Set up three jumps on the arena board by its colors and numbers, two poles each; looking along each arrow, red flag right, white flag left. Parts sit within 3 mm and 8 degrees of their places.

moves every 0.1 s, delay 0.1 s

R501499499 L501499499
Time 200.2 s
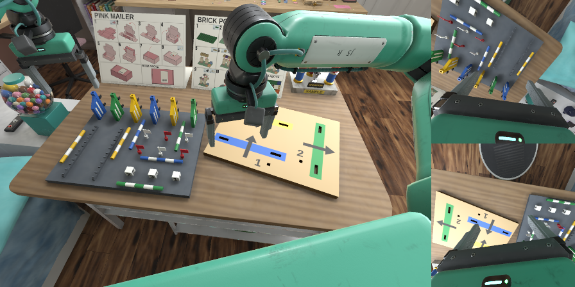C551 R514591319500600499402500479110e606548333 L406585359500600500402500480110e362543279 E488551

B500496495
B499487483
B498475467
B496463452
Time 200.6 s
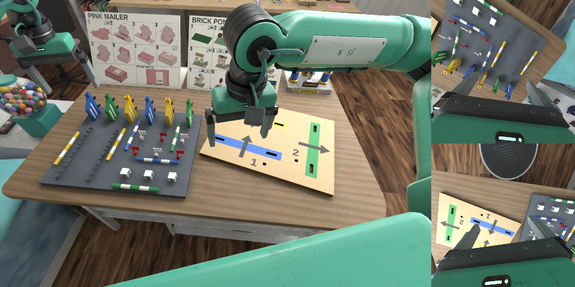C551 R515591319501600499402500479110e605548335 L407586359501600500402501480110e362543277 E488551

B495454440
B494447431
L501498498 B494446429
B494446429
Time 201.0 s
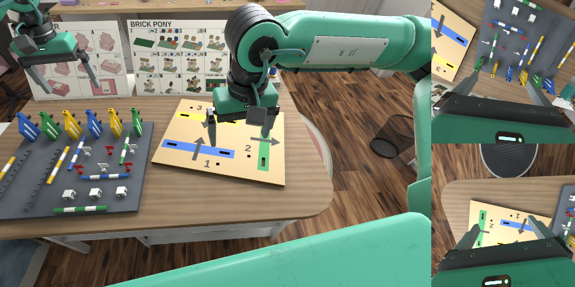C551 R515591319500600499402499479110e600548335 L407585359500600500402500480110e357543274 E488551

R498499498 B494451434
B495458443
B497468457
B499480473
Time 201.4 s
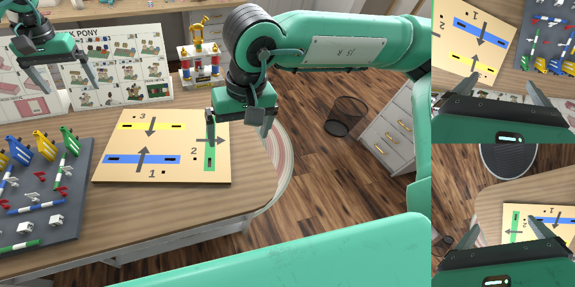C551 R514591319499600499402499479110e604548333 L406585359499600500402499480110e360543278 E488551

hold
hold
hold
hold
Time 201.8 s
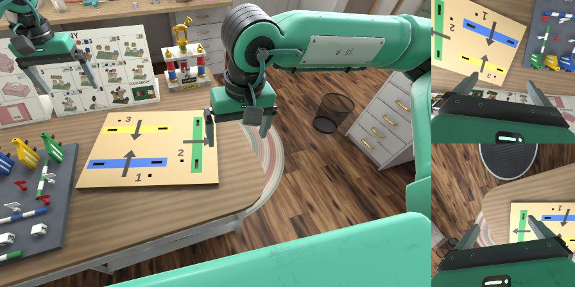C551 R514591319500600499402500479110e605548333 L406585359500600500402500480110e362544278 E488551

hold
hold
hold
hold
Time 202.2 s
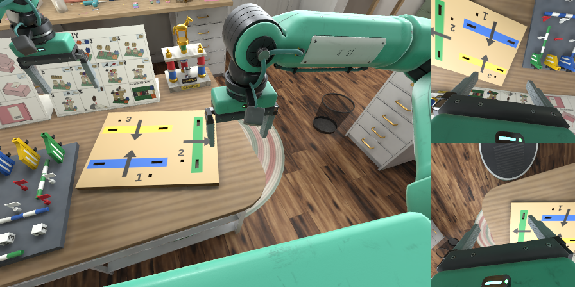C551 R514591319500600499402500479110e605548333 L406585359500600500402500480110e361543279 E488551

hold
hold
hold
E512500
E538500
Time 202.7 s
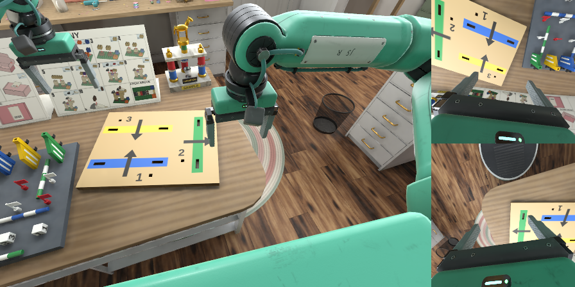C551 R514591319500600499402500479110e606548333 L406585359500600500402500480110e362543279 E488551

E571501
E598501
E608501
E596501
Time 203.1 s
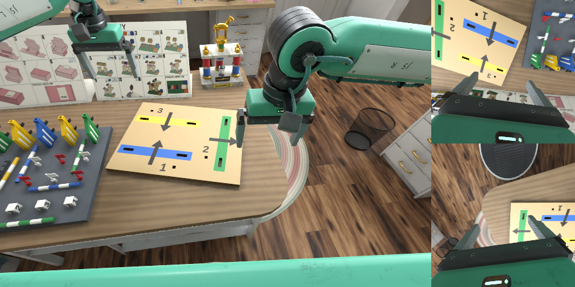C551 R540591312500600499400500508110e631548299 L447585381500600500400500508110e382543316 E504551

E566501
hold
hold
hold
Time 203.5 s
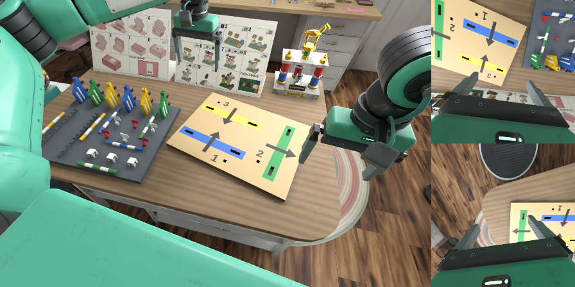C552 R561591298499600499406500535110e646548261 L492585390500600500407500536110e411543346 E521551

hold
hold
hold
R507497497 L494498493500499500460
R516493495500502500500 L487498487500497500460
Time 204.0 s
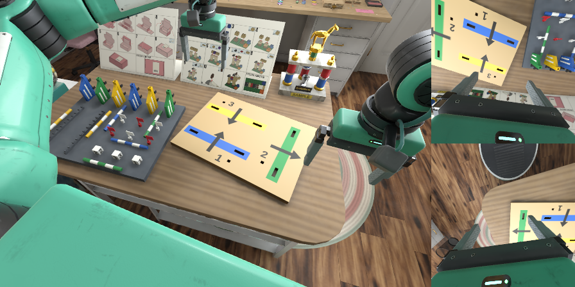C552 R562591297499600499407500536110e646548259 L493585390500600500407500536109e412543347 E521551

R528488492500505500500 L481502481500491500460
R537484490501508500500 L477507477500486500462
R545482489501510500500 L475511476500482500500
R549481488500511499500e518499452 L475513477500481500500
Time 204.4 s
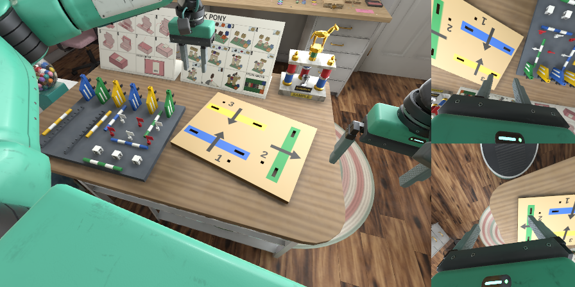C552 R575586295499600500410499544110e652548248 L485587382500600500403500523040e404545344 E521551

R550480488500511499500e515499452 L475514477500480500500
R548480489500511500500e511500456 L475514477500480500500
R543483490500509500500 L475514477499480500500
R535486491500508499500 L475513477499480500500
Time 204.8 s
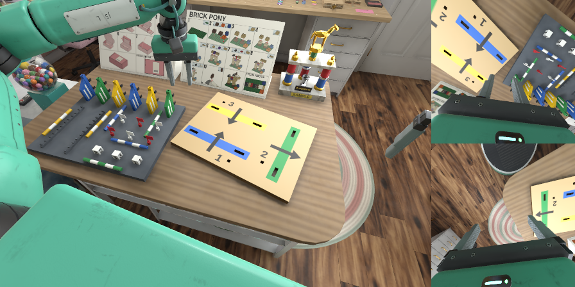C552 R595578290499600500418499557110e658548228 L475593373500600501400500494040e391548338 E521551

R525490493 L475514477500480500500
R516493496500502499500 L475514477500481500500
R508496498 L475514477500481500500
L476514478499480500500
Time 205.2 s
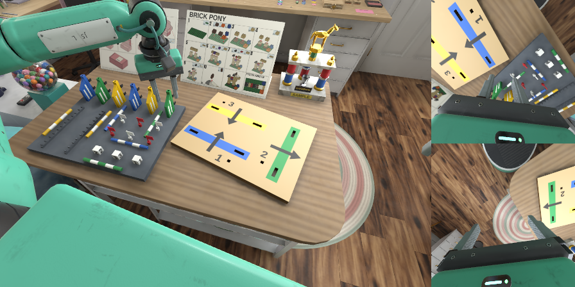C552 R605575288500600500421500562110e660549219 L465599364500600500406500466040e380552330 E521551

L476515478499480500500e478506479
L476516478500480500500e478505477
L477516478500481500500
L477517478500480500500
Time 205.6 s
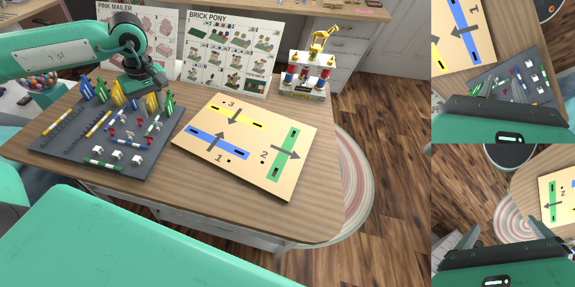C552 R605575288500600500421500562110e660549219 L455606355500600500420500440040e370554321 E521551

L477518479500480500500
L478520479500480500500
L479522480499481500500
L480523481500481501500
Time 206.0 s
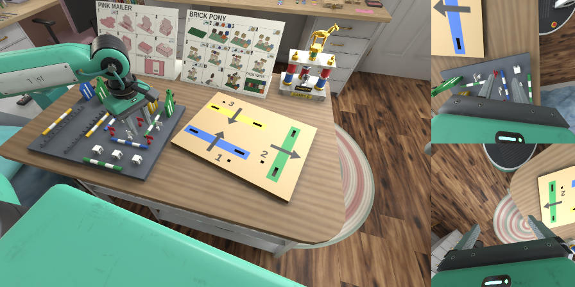C551 R605574288500600500421500562110e660549219 L446614347500600500440501420040e362558310 E521551

L482526483500480501500
L485527485500481500500
L488530488500484500500
L491531491500488500500
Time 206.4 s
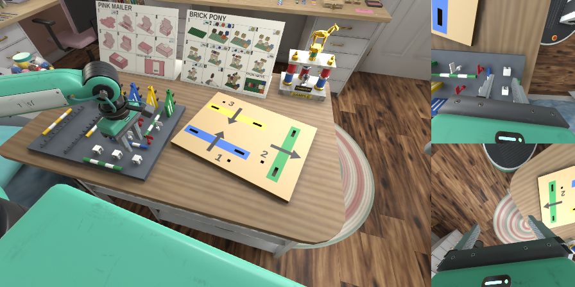C551 R605574289500600500421500562110e660549219 L438627340500600500466500406040e356562300 E521551

L495526495
L498518498500498500500
L500509499
hold
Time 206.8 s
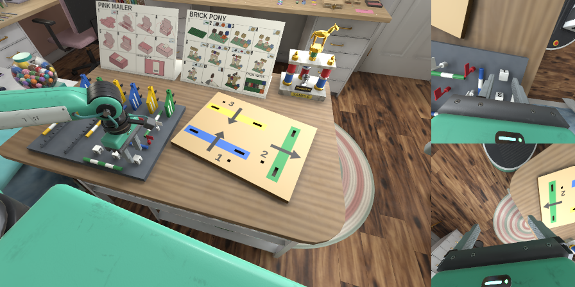C551 R605574289500600500421500562110e660549219 L437635339500600500472500404040e355562299 E521551

hold
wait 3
R500498498 L500498499
hold
R500499498
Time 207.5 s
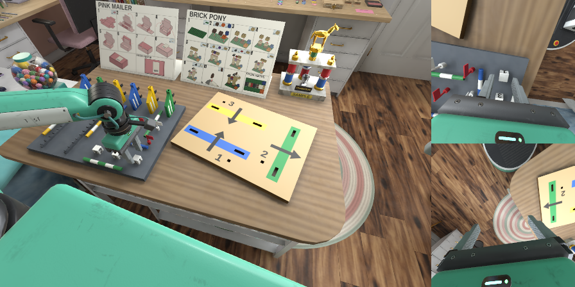C551 R605574288500600500421500562110e660549219 L437635339500600500472500404040e355563299 E521551

hold
hold
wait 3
L500506498
L500513498
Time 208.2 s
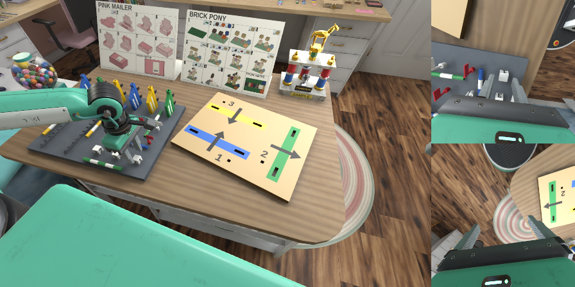C551 R605574288500600500421500562110e660549219 L437635339500600500472500404040e355563299 E521551

L500516498500499500500
L500514498
L500507498
L501502499
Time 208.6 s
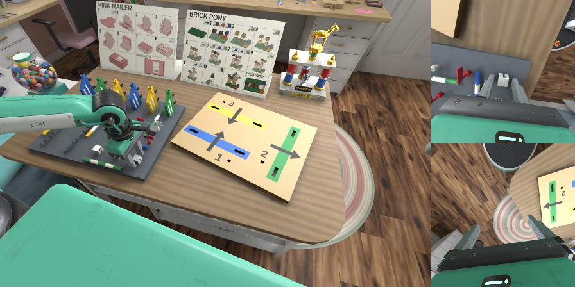C551 R605574288500600500421500562110e660549219 L437641339500600500473500404040e356563300 E521551

hold
hold
L500499499500500499460
hold
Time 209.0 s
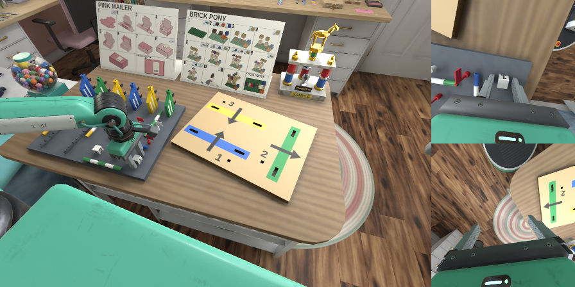C551 R605574288500600500421500562110e660549219 L437642339500600500473500404040e356563300 E521551

hold
hold
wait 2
L500491499
L500483499
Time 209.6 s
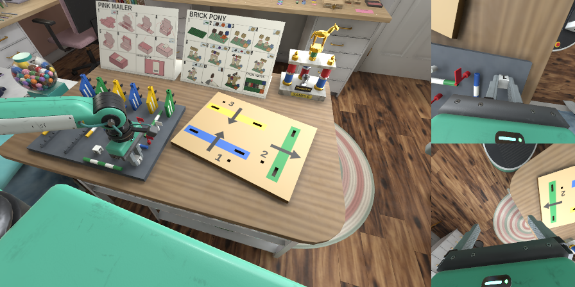C551 R605574288500600500421500562110e660549219 L437642339501600500473500404021e356563300 E521551

L500477499
L501475500
L508473504500501500500
L518475508500502501500
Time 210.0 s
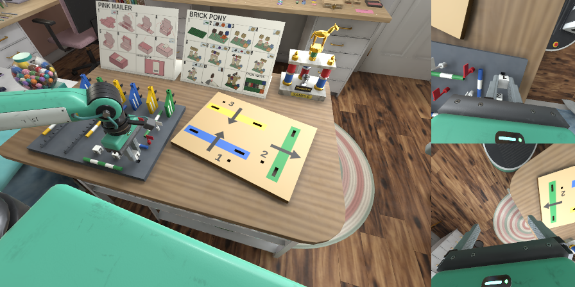C551 R605574288500600500421500562110e660549219 L437634339501600500473500404021e355562298 E521551

Re500500501 L532479513500504501500e522492538
L544485514500505500500e532490549
L552490511500506499500
L554496505500505499500
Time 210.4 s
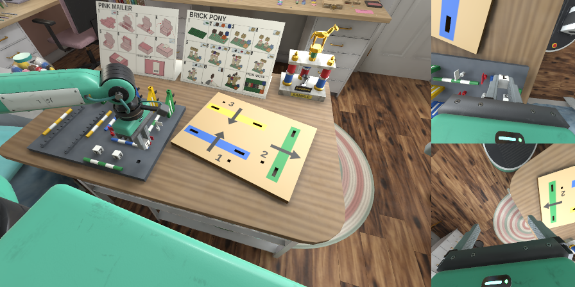C551 R605575288500600500421500562110e660549219 L450625344500600500468500405021e363560312 E521551

L556497499500505500500
L555498496501506500500e547495544
L555498492501506499500e548495539
L555498490500506499500e551496536
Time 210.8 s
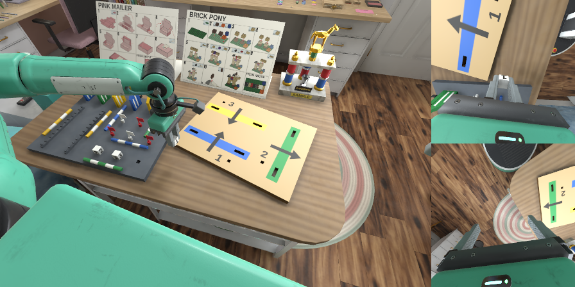C552 R605575288500600500421500562110e660549219 L472624344500600500460500408021e381558331 E521551

L554498489500506499500e553498532
Re500499501 L554500489500506500500e555499529
L552503491500505500500e555502525
Re500495500 L549507493500505499500e552504519
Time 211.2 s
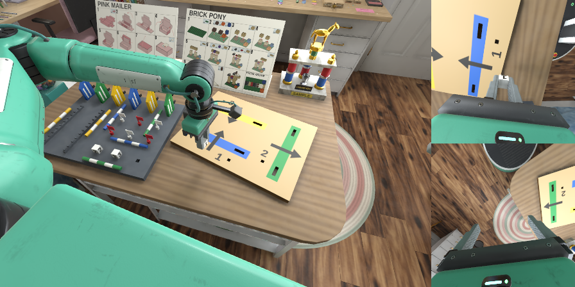C552 R605574288500600500421500562110e660548219 L498623340500600500452500412021e409556347 E521551

L538516494500504499500
L526520497
L512520499500501499500
L503516500
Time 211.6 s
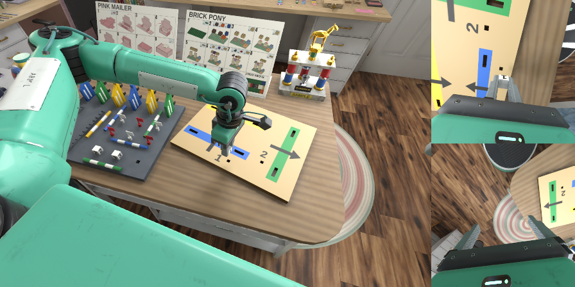C552 R605575288500600500421500562110e660548218 L512631338500600500448500415021e422561352 E521551

L499508499
hold
hold
hold
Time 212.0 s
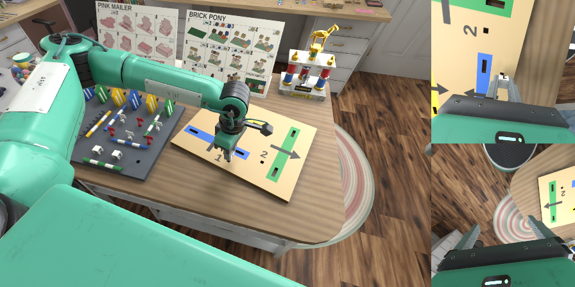C552 R605575288500600500421500562110e660548218 L513634338501600500448500415021e422562352 E521551

hold
hold
L498499500
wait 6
L499501500
L499503501
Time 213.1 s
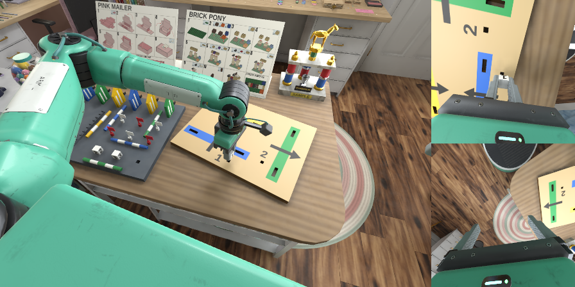C552 R605575288500600500421500562110e660548218 L512634339501600500448500415021e422562352 E521551

L499504502
L499505501
L499505500
L500505500
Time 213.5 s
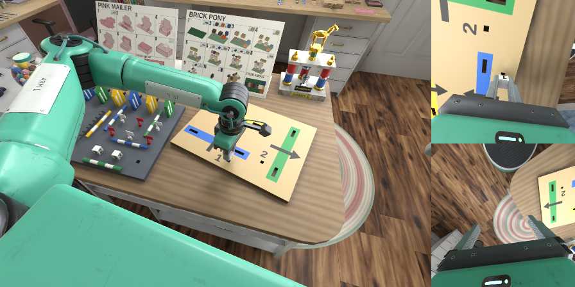C552 R605575288500600500421500562110e660548218 L512636339501600500448500415021e422563352 E521551

L500505500
L499506499
L499506499
L499505499
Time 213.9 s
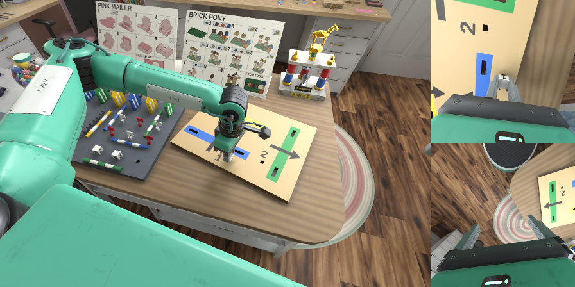C552 R605575288500600500421500562110e660548218 L512639339501600500448500415021e422565352 E521551

L499505500
L499505500
L499504499
L499503499
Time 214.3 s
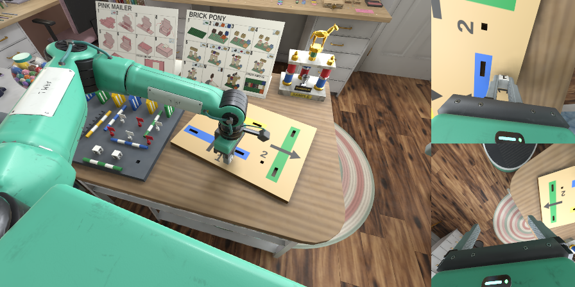C552 R605575288500600500421500562110e660548218 L512641339501600500448500415021e422566352 E521551

L499503499
hold
hold
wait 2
L499500499500500500519
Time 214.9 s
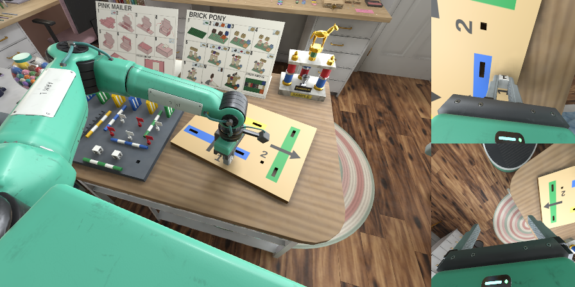C552 R605575288500600500421500562110e660548218 L512642339501600500448500415021e422567352 E521551

hold
hold
hold
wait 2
L499491500
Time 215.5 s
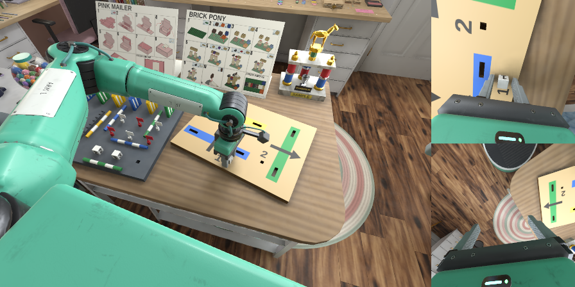C552 R605575288500600500421500562110e660548218 L512642339501600500448500415040e422567352 E521551

L499482500
L499475500
L498473500e499483500
L492473501
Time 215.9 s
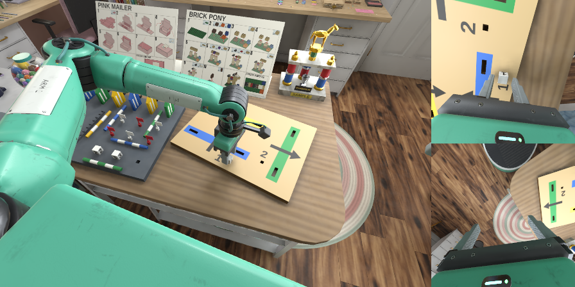C552 R605575288500600500421500562110e660548218 L512636339501600500448500415040e421564351 E521551

L482474502
L467479505500498500500
L454484507500497501500
L446491508500496500500
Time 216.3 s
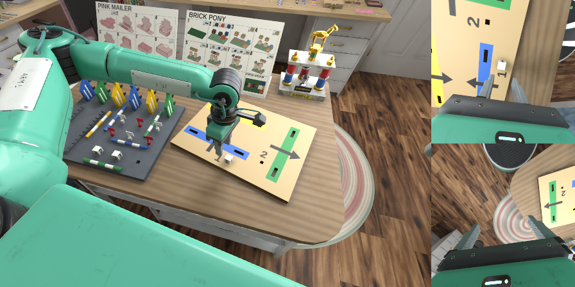C552 R605575288500600500421500562110e659549218 L505627341501600500448500414040e413558349 E521551

L443496508500496500500
L443499507500496500500
L444500507500496501500e450500467
L443499506500496501500e452499463
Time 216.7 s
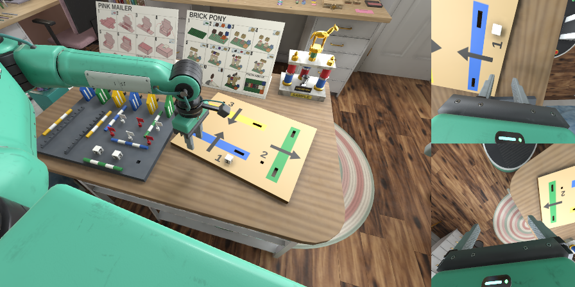C552 R605575288500600500421500562110e660549218 L480624344501600500454500411040e385558334 E521551

L444499505500496501500e455502461
L443499505500496500500e457505457
L443500505500496500500e461504455
L444500504501496501500
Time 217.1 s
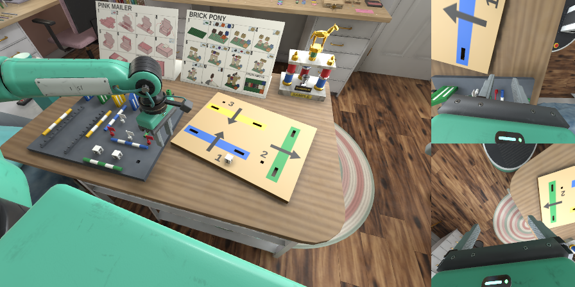C552 R605575288500600500421500562110e660549218 L456624347501600500459500409040e366559316 E521551

L444499503501496501500
L444499502500496501500
L444499502500495500500
L444499501500495500500
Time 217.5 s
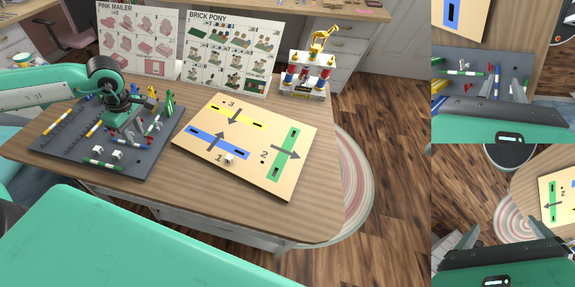C551 R605575288500600500421500562110e660548219 L436624349500600500464500407040e356561301 E521551

L444501500500496501500
L446505500500497501500
L450510500500497500500e491505465
L461517500500497500500
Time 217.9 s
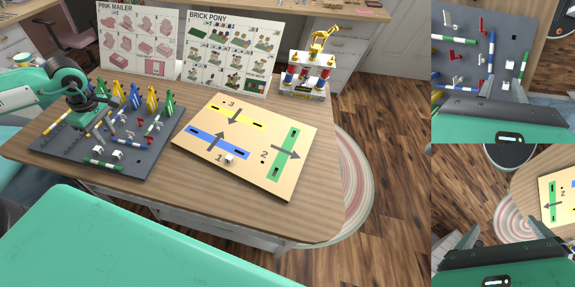C551 R605574288500600500421500562110e660549219 L413625349500600500469500405040e349563282 E521551

L475521499
L488521499
L496515499
L500508499
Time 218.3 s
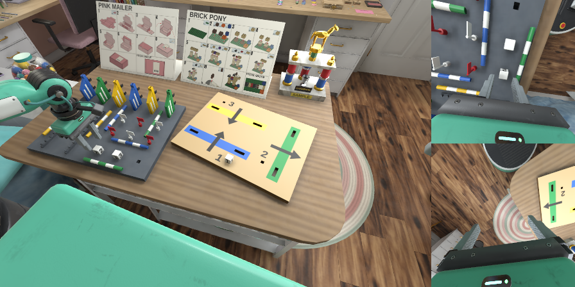C551 R605574288500600500421500562110e660549219 L401634350501600500472500404040e347563275 E521551

hold
hold
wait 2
L501499499
L502499499
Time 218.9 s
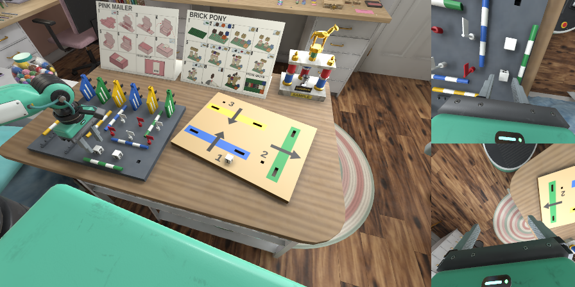C551 R605575288500600500421500562110e660548219 L401636349500600500472500404040e347563276 E521551

hold
hold
hold
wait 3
L500506498
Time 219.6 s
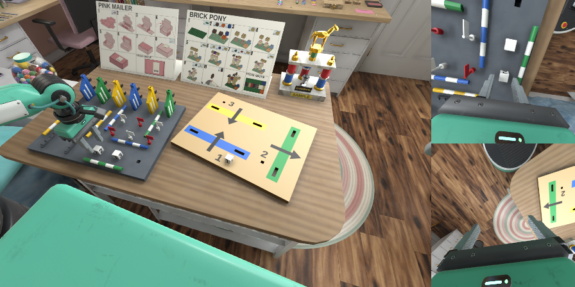C551 R605575288500600500421500562110e660548219 L401636349500600500472500404040e347563276 E521551

L500513497
L500516497501500501500
L500513498
L501507499
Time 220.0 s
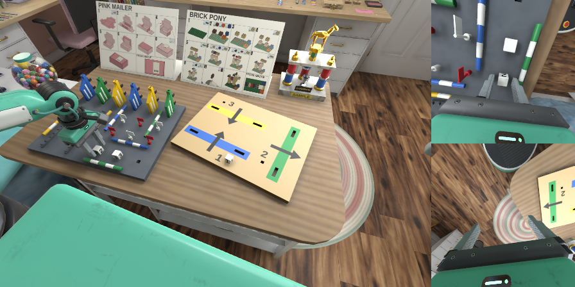C551 R605574288500600500421500562110e660548219 L401641349499600501472500404040e347563276 E521551

hold
L500499499
hold
L500499499
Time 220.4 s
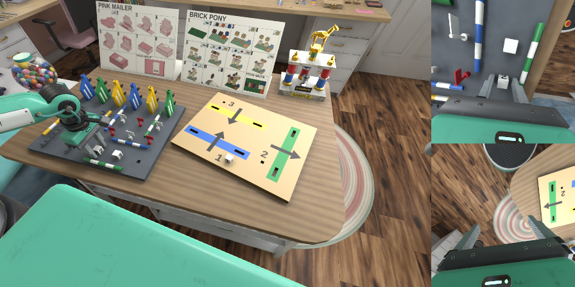C551 R605575288500600500421500562110e660548219 L401642349499600501472501404040e347563277 E521551

hold
L500499499500500500460
L500499499
hold
hold
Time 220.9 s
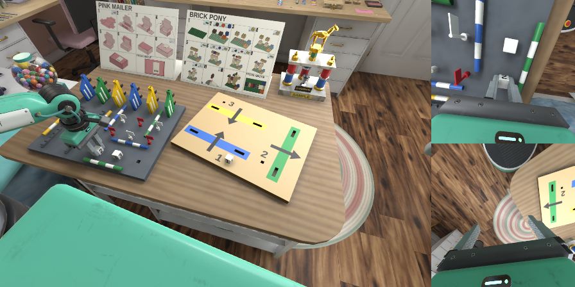C551 R605575288500600500421500562110e660548219 L401642349499600501472501404021e347563277 E521551

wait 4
L500491499
L501482499
L501476499
L503474499e500504497
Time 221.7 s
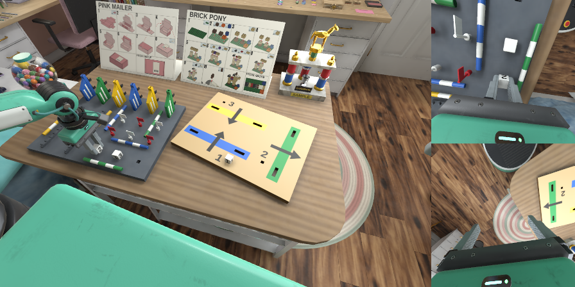C551 R605575288500600500421500562110e660548219 L401639349500600501472501404021e347563276 E521551

L511473499
L522474498
L537480496500502500500
L549486495500503500500
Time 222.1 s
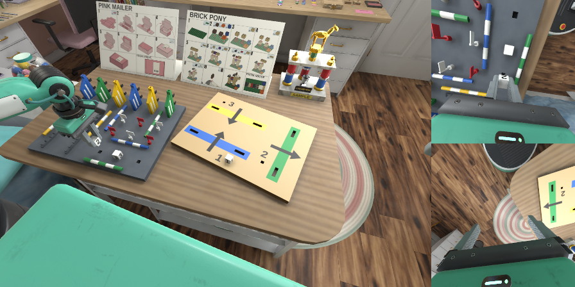C551 R605575288500600500421500562110e660549219 L406629349499600501472501404021e348564277 E521551

L556493495500503500500
L558497495500503500500
L557499494500503499500
L557499494500503499500
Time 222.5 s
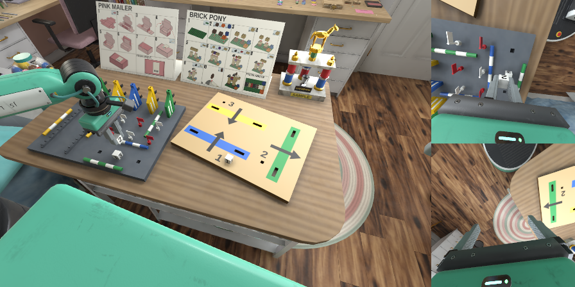C551 R605575288500600500421500562110e660549219 L427625347499600501468501405021e353562293 E521551

Re500501501 L556498494500503499500e530494551
L556498495500504500500e534492552
L557498495500504500500e539493552
L557500494500503500500e543495550
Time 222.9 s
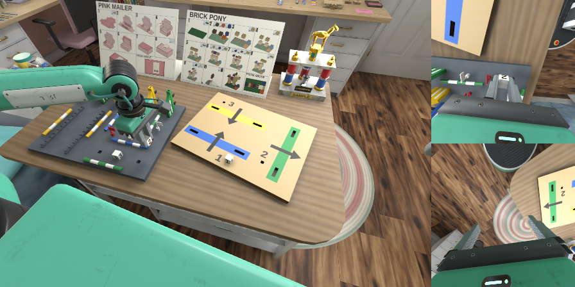C551 R605575288500600500421500562110e660549219 L451625345499600501463501407021e364560314 E521551

L557500494500503499500e548496547
L557499495500504499500e549496543
L556498495500504499500
L556498495500503500500
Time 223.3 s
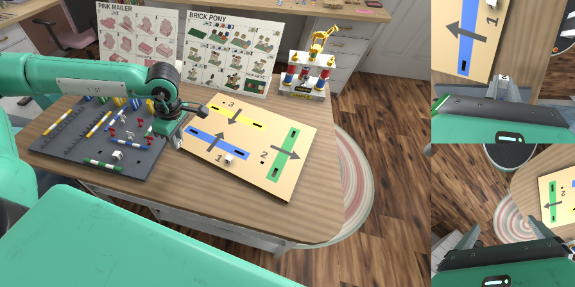C551 R605574288500600500421500562110e660549219 L478624343499600501458500409021e389557337 E521551

L556498495500503500500
L556500494500503500500
L556499494501503499500e559499523
L556499495501504499500e557498519
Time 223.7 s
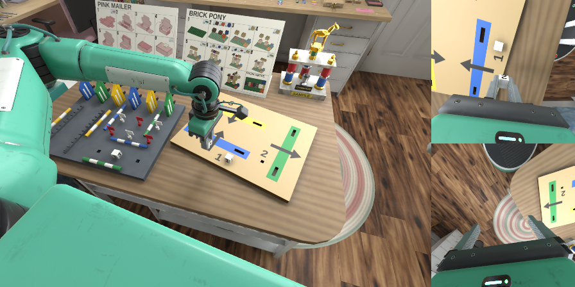C552 R605574288500600500421500562110e660548219 L498624341499600501455500411021e407556347 E521551

L555499495500504499500e559500514
Re500499501 L555501494500503499500e557502510
L554504495500503499500
L551507495500503499500
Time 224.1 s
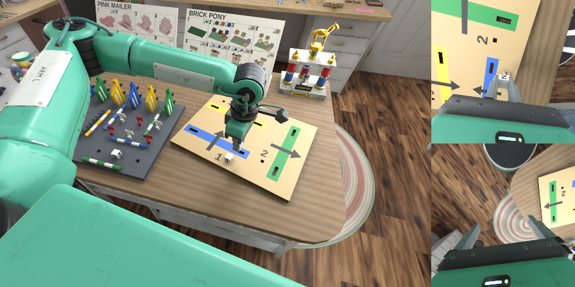C552 R605574288500600500421500562110e660548219 L521624339499600501450500413021e431556353 E521551

L539517496
L527521498501501500500
L513521499
L504516499
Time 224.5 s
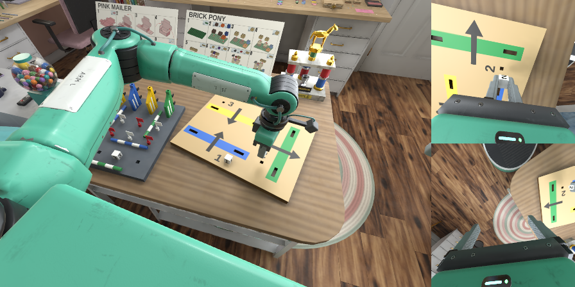C552 R605575288500600500421500562110e659548218 L540632338499600501448500415021e451562354 E521551

L499508500500500499500
hold
hold
hold
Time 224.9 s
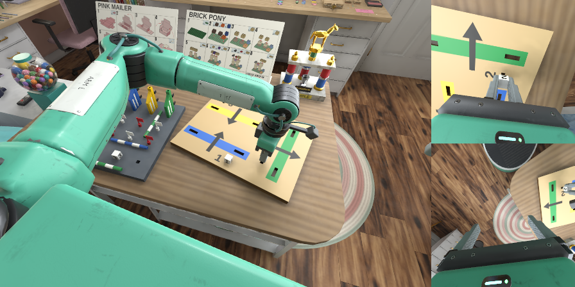C552 R605575288500600500421500562110e660548218 L540635338499600501448501415021e451564354 E521551

hold
hold
L497500499
hold
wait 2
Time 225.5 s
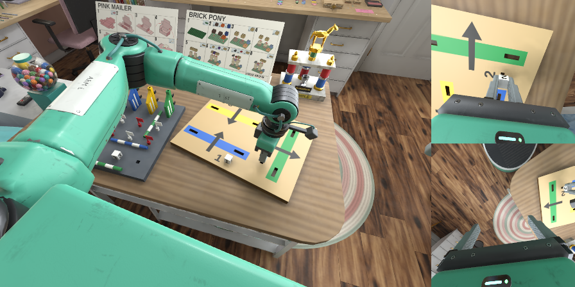C552 R605575288500600500421500562110e660548218 L540636338499600501448501415021e451564354 E521551

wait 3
L499500500
L499502501
L499504501
L499505500
L499505500
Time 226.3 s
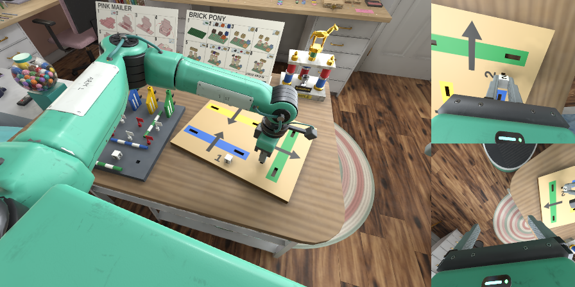C552 R605575288500600500421500562110e660548218 L540637338499600501448501415021e451564354 E521551

L498505500
L498506499
L499506499
L499505499
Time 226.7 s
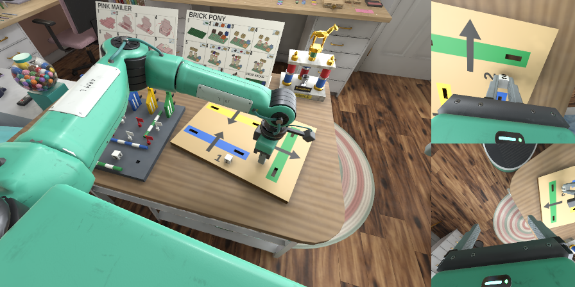C552 R605575288500600500421500562110e660548218 L540640338499600501448501415021e451566354 E521551

L499504500
L499504500
L499503500
L499502499
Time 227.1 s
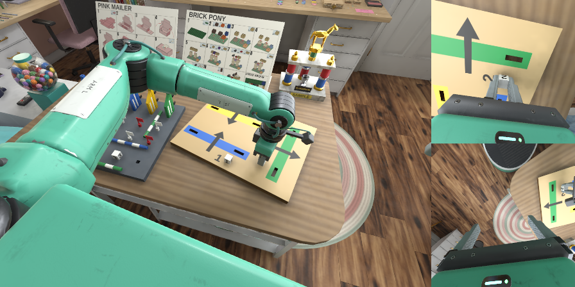C552 R605575288500600500421500562110e660548218 L540642338499600501448501415021e451567354 E521551

hold
hold
hold
L499499500500500500519
hold
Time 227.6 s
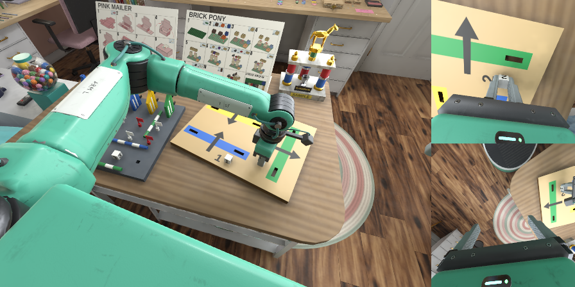C552 R605575288500600500421500562110e660548218 L540642338499600501448501415021e451567354 E521551

hold
hold
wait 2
L499492499
L499483499
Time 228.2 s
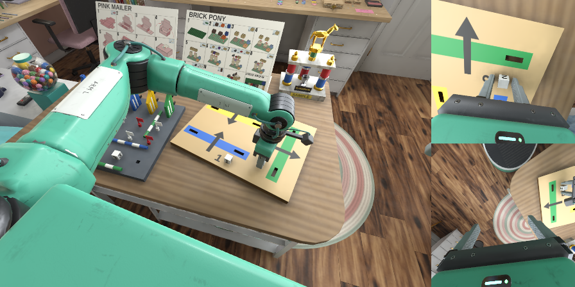C552 R605575288500600500421500562110e660548218 L540642338499600501448500415040e451567354 E521551

L498476500
L497473500
L491473500500498500500
L482474500500495500500
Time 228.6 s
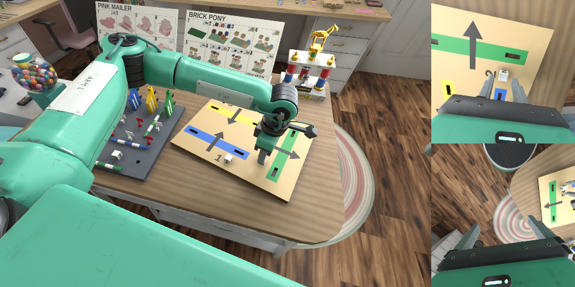C552 R605575288500600500421500562110e660548218 L540634338499600501448501415040e450563354 E521551

L470480501500490500500e471485500
L461485502500485500500e461490499
L457491503500482500500e458495497
L456495503500481500500e457498495
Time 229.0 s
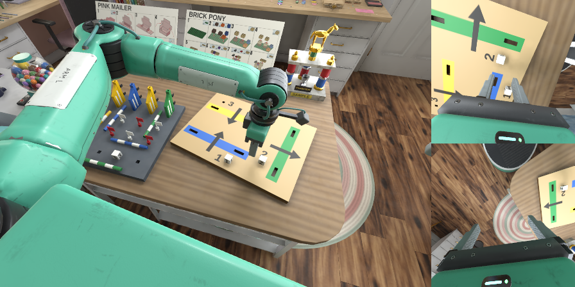C552 R605575288500600500421500562110e659548218 L529625339499600501459501409040e439557354 E521551

L457499503500481500500e459498493
L457499504500481500500e458500491
L458500503499481500500e458501489
L457499503499481500500
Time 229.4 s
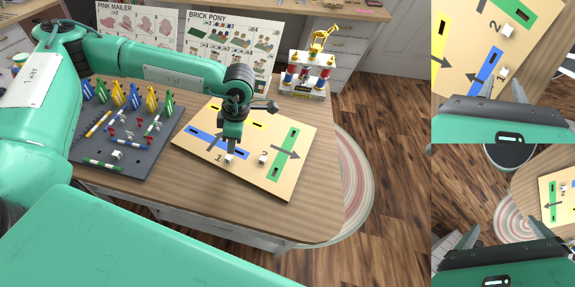C552 R605575288500600500421500562110e660548218 L511624340500600501486501401040e420556351 E521551

L458499504500481500500
L458499504500482500500
L458500504500481501500
L458499504500481501500
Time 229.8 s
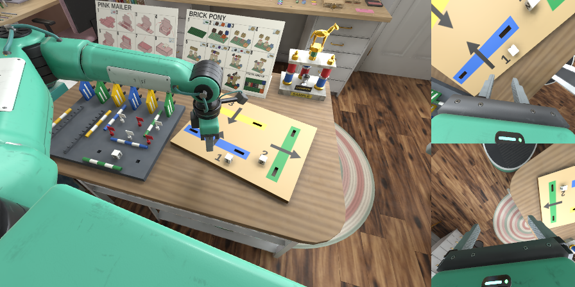C552 R605574288500600500421500562110e660548218 L494624342500600501513501401040e402557345 E521551

L458499503500481500500
L457499503500481500500e462499474
L458499503500481500500
L458499503500481500500
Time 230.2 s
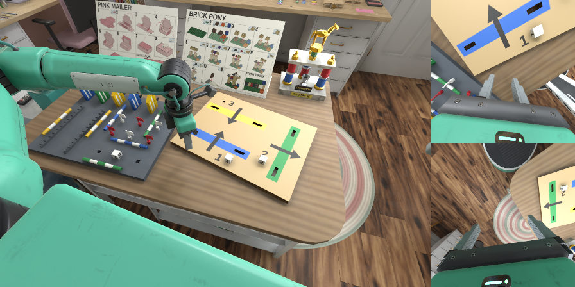C552 R605574288500600500421500562110e660548218 L477624344500600500540500408040e385558335 E521551

L457500502500481500500
L458499501500482500500
L458499501500482501500
L458500501500481501500
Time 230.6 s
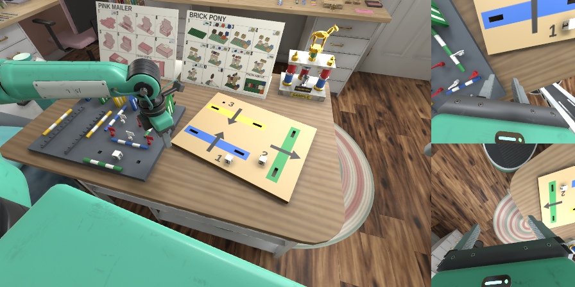C552 R605575288500600500421500562110e660549218 L460624345500600500563500422040e370559321 E521551

L458500500500481500500
L458499499500481500500
L458500498500481500500
L459502497500481500500
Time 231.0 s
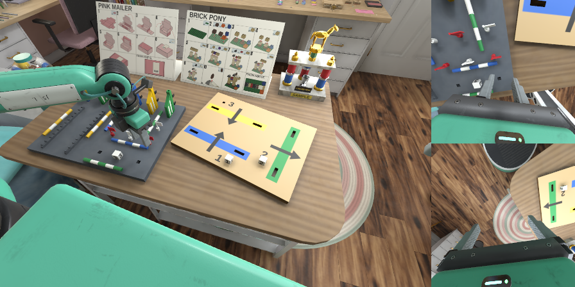C552 R605575288500600500421500562110e660549218 L442625346500600500582500443040e359561305 E521551

L458505496501482501500
L460509496501484501500
L468517496500488500500
L478522497500493500500e495503483
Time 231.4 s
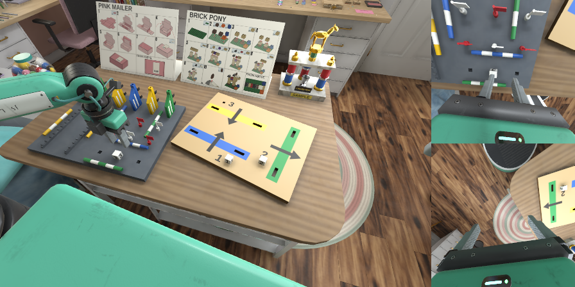C551 R605575288500600500421500562110e660549219 L425627345500600501594500466040e351562289 E521551

L488520498500497501500e499503494
L496515499e501502500
L500507499e501501502
hold
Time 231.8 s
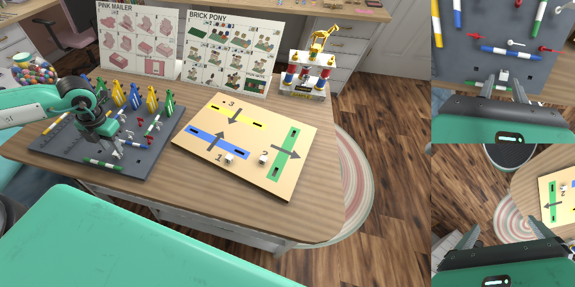C551 R605574288500600500421500562110e660548219 L419635344500600500596500472040e350563285 E521551

hold
hold
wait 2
L501500499
L502500499
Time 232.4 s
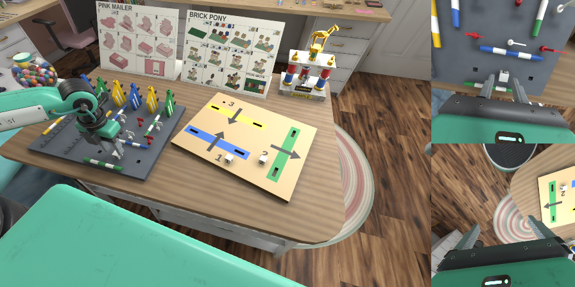C551 R605574288500600500421500562110e660548219 L419636344500600500596500472040e350563285 E521551

hold
hold
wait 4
L499506499
L499513499
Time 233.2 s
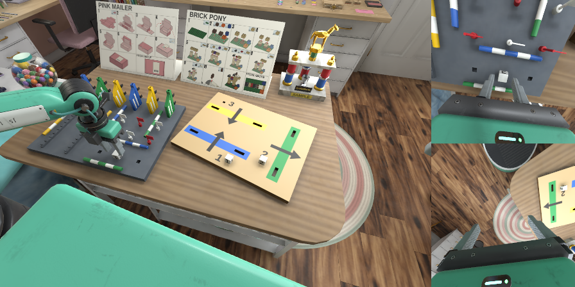C551 R605574288500600500421500562110e660548219 L419636344500600500596501472040e350563285 E521551

L500516499
L500513499
L500507499
hold
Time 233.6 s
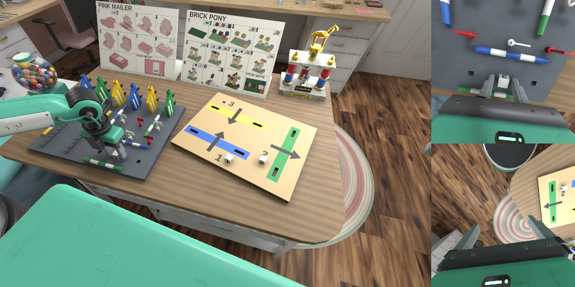C551 R605574288500600500421500562110e660548219 L419642344500600500596500472040e350563287 E521551

hold
L500499499500500500460
hold
hold
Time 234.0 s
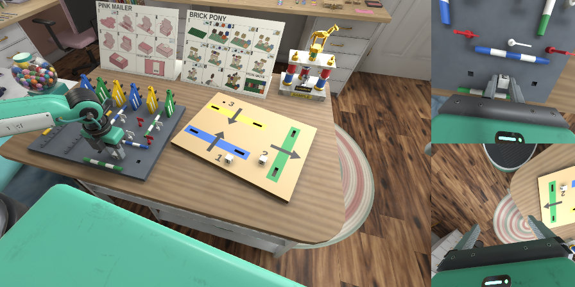C551 R605574288500600500421500562110e660548219 L419642344500600500596500472021e350563287 E521551

hold
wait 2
L500491499
L500482499
L501475499
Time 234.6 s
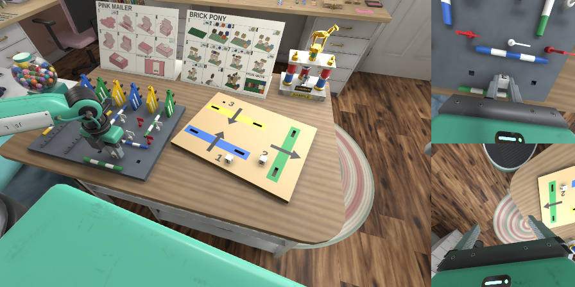C551 R605574288500600500421500562110e660548219 L419640344500600500596501472021e350563286 E521551

L502473500
L509471506
L518471514500501500500
L530476523500502500500
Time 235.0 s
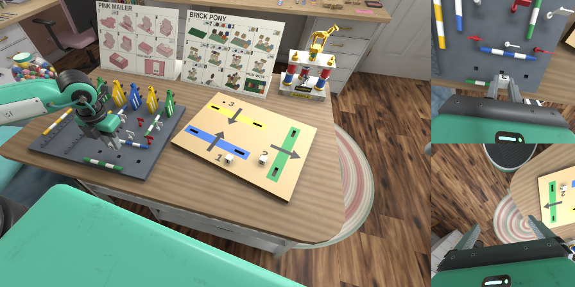C551 R605574288500600500421500562110e660548219 L422629346500600500596500472021e350563286 E521551

L538482529500503500500
L544489533500504500500
L546494534500504500500e533492554
L546498534501504500500e536491552
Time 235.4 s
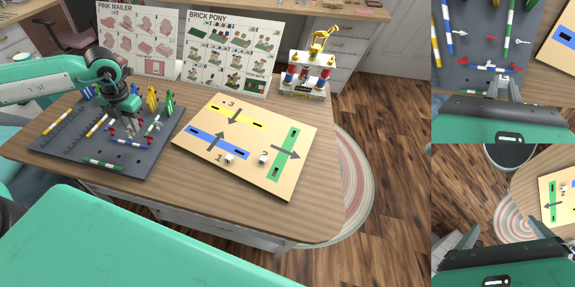C552 R605575288500600500421500562110e660548219 L437623358499600500594500467021e358561304 E521551

L545499533501504499500e536492546
L545500533501504499500
L545499534500504500500
L545499534500504500500
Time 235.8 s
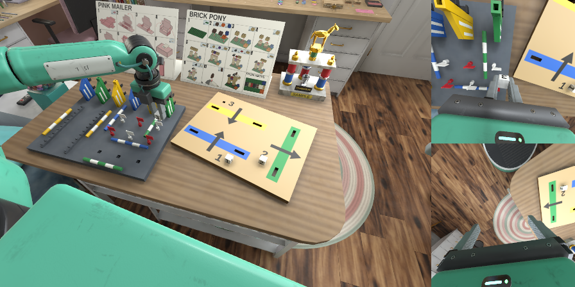C552 R605574288500600500421500562110e660548218 L456622372500600500592500462021e374558325 E521551

L545500534501504500500
L544500534501504500500
L544499534501504499500e550498530
L544500533501504499500
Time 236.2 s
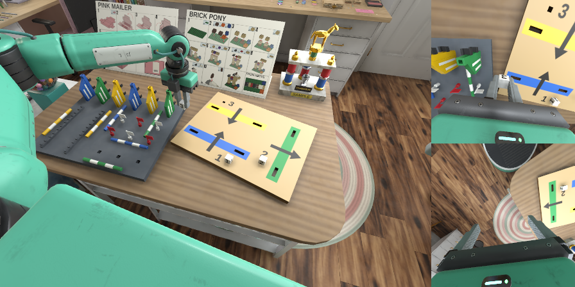C552 R605574288500600500421500562110e660548218 L475623387499600500590500457021e393558340 E521551

L544500534501504500500
L544501534501504500500
L544501534501504500500
L543505533501503499500
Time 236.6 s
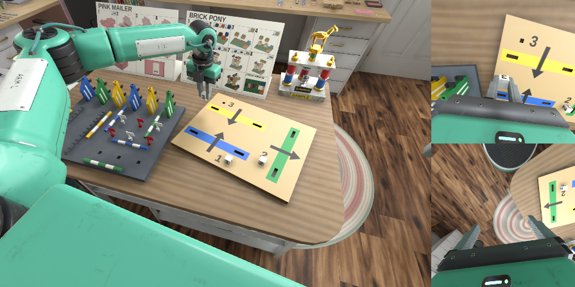C552 R605575288500600500421500562110e660549218 L494624401500600500587500451021e414559349 E521551

L540509532501503499500
L532516525
L521521517501502500500
L509521509
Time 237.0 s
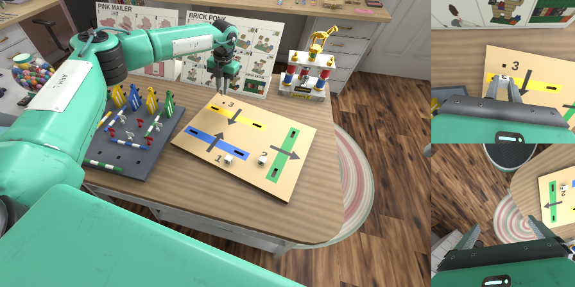C552 R605576288500600500421500562110e660549218 L509629413500600500586500448021e436562354 E521551

L502516503
L498509500
hold
hold
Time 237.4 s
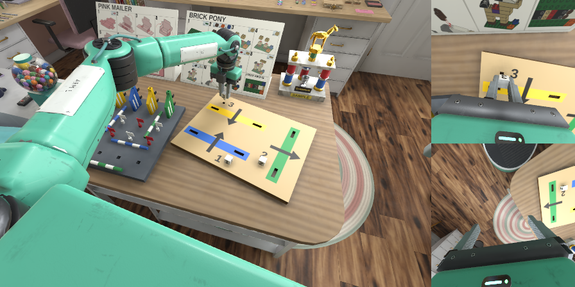C552 R605575288500600500421500562110e660549218 L511635415500600500585500447021e441566354 E521551

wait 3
L498499499
hold
L498499499
hold
hold
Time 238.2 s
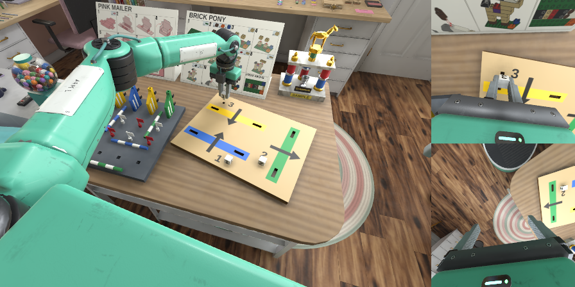C552 R605575288500600500421500562110e660549218 L510635415500600500585500447021e441566354 E521551

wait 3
L499500499
L498502499
L498505500
L498505500
L499505499
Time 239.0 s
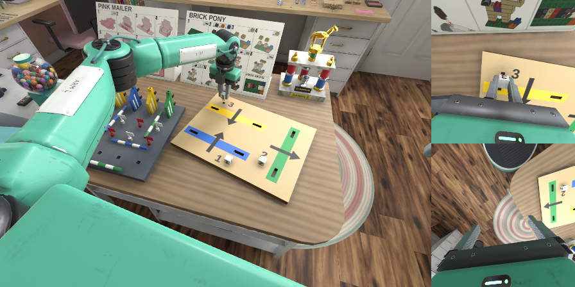C552 R605575288500600500421500562110e660549218 L510636415500600500585500448021e441567354 E521551

L499505499
L499505499
L499505499
L499505499
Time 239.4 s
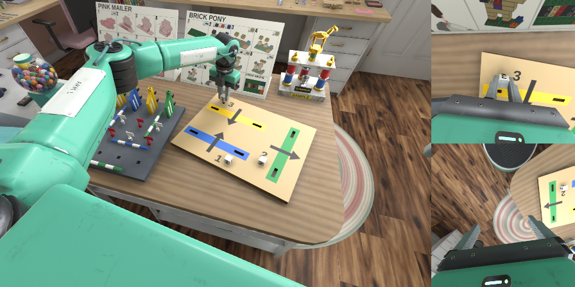C552 R605575288500600500421500562110e660549218 L510639415500600500585500448021e441568354 E521551

L499505499
L499505499
L499505499
L499504499
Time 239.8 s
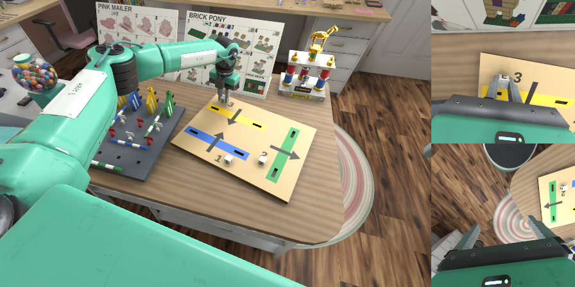C552 R605575288500600500421500562110e660549218 L510641415500600500585500448021e441569354 E521551

L499503499
hold
hold
L499499499500500500519
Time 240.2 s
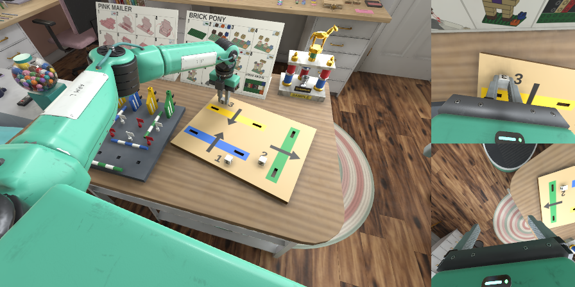C552 R605575288500600500421500562110e660549218 L510643415500600500585500448021e442570354 E521551

hold
hold
hold
hold
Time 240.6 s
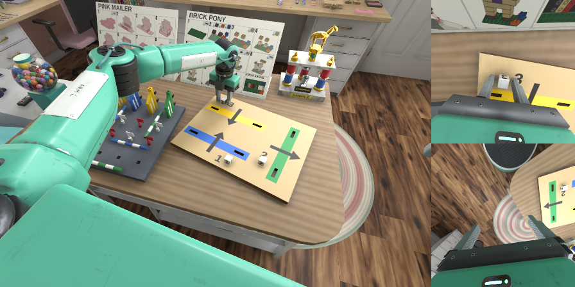C552 R605575288500600500421500562110e660549218 L510643415500600500585500448040e442570354 E521551

hold
L499490499500500500490
L499481499
L499474500
L497472499
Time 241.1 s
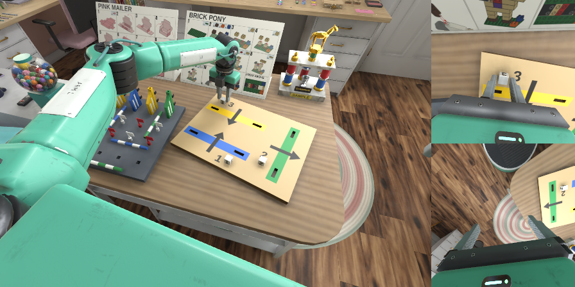C552 R605575288500600500421500562110e660549218 L510638415500600500585500447030e441568354 E521551

L489469499500499500500
L478469498500498500500
Re499500502 L463471496500497500500e467483497
L451476495500496500500
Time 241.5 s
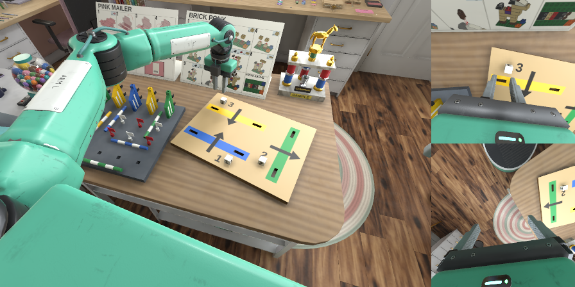C552 R605575288500600500421500562110e660549218 L504626414500600500586500449030e435562354 E521551

L444481494500495500500
L442484494500495500500
L442486494500495500500
L443487494499495500500
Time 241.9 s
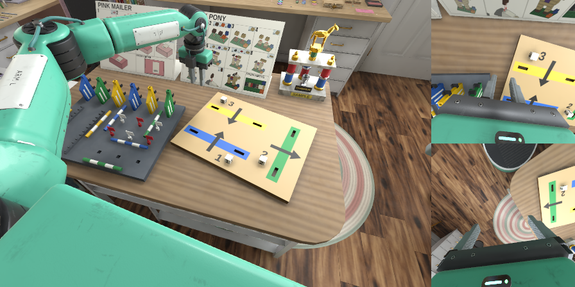C552 R605574288500600500421500562110e660548218 L478617412500600501590501456030e410556348 E521551

L443488494499495500500
L443487494500495500500
L442487494500495500500
L443487494500495500500e467496480
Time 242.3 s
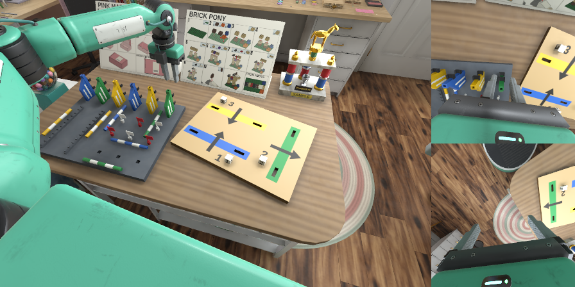C552 R605574288500600500421500562110e660548218 L458612410500600501592500462030e397555342 E521551

Re500503503 L443488494500495500500e469495480
L443489494500495500500
L445494494500495501500
L450499495500496501500
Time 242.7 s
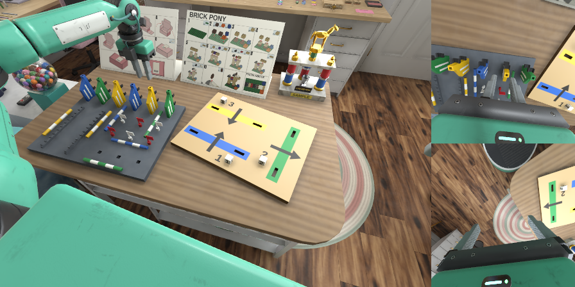C552 R605575288500600500421500562110e660549218 L434609408500600501595500469030e383554332 E521551

L463509496
L476517497500498500500
L489519498500499500500
L496516499
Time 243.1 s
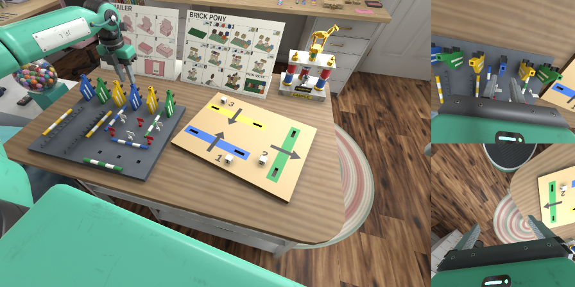C552 R605575288500600500421500562110e660549218 L420613407500600501596500472030e375556326 E521551

L500509499
hold
hold
hold
hold
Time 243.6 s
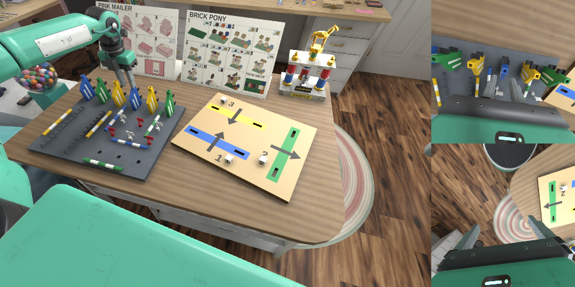C552 R605575288500600500421500562110e660549218 L420617407500600501596500472030e375558325 E521551

hold
L502498499
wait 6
L500504499
L499511498
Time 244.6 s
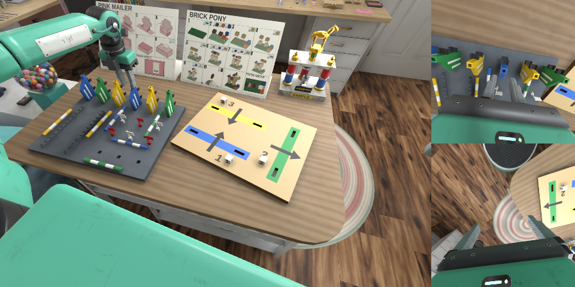C552 R605575288500600500421500562110e660549218 L420617407500600501596500472030e375558326 E521551

L499519498
L499523498
L499524499
L500522499500500501500
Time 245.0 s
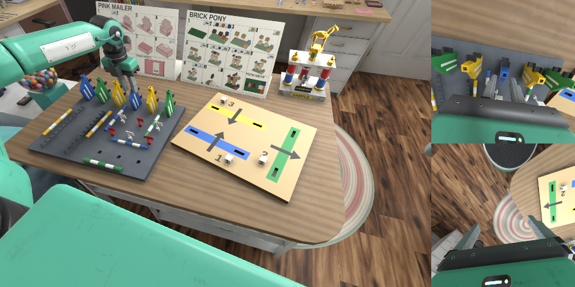C552 R605575288500600500421500562110e660549218 L420624407500600500596500472030e375560326 E521551

L500517499
L500511499500500500500
hold
hold
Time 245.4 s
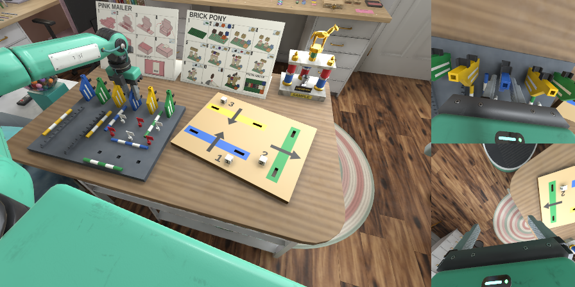C552 R605575288500600500421500562110e660549218 L420632407499600500596501472030e376562326 E521551

L500499499
hold
hold
hold
L500498499500500500470
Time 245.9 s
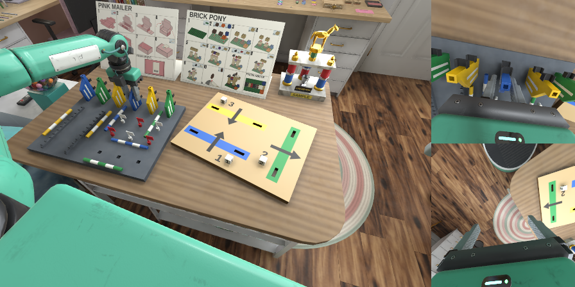C552 R605575288500600500421500562110e660549218 L420632407499600500596501472030e376562326 E521551

hold
hold
hold
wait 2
L500491499e501495502
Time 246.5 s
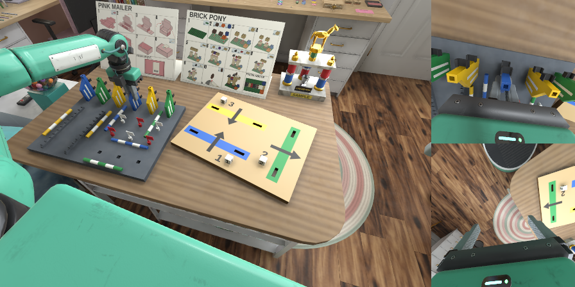C552 R605575288500600500421500562110e660549218 L420632407499600500596501472011e376562326 E521551

L500481499e501492500
L501471499
L501464498
L502458498500498500500
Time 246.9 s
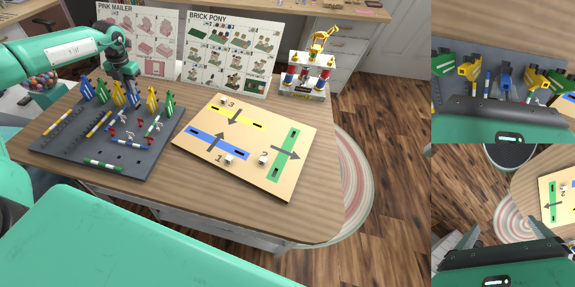C552 R605575288500600500421500562110e660549218 L420625407499600500596501472011e375560326 E521551

L505455496500496500500
L510454493500492500500
L516455490500488500500
L524461486500487500500
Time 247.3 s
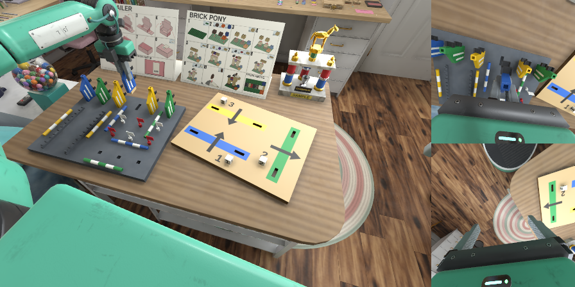C552 R605575288500600500421500562110e660549218 L422606405500600500598500480011e375556325 E521551

L530469482500487500500e506488504
L536478478499486500500
L541486475499485500500
L547495473500484500500
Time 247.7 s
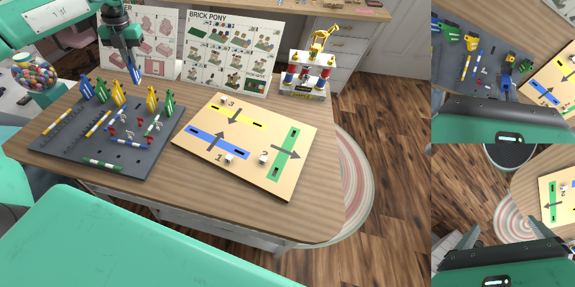C552 R605574288500600500421500562110e660549218 L438594397499600500600501503011e377550327 E521551

L549501471500484500500
L548506471500484499500
L548508472500484499500e516496513
L547509472500483499500e520494515
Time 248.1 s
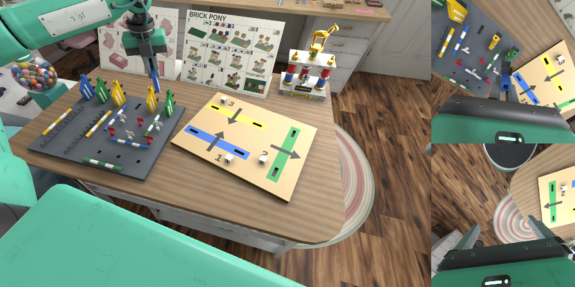C552 R605574288500600500421500562110e660549218 L455595386500600501597500523011e381550330 E521551

L548509471500483500500
L548510471499484500500
L548510472499484499500
L548510472500483499500
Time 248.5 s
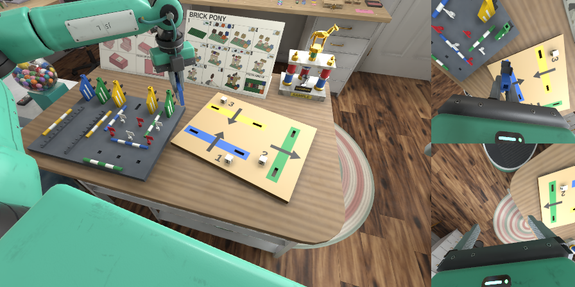C552 R605575288500600500421500562110e660549218 L475600375499600500589501545011e389548336 E521551

L547509472500484500500e532497518
L547509471500484500500e536495518
L547509471500483500500e538495517
L547510472500483499500
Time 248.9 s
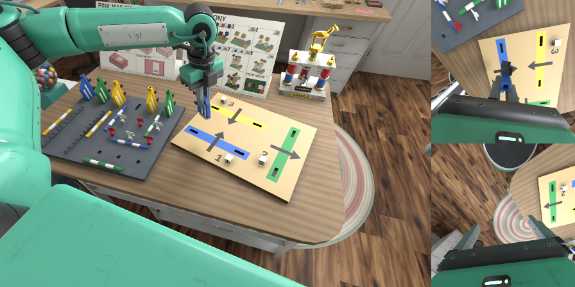C552 R605575288500600500421500562110e660549218 L495605364499600500576500565011e402547344 E521551

L547511472500484499500
L546514473500484499500
L542519474500486500500
L533524480500490500500
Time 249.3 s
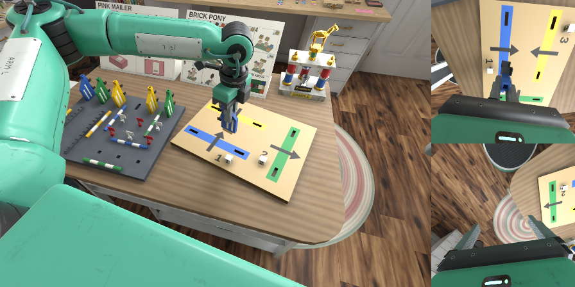C552 R605575288500600500421500562110e660549218 L514610352500600500559500581011e420547350 E521551

L522526486500494500500
L510522492500497499500
L502516497
L499508499
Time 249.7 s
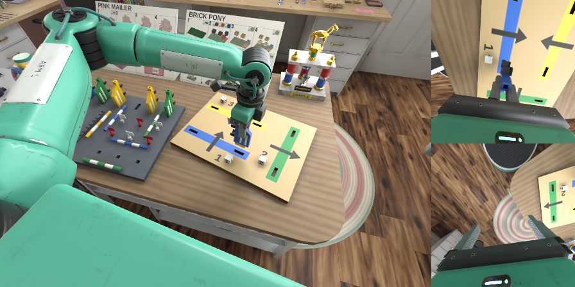C552 R605575288500600500421500562110e659549218 L523620347500600500552500585011e431551353 E521551

hold
hold
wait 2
L498499500
L497499500
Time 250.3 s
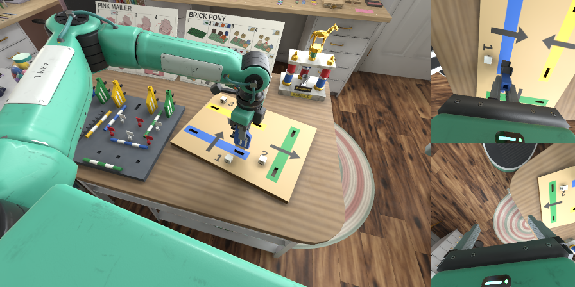C552 R605575288500600500421500562110e660549218 L523621347500600500553500585011e431553353 E521551

hold
hold
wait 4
L499501500
L499503500
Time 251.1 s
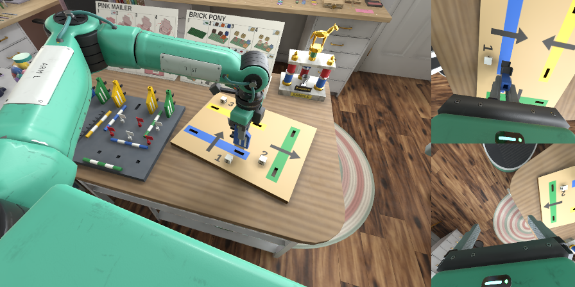C552 R605575288500600500421500562110e660549218 L522621348500600500553500585011e431553353 E521551

L499505499
L498505499
L498505499
L499505499
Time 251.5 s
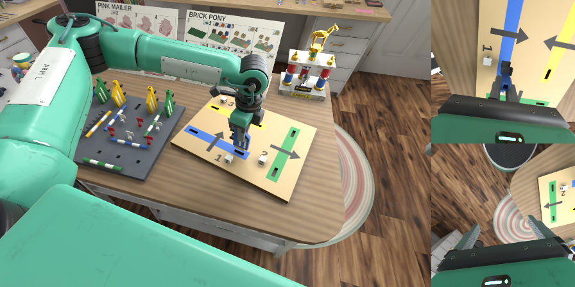C552 R605575288500600500421500562110e660549218 L522624348500600500553500585011e431554353 E521551

L499505499
L499505500
L499505500
L499505499
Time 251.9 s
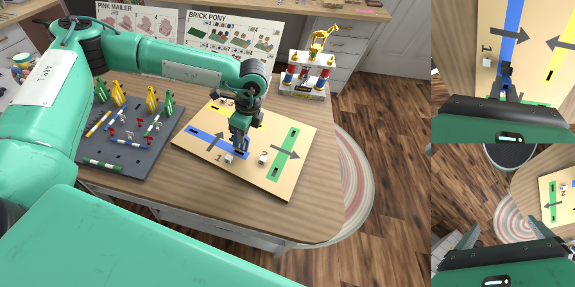C552 R605575288500600500421500562110e660549218 L522626348500600500553500585011e431555353 E521551

L499505499e502500500
L499505499
L499505500
L499505500
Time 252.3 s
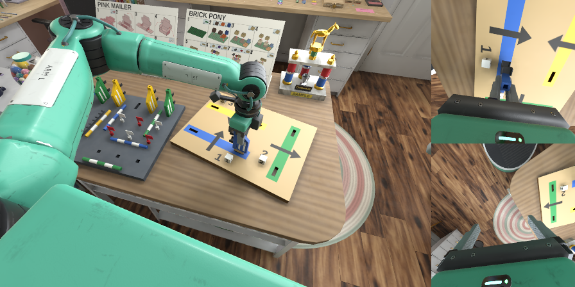C552 R605574288500600500421500562110e660548218 L522628348500600500553500585011e431555353 E521551

L499505499
L499505499
L499504499
L499504500
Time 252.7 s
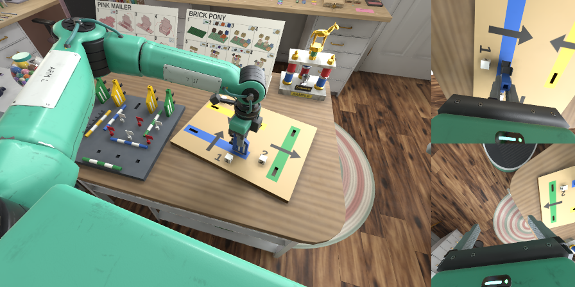C552 R605574288500600500421500562110e660548218 L522630348500600500553500585011e432556353 E521551

hold
hold
hold
L499500499500500500519
hold
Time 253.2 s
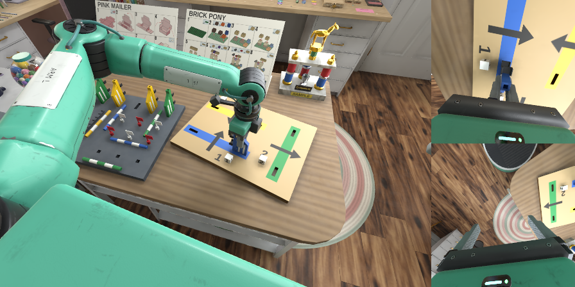C552 R605574288500600500421500562110e660548218 L522631348500600500553500585011e432557353 E521551

hold
hold
hold
hold
L499490500
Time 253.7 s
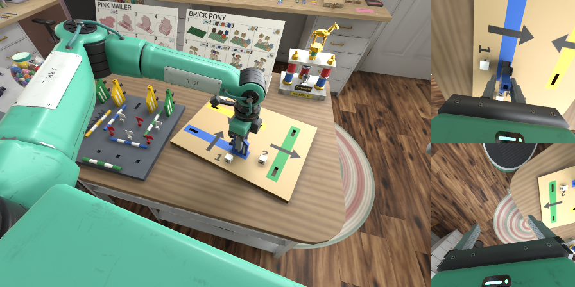C552 R605574288500600500421500562110e660548218 L522631348500600500553500585030e432557353 E521551

L499480500
L499468499
L498462499
L499462499
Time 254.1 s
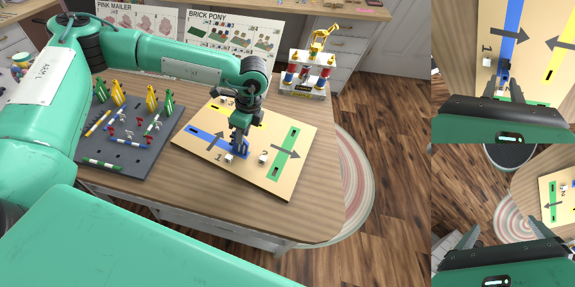C552 R605574288500600500421500562110e660548218 L522622348500600500552500585030e431554353 E521551

L497468500
L491472503500501500500
L481474508500502500500
L467479515500505500500e470491493
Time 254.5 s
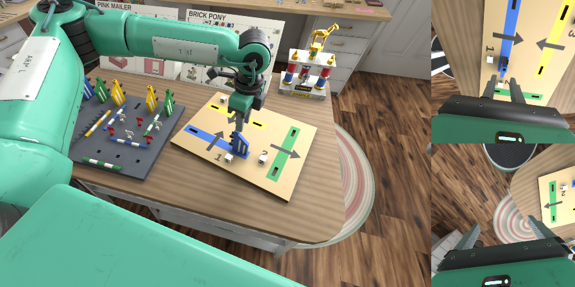C552 R605574288500600500421500562110e659548218 L519608349500600500554500584030e426546351 E521551

L455485520500508500500e458493489
L448492523500511500500e452501486
L447497524500512500500e453506484
L448498525500513500500
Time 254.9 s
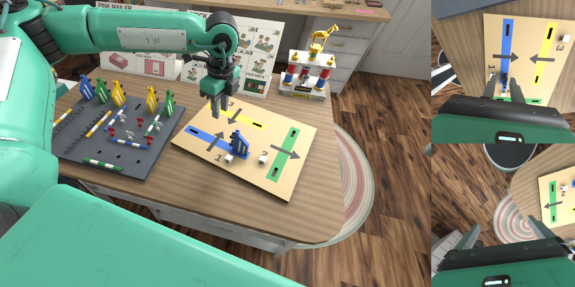C552 R605575288500600500421500562110e660549218 L502605357500600500563500577030e412546348 E521551

L448499525500513500500
L447500524501513501500
L447499523501513501500
L447499523500513500500
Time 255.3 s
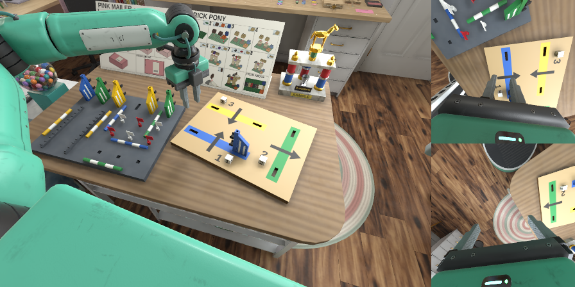C552 R605575288500600500421500562110e660549218 L481605368500600500577500564030e394549340 E521551

L447499524500513500500
L448500524500513501500e474503480
L448500524500514501500
L448499524501514500500
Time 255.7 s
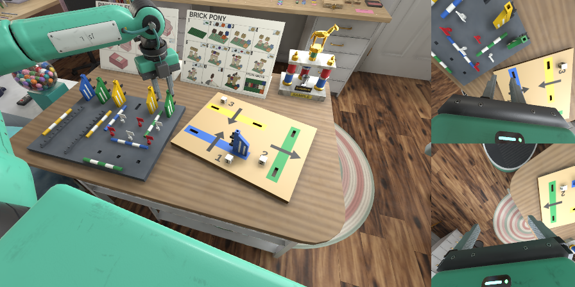C552 R605574288500600500421500562110e660549218 L456605379500600500589500546030e378552328 E521551

L448499524501513500500
L448499524500513500500
L448499524500513501500
L448499524501513501500e490500489
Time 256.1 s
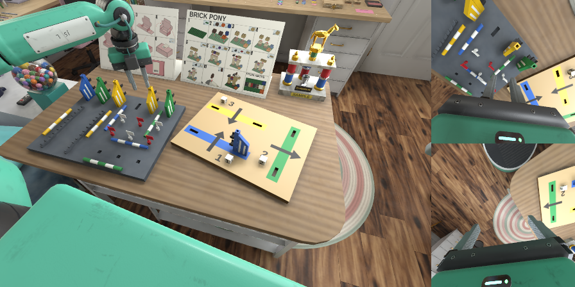C552 R605574288500600500421500562110e660549218 L435605390500600500596500529030e371555322 E521551

L448499524501513501500
L449498523501513500500
L448499523500513500500
L448499524500513501500
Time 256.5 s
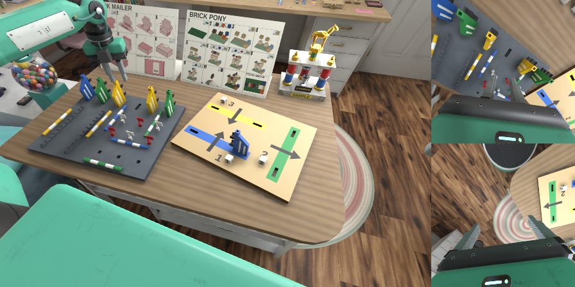C552 R605575288500600500421500562110e660549218 L415605399500600500599500513030e369555319 E521551

L448499524501514501500
L449499524501514501500
L448499523501513500500
L449499524500513500500e512497512
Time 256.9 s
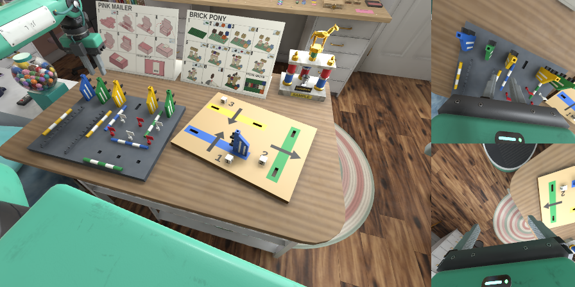C552 R605575288500600500421500562110e660549218 L394605409500600500600500493030e369556319 E521551

L449500524500513501500e517495518
L452504523501512501500
L455510521501510501500
L466517516501506501500
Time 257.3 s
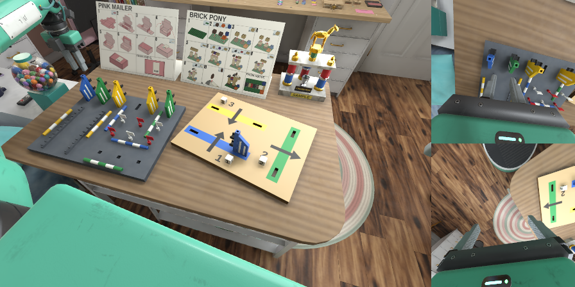C552 R605575288500600500421500562110e660549218 L372607419500600500597499476030e374555325 E521551

L480522510501503501500
L491521504
L498516501
L500507499
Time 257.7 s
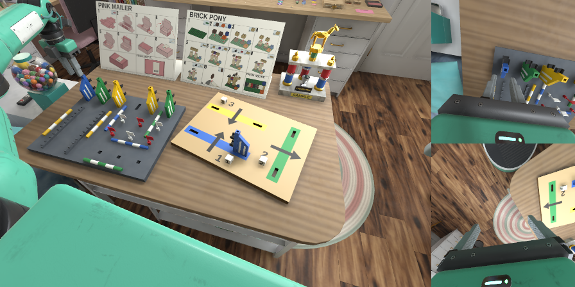C552 R605575288500600500421500562110e660549218 L364616423500600500596500472030e381558331 E521551

hold
L501498499
hold
hold
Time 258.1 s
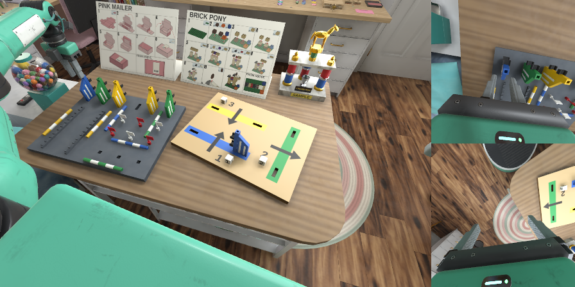C552 R605575288500600500421500562110e660549218 L364617423500600500596500472030e381559331 E521551

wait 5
L502498498
L503498497
hold
hold
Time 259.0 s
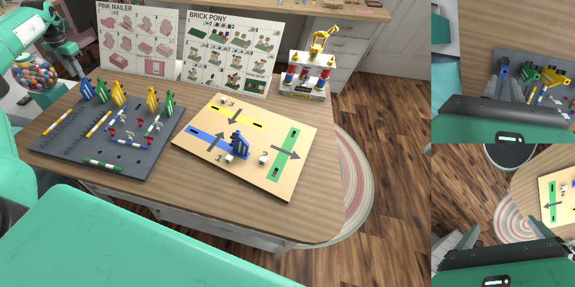C552 R605575288500600500421500562110e660549218 L365617423500600500596501472030e381559331 E521551

hold
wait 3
L500504498
L500510498
L500517498
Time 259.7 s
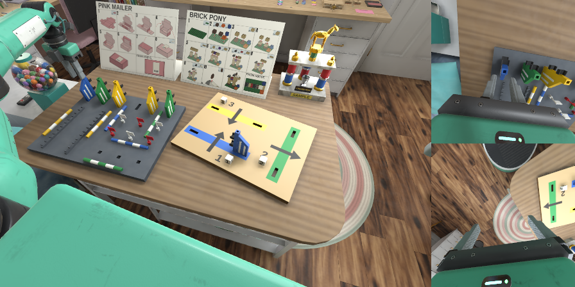C552 R605575288500600500421500562110e660549218 L365619423500600500596501472030e380559331 E521551

L500522498
L500524498
L500523498
L501516499
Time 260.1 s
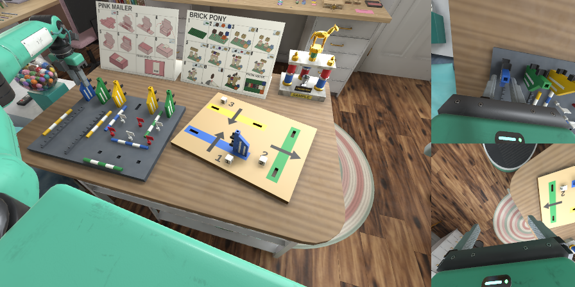C552 R605575288500600500421500562110e660549218 L365628423500600500596500472030e381563331 E521551

L501510499
L501504498
hold
hold
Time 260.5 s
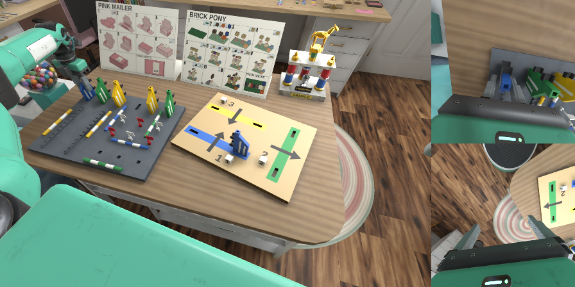C552 R605575288500600500421500562110e660549218 L365632422500600500596500472030e381565331 E521551

hold
L501499499500500500470
hold
hold
L500498499
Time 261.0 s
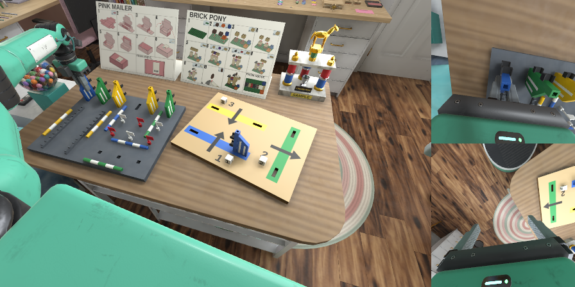C552 R605575288500600500421500562110e660549218 L365633423500600500596500472011e381565331 E521551

hold
hold
L501490498
L501481498
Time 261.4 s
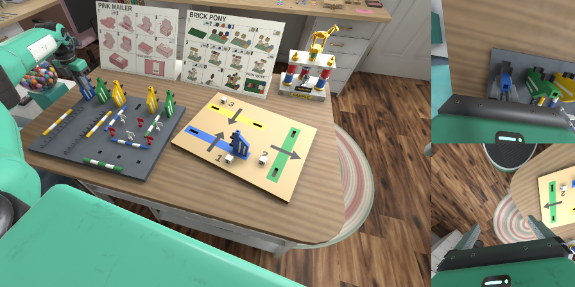C552 R605575288500600500421500562110e660549218 L365632423500600500596500472011e382565331 E521551

L501470498
L501463498500501500500
L502457498500503500500
L505454497500506500500
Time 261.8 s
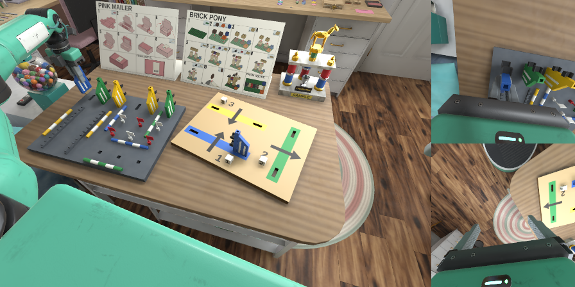C552 R605575288500600500421500562110e660549218 L365620423500600501596500471011e380561330 E521551

L511454494499510500500
L517455492499515500500
L523460489500517500500e493484493
L529467486500517500500
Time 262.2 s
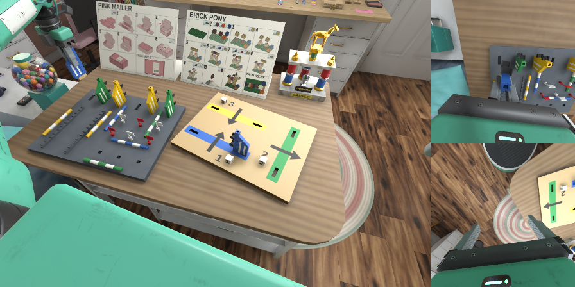C552 R605575288500600500421500562110e660549218 L370602421500600500590500455011e378555328 E521551

L535475483500517500500
L540482482500518500500
L544490481500519500500
L546496480500519499500
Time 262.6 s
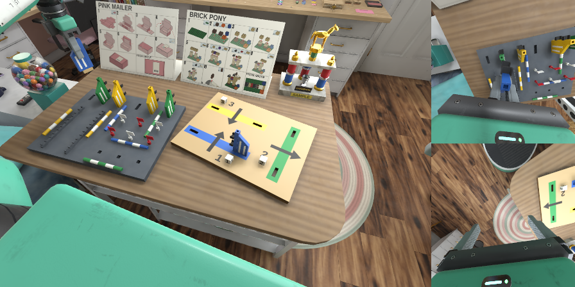C552 R605575288500600500421500562110e660549218 L385592414499600501575501434011e373551323 E521551

L546501480499519499500
L546504479499519499500
L547505479499519500500
L547505479500519500500e502498502
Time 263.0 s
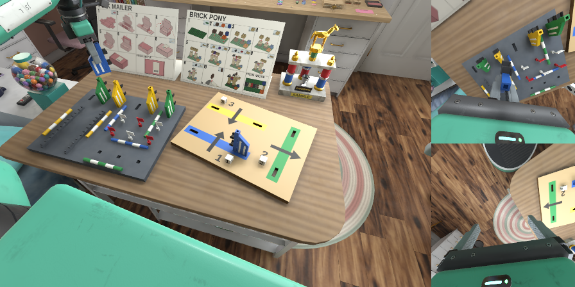C552 R605575288500600500421500562110e660549218 L406594405499600500552501414011e370553320 E521551

L547506480500519499500
L546506480500519499500
L546506479499520499500
L546506479499520500500
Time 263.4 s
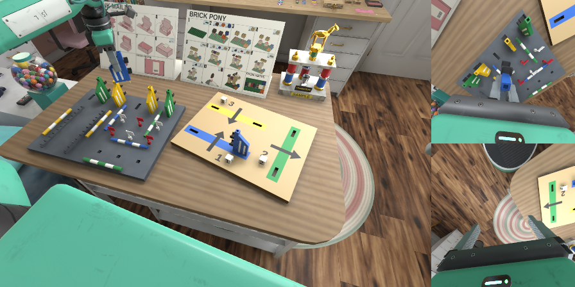C552 R605574288500600500421500562110e660549218 L423596398499600501530501404011e371552321 E521551

L546505480500519500500
L546505480500519499500
L545505480500519499500e514495513
L545506480500519500500
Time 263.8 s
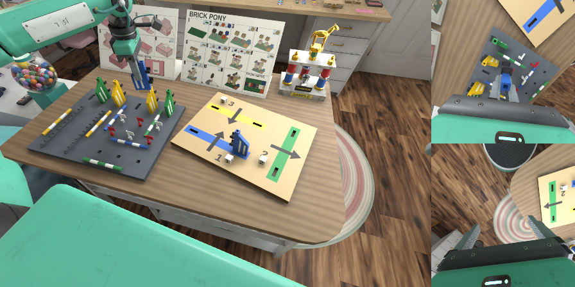C552 R605574288500600500421500562110e660549218 L441598390500600500502500400011e374552325 E521551

L546507480500519500500
L545509480499519500500
L544511480499519499500
L543514480500519499500
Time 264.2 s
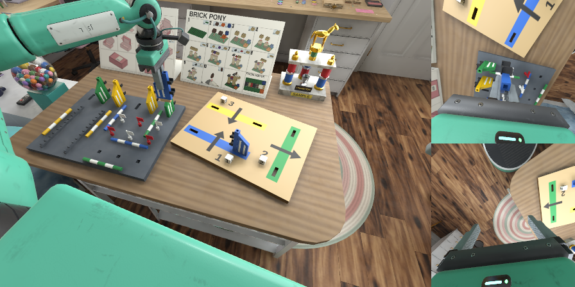C552 R605574288500600500421500562110e660548218 L460602382499600500474500403011e382551331 E521551

L541519481500518499500
L538524483500516500500e524503517
L528529487500512500500
L518530491500507500500
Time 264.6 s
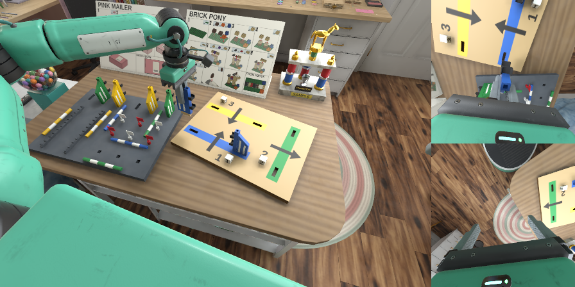C552 R605574288500600500421500562110e660549218 L477611375499600500451500413011e391552338 E521551

L508525495500503499500
L502517498
L500508499
hold
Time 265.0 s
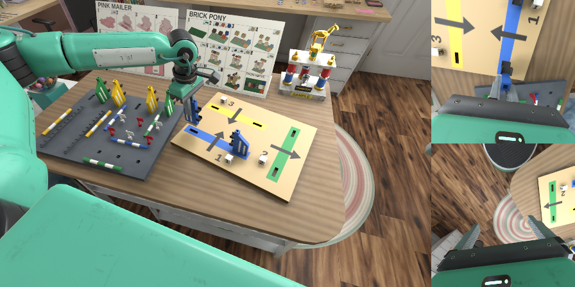C552 R605574288500600500421500562110e660549218 L480621373500600500448500415011e394556340 E521551

hold
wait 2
L499499500
L498499500
hold
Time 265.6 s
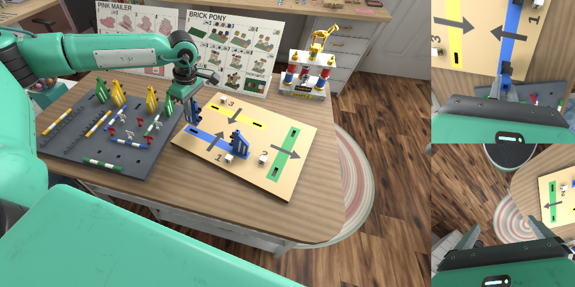C552 R605574288500600500421500562110e660549218 L480621374500600500448500415011e394556340 E521551

hold
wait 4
L500501499
L500503499
L499505499
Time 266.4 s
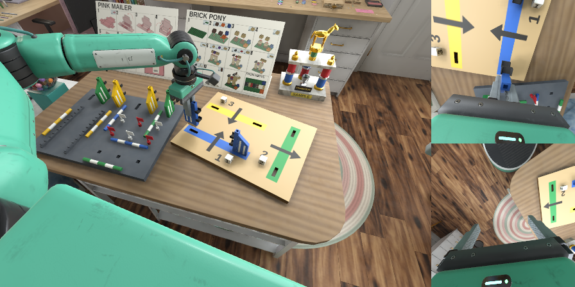C552 R605574288500600500421500562110e660549218 L480621374500600500448500415011e394556340 E521551

L499505499
L499505499
L500505499
L500505499
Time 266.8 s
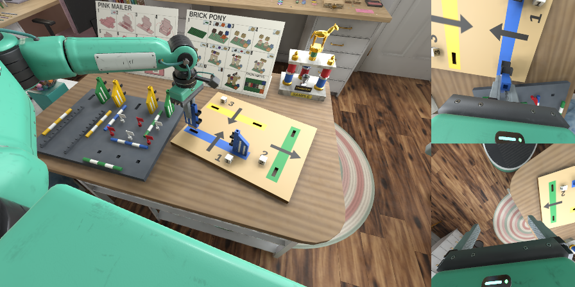C552 R605574288500600500421500562110e660549218 L480624374500600500448500415011e394557340 E521551

L500505499
L499505499
L499505499
L499505499
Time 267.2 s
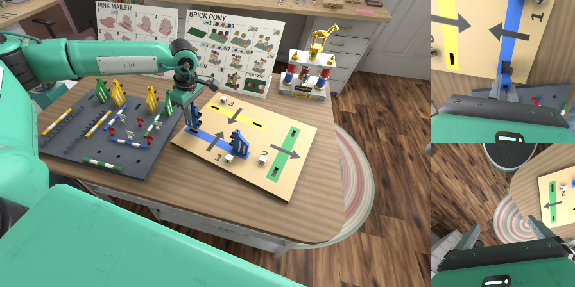C552 R605574288500600500421500562110e660549218 L480626374500600500448500415011e394558340 E521551

L500505499
L500505499
L500505500
L499505500
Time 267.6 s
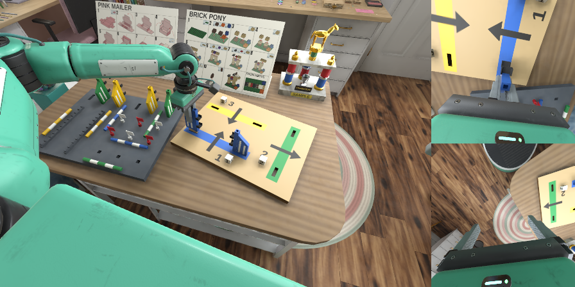C552 R605574288500600500421500562110e660549218 L480629374500600500448500415011e394559341 E521551

L499505499
L500505499
L500504499
L500502499
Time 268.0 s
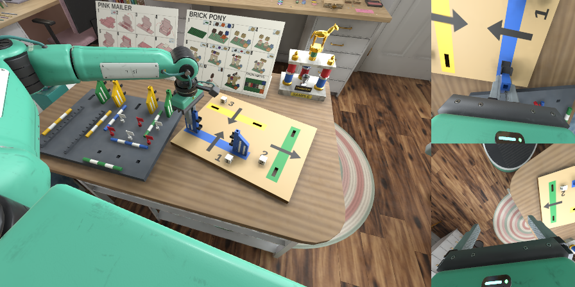C552 R605574288500600500421500562110e660549218 L480631374500600500448500415011e394560341 E521551

hold
L499500499
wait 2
L500499499500500500519
hold
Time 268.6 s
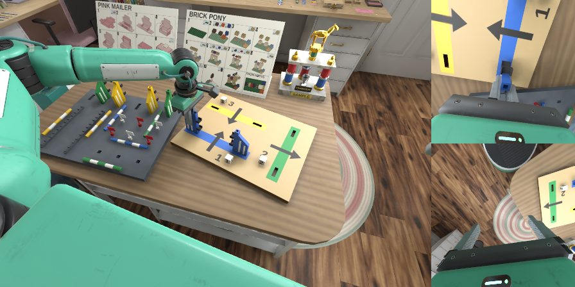C552 R605574288500600500421500562110e660549218 L480632374500600500448500415011e394561341 E521551

hold
hold
hold
hold
L500491499
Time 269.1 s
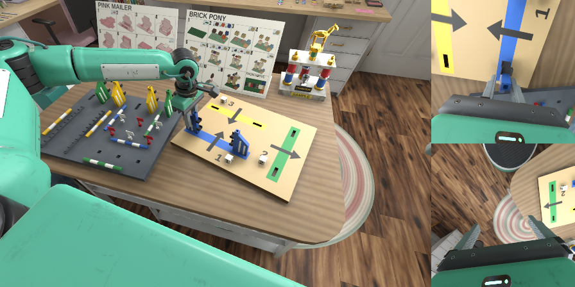C552 R605574288500600500421500562110e660549218 L480632374500600500448500415030e394561341 E521551

L499481499
L499468499e499486499
L499462499e500482499
L500461500e502484500
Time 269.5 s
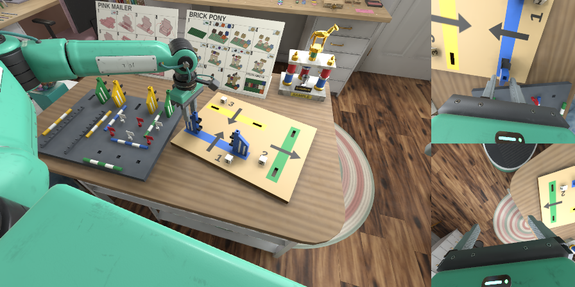C552 R605575288500600500421500562110e660549218 L480624373500600500448500415030e394559340 E521551

L499467500500501501500
L497473502500506500500
L495481503500511500500
L492484507500515500500
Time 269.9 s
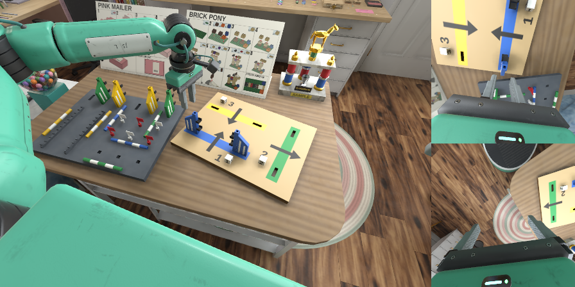C552 R605575288500600500421500562110e660549218 L479610374500600500441500419030e393552339 E521551

L489487509500518500500
L487490511500519500500
L486493512500520500500
L486494513500520500500
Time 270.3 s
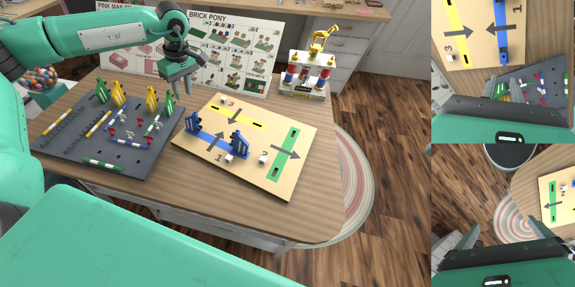C552 R605575288500600500421500562110e660549218 L475606378500600500424500435030e391552338 E521551

L486496512500519500500
L486497512500519500500
L485499512501519500500
L485500513501519500500e497500498
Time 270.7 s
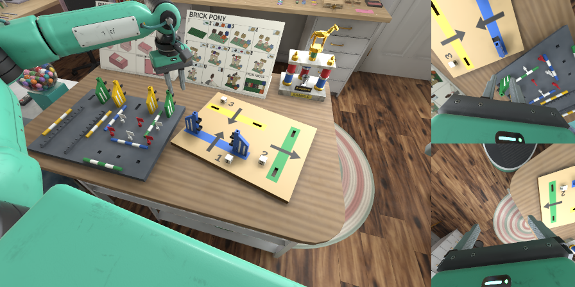C552 R605575288500600500421500562110e660549218 L469605384500600500409500459030e389552337 E521551

L486500513500519500500e499498499
L486500513500519500500
L486501512500519500500
L486503512501520501500
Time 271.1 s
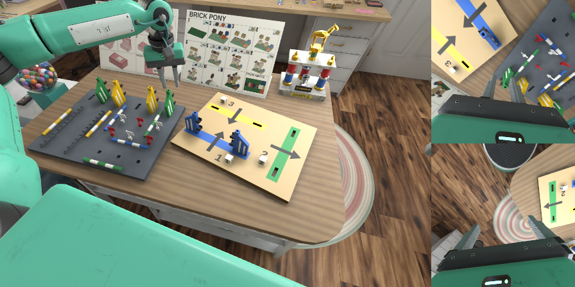C552 R605574288500600500421500562110e660549218 L463605390500600500401500485030e388552336 E521551

L486505512501520501500
L487508511500519500500
L489511509500518500500
L492514507500516500500
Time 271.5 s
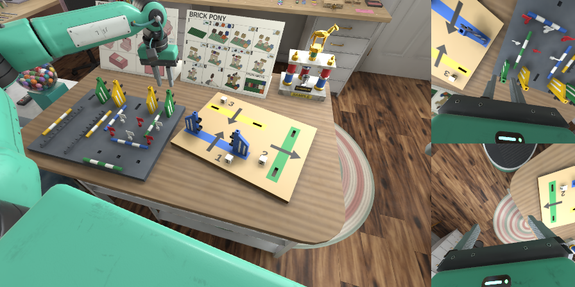C552 R605574288500600500421500562110e660549218 L457609395500600500401500516030e386554335 E521551

L495517505500513500500
L497517502500507500500
L499514500
L499508499501500500500
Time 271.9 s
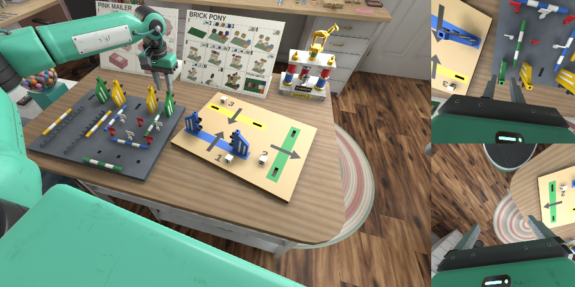C552 R605574288500600500421500562110e660549218 L456616397500600500404500528030e386557335 E521551

hold
L500499499
L501499498500500500500
hold
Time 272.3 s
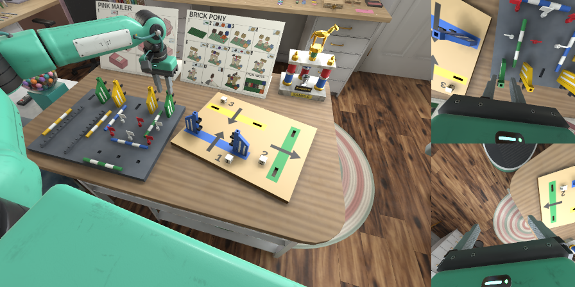C552 R605574288500600500421500562110e660549218 L456617397500600501404500528030e386557335 E521551

L500499499
hold
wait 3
L500507499
L500517499
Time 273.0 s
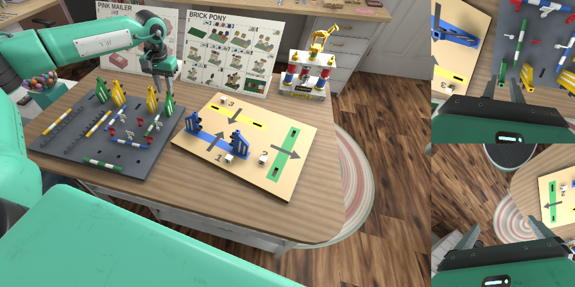C552 R605574288500600500421500562110e660549218 L456617397500600500404500528030e386557335 E521551

L499527498e504506503
L499531498
L500525499
L500518499
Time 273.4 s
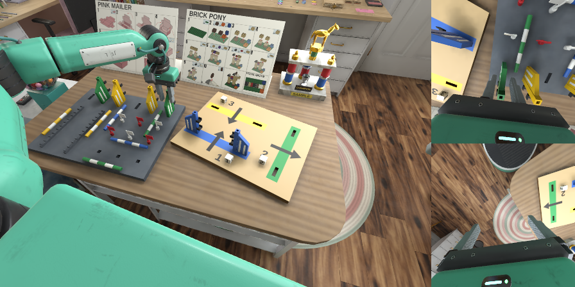C552 R605574288500600500421500562110e660548218 L456628397500600500404500528030e387559336 E521551

L500509499
hold
hold
hold
L500498499500500499470
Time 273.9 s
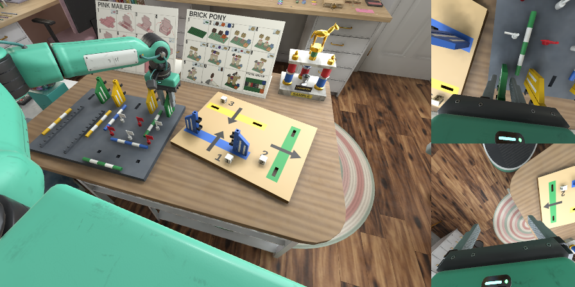C552 R605574288500600500421500562110e660548218 L456631397500600500404500528030e387561336 E521551

hold
L500499499500500500500
hold
hold
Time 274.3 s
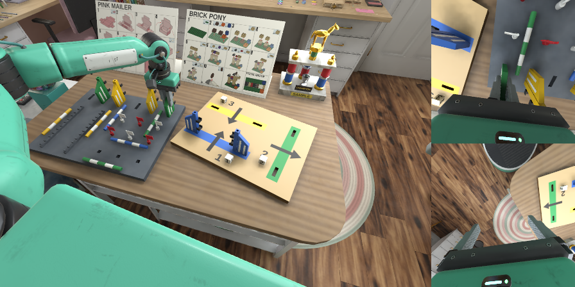C552 R605574288500600500421500562110e660548218 L456631397500600500404500528011e387561336 E521551

hold
L499491499
L499482499
L500473499
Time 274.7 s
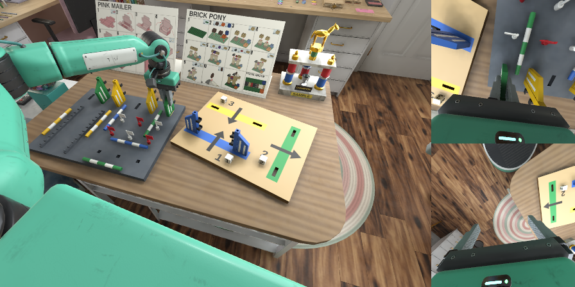C552 R605574288500600500421500562110e660548218 L456628397500600500404500528011e387560335 E521551

L501469499
L505470498500498500500
L510473497500496500500
L519478495500490500500
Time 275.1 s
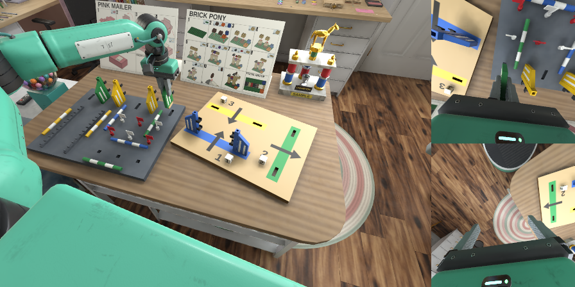C552 R605574288500600500421500562110e660548218 L458616396500600500403500525011e387557336 E521551

L526483493500485500500
L529490492500482500500e517494511
L527493493500482500500e518493511
L526495493500481500500
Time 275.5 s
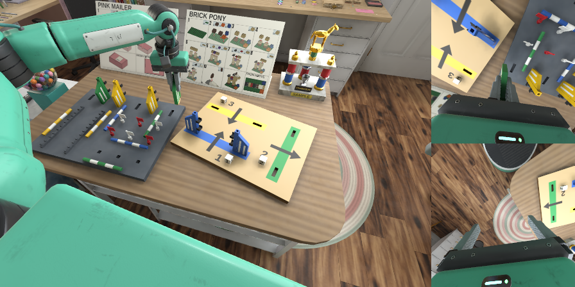C552 R605575288500600500421500562110e660549218 L467613394500600500400500505011e391556339 E521551

L526497493500481500500
L527498493500481499500
L526499493500481499500
L526499493500481500500
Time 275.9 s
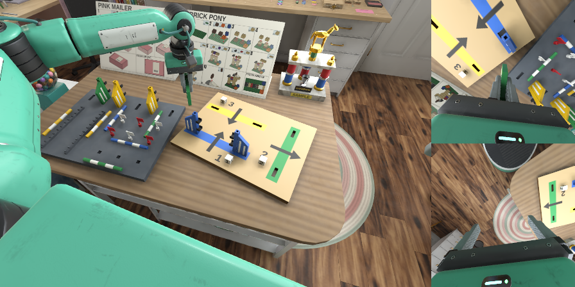C552 R605575288500600500421500562110e660549218 L480612391500600500403500474011e400554343 E521551

L526498493500481500500
L526499493500481500500
L526499493500481500500
L526499493500481500500
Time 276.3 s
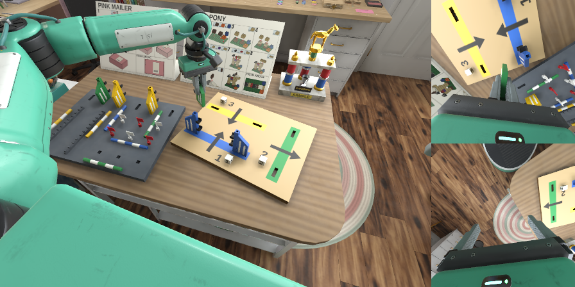C552 R605575288500600500421500562110e660549218 L490612389500600500412500452011e406554346 E521551

L526498493500480499500e523495508
L526498493500480499500e522495507
L526498493500481500500
L526499493500481500500
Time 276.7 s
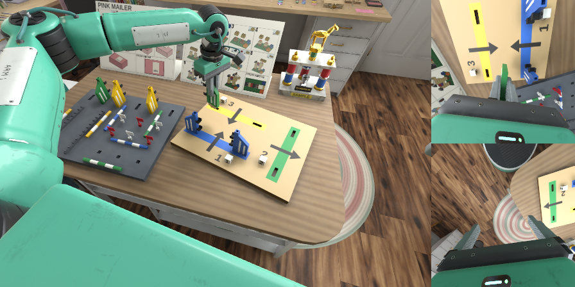C552 R605575288500600500421500562110e660549218 L501611387500600500429500429011e414552349 E521551

L526499493500481500500
L526499493500481500500
L525499493500481500500
L525499493501481499500
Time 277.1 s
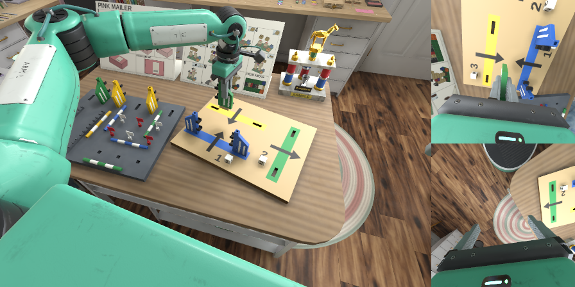C552 R605575288500600500421500562110e660549218 L513611384500600500454500411011e426551352 E521551

L526499494501481499500
L526499493500481500500
L526499493500481500500
L525498493500481500500
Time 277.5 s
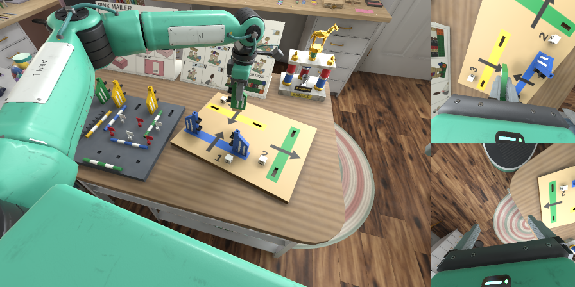C552 R605575288500600500421500562110e660549218 L523611381500600500477500403011e433551353 E521551

L525498493500481500500
L525498494500481500500
L526499493501481500500
L525499493501481499500
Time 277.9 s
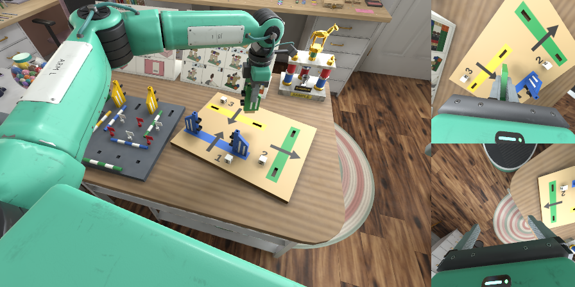C552 R605575288500600500421500562110e660549218 L534611379500600500505500400011e443551354 E521551

L525499493500481499500
L525499494500481500500
L525499494500480500500
L525498493500480500500e528496496
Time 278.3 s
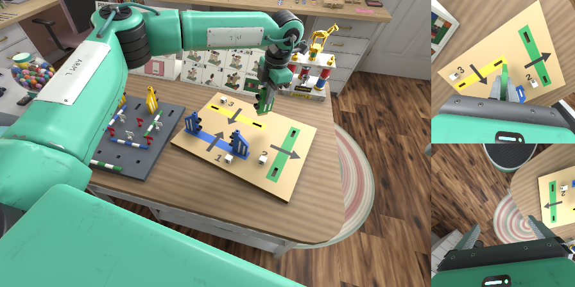C552 R605575288500600500421500562110e660549218 L545611377500600500532500405011e454551353 E521551

L525498493500481499500
L525498493501482500500
L525500493500481500500
L525501493500481500500
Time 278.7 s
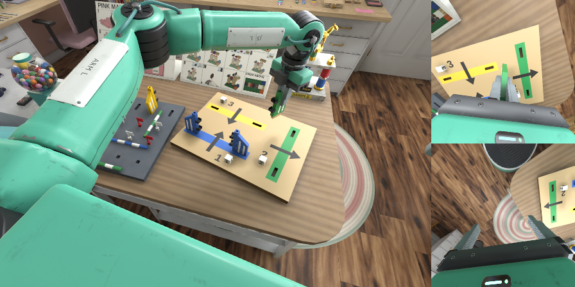C552 R605575288500600500421500562110e660549218 L556610374499600501557501418011e464549351 E521551

L525502493500481499500
L526504493501481499500
L526507493501482500500
L524514494500486500500
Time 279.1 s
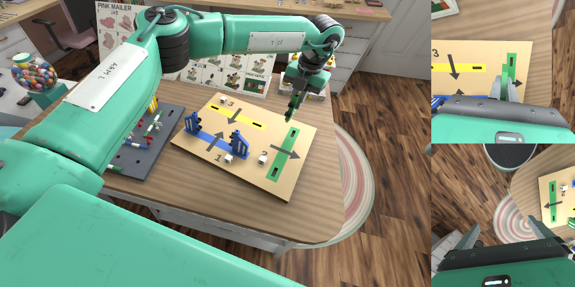C552 R605575288500600500421500562110e659549218 L567612371500600501578500437011e475550348 E521551

L520519495500490500500
L511520497500494499500
L503515498
L499508499
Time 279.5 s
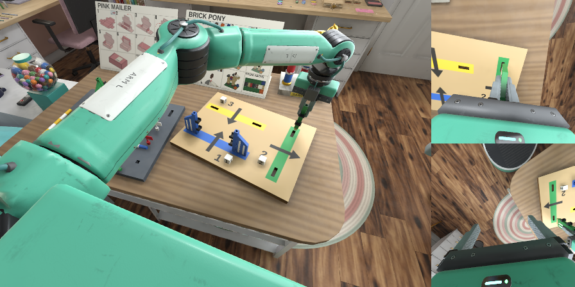C552 R605575288500600500421500562110e659549218 L574620370500600500585500448011e484554345 E521551

hold
hold
hold
hold
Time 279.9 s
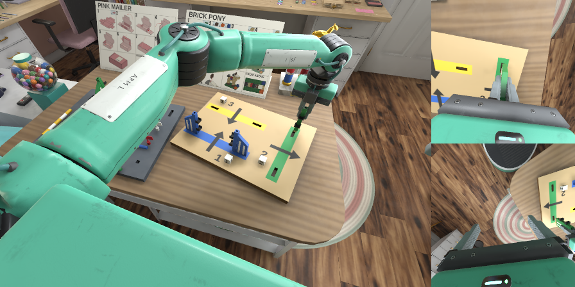C552 R605575288500600500421500562110e659549218 L574622370500600500585500447011e485556345 E521551

hold
hold
hold
hold
L498499499
hold
hold
L498498500
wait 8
L498500499500500501500
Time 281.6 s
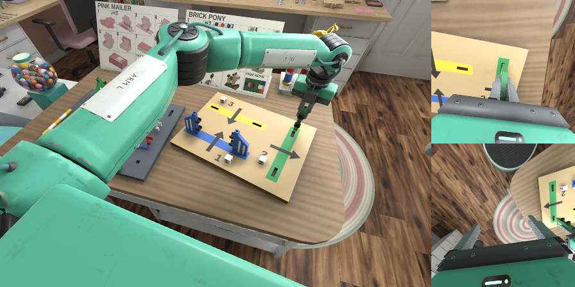C552 R605575288500600500421500562110e659549218 L574621370500600500585500447011e484556346 E521551

L498502500
L498504500
L498505500
L498505500
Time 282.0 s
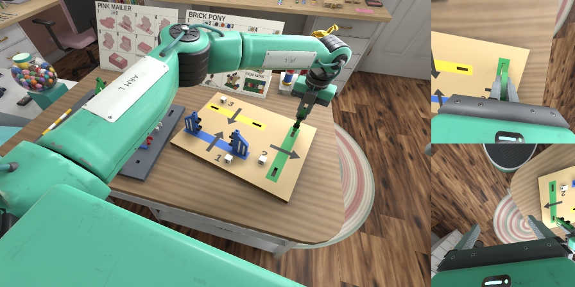C552 R605575288500600500421500562110e659549218 L574623370499600500585501447011e485556345 E521551

L499505500
L499505499
L499505499
L498505499
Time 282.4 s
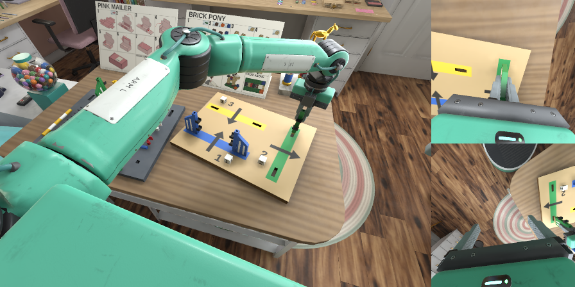C552 R605575288500600500421500562110e659549218 L574625370499600500585501447011e485558345 E521551

L498505499
L499505500
L499505500
L499504499
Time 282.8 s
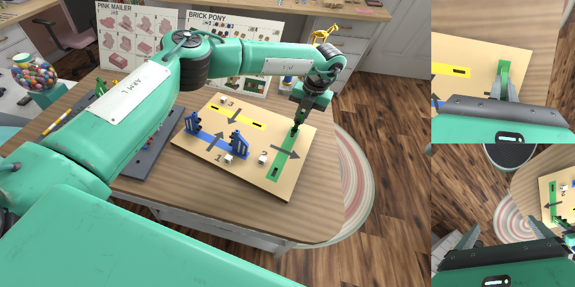C552 R605575288500600500421500562110e659549218 L574628370499600500585501447011e485559345 E521551

L498504499
L498504499
L498505499
L499504499
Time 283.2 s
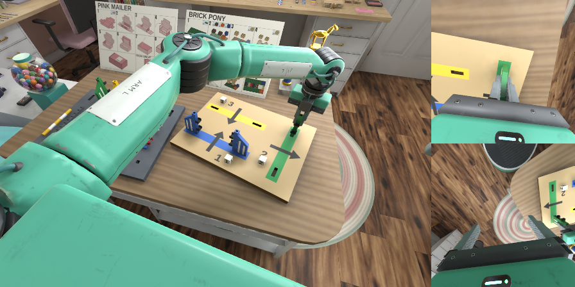C552 R605575288500600500421500562110e659549218 L574630370499600501585501447011e485560345 E521551

L499503499
hold
L498500500
hold
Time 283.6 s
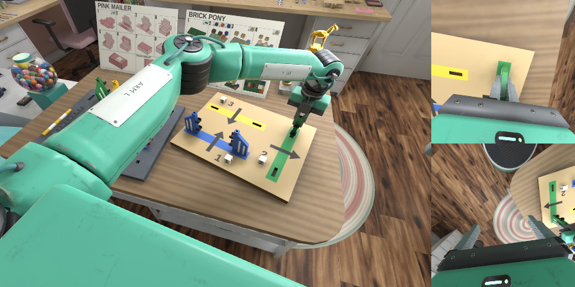C552 R605575288500600500421500562110e659549218 L574632370499600500585501447011e485561345 E521551

hold
L499500499500500500519
hold
hold
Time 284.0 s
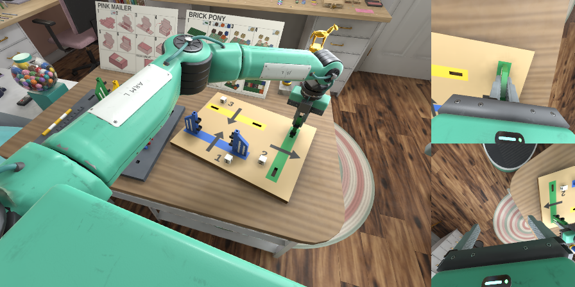C552 R605575288500600500421500562110e659549218 L574632370499600500585501447021e485561345 E521551

hold
hold
hold
L498490499
L498480500
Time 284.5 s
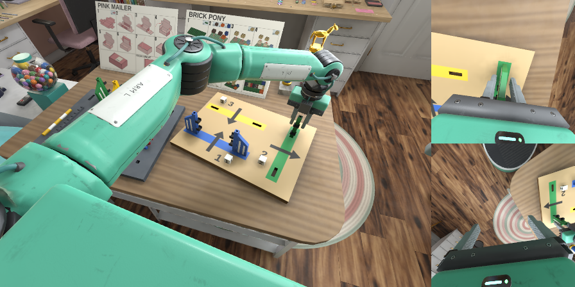C552 R605575288500600500421500562110e659549218 L574632370499600500585501447030e486561345 E521551

L499468500
L499461499
L499462499
L497468500
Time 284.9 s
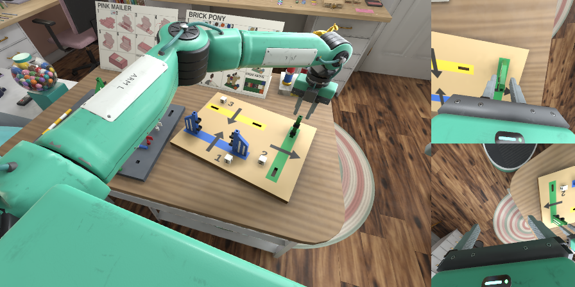C552 R605575288500600500421500562110e659549218 L574617370499600500585501447030e484554345 E521551

L490472501
L480474504500499500500
L464479508
L452485511500499500500
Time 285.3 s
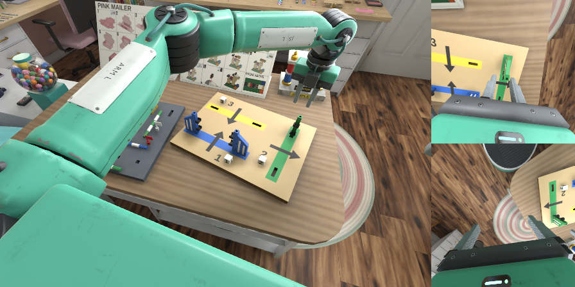C552 R605575288500600500421500562110e659549218 L569607372499600501585501448030e480549347 E521551

L444491513500498500500
L444495513500497500500
L443499513
L444500512499498500500
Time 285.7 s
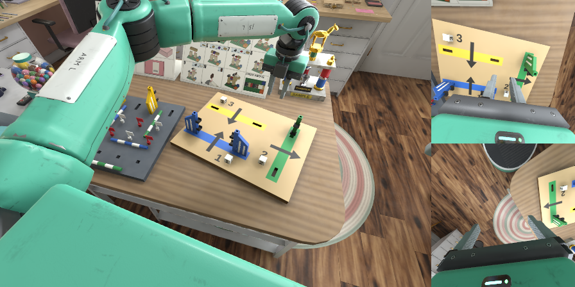C552 R605575288500600500421500562110e660549218 L547604377500600501587501451030e460546352 E521551

L443499513499497500500e450497501
L443499513
L443499513500498500500
L443499513500498501500
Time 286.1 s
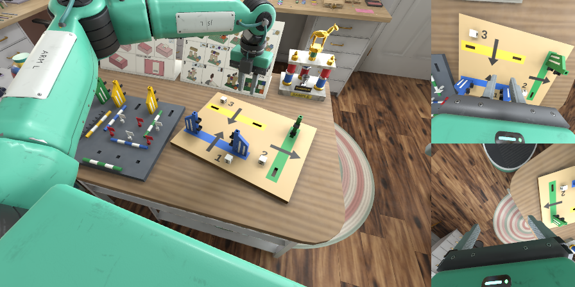C552 R605575288500600500421500562110e660549218 L524605383500600500588500453030e438545353 E521551

L443499513500497501500
L443499513500497500500
L443499513500497500500
L444499513
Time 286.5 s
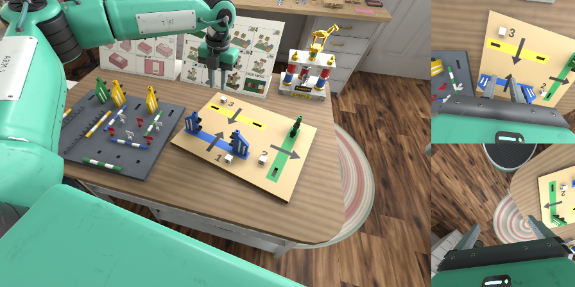C552 R605575288500600500421500562110e660549218 L498604389500600500590500457030e414546348 E521551

L443499513500498500500e463501486
L444499513500498500500
L444499513500497501500
L445500512500497501500
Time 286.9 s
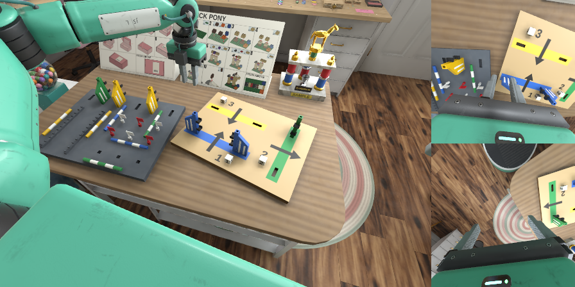C552 R605575288500600500421500562110e660549218 L477605394500600500591500459030e401547343 E521551

L445499512
L444499513500498500500
L443499513500497500500
L444499513500497500500e479503485
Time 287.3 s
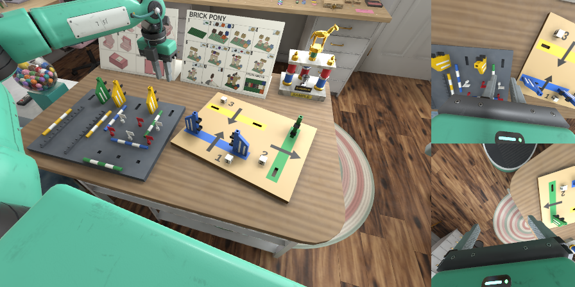C552 R605575288500600500421500562110e660549218 L454605400500600500593500463030e389549336 E521551

L444499513e481501485
L444499513500498501500
L444499512500497501500
L444498512501497500500
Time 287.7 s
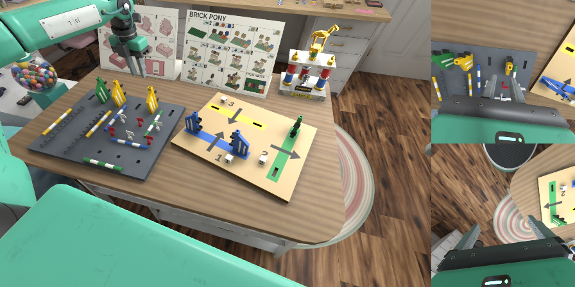C552 R605574288500600500421500562110e660549218 L431605406499600500594500466030e380551329 E521551

L445499512501498500500
L445499512500498501500
L445499513500497501500
L446500513e498498497
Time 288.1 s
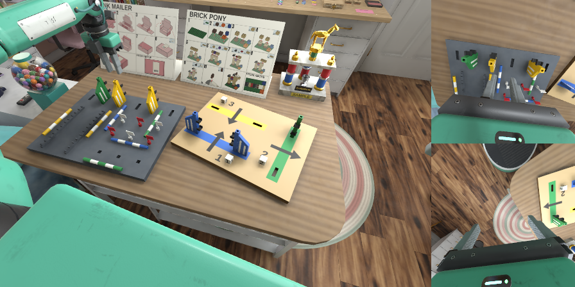C552 R605574288500600500421500562110e660549218 L408605411499600500595500469030e375553325 E521551

L448505512501498500500
L452510510
L463518507
L477523505500499501500
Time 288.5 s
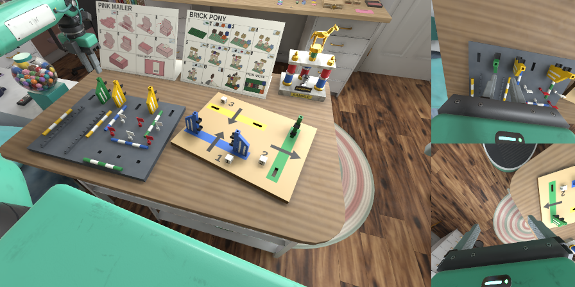C552 R605575288500600500421500562110e660549218 L387608416500600500596500472030e374553324 E521551

L490521502
L497516500
L501507498
hold
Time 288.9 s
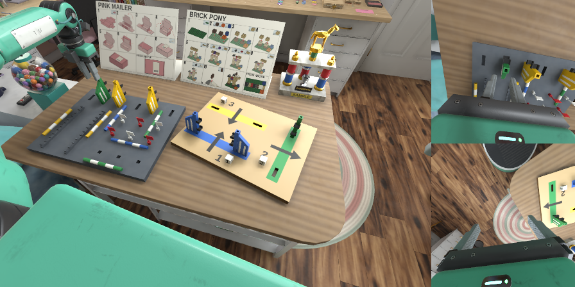C552 R605575288500600500421500562110e660549218 L382617417499600500596501472030e374556325 E521551

L501498499
hold
hold
hold
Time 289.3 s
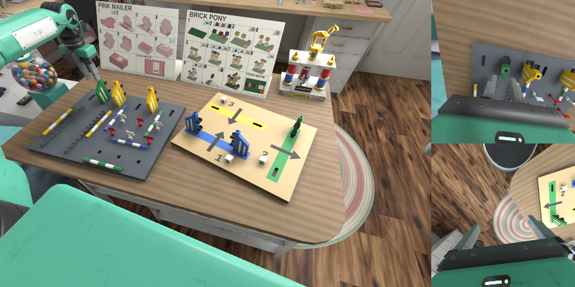C552 R605575288500600500421500562110e660549218 L383617418499600500596501472030e374556325 E521551

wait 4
L502498498
hold
hold
hold
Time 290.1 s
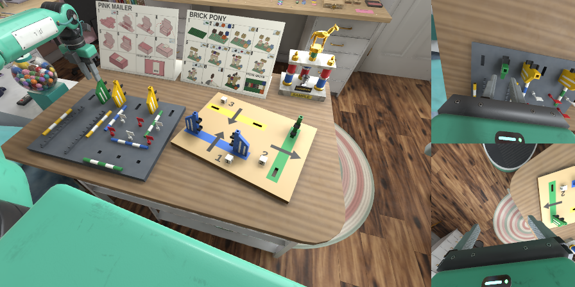C552 R605575288500600500421500562110e660549218 L383617417499600500596501472030e374556325 E521551

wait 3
L501504499
L501511499
L501518499
L500522499
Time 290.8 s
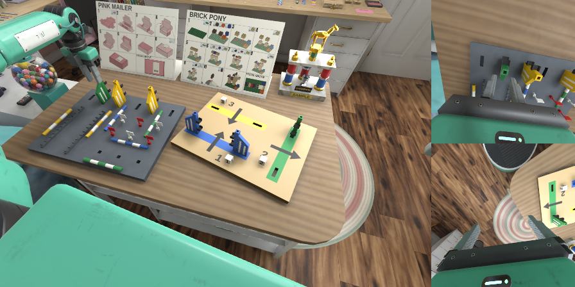C552 R605575288500600500421500562110e660549218 L383620417499600500596501472030e374557325 E521551

L500524498
L500523498
L501517499501501500500
L501510499
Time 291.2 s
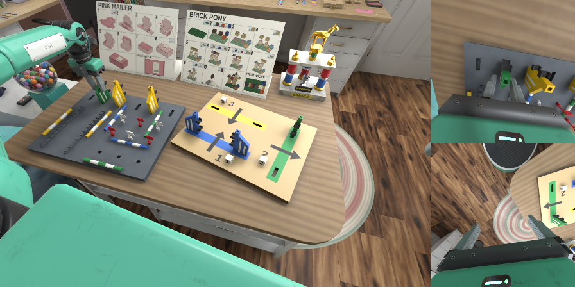C552 R605575288500600500421500562110e660549218 L383630417499600500596501472030e375560325 E521551

L501504499
hold
hold
hold
L500498498500500500470
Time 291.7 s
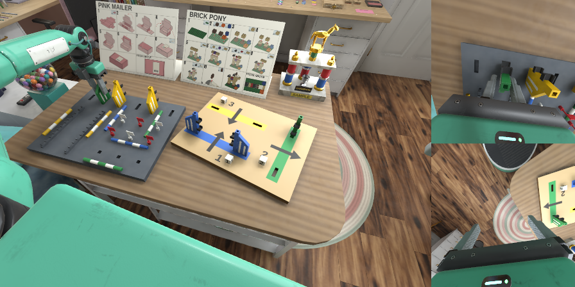C552 R605575288500600500421500562110e660549218 L383632417499600501596501472030e375561326 E521551

hold
hold
hold
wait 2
L501490499
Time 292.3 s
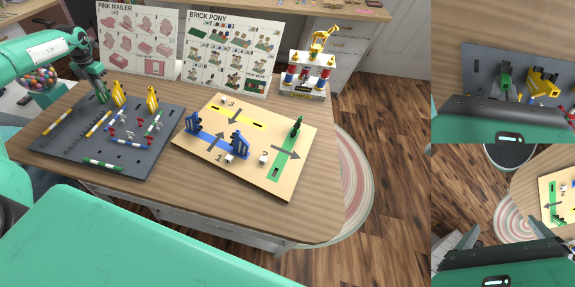C552 R605575288500600500421500562110e660549218 L383632417499600500596501472011e375561325 E521551

L501481499
L501470499
L501463498
L503455498
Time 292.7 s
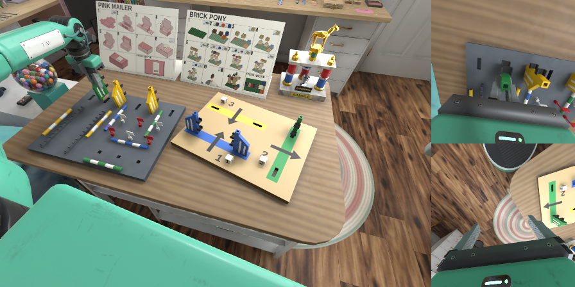C552 R605575288500600500421500562110e660549218 L383624417499600501596501472011e374559325 E521551

L505453496e501484501
L512452492500501500500
L519453488
L527459484499502500500
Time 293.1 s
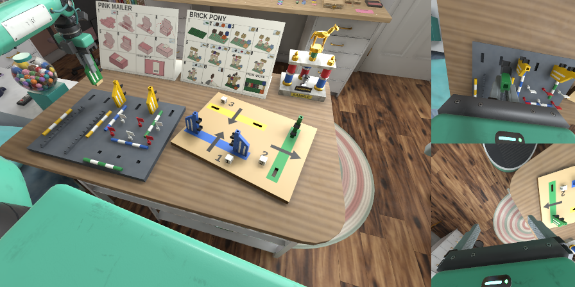C552 R605575288500600500421500562110e660549218 L388603415499600501596501471011e372553322 E521551

L534466481499502500500
L542475477500502500500
L547483474500502500500
L550491471500502500500
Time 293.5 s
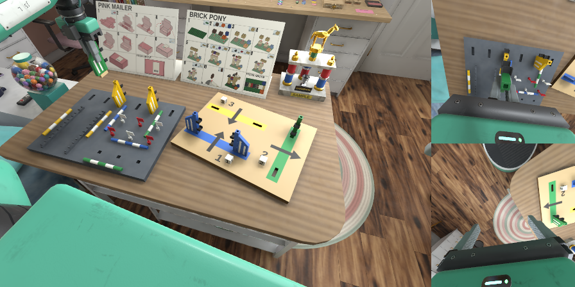C552 R605575288500600500421500562110e660549218 L404592406499600501595501468011e370551320 E521551

L551496471499502499500e500496499
L551499471499503499500
L551499472
L552501471500502500500
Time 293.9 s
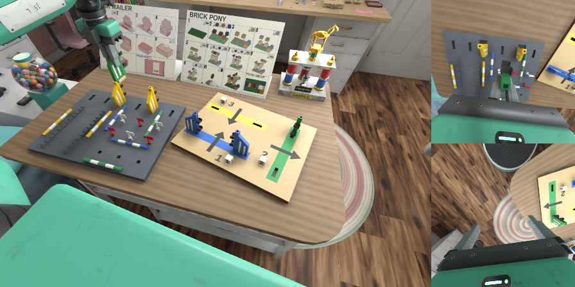C552 R605575288500600500421500562110e660549218 L422591396499600501594501465011e370550320 E521551

L552500471500502499500
L552500471500503499500
L552500471e515493514
L551500471499502500500e518491516
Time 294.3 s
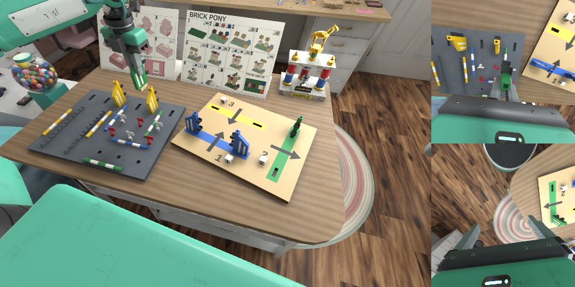C552 R605575288500600500421500562110e660549218 L444591384499600501592501462011e373549323 E521551

L550499472499502500500e520490517
L551499472500503499500e524491519
L551500472500503499500e525491519
L550500471
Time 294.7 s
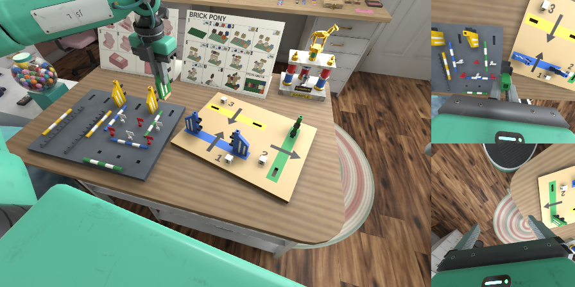C552 R605575288500600500421500562110e660549218 L467591372499600501591501458011e384544332 E521551

L551499471500502500500
L551499471500502500500
L550500472500503500500
L550500472e541489519
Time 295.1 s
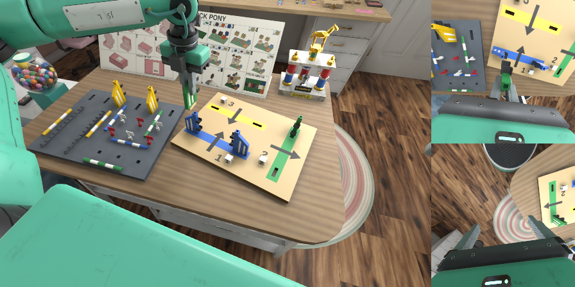C552 R605575288500600500421500562110e660549218 L486592361499600501590501456011e394541338 E521551

L550501471500502499500e544490518
L550502471500502499500e546490516
L550503472500503499500
L549505472
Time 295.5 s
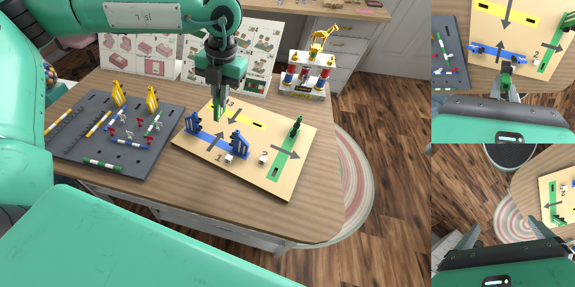C552 R605575288500600500421500562110e660549218 L507592350499600501588501453011e412537346 E521551

L549507472500502500500
L548511472500502500500
L548514473500503499500
L545519474
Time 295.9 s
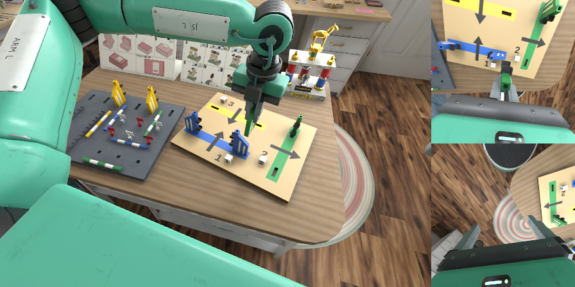C552 R605575288500600500421500562110e660549218 L527596339499600501587502451011e434536350 E521551

L541523476500502499500e549508502
L534528479500502500500
L527531484
L518535489500501499500
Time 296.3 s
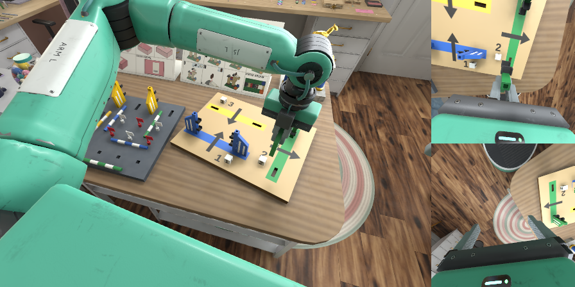C552 R605575288500600500421500562110e659549218 L544607329499600501585502448011e453539351 E521551

L510534494
L504527496
L501518498
L499508499
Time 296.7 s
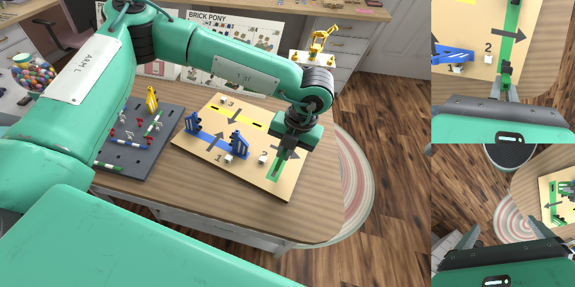C552 R605575288500600500421500562110e660549218 L548620327499600501585501447011e461547352 E521551

hold
hold
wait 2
L498499500
L497499501
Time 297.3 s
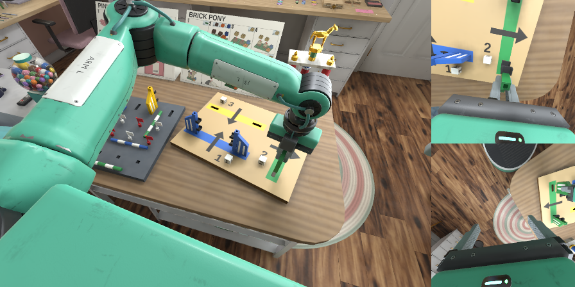C552 R605575288500600500421500562110e660549218 L548621327500600501585501447011e461548352 E521551

hold
hold
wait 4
L499501499
L499503499
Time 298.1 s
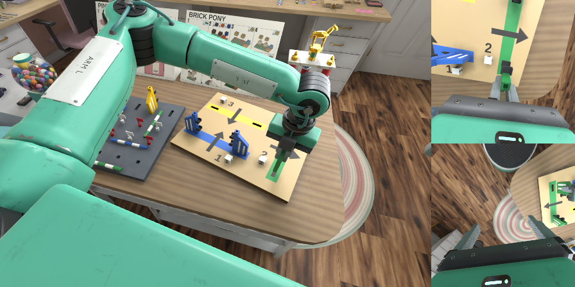C552 R605575288500600500421500562110e659549218 L548621327500600501585501447011e461548352 E521551

L500505500
L499505500
L499505500
L499505499
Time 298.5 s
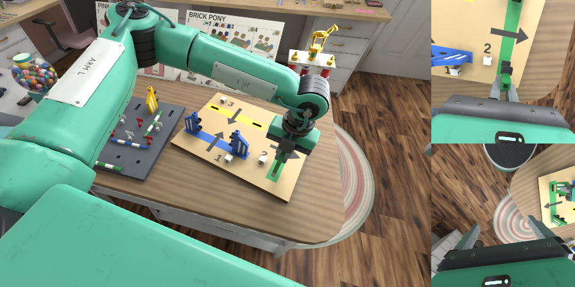C552 R605575288500600500421500562110e659549218 L548623327500600501585501447011e461549352 E521551

L499505499
L498505499
L498505500
L499505500
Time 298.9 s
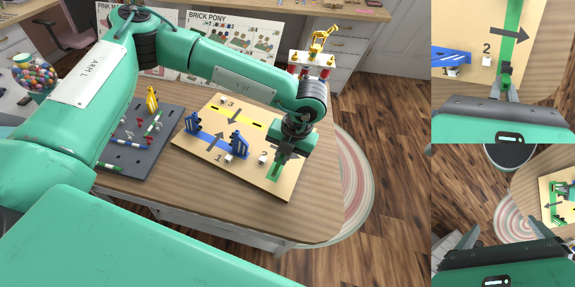C552 R605575288500600500421500562110e659549218 L548626327500600501585501447011e461550352 E521551

L499505500
L499505499
L499505499
L499505499
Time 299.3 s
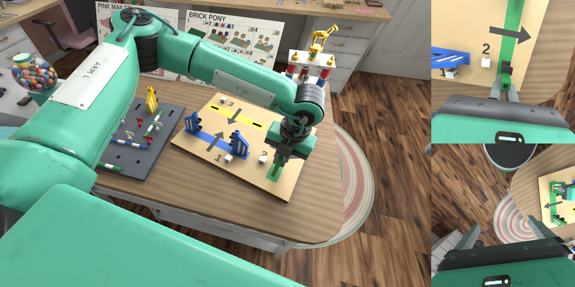C552 R605575288500600500421500562110e659549218 L548628327500600501585501447011e462552352 E521551

L499505500
L499505500
L498505499
L498504499
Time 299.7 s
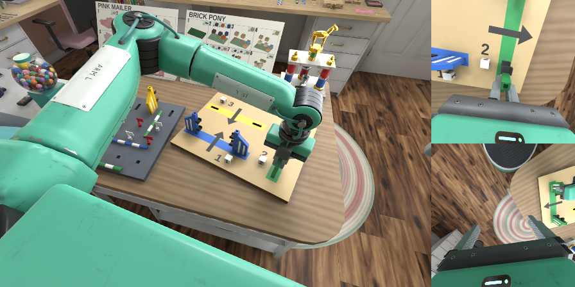C552 R605575288500600500421500562110e660549218 L548631328500600501585501447011e462553352 E521551

L499502500
L499500500499500500500
hold
hold
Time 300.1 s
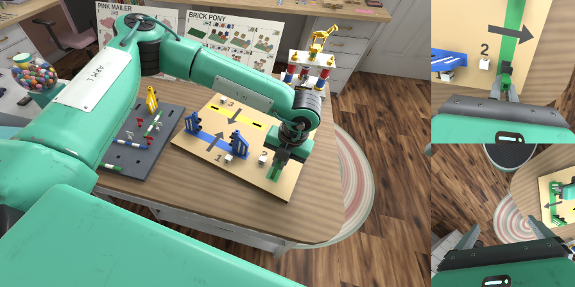C552 R605575288500600500421500562110e660549218 L548632328500600501585501447011e462554352 E521551

L499500499500500500519
hold
hold
hold
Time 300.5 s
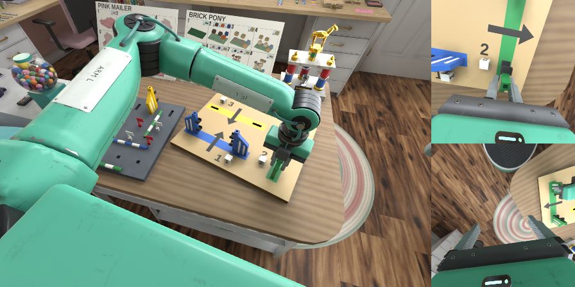C552 R605575288500600500421500562110e660549218 L548632327499600500585501447030e462554352 E521551

hold
hold
hold
L499497500
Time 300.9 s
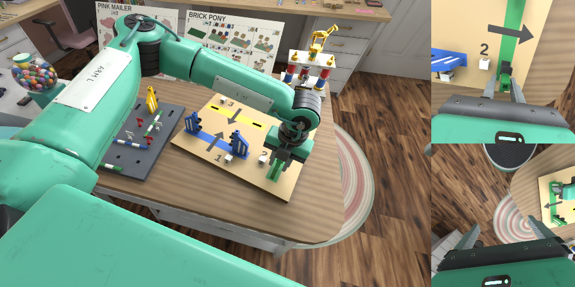C552 R605575288500600500421500562110e660549218 L548632327499600500585501447030e462554352 E521551

L498491500
L498482500
L499470499e497483499
L499462499e496477498
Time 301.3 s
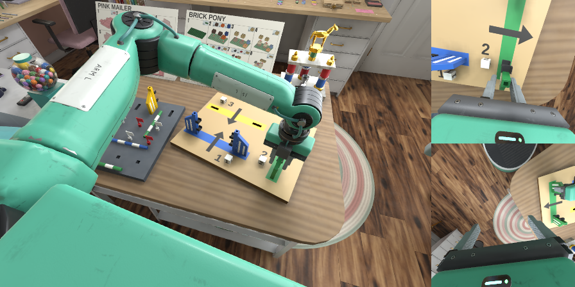C552 R605575288500600500421500562110e659549218 L548628328500600500585501447030e461550352 E521551

L499462499
L498468500
L493471504
L485474509500499500500
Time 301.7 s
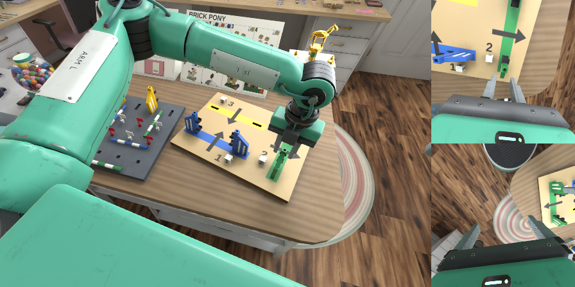C552 R605575288500600500421500562110e660549219 L548614328500600500585501447030e460544352 E521551

L472479517500498500500
L462484524500498500500
L455491529500497500500
L452496530500497500500
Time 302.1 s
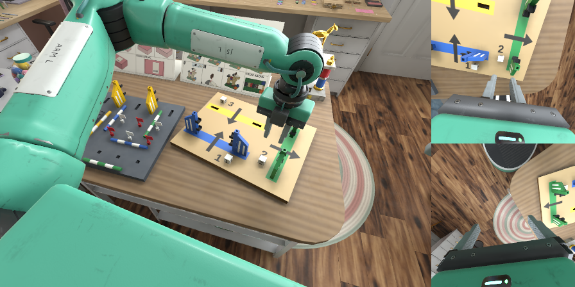C552 R605575288500600500421500562110e659549219 L538606334500600500586500449030e447540352 E521551

L452498531500496500500
L453499530500497500500e452503494
L453499530500497500500e454501491
L452499531501497500500
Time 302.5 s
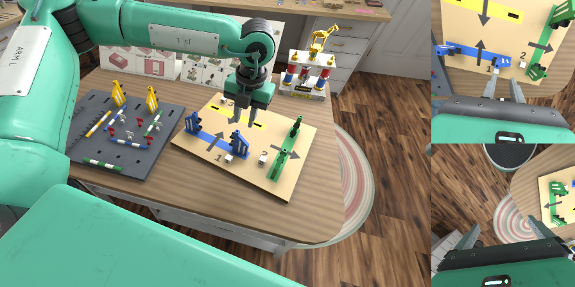C552 R605575288500600500421500562110e660549218 L519605347500600500589500453030e426541350 E521551

L452500531501496501500
L452500531500496501500
L453499530500497500500
L453499530500497500500
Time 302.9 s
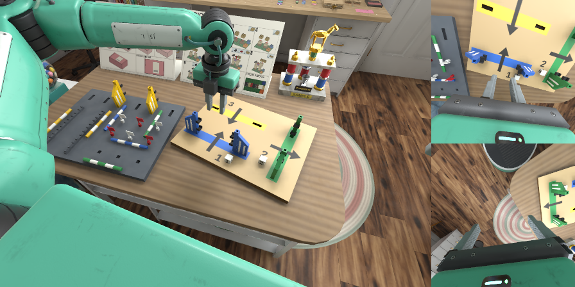C552 R605574288500600500421500562110e660549218 L499605360500600500591500458030e408543346 E521551

L452499531500496500500e469505485
L453499530500496500500e472504485
L453499531501497500500e476504486
L453500530501497501500
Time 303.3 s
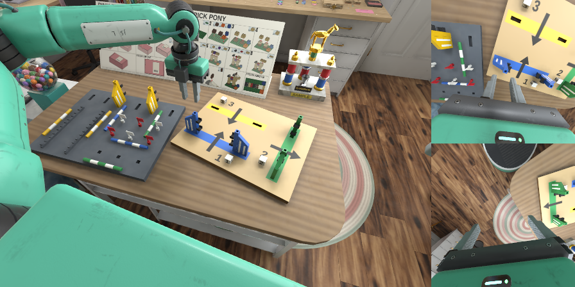C552 R605575288500600500421500562110e660549218 L478605375500600500593500463030e391546337 E521551

L453499530500497501500
L453499531500496500500
L453499531500496500500
L454501530501497500500
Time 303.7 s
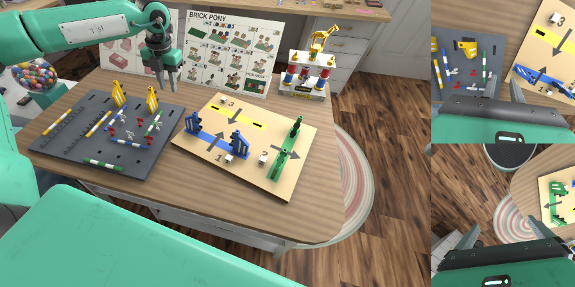C552 R605575288500600500421500562110e660549218 L458605388500600500595500468030e383549332 E521551

L456506528501497501500e492504494
L460512525e495503496
L470518519500498500500
L481522512
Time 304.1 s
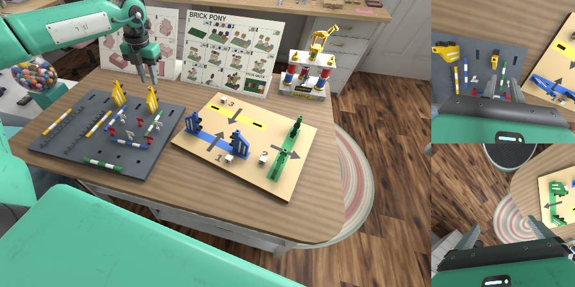C552 R605575288500600500421500562110e660549218 L442607399500600500596500471030e380550330 E521551

L492520505
L498515500
L500507498
hold
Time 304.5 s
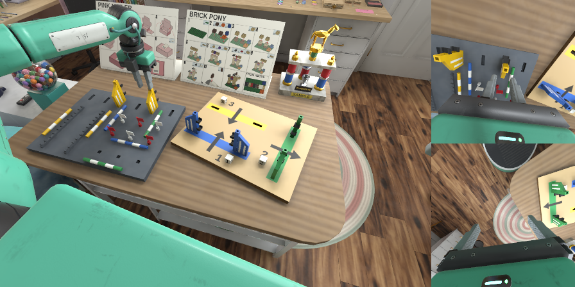C552 R605574288500600500421500562110e660549218 L437616402500600500596500472030e380553329 E521551

L501499499
hold
hold
hold
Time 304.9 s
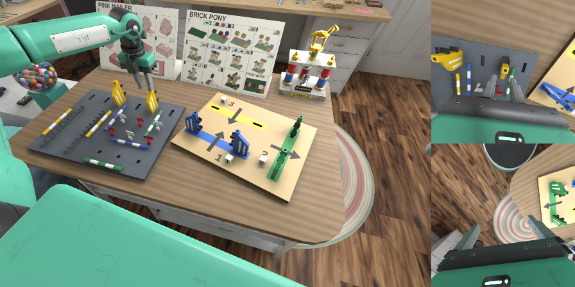C552 R605574288500600500421500562110e660549218 L438616402500600500596500472030e379553329 E521551

hold
L501499498
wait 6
L500504499
L500511499
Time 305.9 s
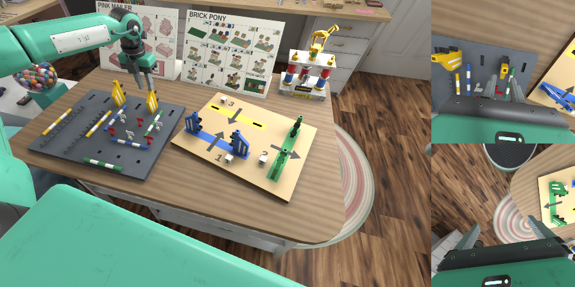C552 R605574288500600500421500562110e660549218 L438617402500600500596500472030e380554330 E521551

L500518499
L500523500501500501500
L500525499
L500523499
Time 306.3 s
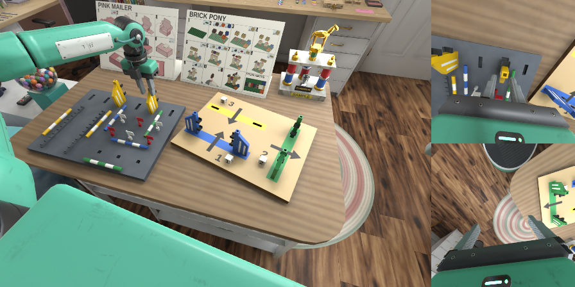C552 R605574288500600500421500562110e660549218 L438624402499600500596501472030e380556330 E521551

L499517499
L499511499
hold
L500500499
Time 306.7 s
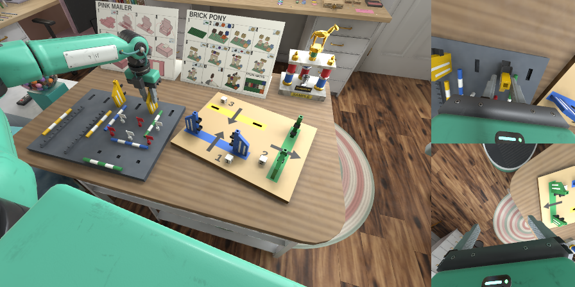C552 R605574288500600500421500562110e660549218 L438632402499600500596501472030e381558331 E521551

hold
hold
L500499499500500500470
hold
hold
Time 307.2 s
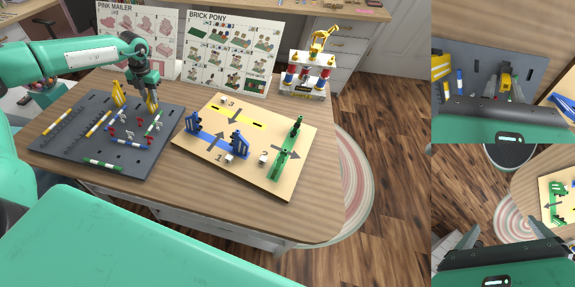C552 R605574288500600500421500562110e660549218 L438632402499600500596501472022e381558331 E521551

L500499499
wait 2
L500491499
L500482499
L500472499e500488499
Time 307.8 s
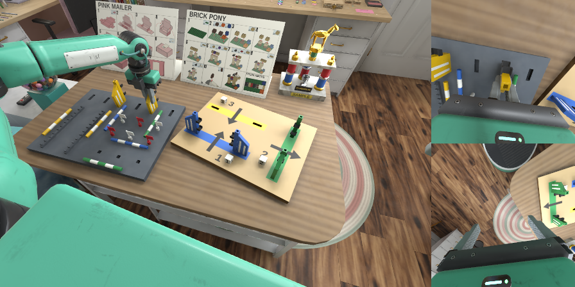C552 R605574288500600500421500562110e660549218 L438631402499600500596501472011e381558331 E521551

L501469499
L506468498500499500500
L512472496500497500500
L526477494500492500500
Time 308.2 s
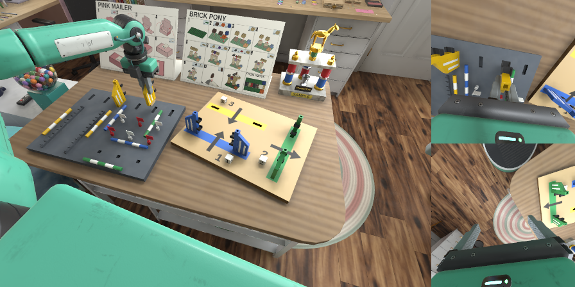C552 R605574288500600500421500562110e660549218 L439619402499600501596501472011e380554330 E521551

L540482491500487500500
L550488489500483500500
L553492488500481500500
L553497488500481500500e531493520
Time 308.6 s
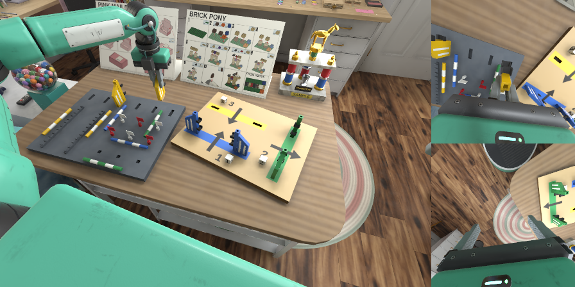C552 R605574288500600500421500562110e660549218 L453612399499600501599501489011e386551335 E521551

L553498488500481499500e532493519
L552498488500480499500e535494519
L553499488500480500500
L553498488500481500500
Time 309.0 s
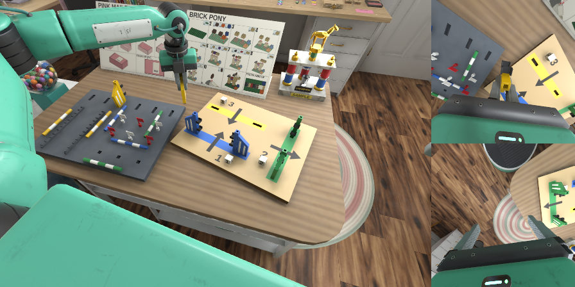C552 R605575288500600500421500562110e660549218 L478611394499600500598501521011e403548344 E521551

L553499488500481500500
L553498489500480499500
L552498489501480499500
L552498488501481500500e546496511
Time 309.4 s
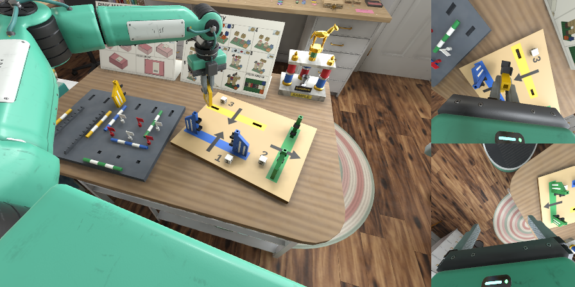C552 R605575288500600500421500562110e660549218 L497611390499600500590501544011e415547349 E521551

L552499488500481500500e548495509
L552499488500480499500
L551500489500480499500
L551503489500481500500
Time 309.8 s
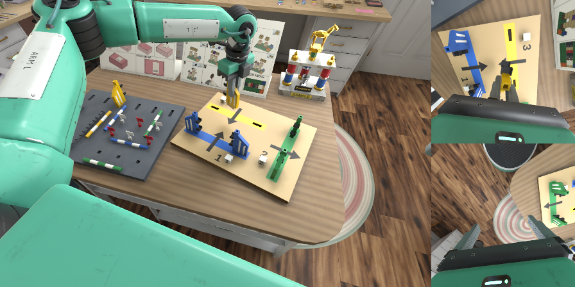C552 R605575288500600500421500562110e660549218 L519611385499600500574501567011e433545352 E521551

L549508489501483500500
L539515491501487500500
L526520494500492499500
L512520497500496499500
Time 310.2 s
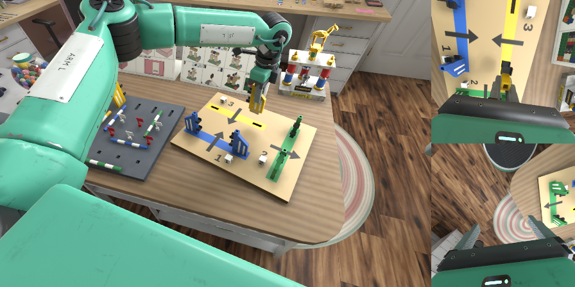C552 R605575288500600500421500562110e659549218 L540616381499600500555501584011e454548353 E521551

L503516498
L499508499
hold
hold
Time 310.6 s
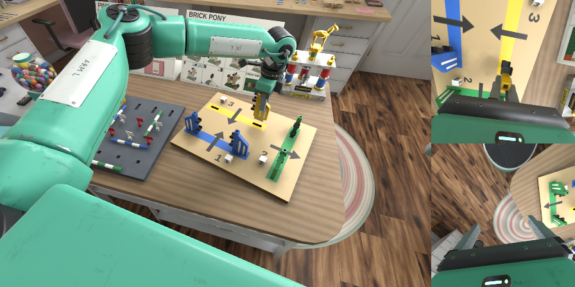C552 R605575288500600500421500562110e660549218 L543622380499600500553500585011e456551353 E521551

hold
hold
hold
L497499500
hold
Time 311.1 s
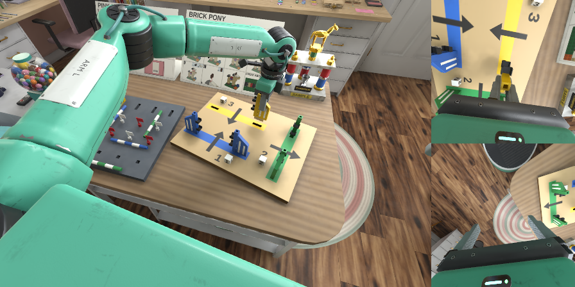C552 R605575288500600500421500562110e660549218 L543621380499600500553500585011e456551353 E521551

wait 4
L498499499
hold
hold
hold
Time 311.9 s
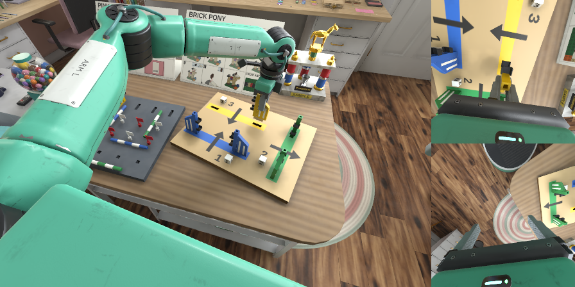C552 R605575288500600500421500562110e660549218 L542621381499600500553500585011e455551353 E521551

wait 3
L499500499
L499502500
L499504500
L499505500
L498505499
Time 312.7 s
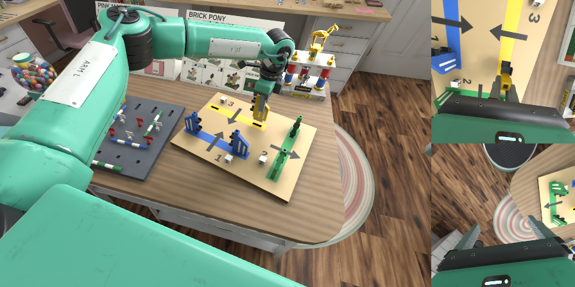C552 R605575288500600500421500562110e660549218 L542623381499600500553500585011e455551353 E521551

L498505499
L498505499
L499505499
L499505499
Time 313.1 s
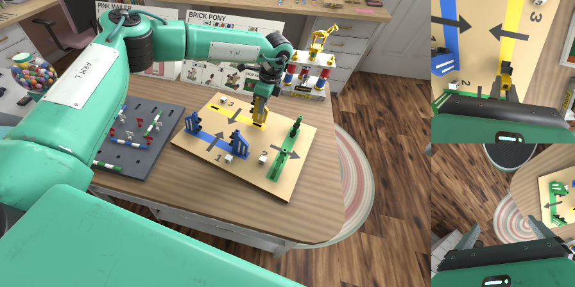C552 R605575288500600500421500562110e660549218 L542625381499600500553500585011e455552353 E521551

L499505499
L499505499
L499505500
L499505500
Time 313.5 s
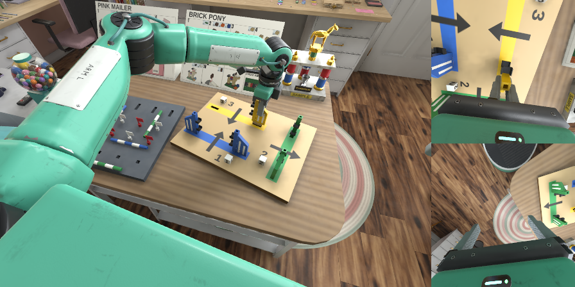C552 R605575288500600500421500562110e660549218 L542628381499600500553500585011e456554353 E521551

L499505500
L498505499
L498504499
L498504499
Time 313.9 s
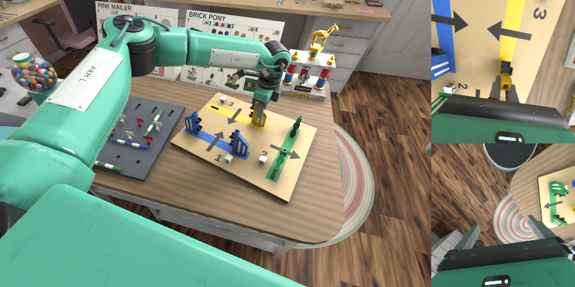C552 R605575288500600500421500562110e660549218 L542631381499600500553500585011e456555353 E521551

L499503499
L499502499
hold
hold
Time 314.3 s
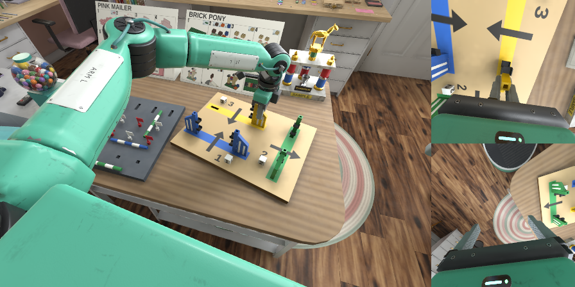C552 R605575288500600500421500562110e660549218 L542632381499600500553500585011e456556353 E521551

L499499500500500499519
hold
hold
hold
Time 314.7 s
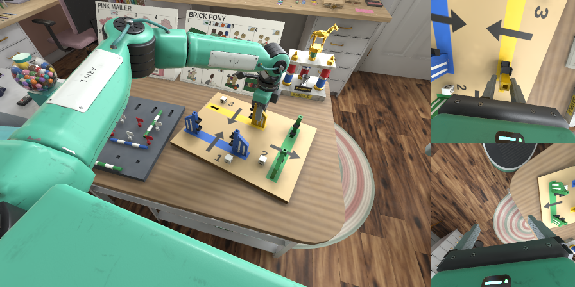C552 R605575288500600500421500562110e660549218 L542632381500600500553500585030e456556353 E521551

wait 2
L499491499
L498482499
L498469499
L499462499
L499462499
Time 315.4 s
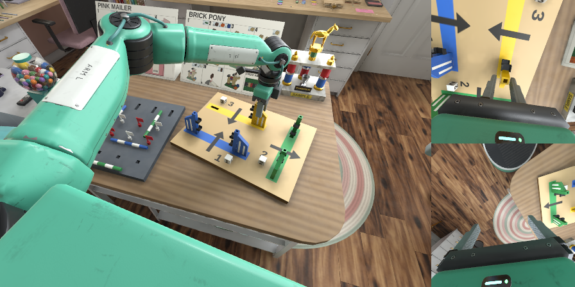C552 R605575288500600500421500562110e660549218 L542625381500600500553500585030e455553353 E521551

L497468500
L491472502
L483474504500502500500e489486499
L468479506500506500500e474487499
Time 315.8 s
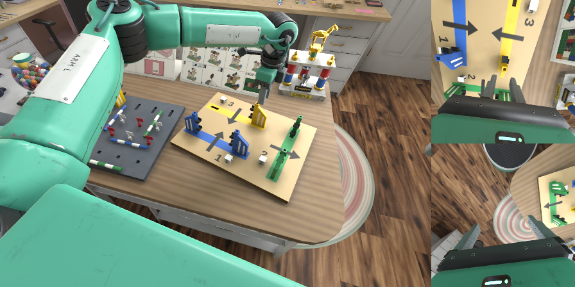C552 R605575288500600500421500562110e659549218 L541612381500600501553499585030e453546353 E521551

L455484509500510500500
L446490511500513500500
L444495511500515500500
L443499511500516500500
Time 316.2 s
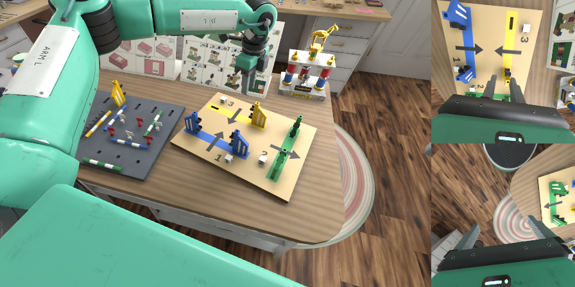C552 R605575288500600500421500562110e660549218 L525605385500600501563499578030e438542352 E521551

L444499512500515501500
L444499512500515501500
L444499511500515500500
L444500511500515500500
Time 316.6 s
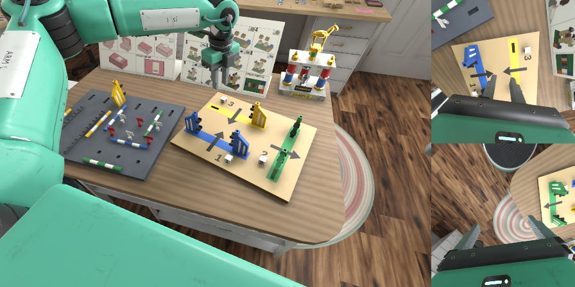C552 R605575288500600500421500562110e660549218 L502604390500600501579500562030e419544349 E521551

L444499511500515500500e464503487
L444499511500516501500
L445499511500515501500
L445499512500515500500
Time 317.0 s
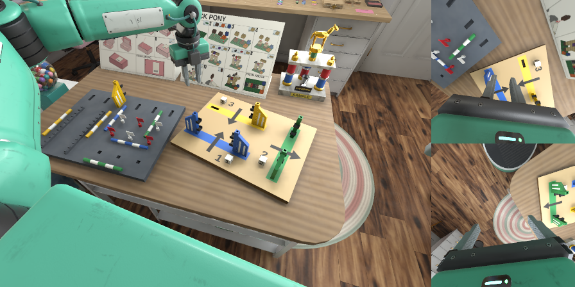C552 R605575288500600500421500562110e660549218 L476605395500600501592500540030e398546341 E521551

L445499512500515500500
L444499511500515500500
L445499511500515501500
L445499511500515501500e480501485
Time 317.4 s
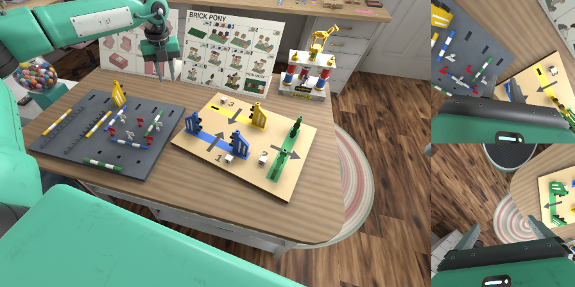C552 R605575288500600500421500562110e660549218 L457605400500600500598500522030e388549336 E521551

L445499511500516500500
L445498511500515500500
L445499511500515500500
L445500511500515501500
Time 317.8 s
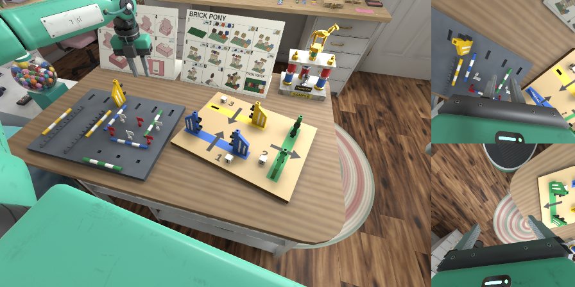C552 R605574288500600500421500562110e660549218 L431604405500600500600500498030e378550328 E521551

L446502511501515501500
L448506511501514501500
L453511509500512500500
L466517507500508500500e498502498
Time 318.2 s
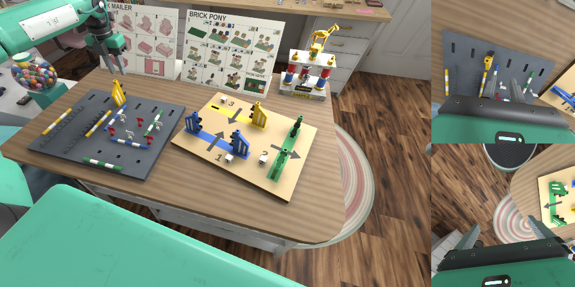C552 R605574288500600500421500562110e660549218 L409607410500600500597500477030e374553324 E521551

L479522504e500504501
L490520501501501501500e500506501
L497516499e501506502
L500507499e502502503
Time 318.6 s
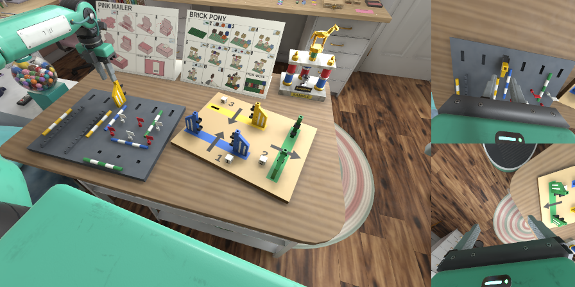C552 R605575288500600500421500562110e660549218 L401615412500600500596500472030e373555323 E521551

L501502499500500500500e502500501
L501498499
hold
hold
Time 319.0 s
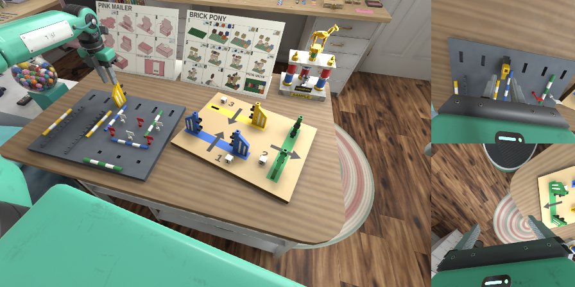C552 R605575288500600500421500562110e660549218 L401617412499600500596501472030e373555323 E521551

hold
L501499498
L502499498
hold
hold
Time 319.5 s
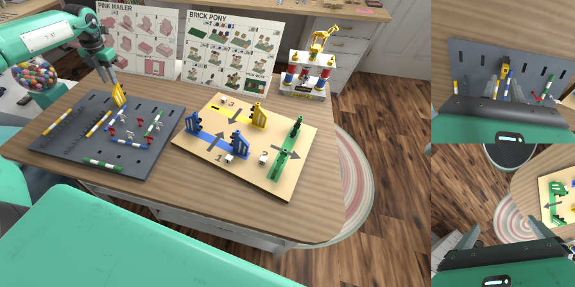C552 R605575288500600500421500562110e660549218 L401617412499600500596501472030e373555323 E521551

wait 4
L501504499
L501510499
L501518499
L500522499
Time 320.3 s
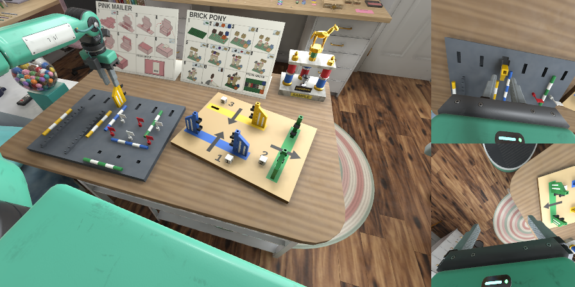C552 R605575288500600500421500562110e660549218 L401620412499600500596501472030e373556324 E521551

L500524499
L500522499
L500517498
L500511498
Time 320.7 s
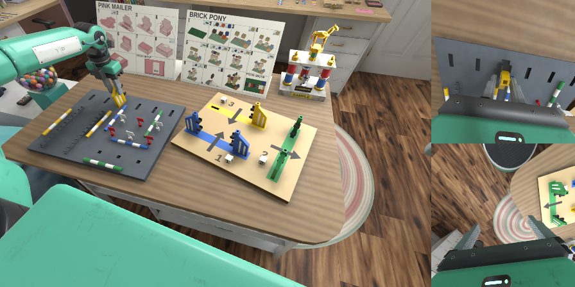C552 R605575288500600500421500562110e660549218 L401630412499600500596501472030e374559325 E521551

hold
L501500499
hold
hold
L500499499500500500470
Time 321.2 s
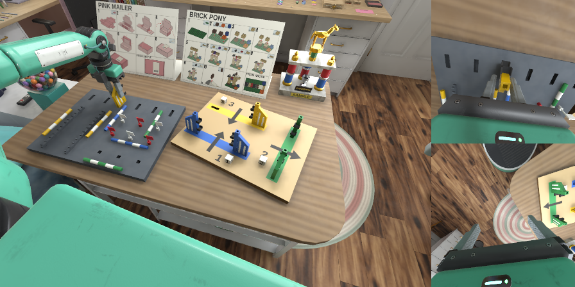C552 R605575288500600500421500562110e660549218 L402632412499600500596501472030e374560325 E521551

hold
hold
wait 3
L500491499
L500482499
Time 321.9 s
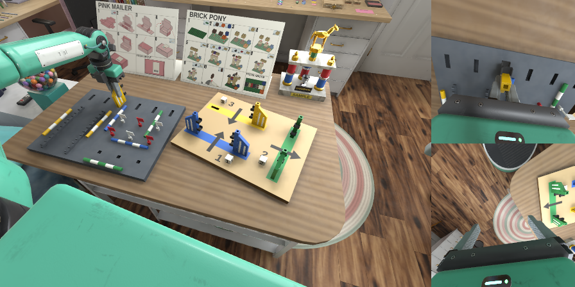C552 R605575288500600500421500562110e660549218 L402632412499600500596501472011e374560325 E521551

L500473499
L501468499500501500500
L505469498500502500500
L510472498500504500500
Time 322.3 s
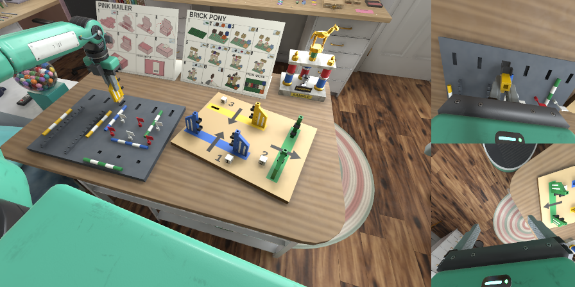C552 R605575288500600500421500562110e660549218 L402623412500600500596500472011e373557324 E521551

L519478498500508500500e506490505
L528481498500513500500
L533487497500517501500
L535491497500519500500
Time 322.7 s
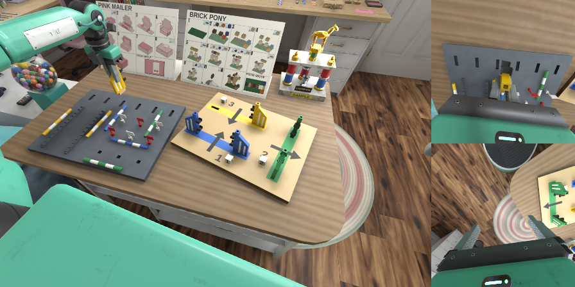C552 R605575288500600500421500562110e660549218 L410613412499600500591501458011e376554326 E521551

L535495497500519500500
L535497497500519499500
L535498497500519500500
L535498497500519500500
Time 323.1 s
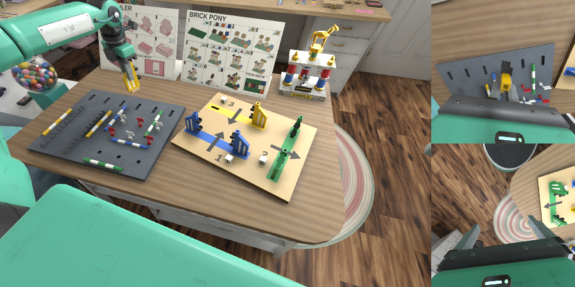C552 R605575288500600500421500562110e660549218 L425612411500600500576501435011e380553330 E521551

L535498497500519500500
L534498497500519499500
L534499496500519499500
L535499496500519500500e519495513
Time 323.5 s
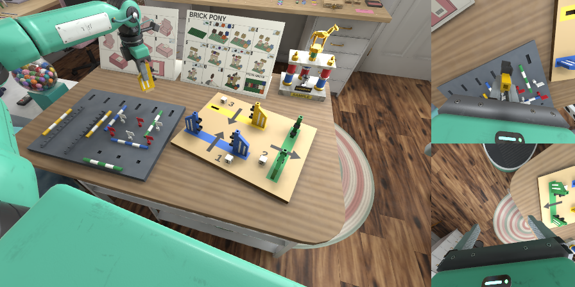C552 R605575288500600500421500562110e660549218 L437611410499600500558501419011e384553333 E521551

L535498497500518500500
L535497498500518500500
L534499497500519500500
L534499497500519500500
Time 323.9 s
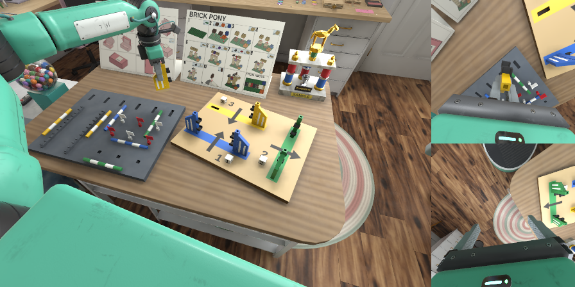C552 R605574288500600500421500562110e660549218 L452611409500600500535500406011e392551338 E521551

L534498497500519499500
L534498497500519499500
L534498497500519500500
L534499497500518500500
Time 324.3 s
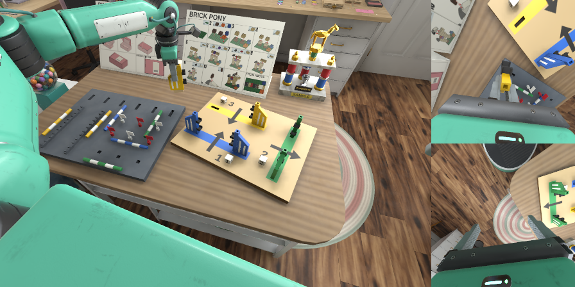C552 R605574288500600500421500562110e660549218 L466611408500600500507500400011e400551343 E521551

L534499497500518500500
L534499497500519500500
L534499497501519500500e527499510
L533501497501518499500e526499509
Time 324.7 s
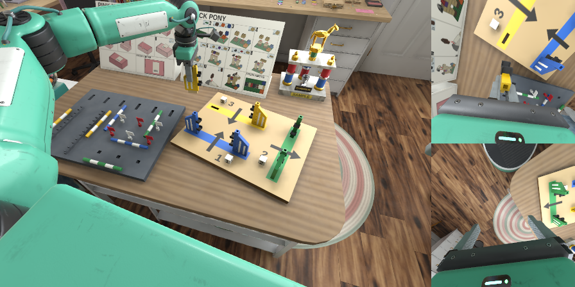C552 R605574288500600500421500562110e660549218 L482611408499600500477500403011e412551348 E521551

L534504497500518499500e527501508
L532508497500518500500
L527515497500514500500
L521520497500510500500
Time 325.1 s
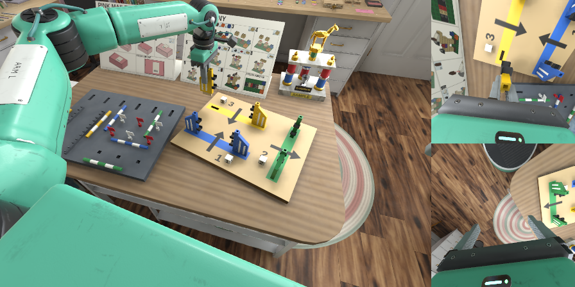C552 R605575288500600500421500562110e660549218 L494613407500600500455500410011e420551351 E521551

L511520498
L504515499
hold
L499501499
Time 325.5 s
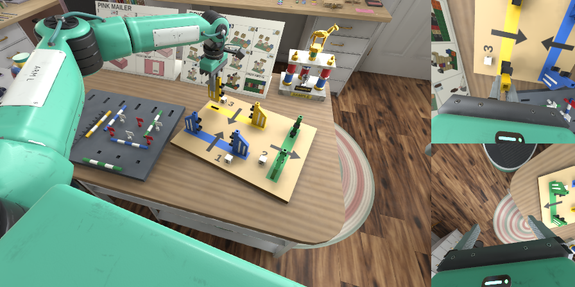C552 R605575288500600500421500562110e660549218 L500621406500600500448500415011e425555352 E521551

L499499499
hold
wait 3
L498499500
hold
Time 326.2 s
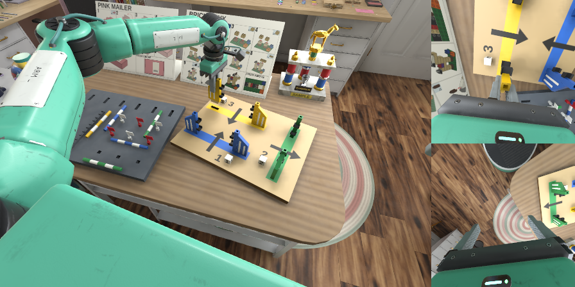C552 R605575288500600500421500562110e660549218 L500621406500600500448500415011e425555352 E521551

hold
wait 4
L499500499
L499502498
L499505498
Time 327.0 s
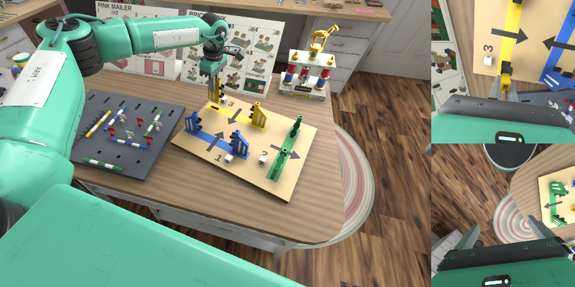C552 R605575288500600500421500562110e660549218 L500622407500600500448500415011e425555352 E521551

L499505499
L499505499
L499505499
L499506499
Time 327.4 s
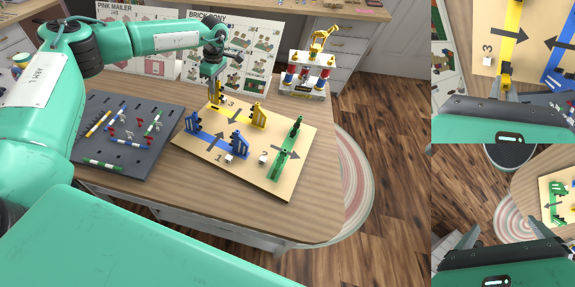C552 R605575288500600500421500562110e660549218 L500624406500600500448500415011e425556352 E521551

L500505499
L500505499
L500504499
L499505500
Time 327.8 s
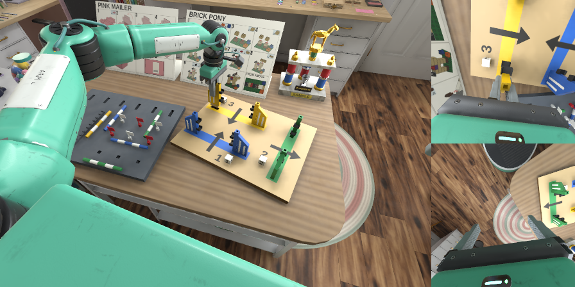C552 R605575288500600500421500562110e660549218 L500627406500600500448500415011e425558352 E521551

L499505500
L499505499
L499505499
L499505499
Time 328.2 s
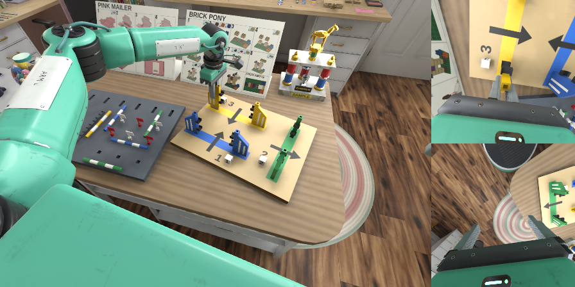C552 R605575288500600500421500562110e660549218 L500629406500600500448500415011e425559352 E521551

L499504499
L499504499
L499503499
L499502499
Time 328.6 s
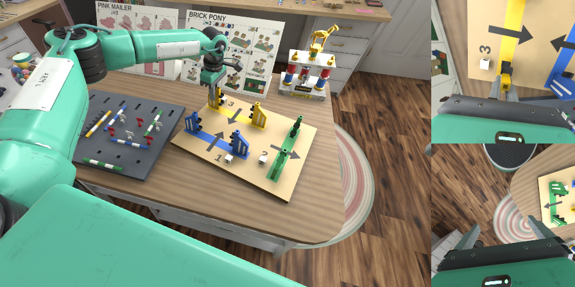C552 R605575288500600500421500562110e660549218 L500631406500600500448500415011e425560352 E521551

hold
hold
L500499499500501500519
hold
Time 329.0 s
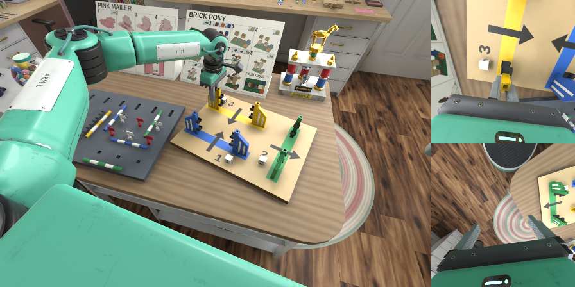C552 R605575288500600500421500562110e660549218 L500632406500600500448500415011e426560352 E521551

L499499499500500500500
L499499499
hold
hold
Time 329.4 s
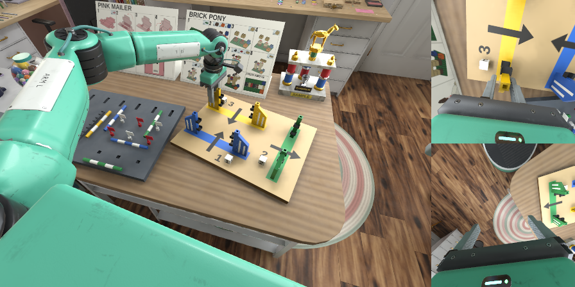C552 R605575288500600500421500562110e660549218 L500632406500600500447500415030e426560352 E521551

L499491499
L499481499500500500497
L499468500
L499461499
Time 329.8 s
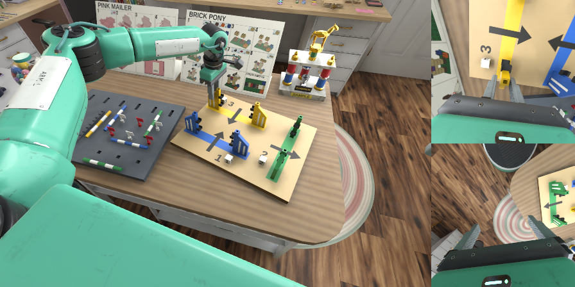C552 R605575288500600500421500562110e660549218 L500627406500600500447500415027e425559352 E521551

L500461499
L498468498
L492473495e494485497
L483477490500499500500
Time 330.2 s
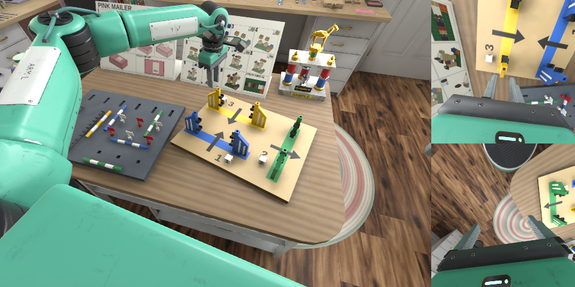C552 R605575288500600500421500562110e660549218 L499613406500600500447500415027e424553352 E521551

L469483482500497500500
L457491476500496500500
L451500472500496500500
L450505471500495500500
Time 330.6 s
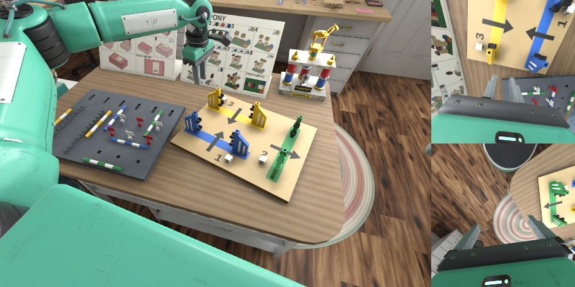C552 R605574288500600500421500562110e660549218 L483607397500600501451501413027e406549345 E521551

L450507471499495500500
L450507471499495500500
L450508471500495500500
L450508470500495500500e457506468
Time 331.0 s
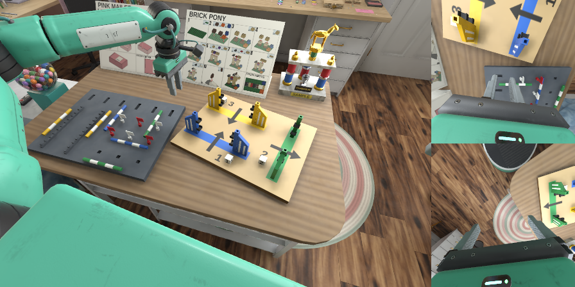C552 R605574288500600500421500562110e660549218 L465610387500600501457501410027e390551337 E521551

L450507471499496500500
L450506471499496500500
L450507471500495501500
L450508471500495501500
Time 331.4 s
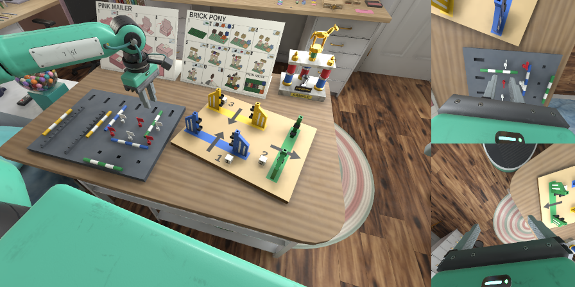C552 R605575288500600500421500562110e660549218 L445614375500600500463501407027e372554322 E521551

L451510471500495500500
L452512472499495500500
L458518475499496500500
L466524479500497501500
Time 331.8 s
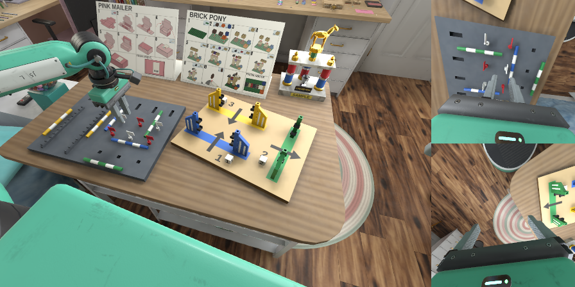C551 R605575288500600500421500562110e660549219 L425619364500600500470500405027e358560303 E521551

L479527487
L490527493
L498522498
L500517499
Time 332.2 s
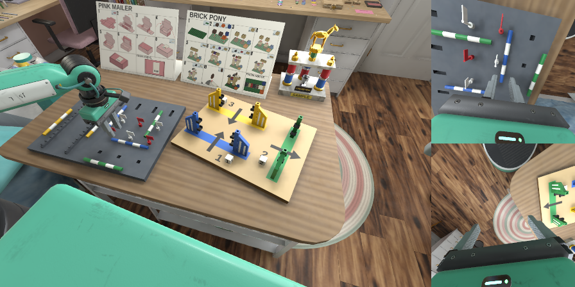C551 R605575288500600500421500562110e660549219 L417630359499600501472500404027e353562294 E521551

L500509499
hold
hold
hold
hold
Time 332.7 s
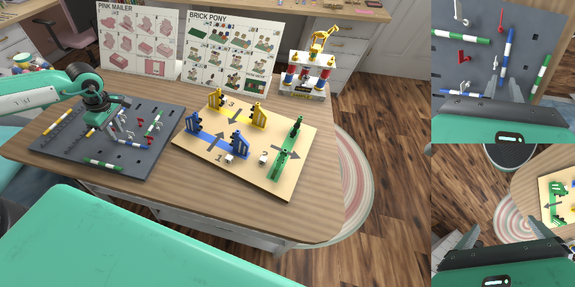C551 R605575288500600500421500562110e660549219 L417634359499600501472500404027e353562294 E521551

hold
L501499499
hold
L501499499
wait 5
L500504499
L501510499
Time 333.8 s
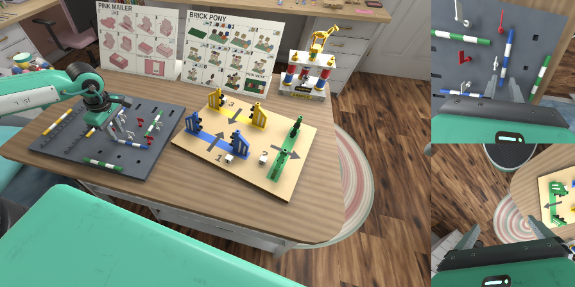C551 R605575288500600500421500562110e660549219 L417634359499600501472500404027e353562294 E521551

L501516499500499499500
L500518499
L500516499
L500511499
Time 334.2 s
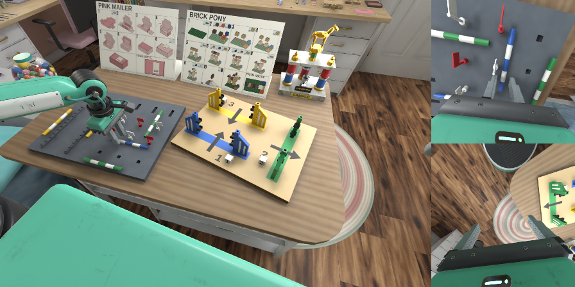C551 R605575288500600500421500562110e660549219 L417641359500600500472500404027e354563296 E521551

hold
hold
L500499499
hold
L500499499500500500473
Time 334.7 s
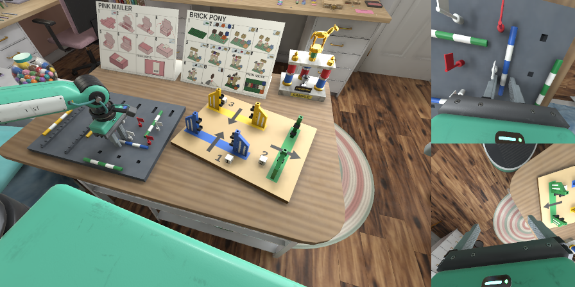C551 R605575288500600500421500562110e660549219 L417643359500600500472501404027e354563296 E521551

hold
hold
hold
hold
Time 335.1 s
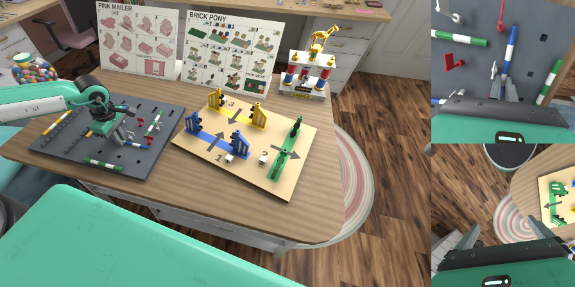C551 R605575288500600500421500562110e660549219 L417643359500600500472500404011e354563296 E521551

hold
L500491499
L500482499
L501471499
L501465499
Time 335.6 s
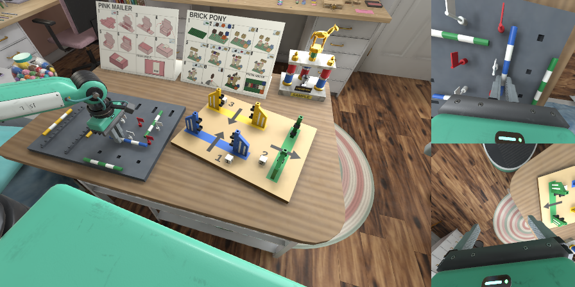C552 R605575288500600500421500562110e660549219 L417638359500600500472500404011e354563295 E521551

L501465499
L502470499
L510472499500501500500
L520472499499503500500
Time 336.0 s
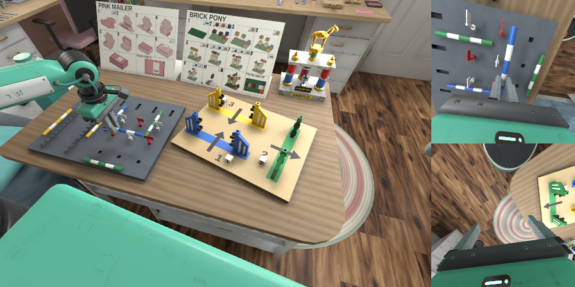C551 R605575288500600500421500562110e660549219 L418625359500600501472501404011e353562293 E521551

L535474500500504500500
Re500500500 L546478500500505500500e519490536
L552483500500506500500e524487541
L553486500500506500500e527487542
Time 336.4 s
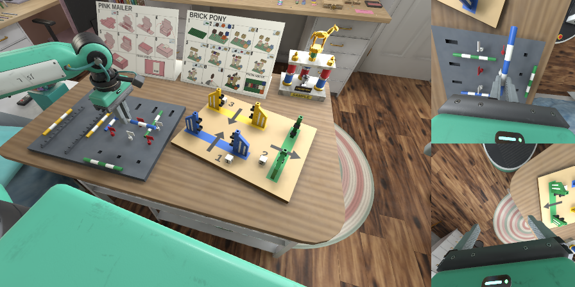C551 R605575288500600500421500562110e660549219 L434615360500600500466500406011e357560303 E521551

L554489499500506500500e530488542
L554490499500506500500e533486541
L554489500500505499500
L554489500500505499500
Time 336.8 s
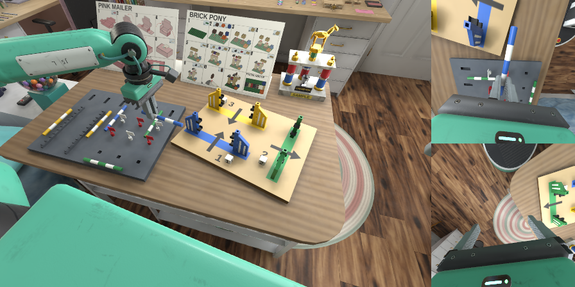C552 R605575288500600500421500562110e660549219 L456611360499600500458500409011e370554320 E521551

L553490500500506499500
L553492500500506499500
L551497499500505500500e543489530
L546502499501505500500
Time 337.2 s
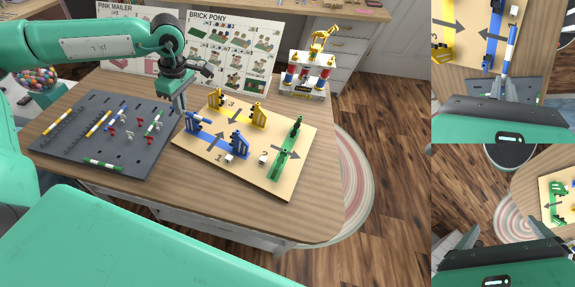C552 R605575288500600500421500562110e660549218 L478607360500600500451500413011e386550335 E521551

L534510499
L521519499500502499500
L509527500
L502532500
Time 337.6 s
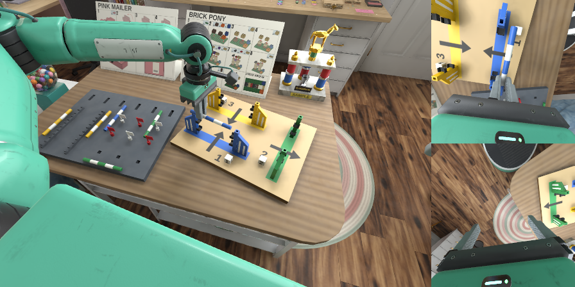C552 R605575288500600500421500562110e660549218 L491614360500600500448500415011e400550343 E521551

L499535499
L499534499
L500526499
L499517499
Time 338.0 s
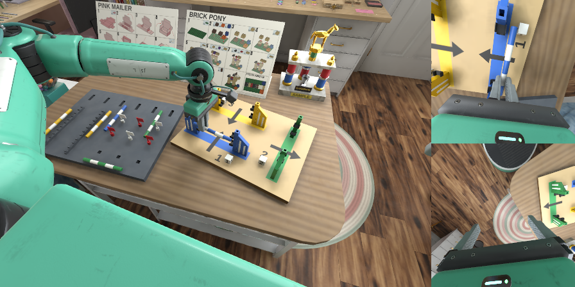C552 R605575288500600500421500562110e660549218 L491627360500600500448500415011e401555344 E521551

L499508499
L499502499
hold
hold
hold
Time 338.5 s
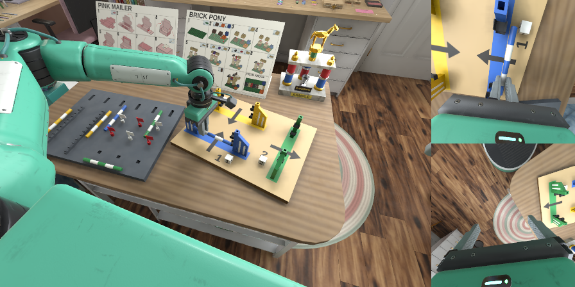C552 R605575288500600500421500562110e660549218 L491630360500600500448500415011e401558344 E521551

hold
hold
hold
hold
L499499499
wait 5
L500500500
L501501502501500500500
L501501503e505497502
L502501504
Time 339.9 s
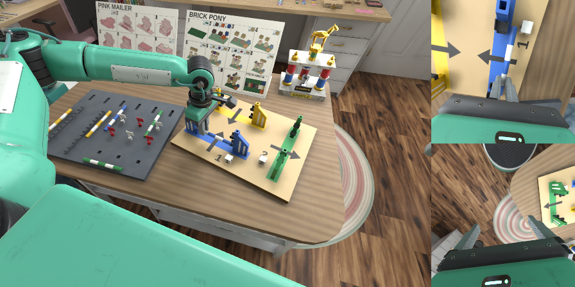C552 R605575288500600500421500562110e660549218 L492631361500600501448501415011e402558344 E521551

L503501504
L503500504
L502500504
L502501504
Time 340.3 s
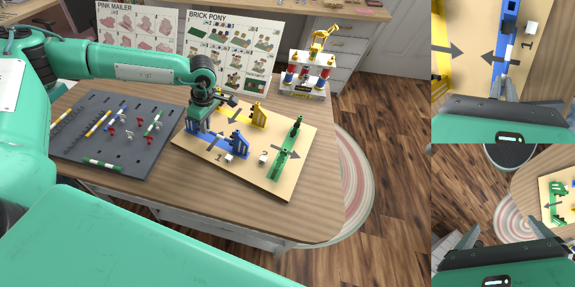C552 R605574288500600500421500562110e660548218 L493631363500600501448501415011e404557345 E521551

L502502504
L502502503
L501503502
L501504501
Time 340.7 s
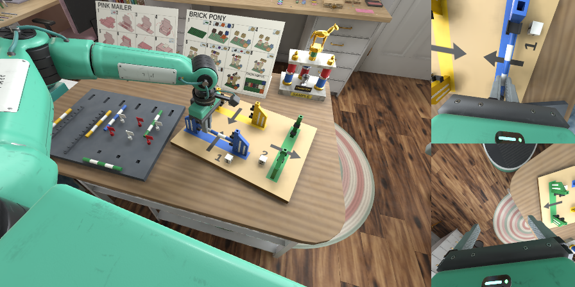C552 R605574288500600500421500562110e660548218 L494632364500600501448501415011e405557346 E521551

L500505500
L500504499
L499503499
L499502499
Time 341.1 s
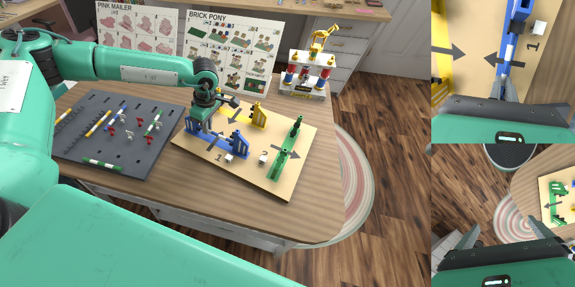C552 R605574288500600500421500562110e660548218 L494634365500600501448501415011e405558346 E521551

L499501500
hold
L500500499
hold
hold
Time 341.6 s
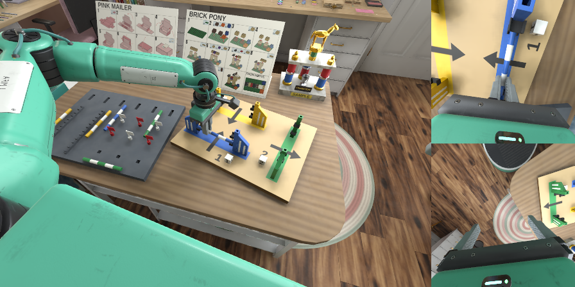C552 R605574288500600500421500562110e660548218 L494635365500600501448501415011e405558346 E521551

L499500500500500500518
hold
hold
hold
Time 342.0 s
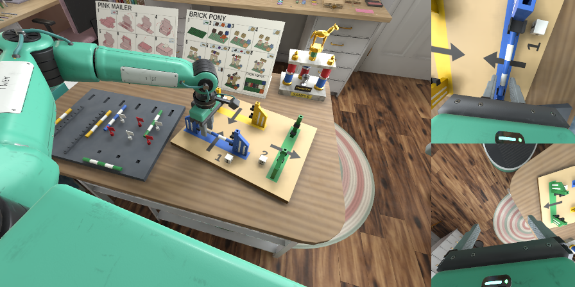C552 R605574288500600500421500562110e660548218 L494635365500600501448501415029e405559346 E521551

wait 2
L500490499
L500480499
L499469499
L498464499
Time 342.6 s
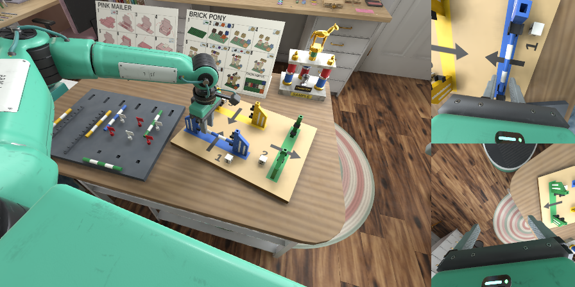C552 R605574288500600500421500562110e660548218 L494630365500600501448501415029e405557346 E521551

L498465500
L495471500500498500500
L486476503500493500500e490488494
L476480507500489501500
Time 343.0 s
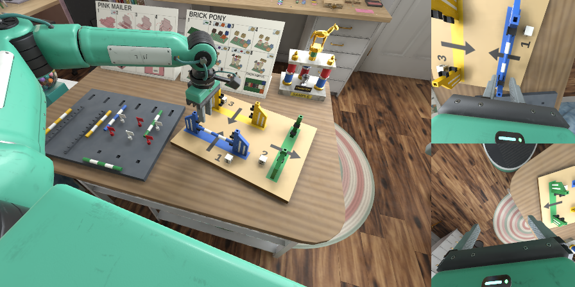C552 R605574288500600500421500562110e660548218 L493617365500600501449501414029e403552345 E521551

L469486509500484500500
L466492509500481500500
L465496510500480500500
L466498510500481500500
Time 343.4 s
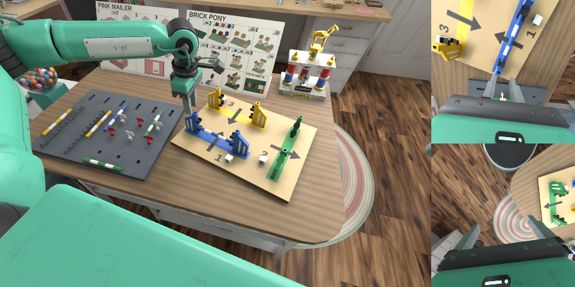C552 R605575288500600500421500562110e660549218 L480612369500600501471501404029e394550340 E521551

L466500510500480500500
L465501509500480500500
L465501510500480501500e480502485
L465501510500480501500e483500486
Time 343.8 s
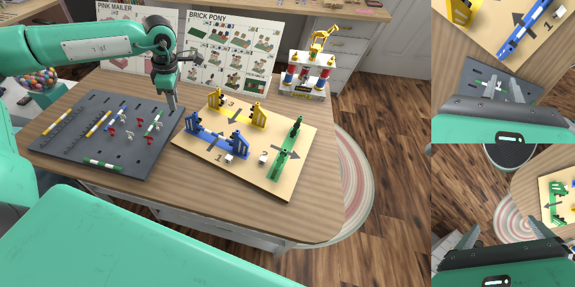C552 R605575288500600500421500562110e660549218 L466612373500600501500501400029e384552333 E521551

L466501509500480500500
L466501509500481500500
L466501510500481500500
L466500510500480500500
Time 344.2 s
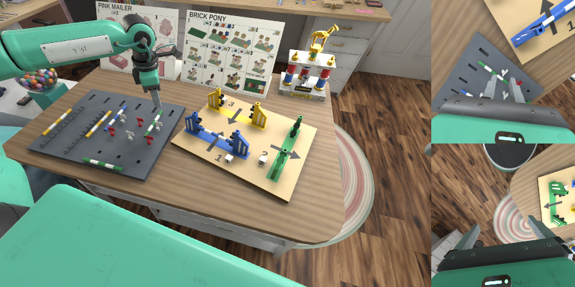C552 R605575288500600500421500562110e660549218 L452613378500600500528500404029e376553326 E521551

L466501509500480500500
L466501509500480501500
L466501509500480501500
L466500510501480500500
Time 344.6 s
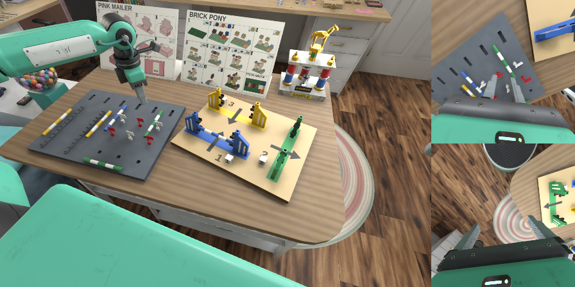C552 R605575288500600500421500562110e660549218 L438614382500600500554500416029e370555320 E521551

L466501510501480500500
L466502509500480500500
L466503509500480500500
L466505509500481501500e494499491
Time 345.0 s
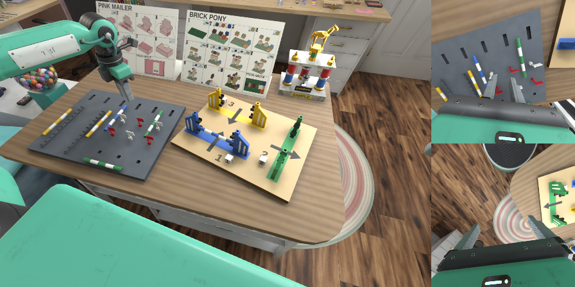C552 R605575288500600500421500562110e660549218 L422615387500600500578500438029e365557314 E521551

L467507509500480501500
L469509509500480500500
L470516509501482500500
L473522507501484500500
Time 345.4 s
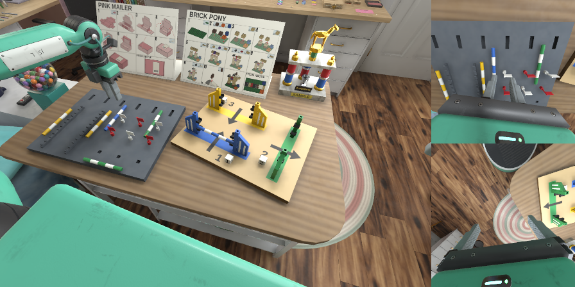C552 R605574288500600500421500562110e660549218 L410618391500600500591500459029e363557312 E521551

L482526504500489500500
L491528502
L498524500500499501500
L500517499
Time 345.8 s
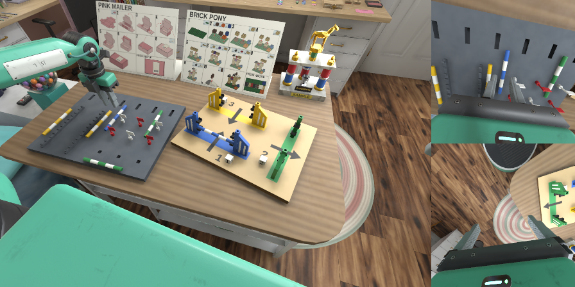C552 R605574288500600500421500562110e660549218 L403630393500600500596500471029e363559311 E521551

L501508499501500500500
L500502499
hold
hold
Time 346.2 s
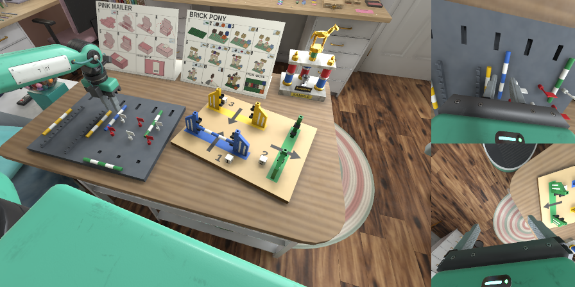C552 R605574288500600500421500562110e660549218 L403634393500600500596500472029e363560311 E521551

hold
hold
L501498499
L502498499
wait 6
L500504499
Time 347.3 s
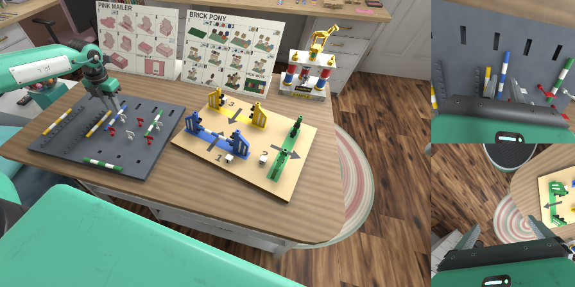C552 R605574288500600500421500562110e660549218 L404633393500600500596500471029e363560311 E521551

L500510499
L500516499
L500518499
L500515499
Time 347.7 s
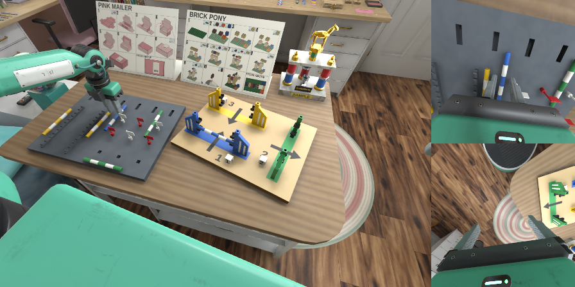C552 R605574288500600500421500562110e660549218 L404638393500600500596500471029e363561312 E521551

L500510499
L501504499
hold
hold
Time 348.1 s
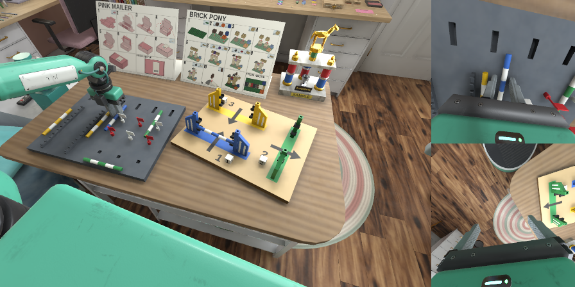C552 R605574288500600500421500562110e660549218 L404643393500600500596500471029e364562313 E521551

hold
L500499499500500500472
hold
hold
hold
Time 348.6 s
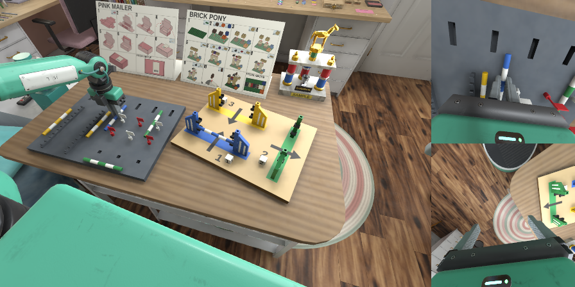C552 R605574288500600500421500562110e660549218 L404643393500600500596500471011e364562313 E521551

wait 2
L500490499
L500481499
L501470499500499500500
L504463497500497500500
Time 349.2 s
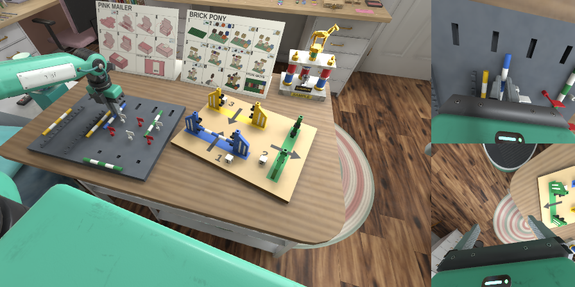C552 R605574288500600500421500562110e660549218 L404639393500600500596500471011e363561312 E521551

L512459494500492500500e500491499
L522459491500487500500
L533467487500484500500
L542476483500482500500
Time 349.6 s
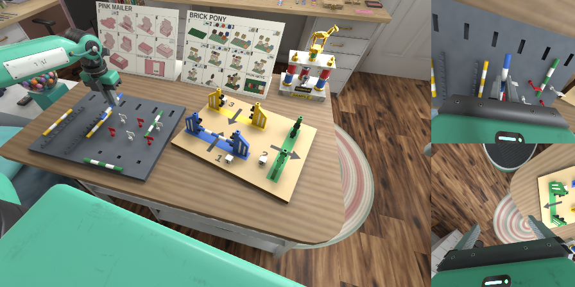C552 R605575288500600500421500562110e660549218 L408624391500600500598500482011e363559311 E521551

L547484481499481500500
L550488480499480500500
L550490479500480500500e514492517
L549491480500480499500e515492518
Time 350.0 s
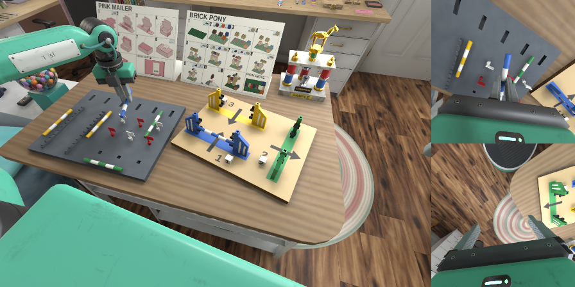C552 R605575288500600500421500562110e660549218 L427617384499600500600501509011e365557315 E521551

L550490480500480499500e518490520
L550491480500480499500
L549490480500480500500
L549490480500480500500
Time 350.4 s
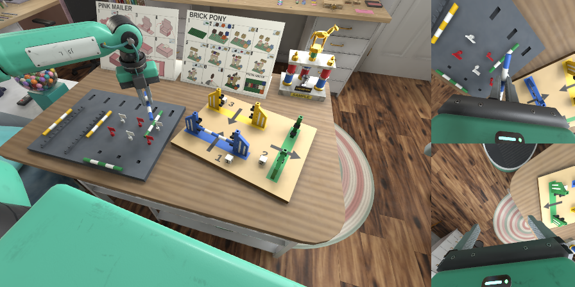C552 R605575288500600500421500562110e660549218 L447613376500600501593500537011e372553322 E521551

L549491480500481500500
L549491480500481499500
L549491480500480499500e533489524
L548492480500480499500e535487523
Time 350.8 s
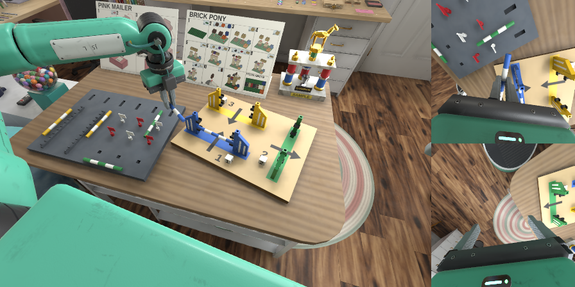C552 R605575288500600500421500562110e660549218 L470609367500600501577500564011e386549334 E521551

L548494480500481500500e538488523
L546500481500482500500
L538508484500486500500
L528516488500491499500
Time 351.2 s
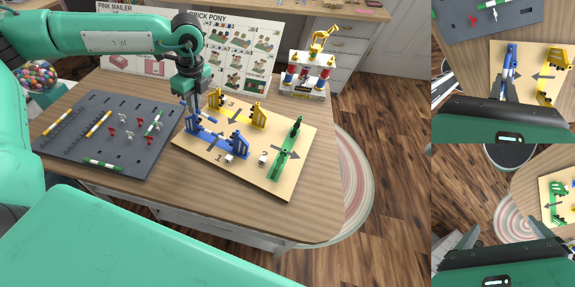C552 R605575288500600500421500562110e660549218 L488607360499600501560500580011e398545341 E521551

L515523493500496499500
L505526497
L500523499
L499517499
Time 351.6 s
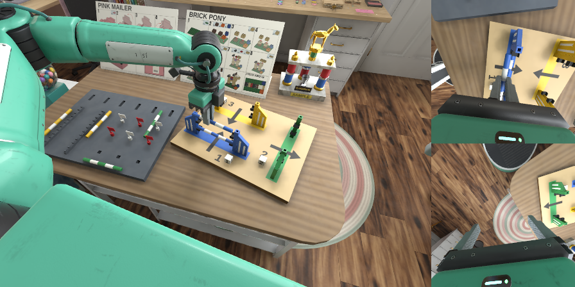C552 R605575288500600500421500562110e660549218 L496617357500600501553500585011e405550345 E521551

L499509499
hold
L499499499500499500500
hold
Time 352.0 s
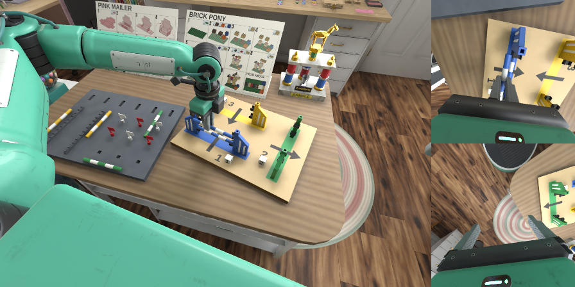C552 R605575288500600500421500562110e660549218 L496621357500600501553499585011e405551345 E521551

L500499499500500500500
hold
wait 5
L498500500
hold
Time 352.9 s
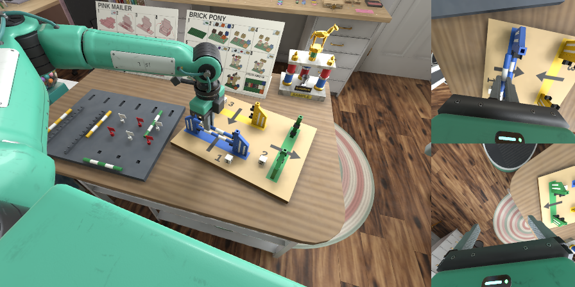C552 R605575288500600500421500562110e660549218 L496621357500600501553500585011e405551345 E521551

hold
L499499499
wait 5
L500499500
L501500502
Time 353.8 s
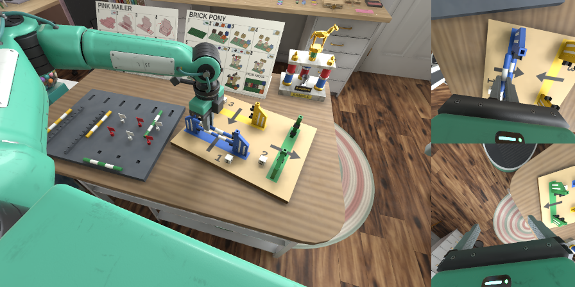C552 R605575288500600500421500562110e660549218 L496621357500600501553500585011e405551345 E521551

L502501503
L502501504
L502500504
L502500504e506498502
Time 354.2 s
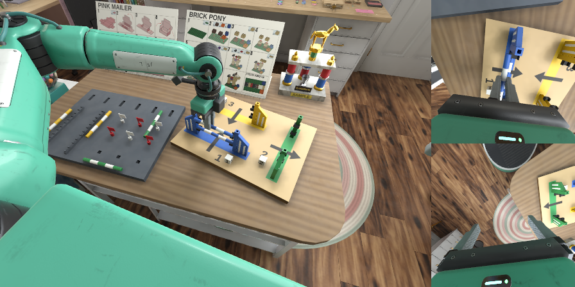C552 R605575288500600500421500562110e660549218 L496622359500600501553500585011e406551346 E521551

L502501504
L503501505
L502502504
L502502503
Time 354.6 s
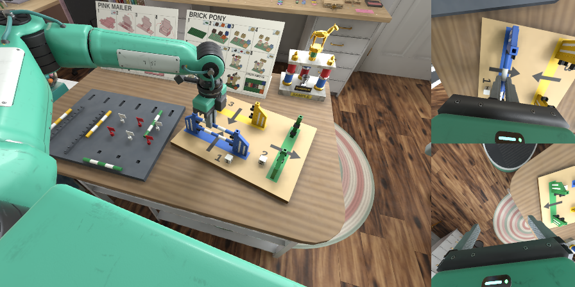C552 R605575288500600500421500562110e660549218 L498622361500600501553500585011e407551346 E521551

L501503502
L501504501
L500505500
L499504499
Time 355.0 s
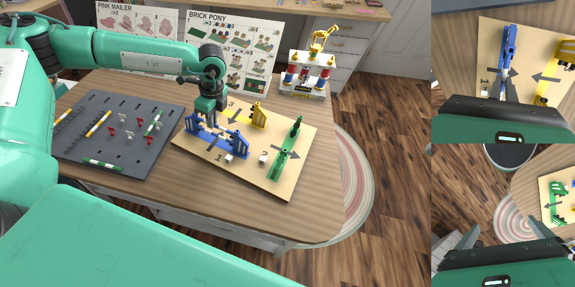C552 R605575288500600500421500562110e660549218 L499624362500600501553500585011e408552347 E521551

L499503499
L499502499
hold
hold
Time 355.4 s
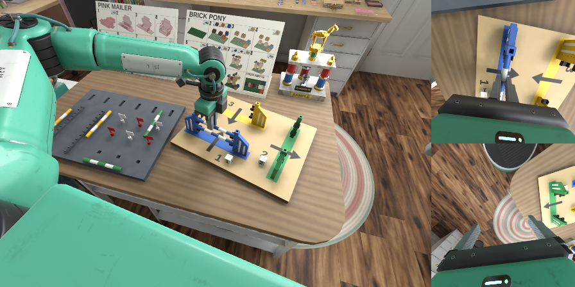C552 R605575288500600500421500562110e660549218 L498626362500600501553499585011e409552347 E521551

L499500499500500500518
hold
hold
hold
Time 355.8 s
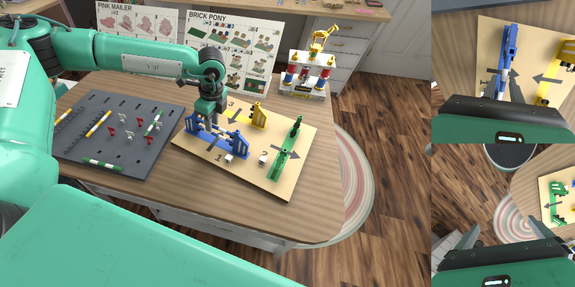C552 R605575288500600500421500562110e660549218 L498626362500600500553500585029e408553347 E521551

hold
hold
L500492500
L500484500
L499477500
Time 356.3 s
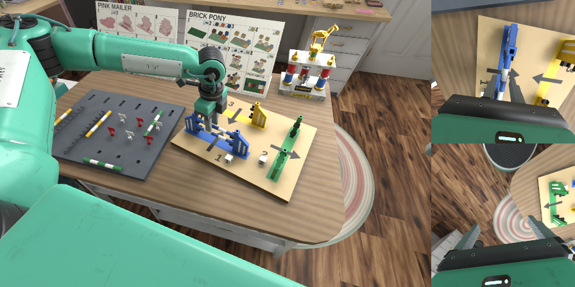C552 R605575288500600500421500562110e660549218 L498624362500600501553500585029e408551347 E521551

L496476500500501500500
L490478502500505500500
L484481505500510500500
L477486508500514500500
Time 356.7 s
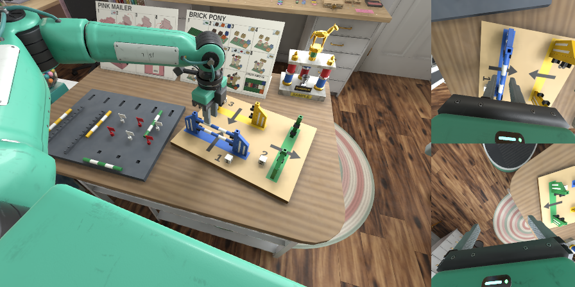C552 R605575288500600500421500562110e660549218 L496615363500600501557500582029e404548345 E521551

L472492508500517500500e480498490
L470497509500518500500
L470499510500518500500
L470502510500518500500
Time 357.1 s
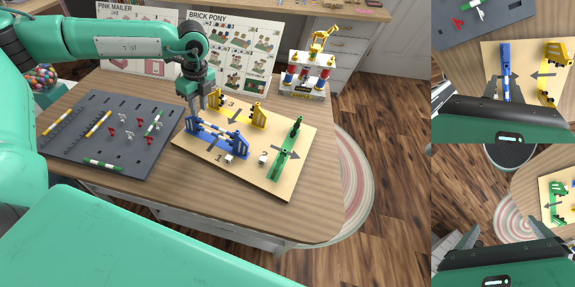C552 R605575288500600500421500562110e660549218 L487612366500600501573500569029e397548341 E521551

L470503510500519500500
L470503510500519500500
L470503510500519501500
L470504510500518501500
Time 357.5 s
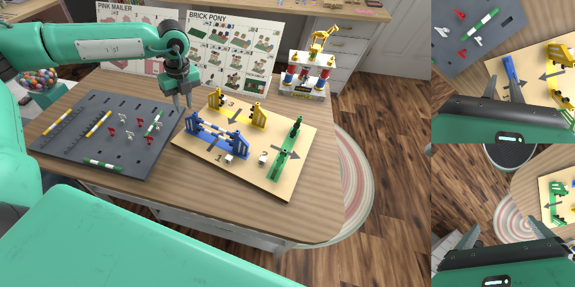C552 R605575288500600500421500562110e660549218 L474614371500600500588500547029e388551336 E521551

L470504510500518500500
L471504509500518500500e485501488
L471504509501519500500
L471504510501519500500
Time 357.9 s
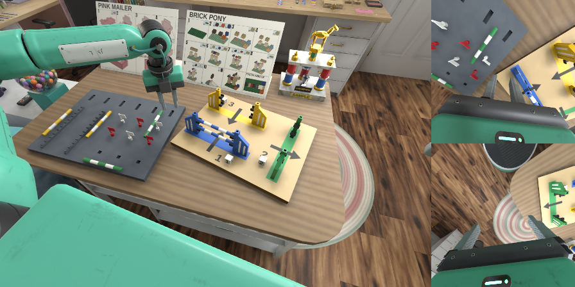C552 R605575288500600500421500562110e660549218 L462615375500600500597500522029e381553331 E521551

L470506510500519500500
L472508509500518500500
L473511508500518500500
L475515507500517501500
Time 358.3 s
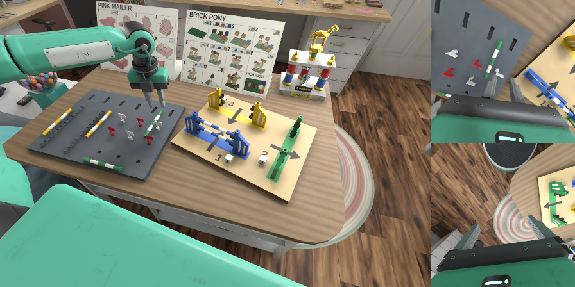C552 R605574288500600500421500562110e660549218 L450618380500600500600500495029e375554326 E521551

L480519506500515501500
L488523504501509500500
L494525502501505500500
L498521500
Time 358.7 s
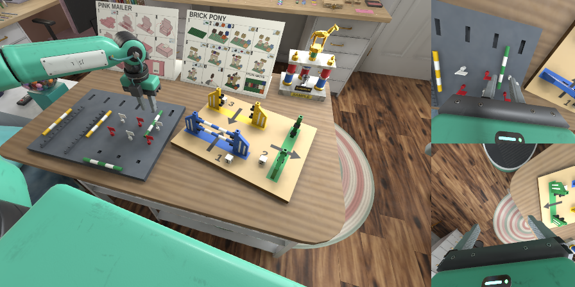C552 R605574288500600500421500562110e660549218 L442626382500600500597500475029e372557323 E521551

L500515499500500500500
L500507499
L500502499
hold
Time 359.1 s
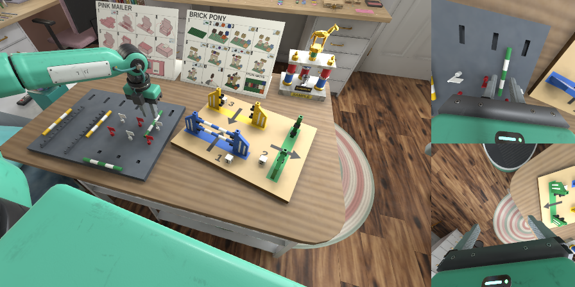C552 R605574288500600500421500562110e660549218 L441633383499600500597500474029e373559323 E521551

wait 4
L501498499
hold
hold
hold
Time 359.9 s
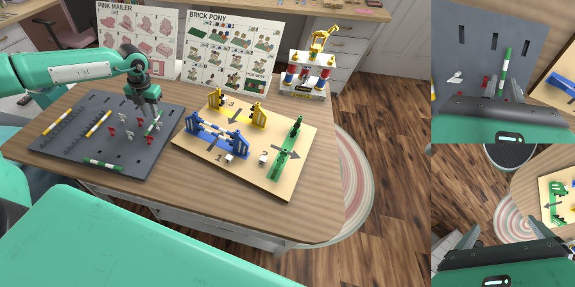C552 R605574288500600500421500562110e660549218 L442633383500600500597500474029e373559323 E521551

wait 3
L500504499
L500510499e503500503
L501517499500501500500e505501505
L501519499
L500517498
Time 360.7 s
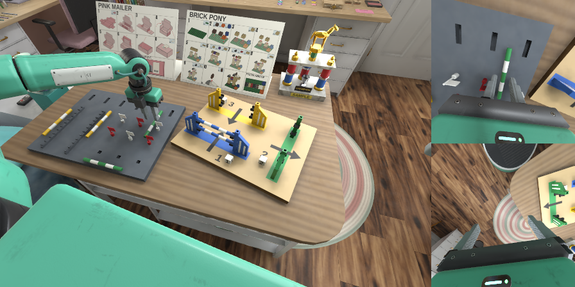C552 R605575288500600500421500562110e660549218 L442637383500600500596501474029e373560324 E521551

L500511499
hold
L500500499
hold
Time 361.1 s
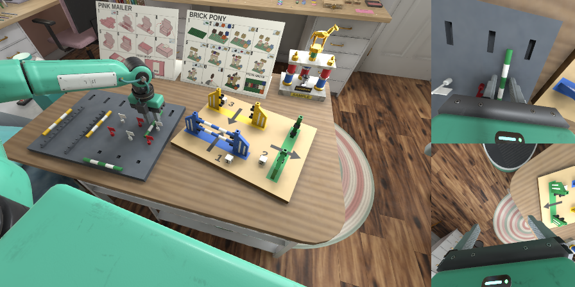C552 R605575288500600500421500562110e660549218 L442643383500600500596500473029e374561325 E521551

hold
L500499499500501500472
hold
hold
hold
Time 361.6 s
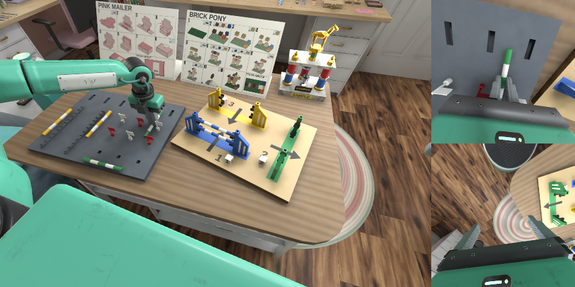C552 R605575288500600500421500562110e660549218 L442643383500600500596500472011e374561325 E521551

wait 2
L500491499
L500481499
L500469499
L500463499
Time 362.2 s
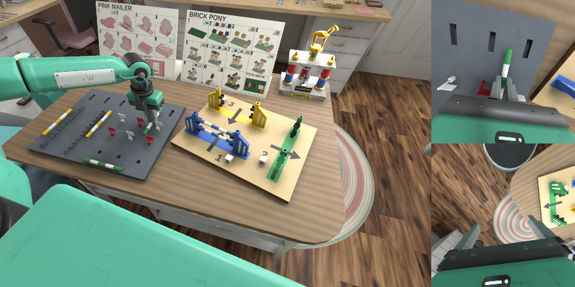C552 R605575288500600500421500562110e660549218 L442638383500600500596500472011e374560324 E521551

L501464499
L503469499
L514472496
L527472492500501500500e513488512
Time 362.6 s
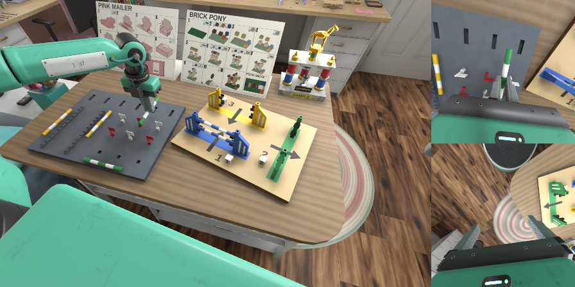C552 R605575288500600500421500562110e660549218 L443624383500600500596500473011e372558323 E521551

L541477488500503500500
L550482486500504500500
L554488485500504500500
L554491485500504500500
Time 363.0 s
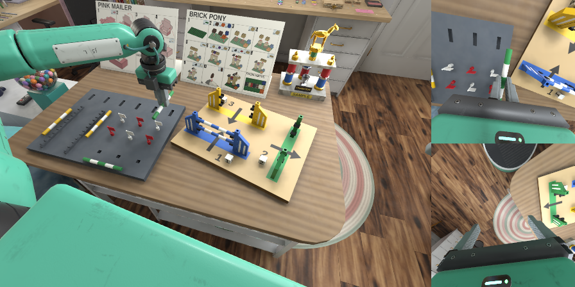C552 R605574288500600500421500562110e660548219 L463615377499600500595501468011e382552332 E521551

L556493484500504499500e538491526
L556493484500504499500e540491525
L555493484500504500500e543492524
L555492484500504500500e544493522
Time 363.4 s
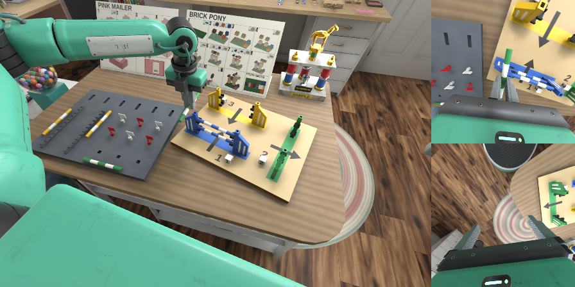C552 R605575288500600500421500562110e660549218 L483613372500600500593500463011e394550340 E521551

L555493485500504500500e547492520
L555493485500504499500
L555492485500504499500
L555492485500504500500
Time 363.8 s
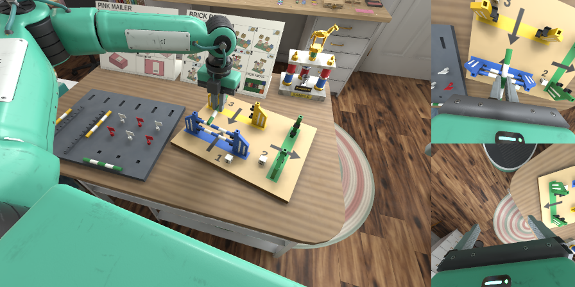C552 R605575288500600500421500562110e660549218 L509610365500600500590500457011e418546349 E521551

L554493485500504500500
L555493484500504499500
L554493485500504499500
L554494485501504500500e555495501
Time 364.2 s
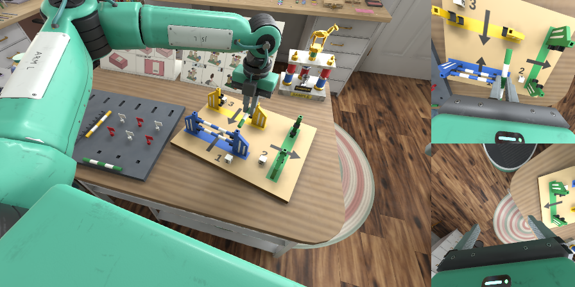C552 R605575288500600500421500562110e660549218 L530607360499600500588500453011e435545352 E521551

L553497485501504500500e554496498
L550502485500503499500
L540511488500502499500
L527519493
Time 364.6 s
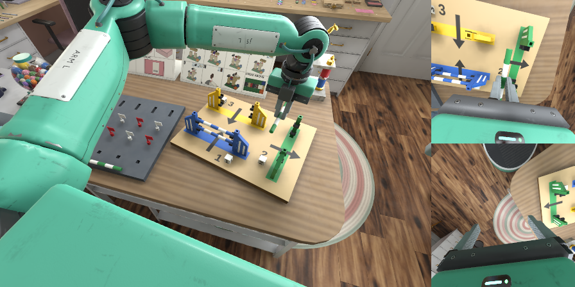C552 R605575288500600500421500562110e659549218 L551607354499600500586501448011e457544352 E521551

L513526496500501499500
L503532498
L499535499
L499536500
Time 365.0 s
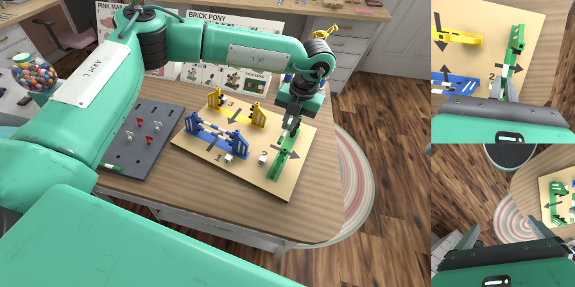C552 R605575288500600500421500562110e659548218 L557619352500600500585500447011e465550351 E521551

L499529500
L499519499
L498508499
hold
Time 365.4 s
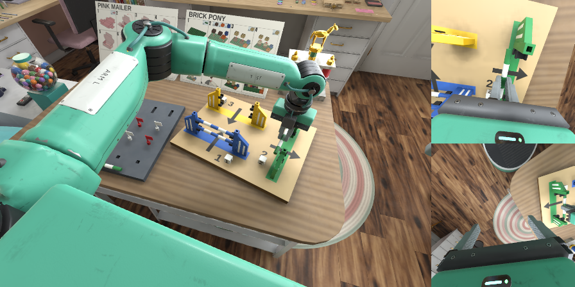C552 R605575288500600500421500562110e659549218 L557630352500600500585500447011e466557352 E521551

hold
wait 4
L498499500
hold
hold
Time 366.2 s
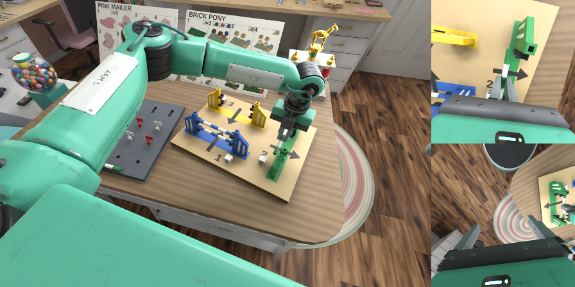C552 R605575288500600500421500562110e659549218 L556630353500600500585500447011e465557352 E521551

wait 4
L500499498
L501500497501500500500
L503501497
L504501497
L504500496
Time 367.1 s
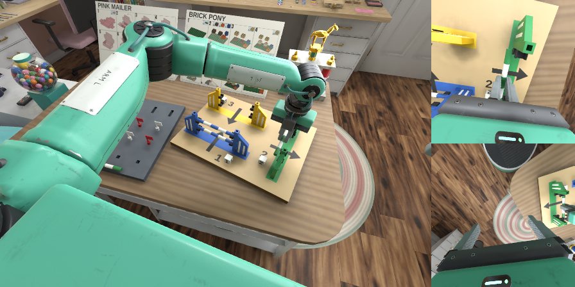C552 R605575288500600500421500562110e659549218 L557631352500600501585501447011e466557352 E521551

L504500496
L503500496
L503501497
L503502497
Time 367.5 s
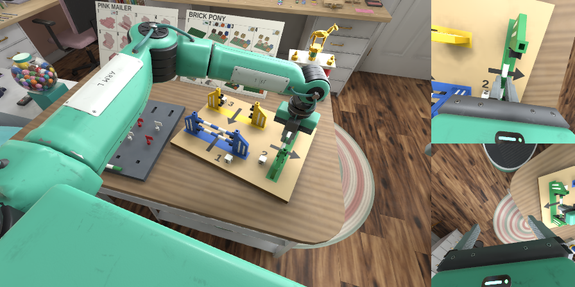C552 R605575288500600500421500562110e659549218 L559631351500600501585501447011e468558351 E521551

L503503497
L502503497
L501504498
L499504499
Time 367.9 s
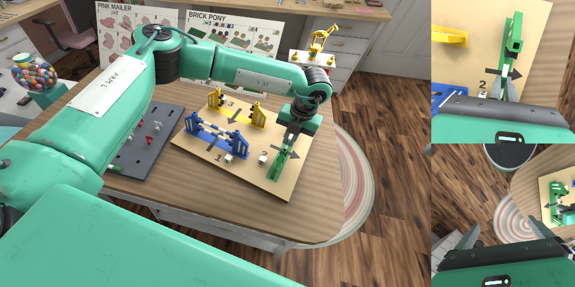C552 R605575288500600500421500562110e659549218 L561633350500600501585501447011e470558351 E521551

L499504499
L499503500
L499502499
L498501500
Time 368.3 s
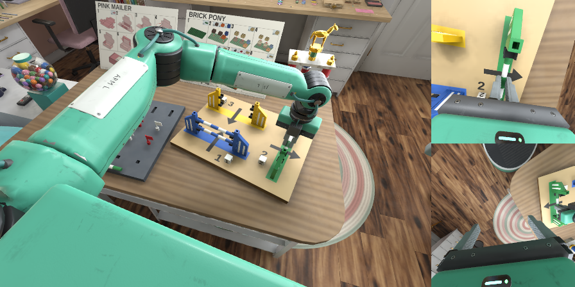C552 R605575288500600500421500562110e659548218 L561635350500600501585501447011e471560351 E521551

hold
hold
hold
L499500499500500500518
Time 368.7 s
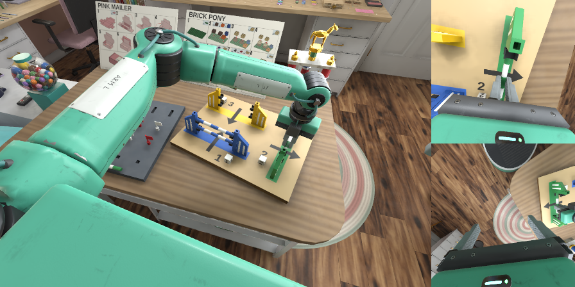C552 R605575288500600500421500562110e659549218 L561635350500600501585501448011e471560351 E521551

hold
hold
hold
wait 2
L499490500
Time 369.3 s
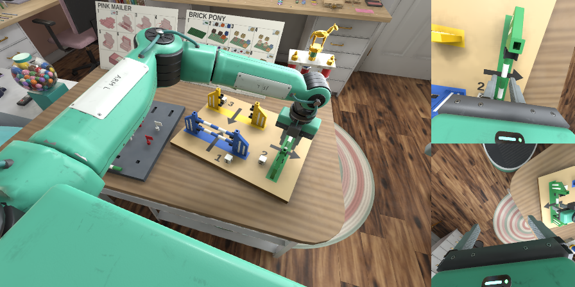C552 R605575288500600500421500562110e659549218 L561635349499600500585501448029e471560351 E521551

L499482500
L498476500
L496474498500501500500
L489469498500502500500
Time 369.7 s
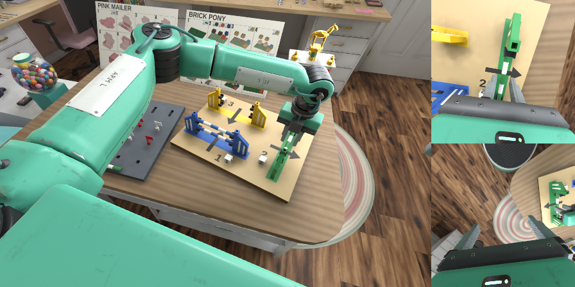C552 R605575288500600500421500562110e659548218 L561630350499600501585501448029e470557351 E521551

L481467498500504500500
L467471499500507500500
L456477498500510500500e458485505
L448483500500512500500e451488504
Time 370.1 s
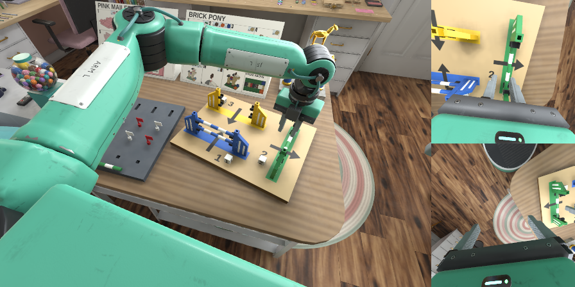C552 R605575288500600500421500562110e659549218 L554617349499600501582501443029e462550352 E521551

L445489501500513500500e449493502
L443494502500514500500
L443498503499514501500
L443501504499514501500
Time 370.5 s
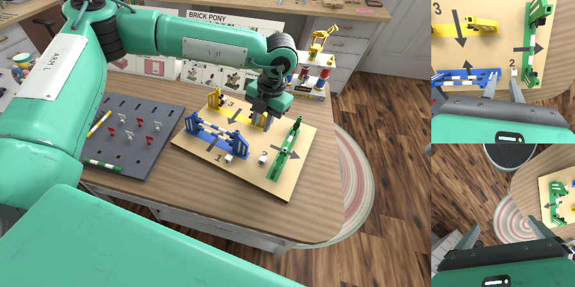C552 R605575288500600500421500562110e660549218 L532612350500600501570501428029e440546353 E521551

L443502504500513500500
L443502504500513500500
L443502505500514500500e448504484
L444503505500514501500e448503481
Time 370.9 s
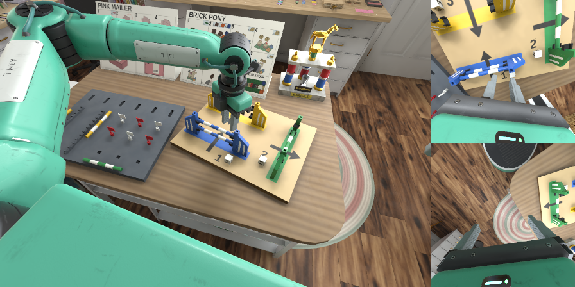C552 R605575288500600500421500562110e660549218 L506613352500600501553501415029e411549348 E521551

L443503504500514501500e450506478
L444503503499514501500e450507475
L444502502499513500500e450508471
L443502501500513500500e451507467
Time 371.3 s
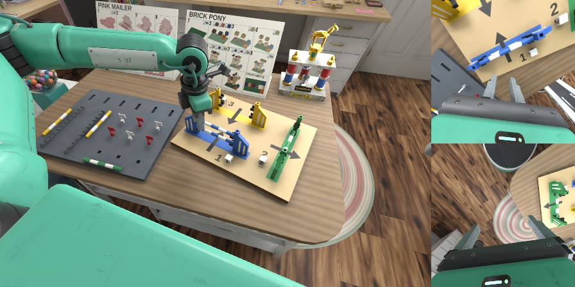C552 R605574288500600500421500562110e660549218 L483615354500600500534500406029e389551337 E521551

L443502499500514500500
L444503497500514501500
L444503495500514501500
L445503492500514501500
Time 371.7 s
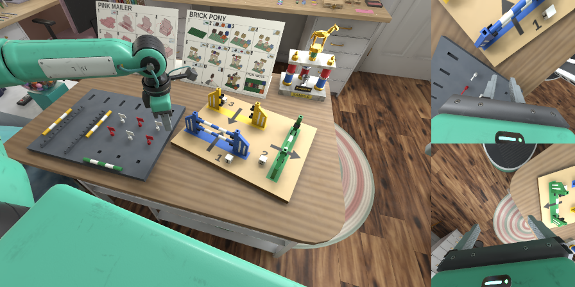C552 R605574288500600500421500562110e660549218 L462616354500600500518500402029e374554325 E521551

L445502490500514500500
L445502487500514500500
L445503484500513501500
L448504480500513501500
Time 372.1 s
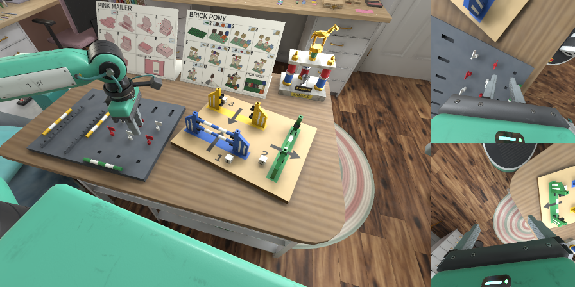C552 R605574288500600500421500562110e660549218 L439617350501600501497501400029e358559304 E521551

L449507478500514501500
L453512476500513500500
L458518476500511500500e487511447
L469523480500508501500e493510462
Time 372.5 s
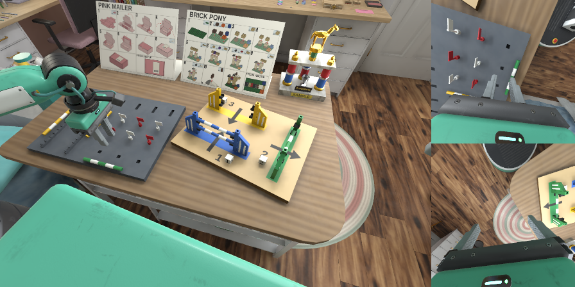C551 R605574288500600500421500562110e660549219 L416622340500600501477501403029e347565275 E521551

L480526486
L490523493500502500500
L496517497
L500508499
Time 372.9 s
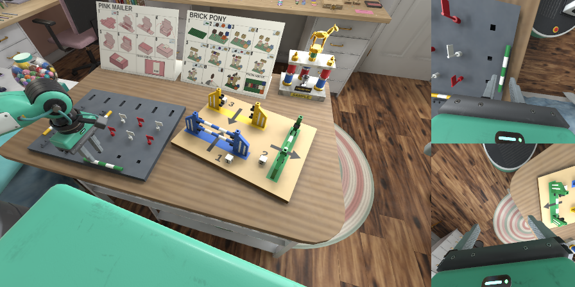C551 R605575289500600500421500562110e660549219 L409631336500600501471501404029e346567268 E521551

L501502499
hold
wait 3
L501499499
hold
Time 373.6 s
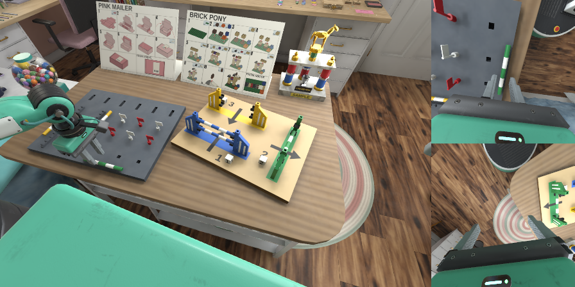C551 R605575288500600500421500562110e660549219 L409633336500600501471501404029e346566268 E521551

hold
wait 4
L501505499
L501511499
L501517499500499501500
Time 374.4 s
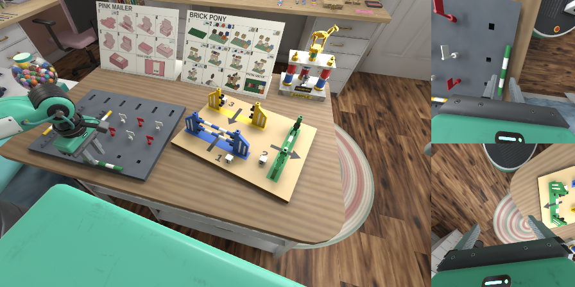C551 R605575288500600500421500562110e660549219 L409634336500600501471501404029e346566269 E521551

L500519499
L500516499500500500500
L500511499
L500505499
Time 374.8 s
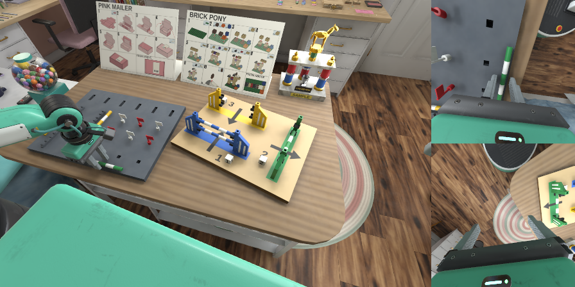C551 R605575288500600500421500562110e660549219 L409642336499600500471500404029e346565271 E521551

hold
hold
hold
L500499499500500500472
hold
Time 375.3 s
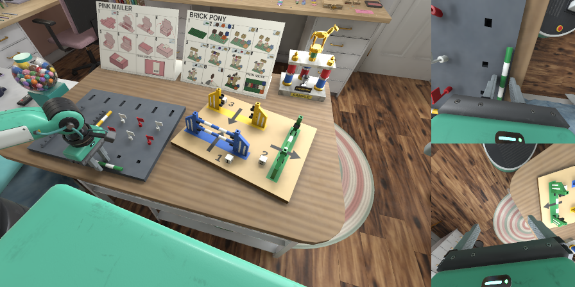C551 R605575288500600500421500562110e660549219 L409643336500600500471500404029e346565271 E521551

hold
hold
hold
hold
L500491499
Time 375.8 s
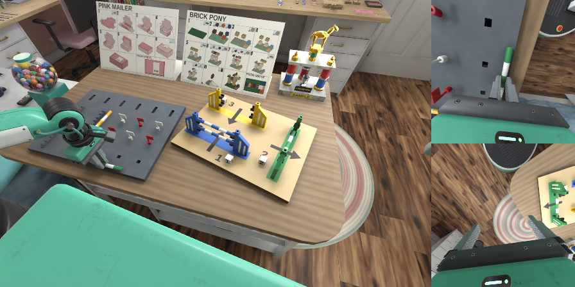C551 R605575288500600500421500562110e660549219 L409643336500600500471500404011e346565272 E521551

L501482499e500503497
L501476500e500504497
L504473501500499500500e500504500
L512470506500497500500
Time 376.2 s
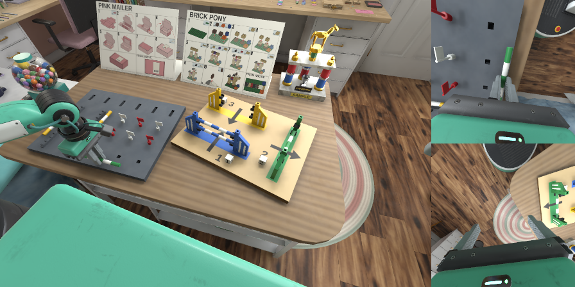C551 R605575288500600500421500562110e660549219 L410636336500600500471500404011e346566270 E521551

L522470511500495500500
L535473517500492500500
L544478519500488500500
L550484519500486500500
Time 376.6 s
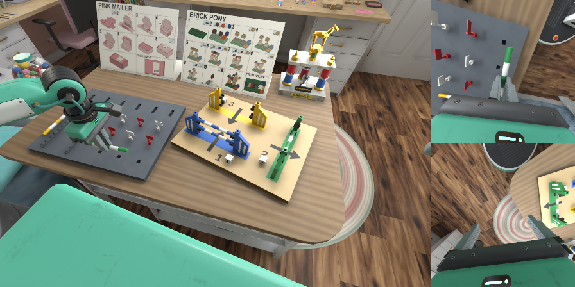C551 R605575289500600500421500562110e660549219 L420624341499600500480500402011e348565280 E521551

L553489517500485500500
L554492514500485500500
L555492513501485499500e533485555
L555493510501485499500
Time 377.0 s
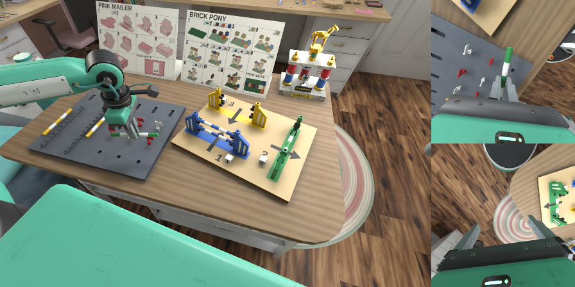C552 R605575288500600500421500562110e660549219 L442620348499600500502500400011e358560304 E521551

L555492508501485499500
L556493505500485500500
L556493503500486500500
L556494501500486499500e549489540
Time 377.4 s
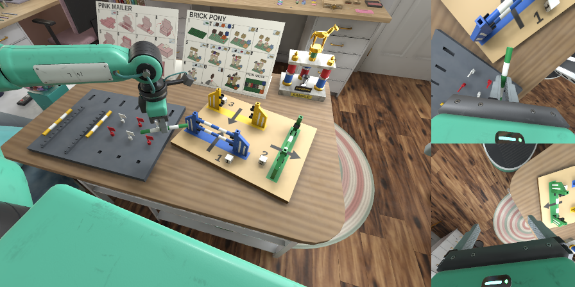C552 R605575288500600500421500562110e660549219 L465617352499600500523500403011e374554325 E521551

L555493500500485499500e549487535
L554493499501485499500
L555493499501485500500
L556493498500485500500
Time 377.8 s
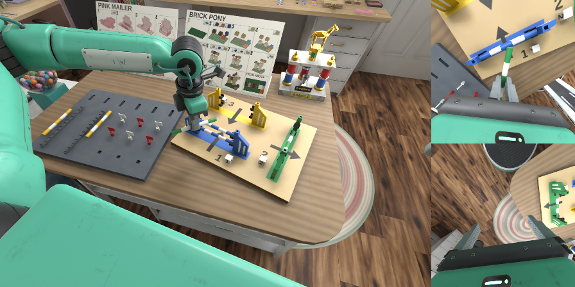C552 R605575288500600500421500562110e660549218 L488615352499600500543501410011e394550340 E521551

L556493498500485499500
L555493497500485499500e556494518
L554493497500486499500e555492514
L555493498501486500500
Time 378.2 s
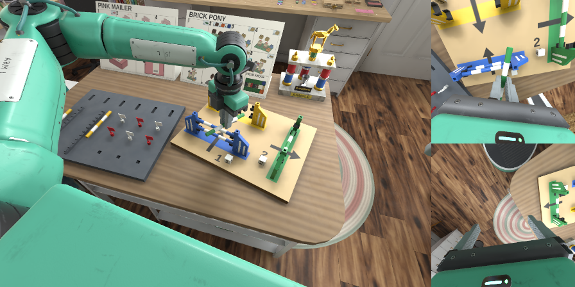C552 R605575288500600500421500562110e660549218 L512613351499600500562500421011e417547349 E521551

L555493498501485500500
L554493499501485499500
L554494500500486499500
L553495501500487499500
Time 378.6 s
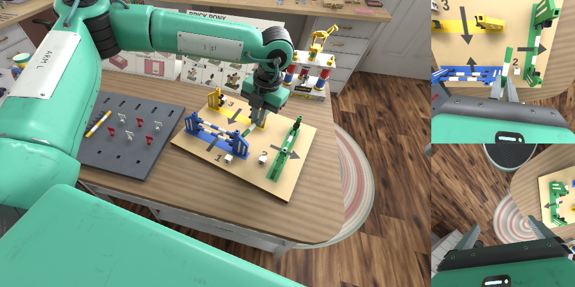C552 R605575288500600500421500562110e660549218 L535610351499600500577501436011e440545353 E521551

L550498501500489499500
L539505502501493499500
L527513502501496500500
L512520501
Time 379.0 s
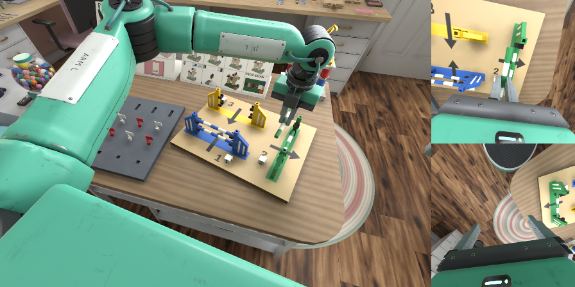C552 R605575288500600500421500562110e659549218 L555612352499600500585501447011e463547351 E521551

L503523500
L499521500e503508500
L498516500e503506500
L499507500
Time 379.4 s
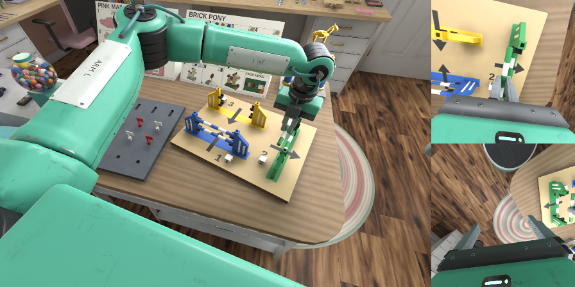C552 R605574288500600500421500562110e660548218 L556620352499600500585501448011e465550351 E521551

L499502499
hold
L498499499
hold
hold
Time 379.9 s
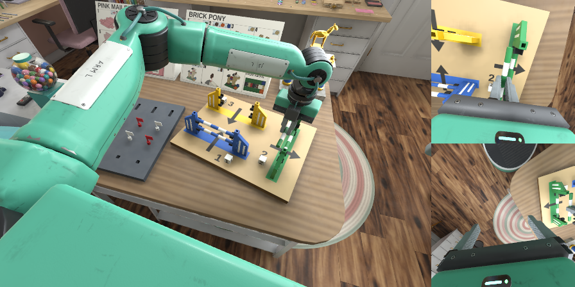C552 R605575288500600500421500562110e659548218 L556621352499600500585501448011e465550351 E521551

L498499500
L497499500
hold
hold
hold
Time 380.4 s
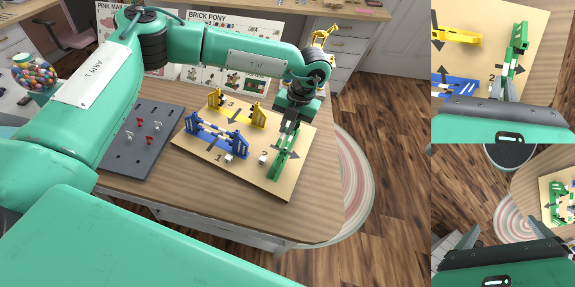C552 R605575288500600500421500562110e659548218 L556621352499600500585501448011e465550351 E521551

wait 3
L500499498
L502499497500500499500
L503500496
L503500496
L504500497
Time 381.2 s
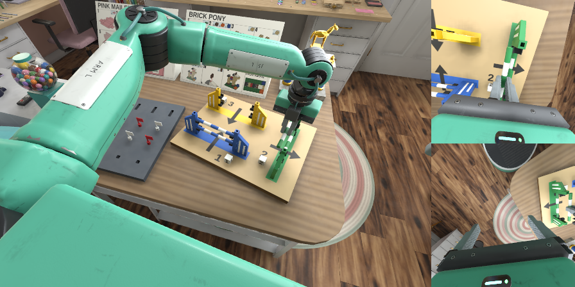C552 R605575288500600500421500562110e659548218 L557621351500600500585500447011e466551351 E521551

L504500497
L504501496
L504501496
L503501496
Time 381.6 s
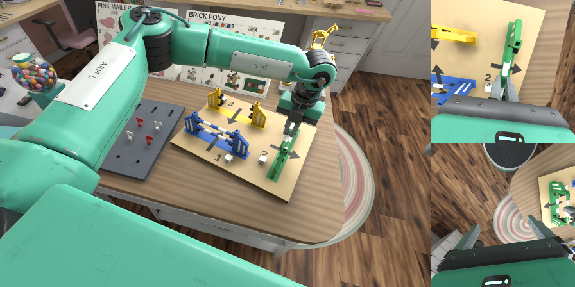C552 R605575288500600500421500562110e659548218 L559622350500600500585500448011e467551351 E521551

L502502497
L501504498
L500504498
L500504499
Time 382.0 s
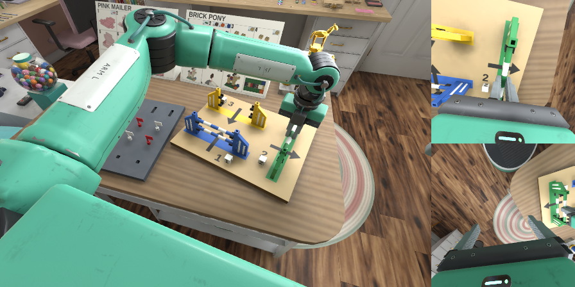C552 R605575288500600500421500562110e659548218 L560623349500600500585500448011e469552351 E521551

L499504499
L499504499
L499502499
L499501500
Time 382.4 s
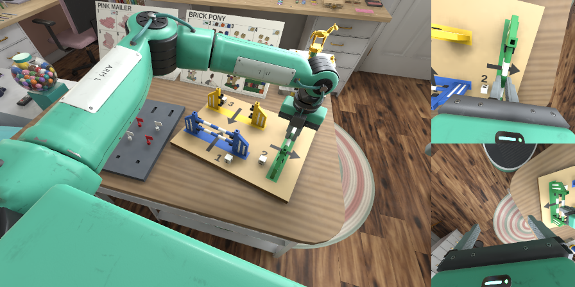C552 R605575288500600500421500562110e659548218 L561625349500600500585500448011e469553351 E521551

hold
hold
hold
L499499499500500500518
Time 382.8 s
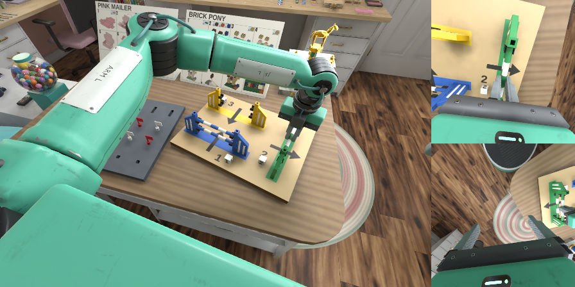C552 R605575288500600500421500562110e659548218 L561626349500600500585500448011e470553351 E521551

hold
hold
hold
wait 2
L498491500
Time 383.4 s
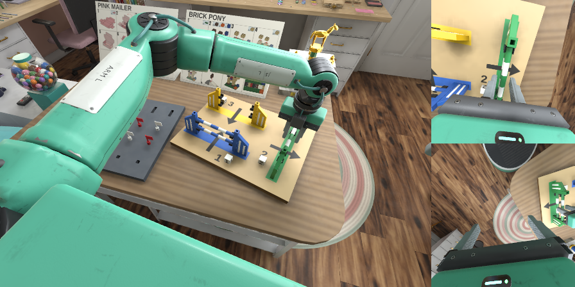C552 R605575288500600500421500562110e659548218 L561626349500600500585500448029e470553351 E521551

L498482500
L497476500
L495475499
L483475502
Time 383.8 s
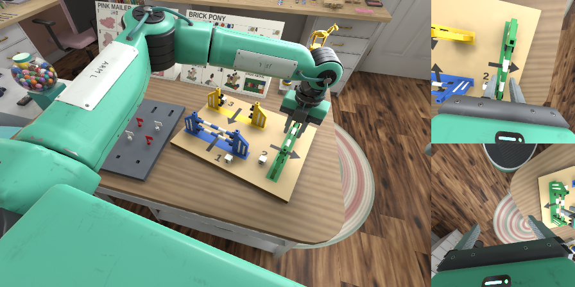C552 R605575288500600500421500562110e659548218 L560617349500600500585500448029e468549350 E521551

L469477505
L455484507500499500500
L446491508500498500500
L441498509500498500500
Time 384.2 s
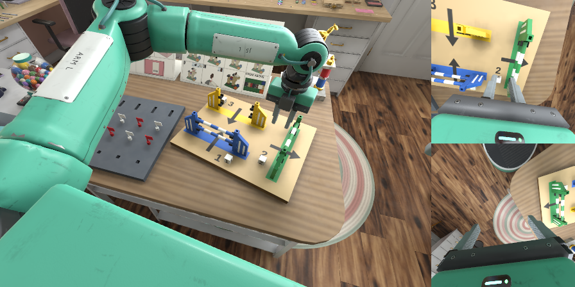C552 R605575288500600500421500562110e659548218 L547611351500600501586500448029e457545352 E521551

L441500509500498500500
L442502509499498500500e447501497
L443502509499498501500e448501494
L442502509500497501500e448503491
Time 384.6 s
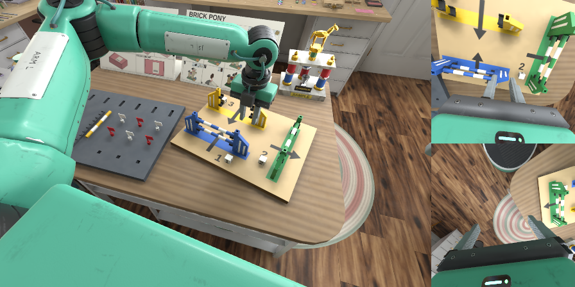C552 R605575288500600500421500562110e660549218 L520612356500600500587500451029e428545351 E521551

L441502509e445503487
L441502509500498500500
L442502509500498500500
L442502509500497501500
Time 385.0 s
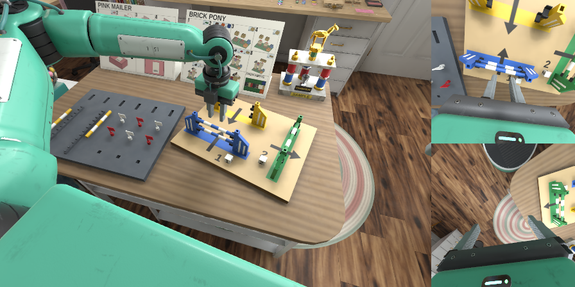C552 R605574288500600500421500562110e660549218 L499612359500600500589500454029e411546347 E521551

L442501509
L442501509500498500500e453506473
L442502509500498500500e456506471
L442502509500497500500e460508470
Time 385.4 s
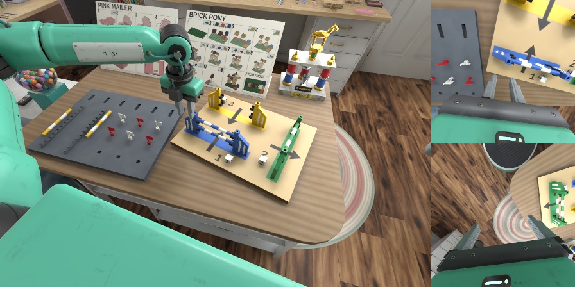C552 R605575288500600500421500562110e660549218 L476614363500600500590500457029e390549337 E521551

L442502509e463509469
L442501510500498501500
L442502509500498501500
L443502509500498500500
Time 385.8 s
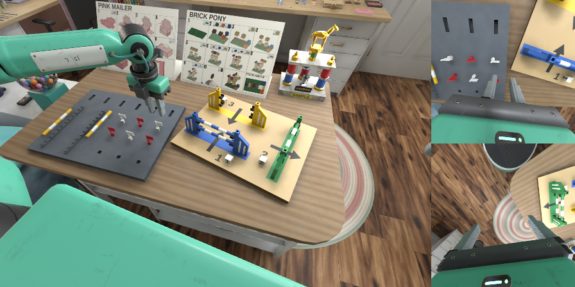C552 R605575288500600500421500562110e660549218 L452615368500600500591500459029e373553323 E521551

L443501509500498500500
L442501509500497501500
L443502508
L443502508501498501500
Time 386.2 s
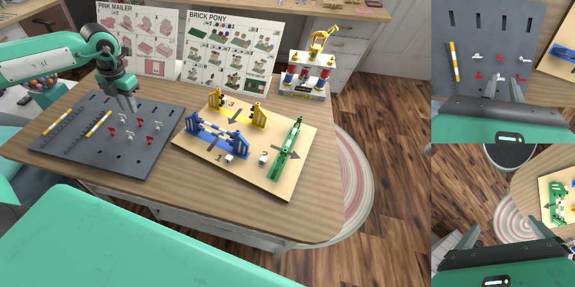C552 R605575288500600500421500562110e660549218 L428616372500600500593500463029e362557310 E521551

L443502509501498500500
L443501509500497500500
L444501508
L443501509500498501500
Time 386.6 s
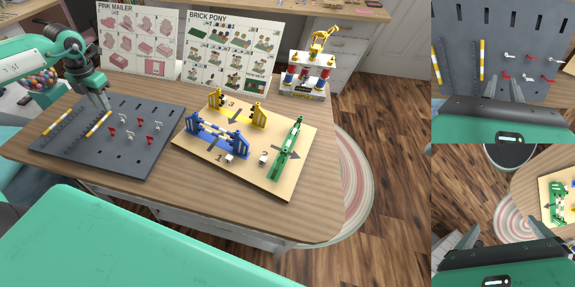C551 R605575288500600500421500562110e660549219 L404617376500600500594500466029e355561298 E521551

L443502509501498501500
L443502508501497501500
L443502508
L444502509500498500500
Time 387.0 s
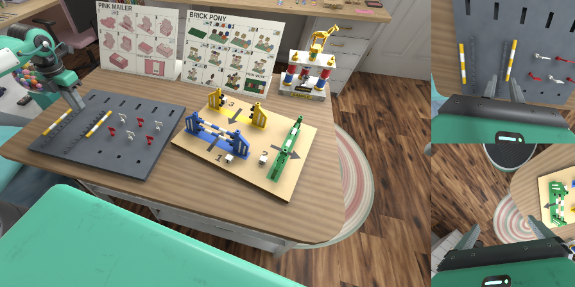C551 R605575288500600500421500562110e660549219 L380618380500600500595500469029e352562291 E521551

L444505509500498500500
L446510508501498501500
L450516507501498501500
L461522506
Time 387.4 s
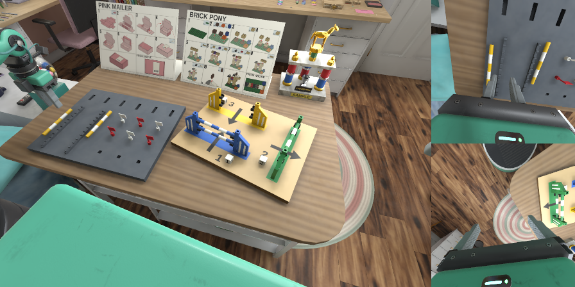C552 R605575288500600500421500562110e660549219 L357622384500600500596500471029e352562291 E521551

L474527504
L488524502
L496517500
L500508499
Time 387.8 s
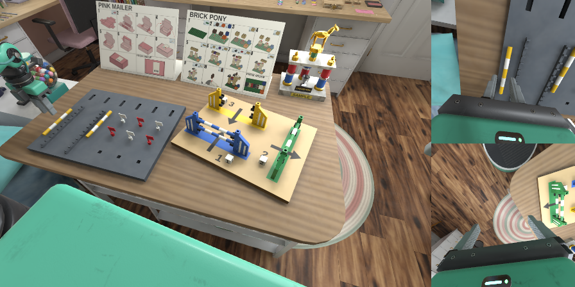C552 R605575288500600500421500562110e661549218 L347632385500600500596500472029e353562293 E521551

hold
hold
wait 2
L501498498
L503498498
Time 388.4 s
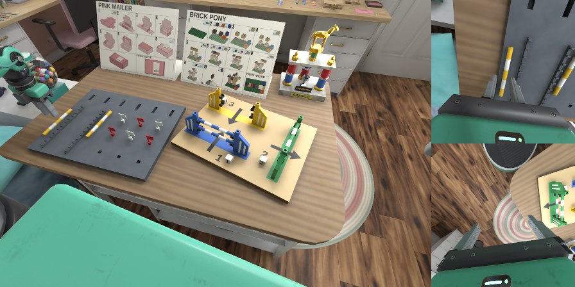C552 R605575288500600500421500562110e660549219 L347634385500600500596500472029e353562294 E521551

hold
hold
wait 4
L501504498
L502510498
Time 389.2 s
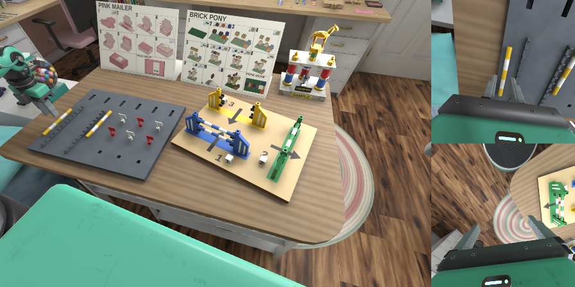C552 R605575288500600500421500562110e660549219 L348634385500600500596500472029e353562294 E521551

L502516498
L502518498
L501515498
L501510498
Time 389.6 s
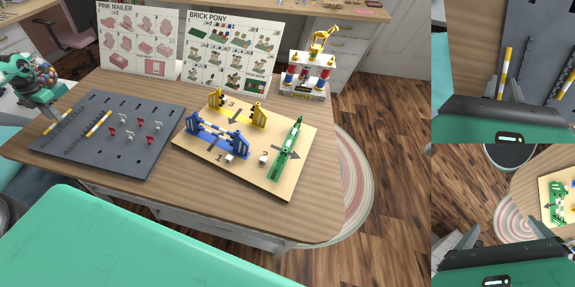C552 R605575288500600500421500562110e660549219 L348640385500600500596500472029e353563294 E521551

L501504499500500500500
hold
hold
hold
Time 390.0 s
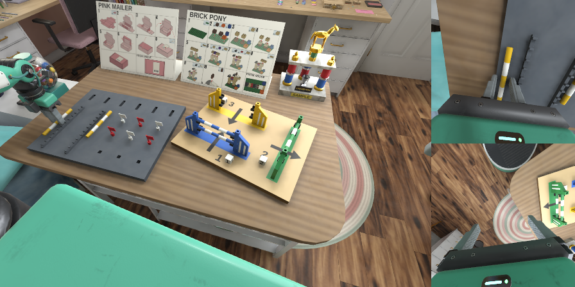C552 R605575288500600500421500562110e660549219 L349643385500600500596500472029e354563295 E521551

L500498499500500500472
hold
hold
hold
hold
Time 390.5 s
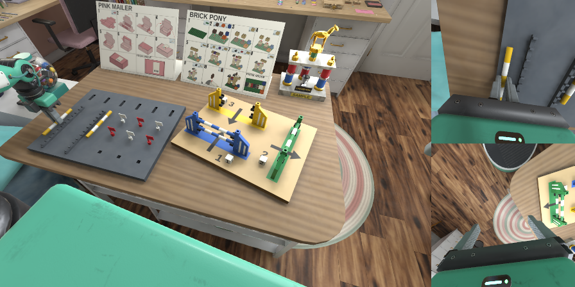C552 R605575288500600500421500562110e660549219 L348643385500600500596500472011e354563295 E521551

hold
L501491499
L501482499
L501476499
L503473499
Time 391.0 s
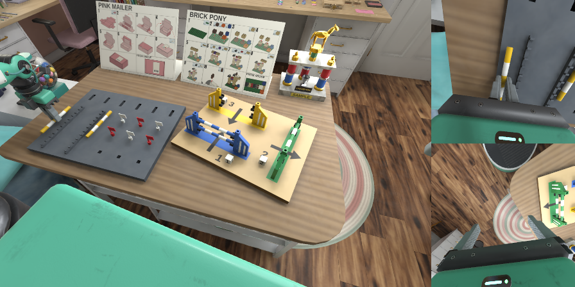C552 R605575288500600500421500562110e660549219 L349637385500600500596500472011e353562294 E521551

L511471499500499500500
L522472499500497500500
L537476500500494500500
L548481500500491500500
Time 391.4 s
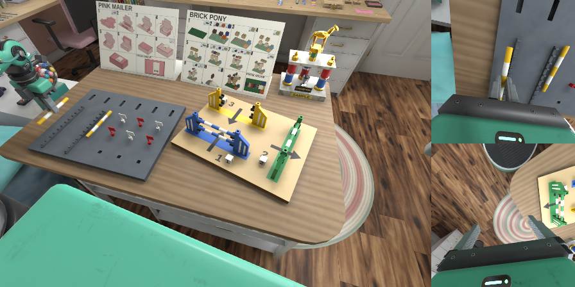C551 R605575288500600500421500562110e661549219 L355628385500600500597501475011e353562292 E521551

L555486501500488500500
L556490500500487500500
L556493500500487499500
L557493500500487499500
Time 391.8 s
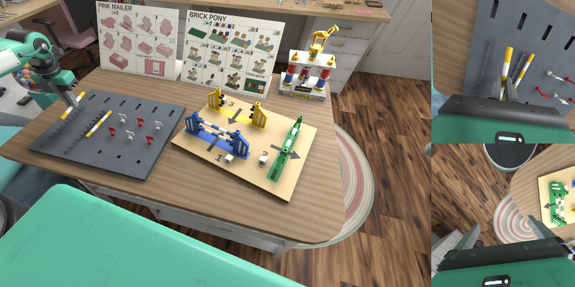C552 R605575288500600500421500562110e660549219 L377623385499600500600501491011e354562295 E521551

L556493500500487500500
L556492501500487500500
Re500500500 L556493501500487499500e514496525
L556493500500487499500e516494526
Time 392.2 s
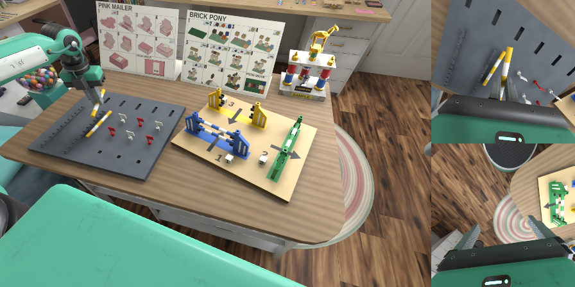C552 R605575288500600500421500562110e660549219 L400620386499600500599501510011e357562302 E521551

L556492500500487500500
L556493500500487500500
L557493500500487499500
L556493500500487499500
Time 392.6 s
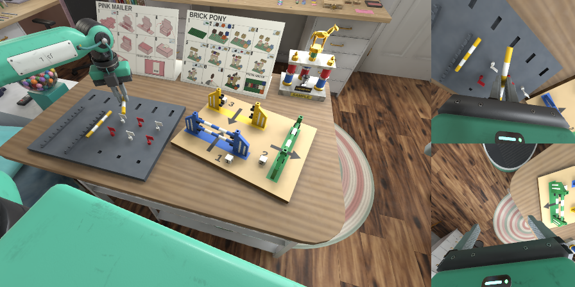C552 R605575288500600500421500562110e660549218 L423618387499600500596501529011e364560313 E521551

L555493500500487500500
L556493500500487500500e530495532
L556493501500487500500e532494531
L556493501500487499500e534495530
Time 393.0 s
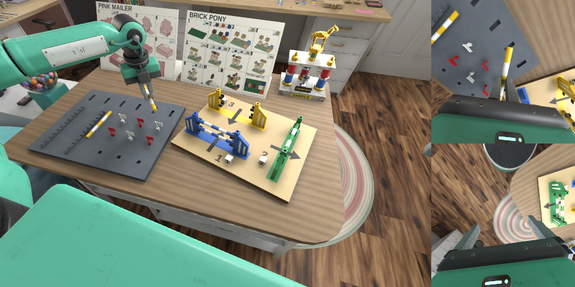C552 R605575288500600500421500562110e660549218 L447616387499600500589500546011e374559325 E521551

L556493500500486499500e536497529
L556492500500486500500e539493528
L556493500500487500500
L556493501501487500500
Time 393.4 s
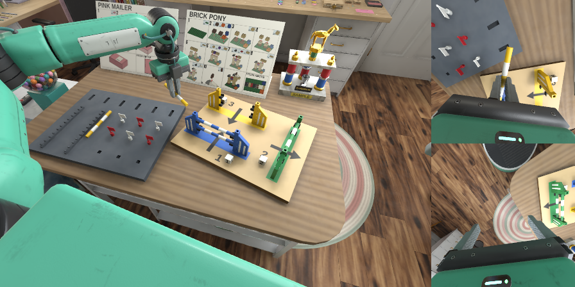C552 R605574288500600500421500562110e660548218 L470612387499600500578501562011e389555337 E521551

L556492501501487499500
L555493500500487499500
L555494500500487500500
L554494500501488500500
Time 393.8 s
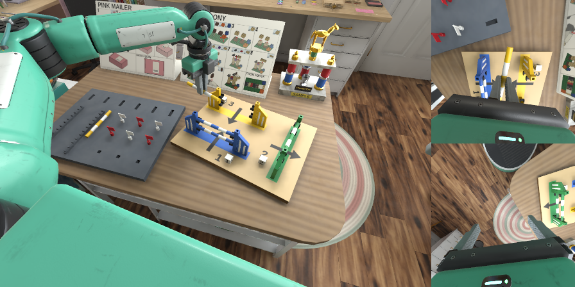C552 R605574288500600500421500562110e660548218 L493610388500600500565500576011e407554346 E521551

L553496500501489500500
L548500500500492499500
L536507500500495499500
L523514500
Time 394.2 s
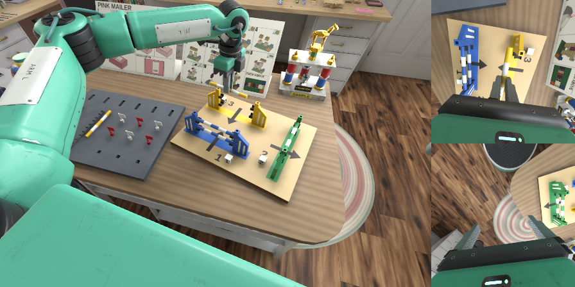C552 R605574288500600500421500562110e660548218 L514609388500600500554500584011e426553352 E521551

L510523500
L502529500
L499534499500500500500e504513501
L499534499
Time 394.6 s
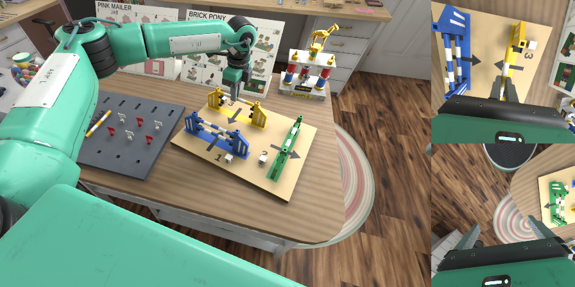C552 R605574288500600500421500562110e660548218 L519620389500600500553500585011e432557353 E521551

L499527499
L499518499
L499508499
hold
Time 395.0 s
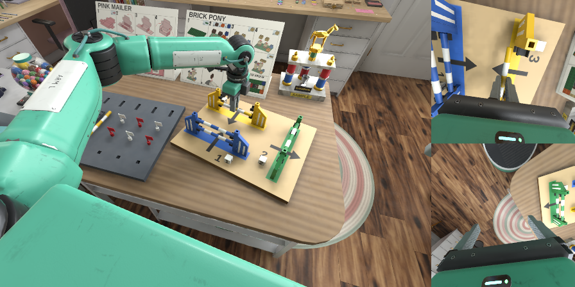C552 R605575288500600500421500562110e660549218 L519630389500600500553500585011e433562353 E521551

hold
hold
L499499500
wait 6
L497499499
hold
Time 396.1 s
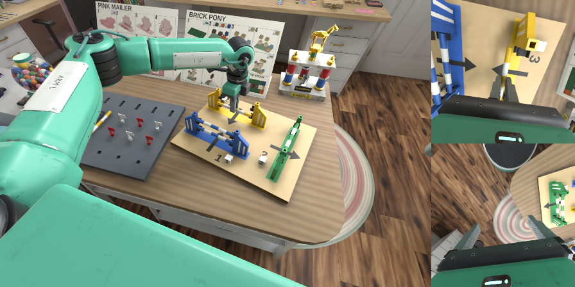C552 R605575288500600500421500562110e660549218 L519631389500600500553500585011e433563353 E521551

hold
hold
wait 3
L500500501
L501500502
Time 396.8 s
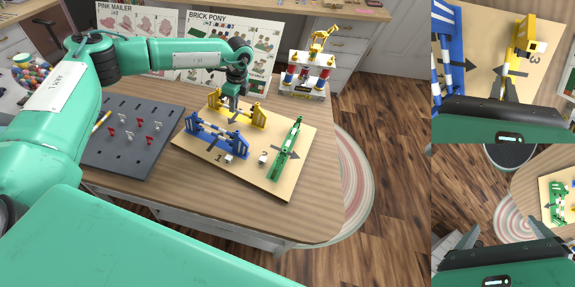C552 R605575288500600500421500562110e660549218 L518631389500600500553500585011e433563353 E521551

L502500503
L502500504
L502501504
L502501505
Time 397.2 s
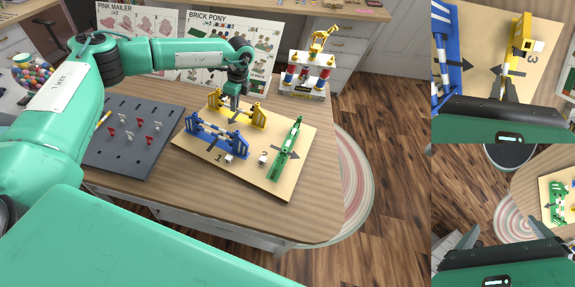C552 R605575288500600500421500562110e660549218 L519631390500600500553500585011e434563354 E521551

L502500505
L502500504
L502502503
L502503503
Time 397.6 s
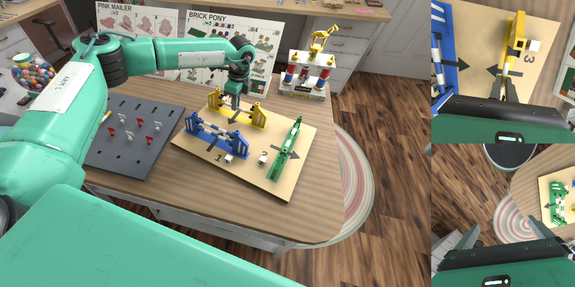C552 R605575288500600500421500562110e660549218 L520632392500600500553500585011e436564354 E521551

L501504502
L500504501
L499504500
L499503500
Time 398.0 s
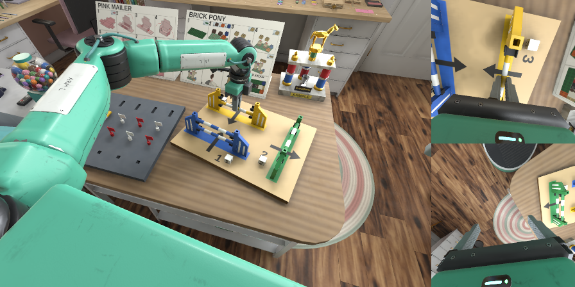C552 R605575288500600500421500562110e660548218 L521634393500600500553500585011e438565354 E521551

L499503499
L499503499
hold
hold
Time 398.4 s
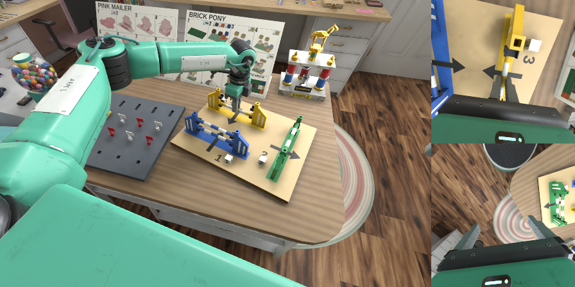C552 R605575288500600500421500562110e660549218 L521635394500600500553500585011e438566354 E521551

L499500499500499500518
hold
hold
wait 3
L499491500
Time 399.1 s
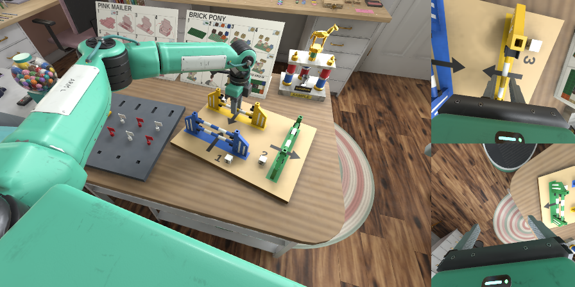C552 R605575288500600500421500562110e660549218 L521636393500600500552500585029e438566354 E521551

L499482500
L498475499
L497473499500501500500
L490470499500503500500
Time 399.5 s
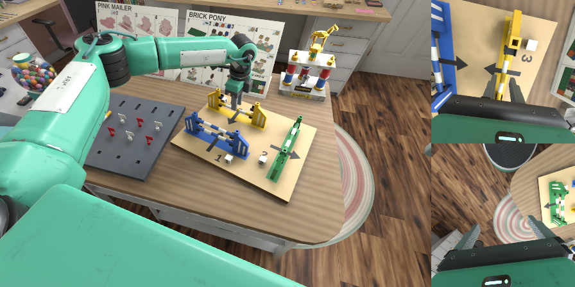C552 R605575288500600500421500562110e660549218 L521630393500600500552500585029e437563354 E521551

L483467498500505500500
L471470496500508500500
L461475496500512500500
L451483496500514500500
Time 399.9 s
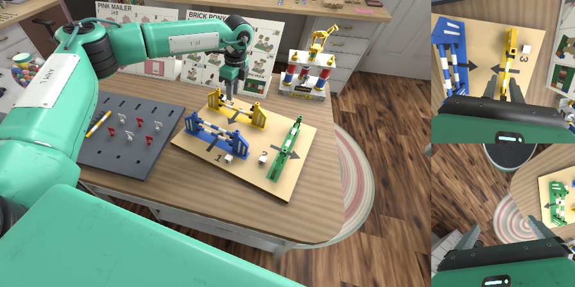C552 R605575288500600500421500562110e660549218 L515617393500600501558500581029e430557353 E521551

L447488495500515500500
L443494494499516500500
L444497494499517500500
L443500494500517500500e454500480
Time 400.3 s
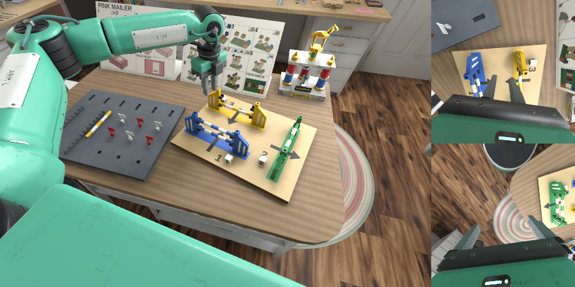C552 R605575288500600500421500562110e660549218 L494612391500600500574500567029e411555348 E521551

L444503494500516500500e456500478
L444504494500516500500
L444505494500516501500
L444506495500516501500
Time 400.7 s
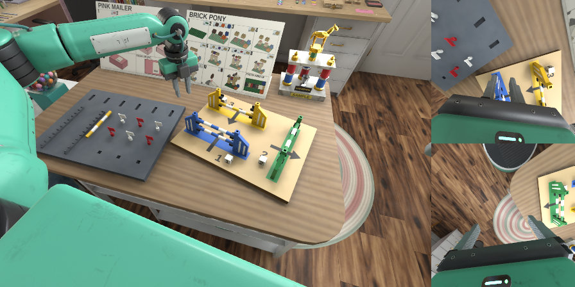C552 R605575288500600500421500562110e660549218 L471613389501600500588499548029e392556339 E521551

L444506495500516500500
L444505494500516500500
L444505494500516501500
L445505494500516501500
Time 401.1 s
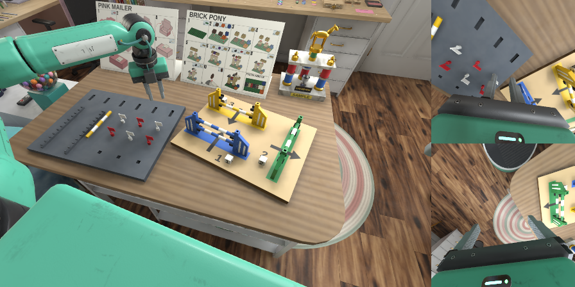C552 R605575288500600500421500562110e660549218 L447616387500600501597500526029e376559327 E521551

L445505494500516500500
L445505494500516500500
L444505494500516500500
L445506494500516501500
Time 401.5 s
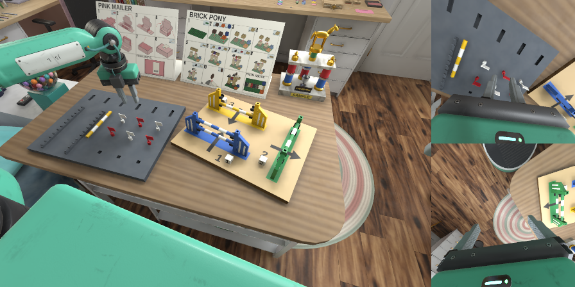C552 R605575288500600500421500562110e660549218 L422619385500600500600500500029e362561310 E521551

L445507494500516501500
L446510494500516500500
L449515495500514500500
L460521495500510501500
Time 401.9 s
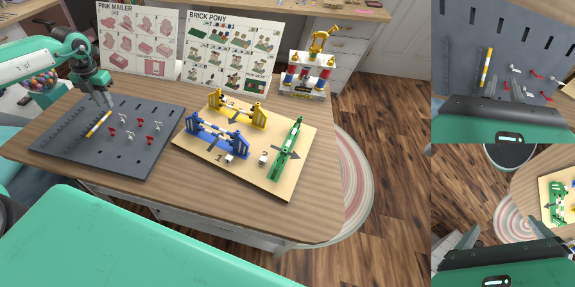C552 R605575288500600500421500562110e660549218 L399623383500600500597500478029e356562299 E521551

L473524497500506501500
L487521498
L496515499
L500507499501500500500
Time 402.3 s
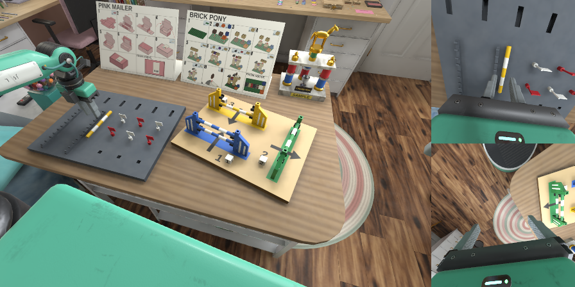C552 R605575288500600500421500562110e660549218 L389632382499600500595500470029e355562297 E521551

hold
hold
hold
hold
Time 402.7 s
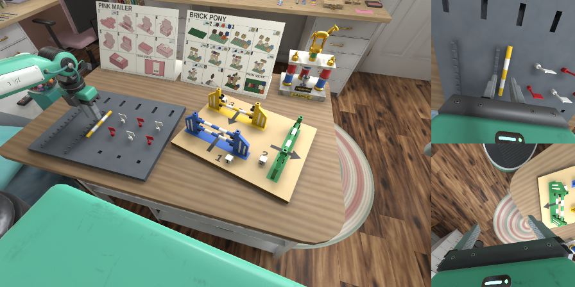C552 R605575288500600500421500562110e660549218 L389634382499600500595501470029e354562297 E521551

hold
L501499499
L502499499
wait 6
L500504499500500500472
L499509499
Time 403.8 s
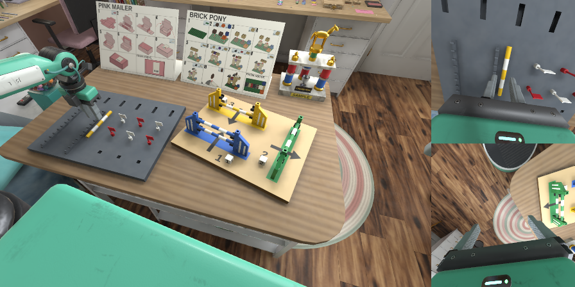C552 R605575288500600500421500562110e660549218 L389634382499600500595501470029e355562297 E521551

L498512499500501500500
L499511499
L500508499
L500505499
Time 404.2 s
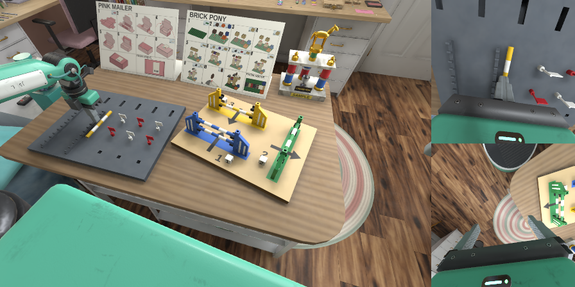C552 R605575288500600500421500562110e660549218 L389638382500600500595500470000e355563298 E521551

L500503499
L501502499
hold
L502500499
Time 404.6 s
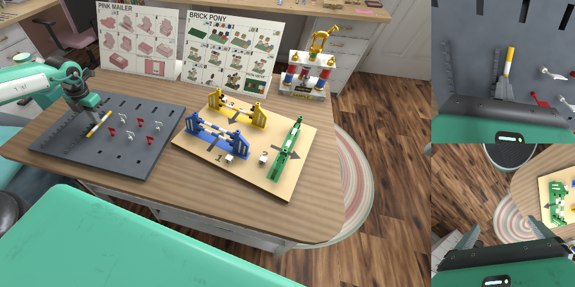C551 R605575288500600500421500562110e660549219 L389641382500600500595501469000e355563298 E521551

L504500498
L505500498
L506500497
L507500497
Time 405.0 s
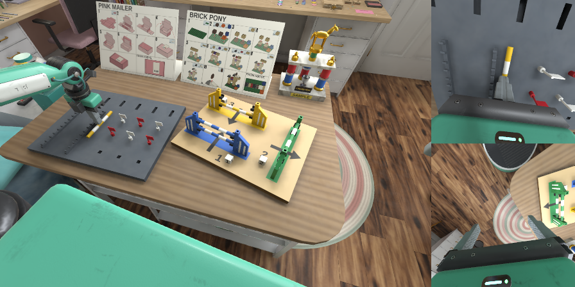C551 R605575288500600500421500562110e660549219 L390641382499600500595501469000e355563299 E521551

L506500497
L505500498
L504500498
L503500498
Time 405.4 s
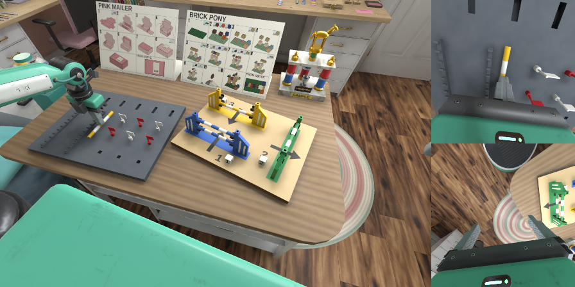C551 R605575288500600500421500562110e660549219 L392641381499600500595501469000e355563299 E521551

L502499499
L501497499
L500494499
L500491499
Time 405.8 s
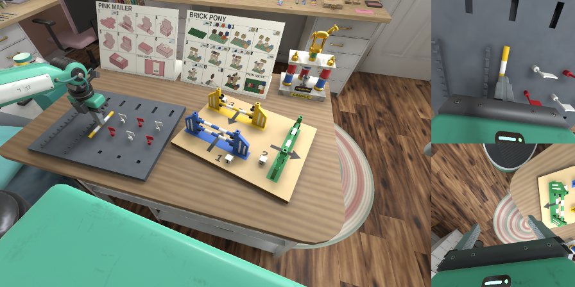C552 R605575288500600500421500562110e660549218 L393640381499600500595501469000e355563299 E521551

L500492499
hold
hold
hold
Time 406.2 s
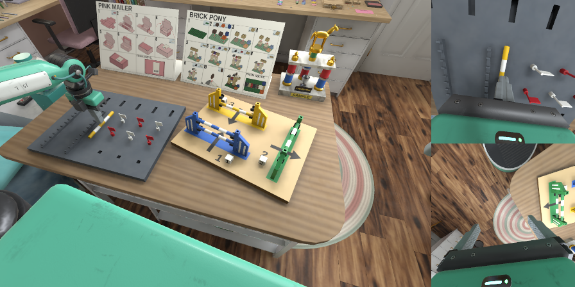C552 R605575288500600500421500562110e660549218 L393638381500600500595501469000e355563298 E521551

L499494499500500500524
L498489499
L497487500
L498489500
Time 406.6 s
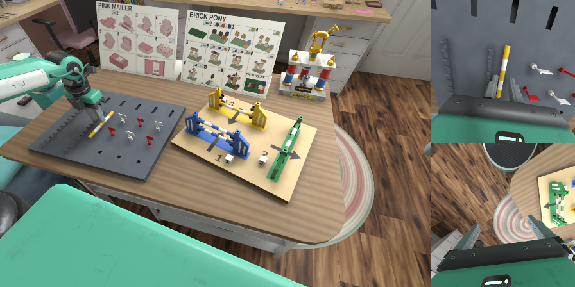C552 R605575288500600500421500562110e660549218 L392636381500600500595500469024e355563298 E521551

L499493500
hold
hold
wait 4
L500504499
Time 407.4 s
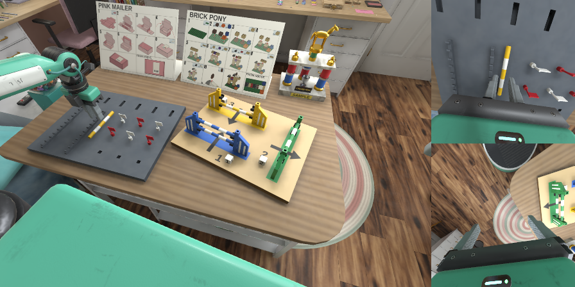C552 R605575288500600500421500562110e660549218 L392633381500600500595500469024e355562297 E521551

L500510499
L500517499
L501519498
L501516499
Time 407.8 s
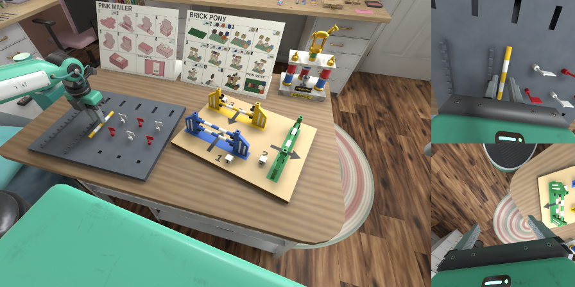C551 R605575288500600500421500562110e660549218 L392639381500600500595500469024e355563298 E521551

L500511499
hold
hold
hold
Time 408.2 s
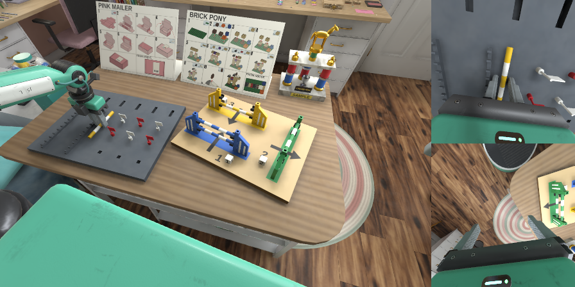C552 R605575288500600500421500562110e660549218 L392643381500600500595500469024e356563299 E521551

hold
L500499499500499500476
hold
hold
hold
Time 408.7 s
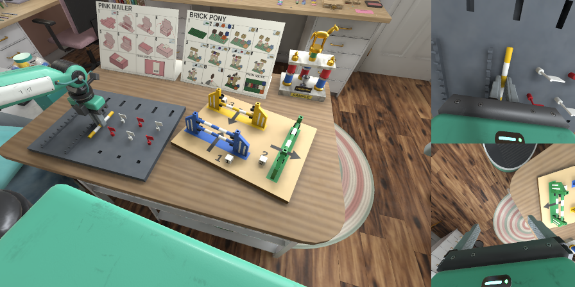C552 R605575288500600500421500562110e660549218 L392643381500600500595500470011e356563299 E521551

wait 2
L501491499
L501482499
L501475499
L503471499
L511469499500498500500
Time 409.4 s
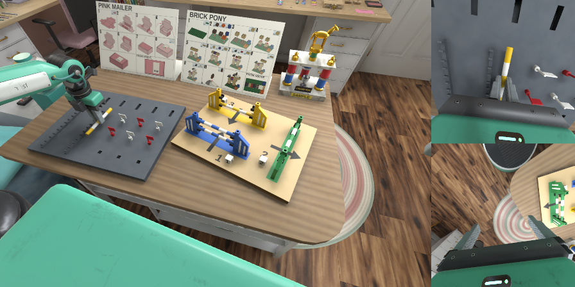C552 R605575288500600500421500562110e660549218 L392636381500600500595500470011e355563298 E521551

L522468500500494500500
L537471502500489500500
L548475502500485500500
L554482503499484500500
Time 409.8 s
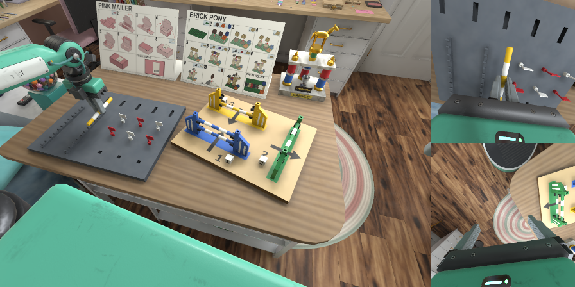C551 R605575288500600500421500562110e660549219 L401625382500600500598500478011e356562300 E521551

L556487502499483500500
L557490502500482500500e521498533
L556491502501482500500e524497534
L557492502500482500500e526497534
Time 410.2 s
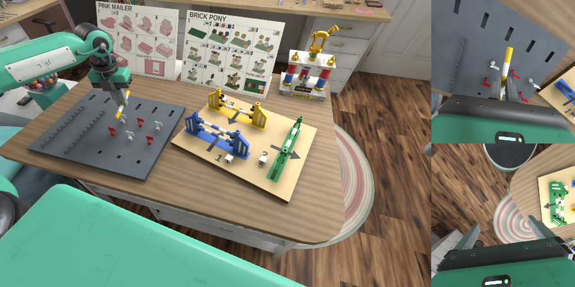C552 R605575288500600500421500562110e660549218 L423619383499600500600501503011e363563312 E521551

L557493502500482500500
L557492503500482499500
L556492503500483499500
L557492502500483500500
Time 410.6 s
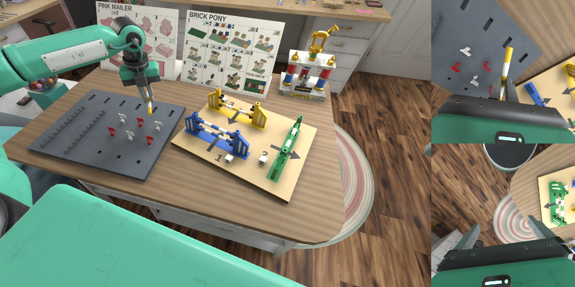C552 R605575288500600500421500562110e660549218 L449616385500600500595500531011e378562329 E521551

L557492502500482500500
L556492503501482500500
Re500500501 L556492502501482500500e543495527
L557492502500482499500e547493526
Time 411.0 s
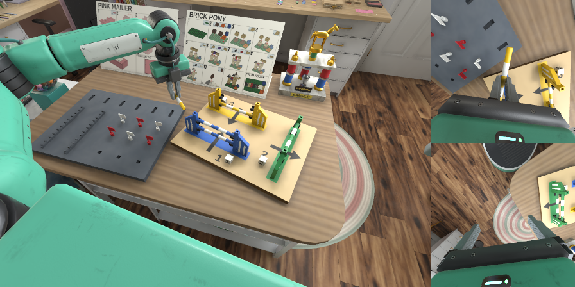C552 R605575288500600500421500562110e660548218 L473613386499600500584501554011e395561341 E521551

L557492502500482499500e549495524
L556492503500483500500
L555492503501483500500
L554494502501484500500
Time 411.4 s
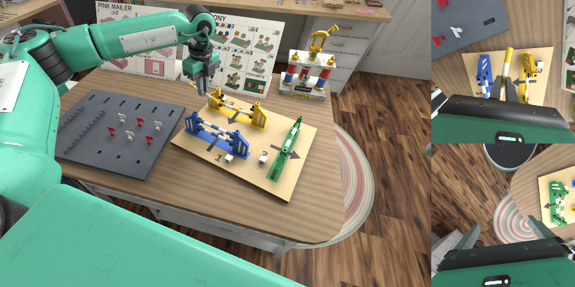C552 R605575288500600500421500562110e660548218 L494610387499600500570501571011e410559348 E521551

L550498502501486499500
L540505502500490499500
L528512501500494500500
L514519500
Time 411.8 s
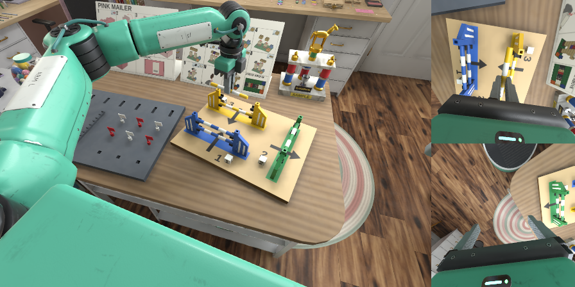C552 R605575288500600500421500562110e660548218 L514610388500600500554500584011e428559353 E521551

L505523499
L500522499
L499516500
L499508499
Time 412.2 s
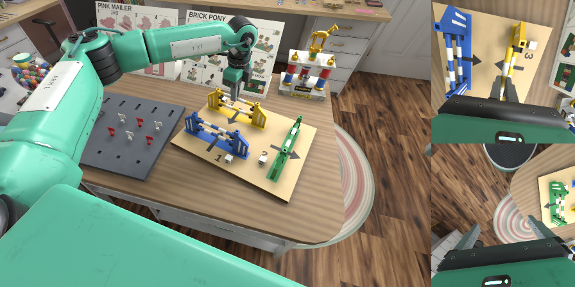C552 R605575288500600500421500562110e660548218 L519619389499600500552500585011e433563353 E521551

hold
L499499499
hold
hold
hold
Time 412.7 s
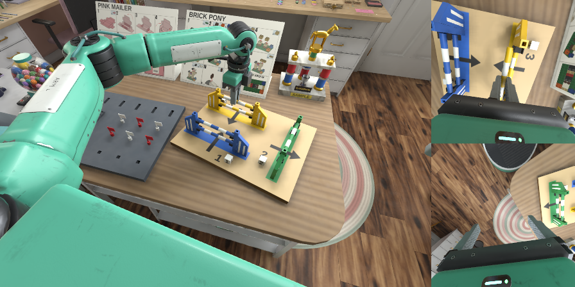C552 R605575288500600500421500562110e660548218 L519621389499600500553500585011e433564353 E521551

L498499499
L497499499
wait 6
L500499500
L501500502
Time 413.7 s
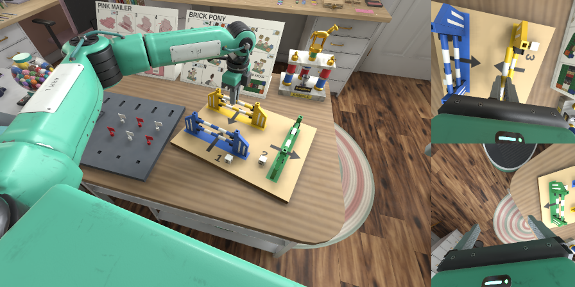C552 R605575288500600500421500562110e660548218 L518621389499600500553500585011e432564353 E521551

L502501504
L502501504
L502500504501499499500
L502500504
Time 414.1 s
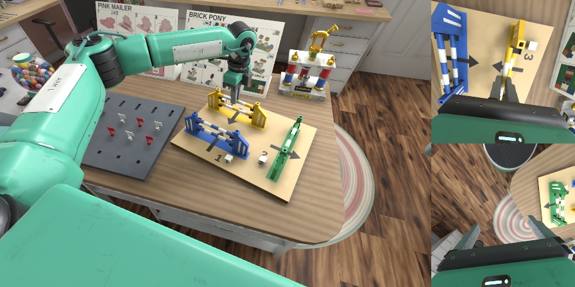C552 R605575288500600500421500562110e660548218 L519622390499600500553500585011e434564353 E521551

L502500505
L502501504
L502502504
L501503503
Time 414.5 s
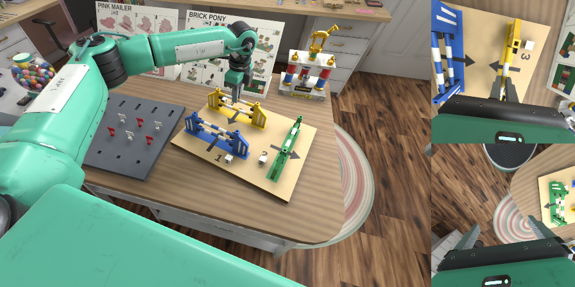C552 R605575288500600500421500562110e660548218 L520622392500600501552499585011e435565354 E521551

L501503502
L500504501
L500504500
L499504499
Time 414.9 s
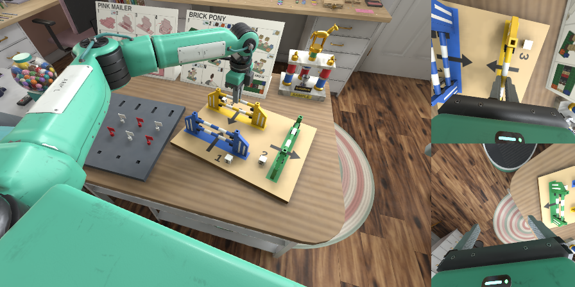C552 R605575288500600500421500562110e660548218 L521624393500600501552499585011e437566354 E521551

L499503499
L498503499
hold
hold
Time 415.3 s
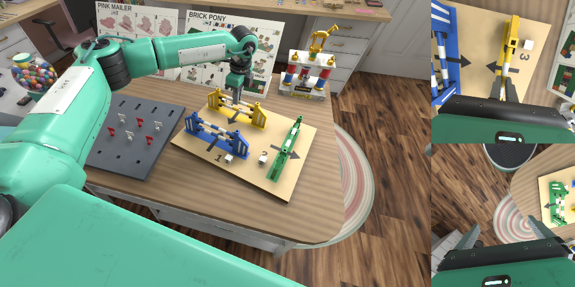C552 R605575288500600500421500562110e660548218 L521626393500600501552499585011e437566354 E521551

hold
L499500500500500500518
hold
L500499499
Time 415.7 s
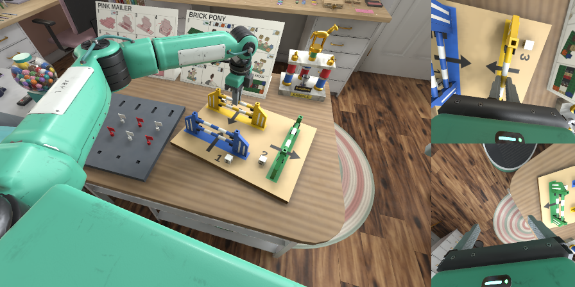C552 R605575288500600500421500562110e660548218 L521626394500600501552499585023e437567354 E521551

hold
hold
hold
L498492499
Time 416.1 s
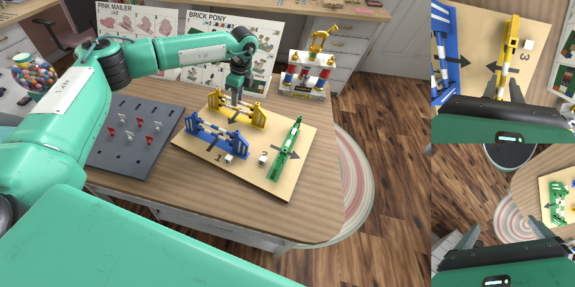C552 R605575288500600500421500562110e660548218 L521626393500600501552499585029e437567354 E521551

L498484499
L498477499
L497476498
L488475495
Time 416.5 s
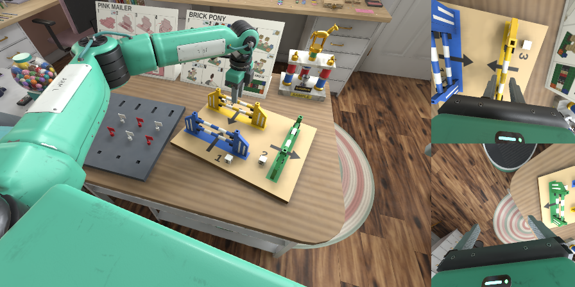C552 R605575288500600500421500562110e660548218 L521621393500600501552499585029e436564354 E521551

L477478489499499500500
L464484484500497500500
L455490480500495500500e455494491
L449497477500495500500
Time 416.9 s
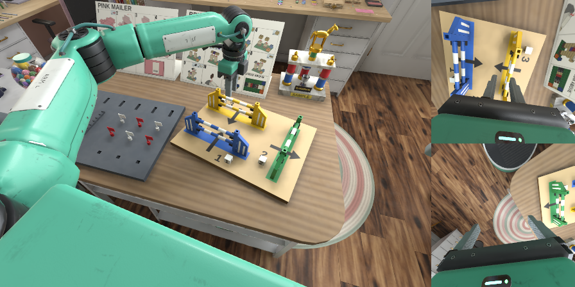C552 R605575288500600500421500562110e660548218 L513612390500600501550499586029e427560353 E521551

L448500476499495500500
L449503477499495500500
L449503477499495500500
L449504476499495501500
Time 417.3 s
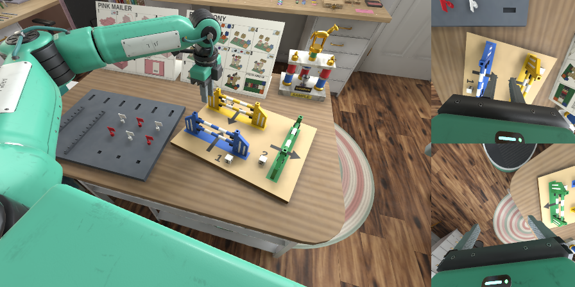C552 R605575288500600500421500562110e660548218 L492612380500600501544499590029e405560346 E521551

L450503476500496501500
L450503477500495500500
L449504477499495500500
L449506477499495500500
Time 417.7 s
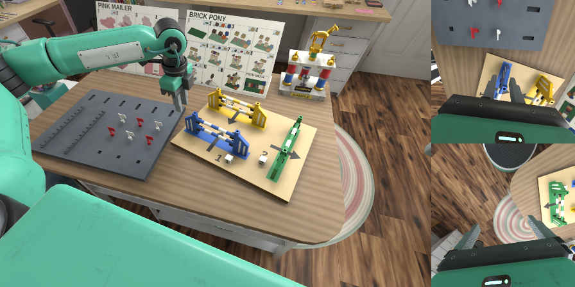C552 R605575288500600500421500562110e660548218 L471613371500600501538499593029e385561335 E521551

L451508477500496500500
L454514478500496500500
L459520480500496501500
L470525486500496501500
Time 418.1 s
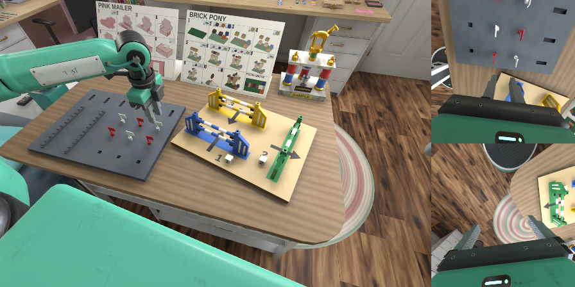C551 R605575288500600500421500562110e660548218 L449619361500600501531499595029e366563315 E521551

L482527491
L492523496
L497516498
L500508499
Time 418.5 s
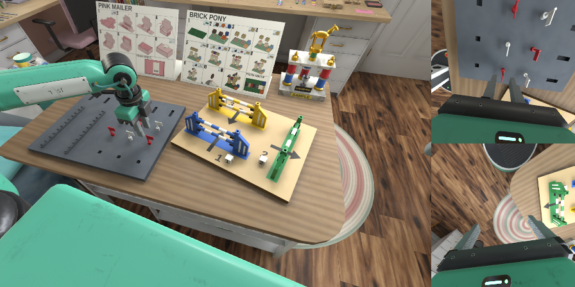C551 R605575288500600500421500562110e660548218 L442628358500600501528499596029e363564311 E521551

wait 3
L500499499
hold
L501499499
hold
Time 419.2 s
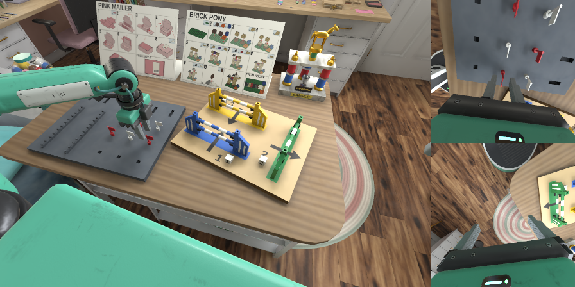C552 R605575288500600500421500562110e660548218 L442630358500600501528499596029e363565311 E521551

hold
hold
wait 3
L500506499e502499503
L500514499e503499504
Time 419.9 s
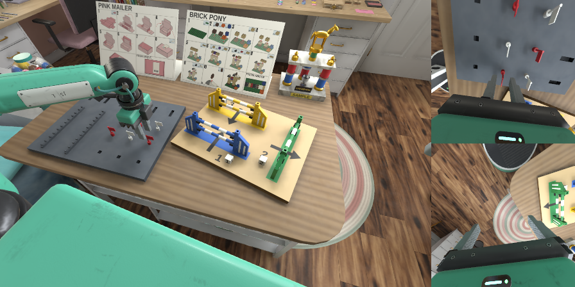C552 R605575288500600500421500562110e660548218 L442630358500600501528499596029e363565311 E521551

L500521499499500500500
L500525498
L499522498
L500515499
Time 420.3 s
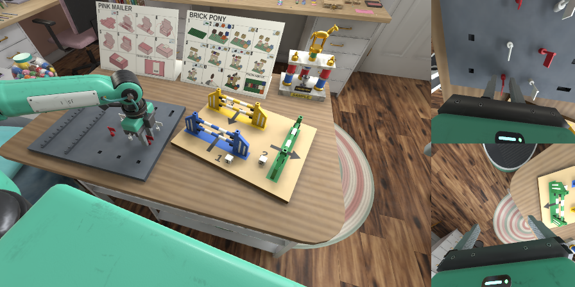C552 R605575288500600500421500562110e660549218 L443640358500600500528501596029e364565313 E521551

L500507499
hold
hold
hold
L500499499500500500472
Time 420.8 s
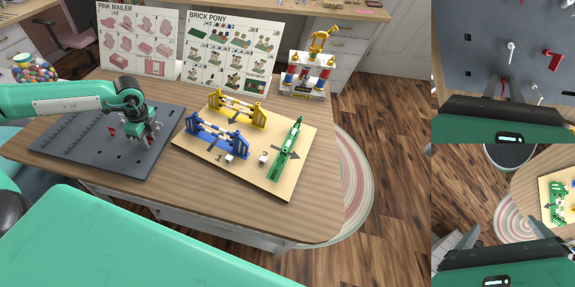C552 R605575288500600500421500562110e660549218 L442643358500600500528500596029e364566313 E521551

hold
hold
hold
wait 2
L500491499
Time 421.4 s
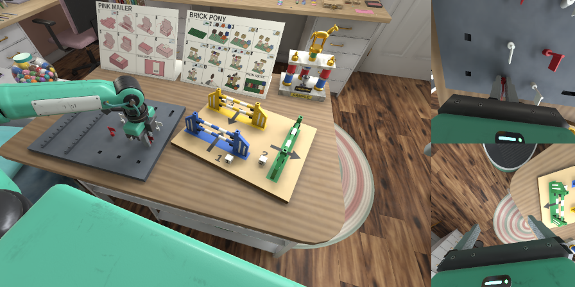C552 R605575288500600500421500562110e660549218 L442643358500600500528501596010e364566313 E521551

L500482499
L501476499
L503474499
L512472499500501500500
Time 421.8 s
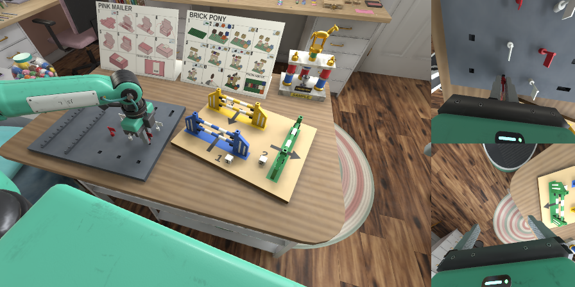C552 R605575288500600500421500562110e660549218 L443637358500600500528500596010e364565312 E521551

L523470497500502500500
L536472496500504500500
L547475494500506500500e528496534
L553480494500506500500e536494539
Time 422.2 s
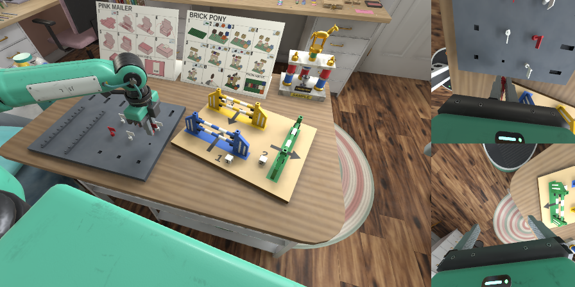C551 R605575288500600500421500562110e660549218 L451626357500600500531500595010e368564318 E521551

L554484494500506500500
L553486494500505500500
L554486493500505500500
L554486493500506499500
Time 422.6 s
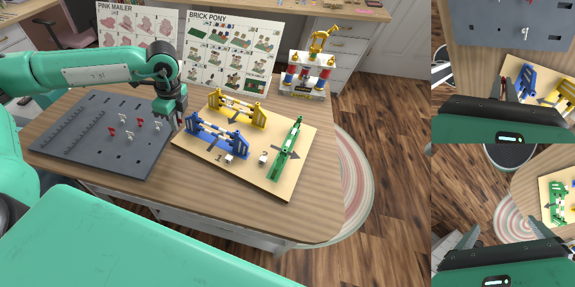C552 R605575288500600500421500562110e660548218 L473618355499600500539501592010e384562333 E521551

L554486494500506499500
L554486494500506500500e552493526
L554486494500506500500e552490523
L550488494500505500500e548492518
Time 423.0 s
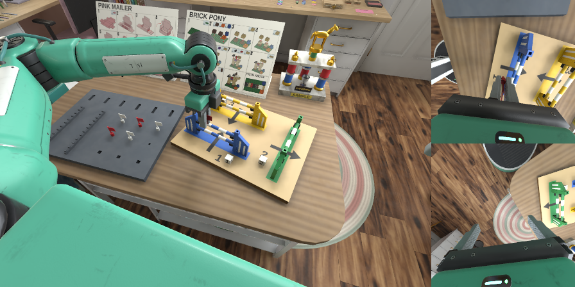C552 R605575288500600500421500562110e660549218 L499612352499600500548501588010e410559348 E521551

L545491494500504499500
L534496495501503499500
L524501497
L512506498
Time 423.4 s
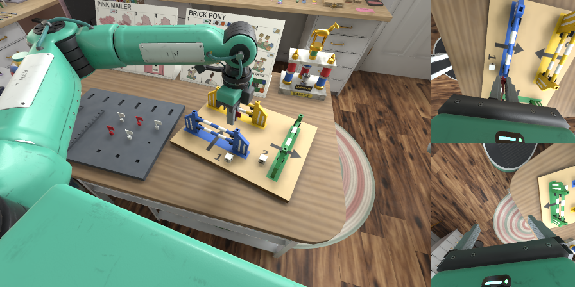C552 R605573288500600500421500562110e659548218 L515608350499600500552501585010e422556352 E521551

L504508499
L499506499
hold
L499500499
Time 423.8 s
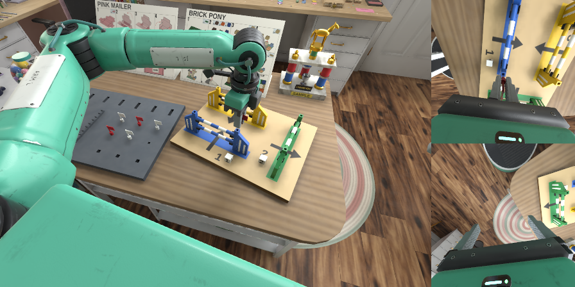C552 R605573288500600500421500562110e660548218 L518611350500600500552500585010e426558352 E521551

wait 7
L498499500
hold
hold
hold
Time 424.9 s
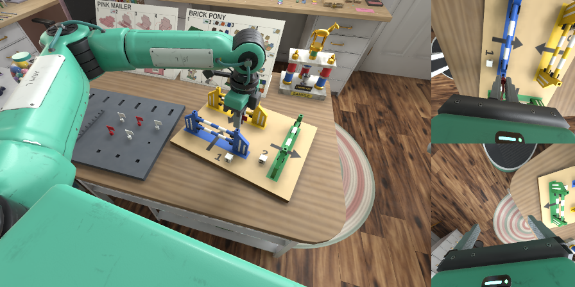C552 R605573288500600500421500562110e660548218 L518611350500600500552500585010e426558352 E521551

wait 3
L499501499500501500500
L498503499
L498505500500501500500
L499505500
L499505500
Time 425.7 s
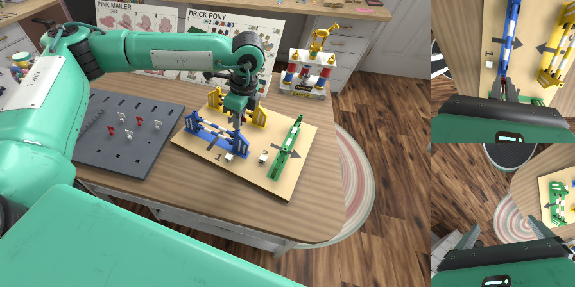C552 R605573288500600500421500562110e660548218 L518613350499600500554500584010e426559352 E521551

L499505499
L499505499
L499505499
L499504499
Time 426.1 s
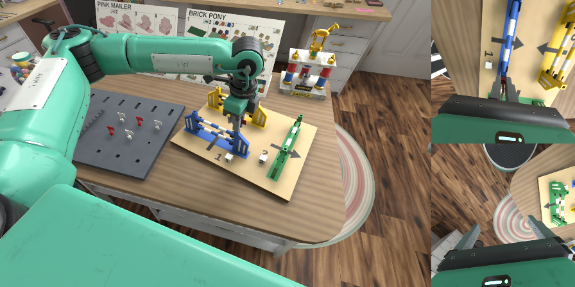C552 R605573288500600500421500562110e660548218 L518615350499600500554500584010e426560352 E521551

L499504499
hold
hold
hold
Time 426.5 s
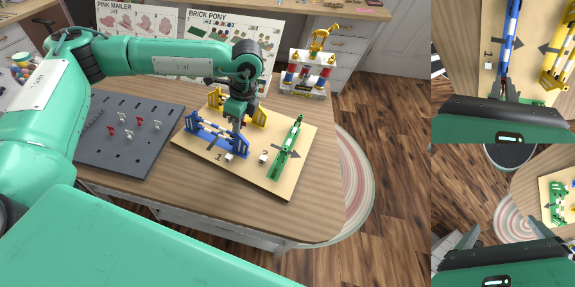C552 R605573288500600500421500562110e660548218 L518616350499600500554500584010e426561352 E521551

hold
hold
hold
L499500500500501500510
L499500500500501500508
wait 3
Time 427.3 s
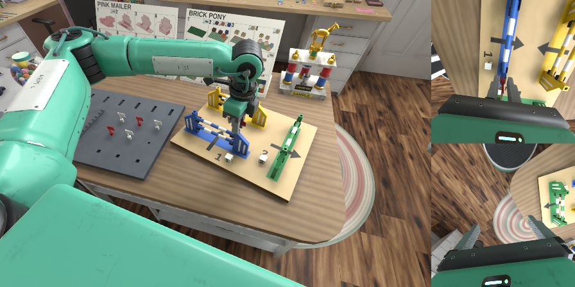C552 R605573288500600500421500562110e660548218 L518617350499600500554500584018e426561352 E521551

hold
L499491499500500500512
L499482499
L499472499
L499466499
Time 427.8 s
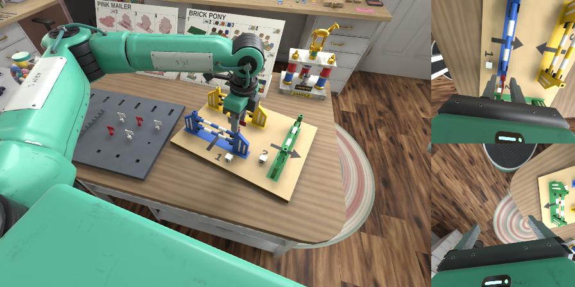C552 R605573288500600500421500562110e660548218 L518612350499600500554500584030e426559352 E521551

L498469500
L497477500
L489487503500499500500
L479494507500498499500
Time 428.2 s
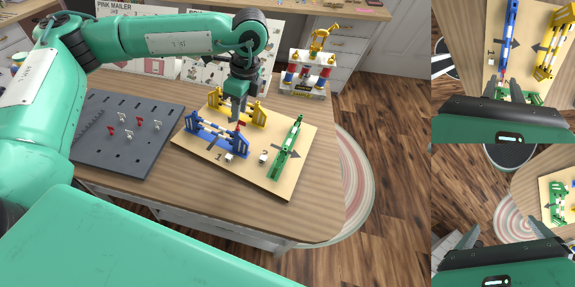C552 R605573288500600500421500562110e660548219 L517601350499600500554500584030e425554352 E521551

L465502511500497500500
L454507514500496500500
L449511516500494500500e453505484
L447513517500494500500
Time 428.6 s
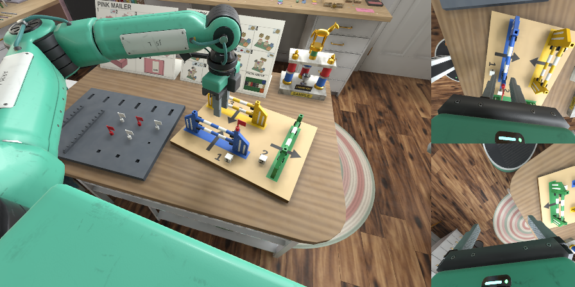C552 R605573288500600500421500562110e660548218 L502602355500600500550500587030e413555349 E521551

L448513517500494500500
L448513517500494500500
L448513517500494500500
L448513517500494500500
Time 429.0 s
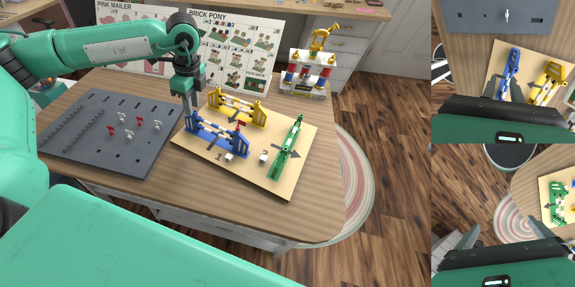C552 R605573288500600500421500562110e660548218 L481608363500600500542500591030e394558340 E521551

L447514517500493501500
L448515517501493501500
L451519516501494500500e473503477
L455523514500495500500
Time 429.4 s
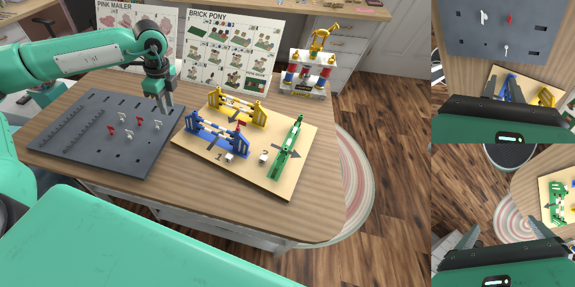C552 R605573288500600500421500562110e660548219 L460614370500600500533500594030e379561329 E521551

L466526511500496500500
L478528507500497500500
L490523503
L497516500
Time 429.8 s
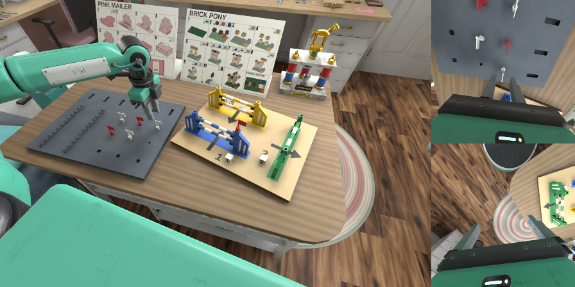C552 R605573288500600500421500562110e660548219 L447627375500600499528500596030e371564322 E521551

L500508499
hold
hold
hold
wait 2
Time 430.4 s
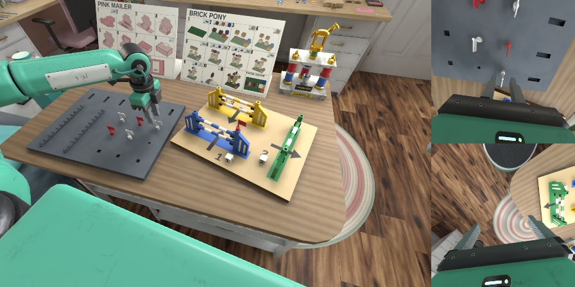C552 R605573288500600500421500562110e660548219 L447629375500600500528500596030e371565322 E521551

L501498498
hold
L501499499
hold
hold
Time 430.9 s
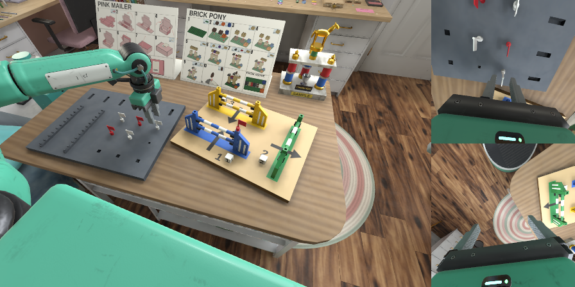C552 R605573288500600500421500562110e660548219 L447629375500600500528500596030e371565322 E521551

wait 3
L500506499
L499514499
L499521499500500501500
L500524499
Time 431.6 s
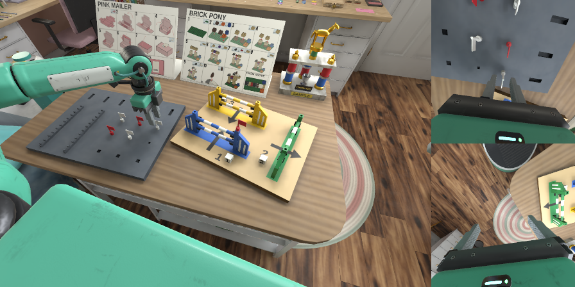C552 R605573288500600500421500562110e660548219 L447632375500600500528500596030e371565322 E521551

L500522499
L500514499
L500507499
hold
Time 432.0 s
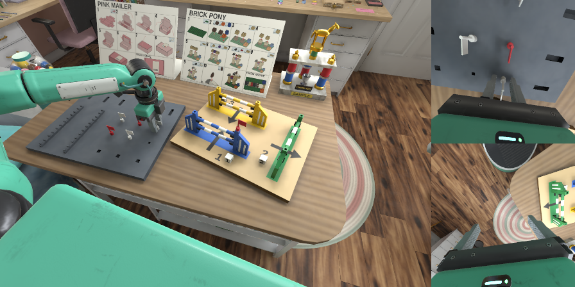C552 R605573288500600500421500562110e660548219 L447641375499600500528501596030e372568323 E521551

L500499499
hold
L500499499500500500470
L500499499
hold
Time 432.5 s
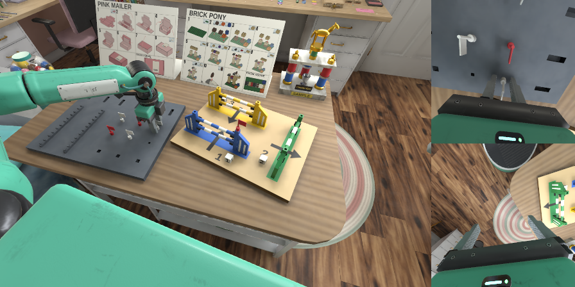C552 R605573288500600500421500562110e660548219 L447641375499600500528500596024e372568323 E521551

hold
hold
hold
L500490499
L500481499
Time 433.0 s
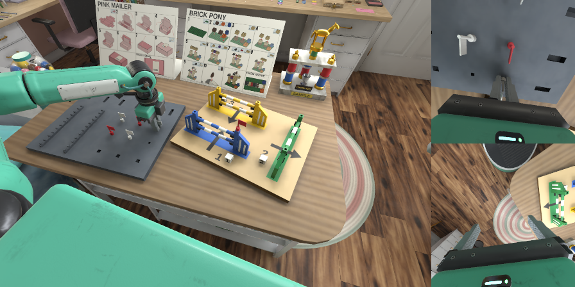C552 R605573288500600500421500562110e660548219 L447641375499600500528501596010e373568323 E521551

L500476499501501500500
L501476499500504500500e500491501
L502480499500509500500
L503484499500514500500
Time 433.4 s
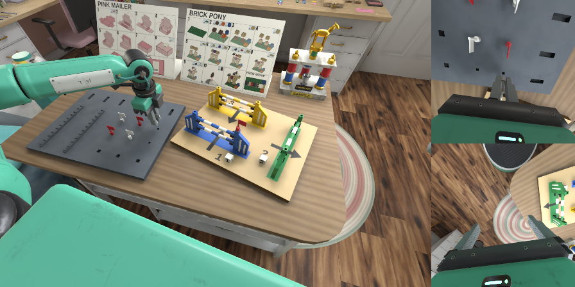C552 R605573288500600500421500562110e660548219 L448632375499600500532500595010e372565322 E521551

L504489499500518500500
L505490499500520500500
L505491499500520500500
L505492499500520500500
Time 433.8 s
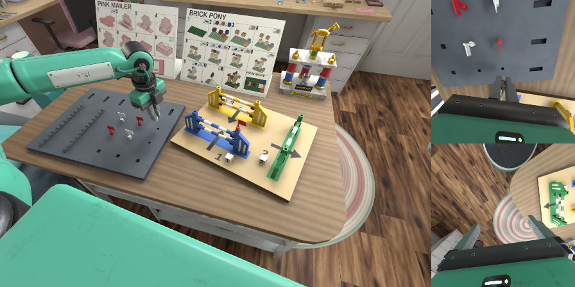C552 R605573288500600500421500562110e660548219 L449627374499600500555500583010e372564323 E521551

L505492498500520500500
L506492498500519500500
L506492498500519500500
L506493499500520500500
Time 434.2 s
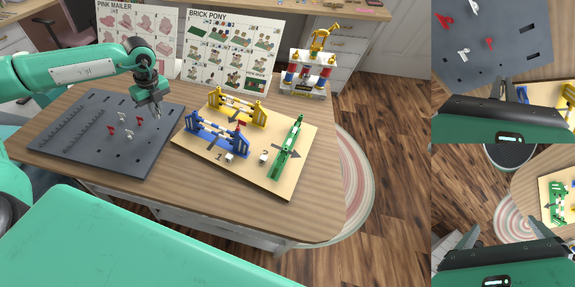C552 R605573288500600500421500562110e660548219 L452624374499600500576501565010e373563324 E521551

L506493499500520500500
L507493499500520500500
L507493498500520500500e506496506
L507493498500519499500e504496504
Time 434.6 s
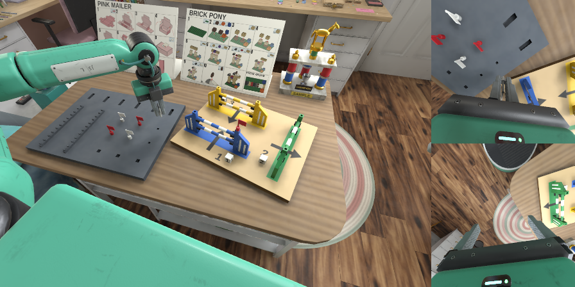C552 R605573288500600500421500562110e660548219 L454622374499600500592501540010e375563326 E521551

L507493498500519499500e504497504
L506494498500520500500
L507493499500520500500
L507493499500520500500
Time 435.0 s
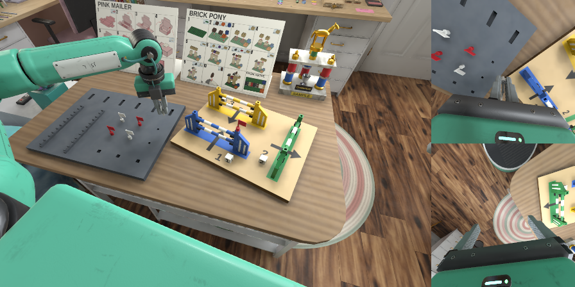C552 R605573288500600500421500562110e660548219 L457620374499600500599500512010e376562327 E521551

L508494499501520500500
L507494498501519500500
L507494498500519500500
L507494498500520500500
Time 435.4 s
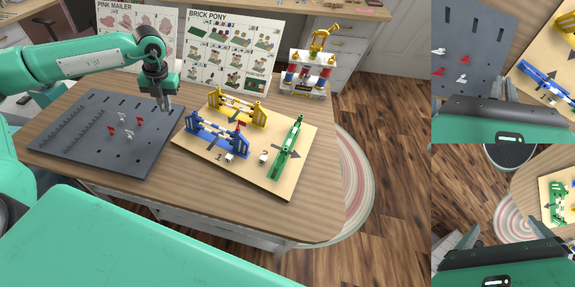C552 R605573288500600500421500562110e660548219 L461617373500600501598500480010e379562329 E521551

L508494499500520500500
L508494498500520500500
L508494498500520500500
Re500500501 L507495498500520500500e506496505
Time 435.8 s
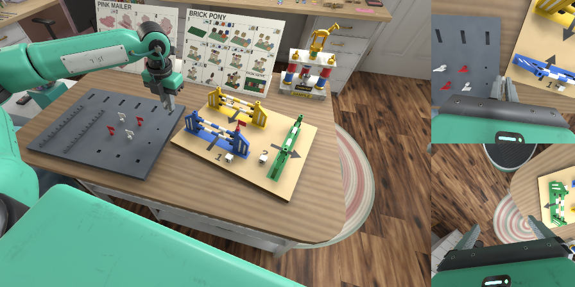C552 R605573288500600500421500562110e660548218 L463615373499600500590501456010e380562331 E521551

L507495499500519500500e506495505
L508494498500520499500
L508494498500520500500
L508495498500520500500
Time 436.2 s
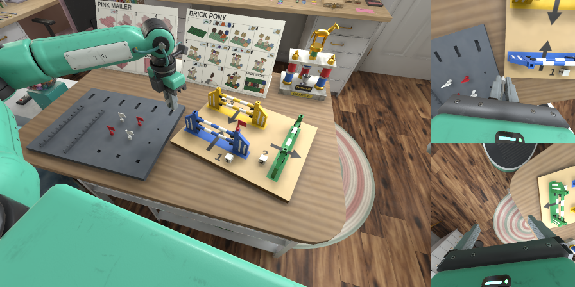C552 R605574288500600500421500562110e660548218 L467613373500600500571500429010e383560333 E521551

L508495499500519500500
L508494498500520500500
L507494498500520500500
L507495498500520500500
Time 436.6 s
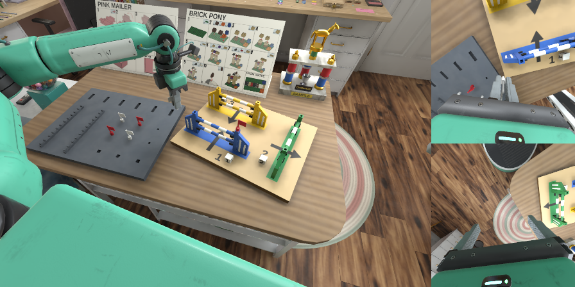C552 R605574288500600500421500562110e660548218 L470611372500600500551500414010e385560334 E521551

L507495499500519500500
L508495499500519500500
L508495498500520499500
Re500501501 L508495498500520500500e507496505
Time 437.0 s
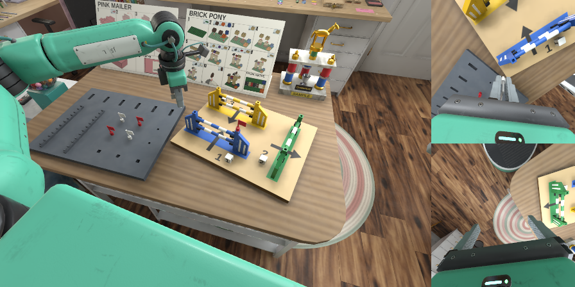C552 R605574288500600500421500562110e660548218 L474609372500600500521500402010e388560337 E521551

L508495498500520500500
L508495498500520500500
L508496498500520500500
L508496498500520500500
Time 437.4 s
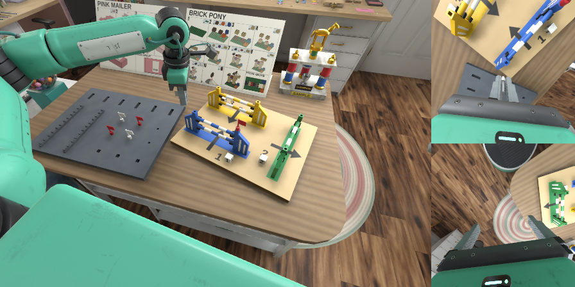C552 R605573288500600500421500562110e660548218 L477608372500600500496500400010e390558338 E521551

L508496498500520500500
L508497498500519500500
L509498499500519500500
L509499499500518499500
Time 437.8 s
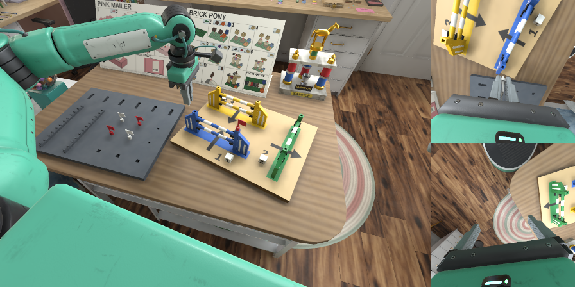C552 R605573288500600500421500562110e660548218 L480607371500600500468500405010e393558340 E521551

L509501498501516499500
L508505498501513500500
L505509498500508500500
L502511499
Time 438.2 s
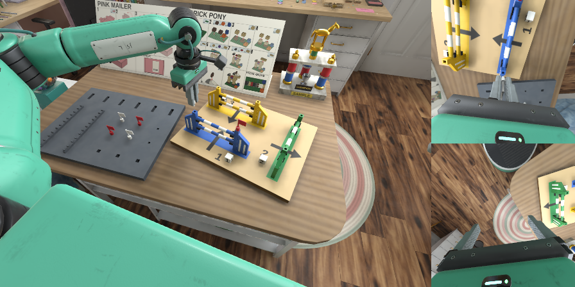C552 R605573288500600500421500562110e660548218 L484608371500600501448501415010e396559341 E521551

L500507499
Le502499501
hold
hold
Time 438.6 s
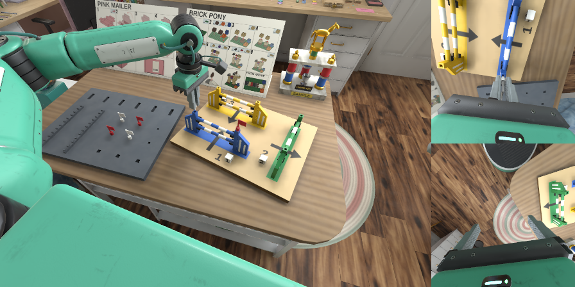C552 R605573288500600500421500562110e660548218 L485611371500600500447500415010e396560342 E521551

L499500499
hold
hold
L498500499
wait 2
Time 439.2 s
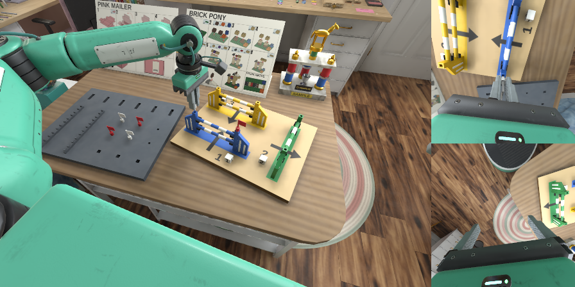C552 R605574288500600500421500562110e660548218 L484611371500600500447500415010e396560342 E521551

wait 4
L500500500
L500502500501501500500
L499504499
L499505499
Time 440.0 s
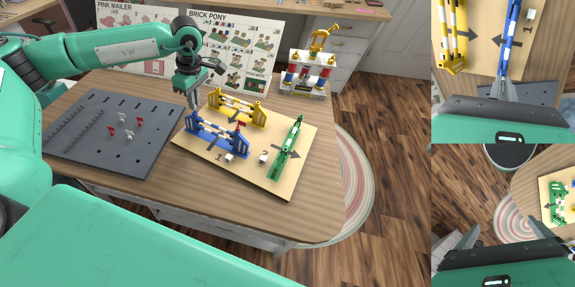C552 R605574288500600500421500562110e660548218 L484612371500600501447501415010e396560342 E521551

L499505499
L500505499
L500505499
L500505499
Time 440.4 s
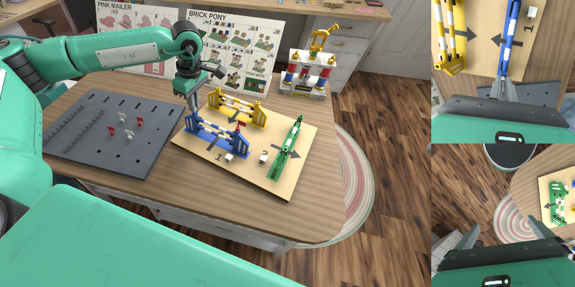C552 R605574288500600500421500562110e660548218 L484614371500600501447501415010e396561341 E521551

L499504499
L499503499
hold
L500500500
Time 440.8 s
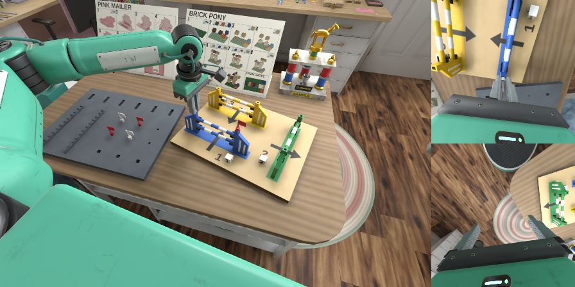C552 R605574288500600500421500562110e660548218 L484616371500600501447501415010e396562341 E521551

hold
hold
L499500499
hold
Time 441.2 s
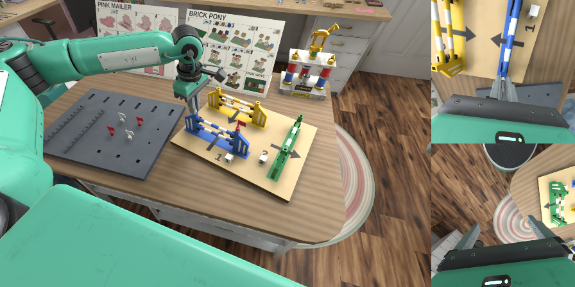C552 R605574288500600500421500562110e660548218 L484617371500600501447501415010e396562341 E521551

hold
hold
hold
L500500499500500500510
L500500499500500500508
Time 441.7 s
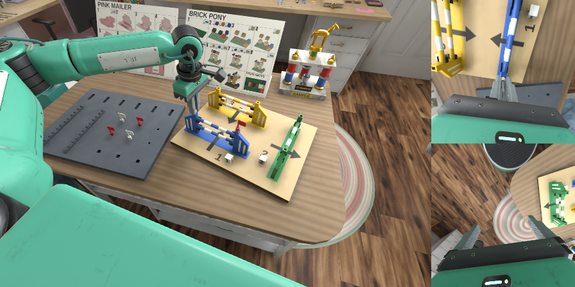C552 R605574288500600500421500562110e660548218 L484617371500600501447501415012e396562342 E521551

hold
hold
hold
hold
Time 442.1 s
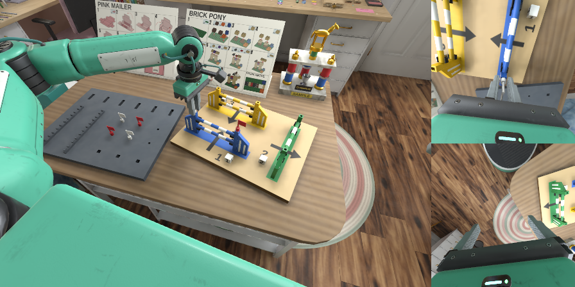C552 R605574288500600500421500562110e660548218 L484617371500600501447501415018e396562341 E521551

hold
hold
hold
L499499499500500500538
hold
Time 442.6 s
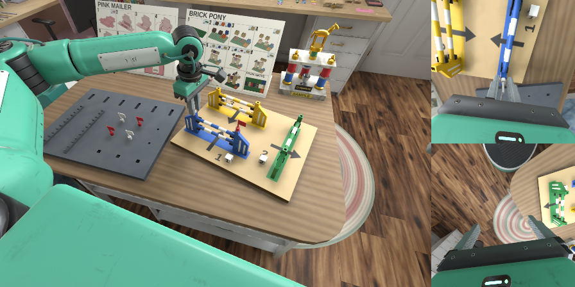C552 R605574288500600500421500562110e660548218 L484617371500600501447501415018e396562341 E521551

hold
hold
hold
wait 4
L500491499500500500474
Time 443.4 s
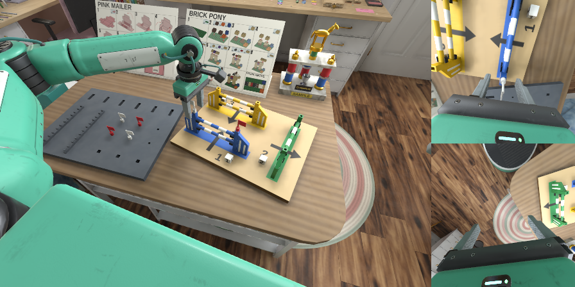C552 R605574288500600500421500562110e660548218 L484617371500600501447501415056e396562341 E521551

L500482499
L500472500
L499466499
L499468499e503486501
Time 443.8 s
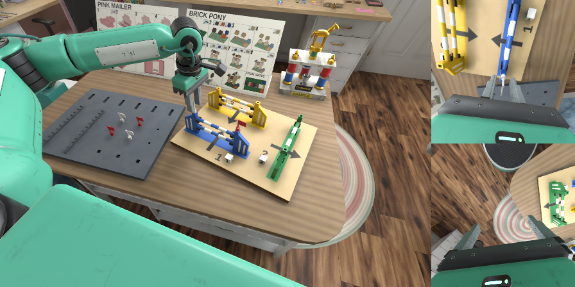C552 R605574288500600500421500562110e660548218 L484611371500600501447501415030e396560342 E521551

L497474498e502486500
L490482498e496493497
L480488497500498500500e487498492
L467499495500496500500e474502484
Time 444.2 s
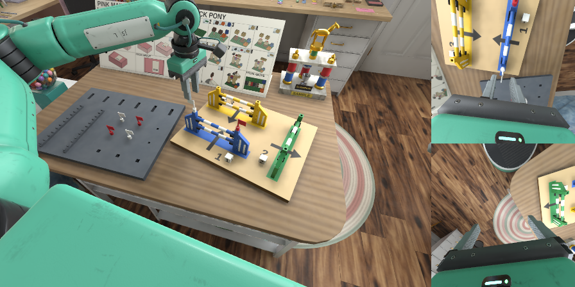C552 R605573288500600500421500562110e660548218 L481599371500600501447501415030e393555340 E521551

L456508493500495500500
L450515492500494500500
L448518492500493500500
L448519493500493501500
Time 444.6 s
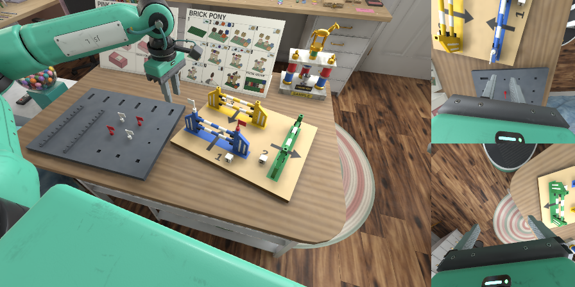C552 R605573288500600500421500562110e660548218 L466602369500600501453501412030e382557332 E521551

L449519493499493501500
L449519492500493500500
L449520492500493500500
L451523492500493500500
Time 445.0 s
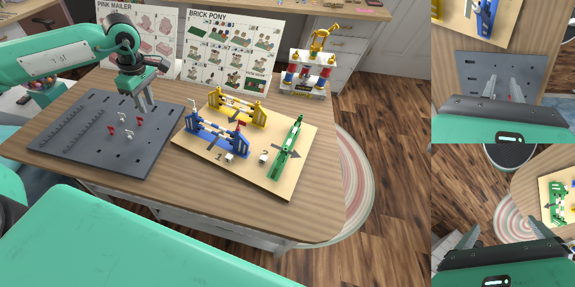C552 R605573288500600500421500562110e660548218 L445610366500600500462500408030e366560317 E521551

L456527494500494501500
L466529495500495501500
L478528496500496500500
L489523497
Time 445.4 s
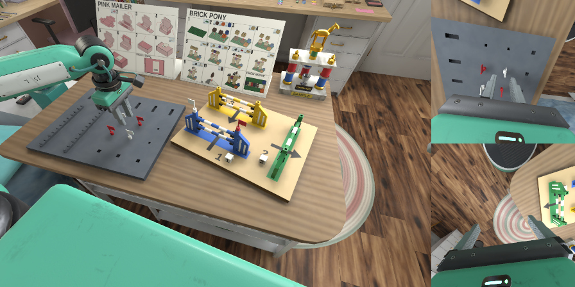C551 R605573288500600500421500562110e660548219 L426623364499600500471500404030e357562302 E521551

L496516498
L500508499
hold
hold
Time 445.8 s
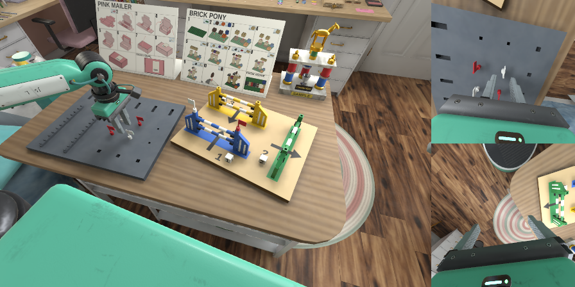C552 R605573288500600500421500562110e660548219 L424629363500600500472500404030e356563301 E521551

hold
hold
hold
L501498499
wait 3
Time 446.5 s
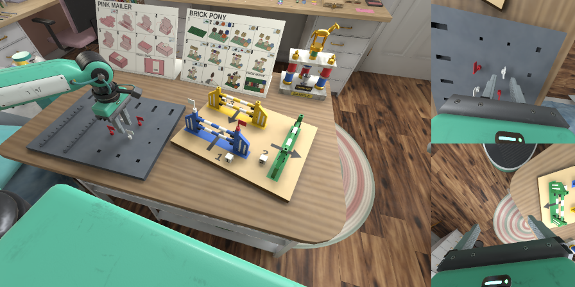C551 R605573288500600500421500562110e660548219 L424629363500600500472500404030e356563301 E521551

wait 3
L500506499
L500514498
L500522498
L500525499
L500522499
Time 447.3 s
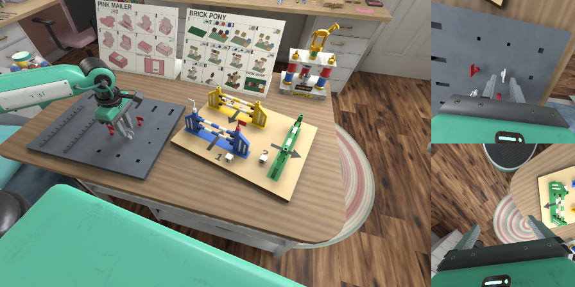C551 R605573288500600500421500562110e660548219 L425634363500600500472500404030e357563302 E521551

L500515499
L500507499
hold
hold
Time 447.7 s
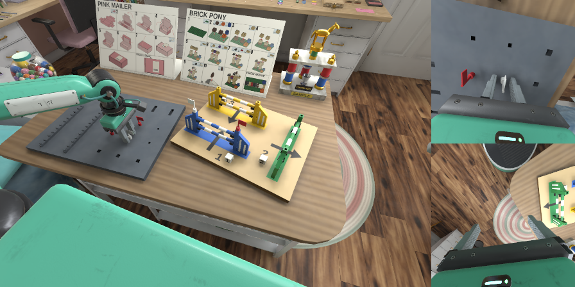C552 R605573288500600500421500562110e660548219 L425641363500600500472500404030e357564303 E521551

hold
L500499499500500500470
hold
hold
hold
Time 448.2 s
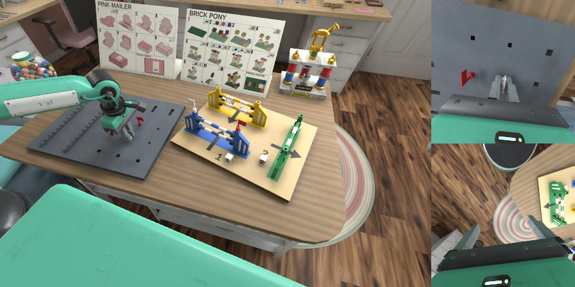C552 R605573288500600500421500562110e660548219 L424641363500600500472500404011e357564303 E521551

hold
hold
L501491499
L501482499
L500475499
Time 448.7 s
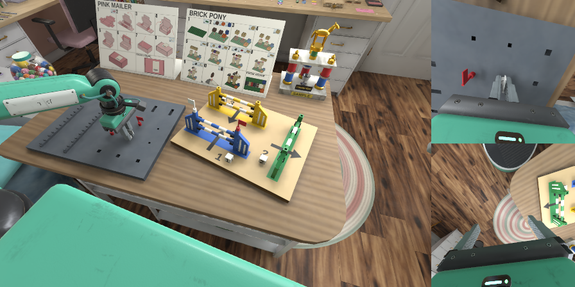C552 R605573288500600500421500562110e660548219 L425639363500600500472500404010e357564302 E521551

L501472499
L504466500500498500500
L509463499500496500500
L517461500500494500500
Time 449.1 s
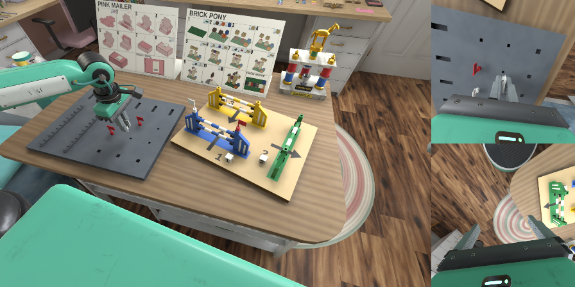C551 R605573288500600500421500562110e660548219 L426627363500600500474500404010e357563301 E521551

Re500501501 L524462500500492500500e511494519
L533466500500489500500e516493526
L540469500500487500500e521494532
L547474499500487500500e526494536
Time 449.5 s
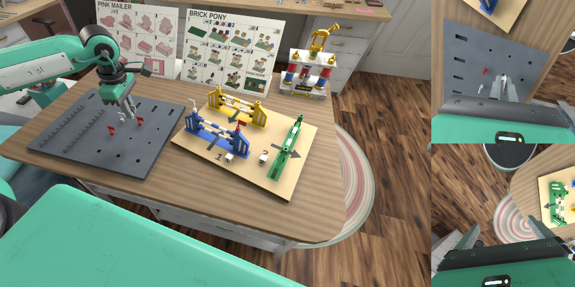C551 R605573288500600500421500562110e660548219 L437612363500600500487500401010e360561308 E521551

L551478500500487500500
L554482500500486500500
L554486500500486500500
L555489500500486500500
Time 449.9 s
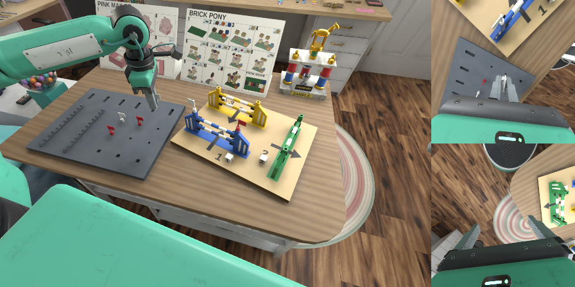C552 R605573288500600500421500562110e660548219 L458604364499600500506500400010e372558323 E521551

L555491500500486500500e543491535
L556493500500486499500
L556494500501486499500
L555497500500486499500
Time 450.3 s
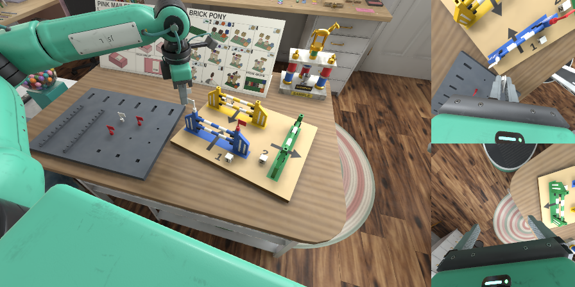C552 R605573288500600500421500562110e660548219 L481600364499600500526500404010e390555338 E521551

L555498500500486500500
L555499500500486500500
L555499500501487500500
L555499501501487499500
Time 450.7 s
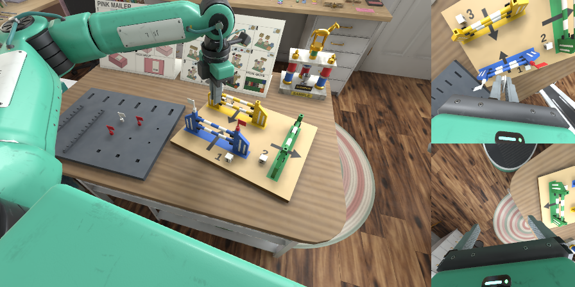C552 R605573288500600500421500562110e660548218 L504600364499600500545500411010e411554348 E521551

L555499500501486499500e555495512
L555499500500486499500e556495509
L555499500500486500500e554496505
L555500500500486500500
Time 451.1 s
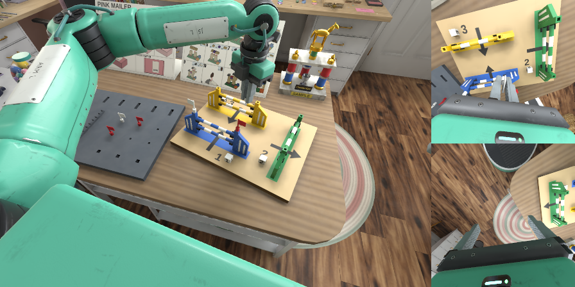C552 R605573288500600500421500562110e660548218 L527600365499600500562500421010e433552353 E521551

L555499501501486499500
L555498501501486499500
L554500501501487499500
L553504500501488500500
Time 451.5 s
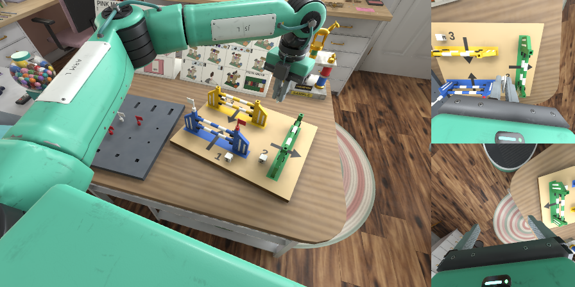C552 R605573288500600500421500562110e659547219 L551599365499600500577500436010e456550353 E521551

L549509501501489499500
L538516500500492499500
L524521501500496499500
L511520501
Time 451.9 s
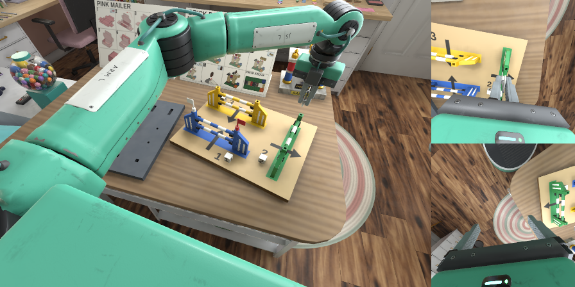C552 R605573288500600500421500562110e659547219 L569604365499600499585500447010e477552348 E521551

L503515500
L499508499
hold
L498499500
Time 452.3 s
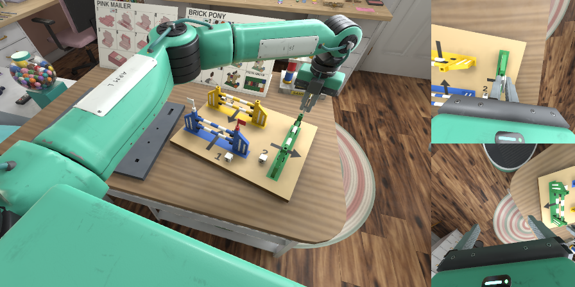C552 R605573288500600500421500562110e659547219 L572610366500600500585500447010e480556347 E521551

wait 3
L498499499
L497499499
hold
hold
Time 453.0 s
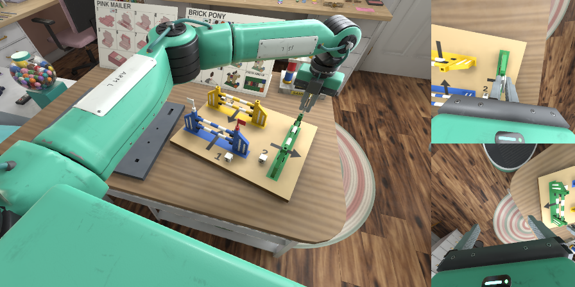C552 R605573288500600500421500562110e659547219 L571610366500600500585500447010e480556347 E521551

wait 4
L498500500
L498502500
L498504500501500501500
L499504499
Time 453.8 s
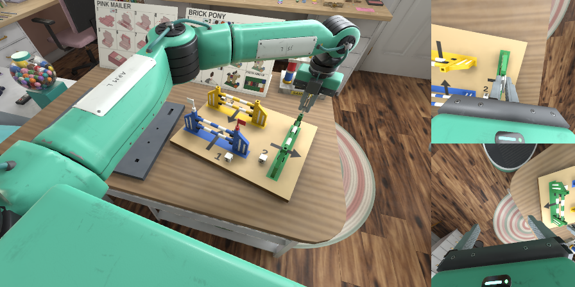C552 R605573288500600500421500562110e659547219 L571611366500600500585500447010e480556348 E521551

L499505499
L498505500
L498505500
L498505499
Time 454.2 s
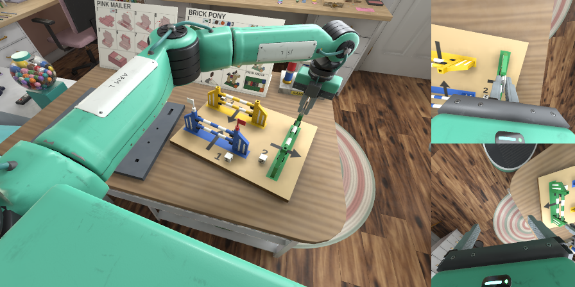C552 R605573288500600500421500562110e659547219 L571613366499600501585501447010e480557347 E521551

L499504499
L499503499
L499502499
hold
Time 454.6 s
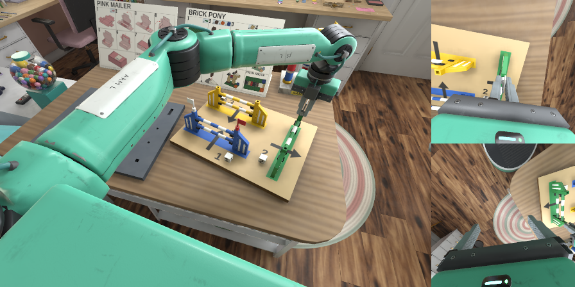C552 R605573288500600500421500562110e659547219 L571615366499600501585501447010e480558347 E521551

hold
hold
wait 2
L498499500500500500510
L498499500500500500508
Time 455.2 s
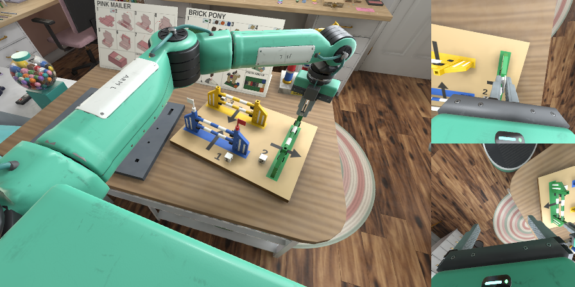C552 R605573288500600500421500562110e659547219 L571615366499600501585501447014e480558347 E521551

hold
L499499499
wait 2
L499491499500500499512
L499481499
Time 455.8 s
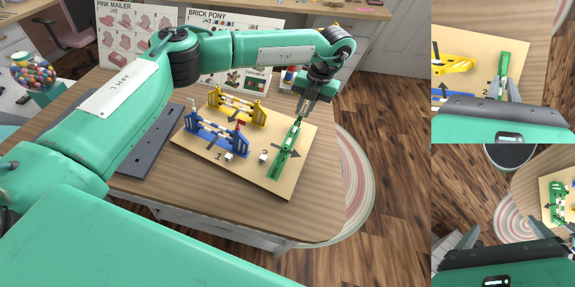C552 R605573288500600500421500562110e659547219 L571615366499600501585501447020e480558347 E521551

L498470500
L498465499
L498466500
L495472499
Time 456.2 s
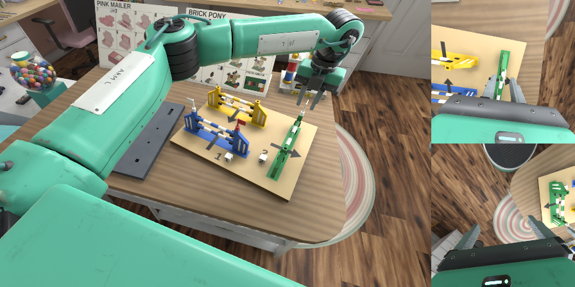C552 R605573288500600500421500562110e659547219 L571605366500600501585501447030e480553347 E521551

L485476501500501500500
L472478502500504500500
L458485504500508500500
L448493504499512500500
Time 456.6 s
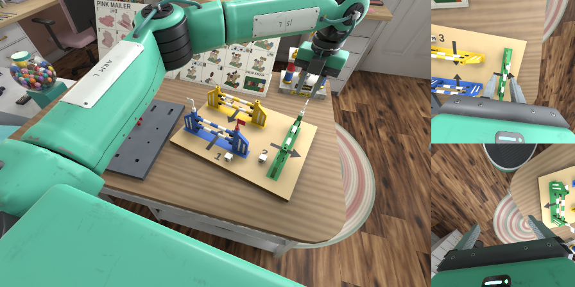C552 R605573288500600500421500562110e659547219 L565595367500600501584501445030e474548349 E521551

L443499505499514500500
L443503504500514500500
L443505504500515501500
L443504504500515501500
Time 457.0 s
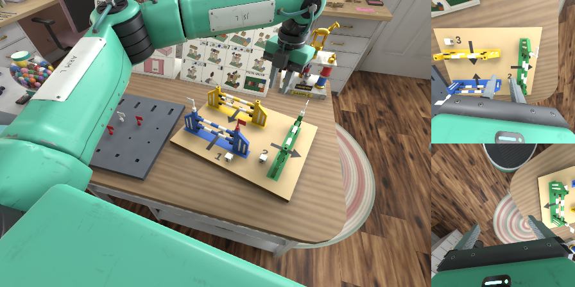C552 R605573288500600500421500562110e659547218 L544594369500600501572500431030e452548353 E521551

L442504505499515500500
L442504505499515500500
L442505505500515500500
L444504504500514500500e451504490
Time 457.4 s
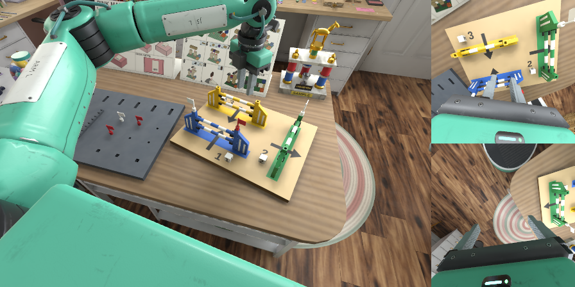C552 R605573288500600500421500562110e660548218 L520596371500600500555500417030e430551353 E521551

L443504504500514500500e451504487
L443504505500515501500e454505485
L443505505500515501500e454506482
L443505505499515500500e454505479
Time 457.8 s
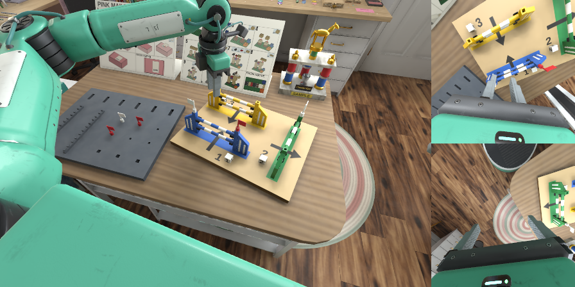C552 R605573288500600500421500562110e660548218 L497599373500600501536501407030e409554347 E521551

L443505505499515500500
L443505504500515500500
L444505504500514501500
L445507504500514501500
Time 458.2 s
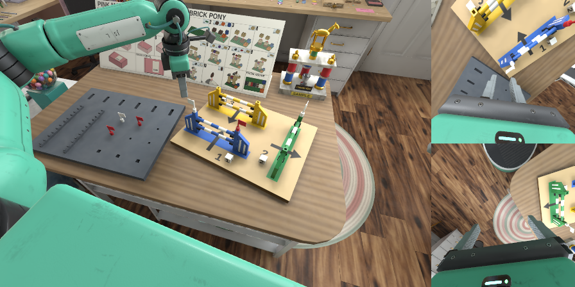C552 R605573288500600500421500562110e660548218 L474601375500600500515500401030e389556337 E521551

L445511505500515500500
L446514505500515500500
L447517504500515500500
L450521503500514501500
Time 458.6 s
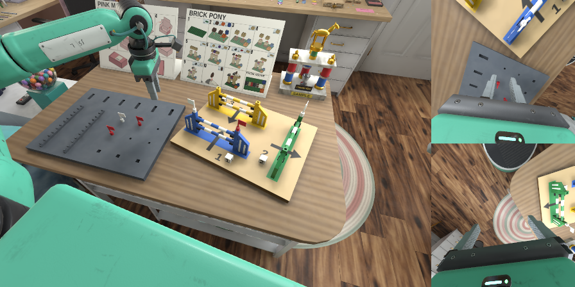C552 R605573288500600500421500562110e660548218 L451606378500600500494500400030e375559325 E521551

L457526503500513500500
L465531503500511500500
L475534502500507500500
L486532500501504501500
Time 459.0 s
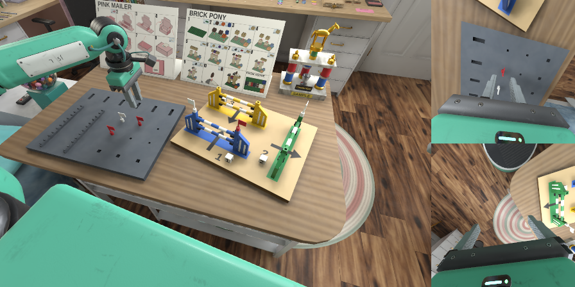C551 R605573288500600500421500562110e660548219 L433617380500600500476500403030e366562315 E521551

L494526499e499501500
L499518499500501500500
L500507500
L500502499
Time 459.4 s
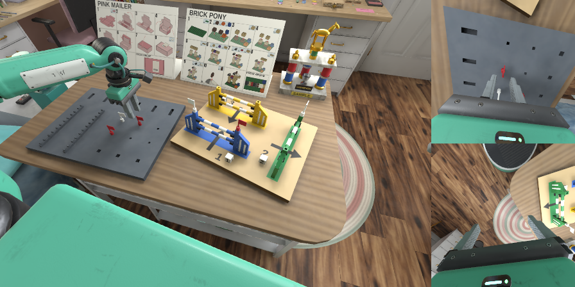C552 R605573288500600500421500562110e660548219 L429628380500600500472500404030e364563314 E521551

hold
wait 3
L501498499
L502498499
hold
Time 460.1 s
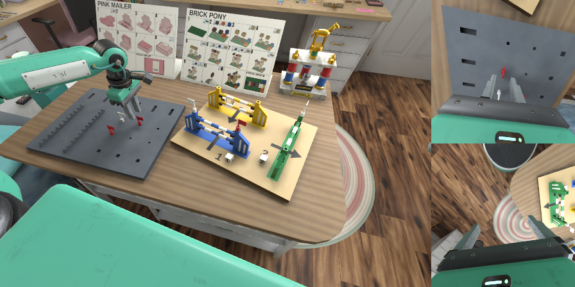C552 R605573288500600500421500562110e660548219 L429628380500600500472500404030e365563314 E521551

L501499499
hold
hold
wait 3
L500506499
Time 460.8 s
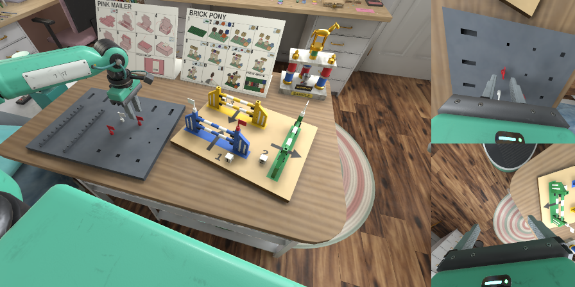C552 R605573288500600500421500562110e660548219 L429628380500600500472500404030e365563314 E521551

L500514499
L500522499
L499525498501500500500
L499522498
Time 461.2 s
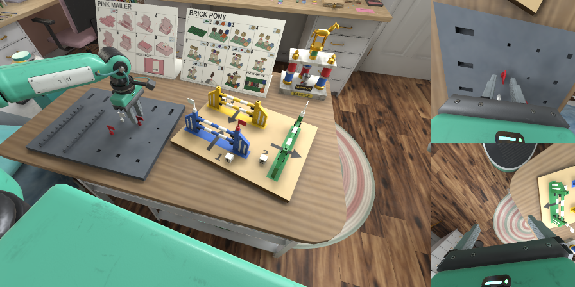C552 R605573288500600500421500562110e660548219 L429635380500600500472500404030e365564315 E521551

L500515499
hold
L500501499
hold
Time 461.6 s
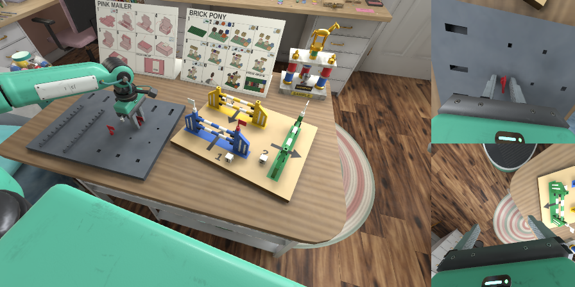C552 R605573288500600500421500562110e660548219 L429641380500600501472501404030e366566315 E521551

hold
L500499499500500500470
hold
hold
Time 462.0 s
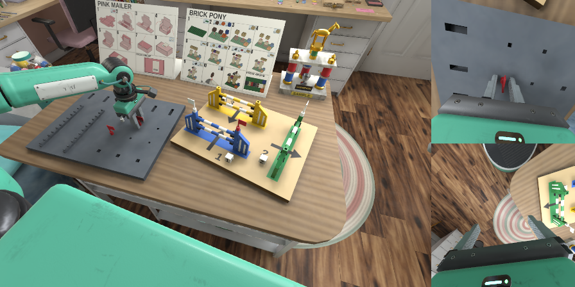C552 R605573288500600500421500562110e660548219 L429641380500600501472501404016e365566315 E521551

hold
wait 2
L500491499
L500482499
L501475499
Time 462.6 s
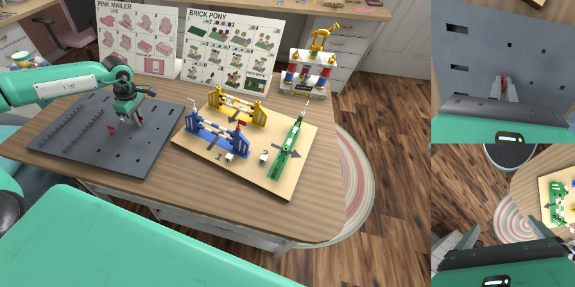C552 R605573288500600500421500562110e660548219 L429639380500600501472501404010e365566315 E521551

L503473498
L510468496500503500500
L519465492500507500500
L530467488500512500500
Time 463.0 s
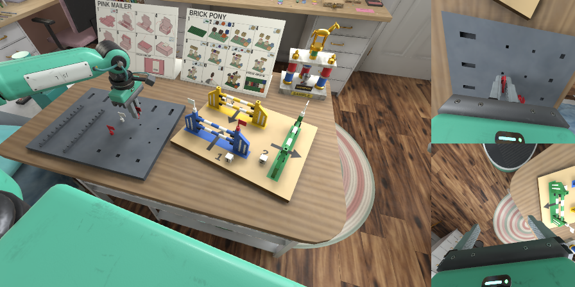C552 R605573288500600500421500562110e660548219 L432627379500600501469501405010e365564314 E521551

L537471485500516500500
L541477483500519500500e515493520
L543481482499519500500
L544483482499519500500
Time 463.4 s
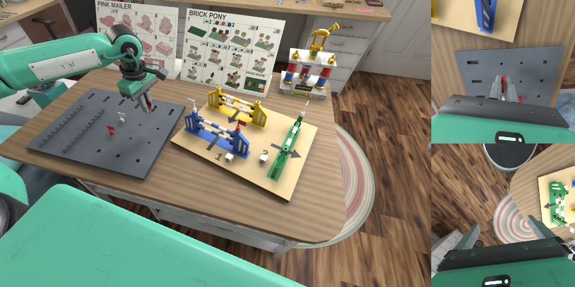C552 R605573288500600500421500562110e660548219 L447617373500600501448501415010e369562320 E521551

L544485482500519500500
L543486482500519500500
L543486482500519500500
Re500500501 L544486482500520500500e530493524
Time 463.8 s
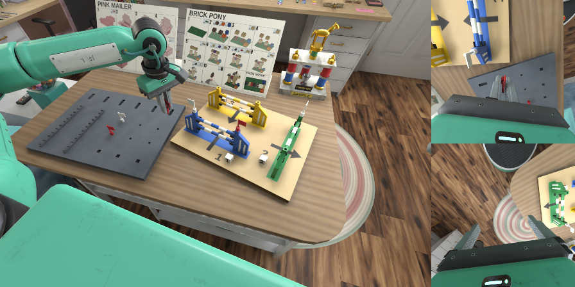C552 R605573288500600500421500562110e660548219 L465611366499600500427500432010e378560329 E521551

L543486482500519500500e533491524
L543486482500519500500
L544486482500519499500
L544486482499519499500
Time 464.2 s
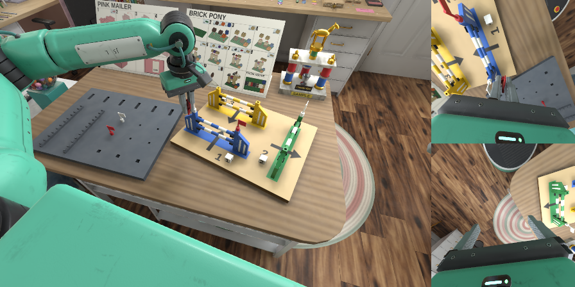C552 R605573288500600500421500562110e660548219 L483605359499600501411500455010e391557339 E521551

L543486482499519500500
L543487482500519500500
L544487482500519500500e542490516
L544488482500519499500
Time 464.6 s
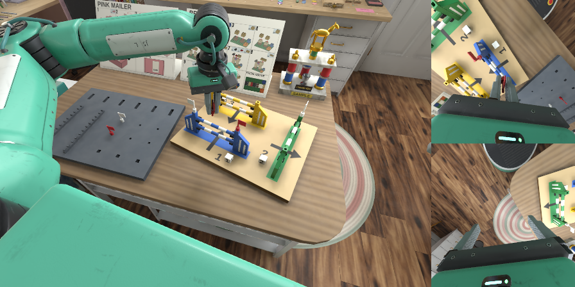C552 R605573288500600500421500562110e660548218 L501600351499600500402499481010e408555347 E521551

L544488482500519499500
L543490482500519500500
L544492482500519500500
L545495482500519500500
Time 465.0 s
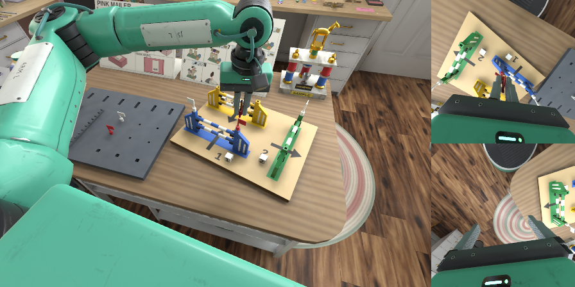C552 R605572288500600500421500562110e660547219 L520595344499600500400499509010e426551352 E521551

L544497482500519499500
L543501482501519499500
L540506483501518499500
L535513485500516500500e539503498
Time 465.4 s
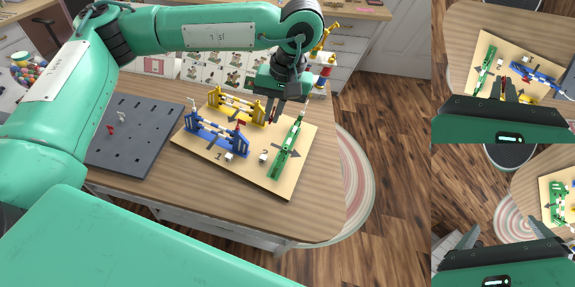C552 R605572288500600500421500562110e659547219 L539594337499600501407499536010e446550354 E521551

L529519488500513500500e531508498
L520526491500510499500e521514499
L512530493500506499500
L505525497
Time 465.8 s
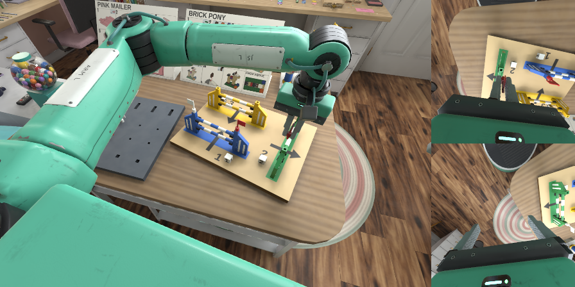C552 R605574288500600500421500562110e659548219 L550605333499600501414499552010e459555353 E521551

L501517499
L499508499
hold
hold
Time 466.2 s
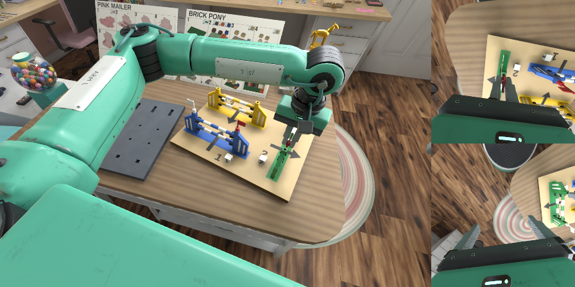C552 R605574288500600500421500562110e659548218 L551611332500600501415499552010e461559353 E521551

L499498500500501500500
hold
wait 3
L497500499
hold
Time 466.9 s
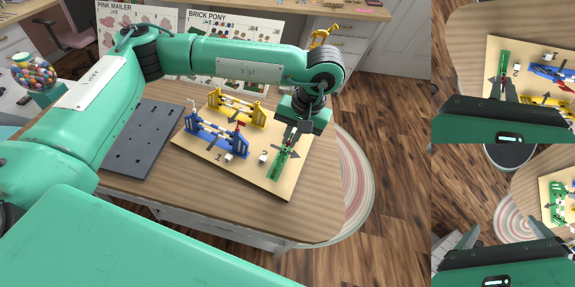C552 R605574288500600500421500562110e659548218 L551611332500600501415499553010e461559353 E521551

hold
L498499500
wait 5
L499500499
L499502499500500499500
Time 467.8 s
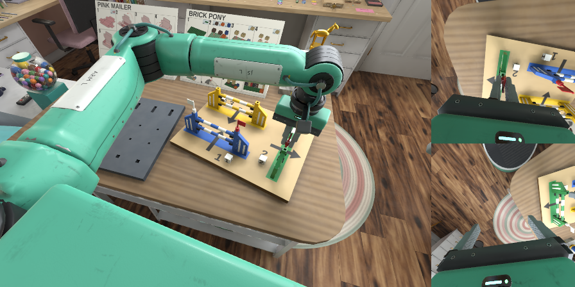C552 R605574288500600500421500562110e659548218 L551611332500600501415499553010e460559353 E521551

L499504499
L499505499
L499505499
L499506499
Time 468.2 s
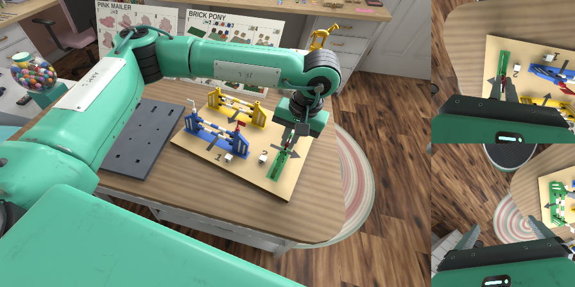C552 R605574288500600500421500562110e659548218 L551613332500600501415500553010e460560353 E521551

L499505499
L499505499
L499504499
L499503500
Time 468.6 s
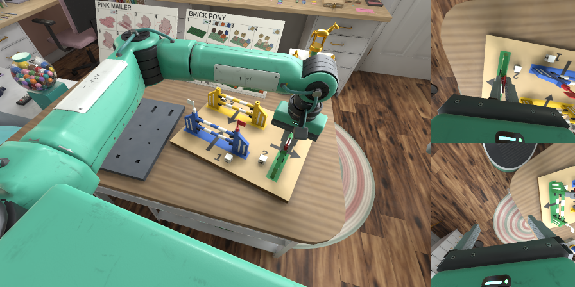C552 R605574288500600500421500562110e659548218 L551616332500600501415500553010e460561353 E521551

L499502500
hold
hold
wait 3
L498500499500500500510
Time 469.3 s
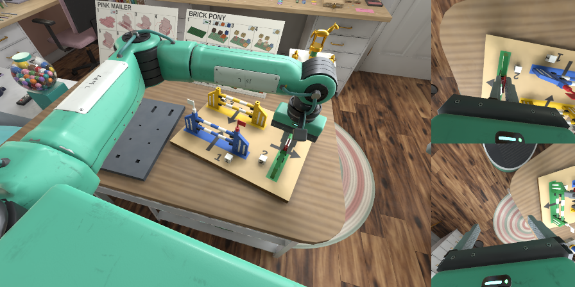C552 R605574288500600500421500562110e659548218 L551617332500600501415500553010e460562353 E521551

L498500499500500500508
hold
hold
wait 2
L499490500500500500512
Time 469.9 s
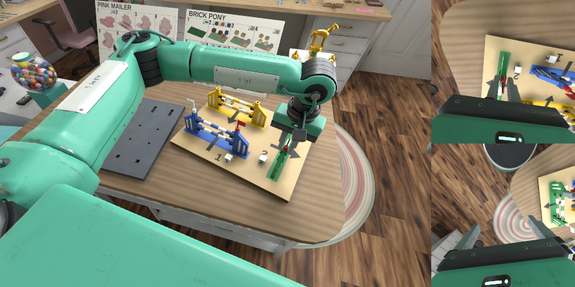C552 R605574288500600500421500562110e659548218 L551617332500600501415500553018e460562353 E521551

L499481500
L499470499
L499466499
L498467500
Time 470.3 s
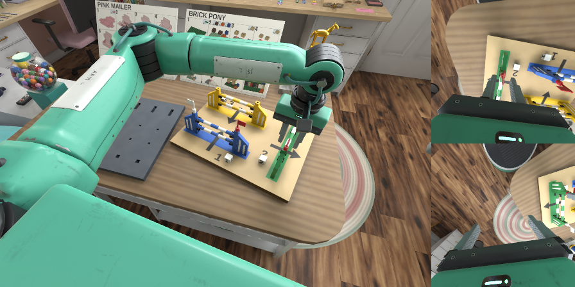C552 R605574288500600500421500562110e659548218 L551606332500600501415500553030e460557353 E521551

L496475501
L486481504500498500500
L475485508500496500500
L461492514500490500500
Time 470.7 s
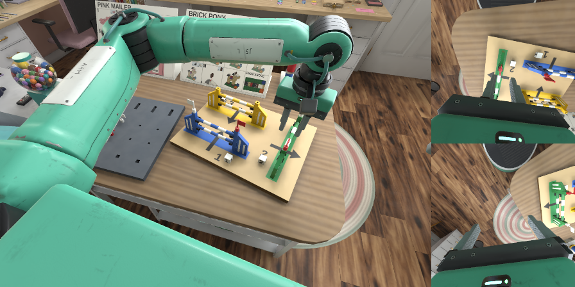C552 R605574288500600500421500562110e659548218 L547598333500600501414500551030e458553353 E521551

L453499517500486500500
L449504518500482500500
L450505517500481500500
L450506517500481500500e449502494
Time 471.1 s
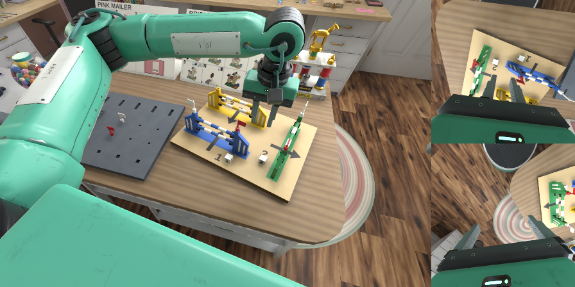C552 R605574288500600500421500562110e660548218 L529598340500600501405500532030e440553354 E521551

L451506517500481500500
L450506518500481501500
L450505518500481500500
L450506518500481500500
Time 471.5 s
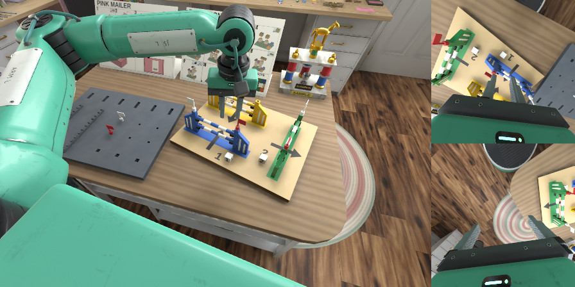C552 R605572288500600500421500562110e660547219 L509600348500600501400500505030e419553351 E521551

L451506517500480500500
L451506517500480501500
L451506517500481501500e459503479
L451505518500481500500e461502477
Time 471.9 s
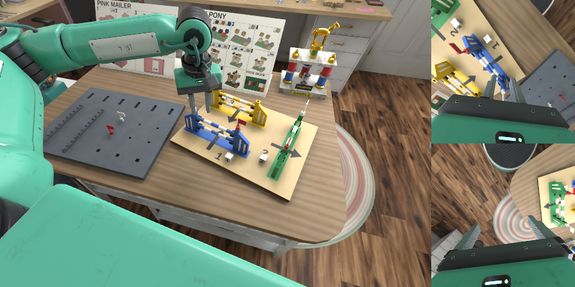C552 R605572288500600500421500562110e660547219 L489603355500600501403500477030e399556343 E521551

L451505518500481500500e463503476
L451506517500481500500e466503475
L451506518500481500500
L452506518500481500500
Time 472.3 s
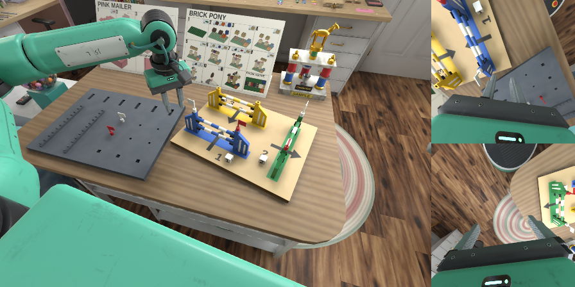C552 R605573288500600500421500562110e660548218 L468606363500600500413501451030e383558333 E521551

L451505517500481501500
L451506517500481501500
L451506517500481500500
L452506518501480500500
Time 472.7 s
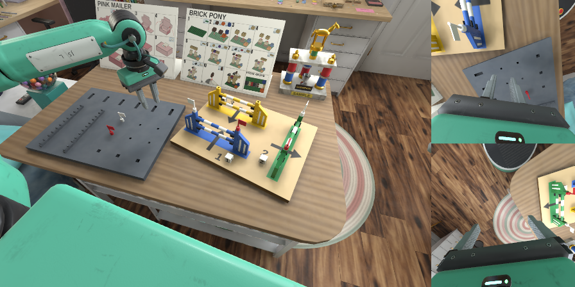C552 R605573288500600500421500562110e660548219 L448609371500600500430500429030e371560322 E521551

L452506517501480501500
L452508517500481501500
L452511517500481500500
L454516516500482500500
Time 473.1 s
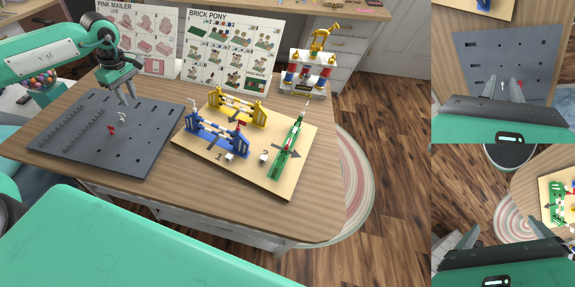C552 R605573288500600500421500562110e660548219 L428612379500600500452500412030e364561313 E521551

L458521515501484500500
L468526511501489500500
L479529507500494501500e498501498
L491524503500498501500e500500501
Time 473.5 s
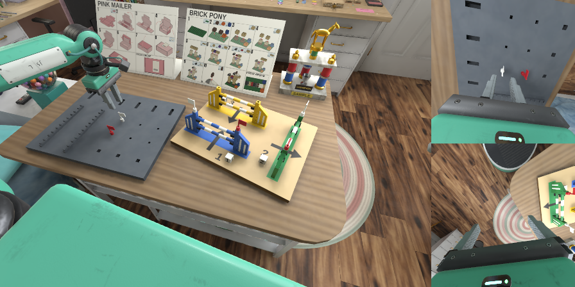C552 R605573288500600500421500562110e660548219 L412622384500600500471500404030e360563308 E521551

L498516500
L500508498
hold
hold
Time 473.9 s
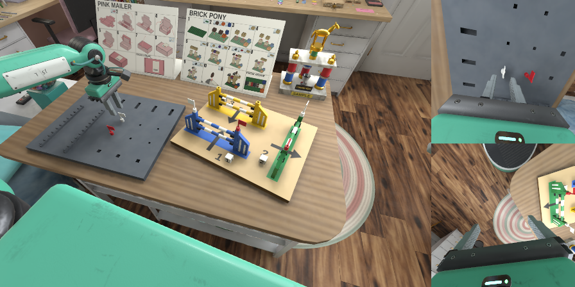C552 R605573288500600500421500562110e660548219 L411629385500600500472500404030e360563308 E521551

L501499499
hold
hold
L501499499
L502499499
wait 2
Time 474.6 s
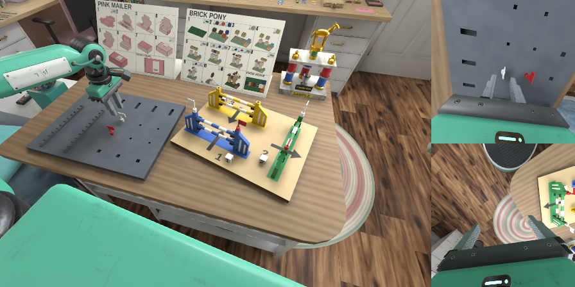C552 R605573288500600500421500562110e660548219 L411629385500600500472500404030e360563308 E521551

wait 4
L500506499
L500513499
L500521498500499500500
L500524499
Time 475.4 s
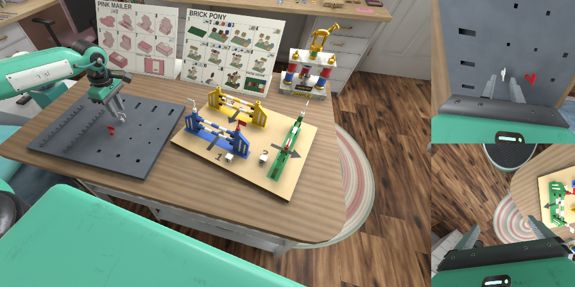C552 R605573288500600500421500562110e660548219 L411632385500600500472500404030e361564308 E521551

L500522499
L500514499
L500506499
L500501499
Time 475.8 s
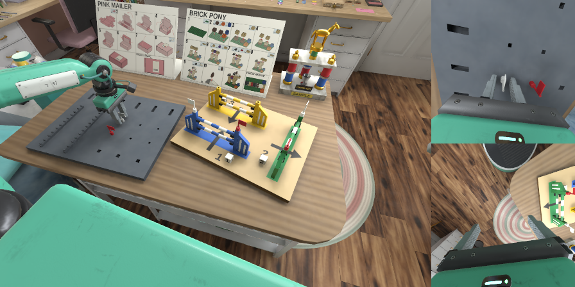C552 R605573288500600500421500562110e660548218 L411641385500600500472500404030e361565309 E521551

hold
hold
L501499499501500499470
hold
L500499499500500500500
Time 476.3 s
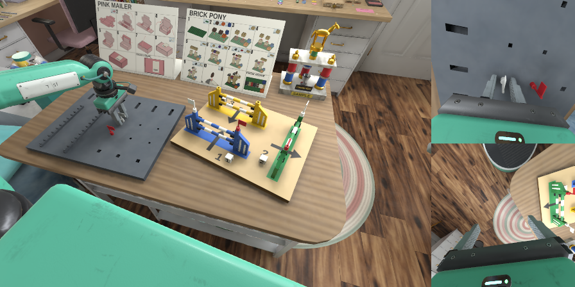C552 R605573288500600500421500562110e660548219 L411641385500600501472501404024e361565309 E521551

hold
hold
hold
L500490499
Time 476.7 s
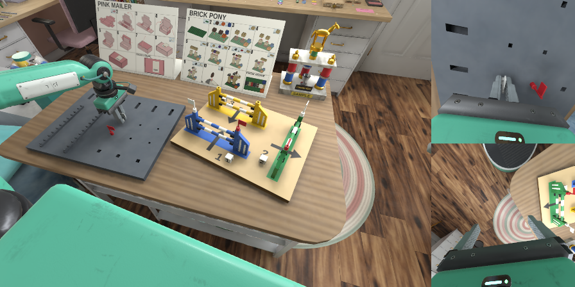C552 R605573288500600500421500562110e660548219 L411641385500600500472500404010e361565309 E521551

L500481499
L501474499
L503471499
L511467499500501500500
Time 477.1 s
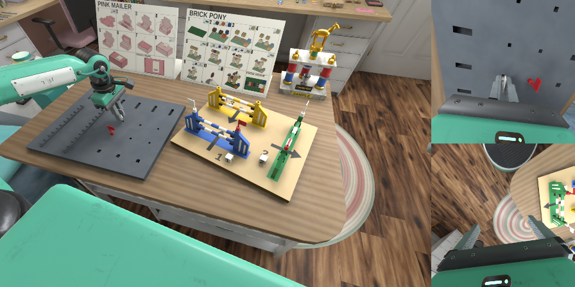C552 R605573288500600500421500562110e660548219 L412635385500600501472501404010e361564308 E521551

L522465499
L536467498500502500500
L546471498500503500500e517494525
L553477498500504500500e521495529
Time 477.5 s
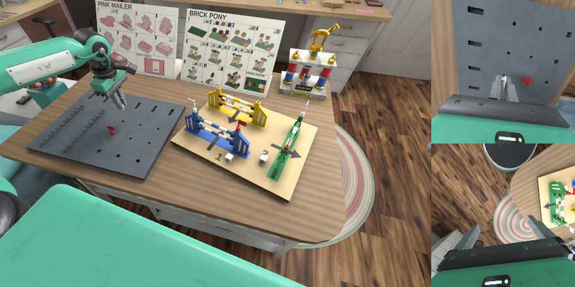C551 R605573288500600500421500562110e660548219 L420622385500600501471501404010e363563311 E521551

L555482499500504500500e526496532
L557487498500504500500e529498534
L557488498500503500500e533497533
L557490498500503500500e534497532
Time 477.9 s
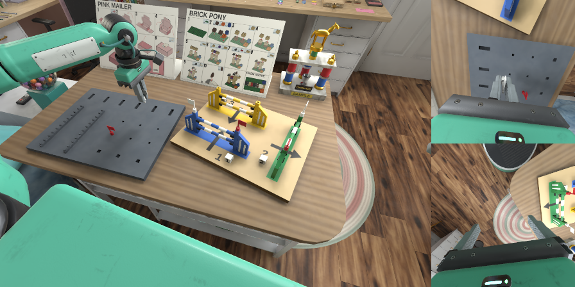C552 R605573288500600500421500562110e660548218 L442614384500600501466500406010e372561323 E521551

L557491498500504500500e536497531
L557491499500504499500e539496530
L558491499500503499500
L557490499500503500500
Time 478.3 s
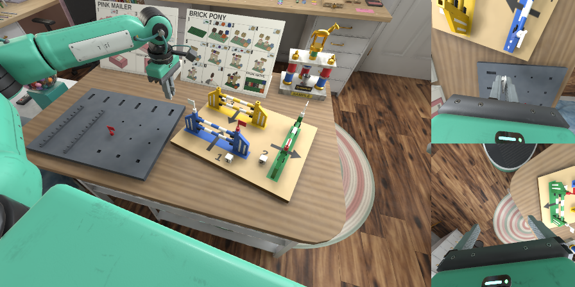C552 R605574288500600500421500562110e660548218 L466611384500600500461500408010e387560336 E521551

L557490498500504500500
L557491498500504500500
L557491498500503499500
L557491498501503499500
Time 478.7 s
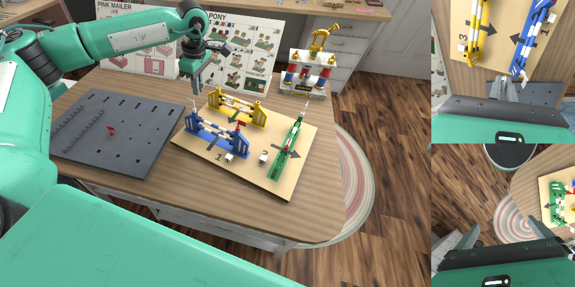C552 R605573288500600500421500562110e660548218 L490607384499600500456500410010e405558346 E521551

L556491498501504499500e552492515
L556491498500504500500
L556491499500503500500
L555496499501503500500
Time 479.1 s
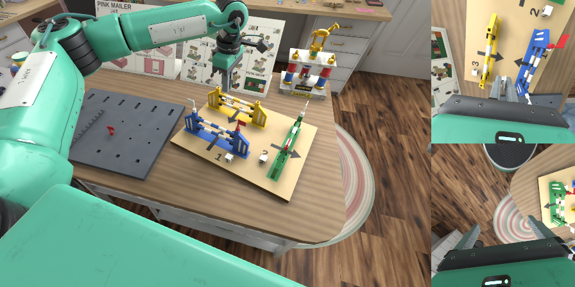C552 R605573288500600500421500562110e660548218 L514603383500600500452500412010e426555352 E521551

L552501499501503499500
L541510498
L527517499500501499500
L513519499
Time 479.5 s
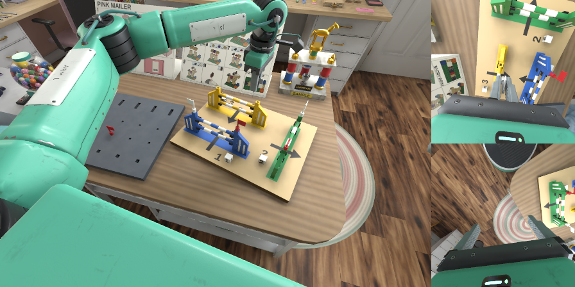C552 R605573288500600500421500562110e659548218 L535604383500600500449500414010e446555354 E521551

L504515499
L499508500
L498502500
hold
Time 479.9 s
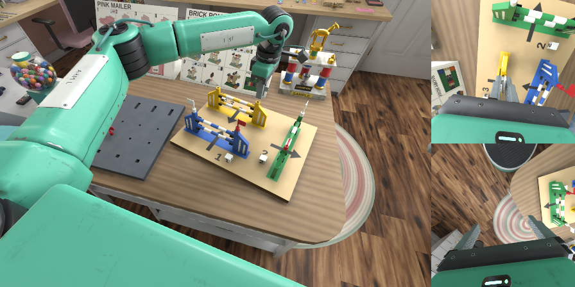C552 R605573288500600500421500562110e660548218 L539611383500600500448500414010e450559354 E521551

hold
hold
L498499499
L497499499
L496499500
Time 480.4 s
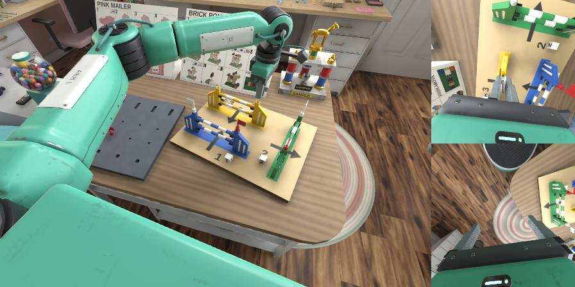C552 R605573288500600500421500562110e659548218 L538611383500600500448500414010e450559354 E521551

L497499500
hold
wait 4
L499500499
L499502499501501500500
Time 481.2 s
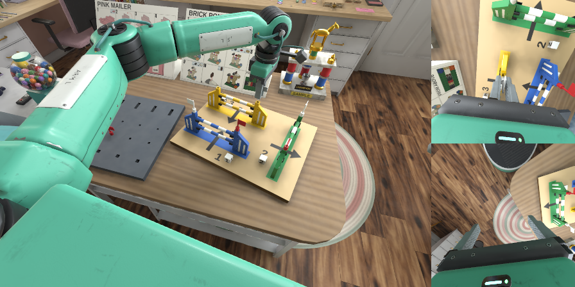C552 R605573288500600500421500562110e659548218 L538611383500600500448500414010e450559354 E521551

L499505499
L499505499
L499505499
L499505499
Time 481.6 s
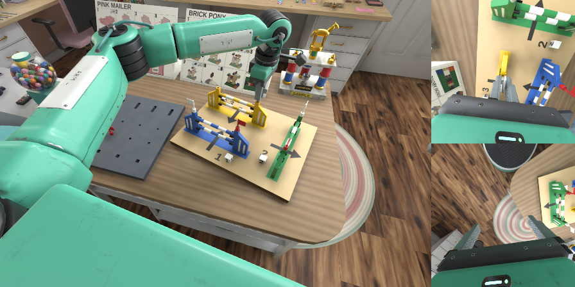C552 R605573288500600500421500562110e659548218 L538613383500600501448501415010e449560354 E521551

L499505499
L499505499
L499504499
L499504499
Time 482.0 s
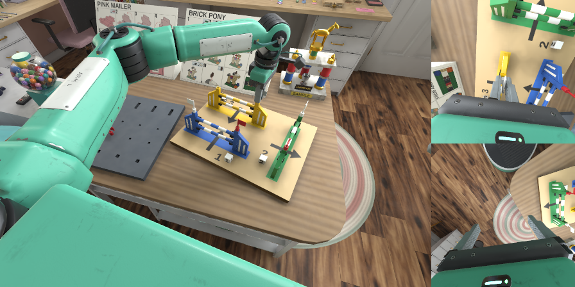C552 R605573288500600500421500562110e659548218 L538615383500600501448501415010e450561354 E521551

hold
L498501500
hold
hold
hold
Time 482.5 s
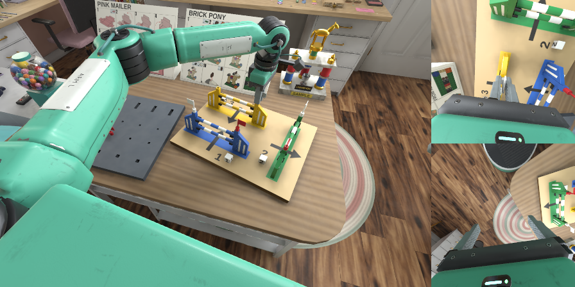C552 R605573288500600500421500562110e659548218 L538616383500600501448501415010e449561354 E521551

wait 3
L499500499500500500510
L499500499500500500508
hold
hold
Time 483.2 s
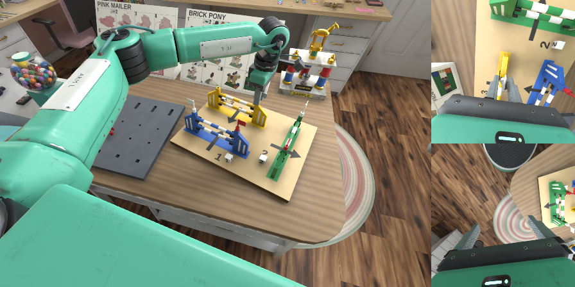C552 R605573288500600500421500562110e659548218 L538616383500600501448501415018e450562354 E521551

hold
hold
L499490500500500500512
L499481500
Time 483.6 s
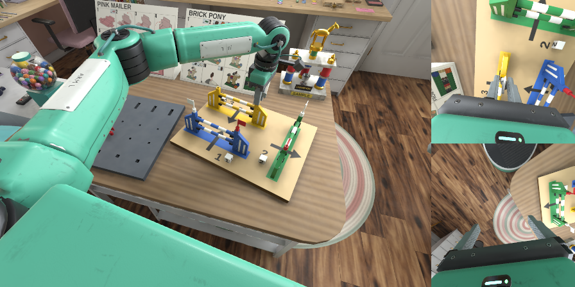C552 R605573288500600500421500562110e659548218 L538616383500600501448501415018e450561354 E521551

L499470499
L498465499
L497466499
L495472499
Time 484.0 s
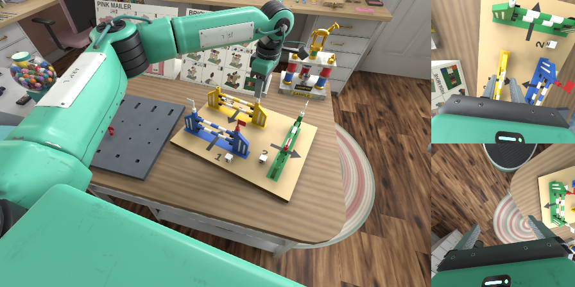C552 R605573288500600500421500562110e659548218 L538606383500600501448501415030e450556354 E521551

L486476498500499500500
L475480497
L460487495500498500500
L449495493500497500500
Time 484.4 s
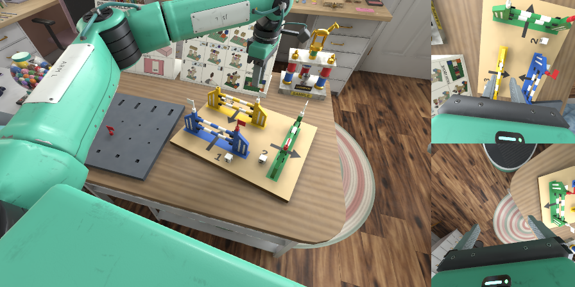C552 R605573288500600500421500562110e659548218 L531595382500600501449501414030e440551354 E521551

L444502493500497500500
L444505493499497500500
L444507493499497500500
L443507493499497500500e450503486
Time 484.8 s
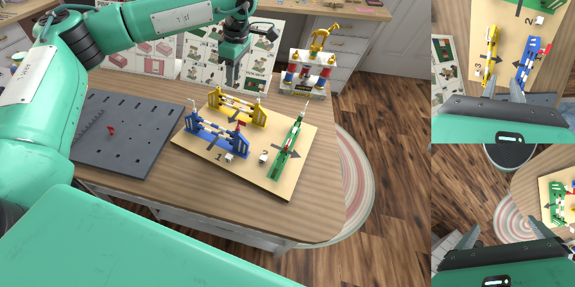C552 R605573288500600500421500562110e660548218 L512596380500600501452501412030e424553352 E521551

L443507493500497500500
L443507493500497500500
L444508493500497501500
L444507493500496501500
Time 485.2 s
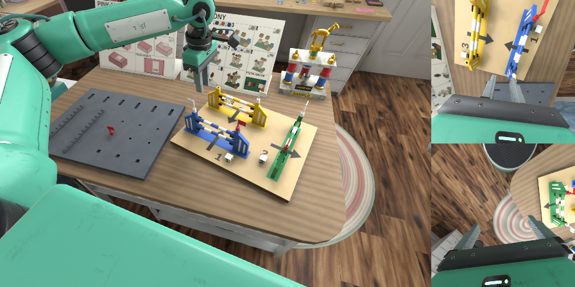C552 R605573288500600500421500562110e660548218 L489599378501600501456501410030e402555344 E521551

L444507493500496500500
L444507492499497500500
L444507492499497500500
L445507493500497501500
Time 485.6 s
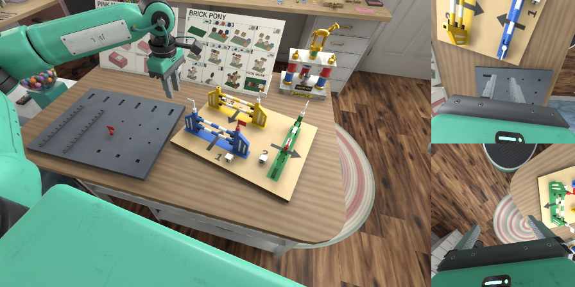C552 R605573288500600500421500562110e660548218 L465602375500600501460501408030e383558333 E521551

L445507493500497501500
L445507493500496500500
L445508493500496500500
L445510493500497500500
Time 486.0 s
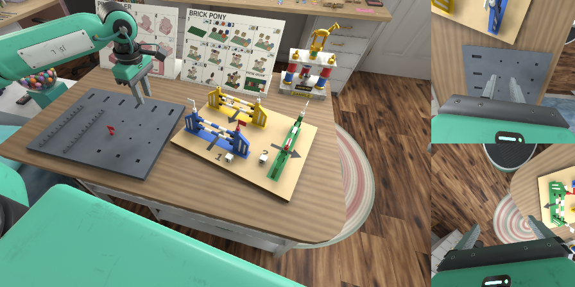C552 R605573288500600500421500562110e660548218 L443606372500600501465501406030e368560318 E521551

L446513493500497501500
L448516493500497501500
L452521494500497500500
L457527494500497500500
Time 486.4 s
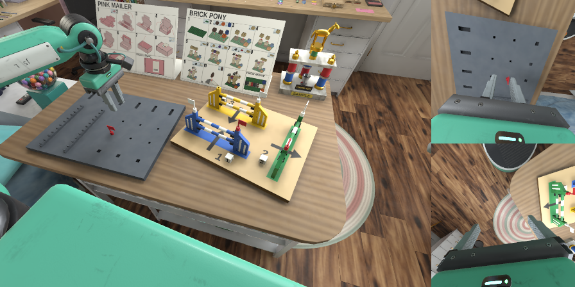C551 R605573288500600500421500562110e660548219 L420611370500600501469501405030e357561302 E521551

L469531495
L481531497
L492525498
L498517499500499500500
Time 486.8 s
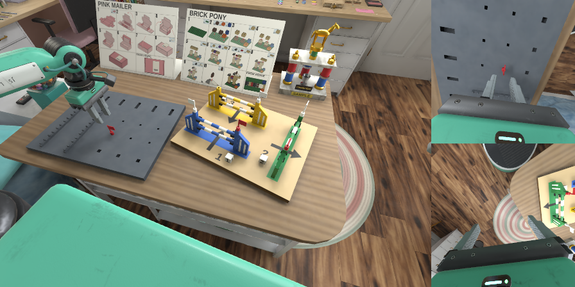C551 R605573288500600500421500562110e660548219 L407624369500600500471500404030e353561293 E521551

L500508499
hold
hold
hold
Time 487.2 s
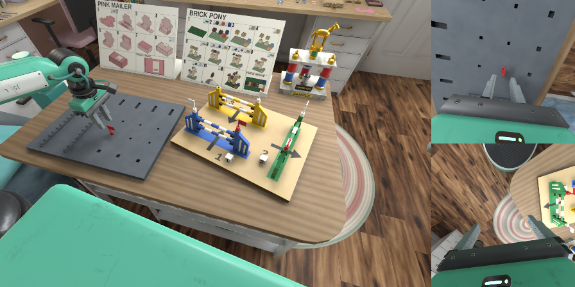C551 R605573288500600500421500562110e660548219 L406629368500600500472500404030e353562293 E521551

hold
L501498499
L503498499
hold
hold
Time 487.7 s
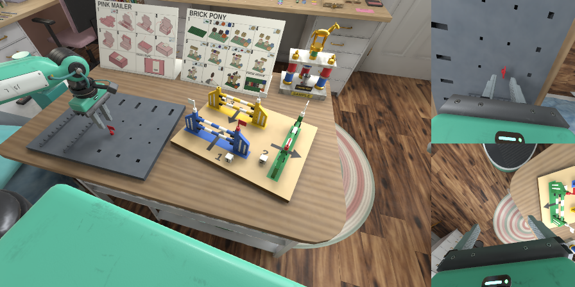C551 R605573288500600500421500562110e660548219 L407628368500600500472500404030e353562293 E521551

hold
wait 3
L500507498
L500515498
L500522499
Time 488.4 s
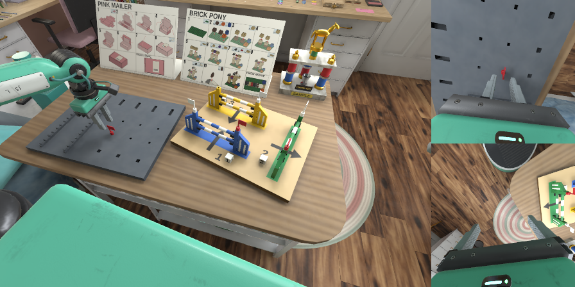C551 R605573288500600500421500562110e660548219 L406631368500600500472500404030e353562293 E521551

L500524499
L501522498
L501515499
L500507499
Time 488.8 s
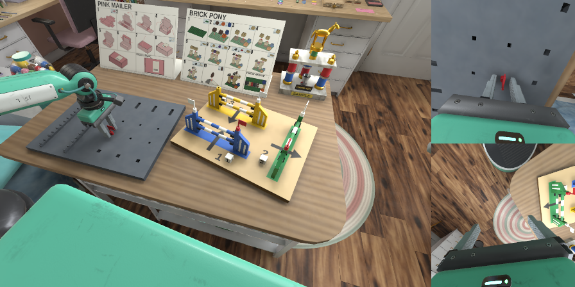C552 R605573288500600500421500562110e660548219 L407640368500600500472500404030e353562295 E521551

hold
L500499499
hold
L500499499500501500470
L500499499
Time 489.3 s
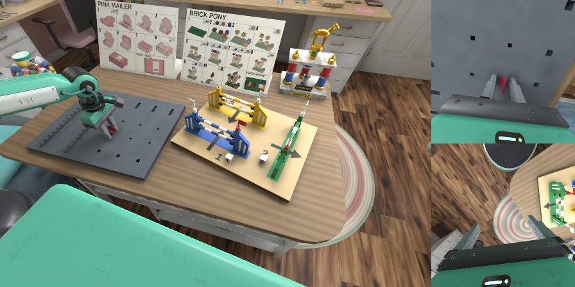C551 R605573288500600500421500562110e660548219 L407641368500600500472500404030e354563295 E521551

hold
hold
hold
hold
L500490499
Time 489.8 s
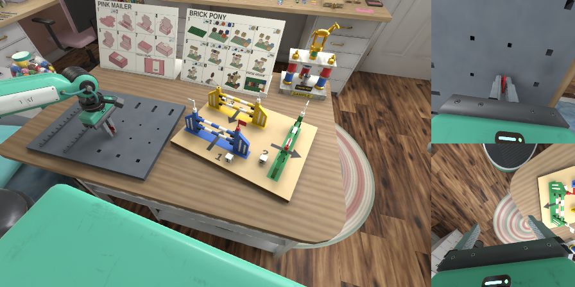C551 R605573288500600500421500562110e660548219 L407641368500600500471500404010e354563295 E521551

L500481499
L501475499
L503473500500498500500
L510473503500493500500
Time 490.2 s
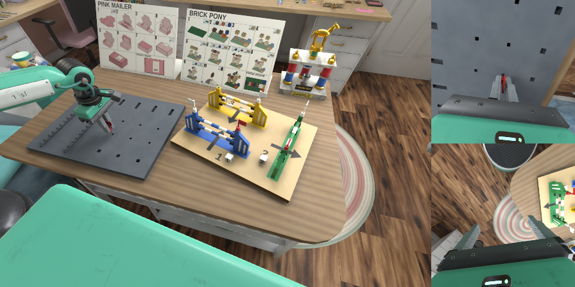C551 R605573288500600500421500562110e660548219 L407634368500600500472500404010e353562294 E521551

L517475505500488500500
L521479507500484500500
L521485507500482500500
Re499500501 L521489507500480500500e510498519
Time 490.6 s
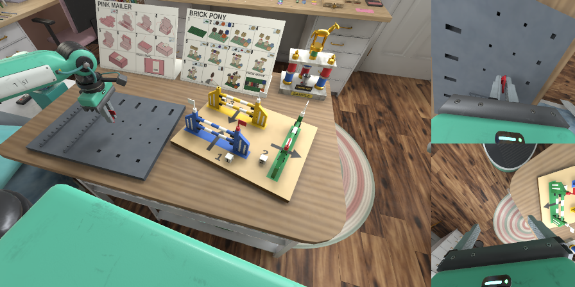C551 R605573288500600500421500562110e660548219 L413625371500600500490500401010e355562298 E521551

L522491507500480500500
L523491507500480500500
L523494506500480500500
L522494507500480500500
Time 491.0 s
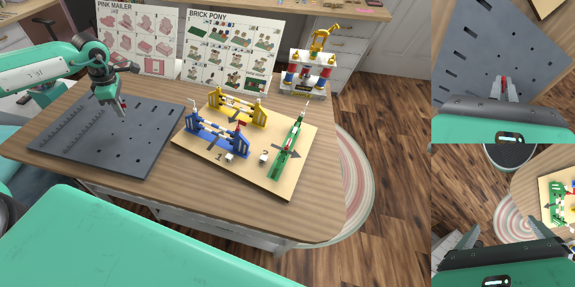C552 R605573288500600500421500562110e660548219 L424621374500600500522500403010e360562307 E521551

L522495507500481500500
L522495507500481500500
L522495507501480500500
L522494507501480500500
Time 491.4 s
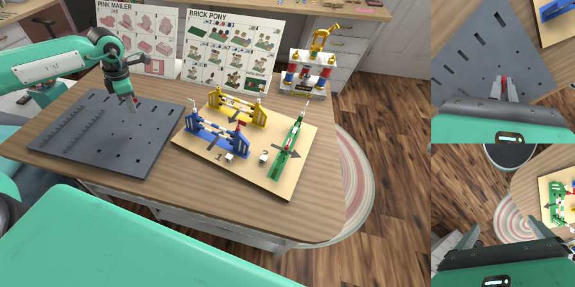C552 R605573288500600500421500562110e660548219 L432620377500600500545500411010e364562313 E521551

L523495507500480500500
L523495508500480500500
L523495508500480500500
L522494507500480500500
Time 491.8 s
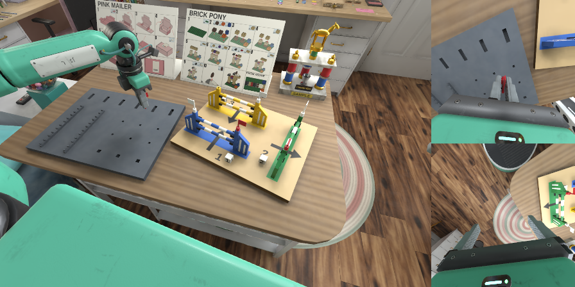C552 R605573288500600500421500562110e660548219 L441618381500600500569500428010e369562320 E521551

L522494507500481500500
L522495507501481500500e517497518
L523495507501480500500e517497516
L522495507500480499500e518498516
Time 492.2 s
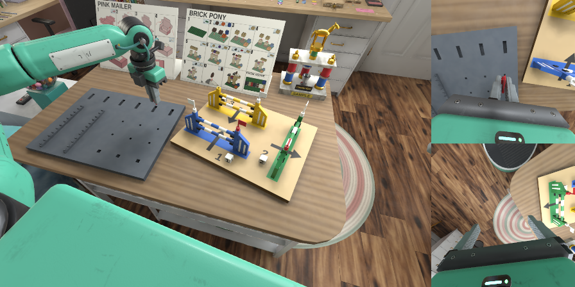C552 R605573288500600500421500562110e660548218 L450616384500600500587501450010e376562327 E521551

L522495507500480499500e519498515
L522495507500480500500
L522494507500480500500
L523494507500481500500
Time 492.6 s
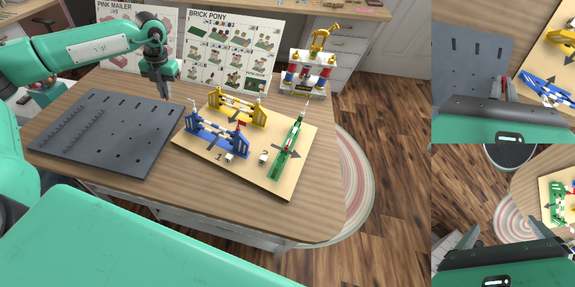C552 R605573288500600500421500562110e660548218 L460614387500600500597500477010e383560333 E521551

L522495507501481500500
L522495507501480500500
L522495508500480500500
L522494508500480500500
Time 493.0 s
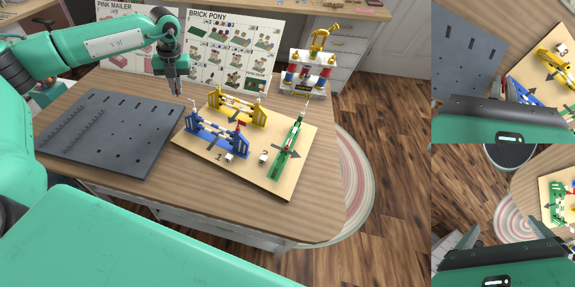C552 R605573288500600500421500562110e660548218 L469612391500600500600500506010e391560338 E521551

L522495507501480500500
L522495507501480500500
L522495507500481500500
L522494507500481500500
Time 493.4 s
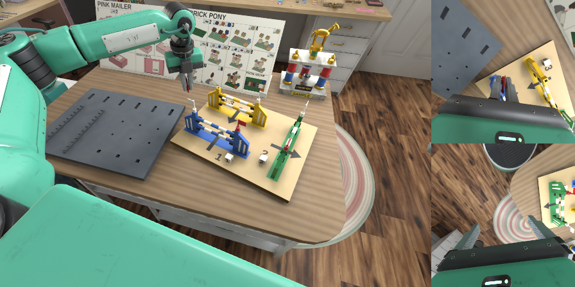C552 R605573288500600500421500562110e660548218 L479611395500600500593500537010e401559344 E521551

L522495507500480500500
L522495507501480500500
L522495508501481499500e523496509
L522495508500480499500e525495509
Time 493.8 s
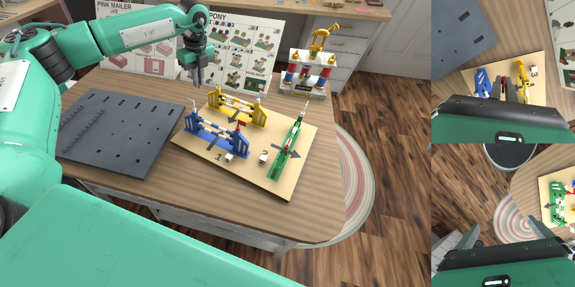C552 R605573288500600500421500562110e660548218 L488609398500600501581500559010e408559347 E521551

L522495507500480500500
L522496507500482500500
L524496508501484500500
L523500508501488500500
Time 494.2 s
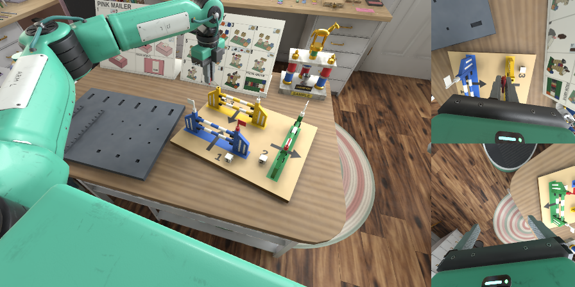C552 R605573288500600500421500562110e660548218 L497607401500600500562500579010e418557350 E521551

L521503507500492500500
L512507504500496500500
L504509501
L500506499
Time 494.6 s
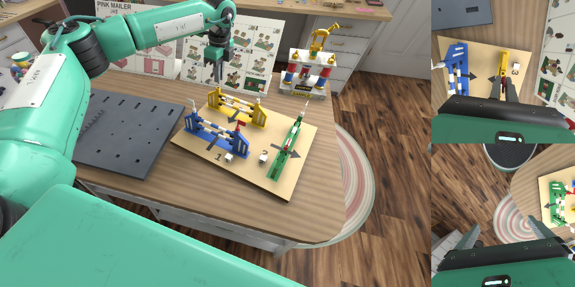C552 R605573288500600500421500562110e659548218 L504609404499600501553500585010e426557352 E521551

L499502499
hold
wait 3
L498499499
hold
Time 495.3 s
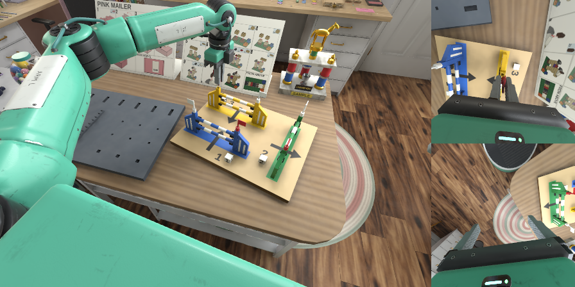C552 R605573288500600500421500562110e660548218 L505611404499600501553500585010e427558352 E521551

L498499499
hold
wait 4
L499501499
L499503499499500499500
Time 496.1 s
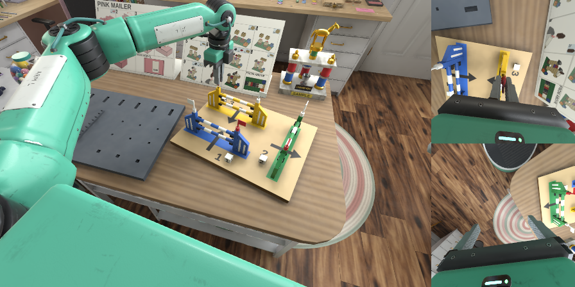C552 R605573288500600500421500562110e660548218 L504611404499600501553500585010e426558352 E521551

L498504499
L499505499
L499505499
L499505499
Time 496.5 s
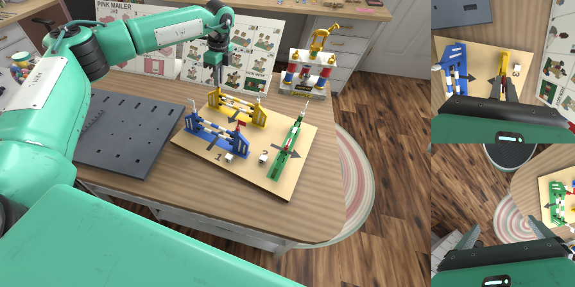C552 R605573288500600500421500562110e660548218 L504613404500600500553500585010e426559352 E521551

L499505499
L499505499
L499504499
L499503499
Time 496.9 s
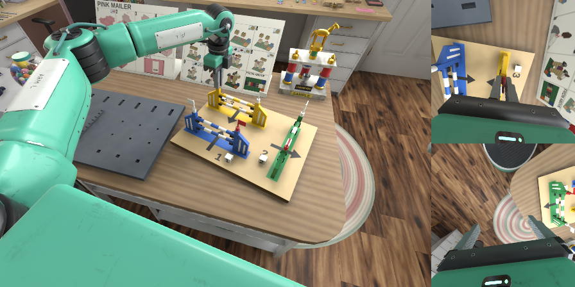C552 R605573288500600500421500562110e660548218 L504616404500600500553500585010e426561352 E521551

L499502499
L500501499
hold
hold
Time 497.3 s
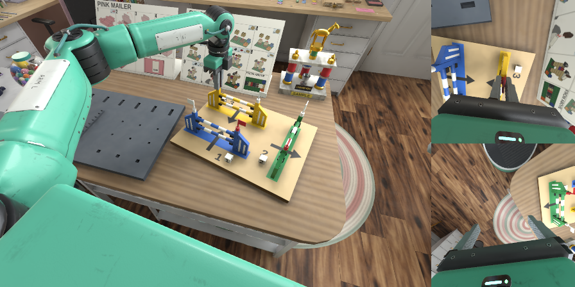C552 R605573288500600500421500562110e660548218 L504616404500600500553500585010e426561352 E521551

hold
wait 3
L499500499500500500510
L499500499500500500508
hold
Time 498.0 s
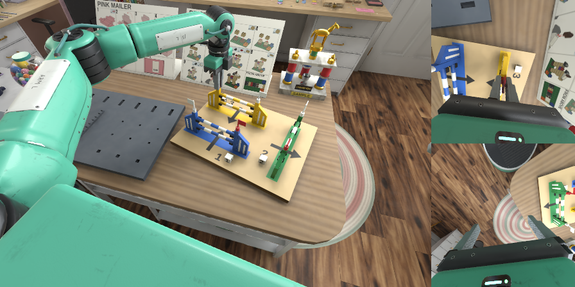C552 R605573288500600500421500562110e660548218 L504616404500600500553500585020e426561352 E521551

hold
hold
hold
hold
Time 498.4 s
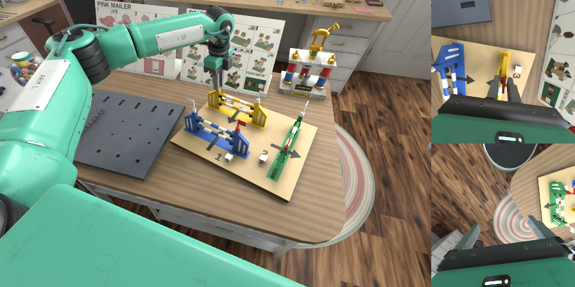C552 R605573288500600500421500562110e660548218 L504617404500600500553500585018e426561352 E521551

hold
L499491500500500500522
L499482500
L499470499
L499464498
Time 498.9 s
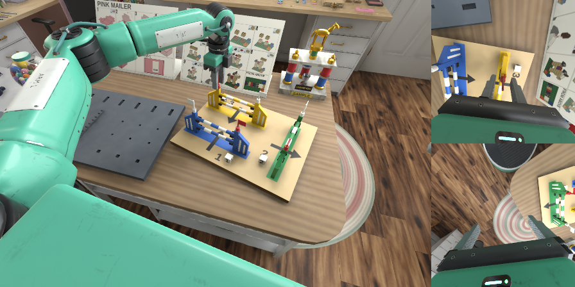C552 R605573288500600500421500562110e660548218 L504613404500600500553500585040e426560352 E521551

L498463498
L495469496500502500500
L485475488500505500500
L473478480500509500500
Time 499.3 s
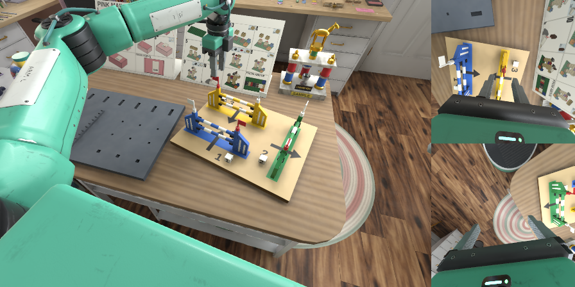C552 R605573288500600500421500562110e660548218 L503599403500600500554500584040e426554352 E521551

L463479474500512500500
L459480470500514500500
L458481469500516500500
L458482468500516500500e458494481
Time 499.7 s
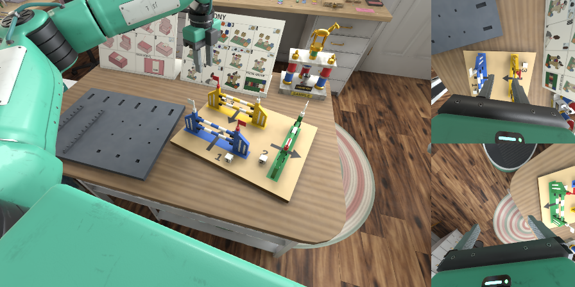C552 R605573288500600500421500562110e660548218 L488590392500600501569500573040e406551346 E521551

L458482468499516500500
L457481468499516500500
L458481468499516500500
L458481469500516500500
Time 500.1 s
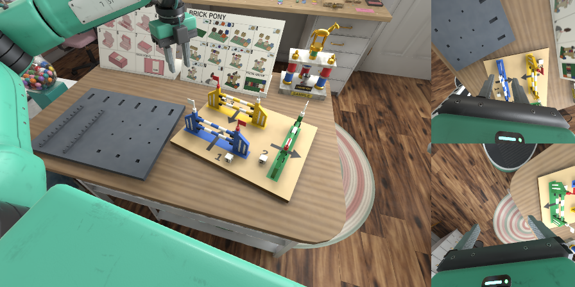C552 R605573288500600500421500562110e660548218 L473584381500600500582500557040e392549339 E521551

L459482469500515500500
L459482469500515501500
L464484473499513501500
L471487478499509500500
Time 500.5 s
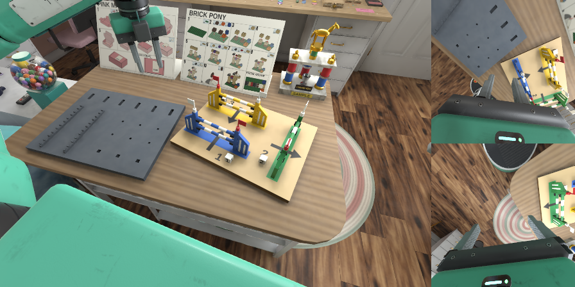C552 R605573288500600500421500562110e660548218 L456576368500600501593499538040e377550327 E521551

L479490484499505500500
L486493489
L494497494
L498499497500501500500
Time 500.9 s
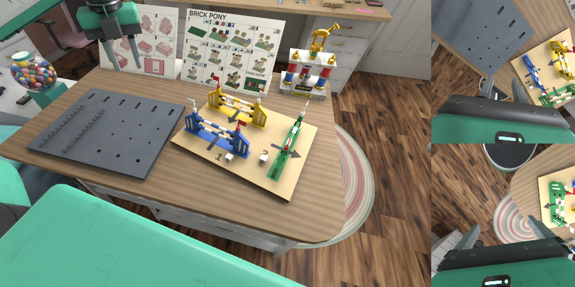C551 R605573288500600500421500562110e660548219 L447572362500600500596500529040e371551321 E521551

L500499499
L500499499500500500500
hold
hold
hold
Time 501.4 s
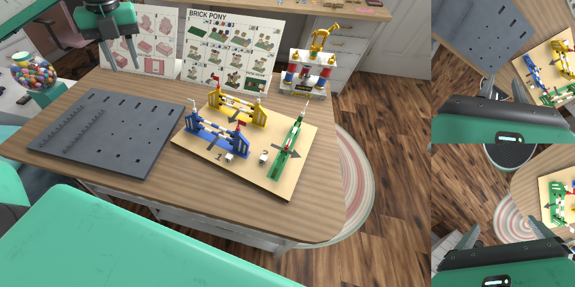C552 R605573288500600500421500562110e660548219 L446572361500600500596500529040e370551320 E521551

hold
hold
hold
L501499499
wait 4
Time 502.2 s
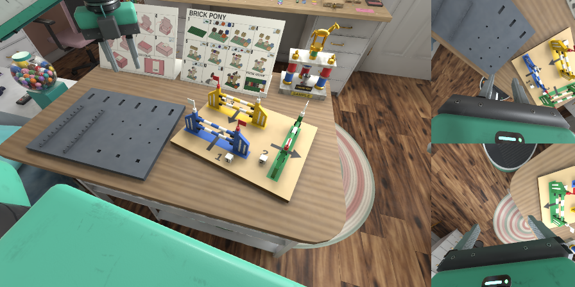C552 R605573288500600500421500562110e660548219 L446572361500600500596500529040e370551320 E521551

hold
hold
hold
hold
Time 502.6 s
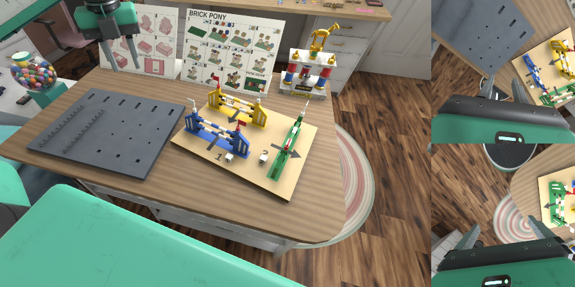C552 R605573288500600500421500562110e660548219 L446572361500600500596500529040e370551320 E521551

hold
hold
hold
hold
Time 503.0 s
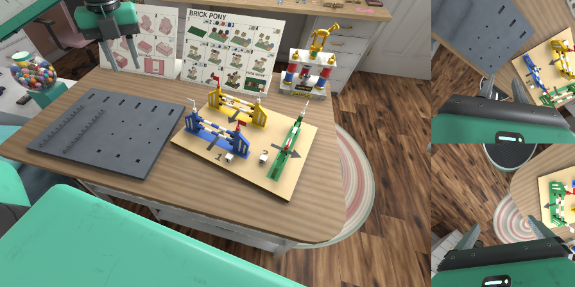C552 R605573288500600500421500562110e660548219 L446572361500600500596500529040e370551320 E521551

done
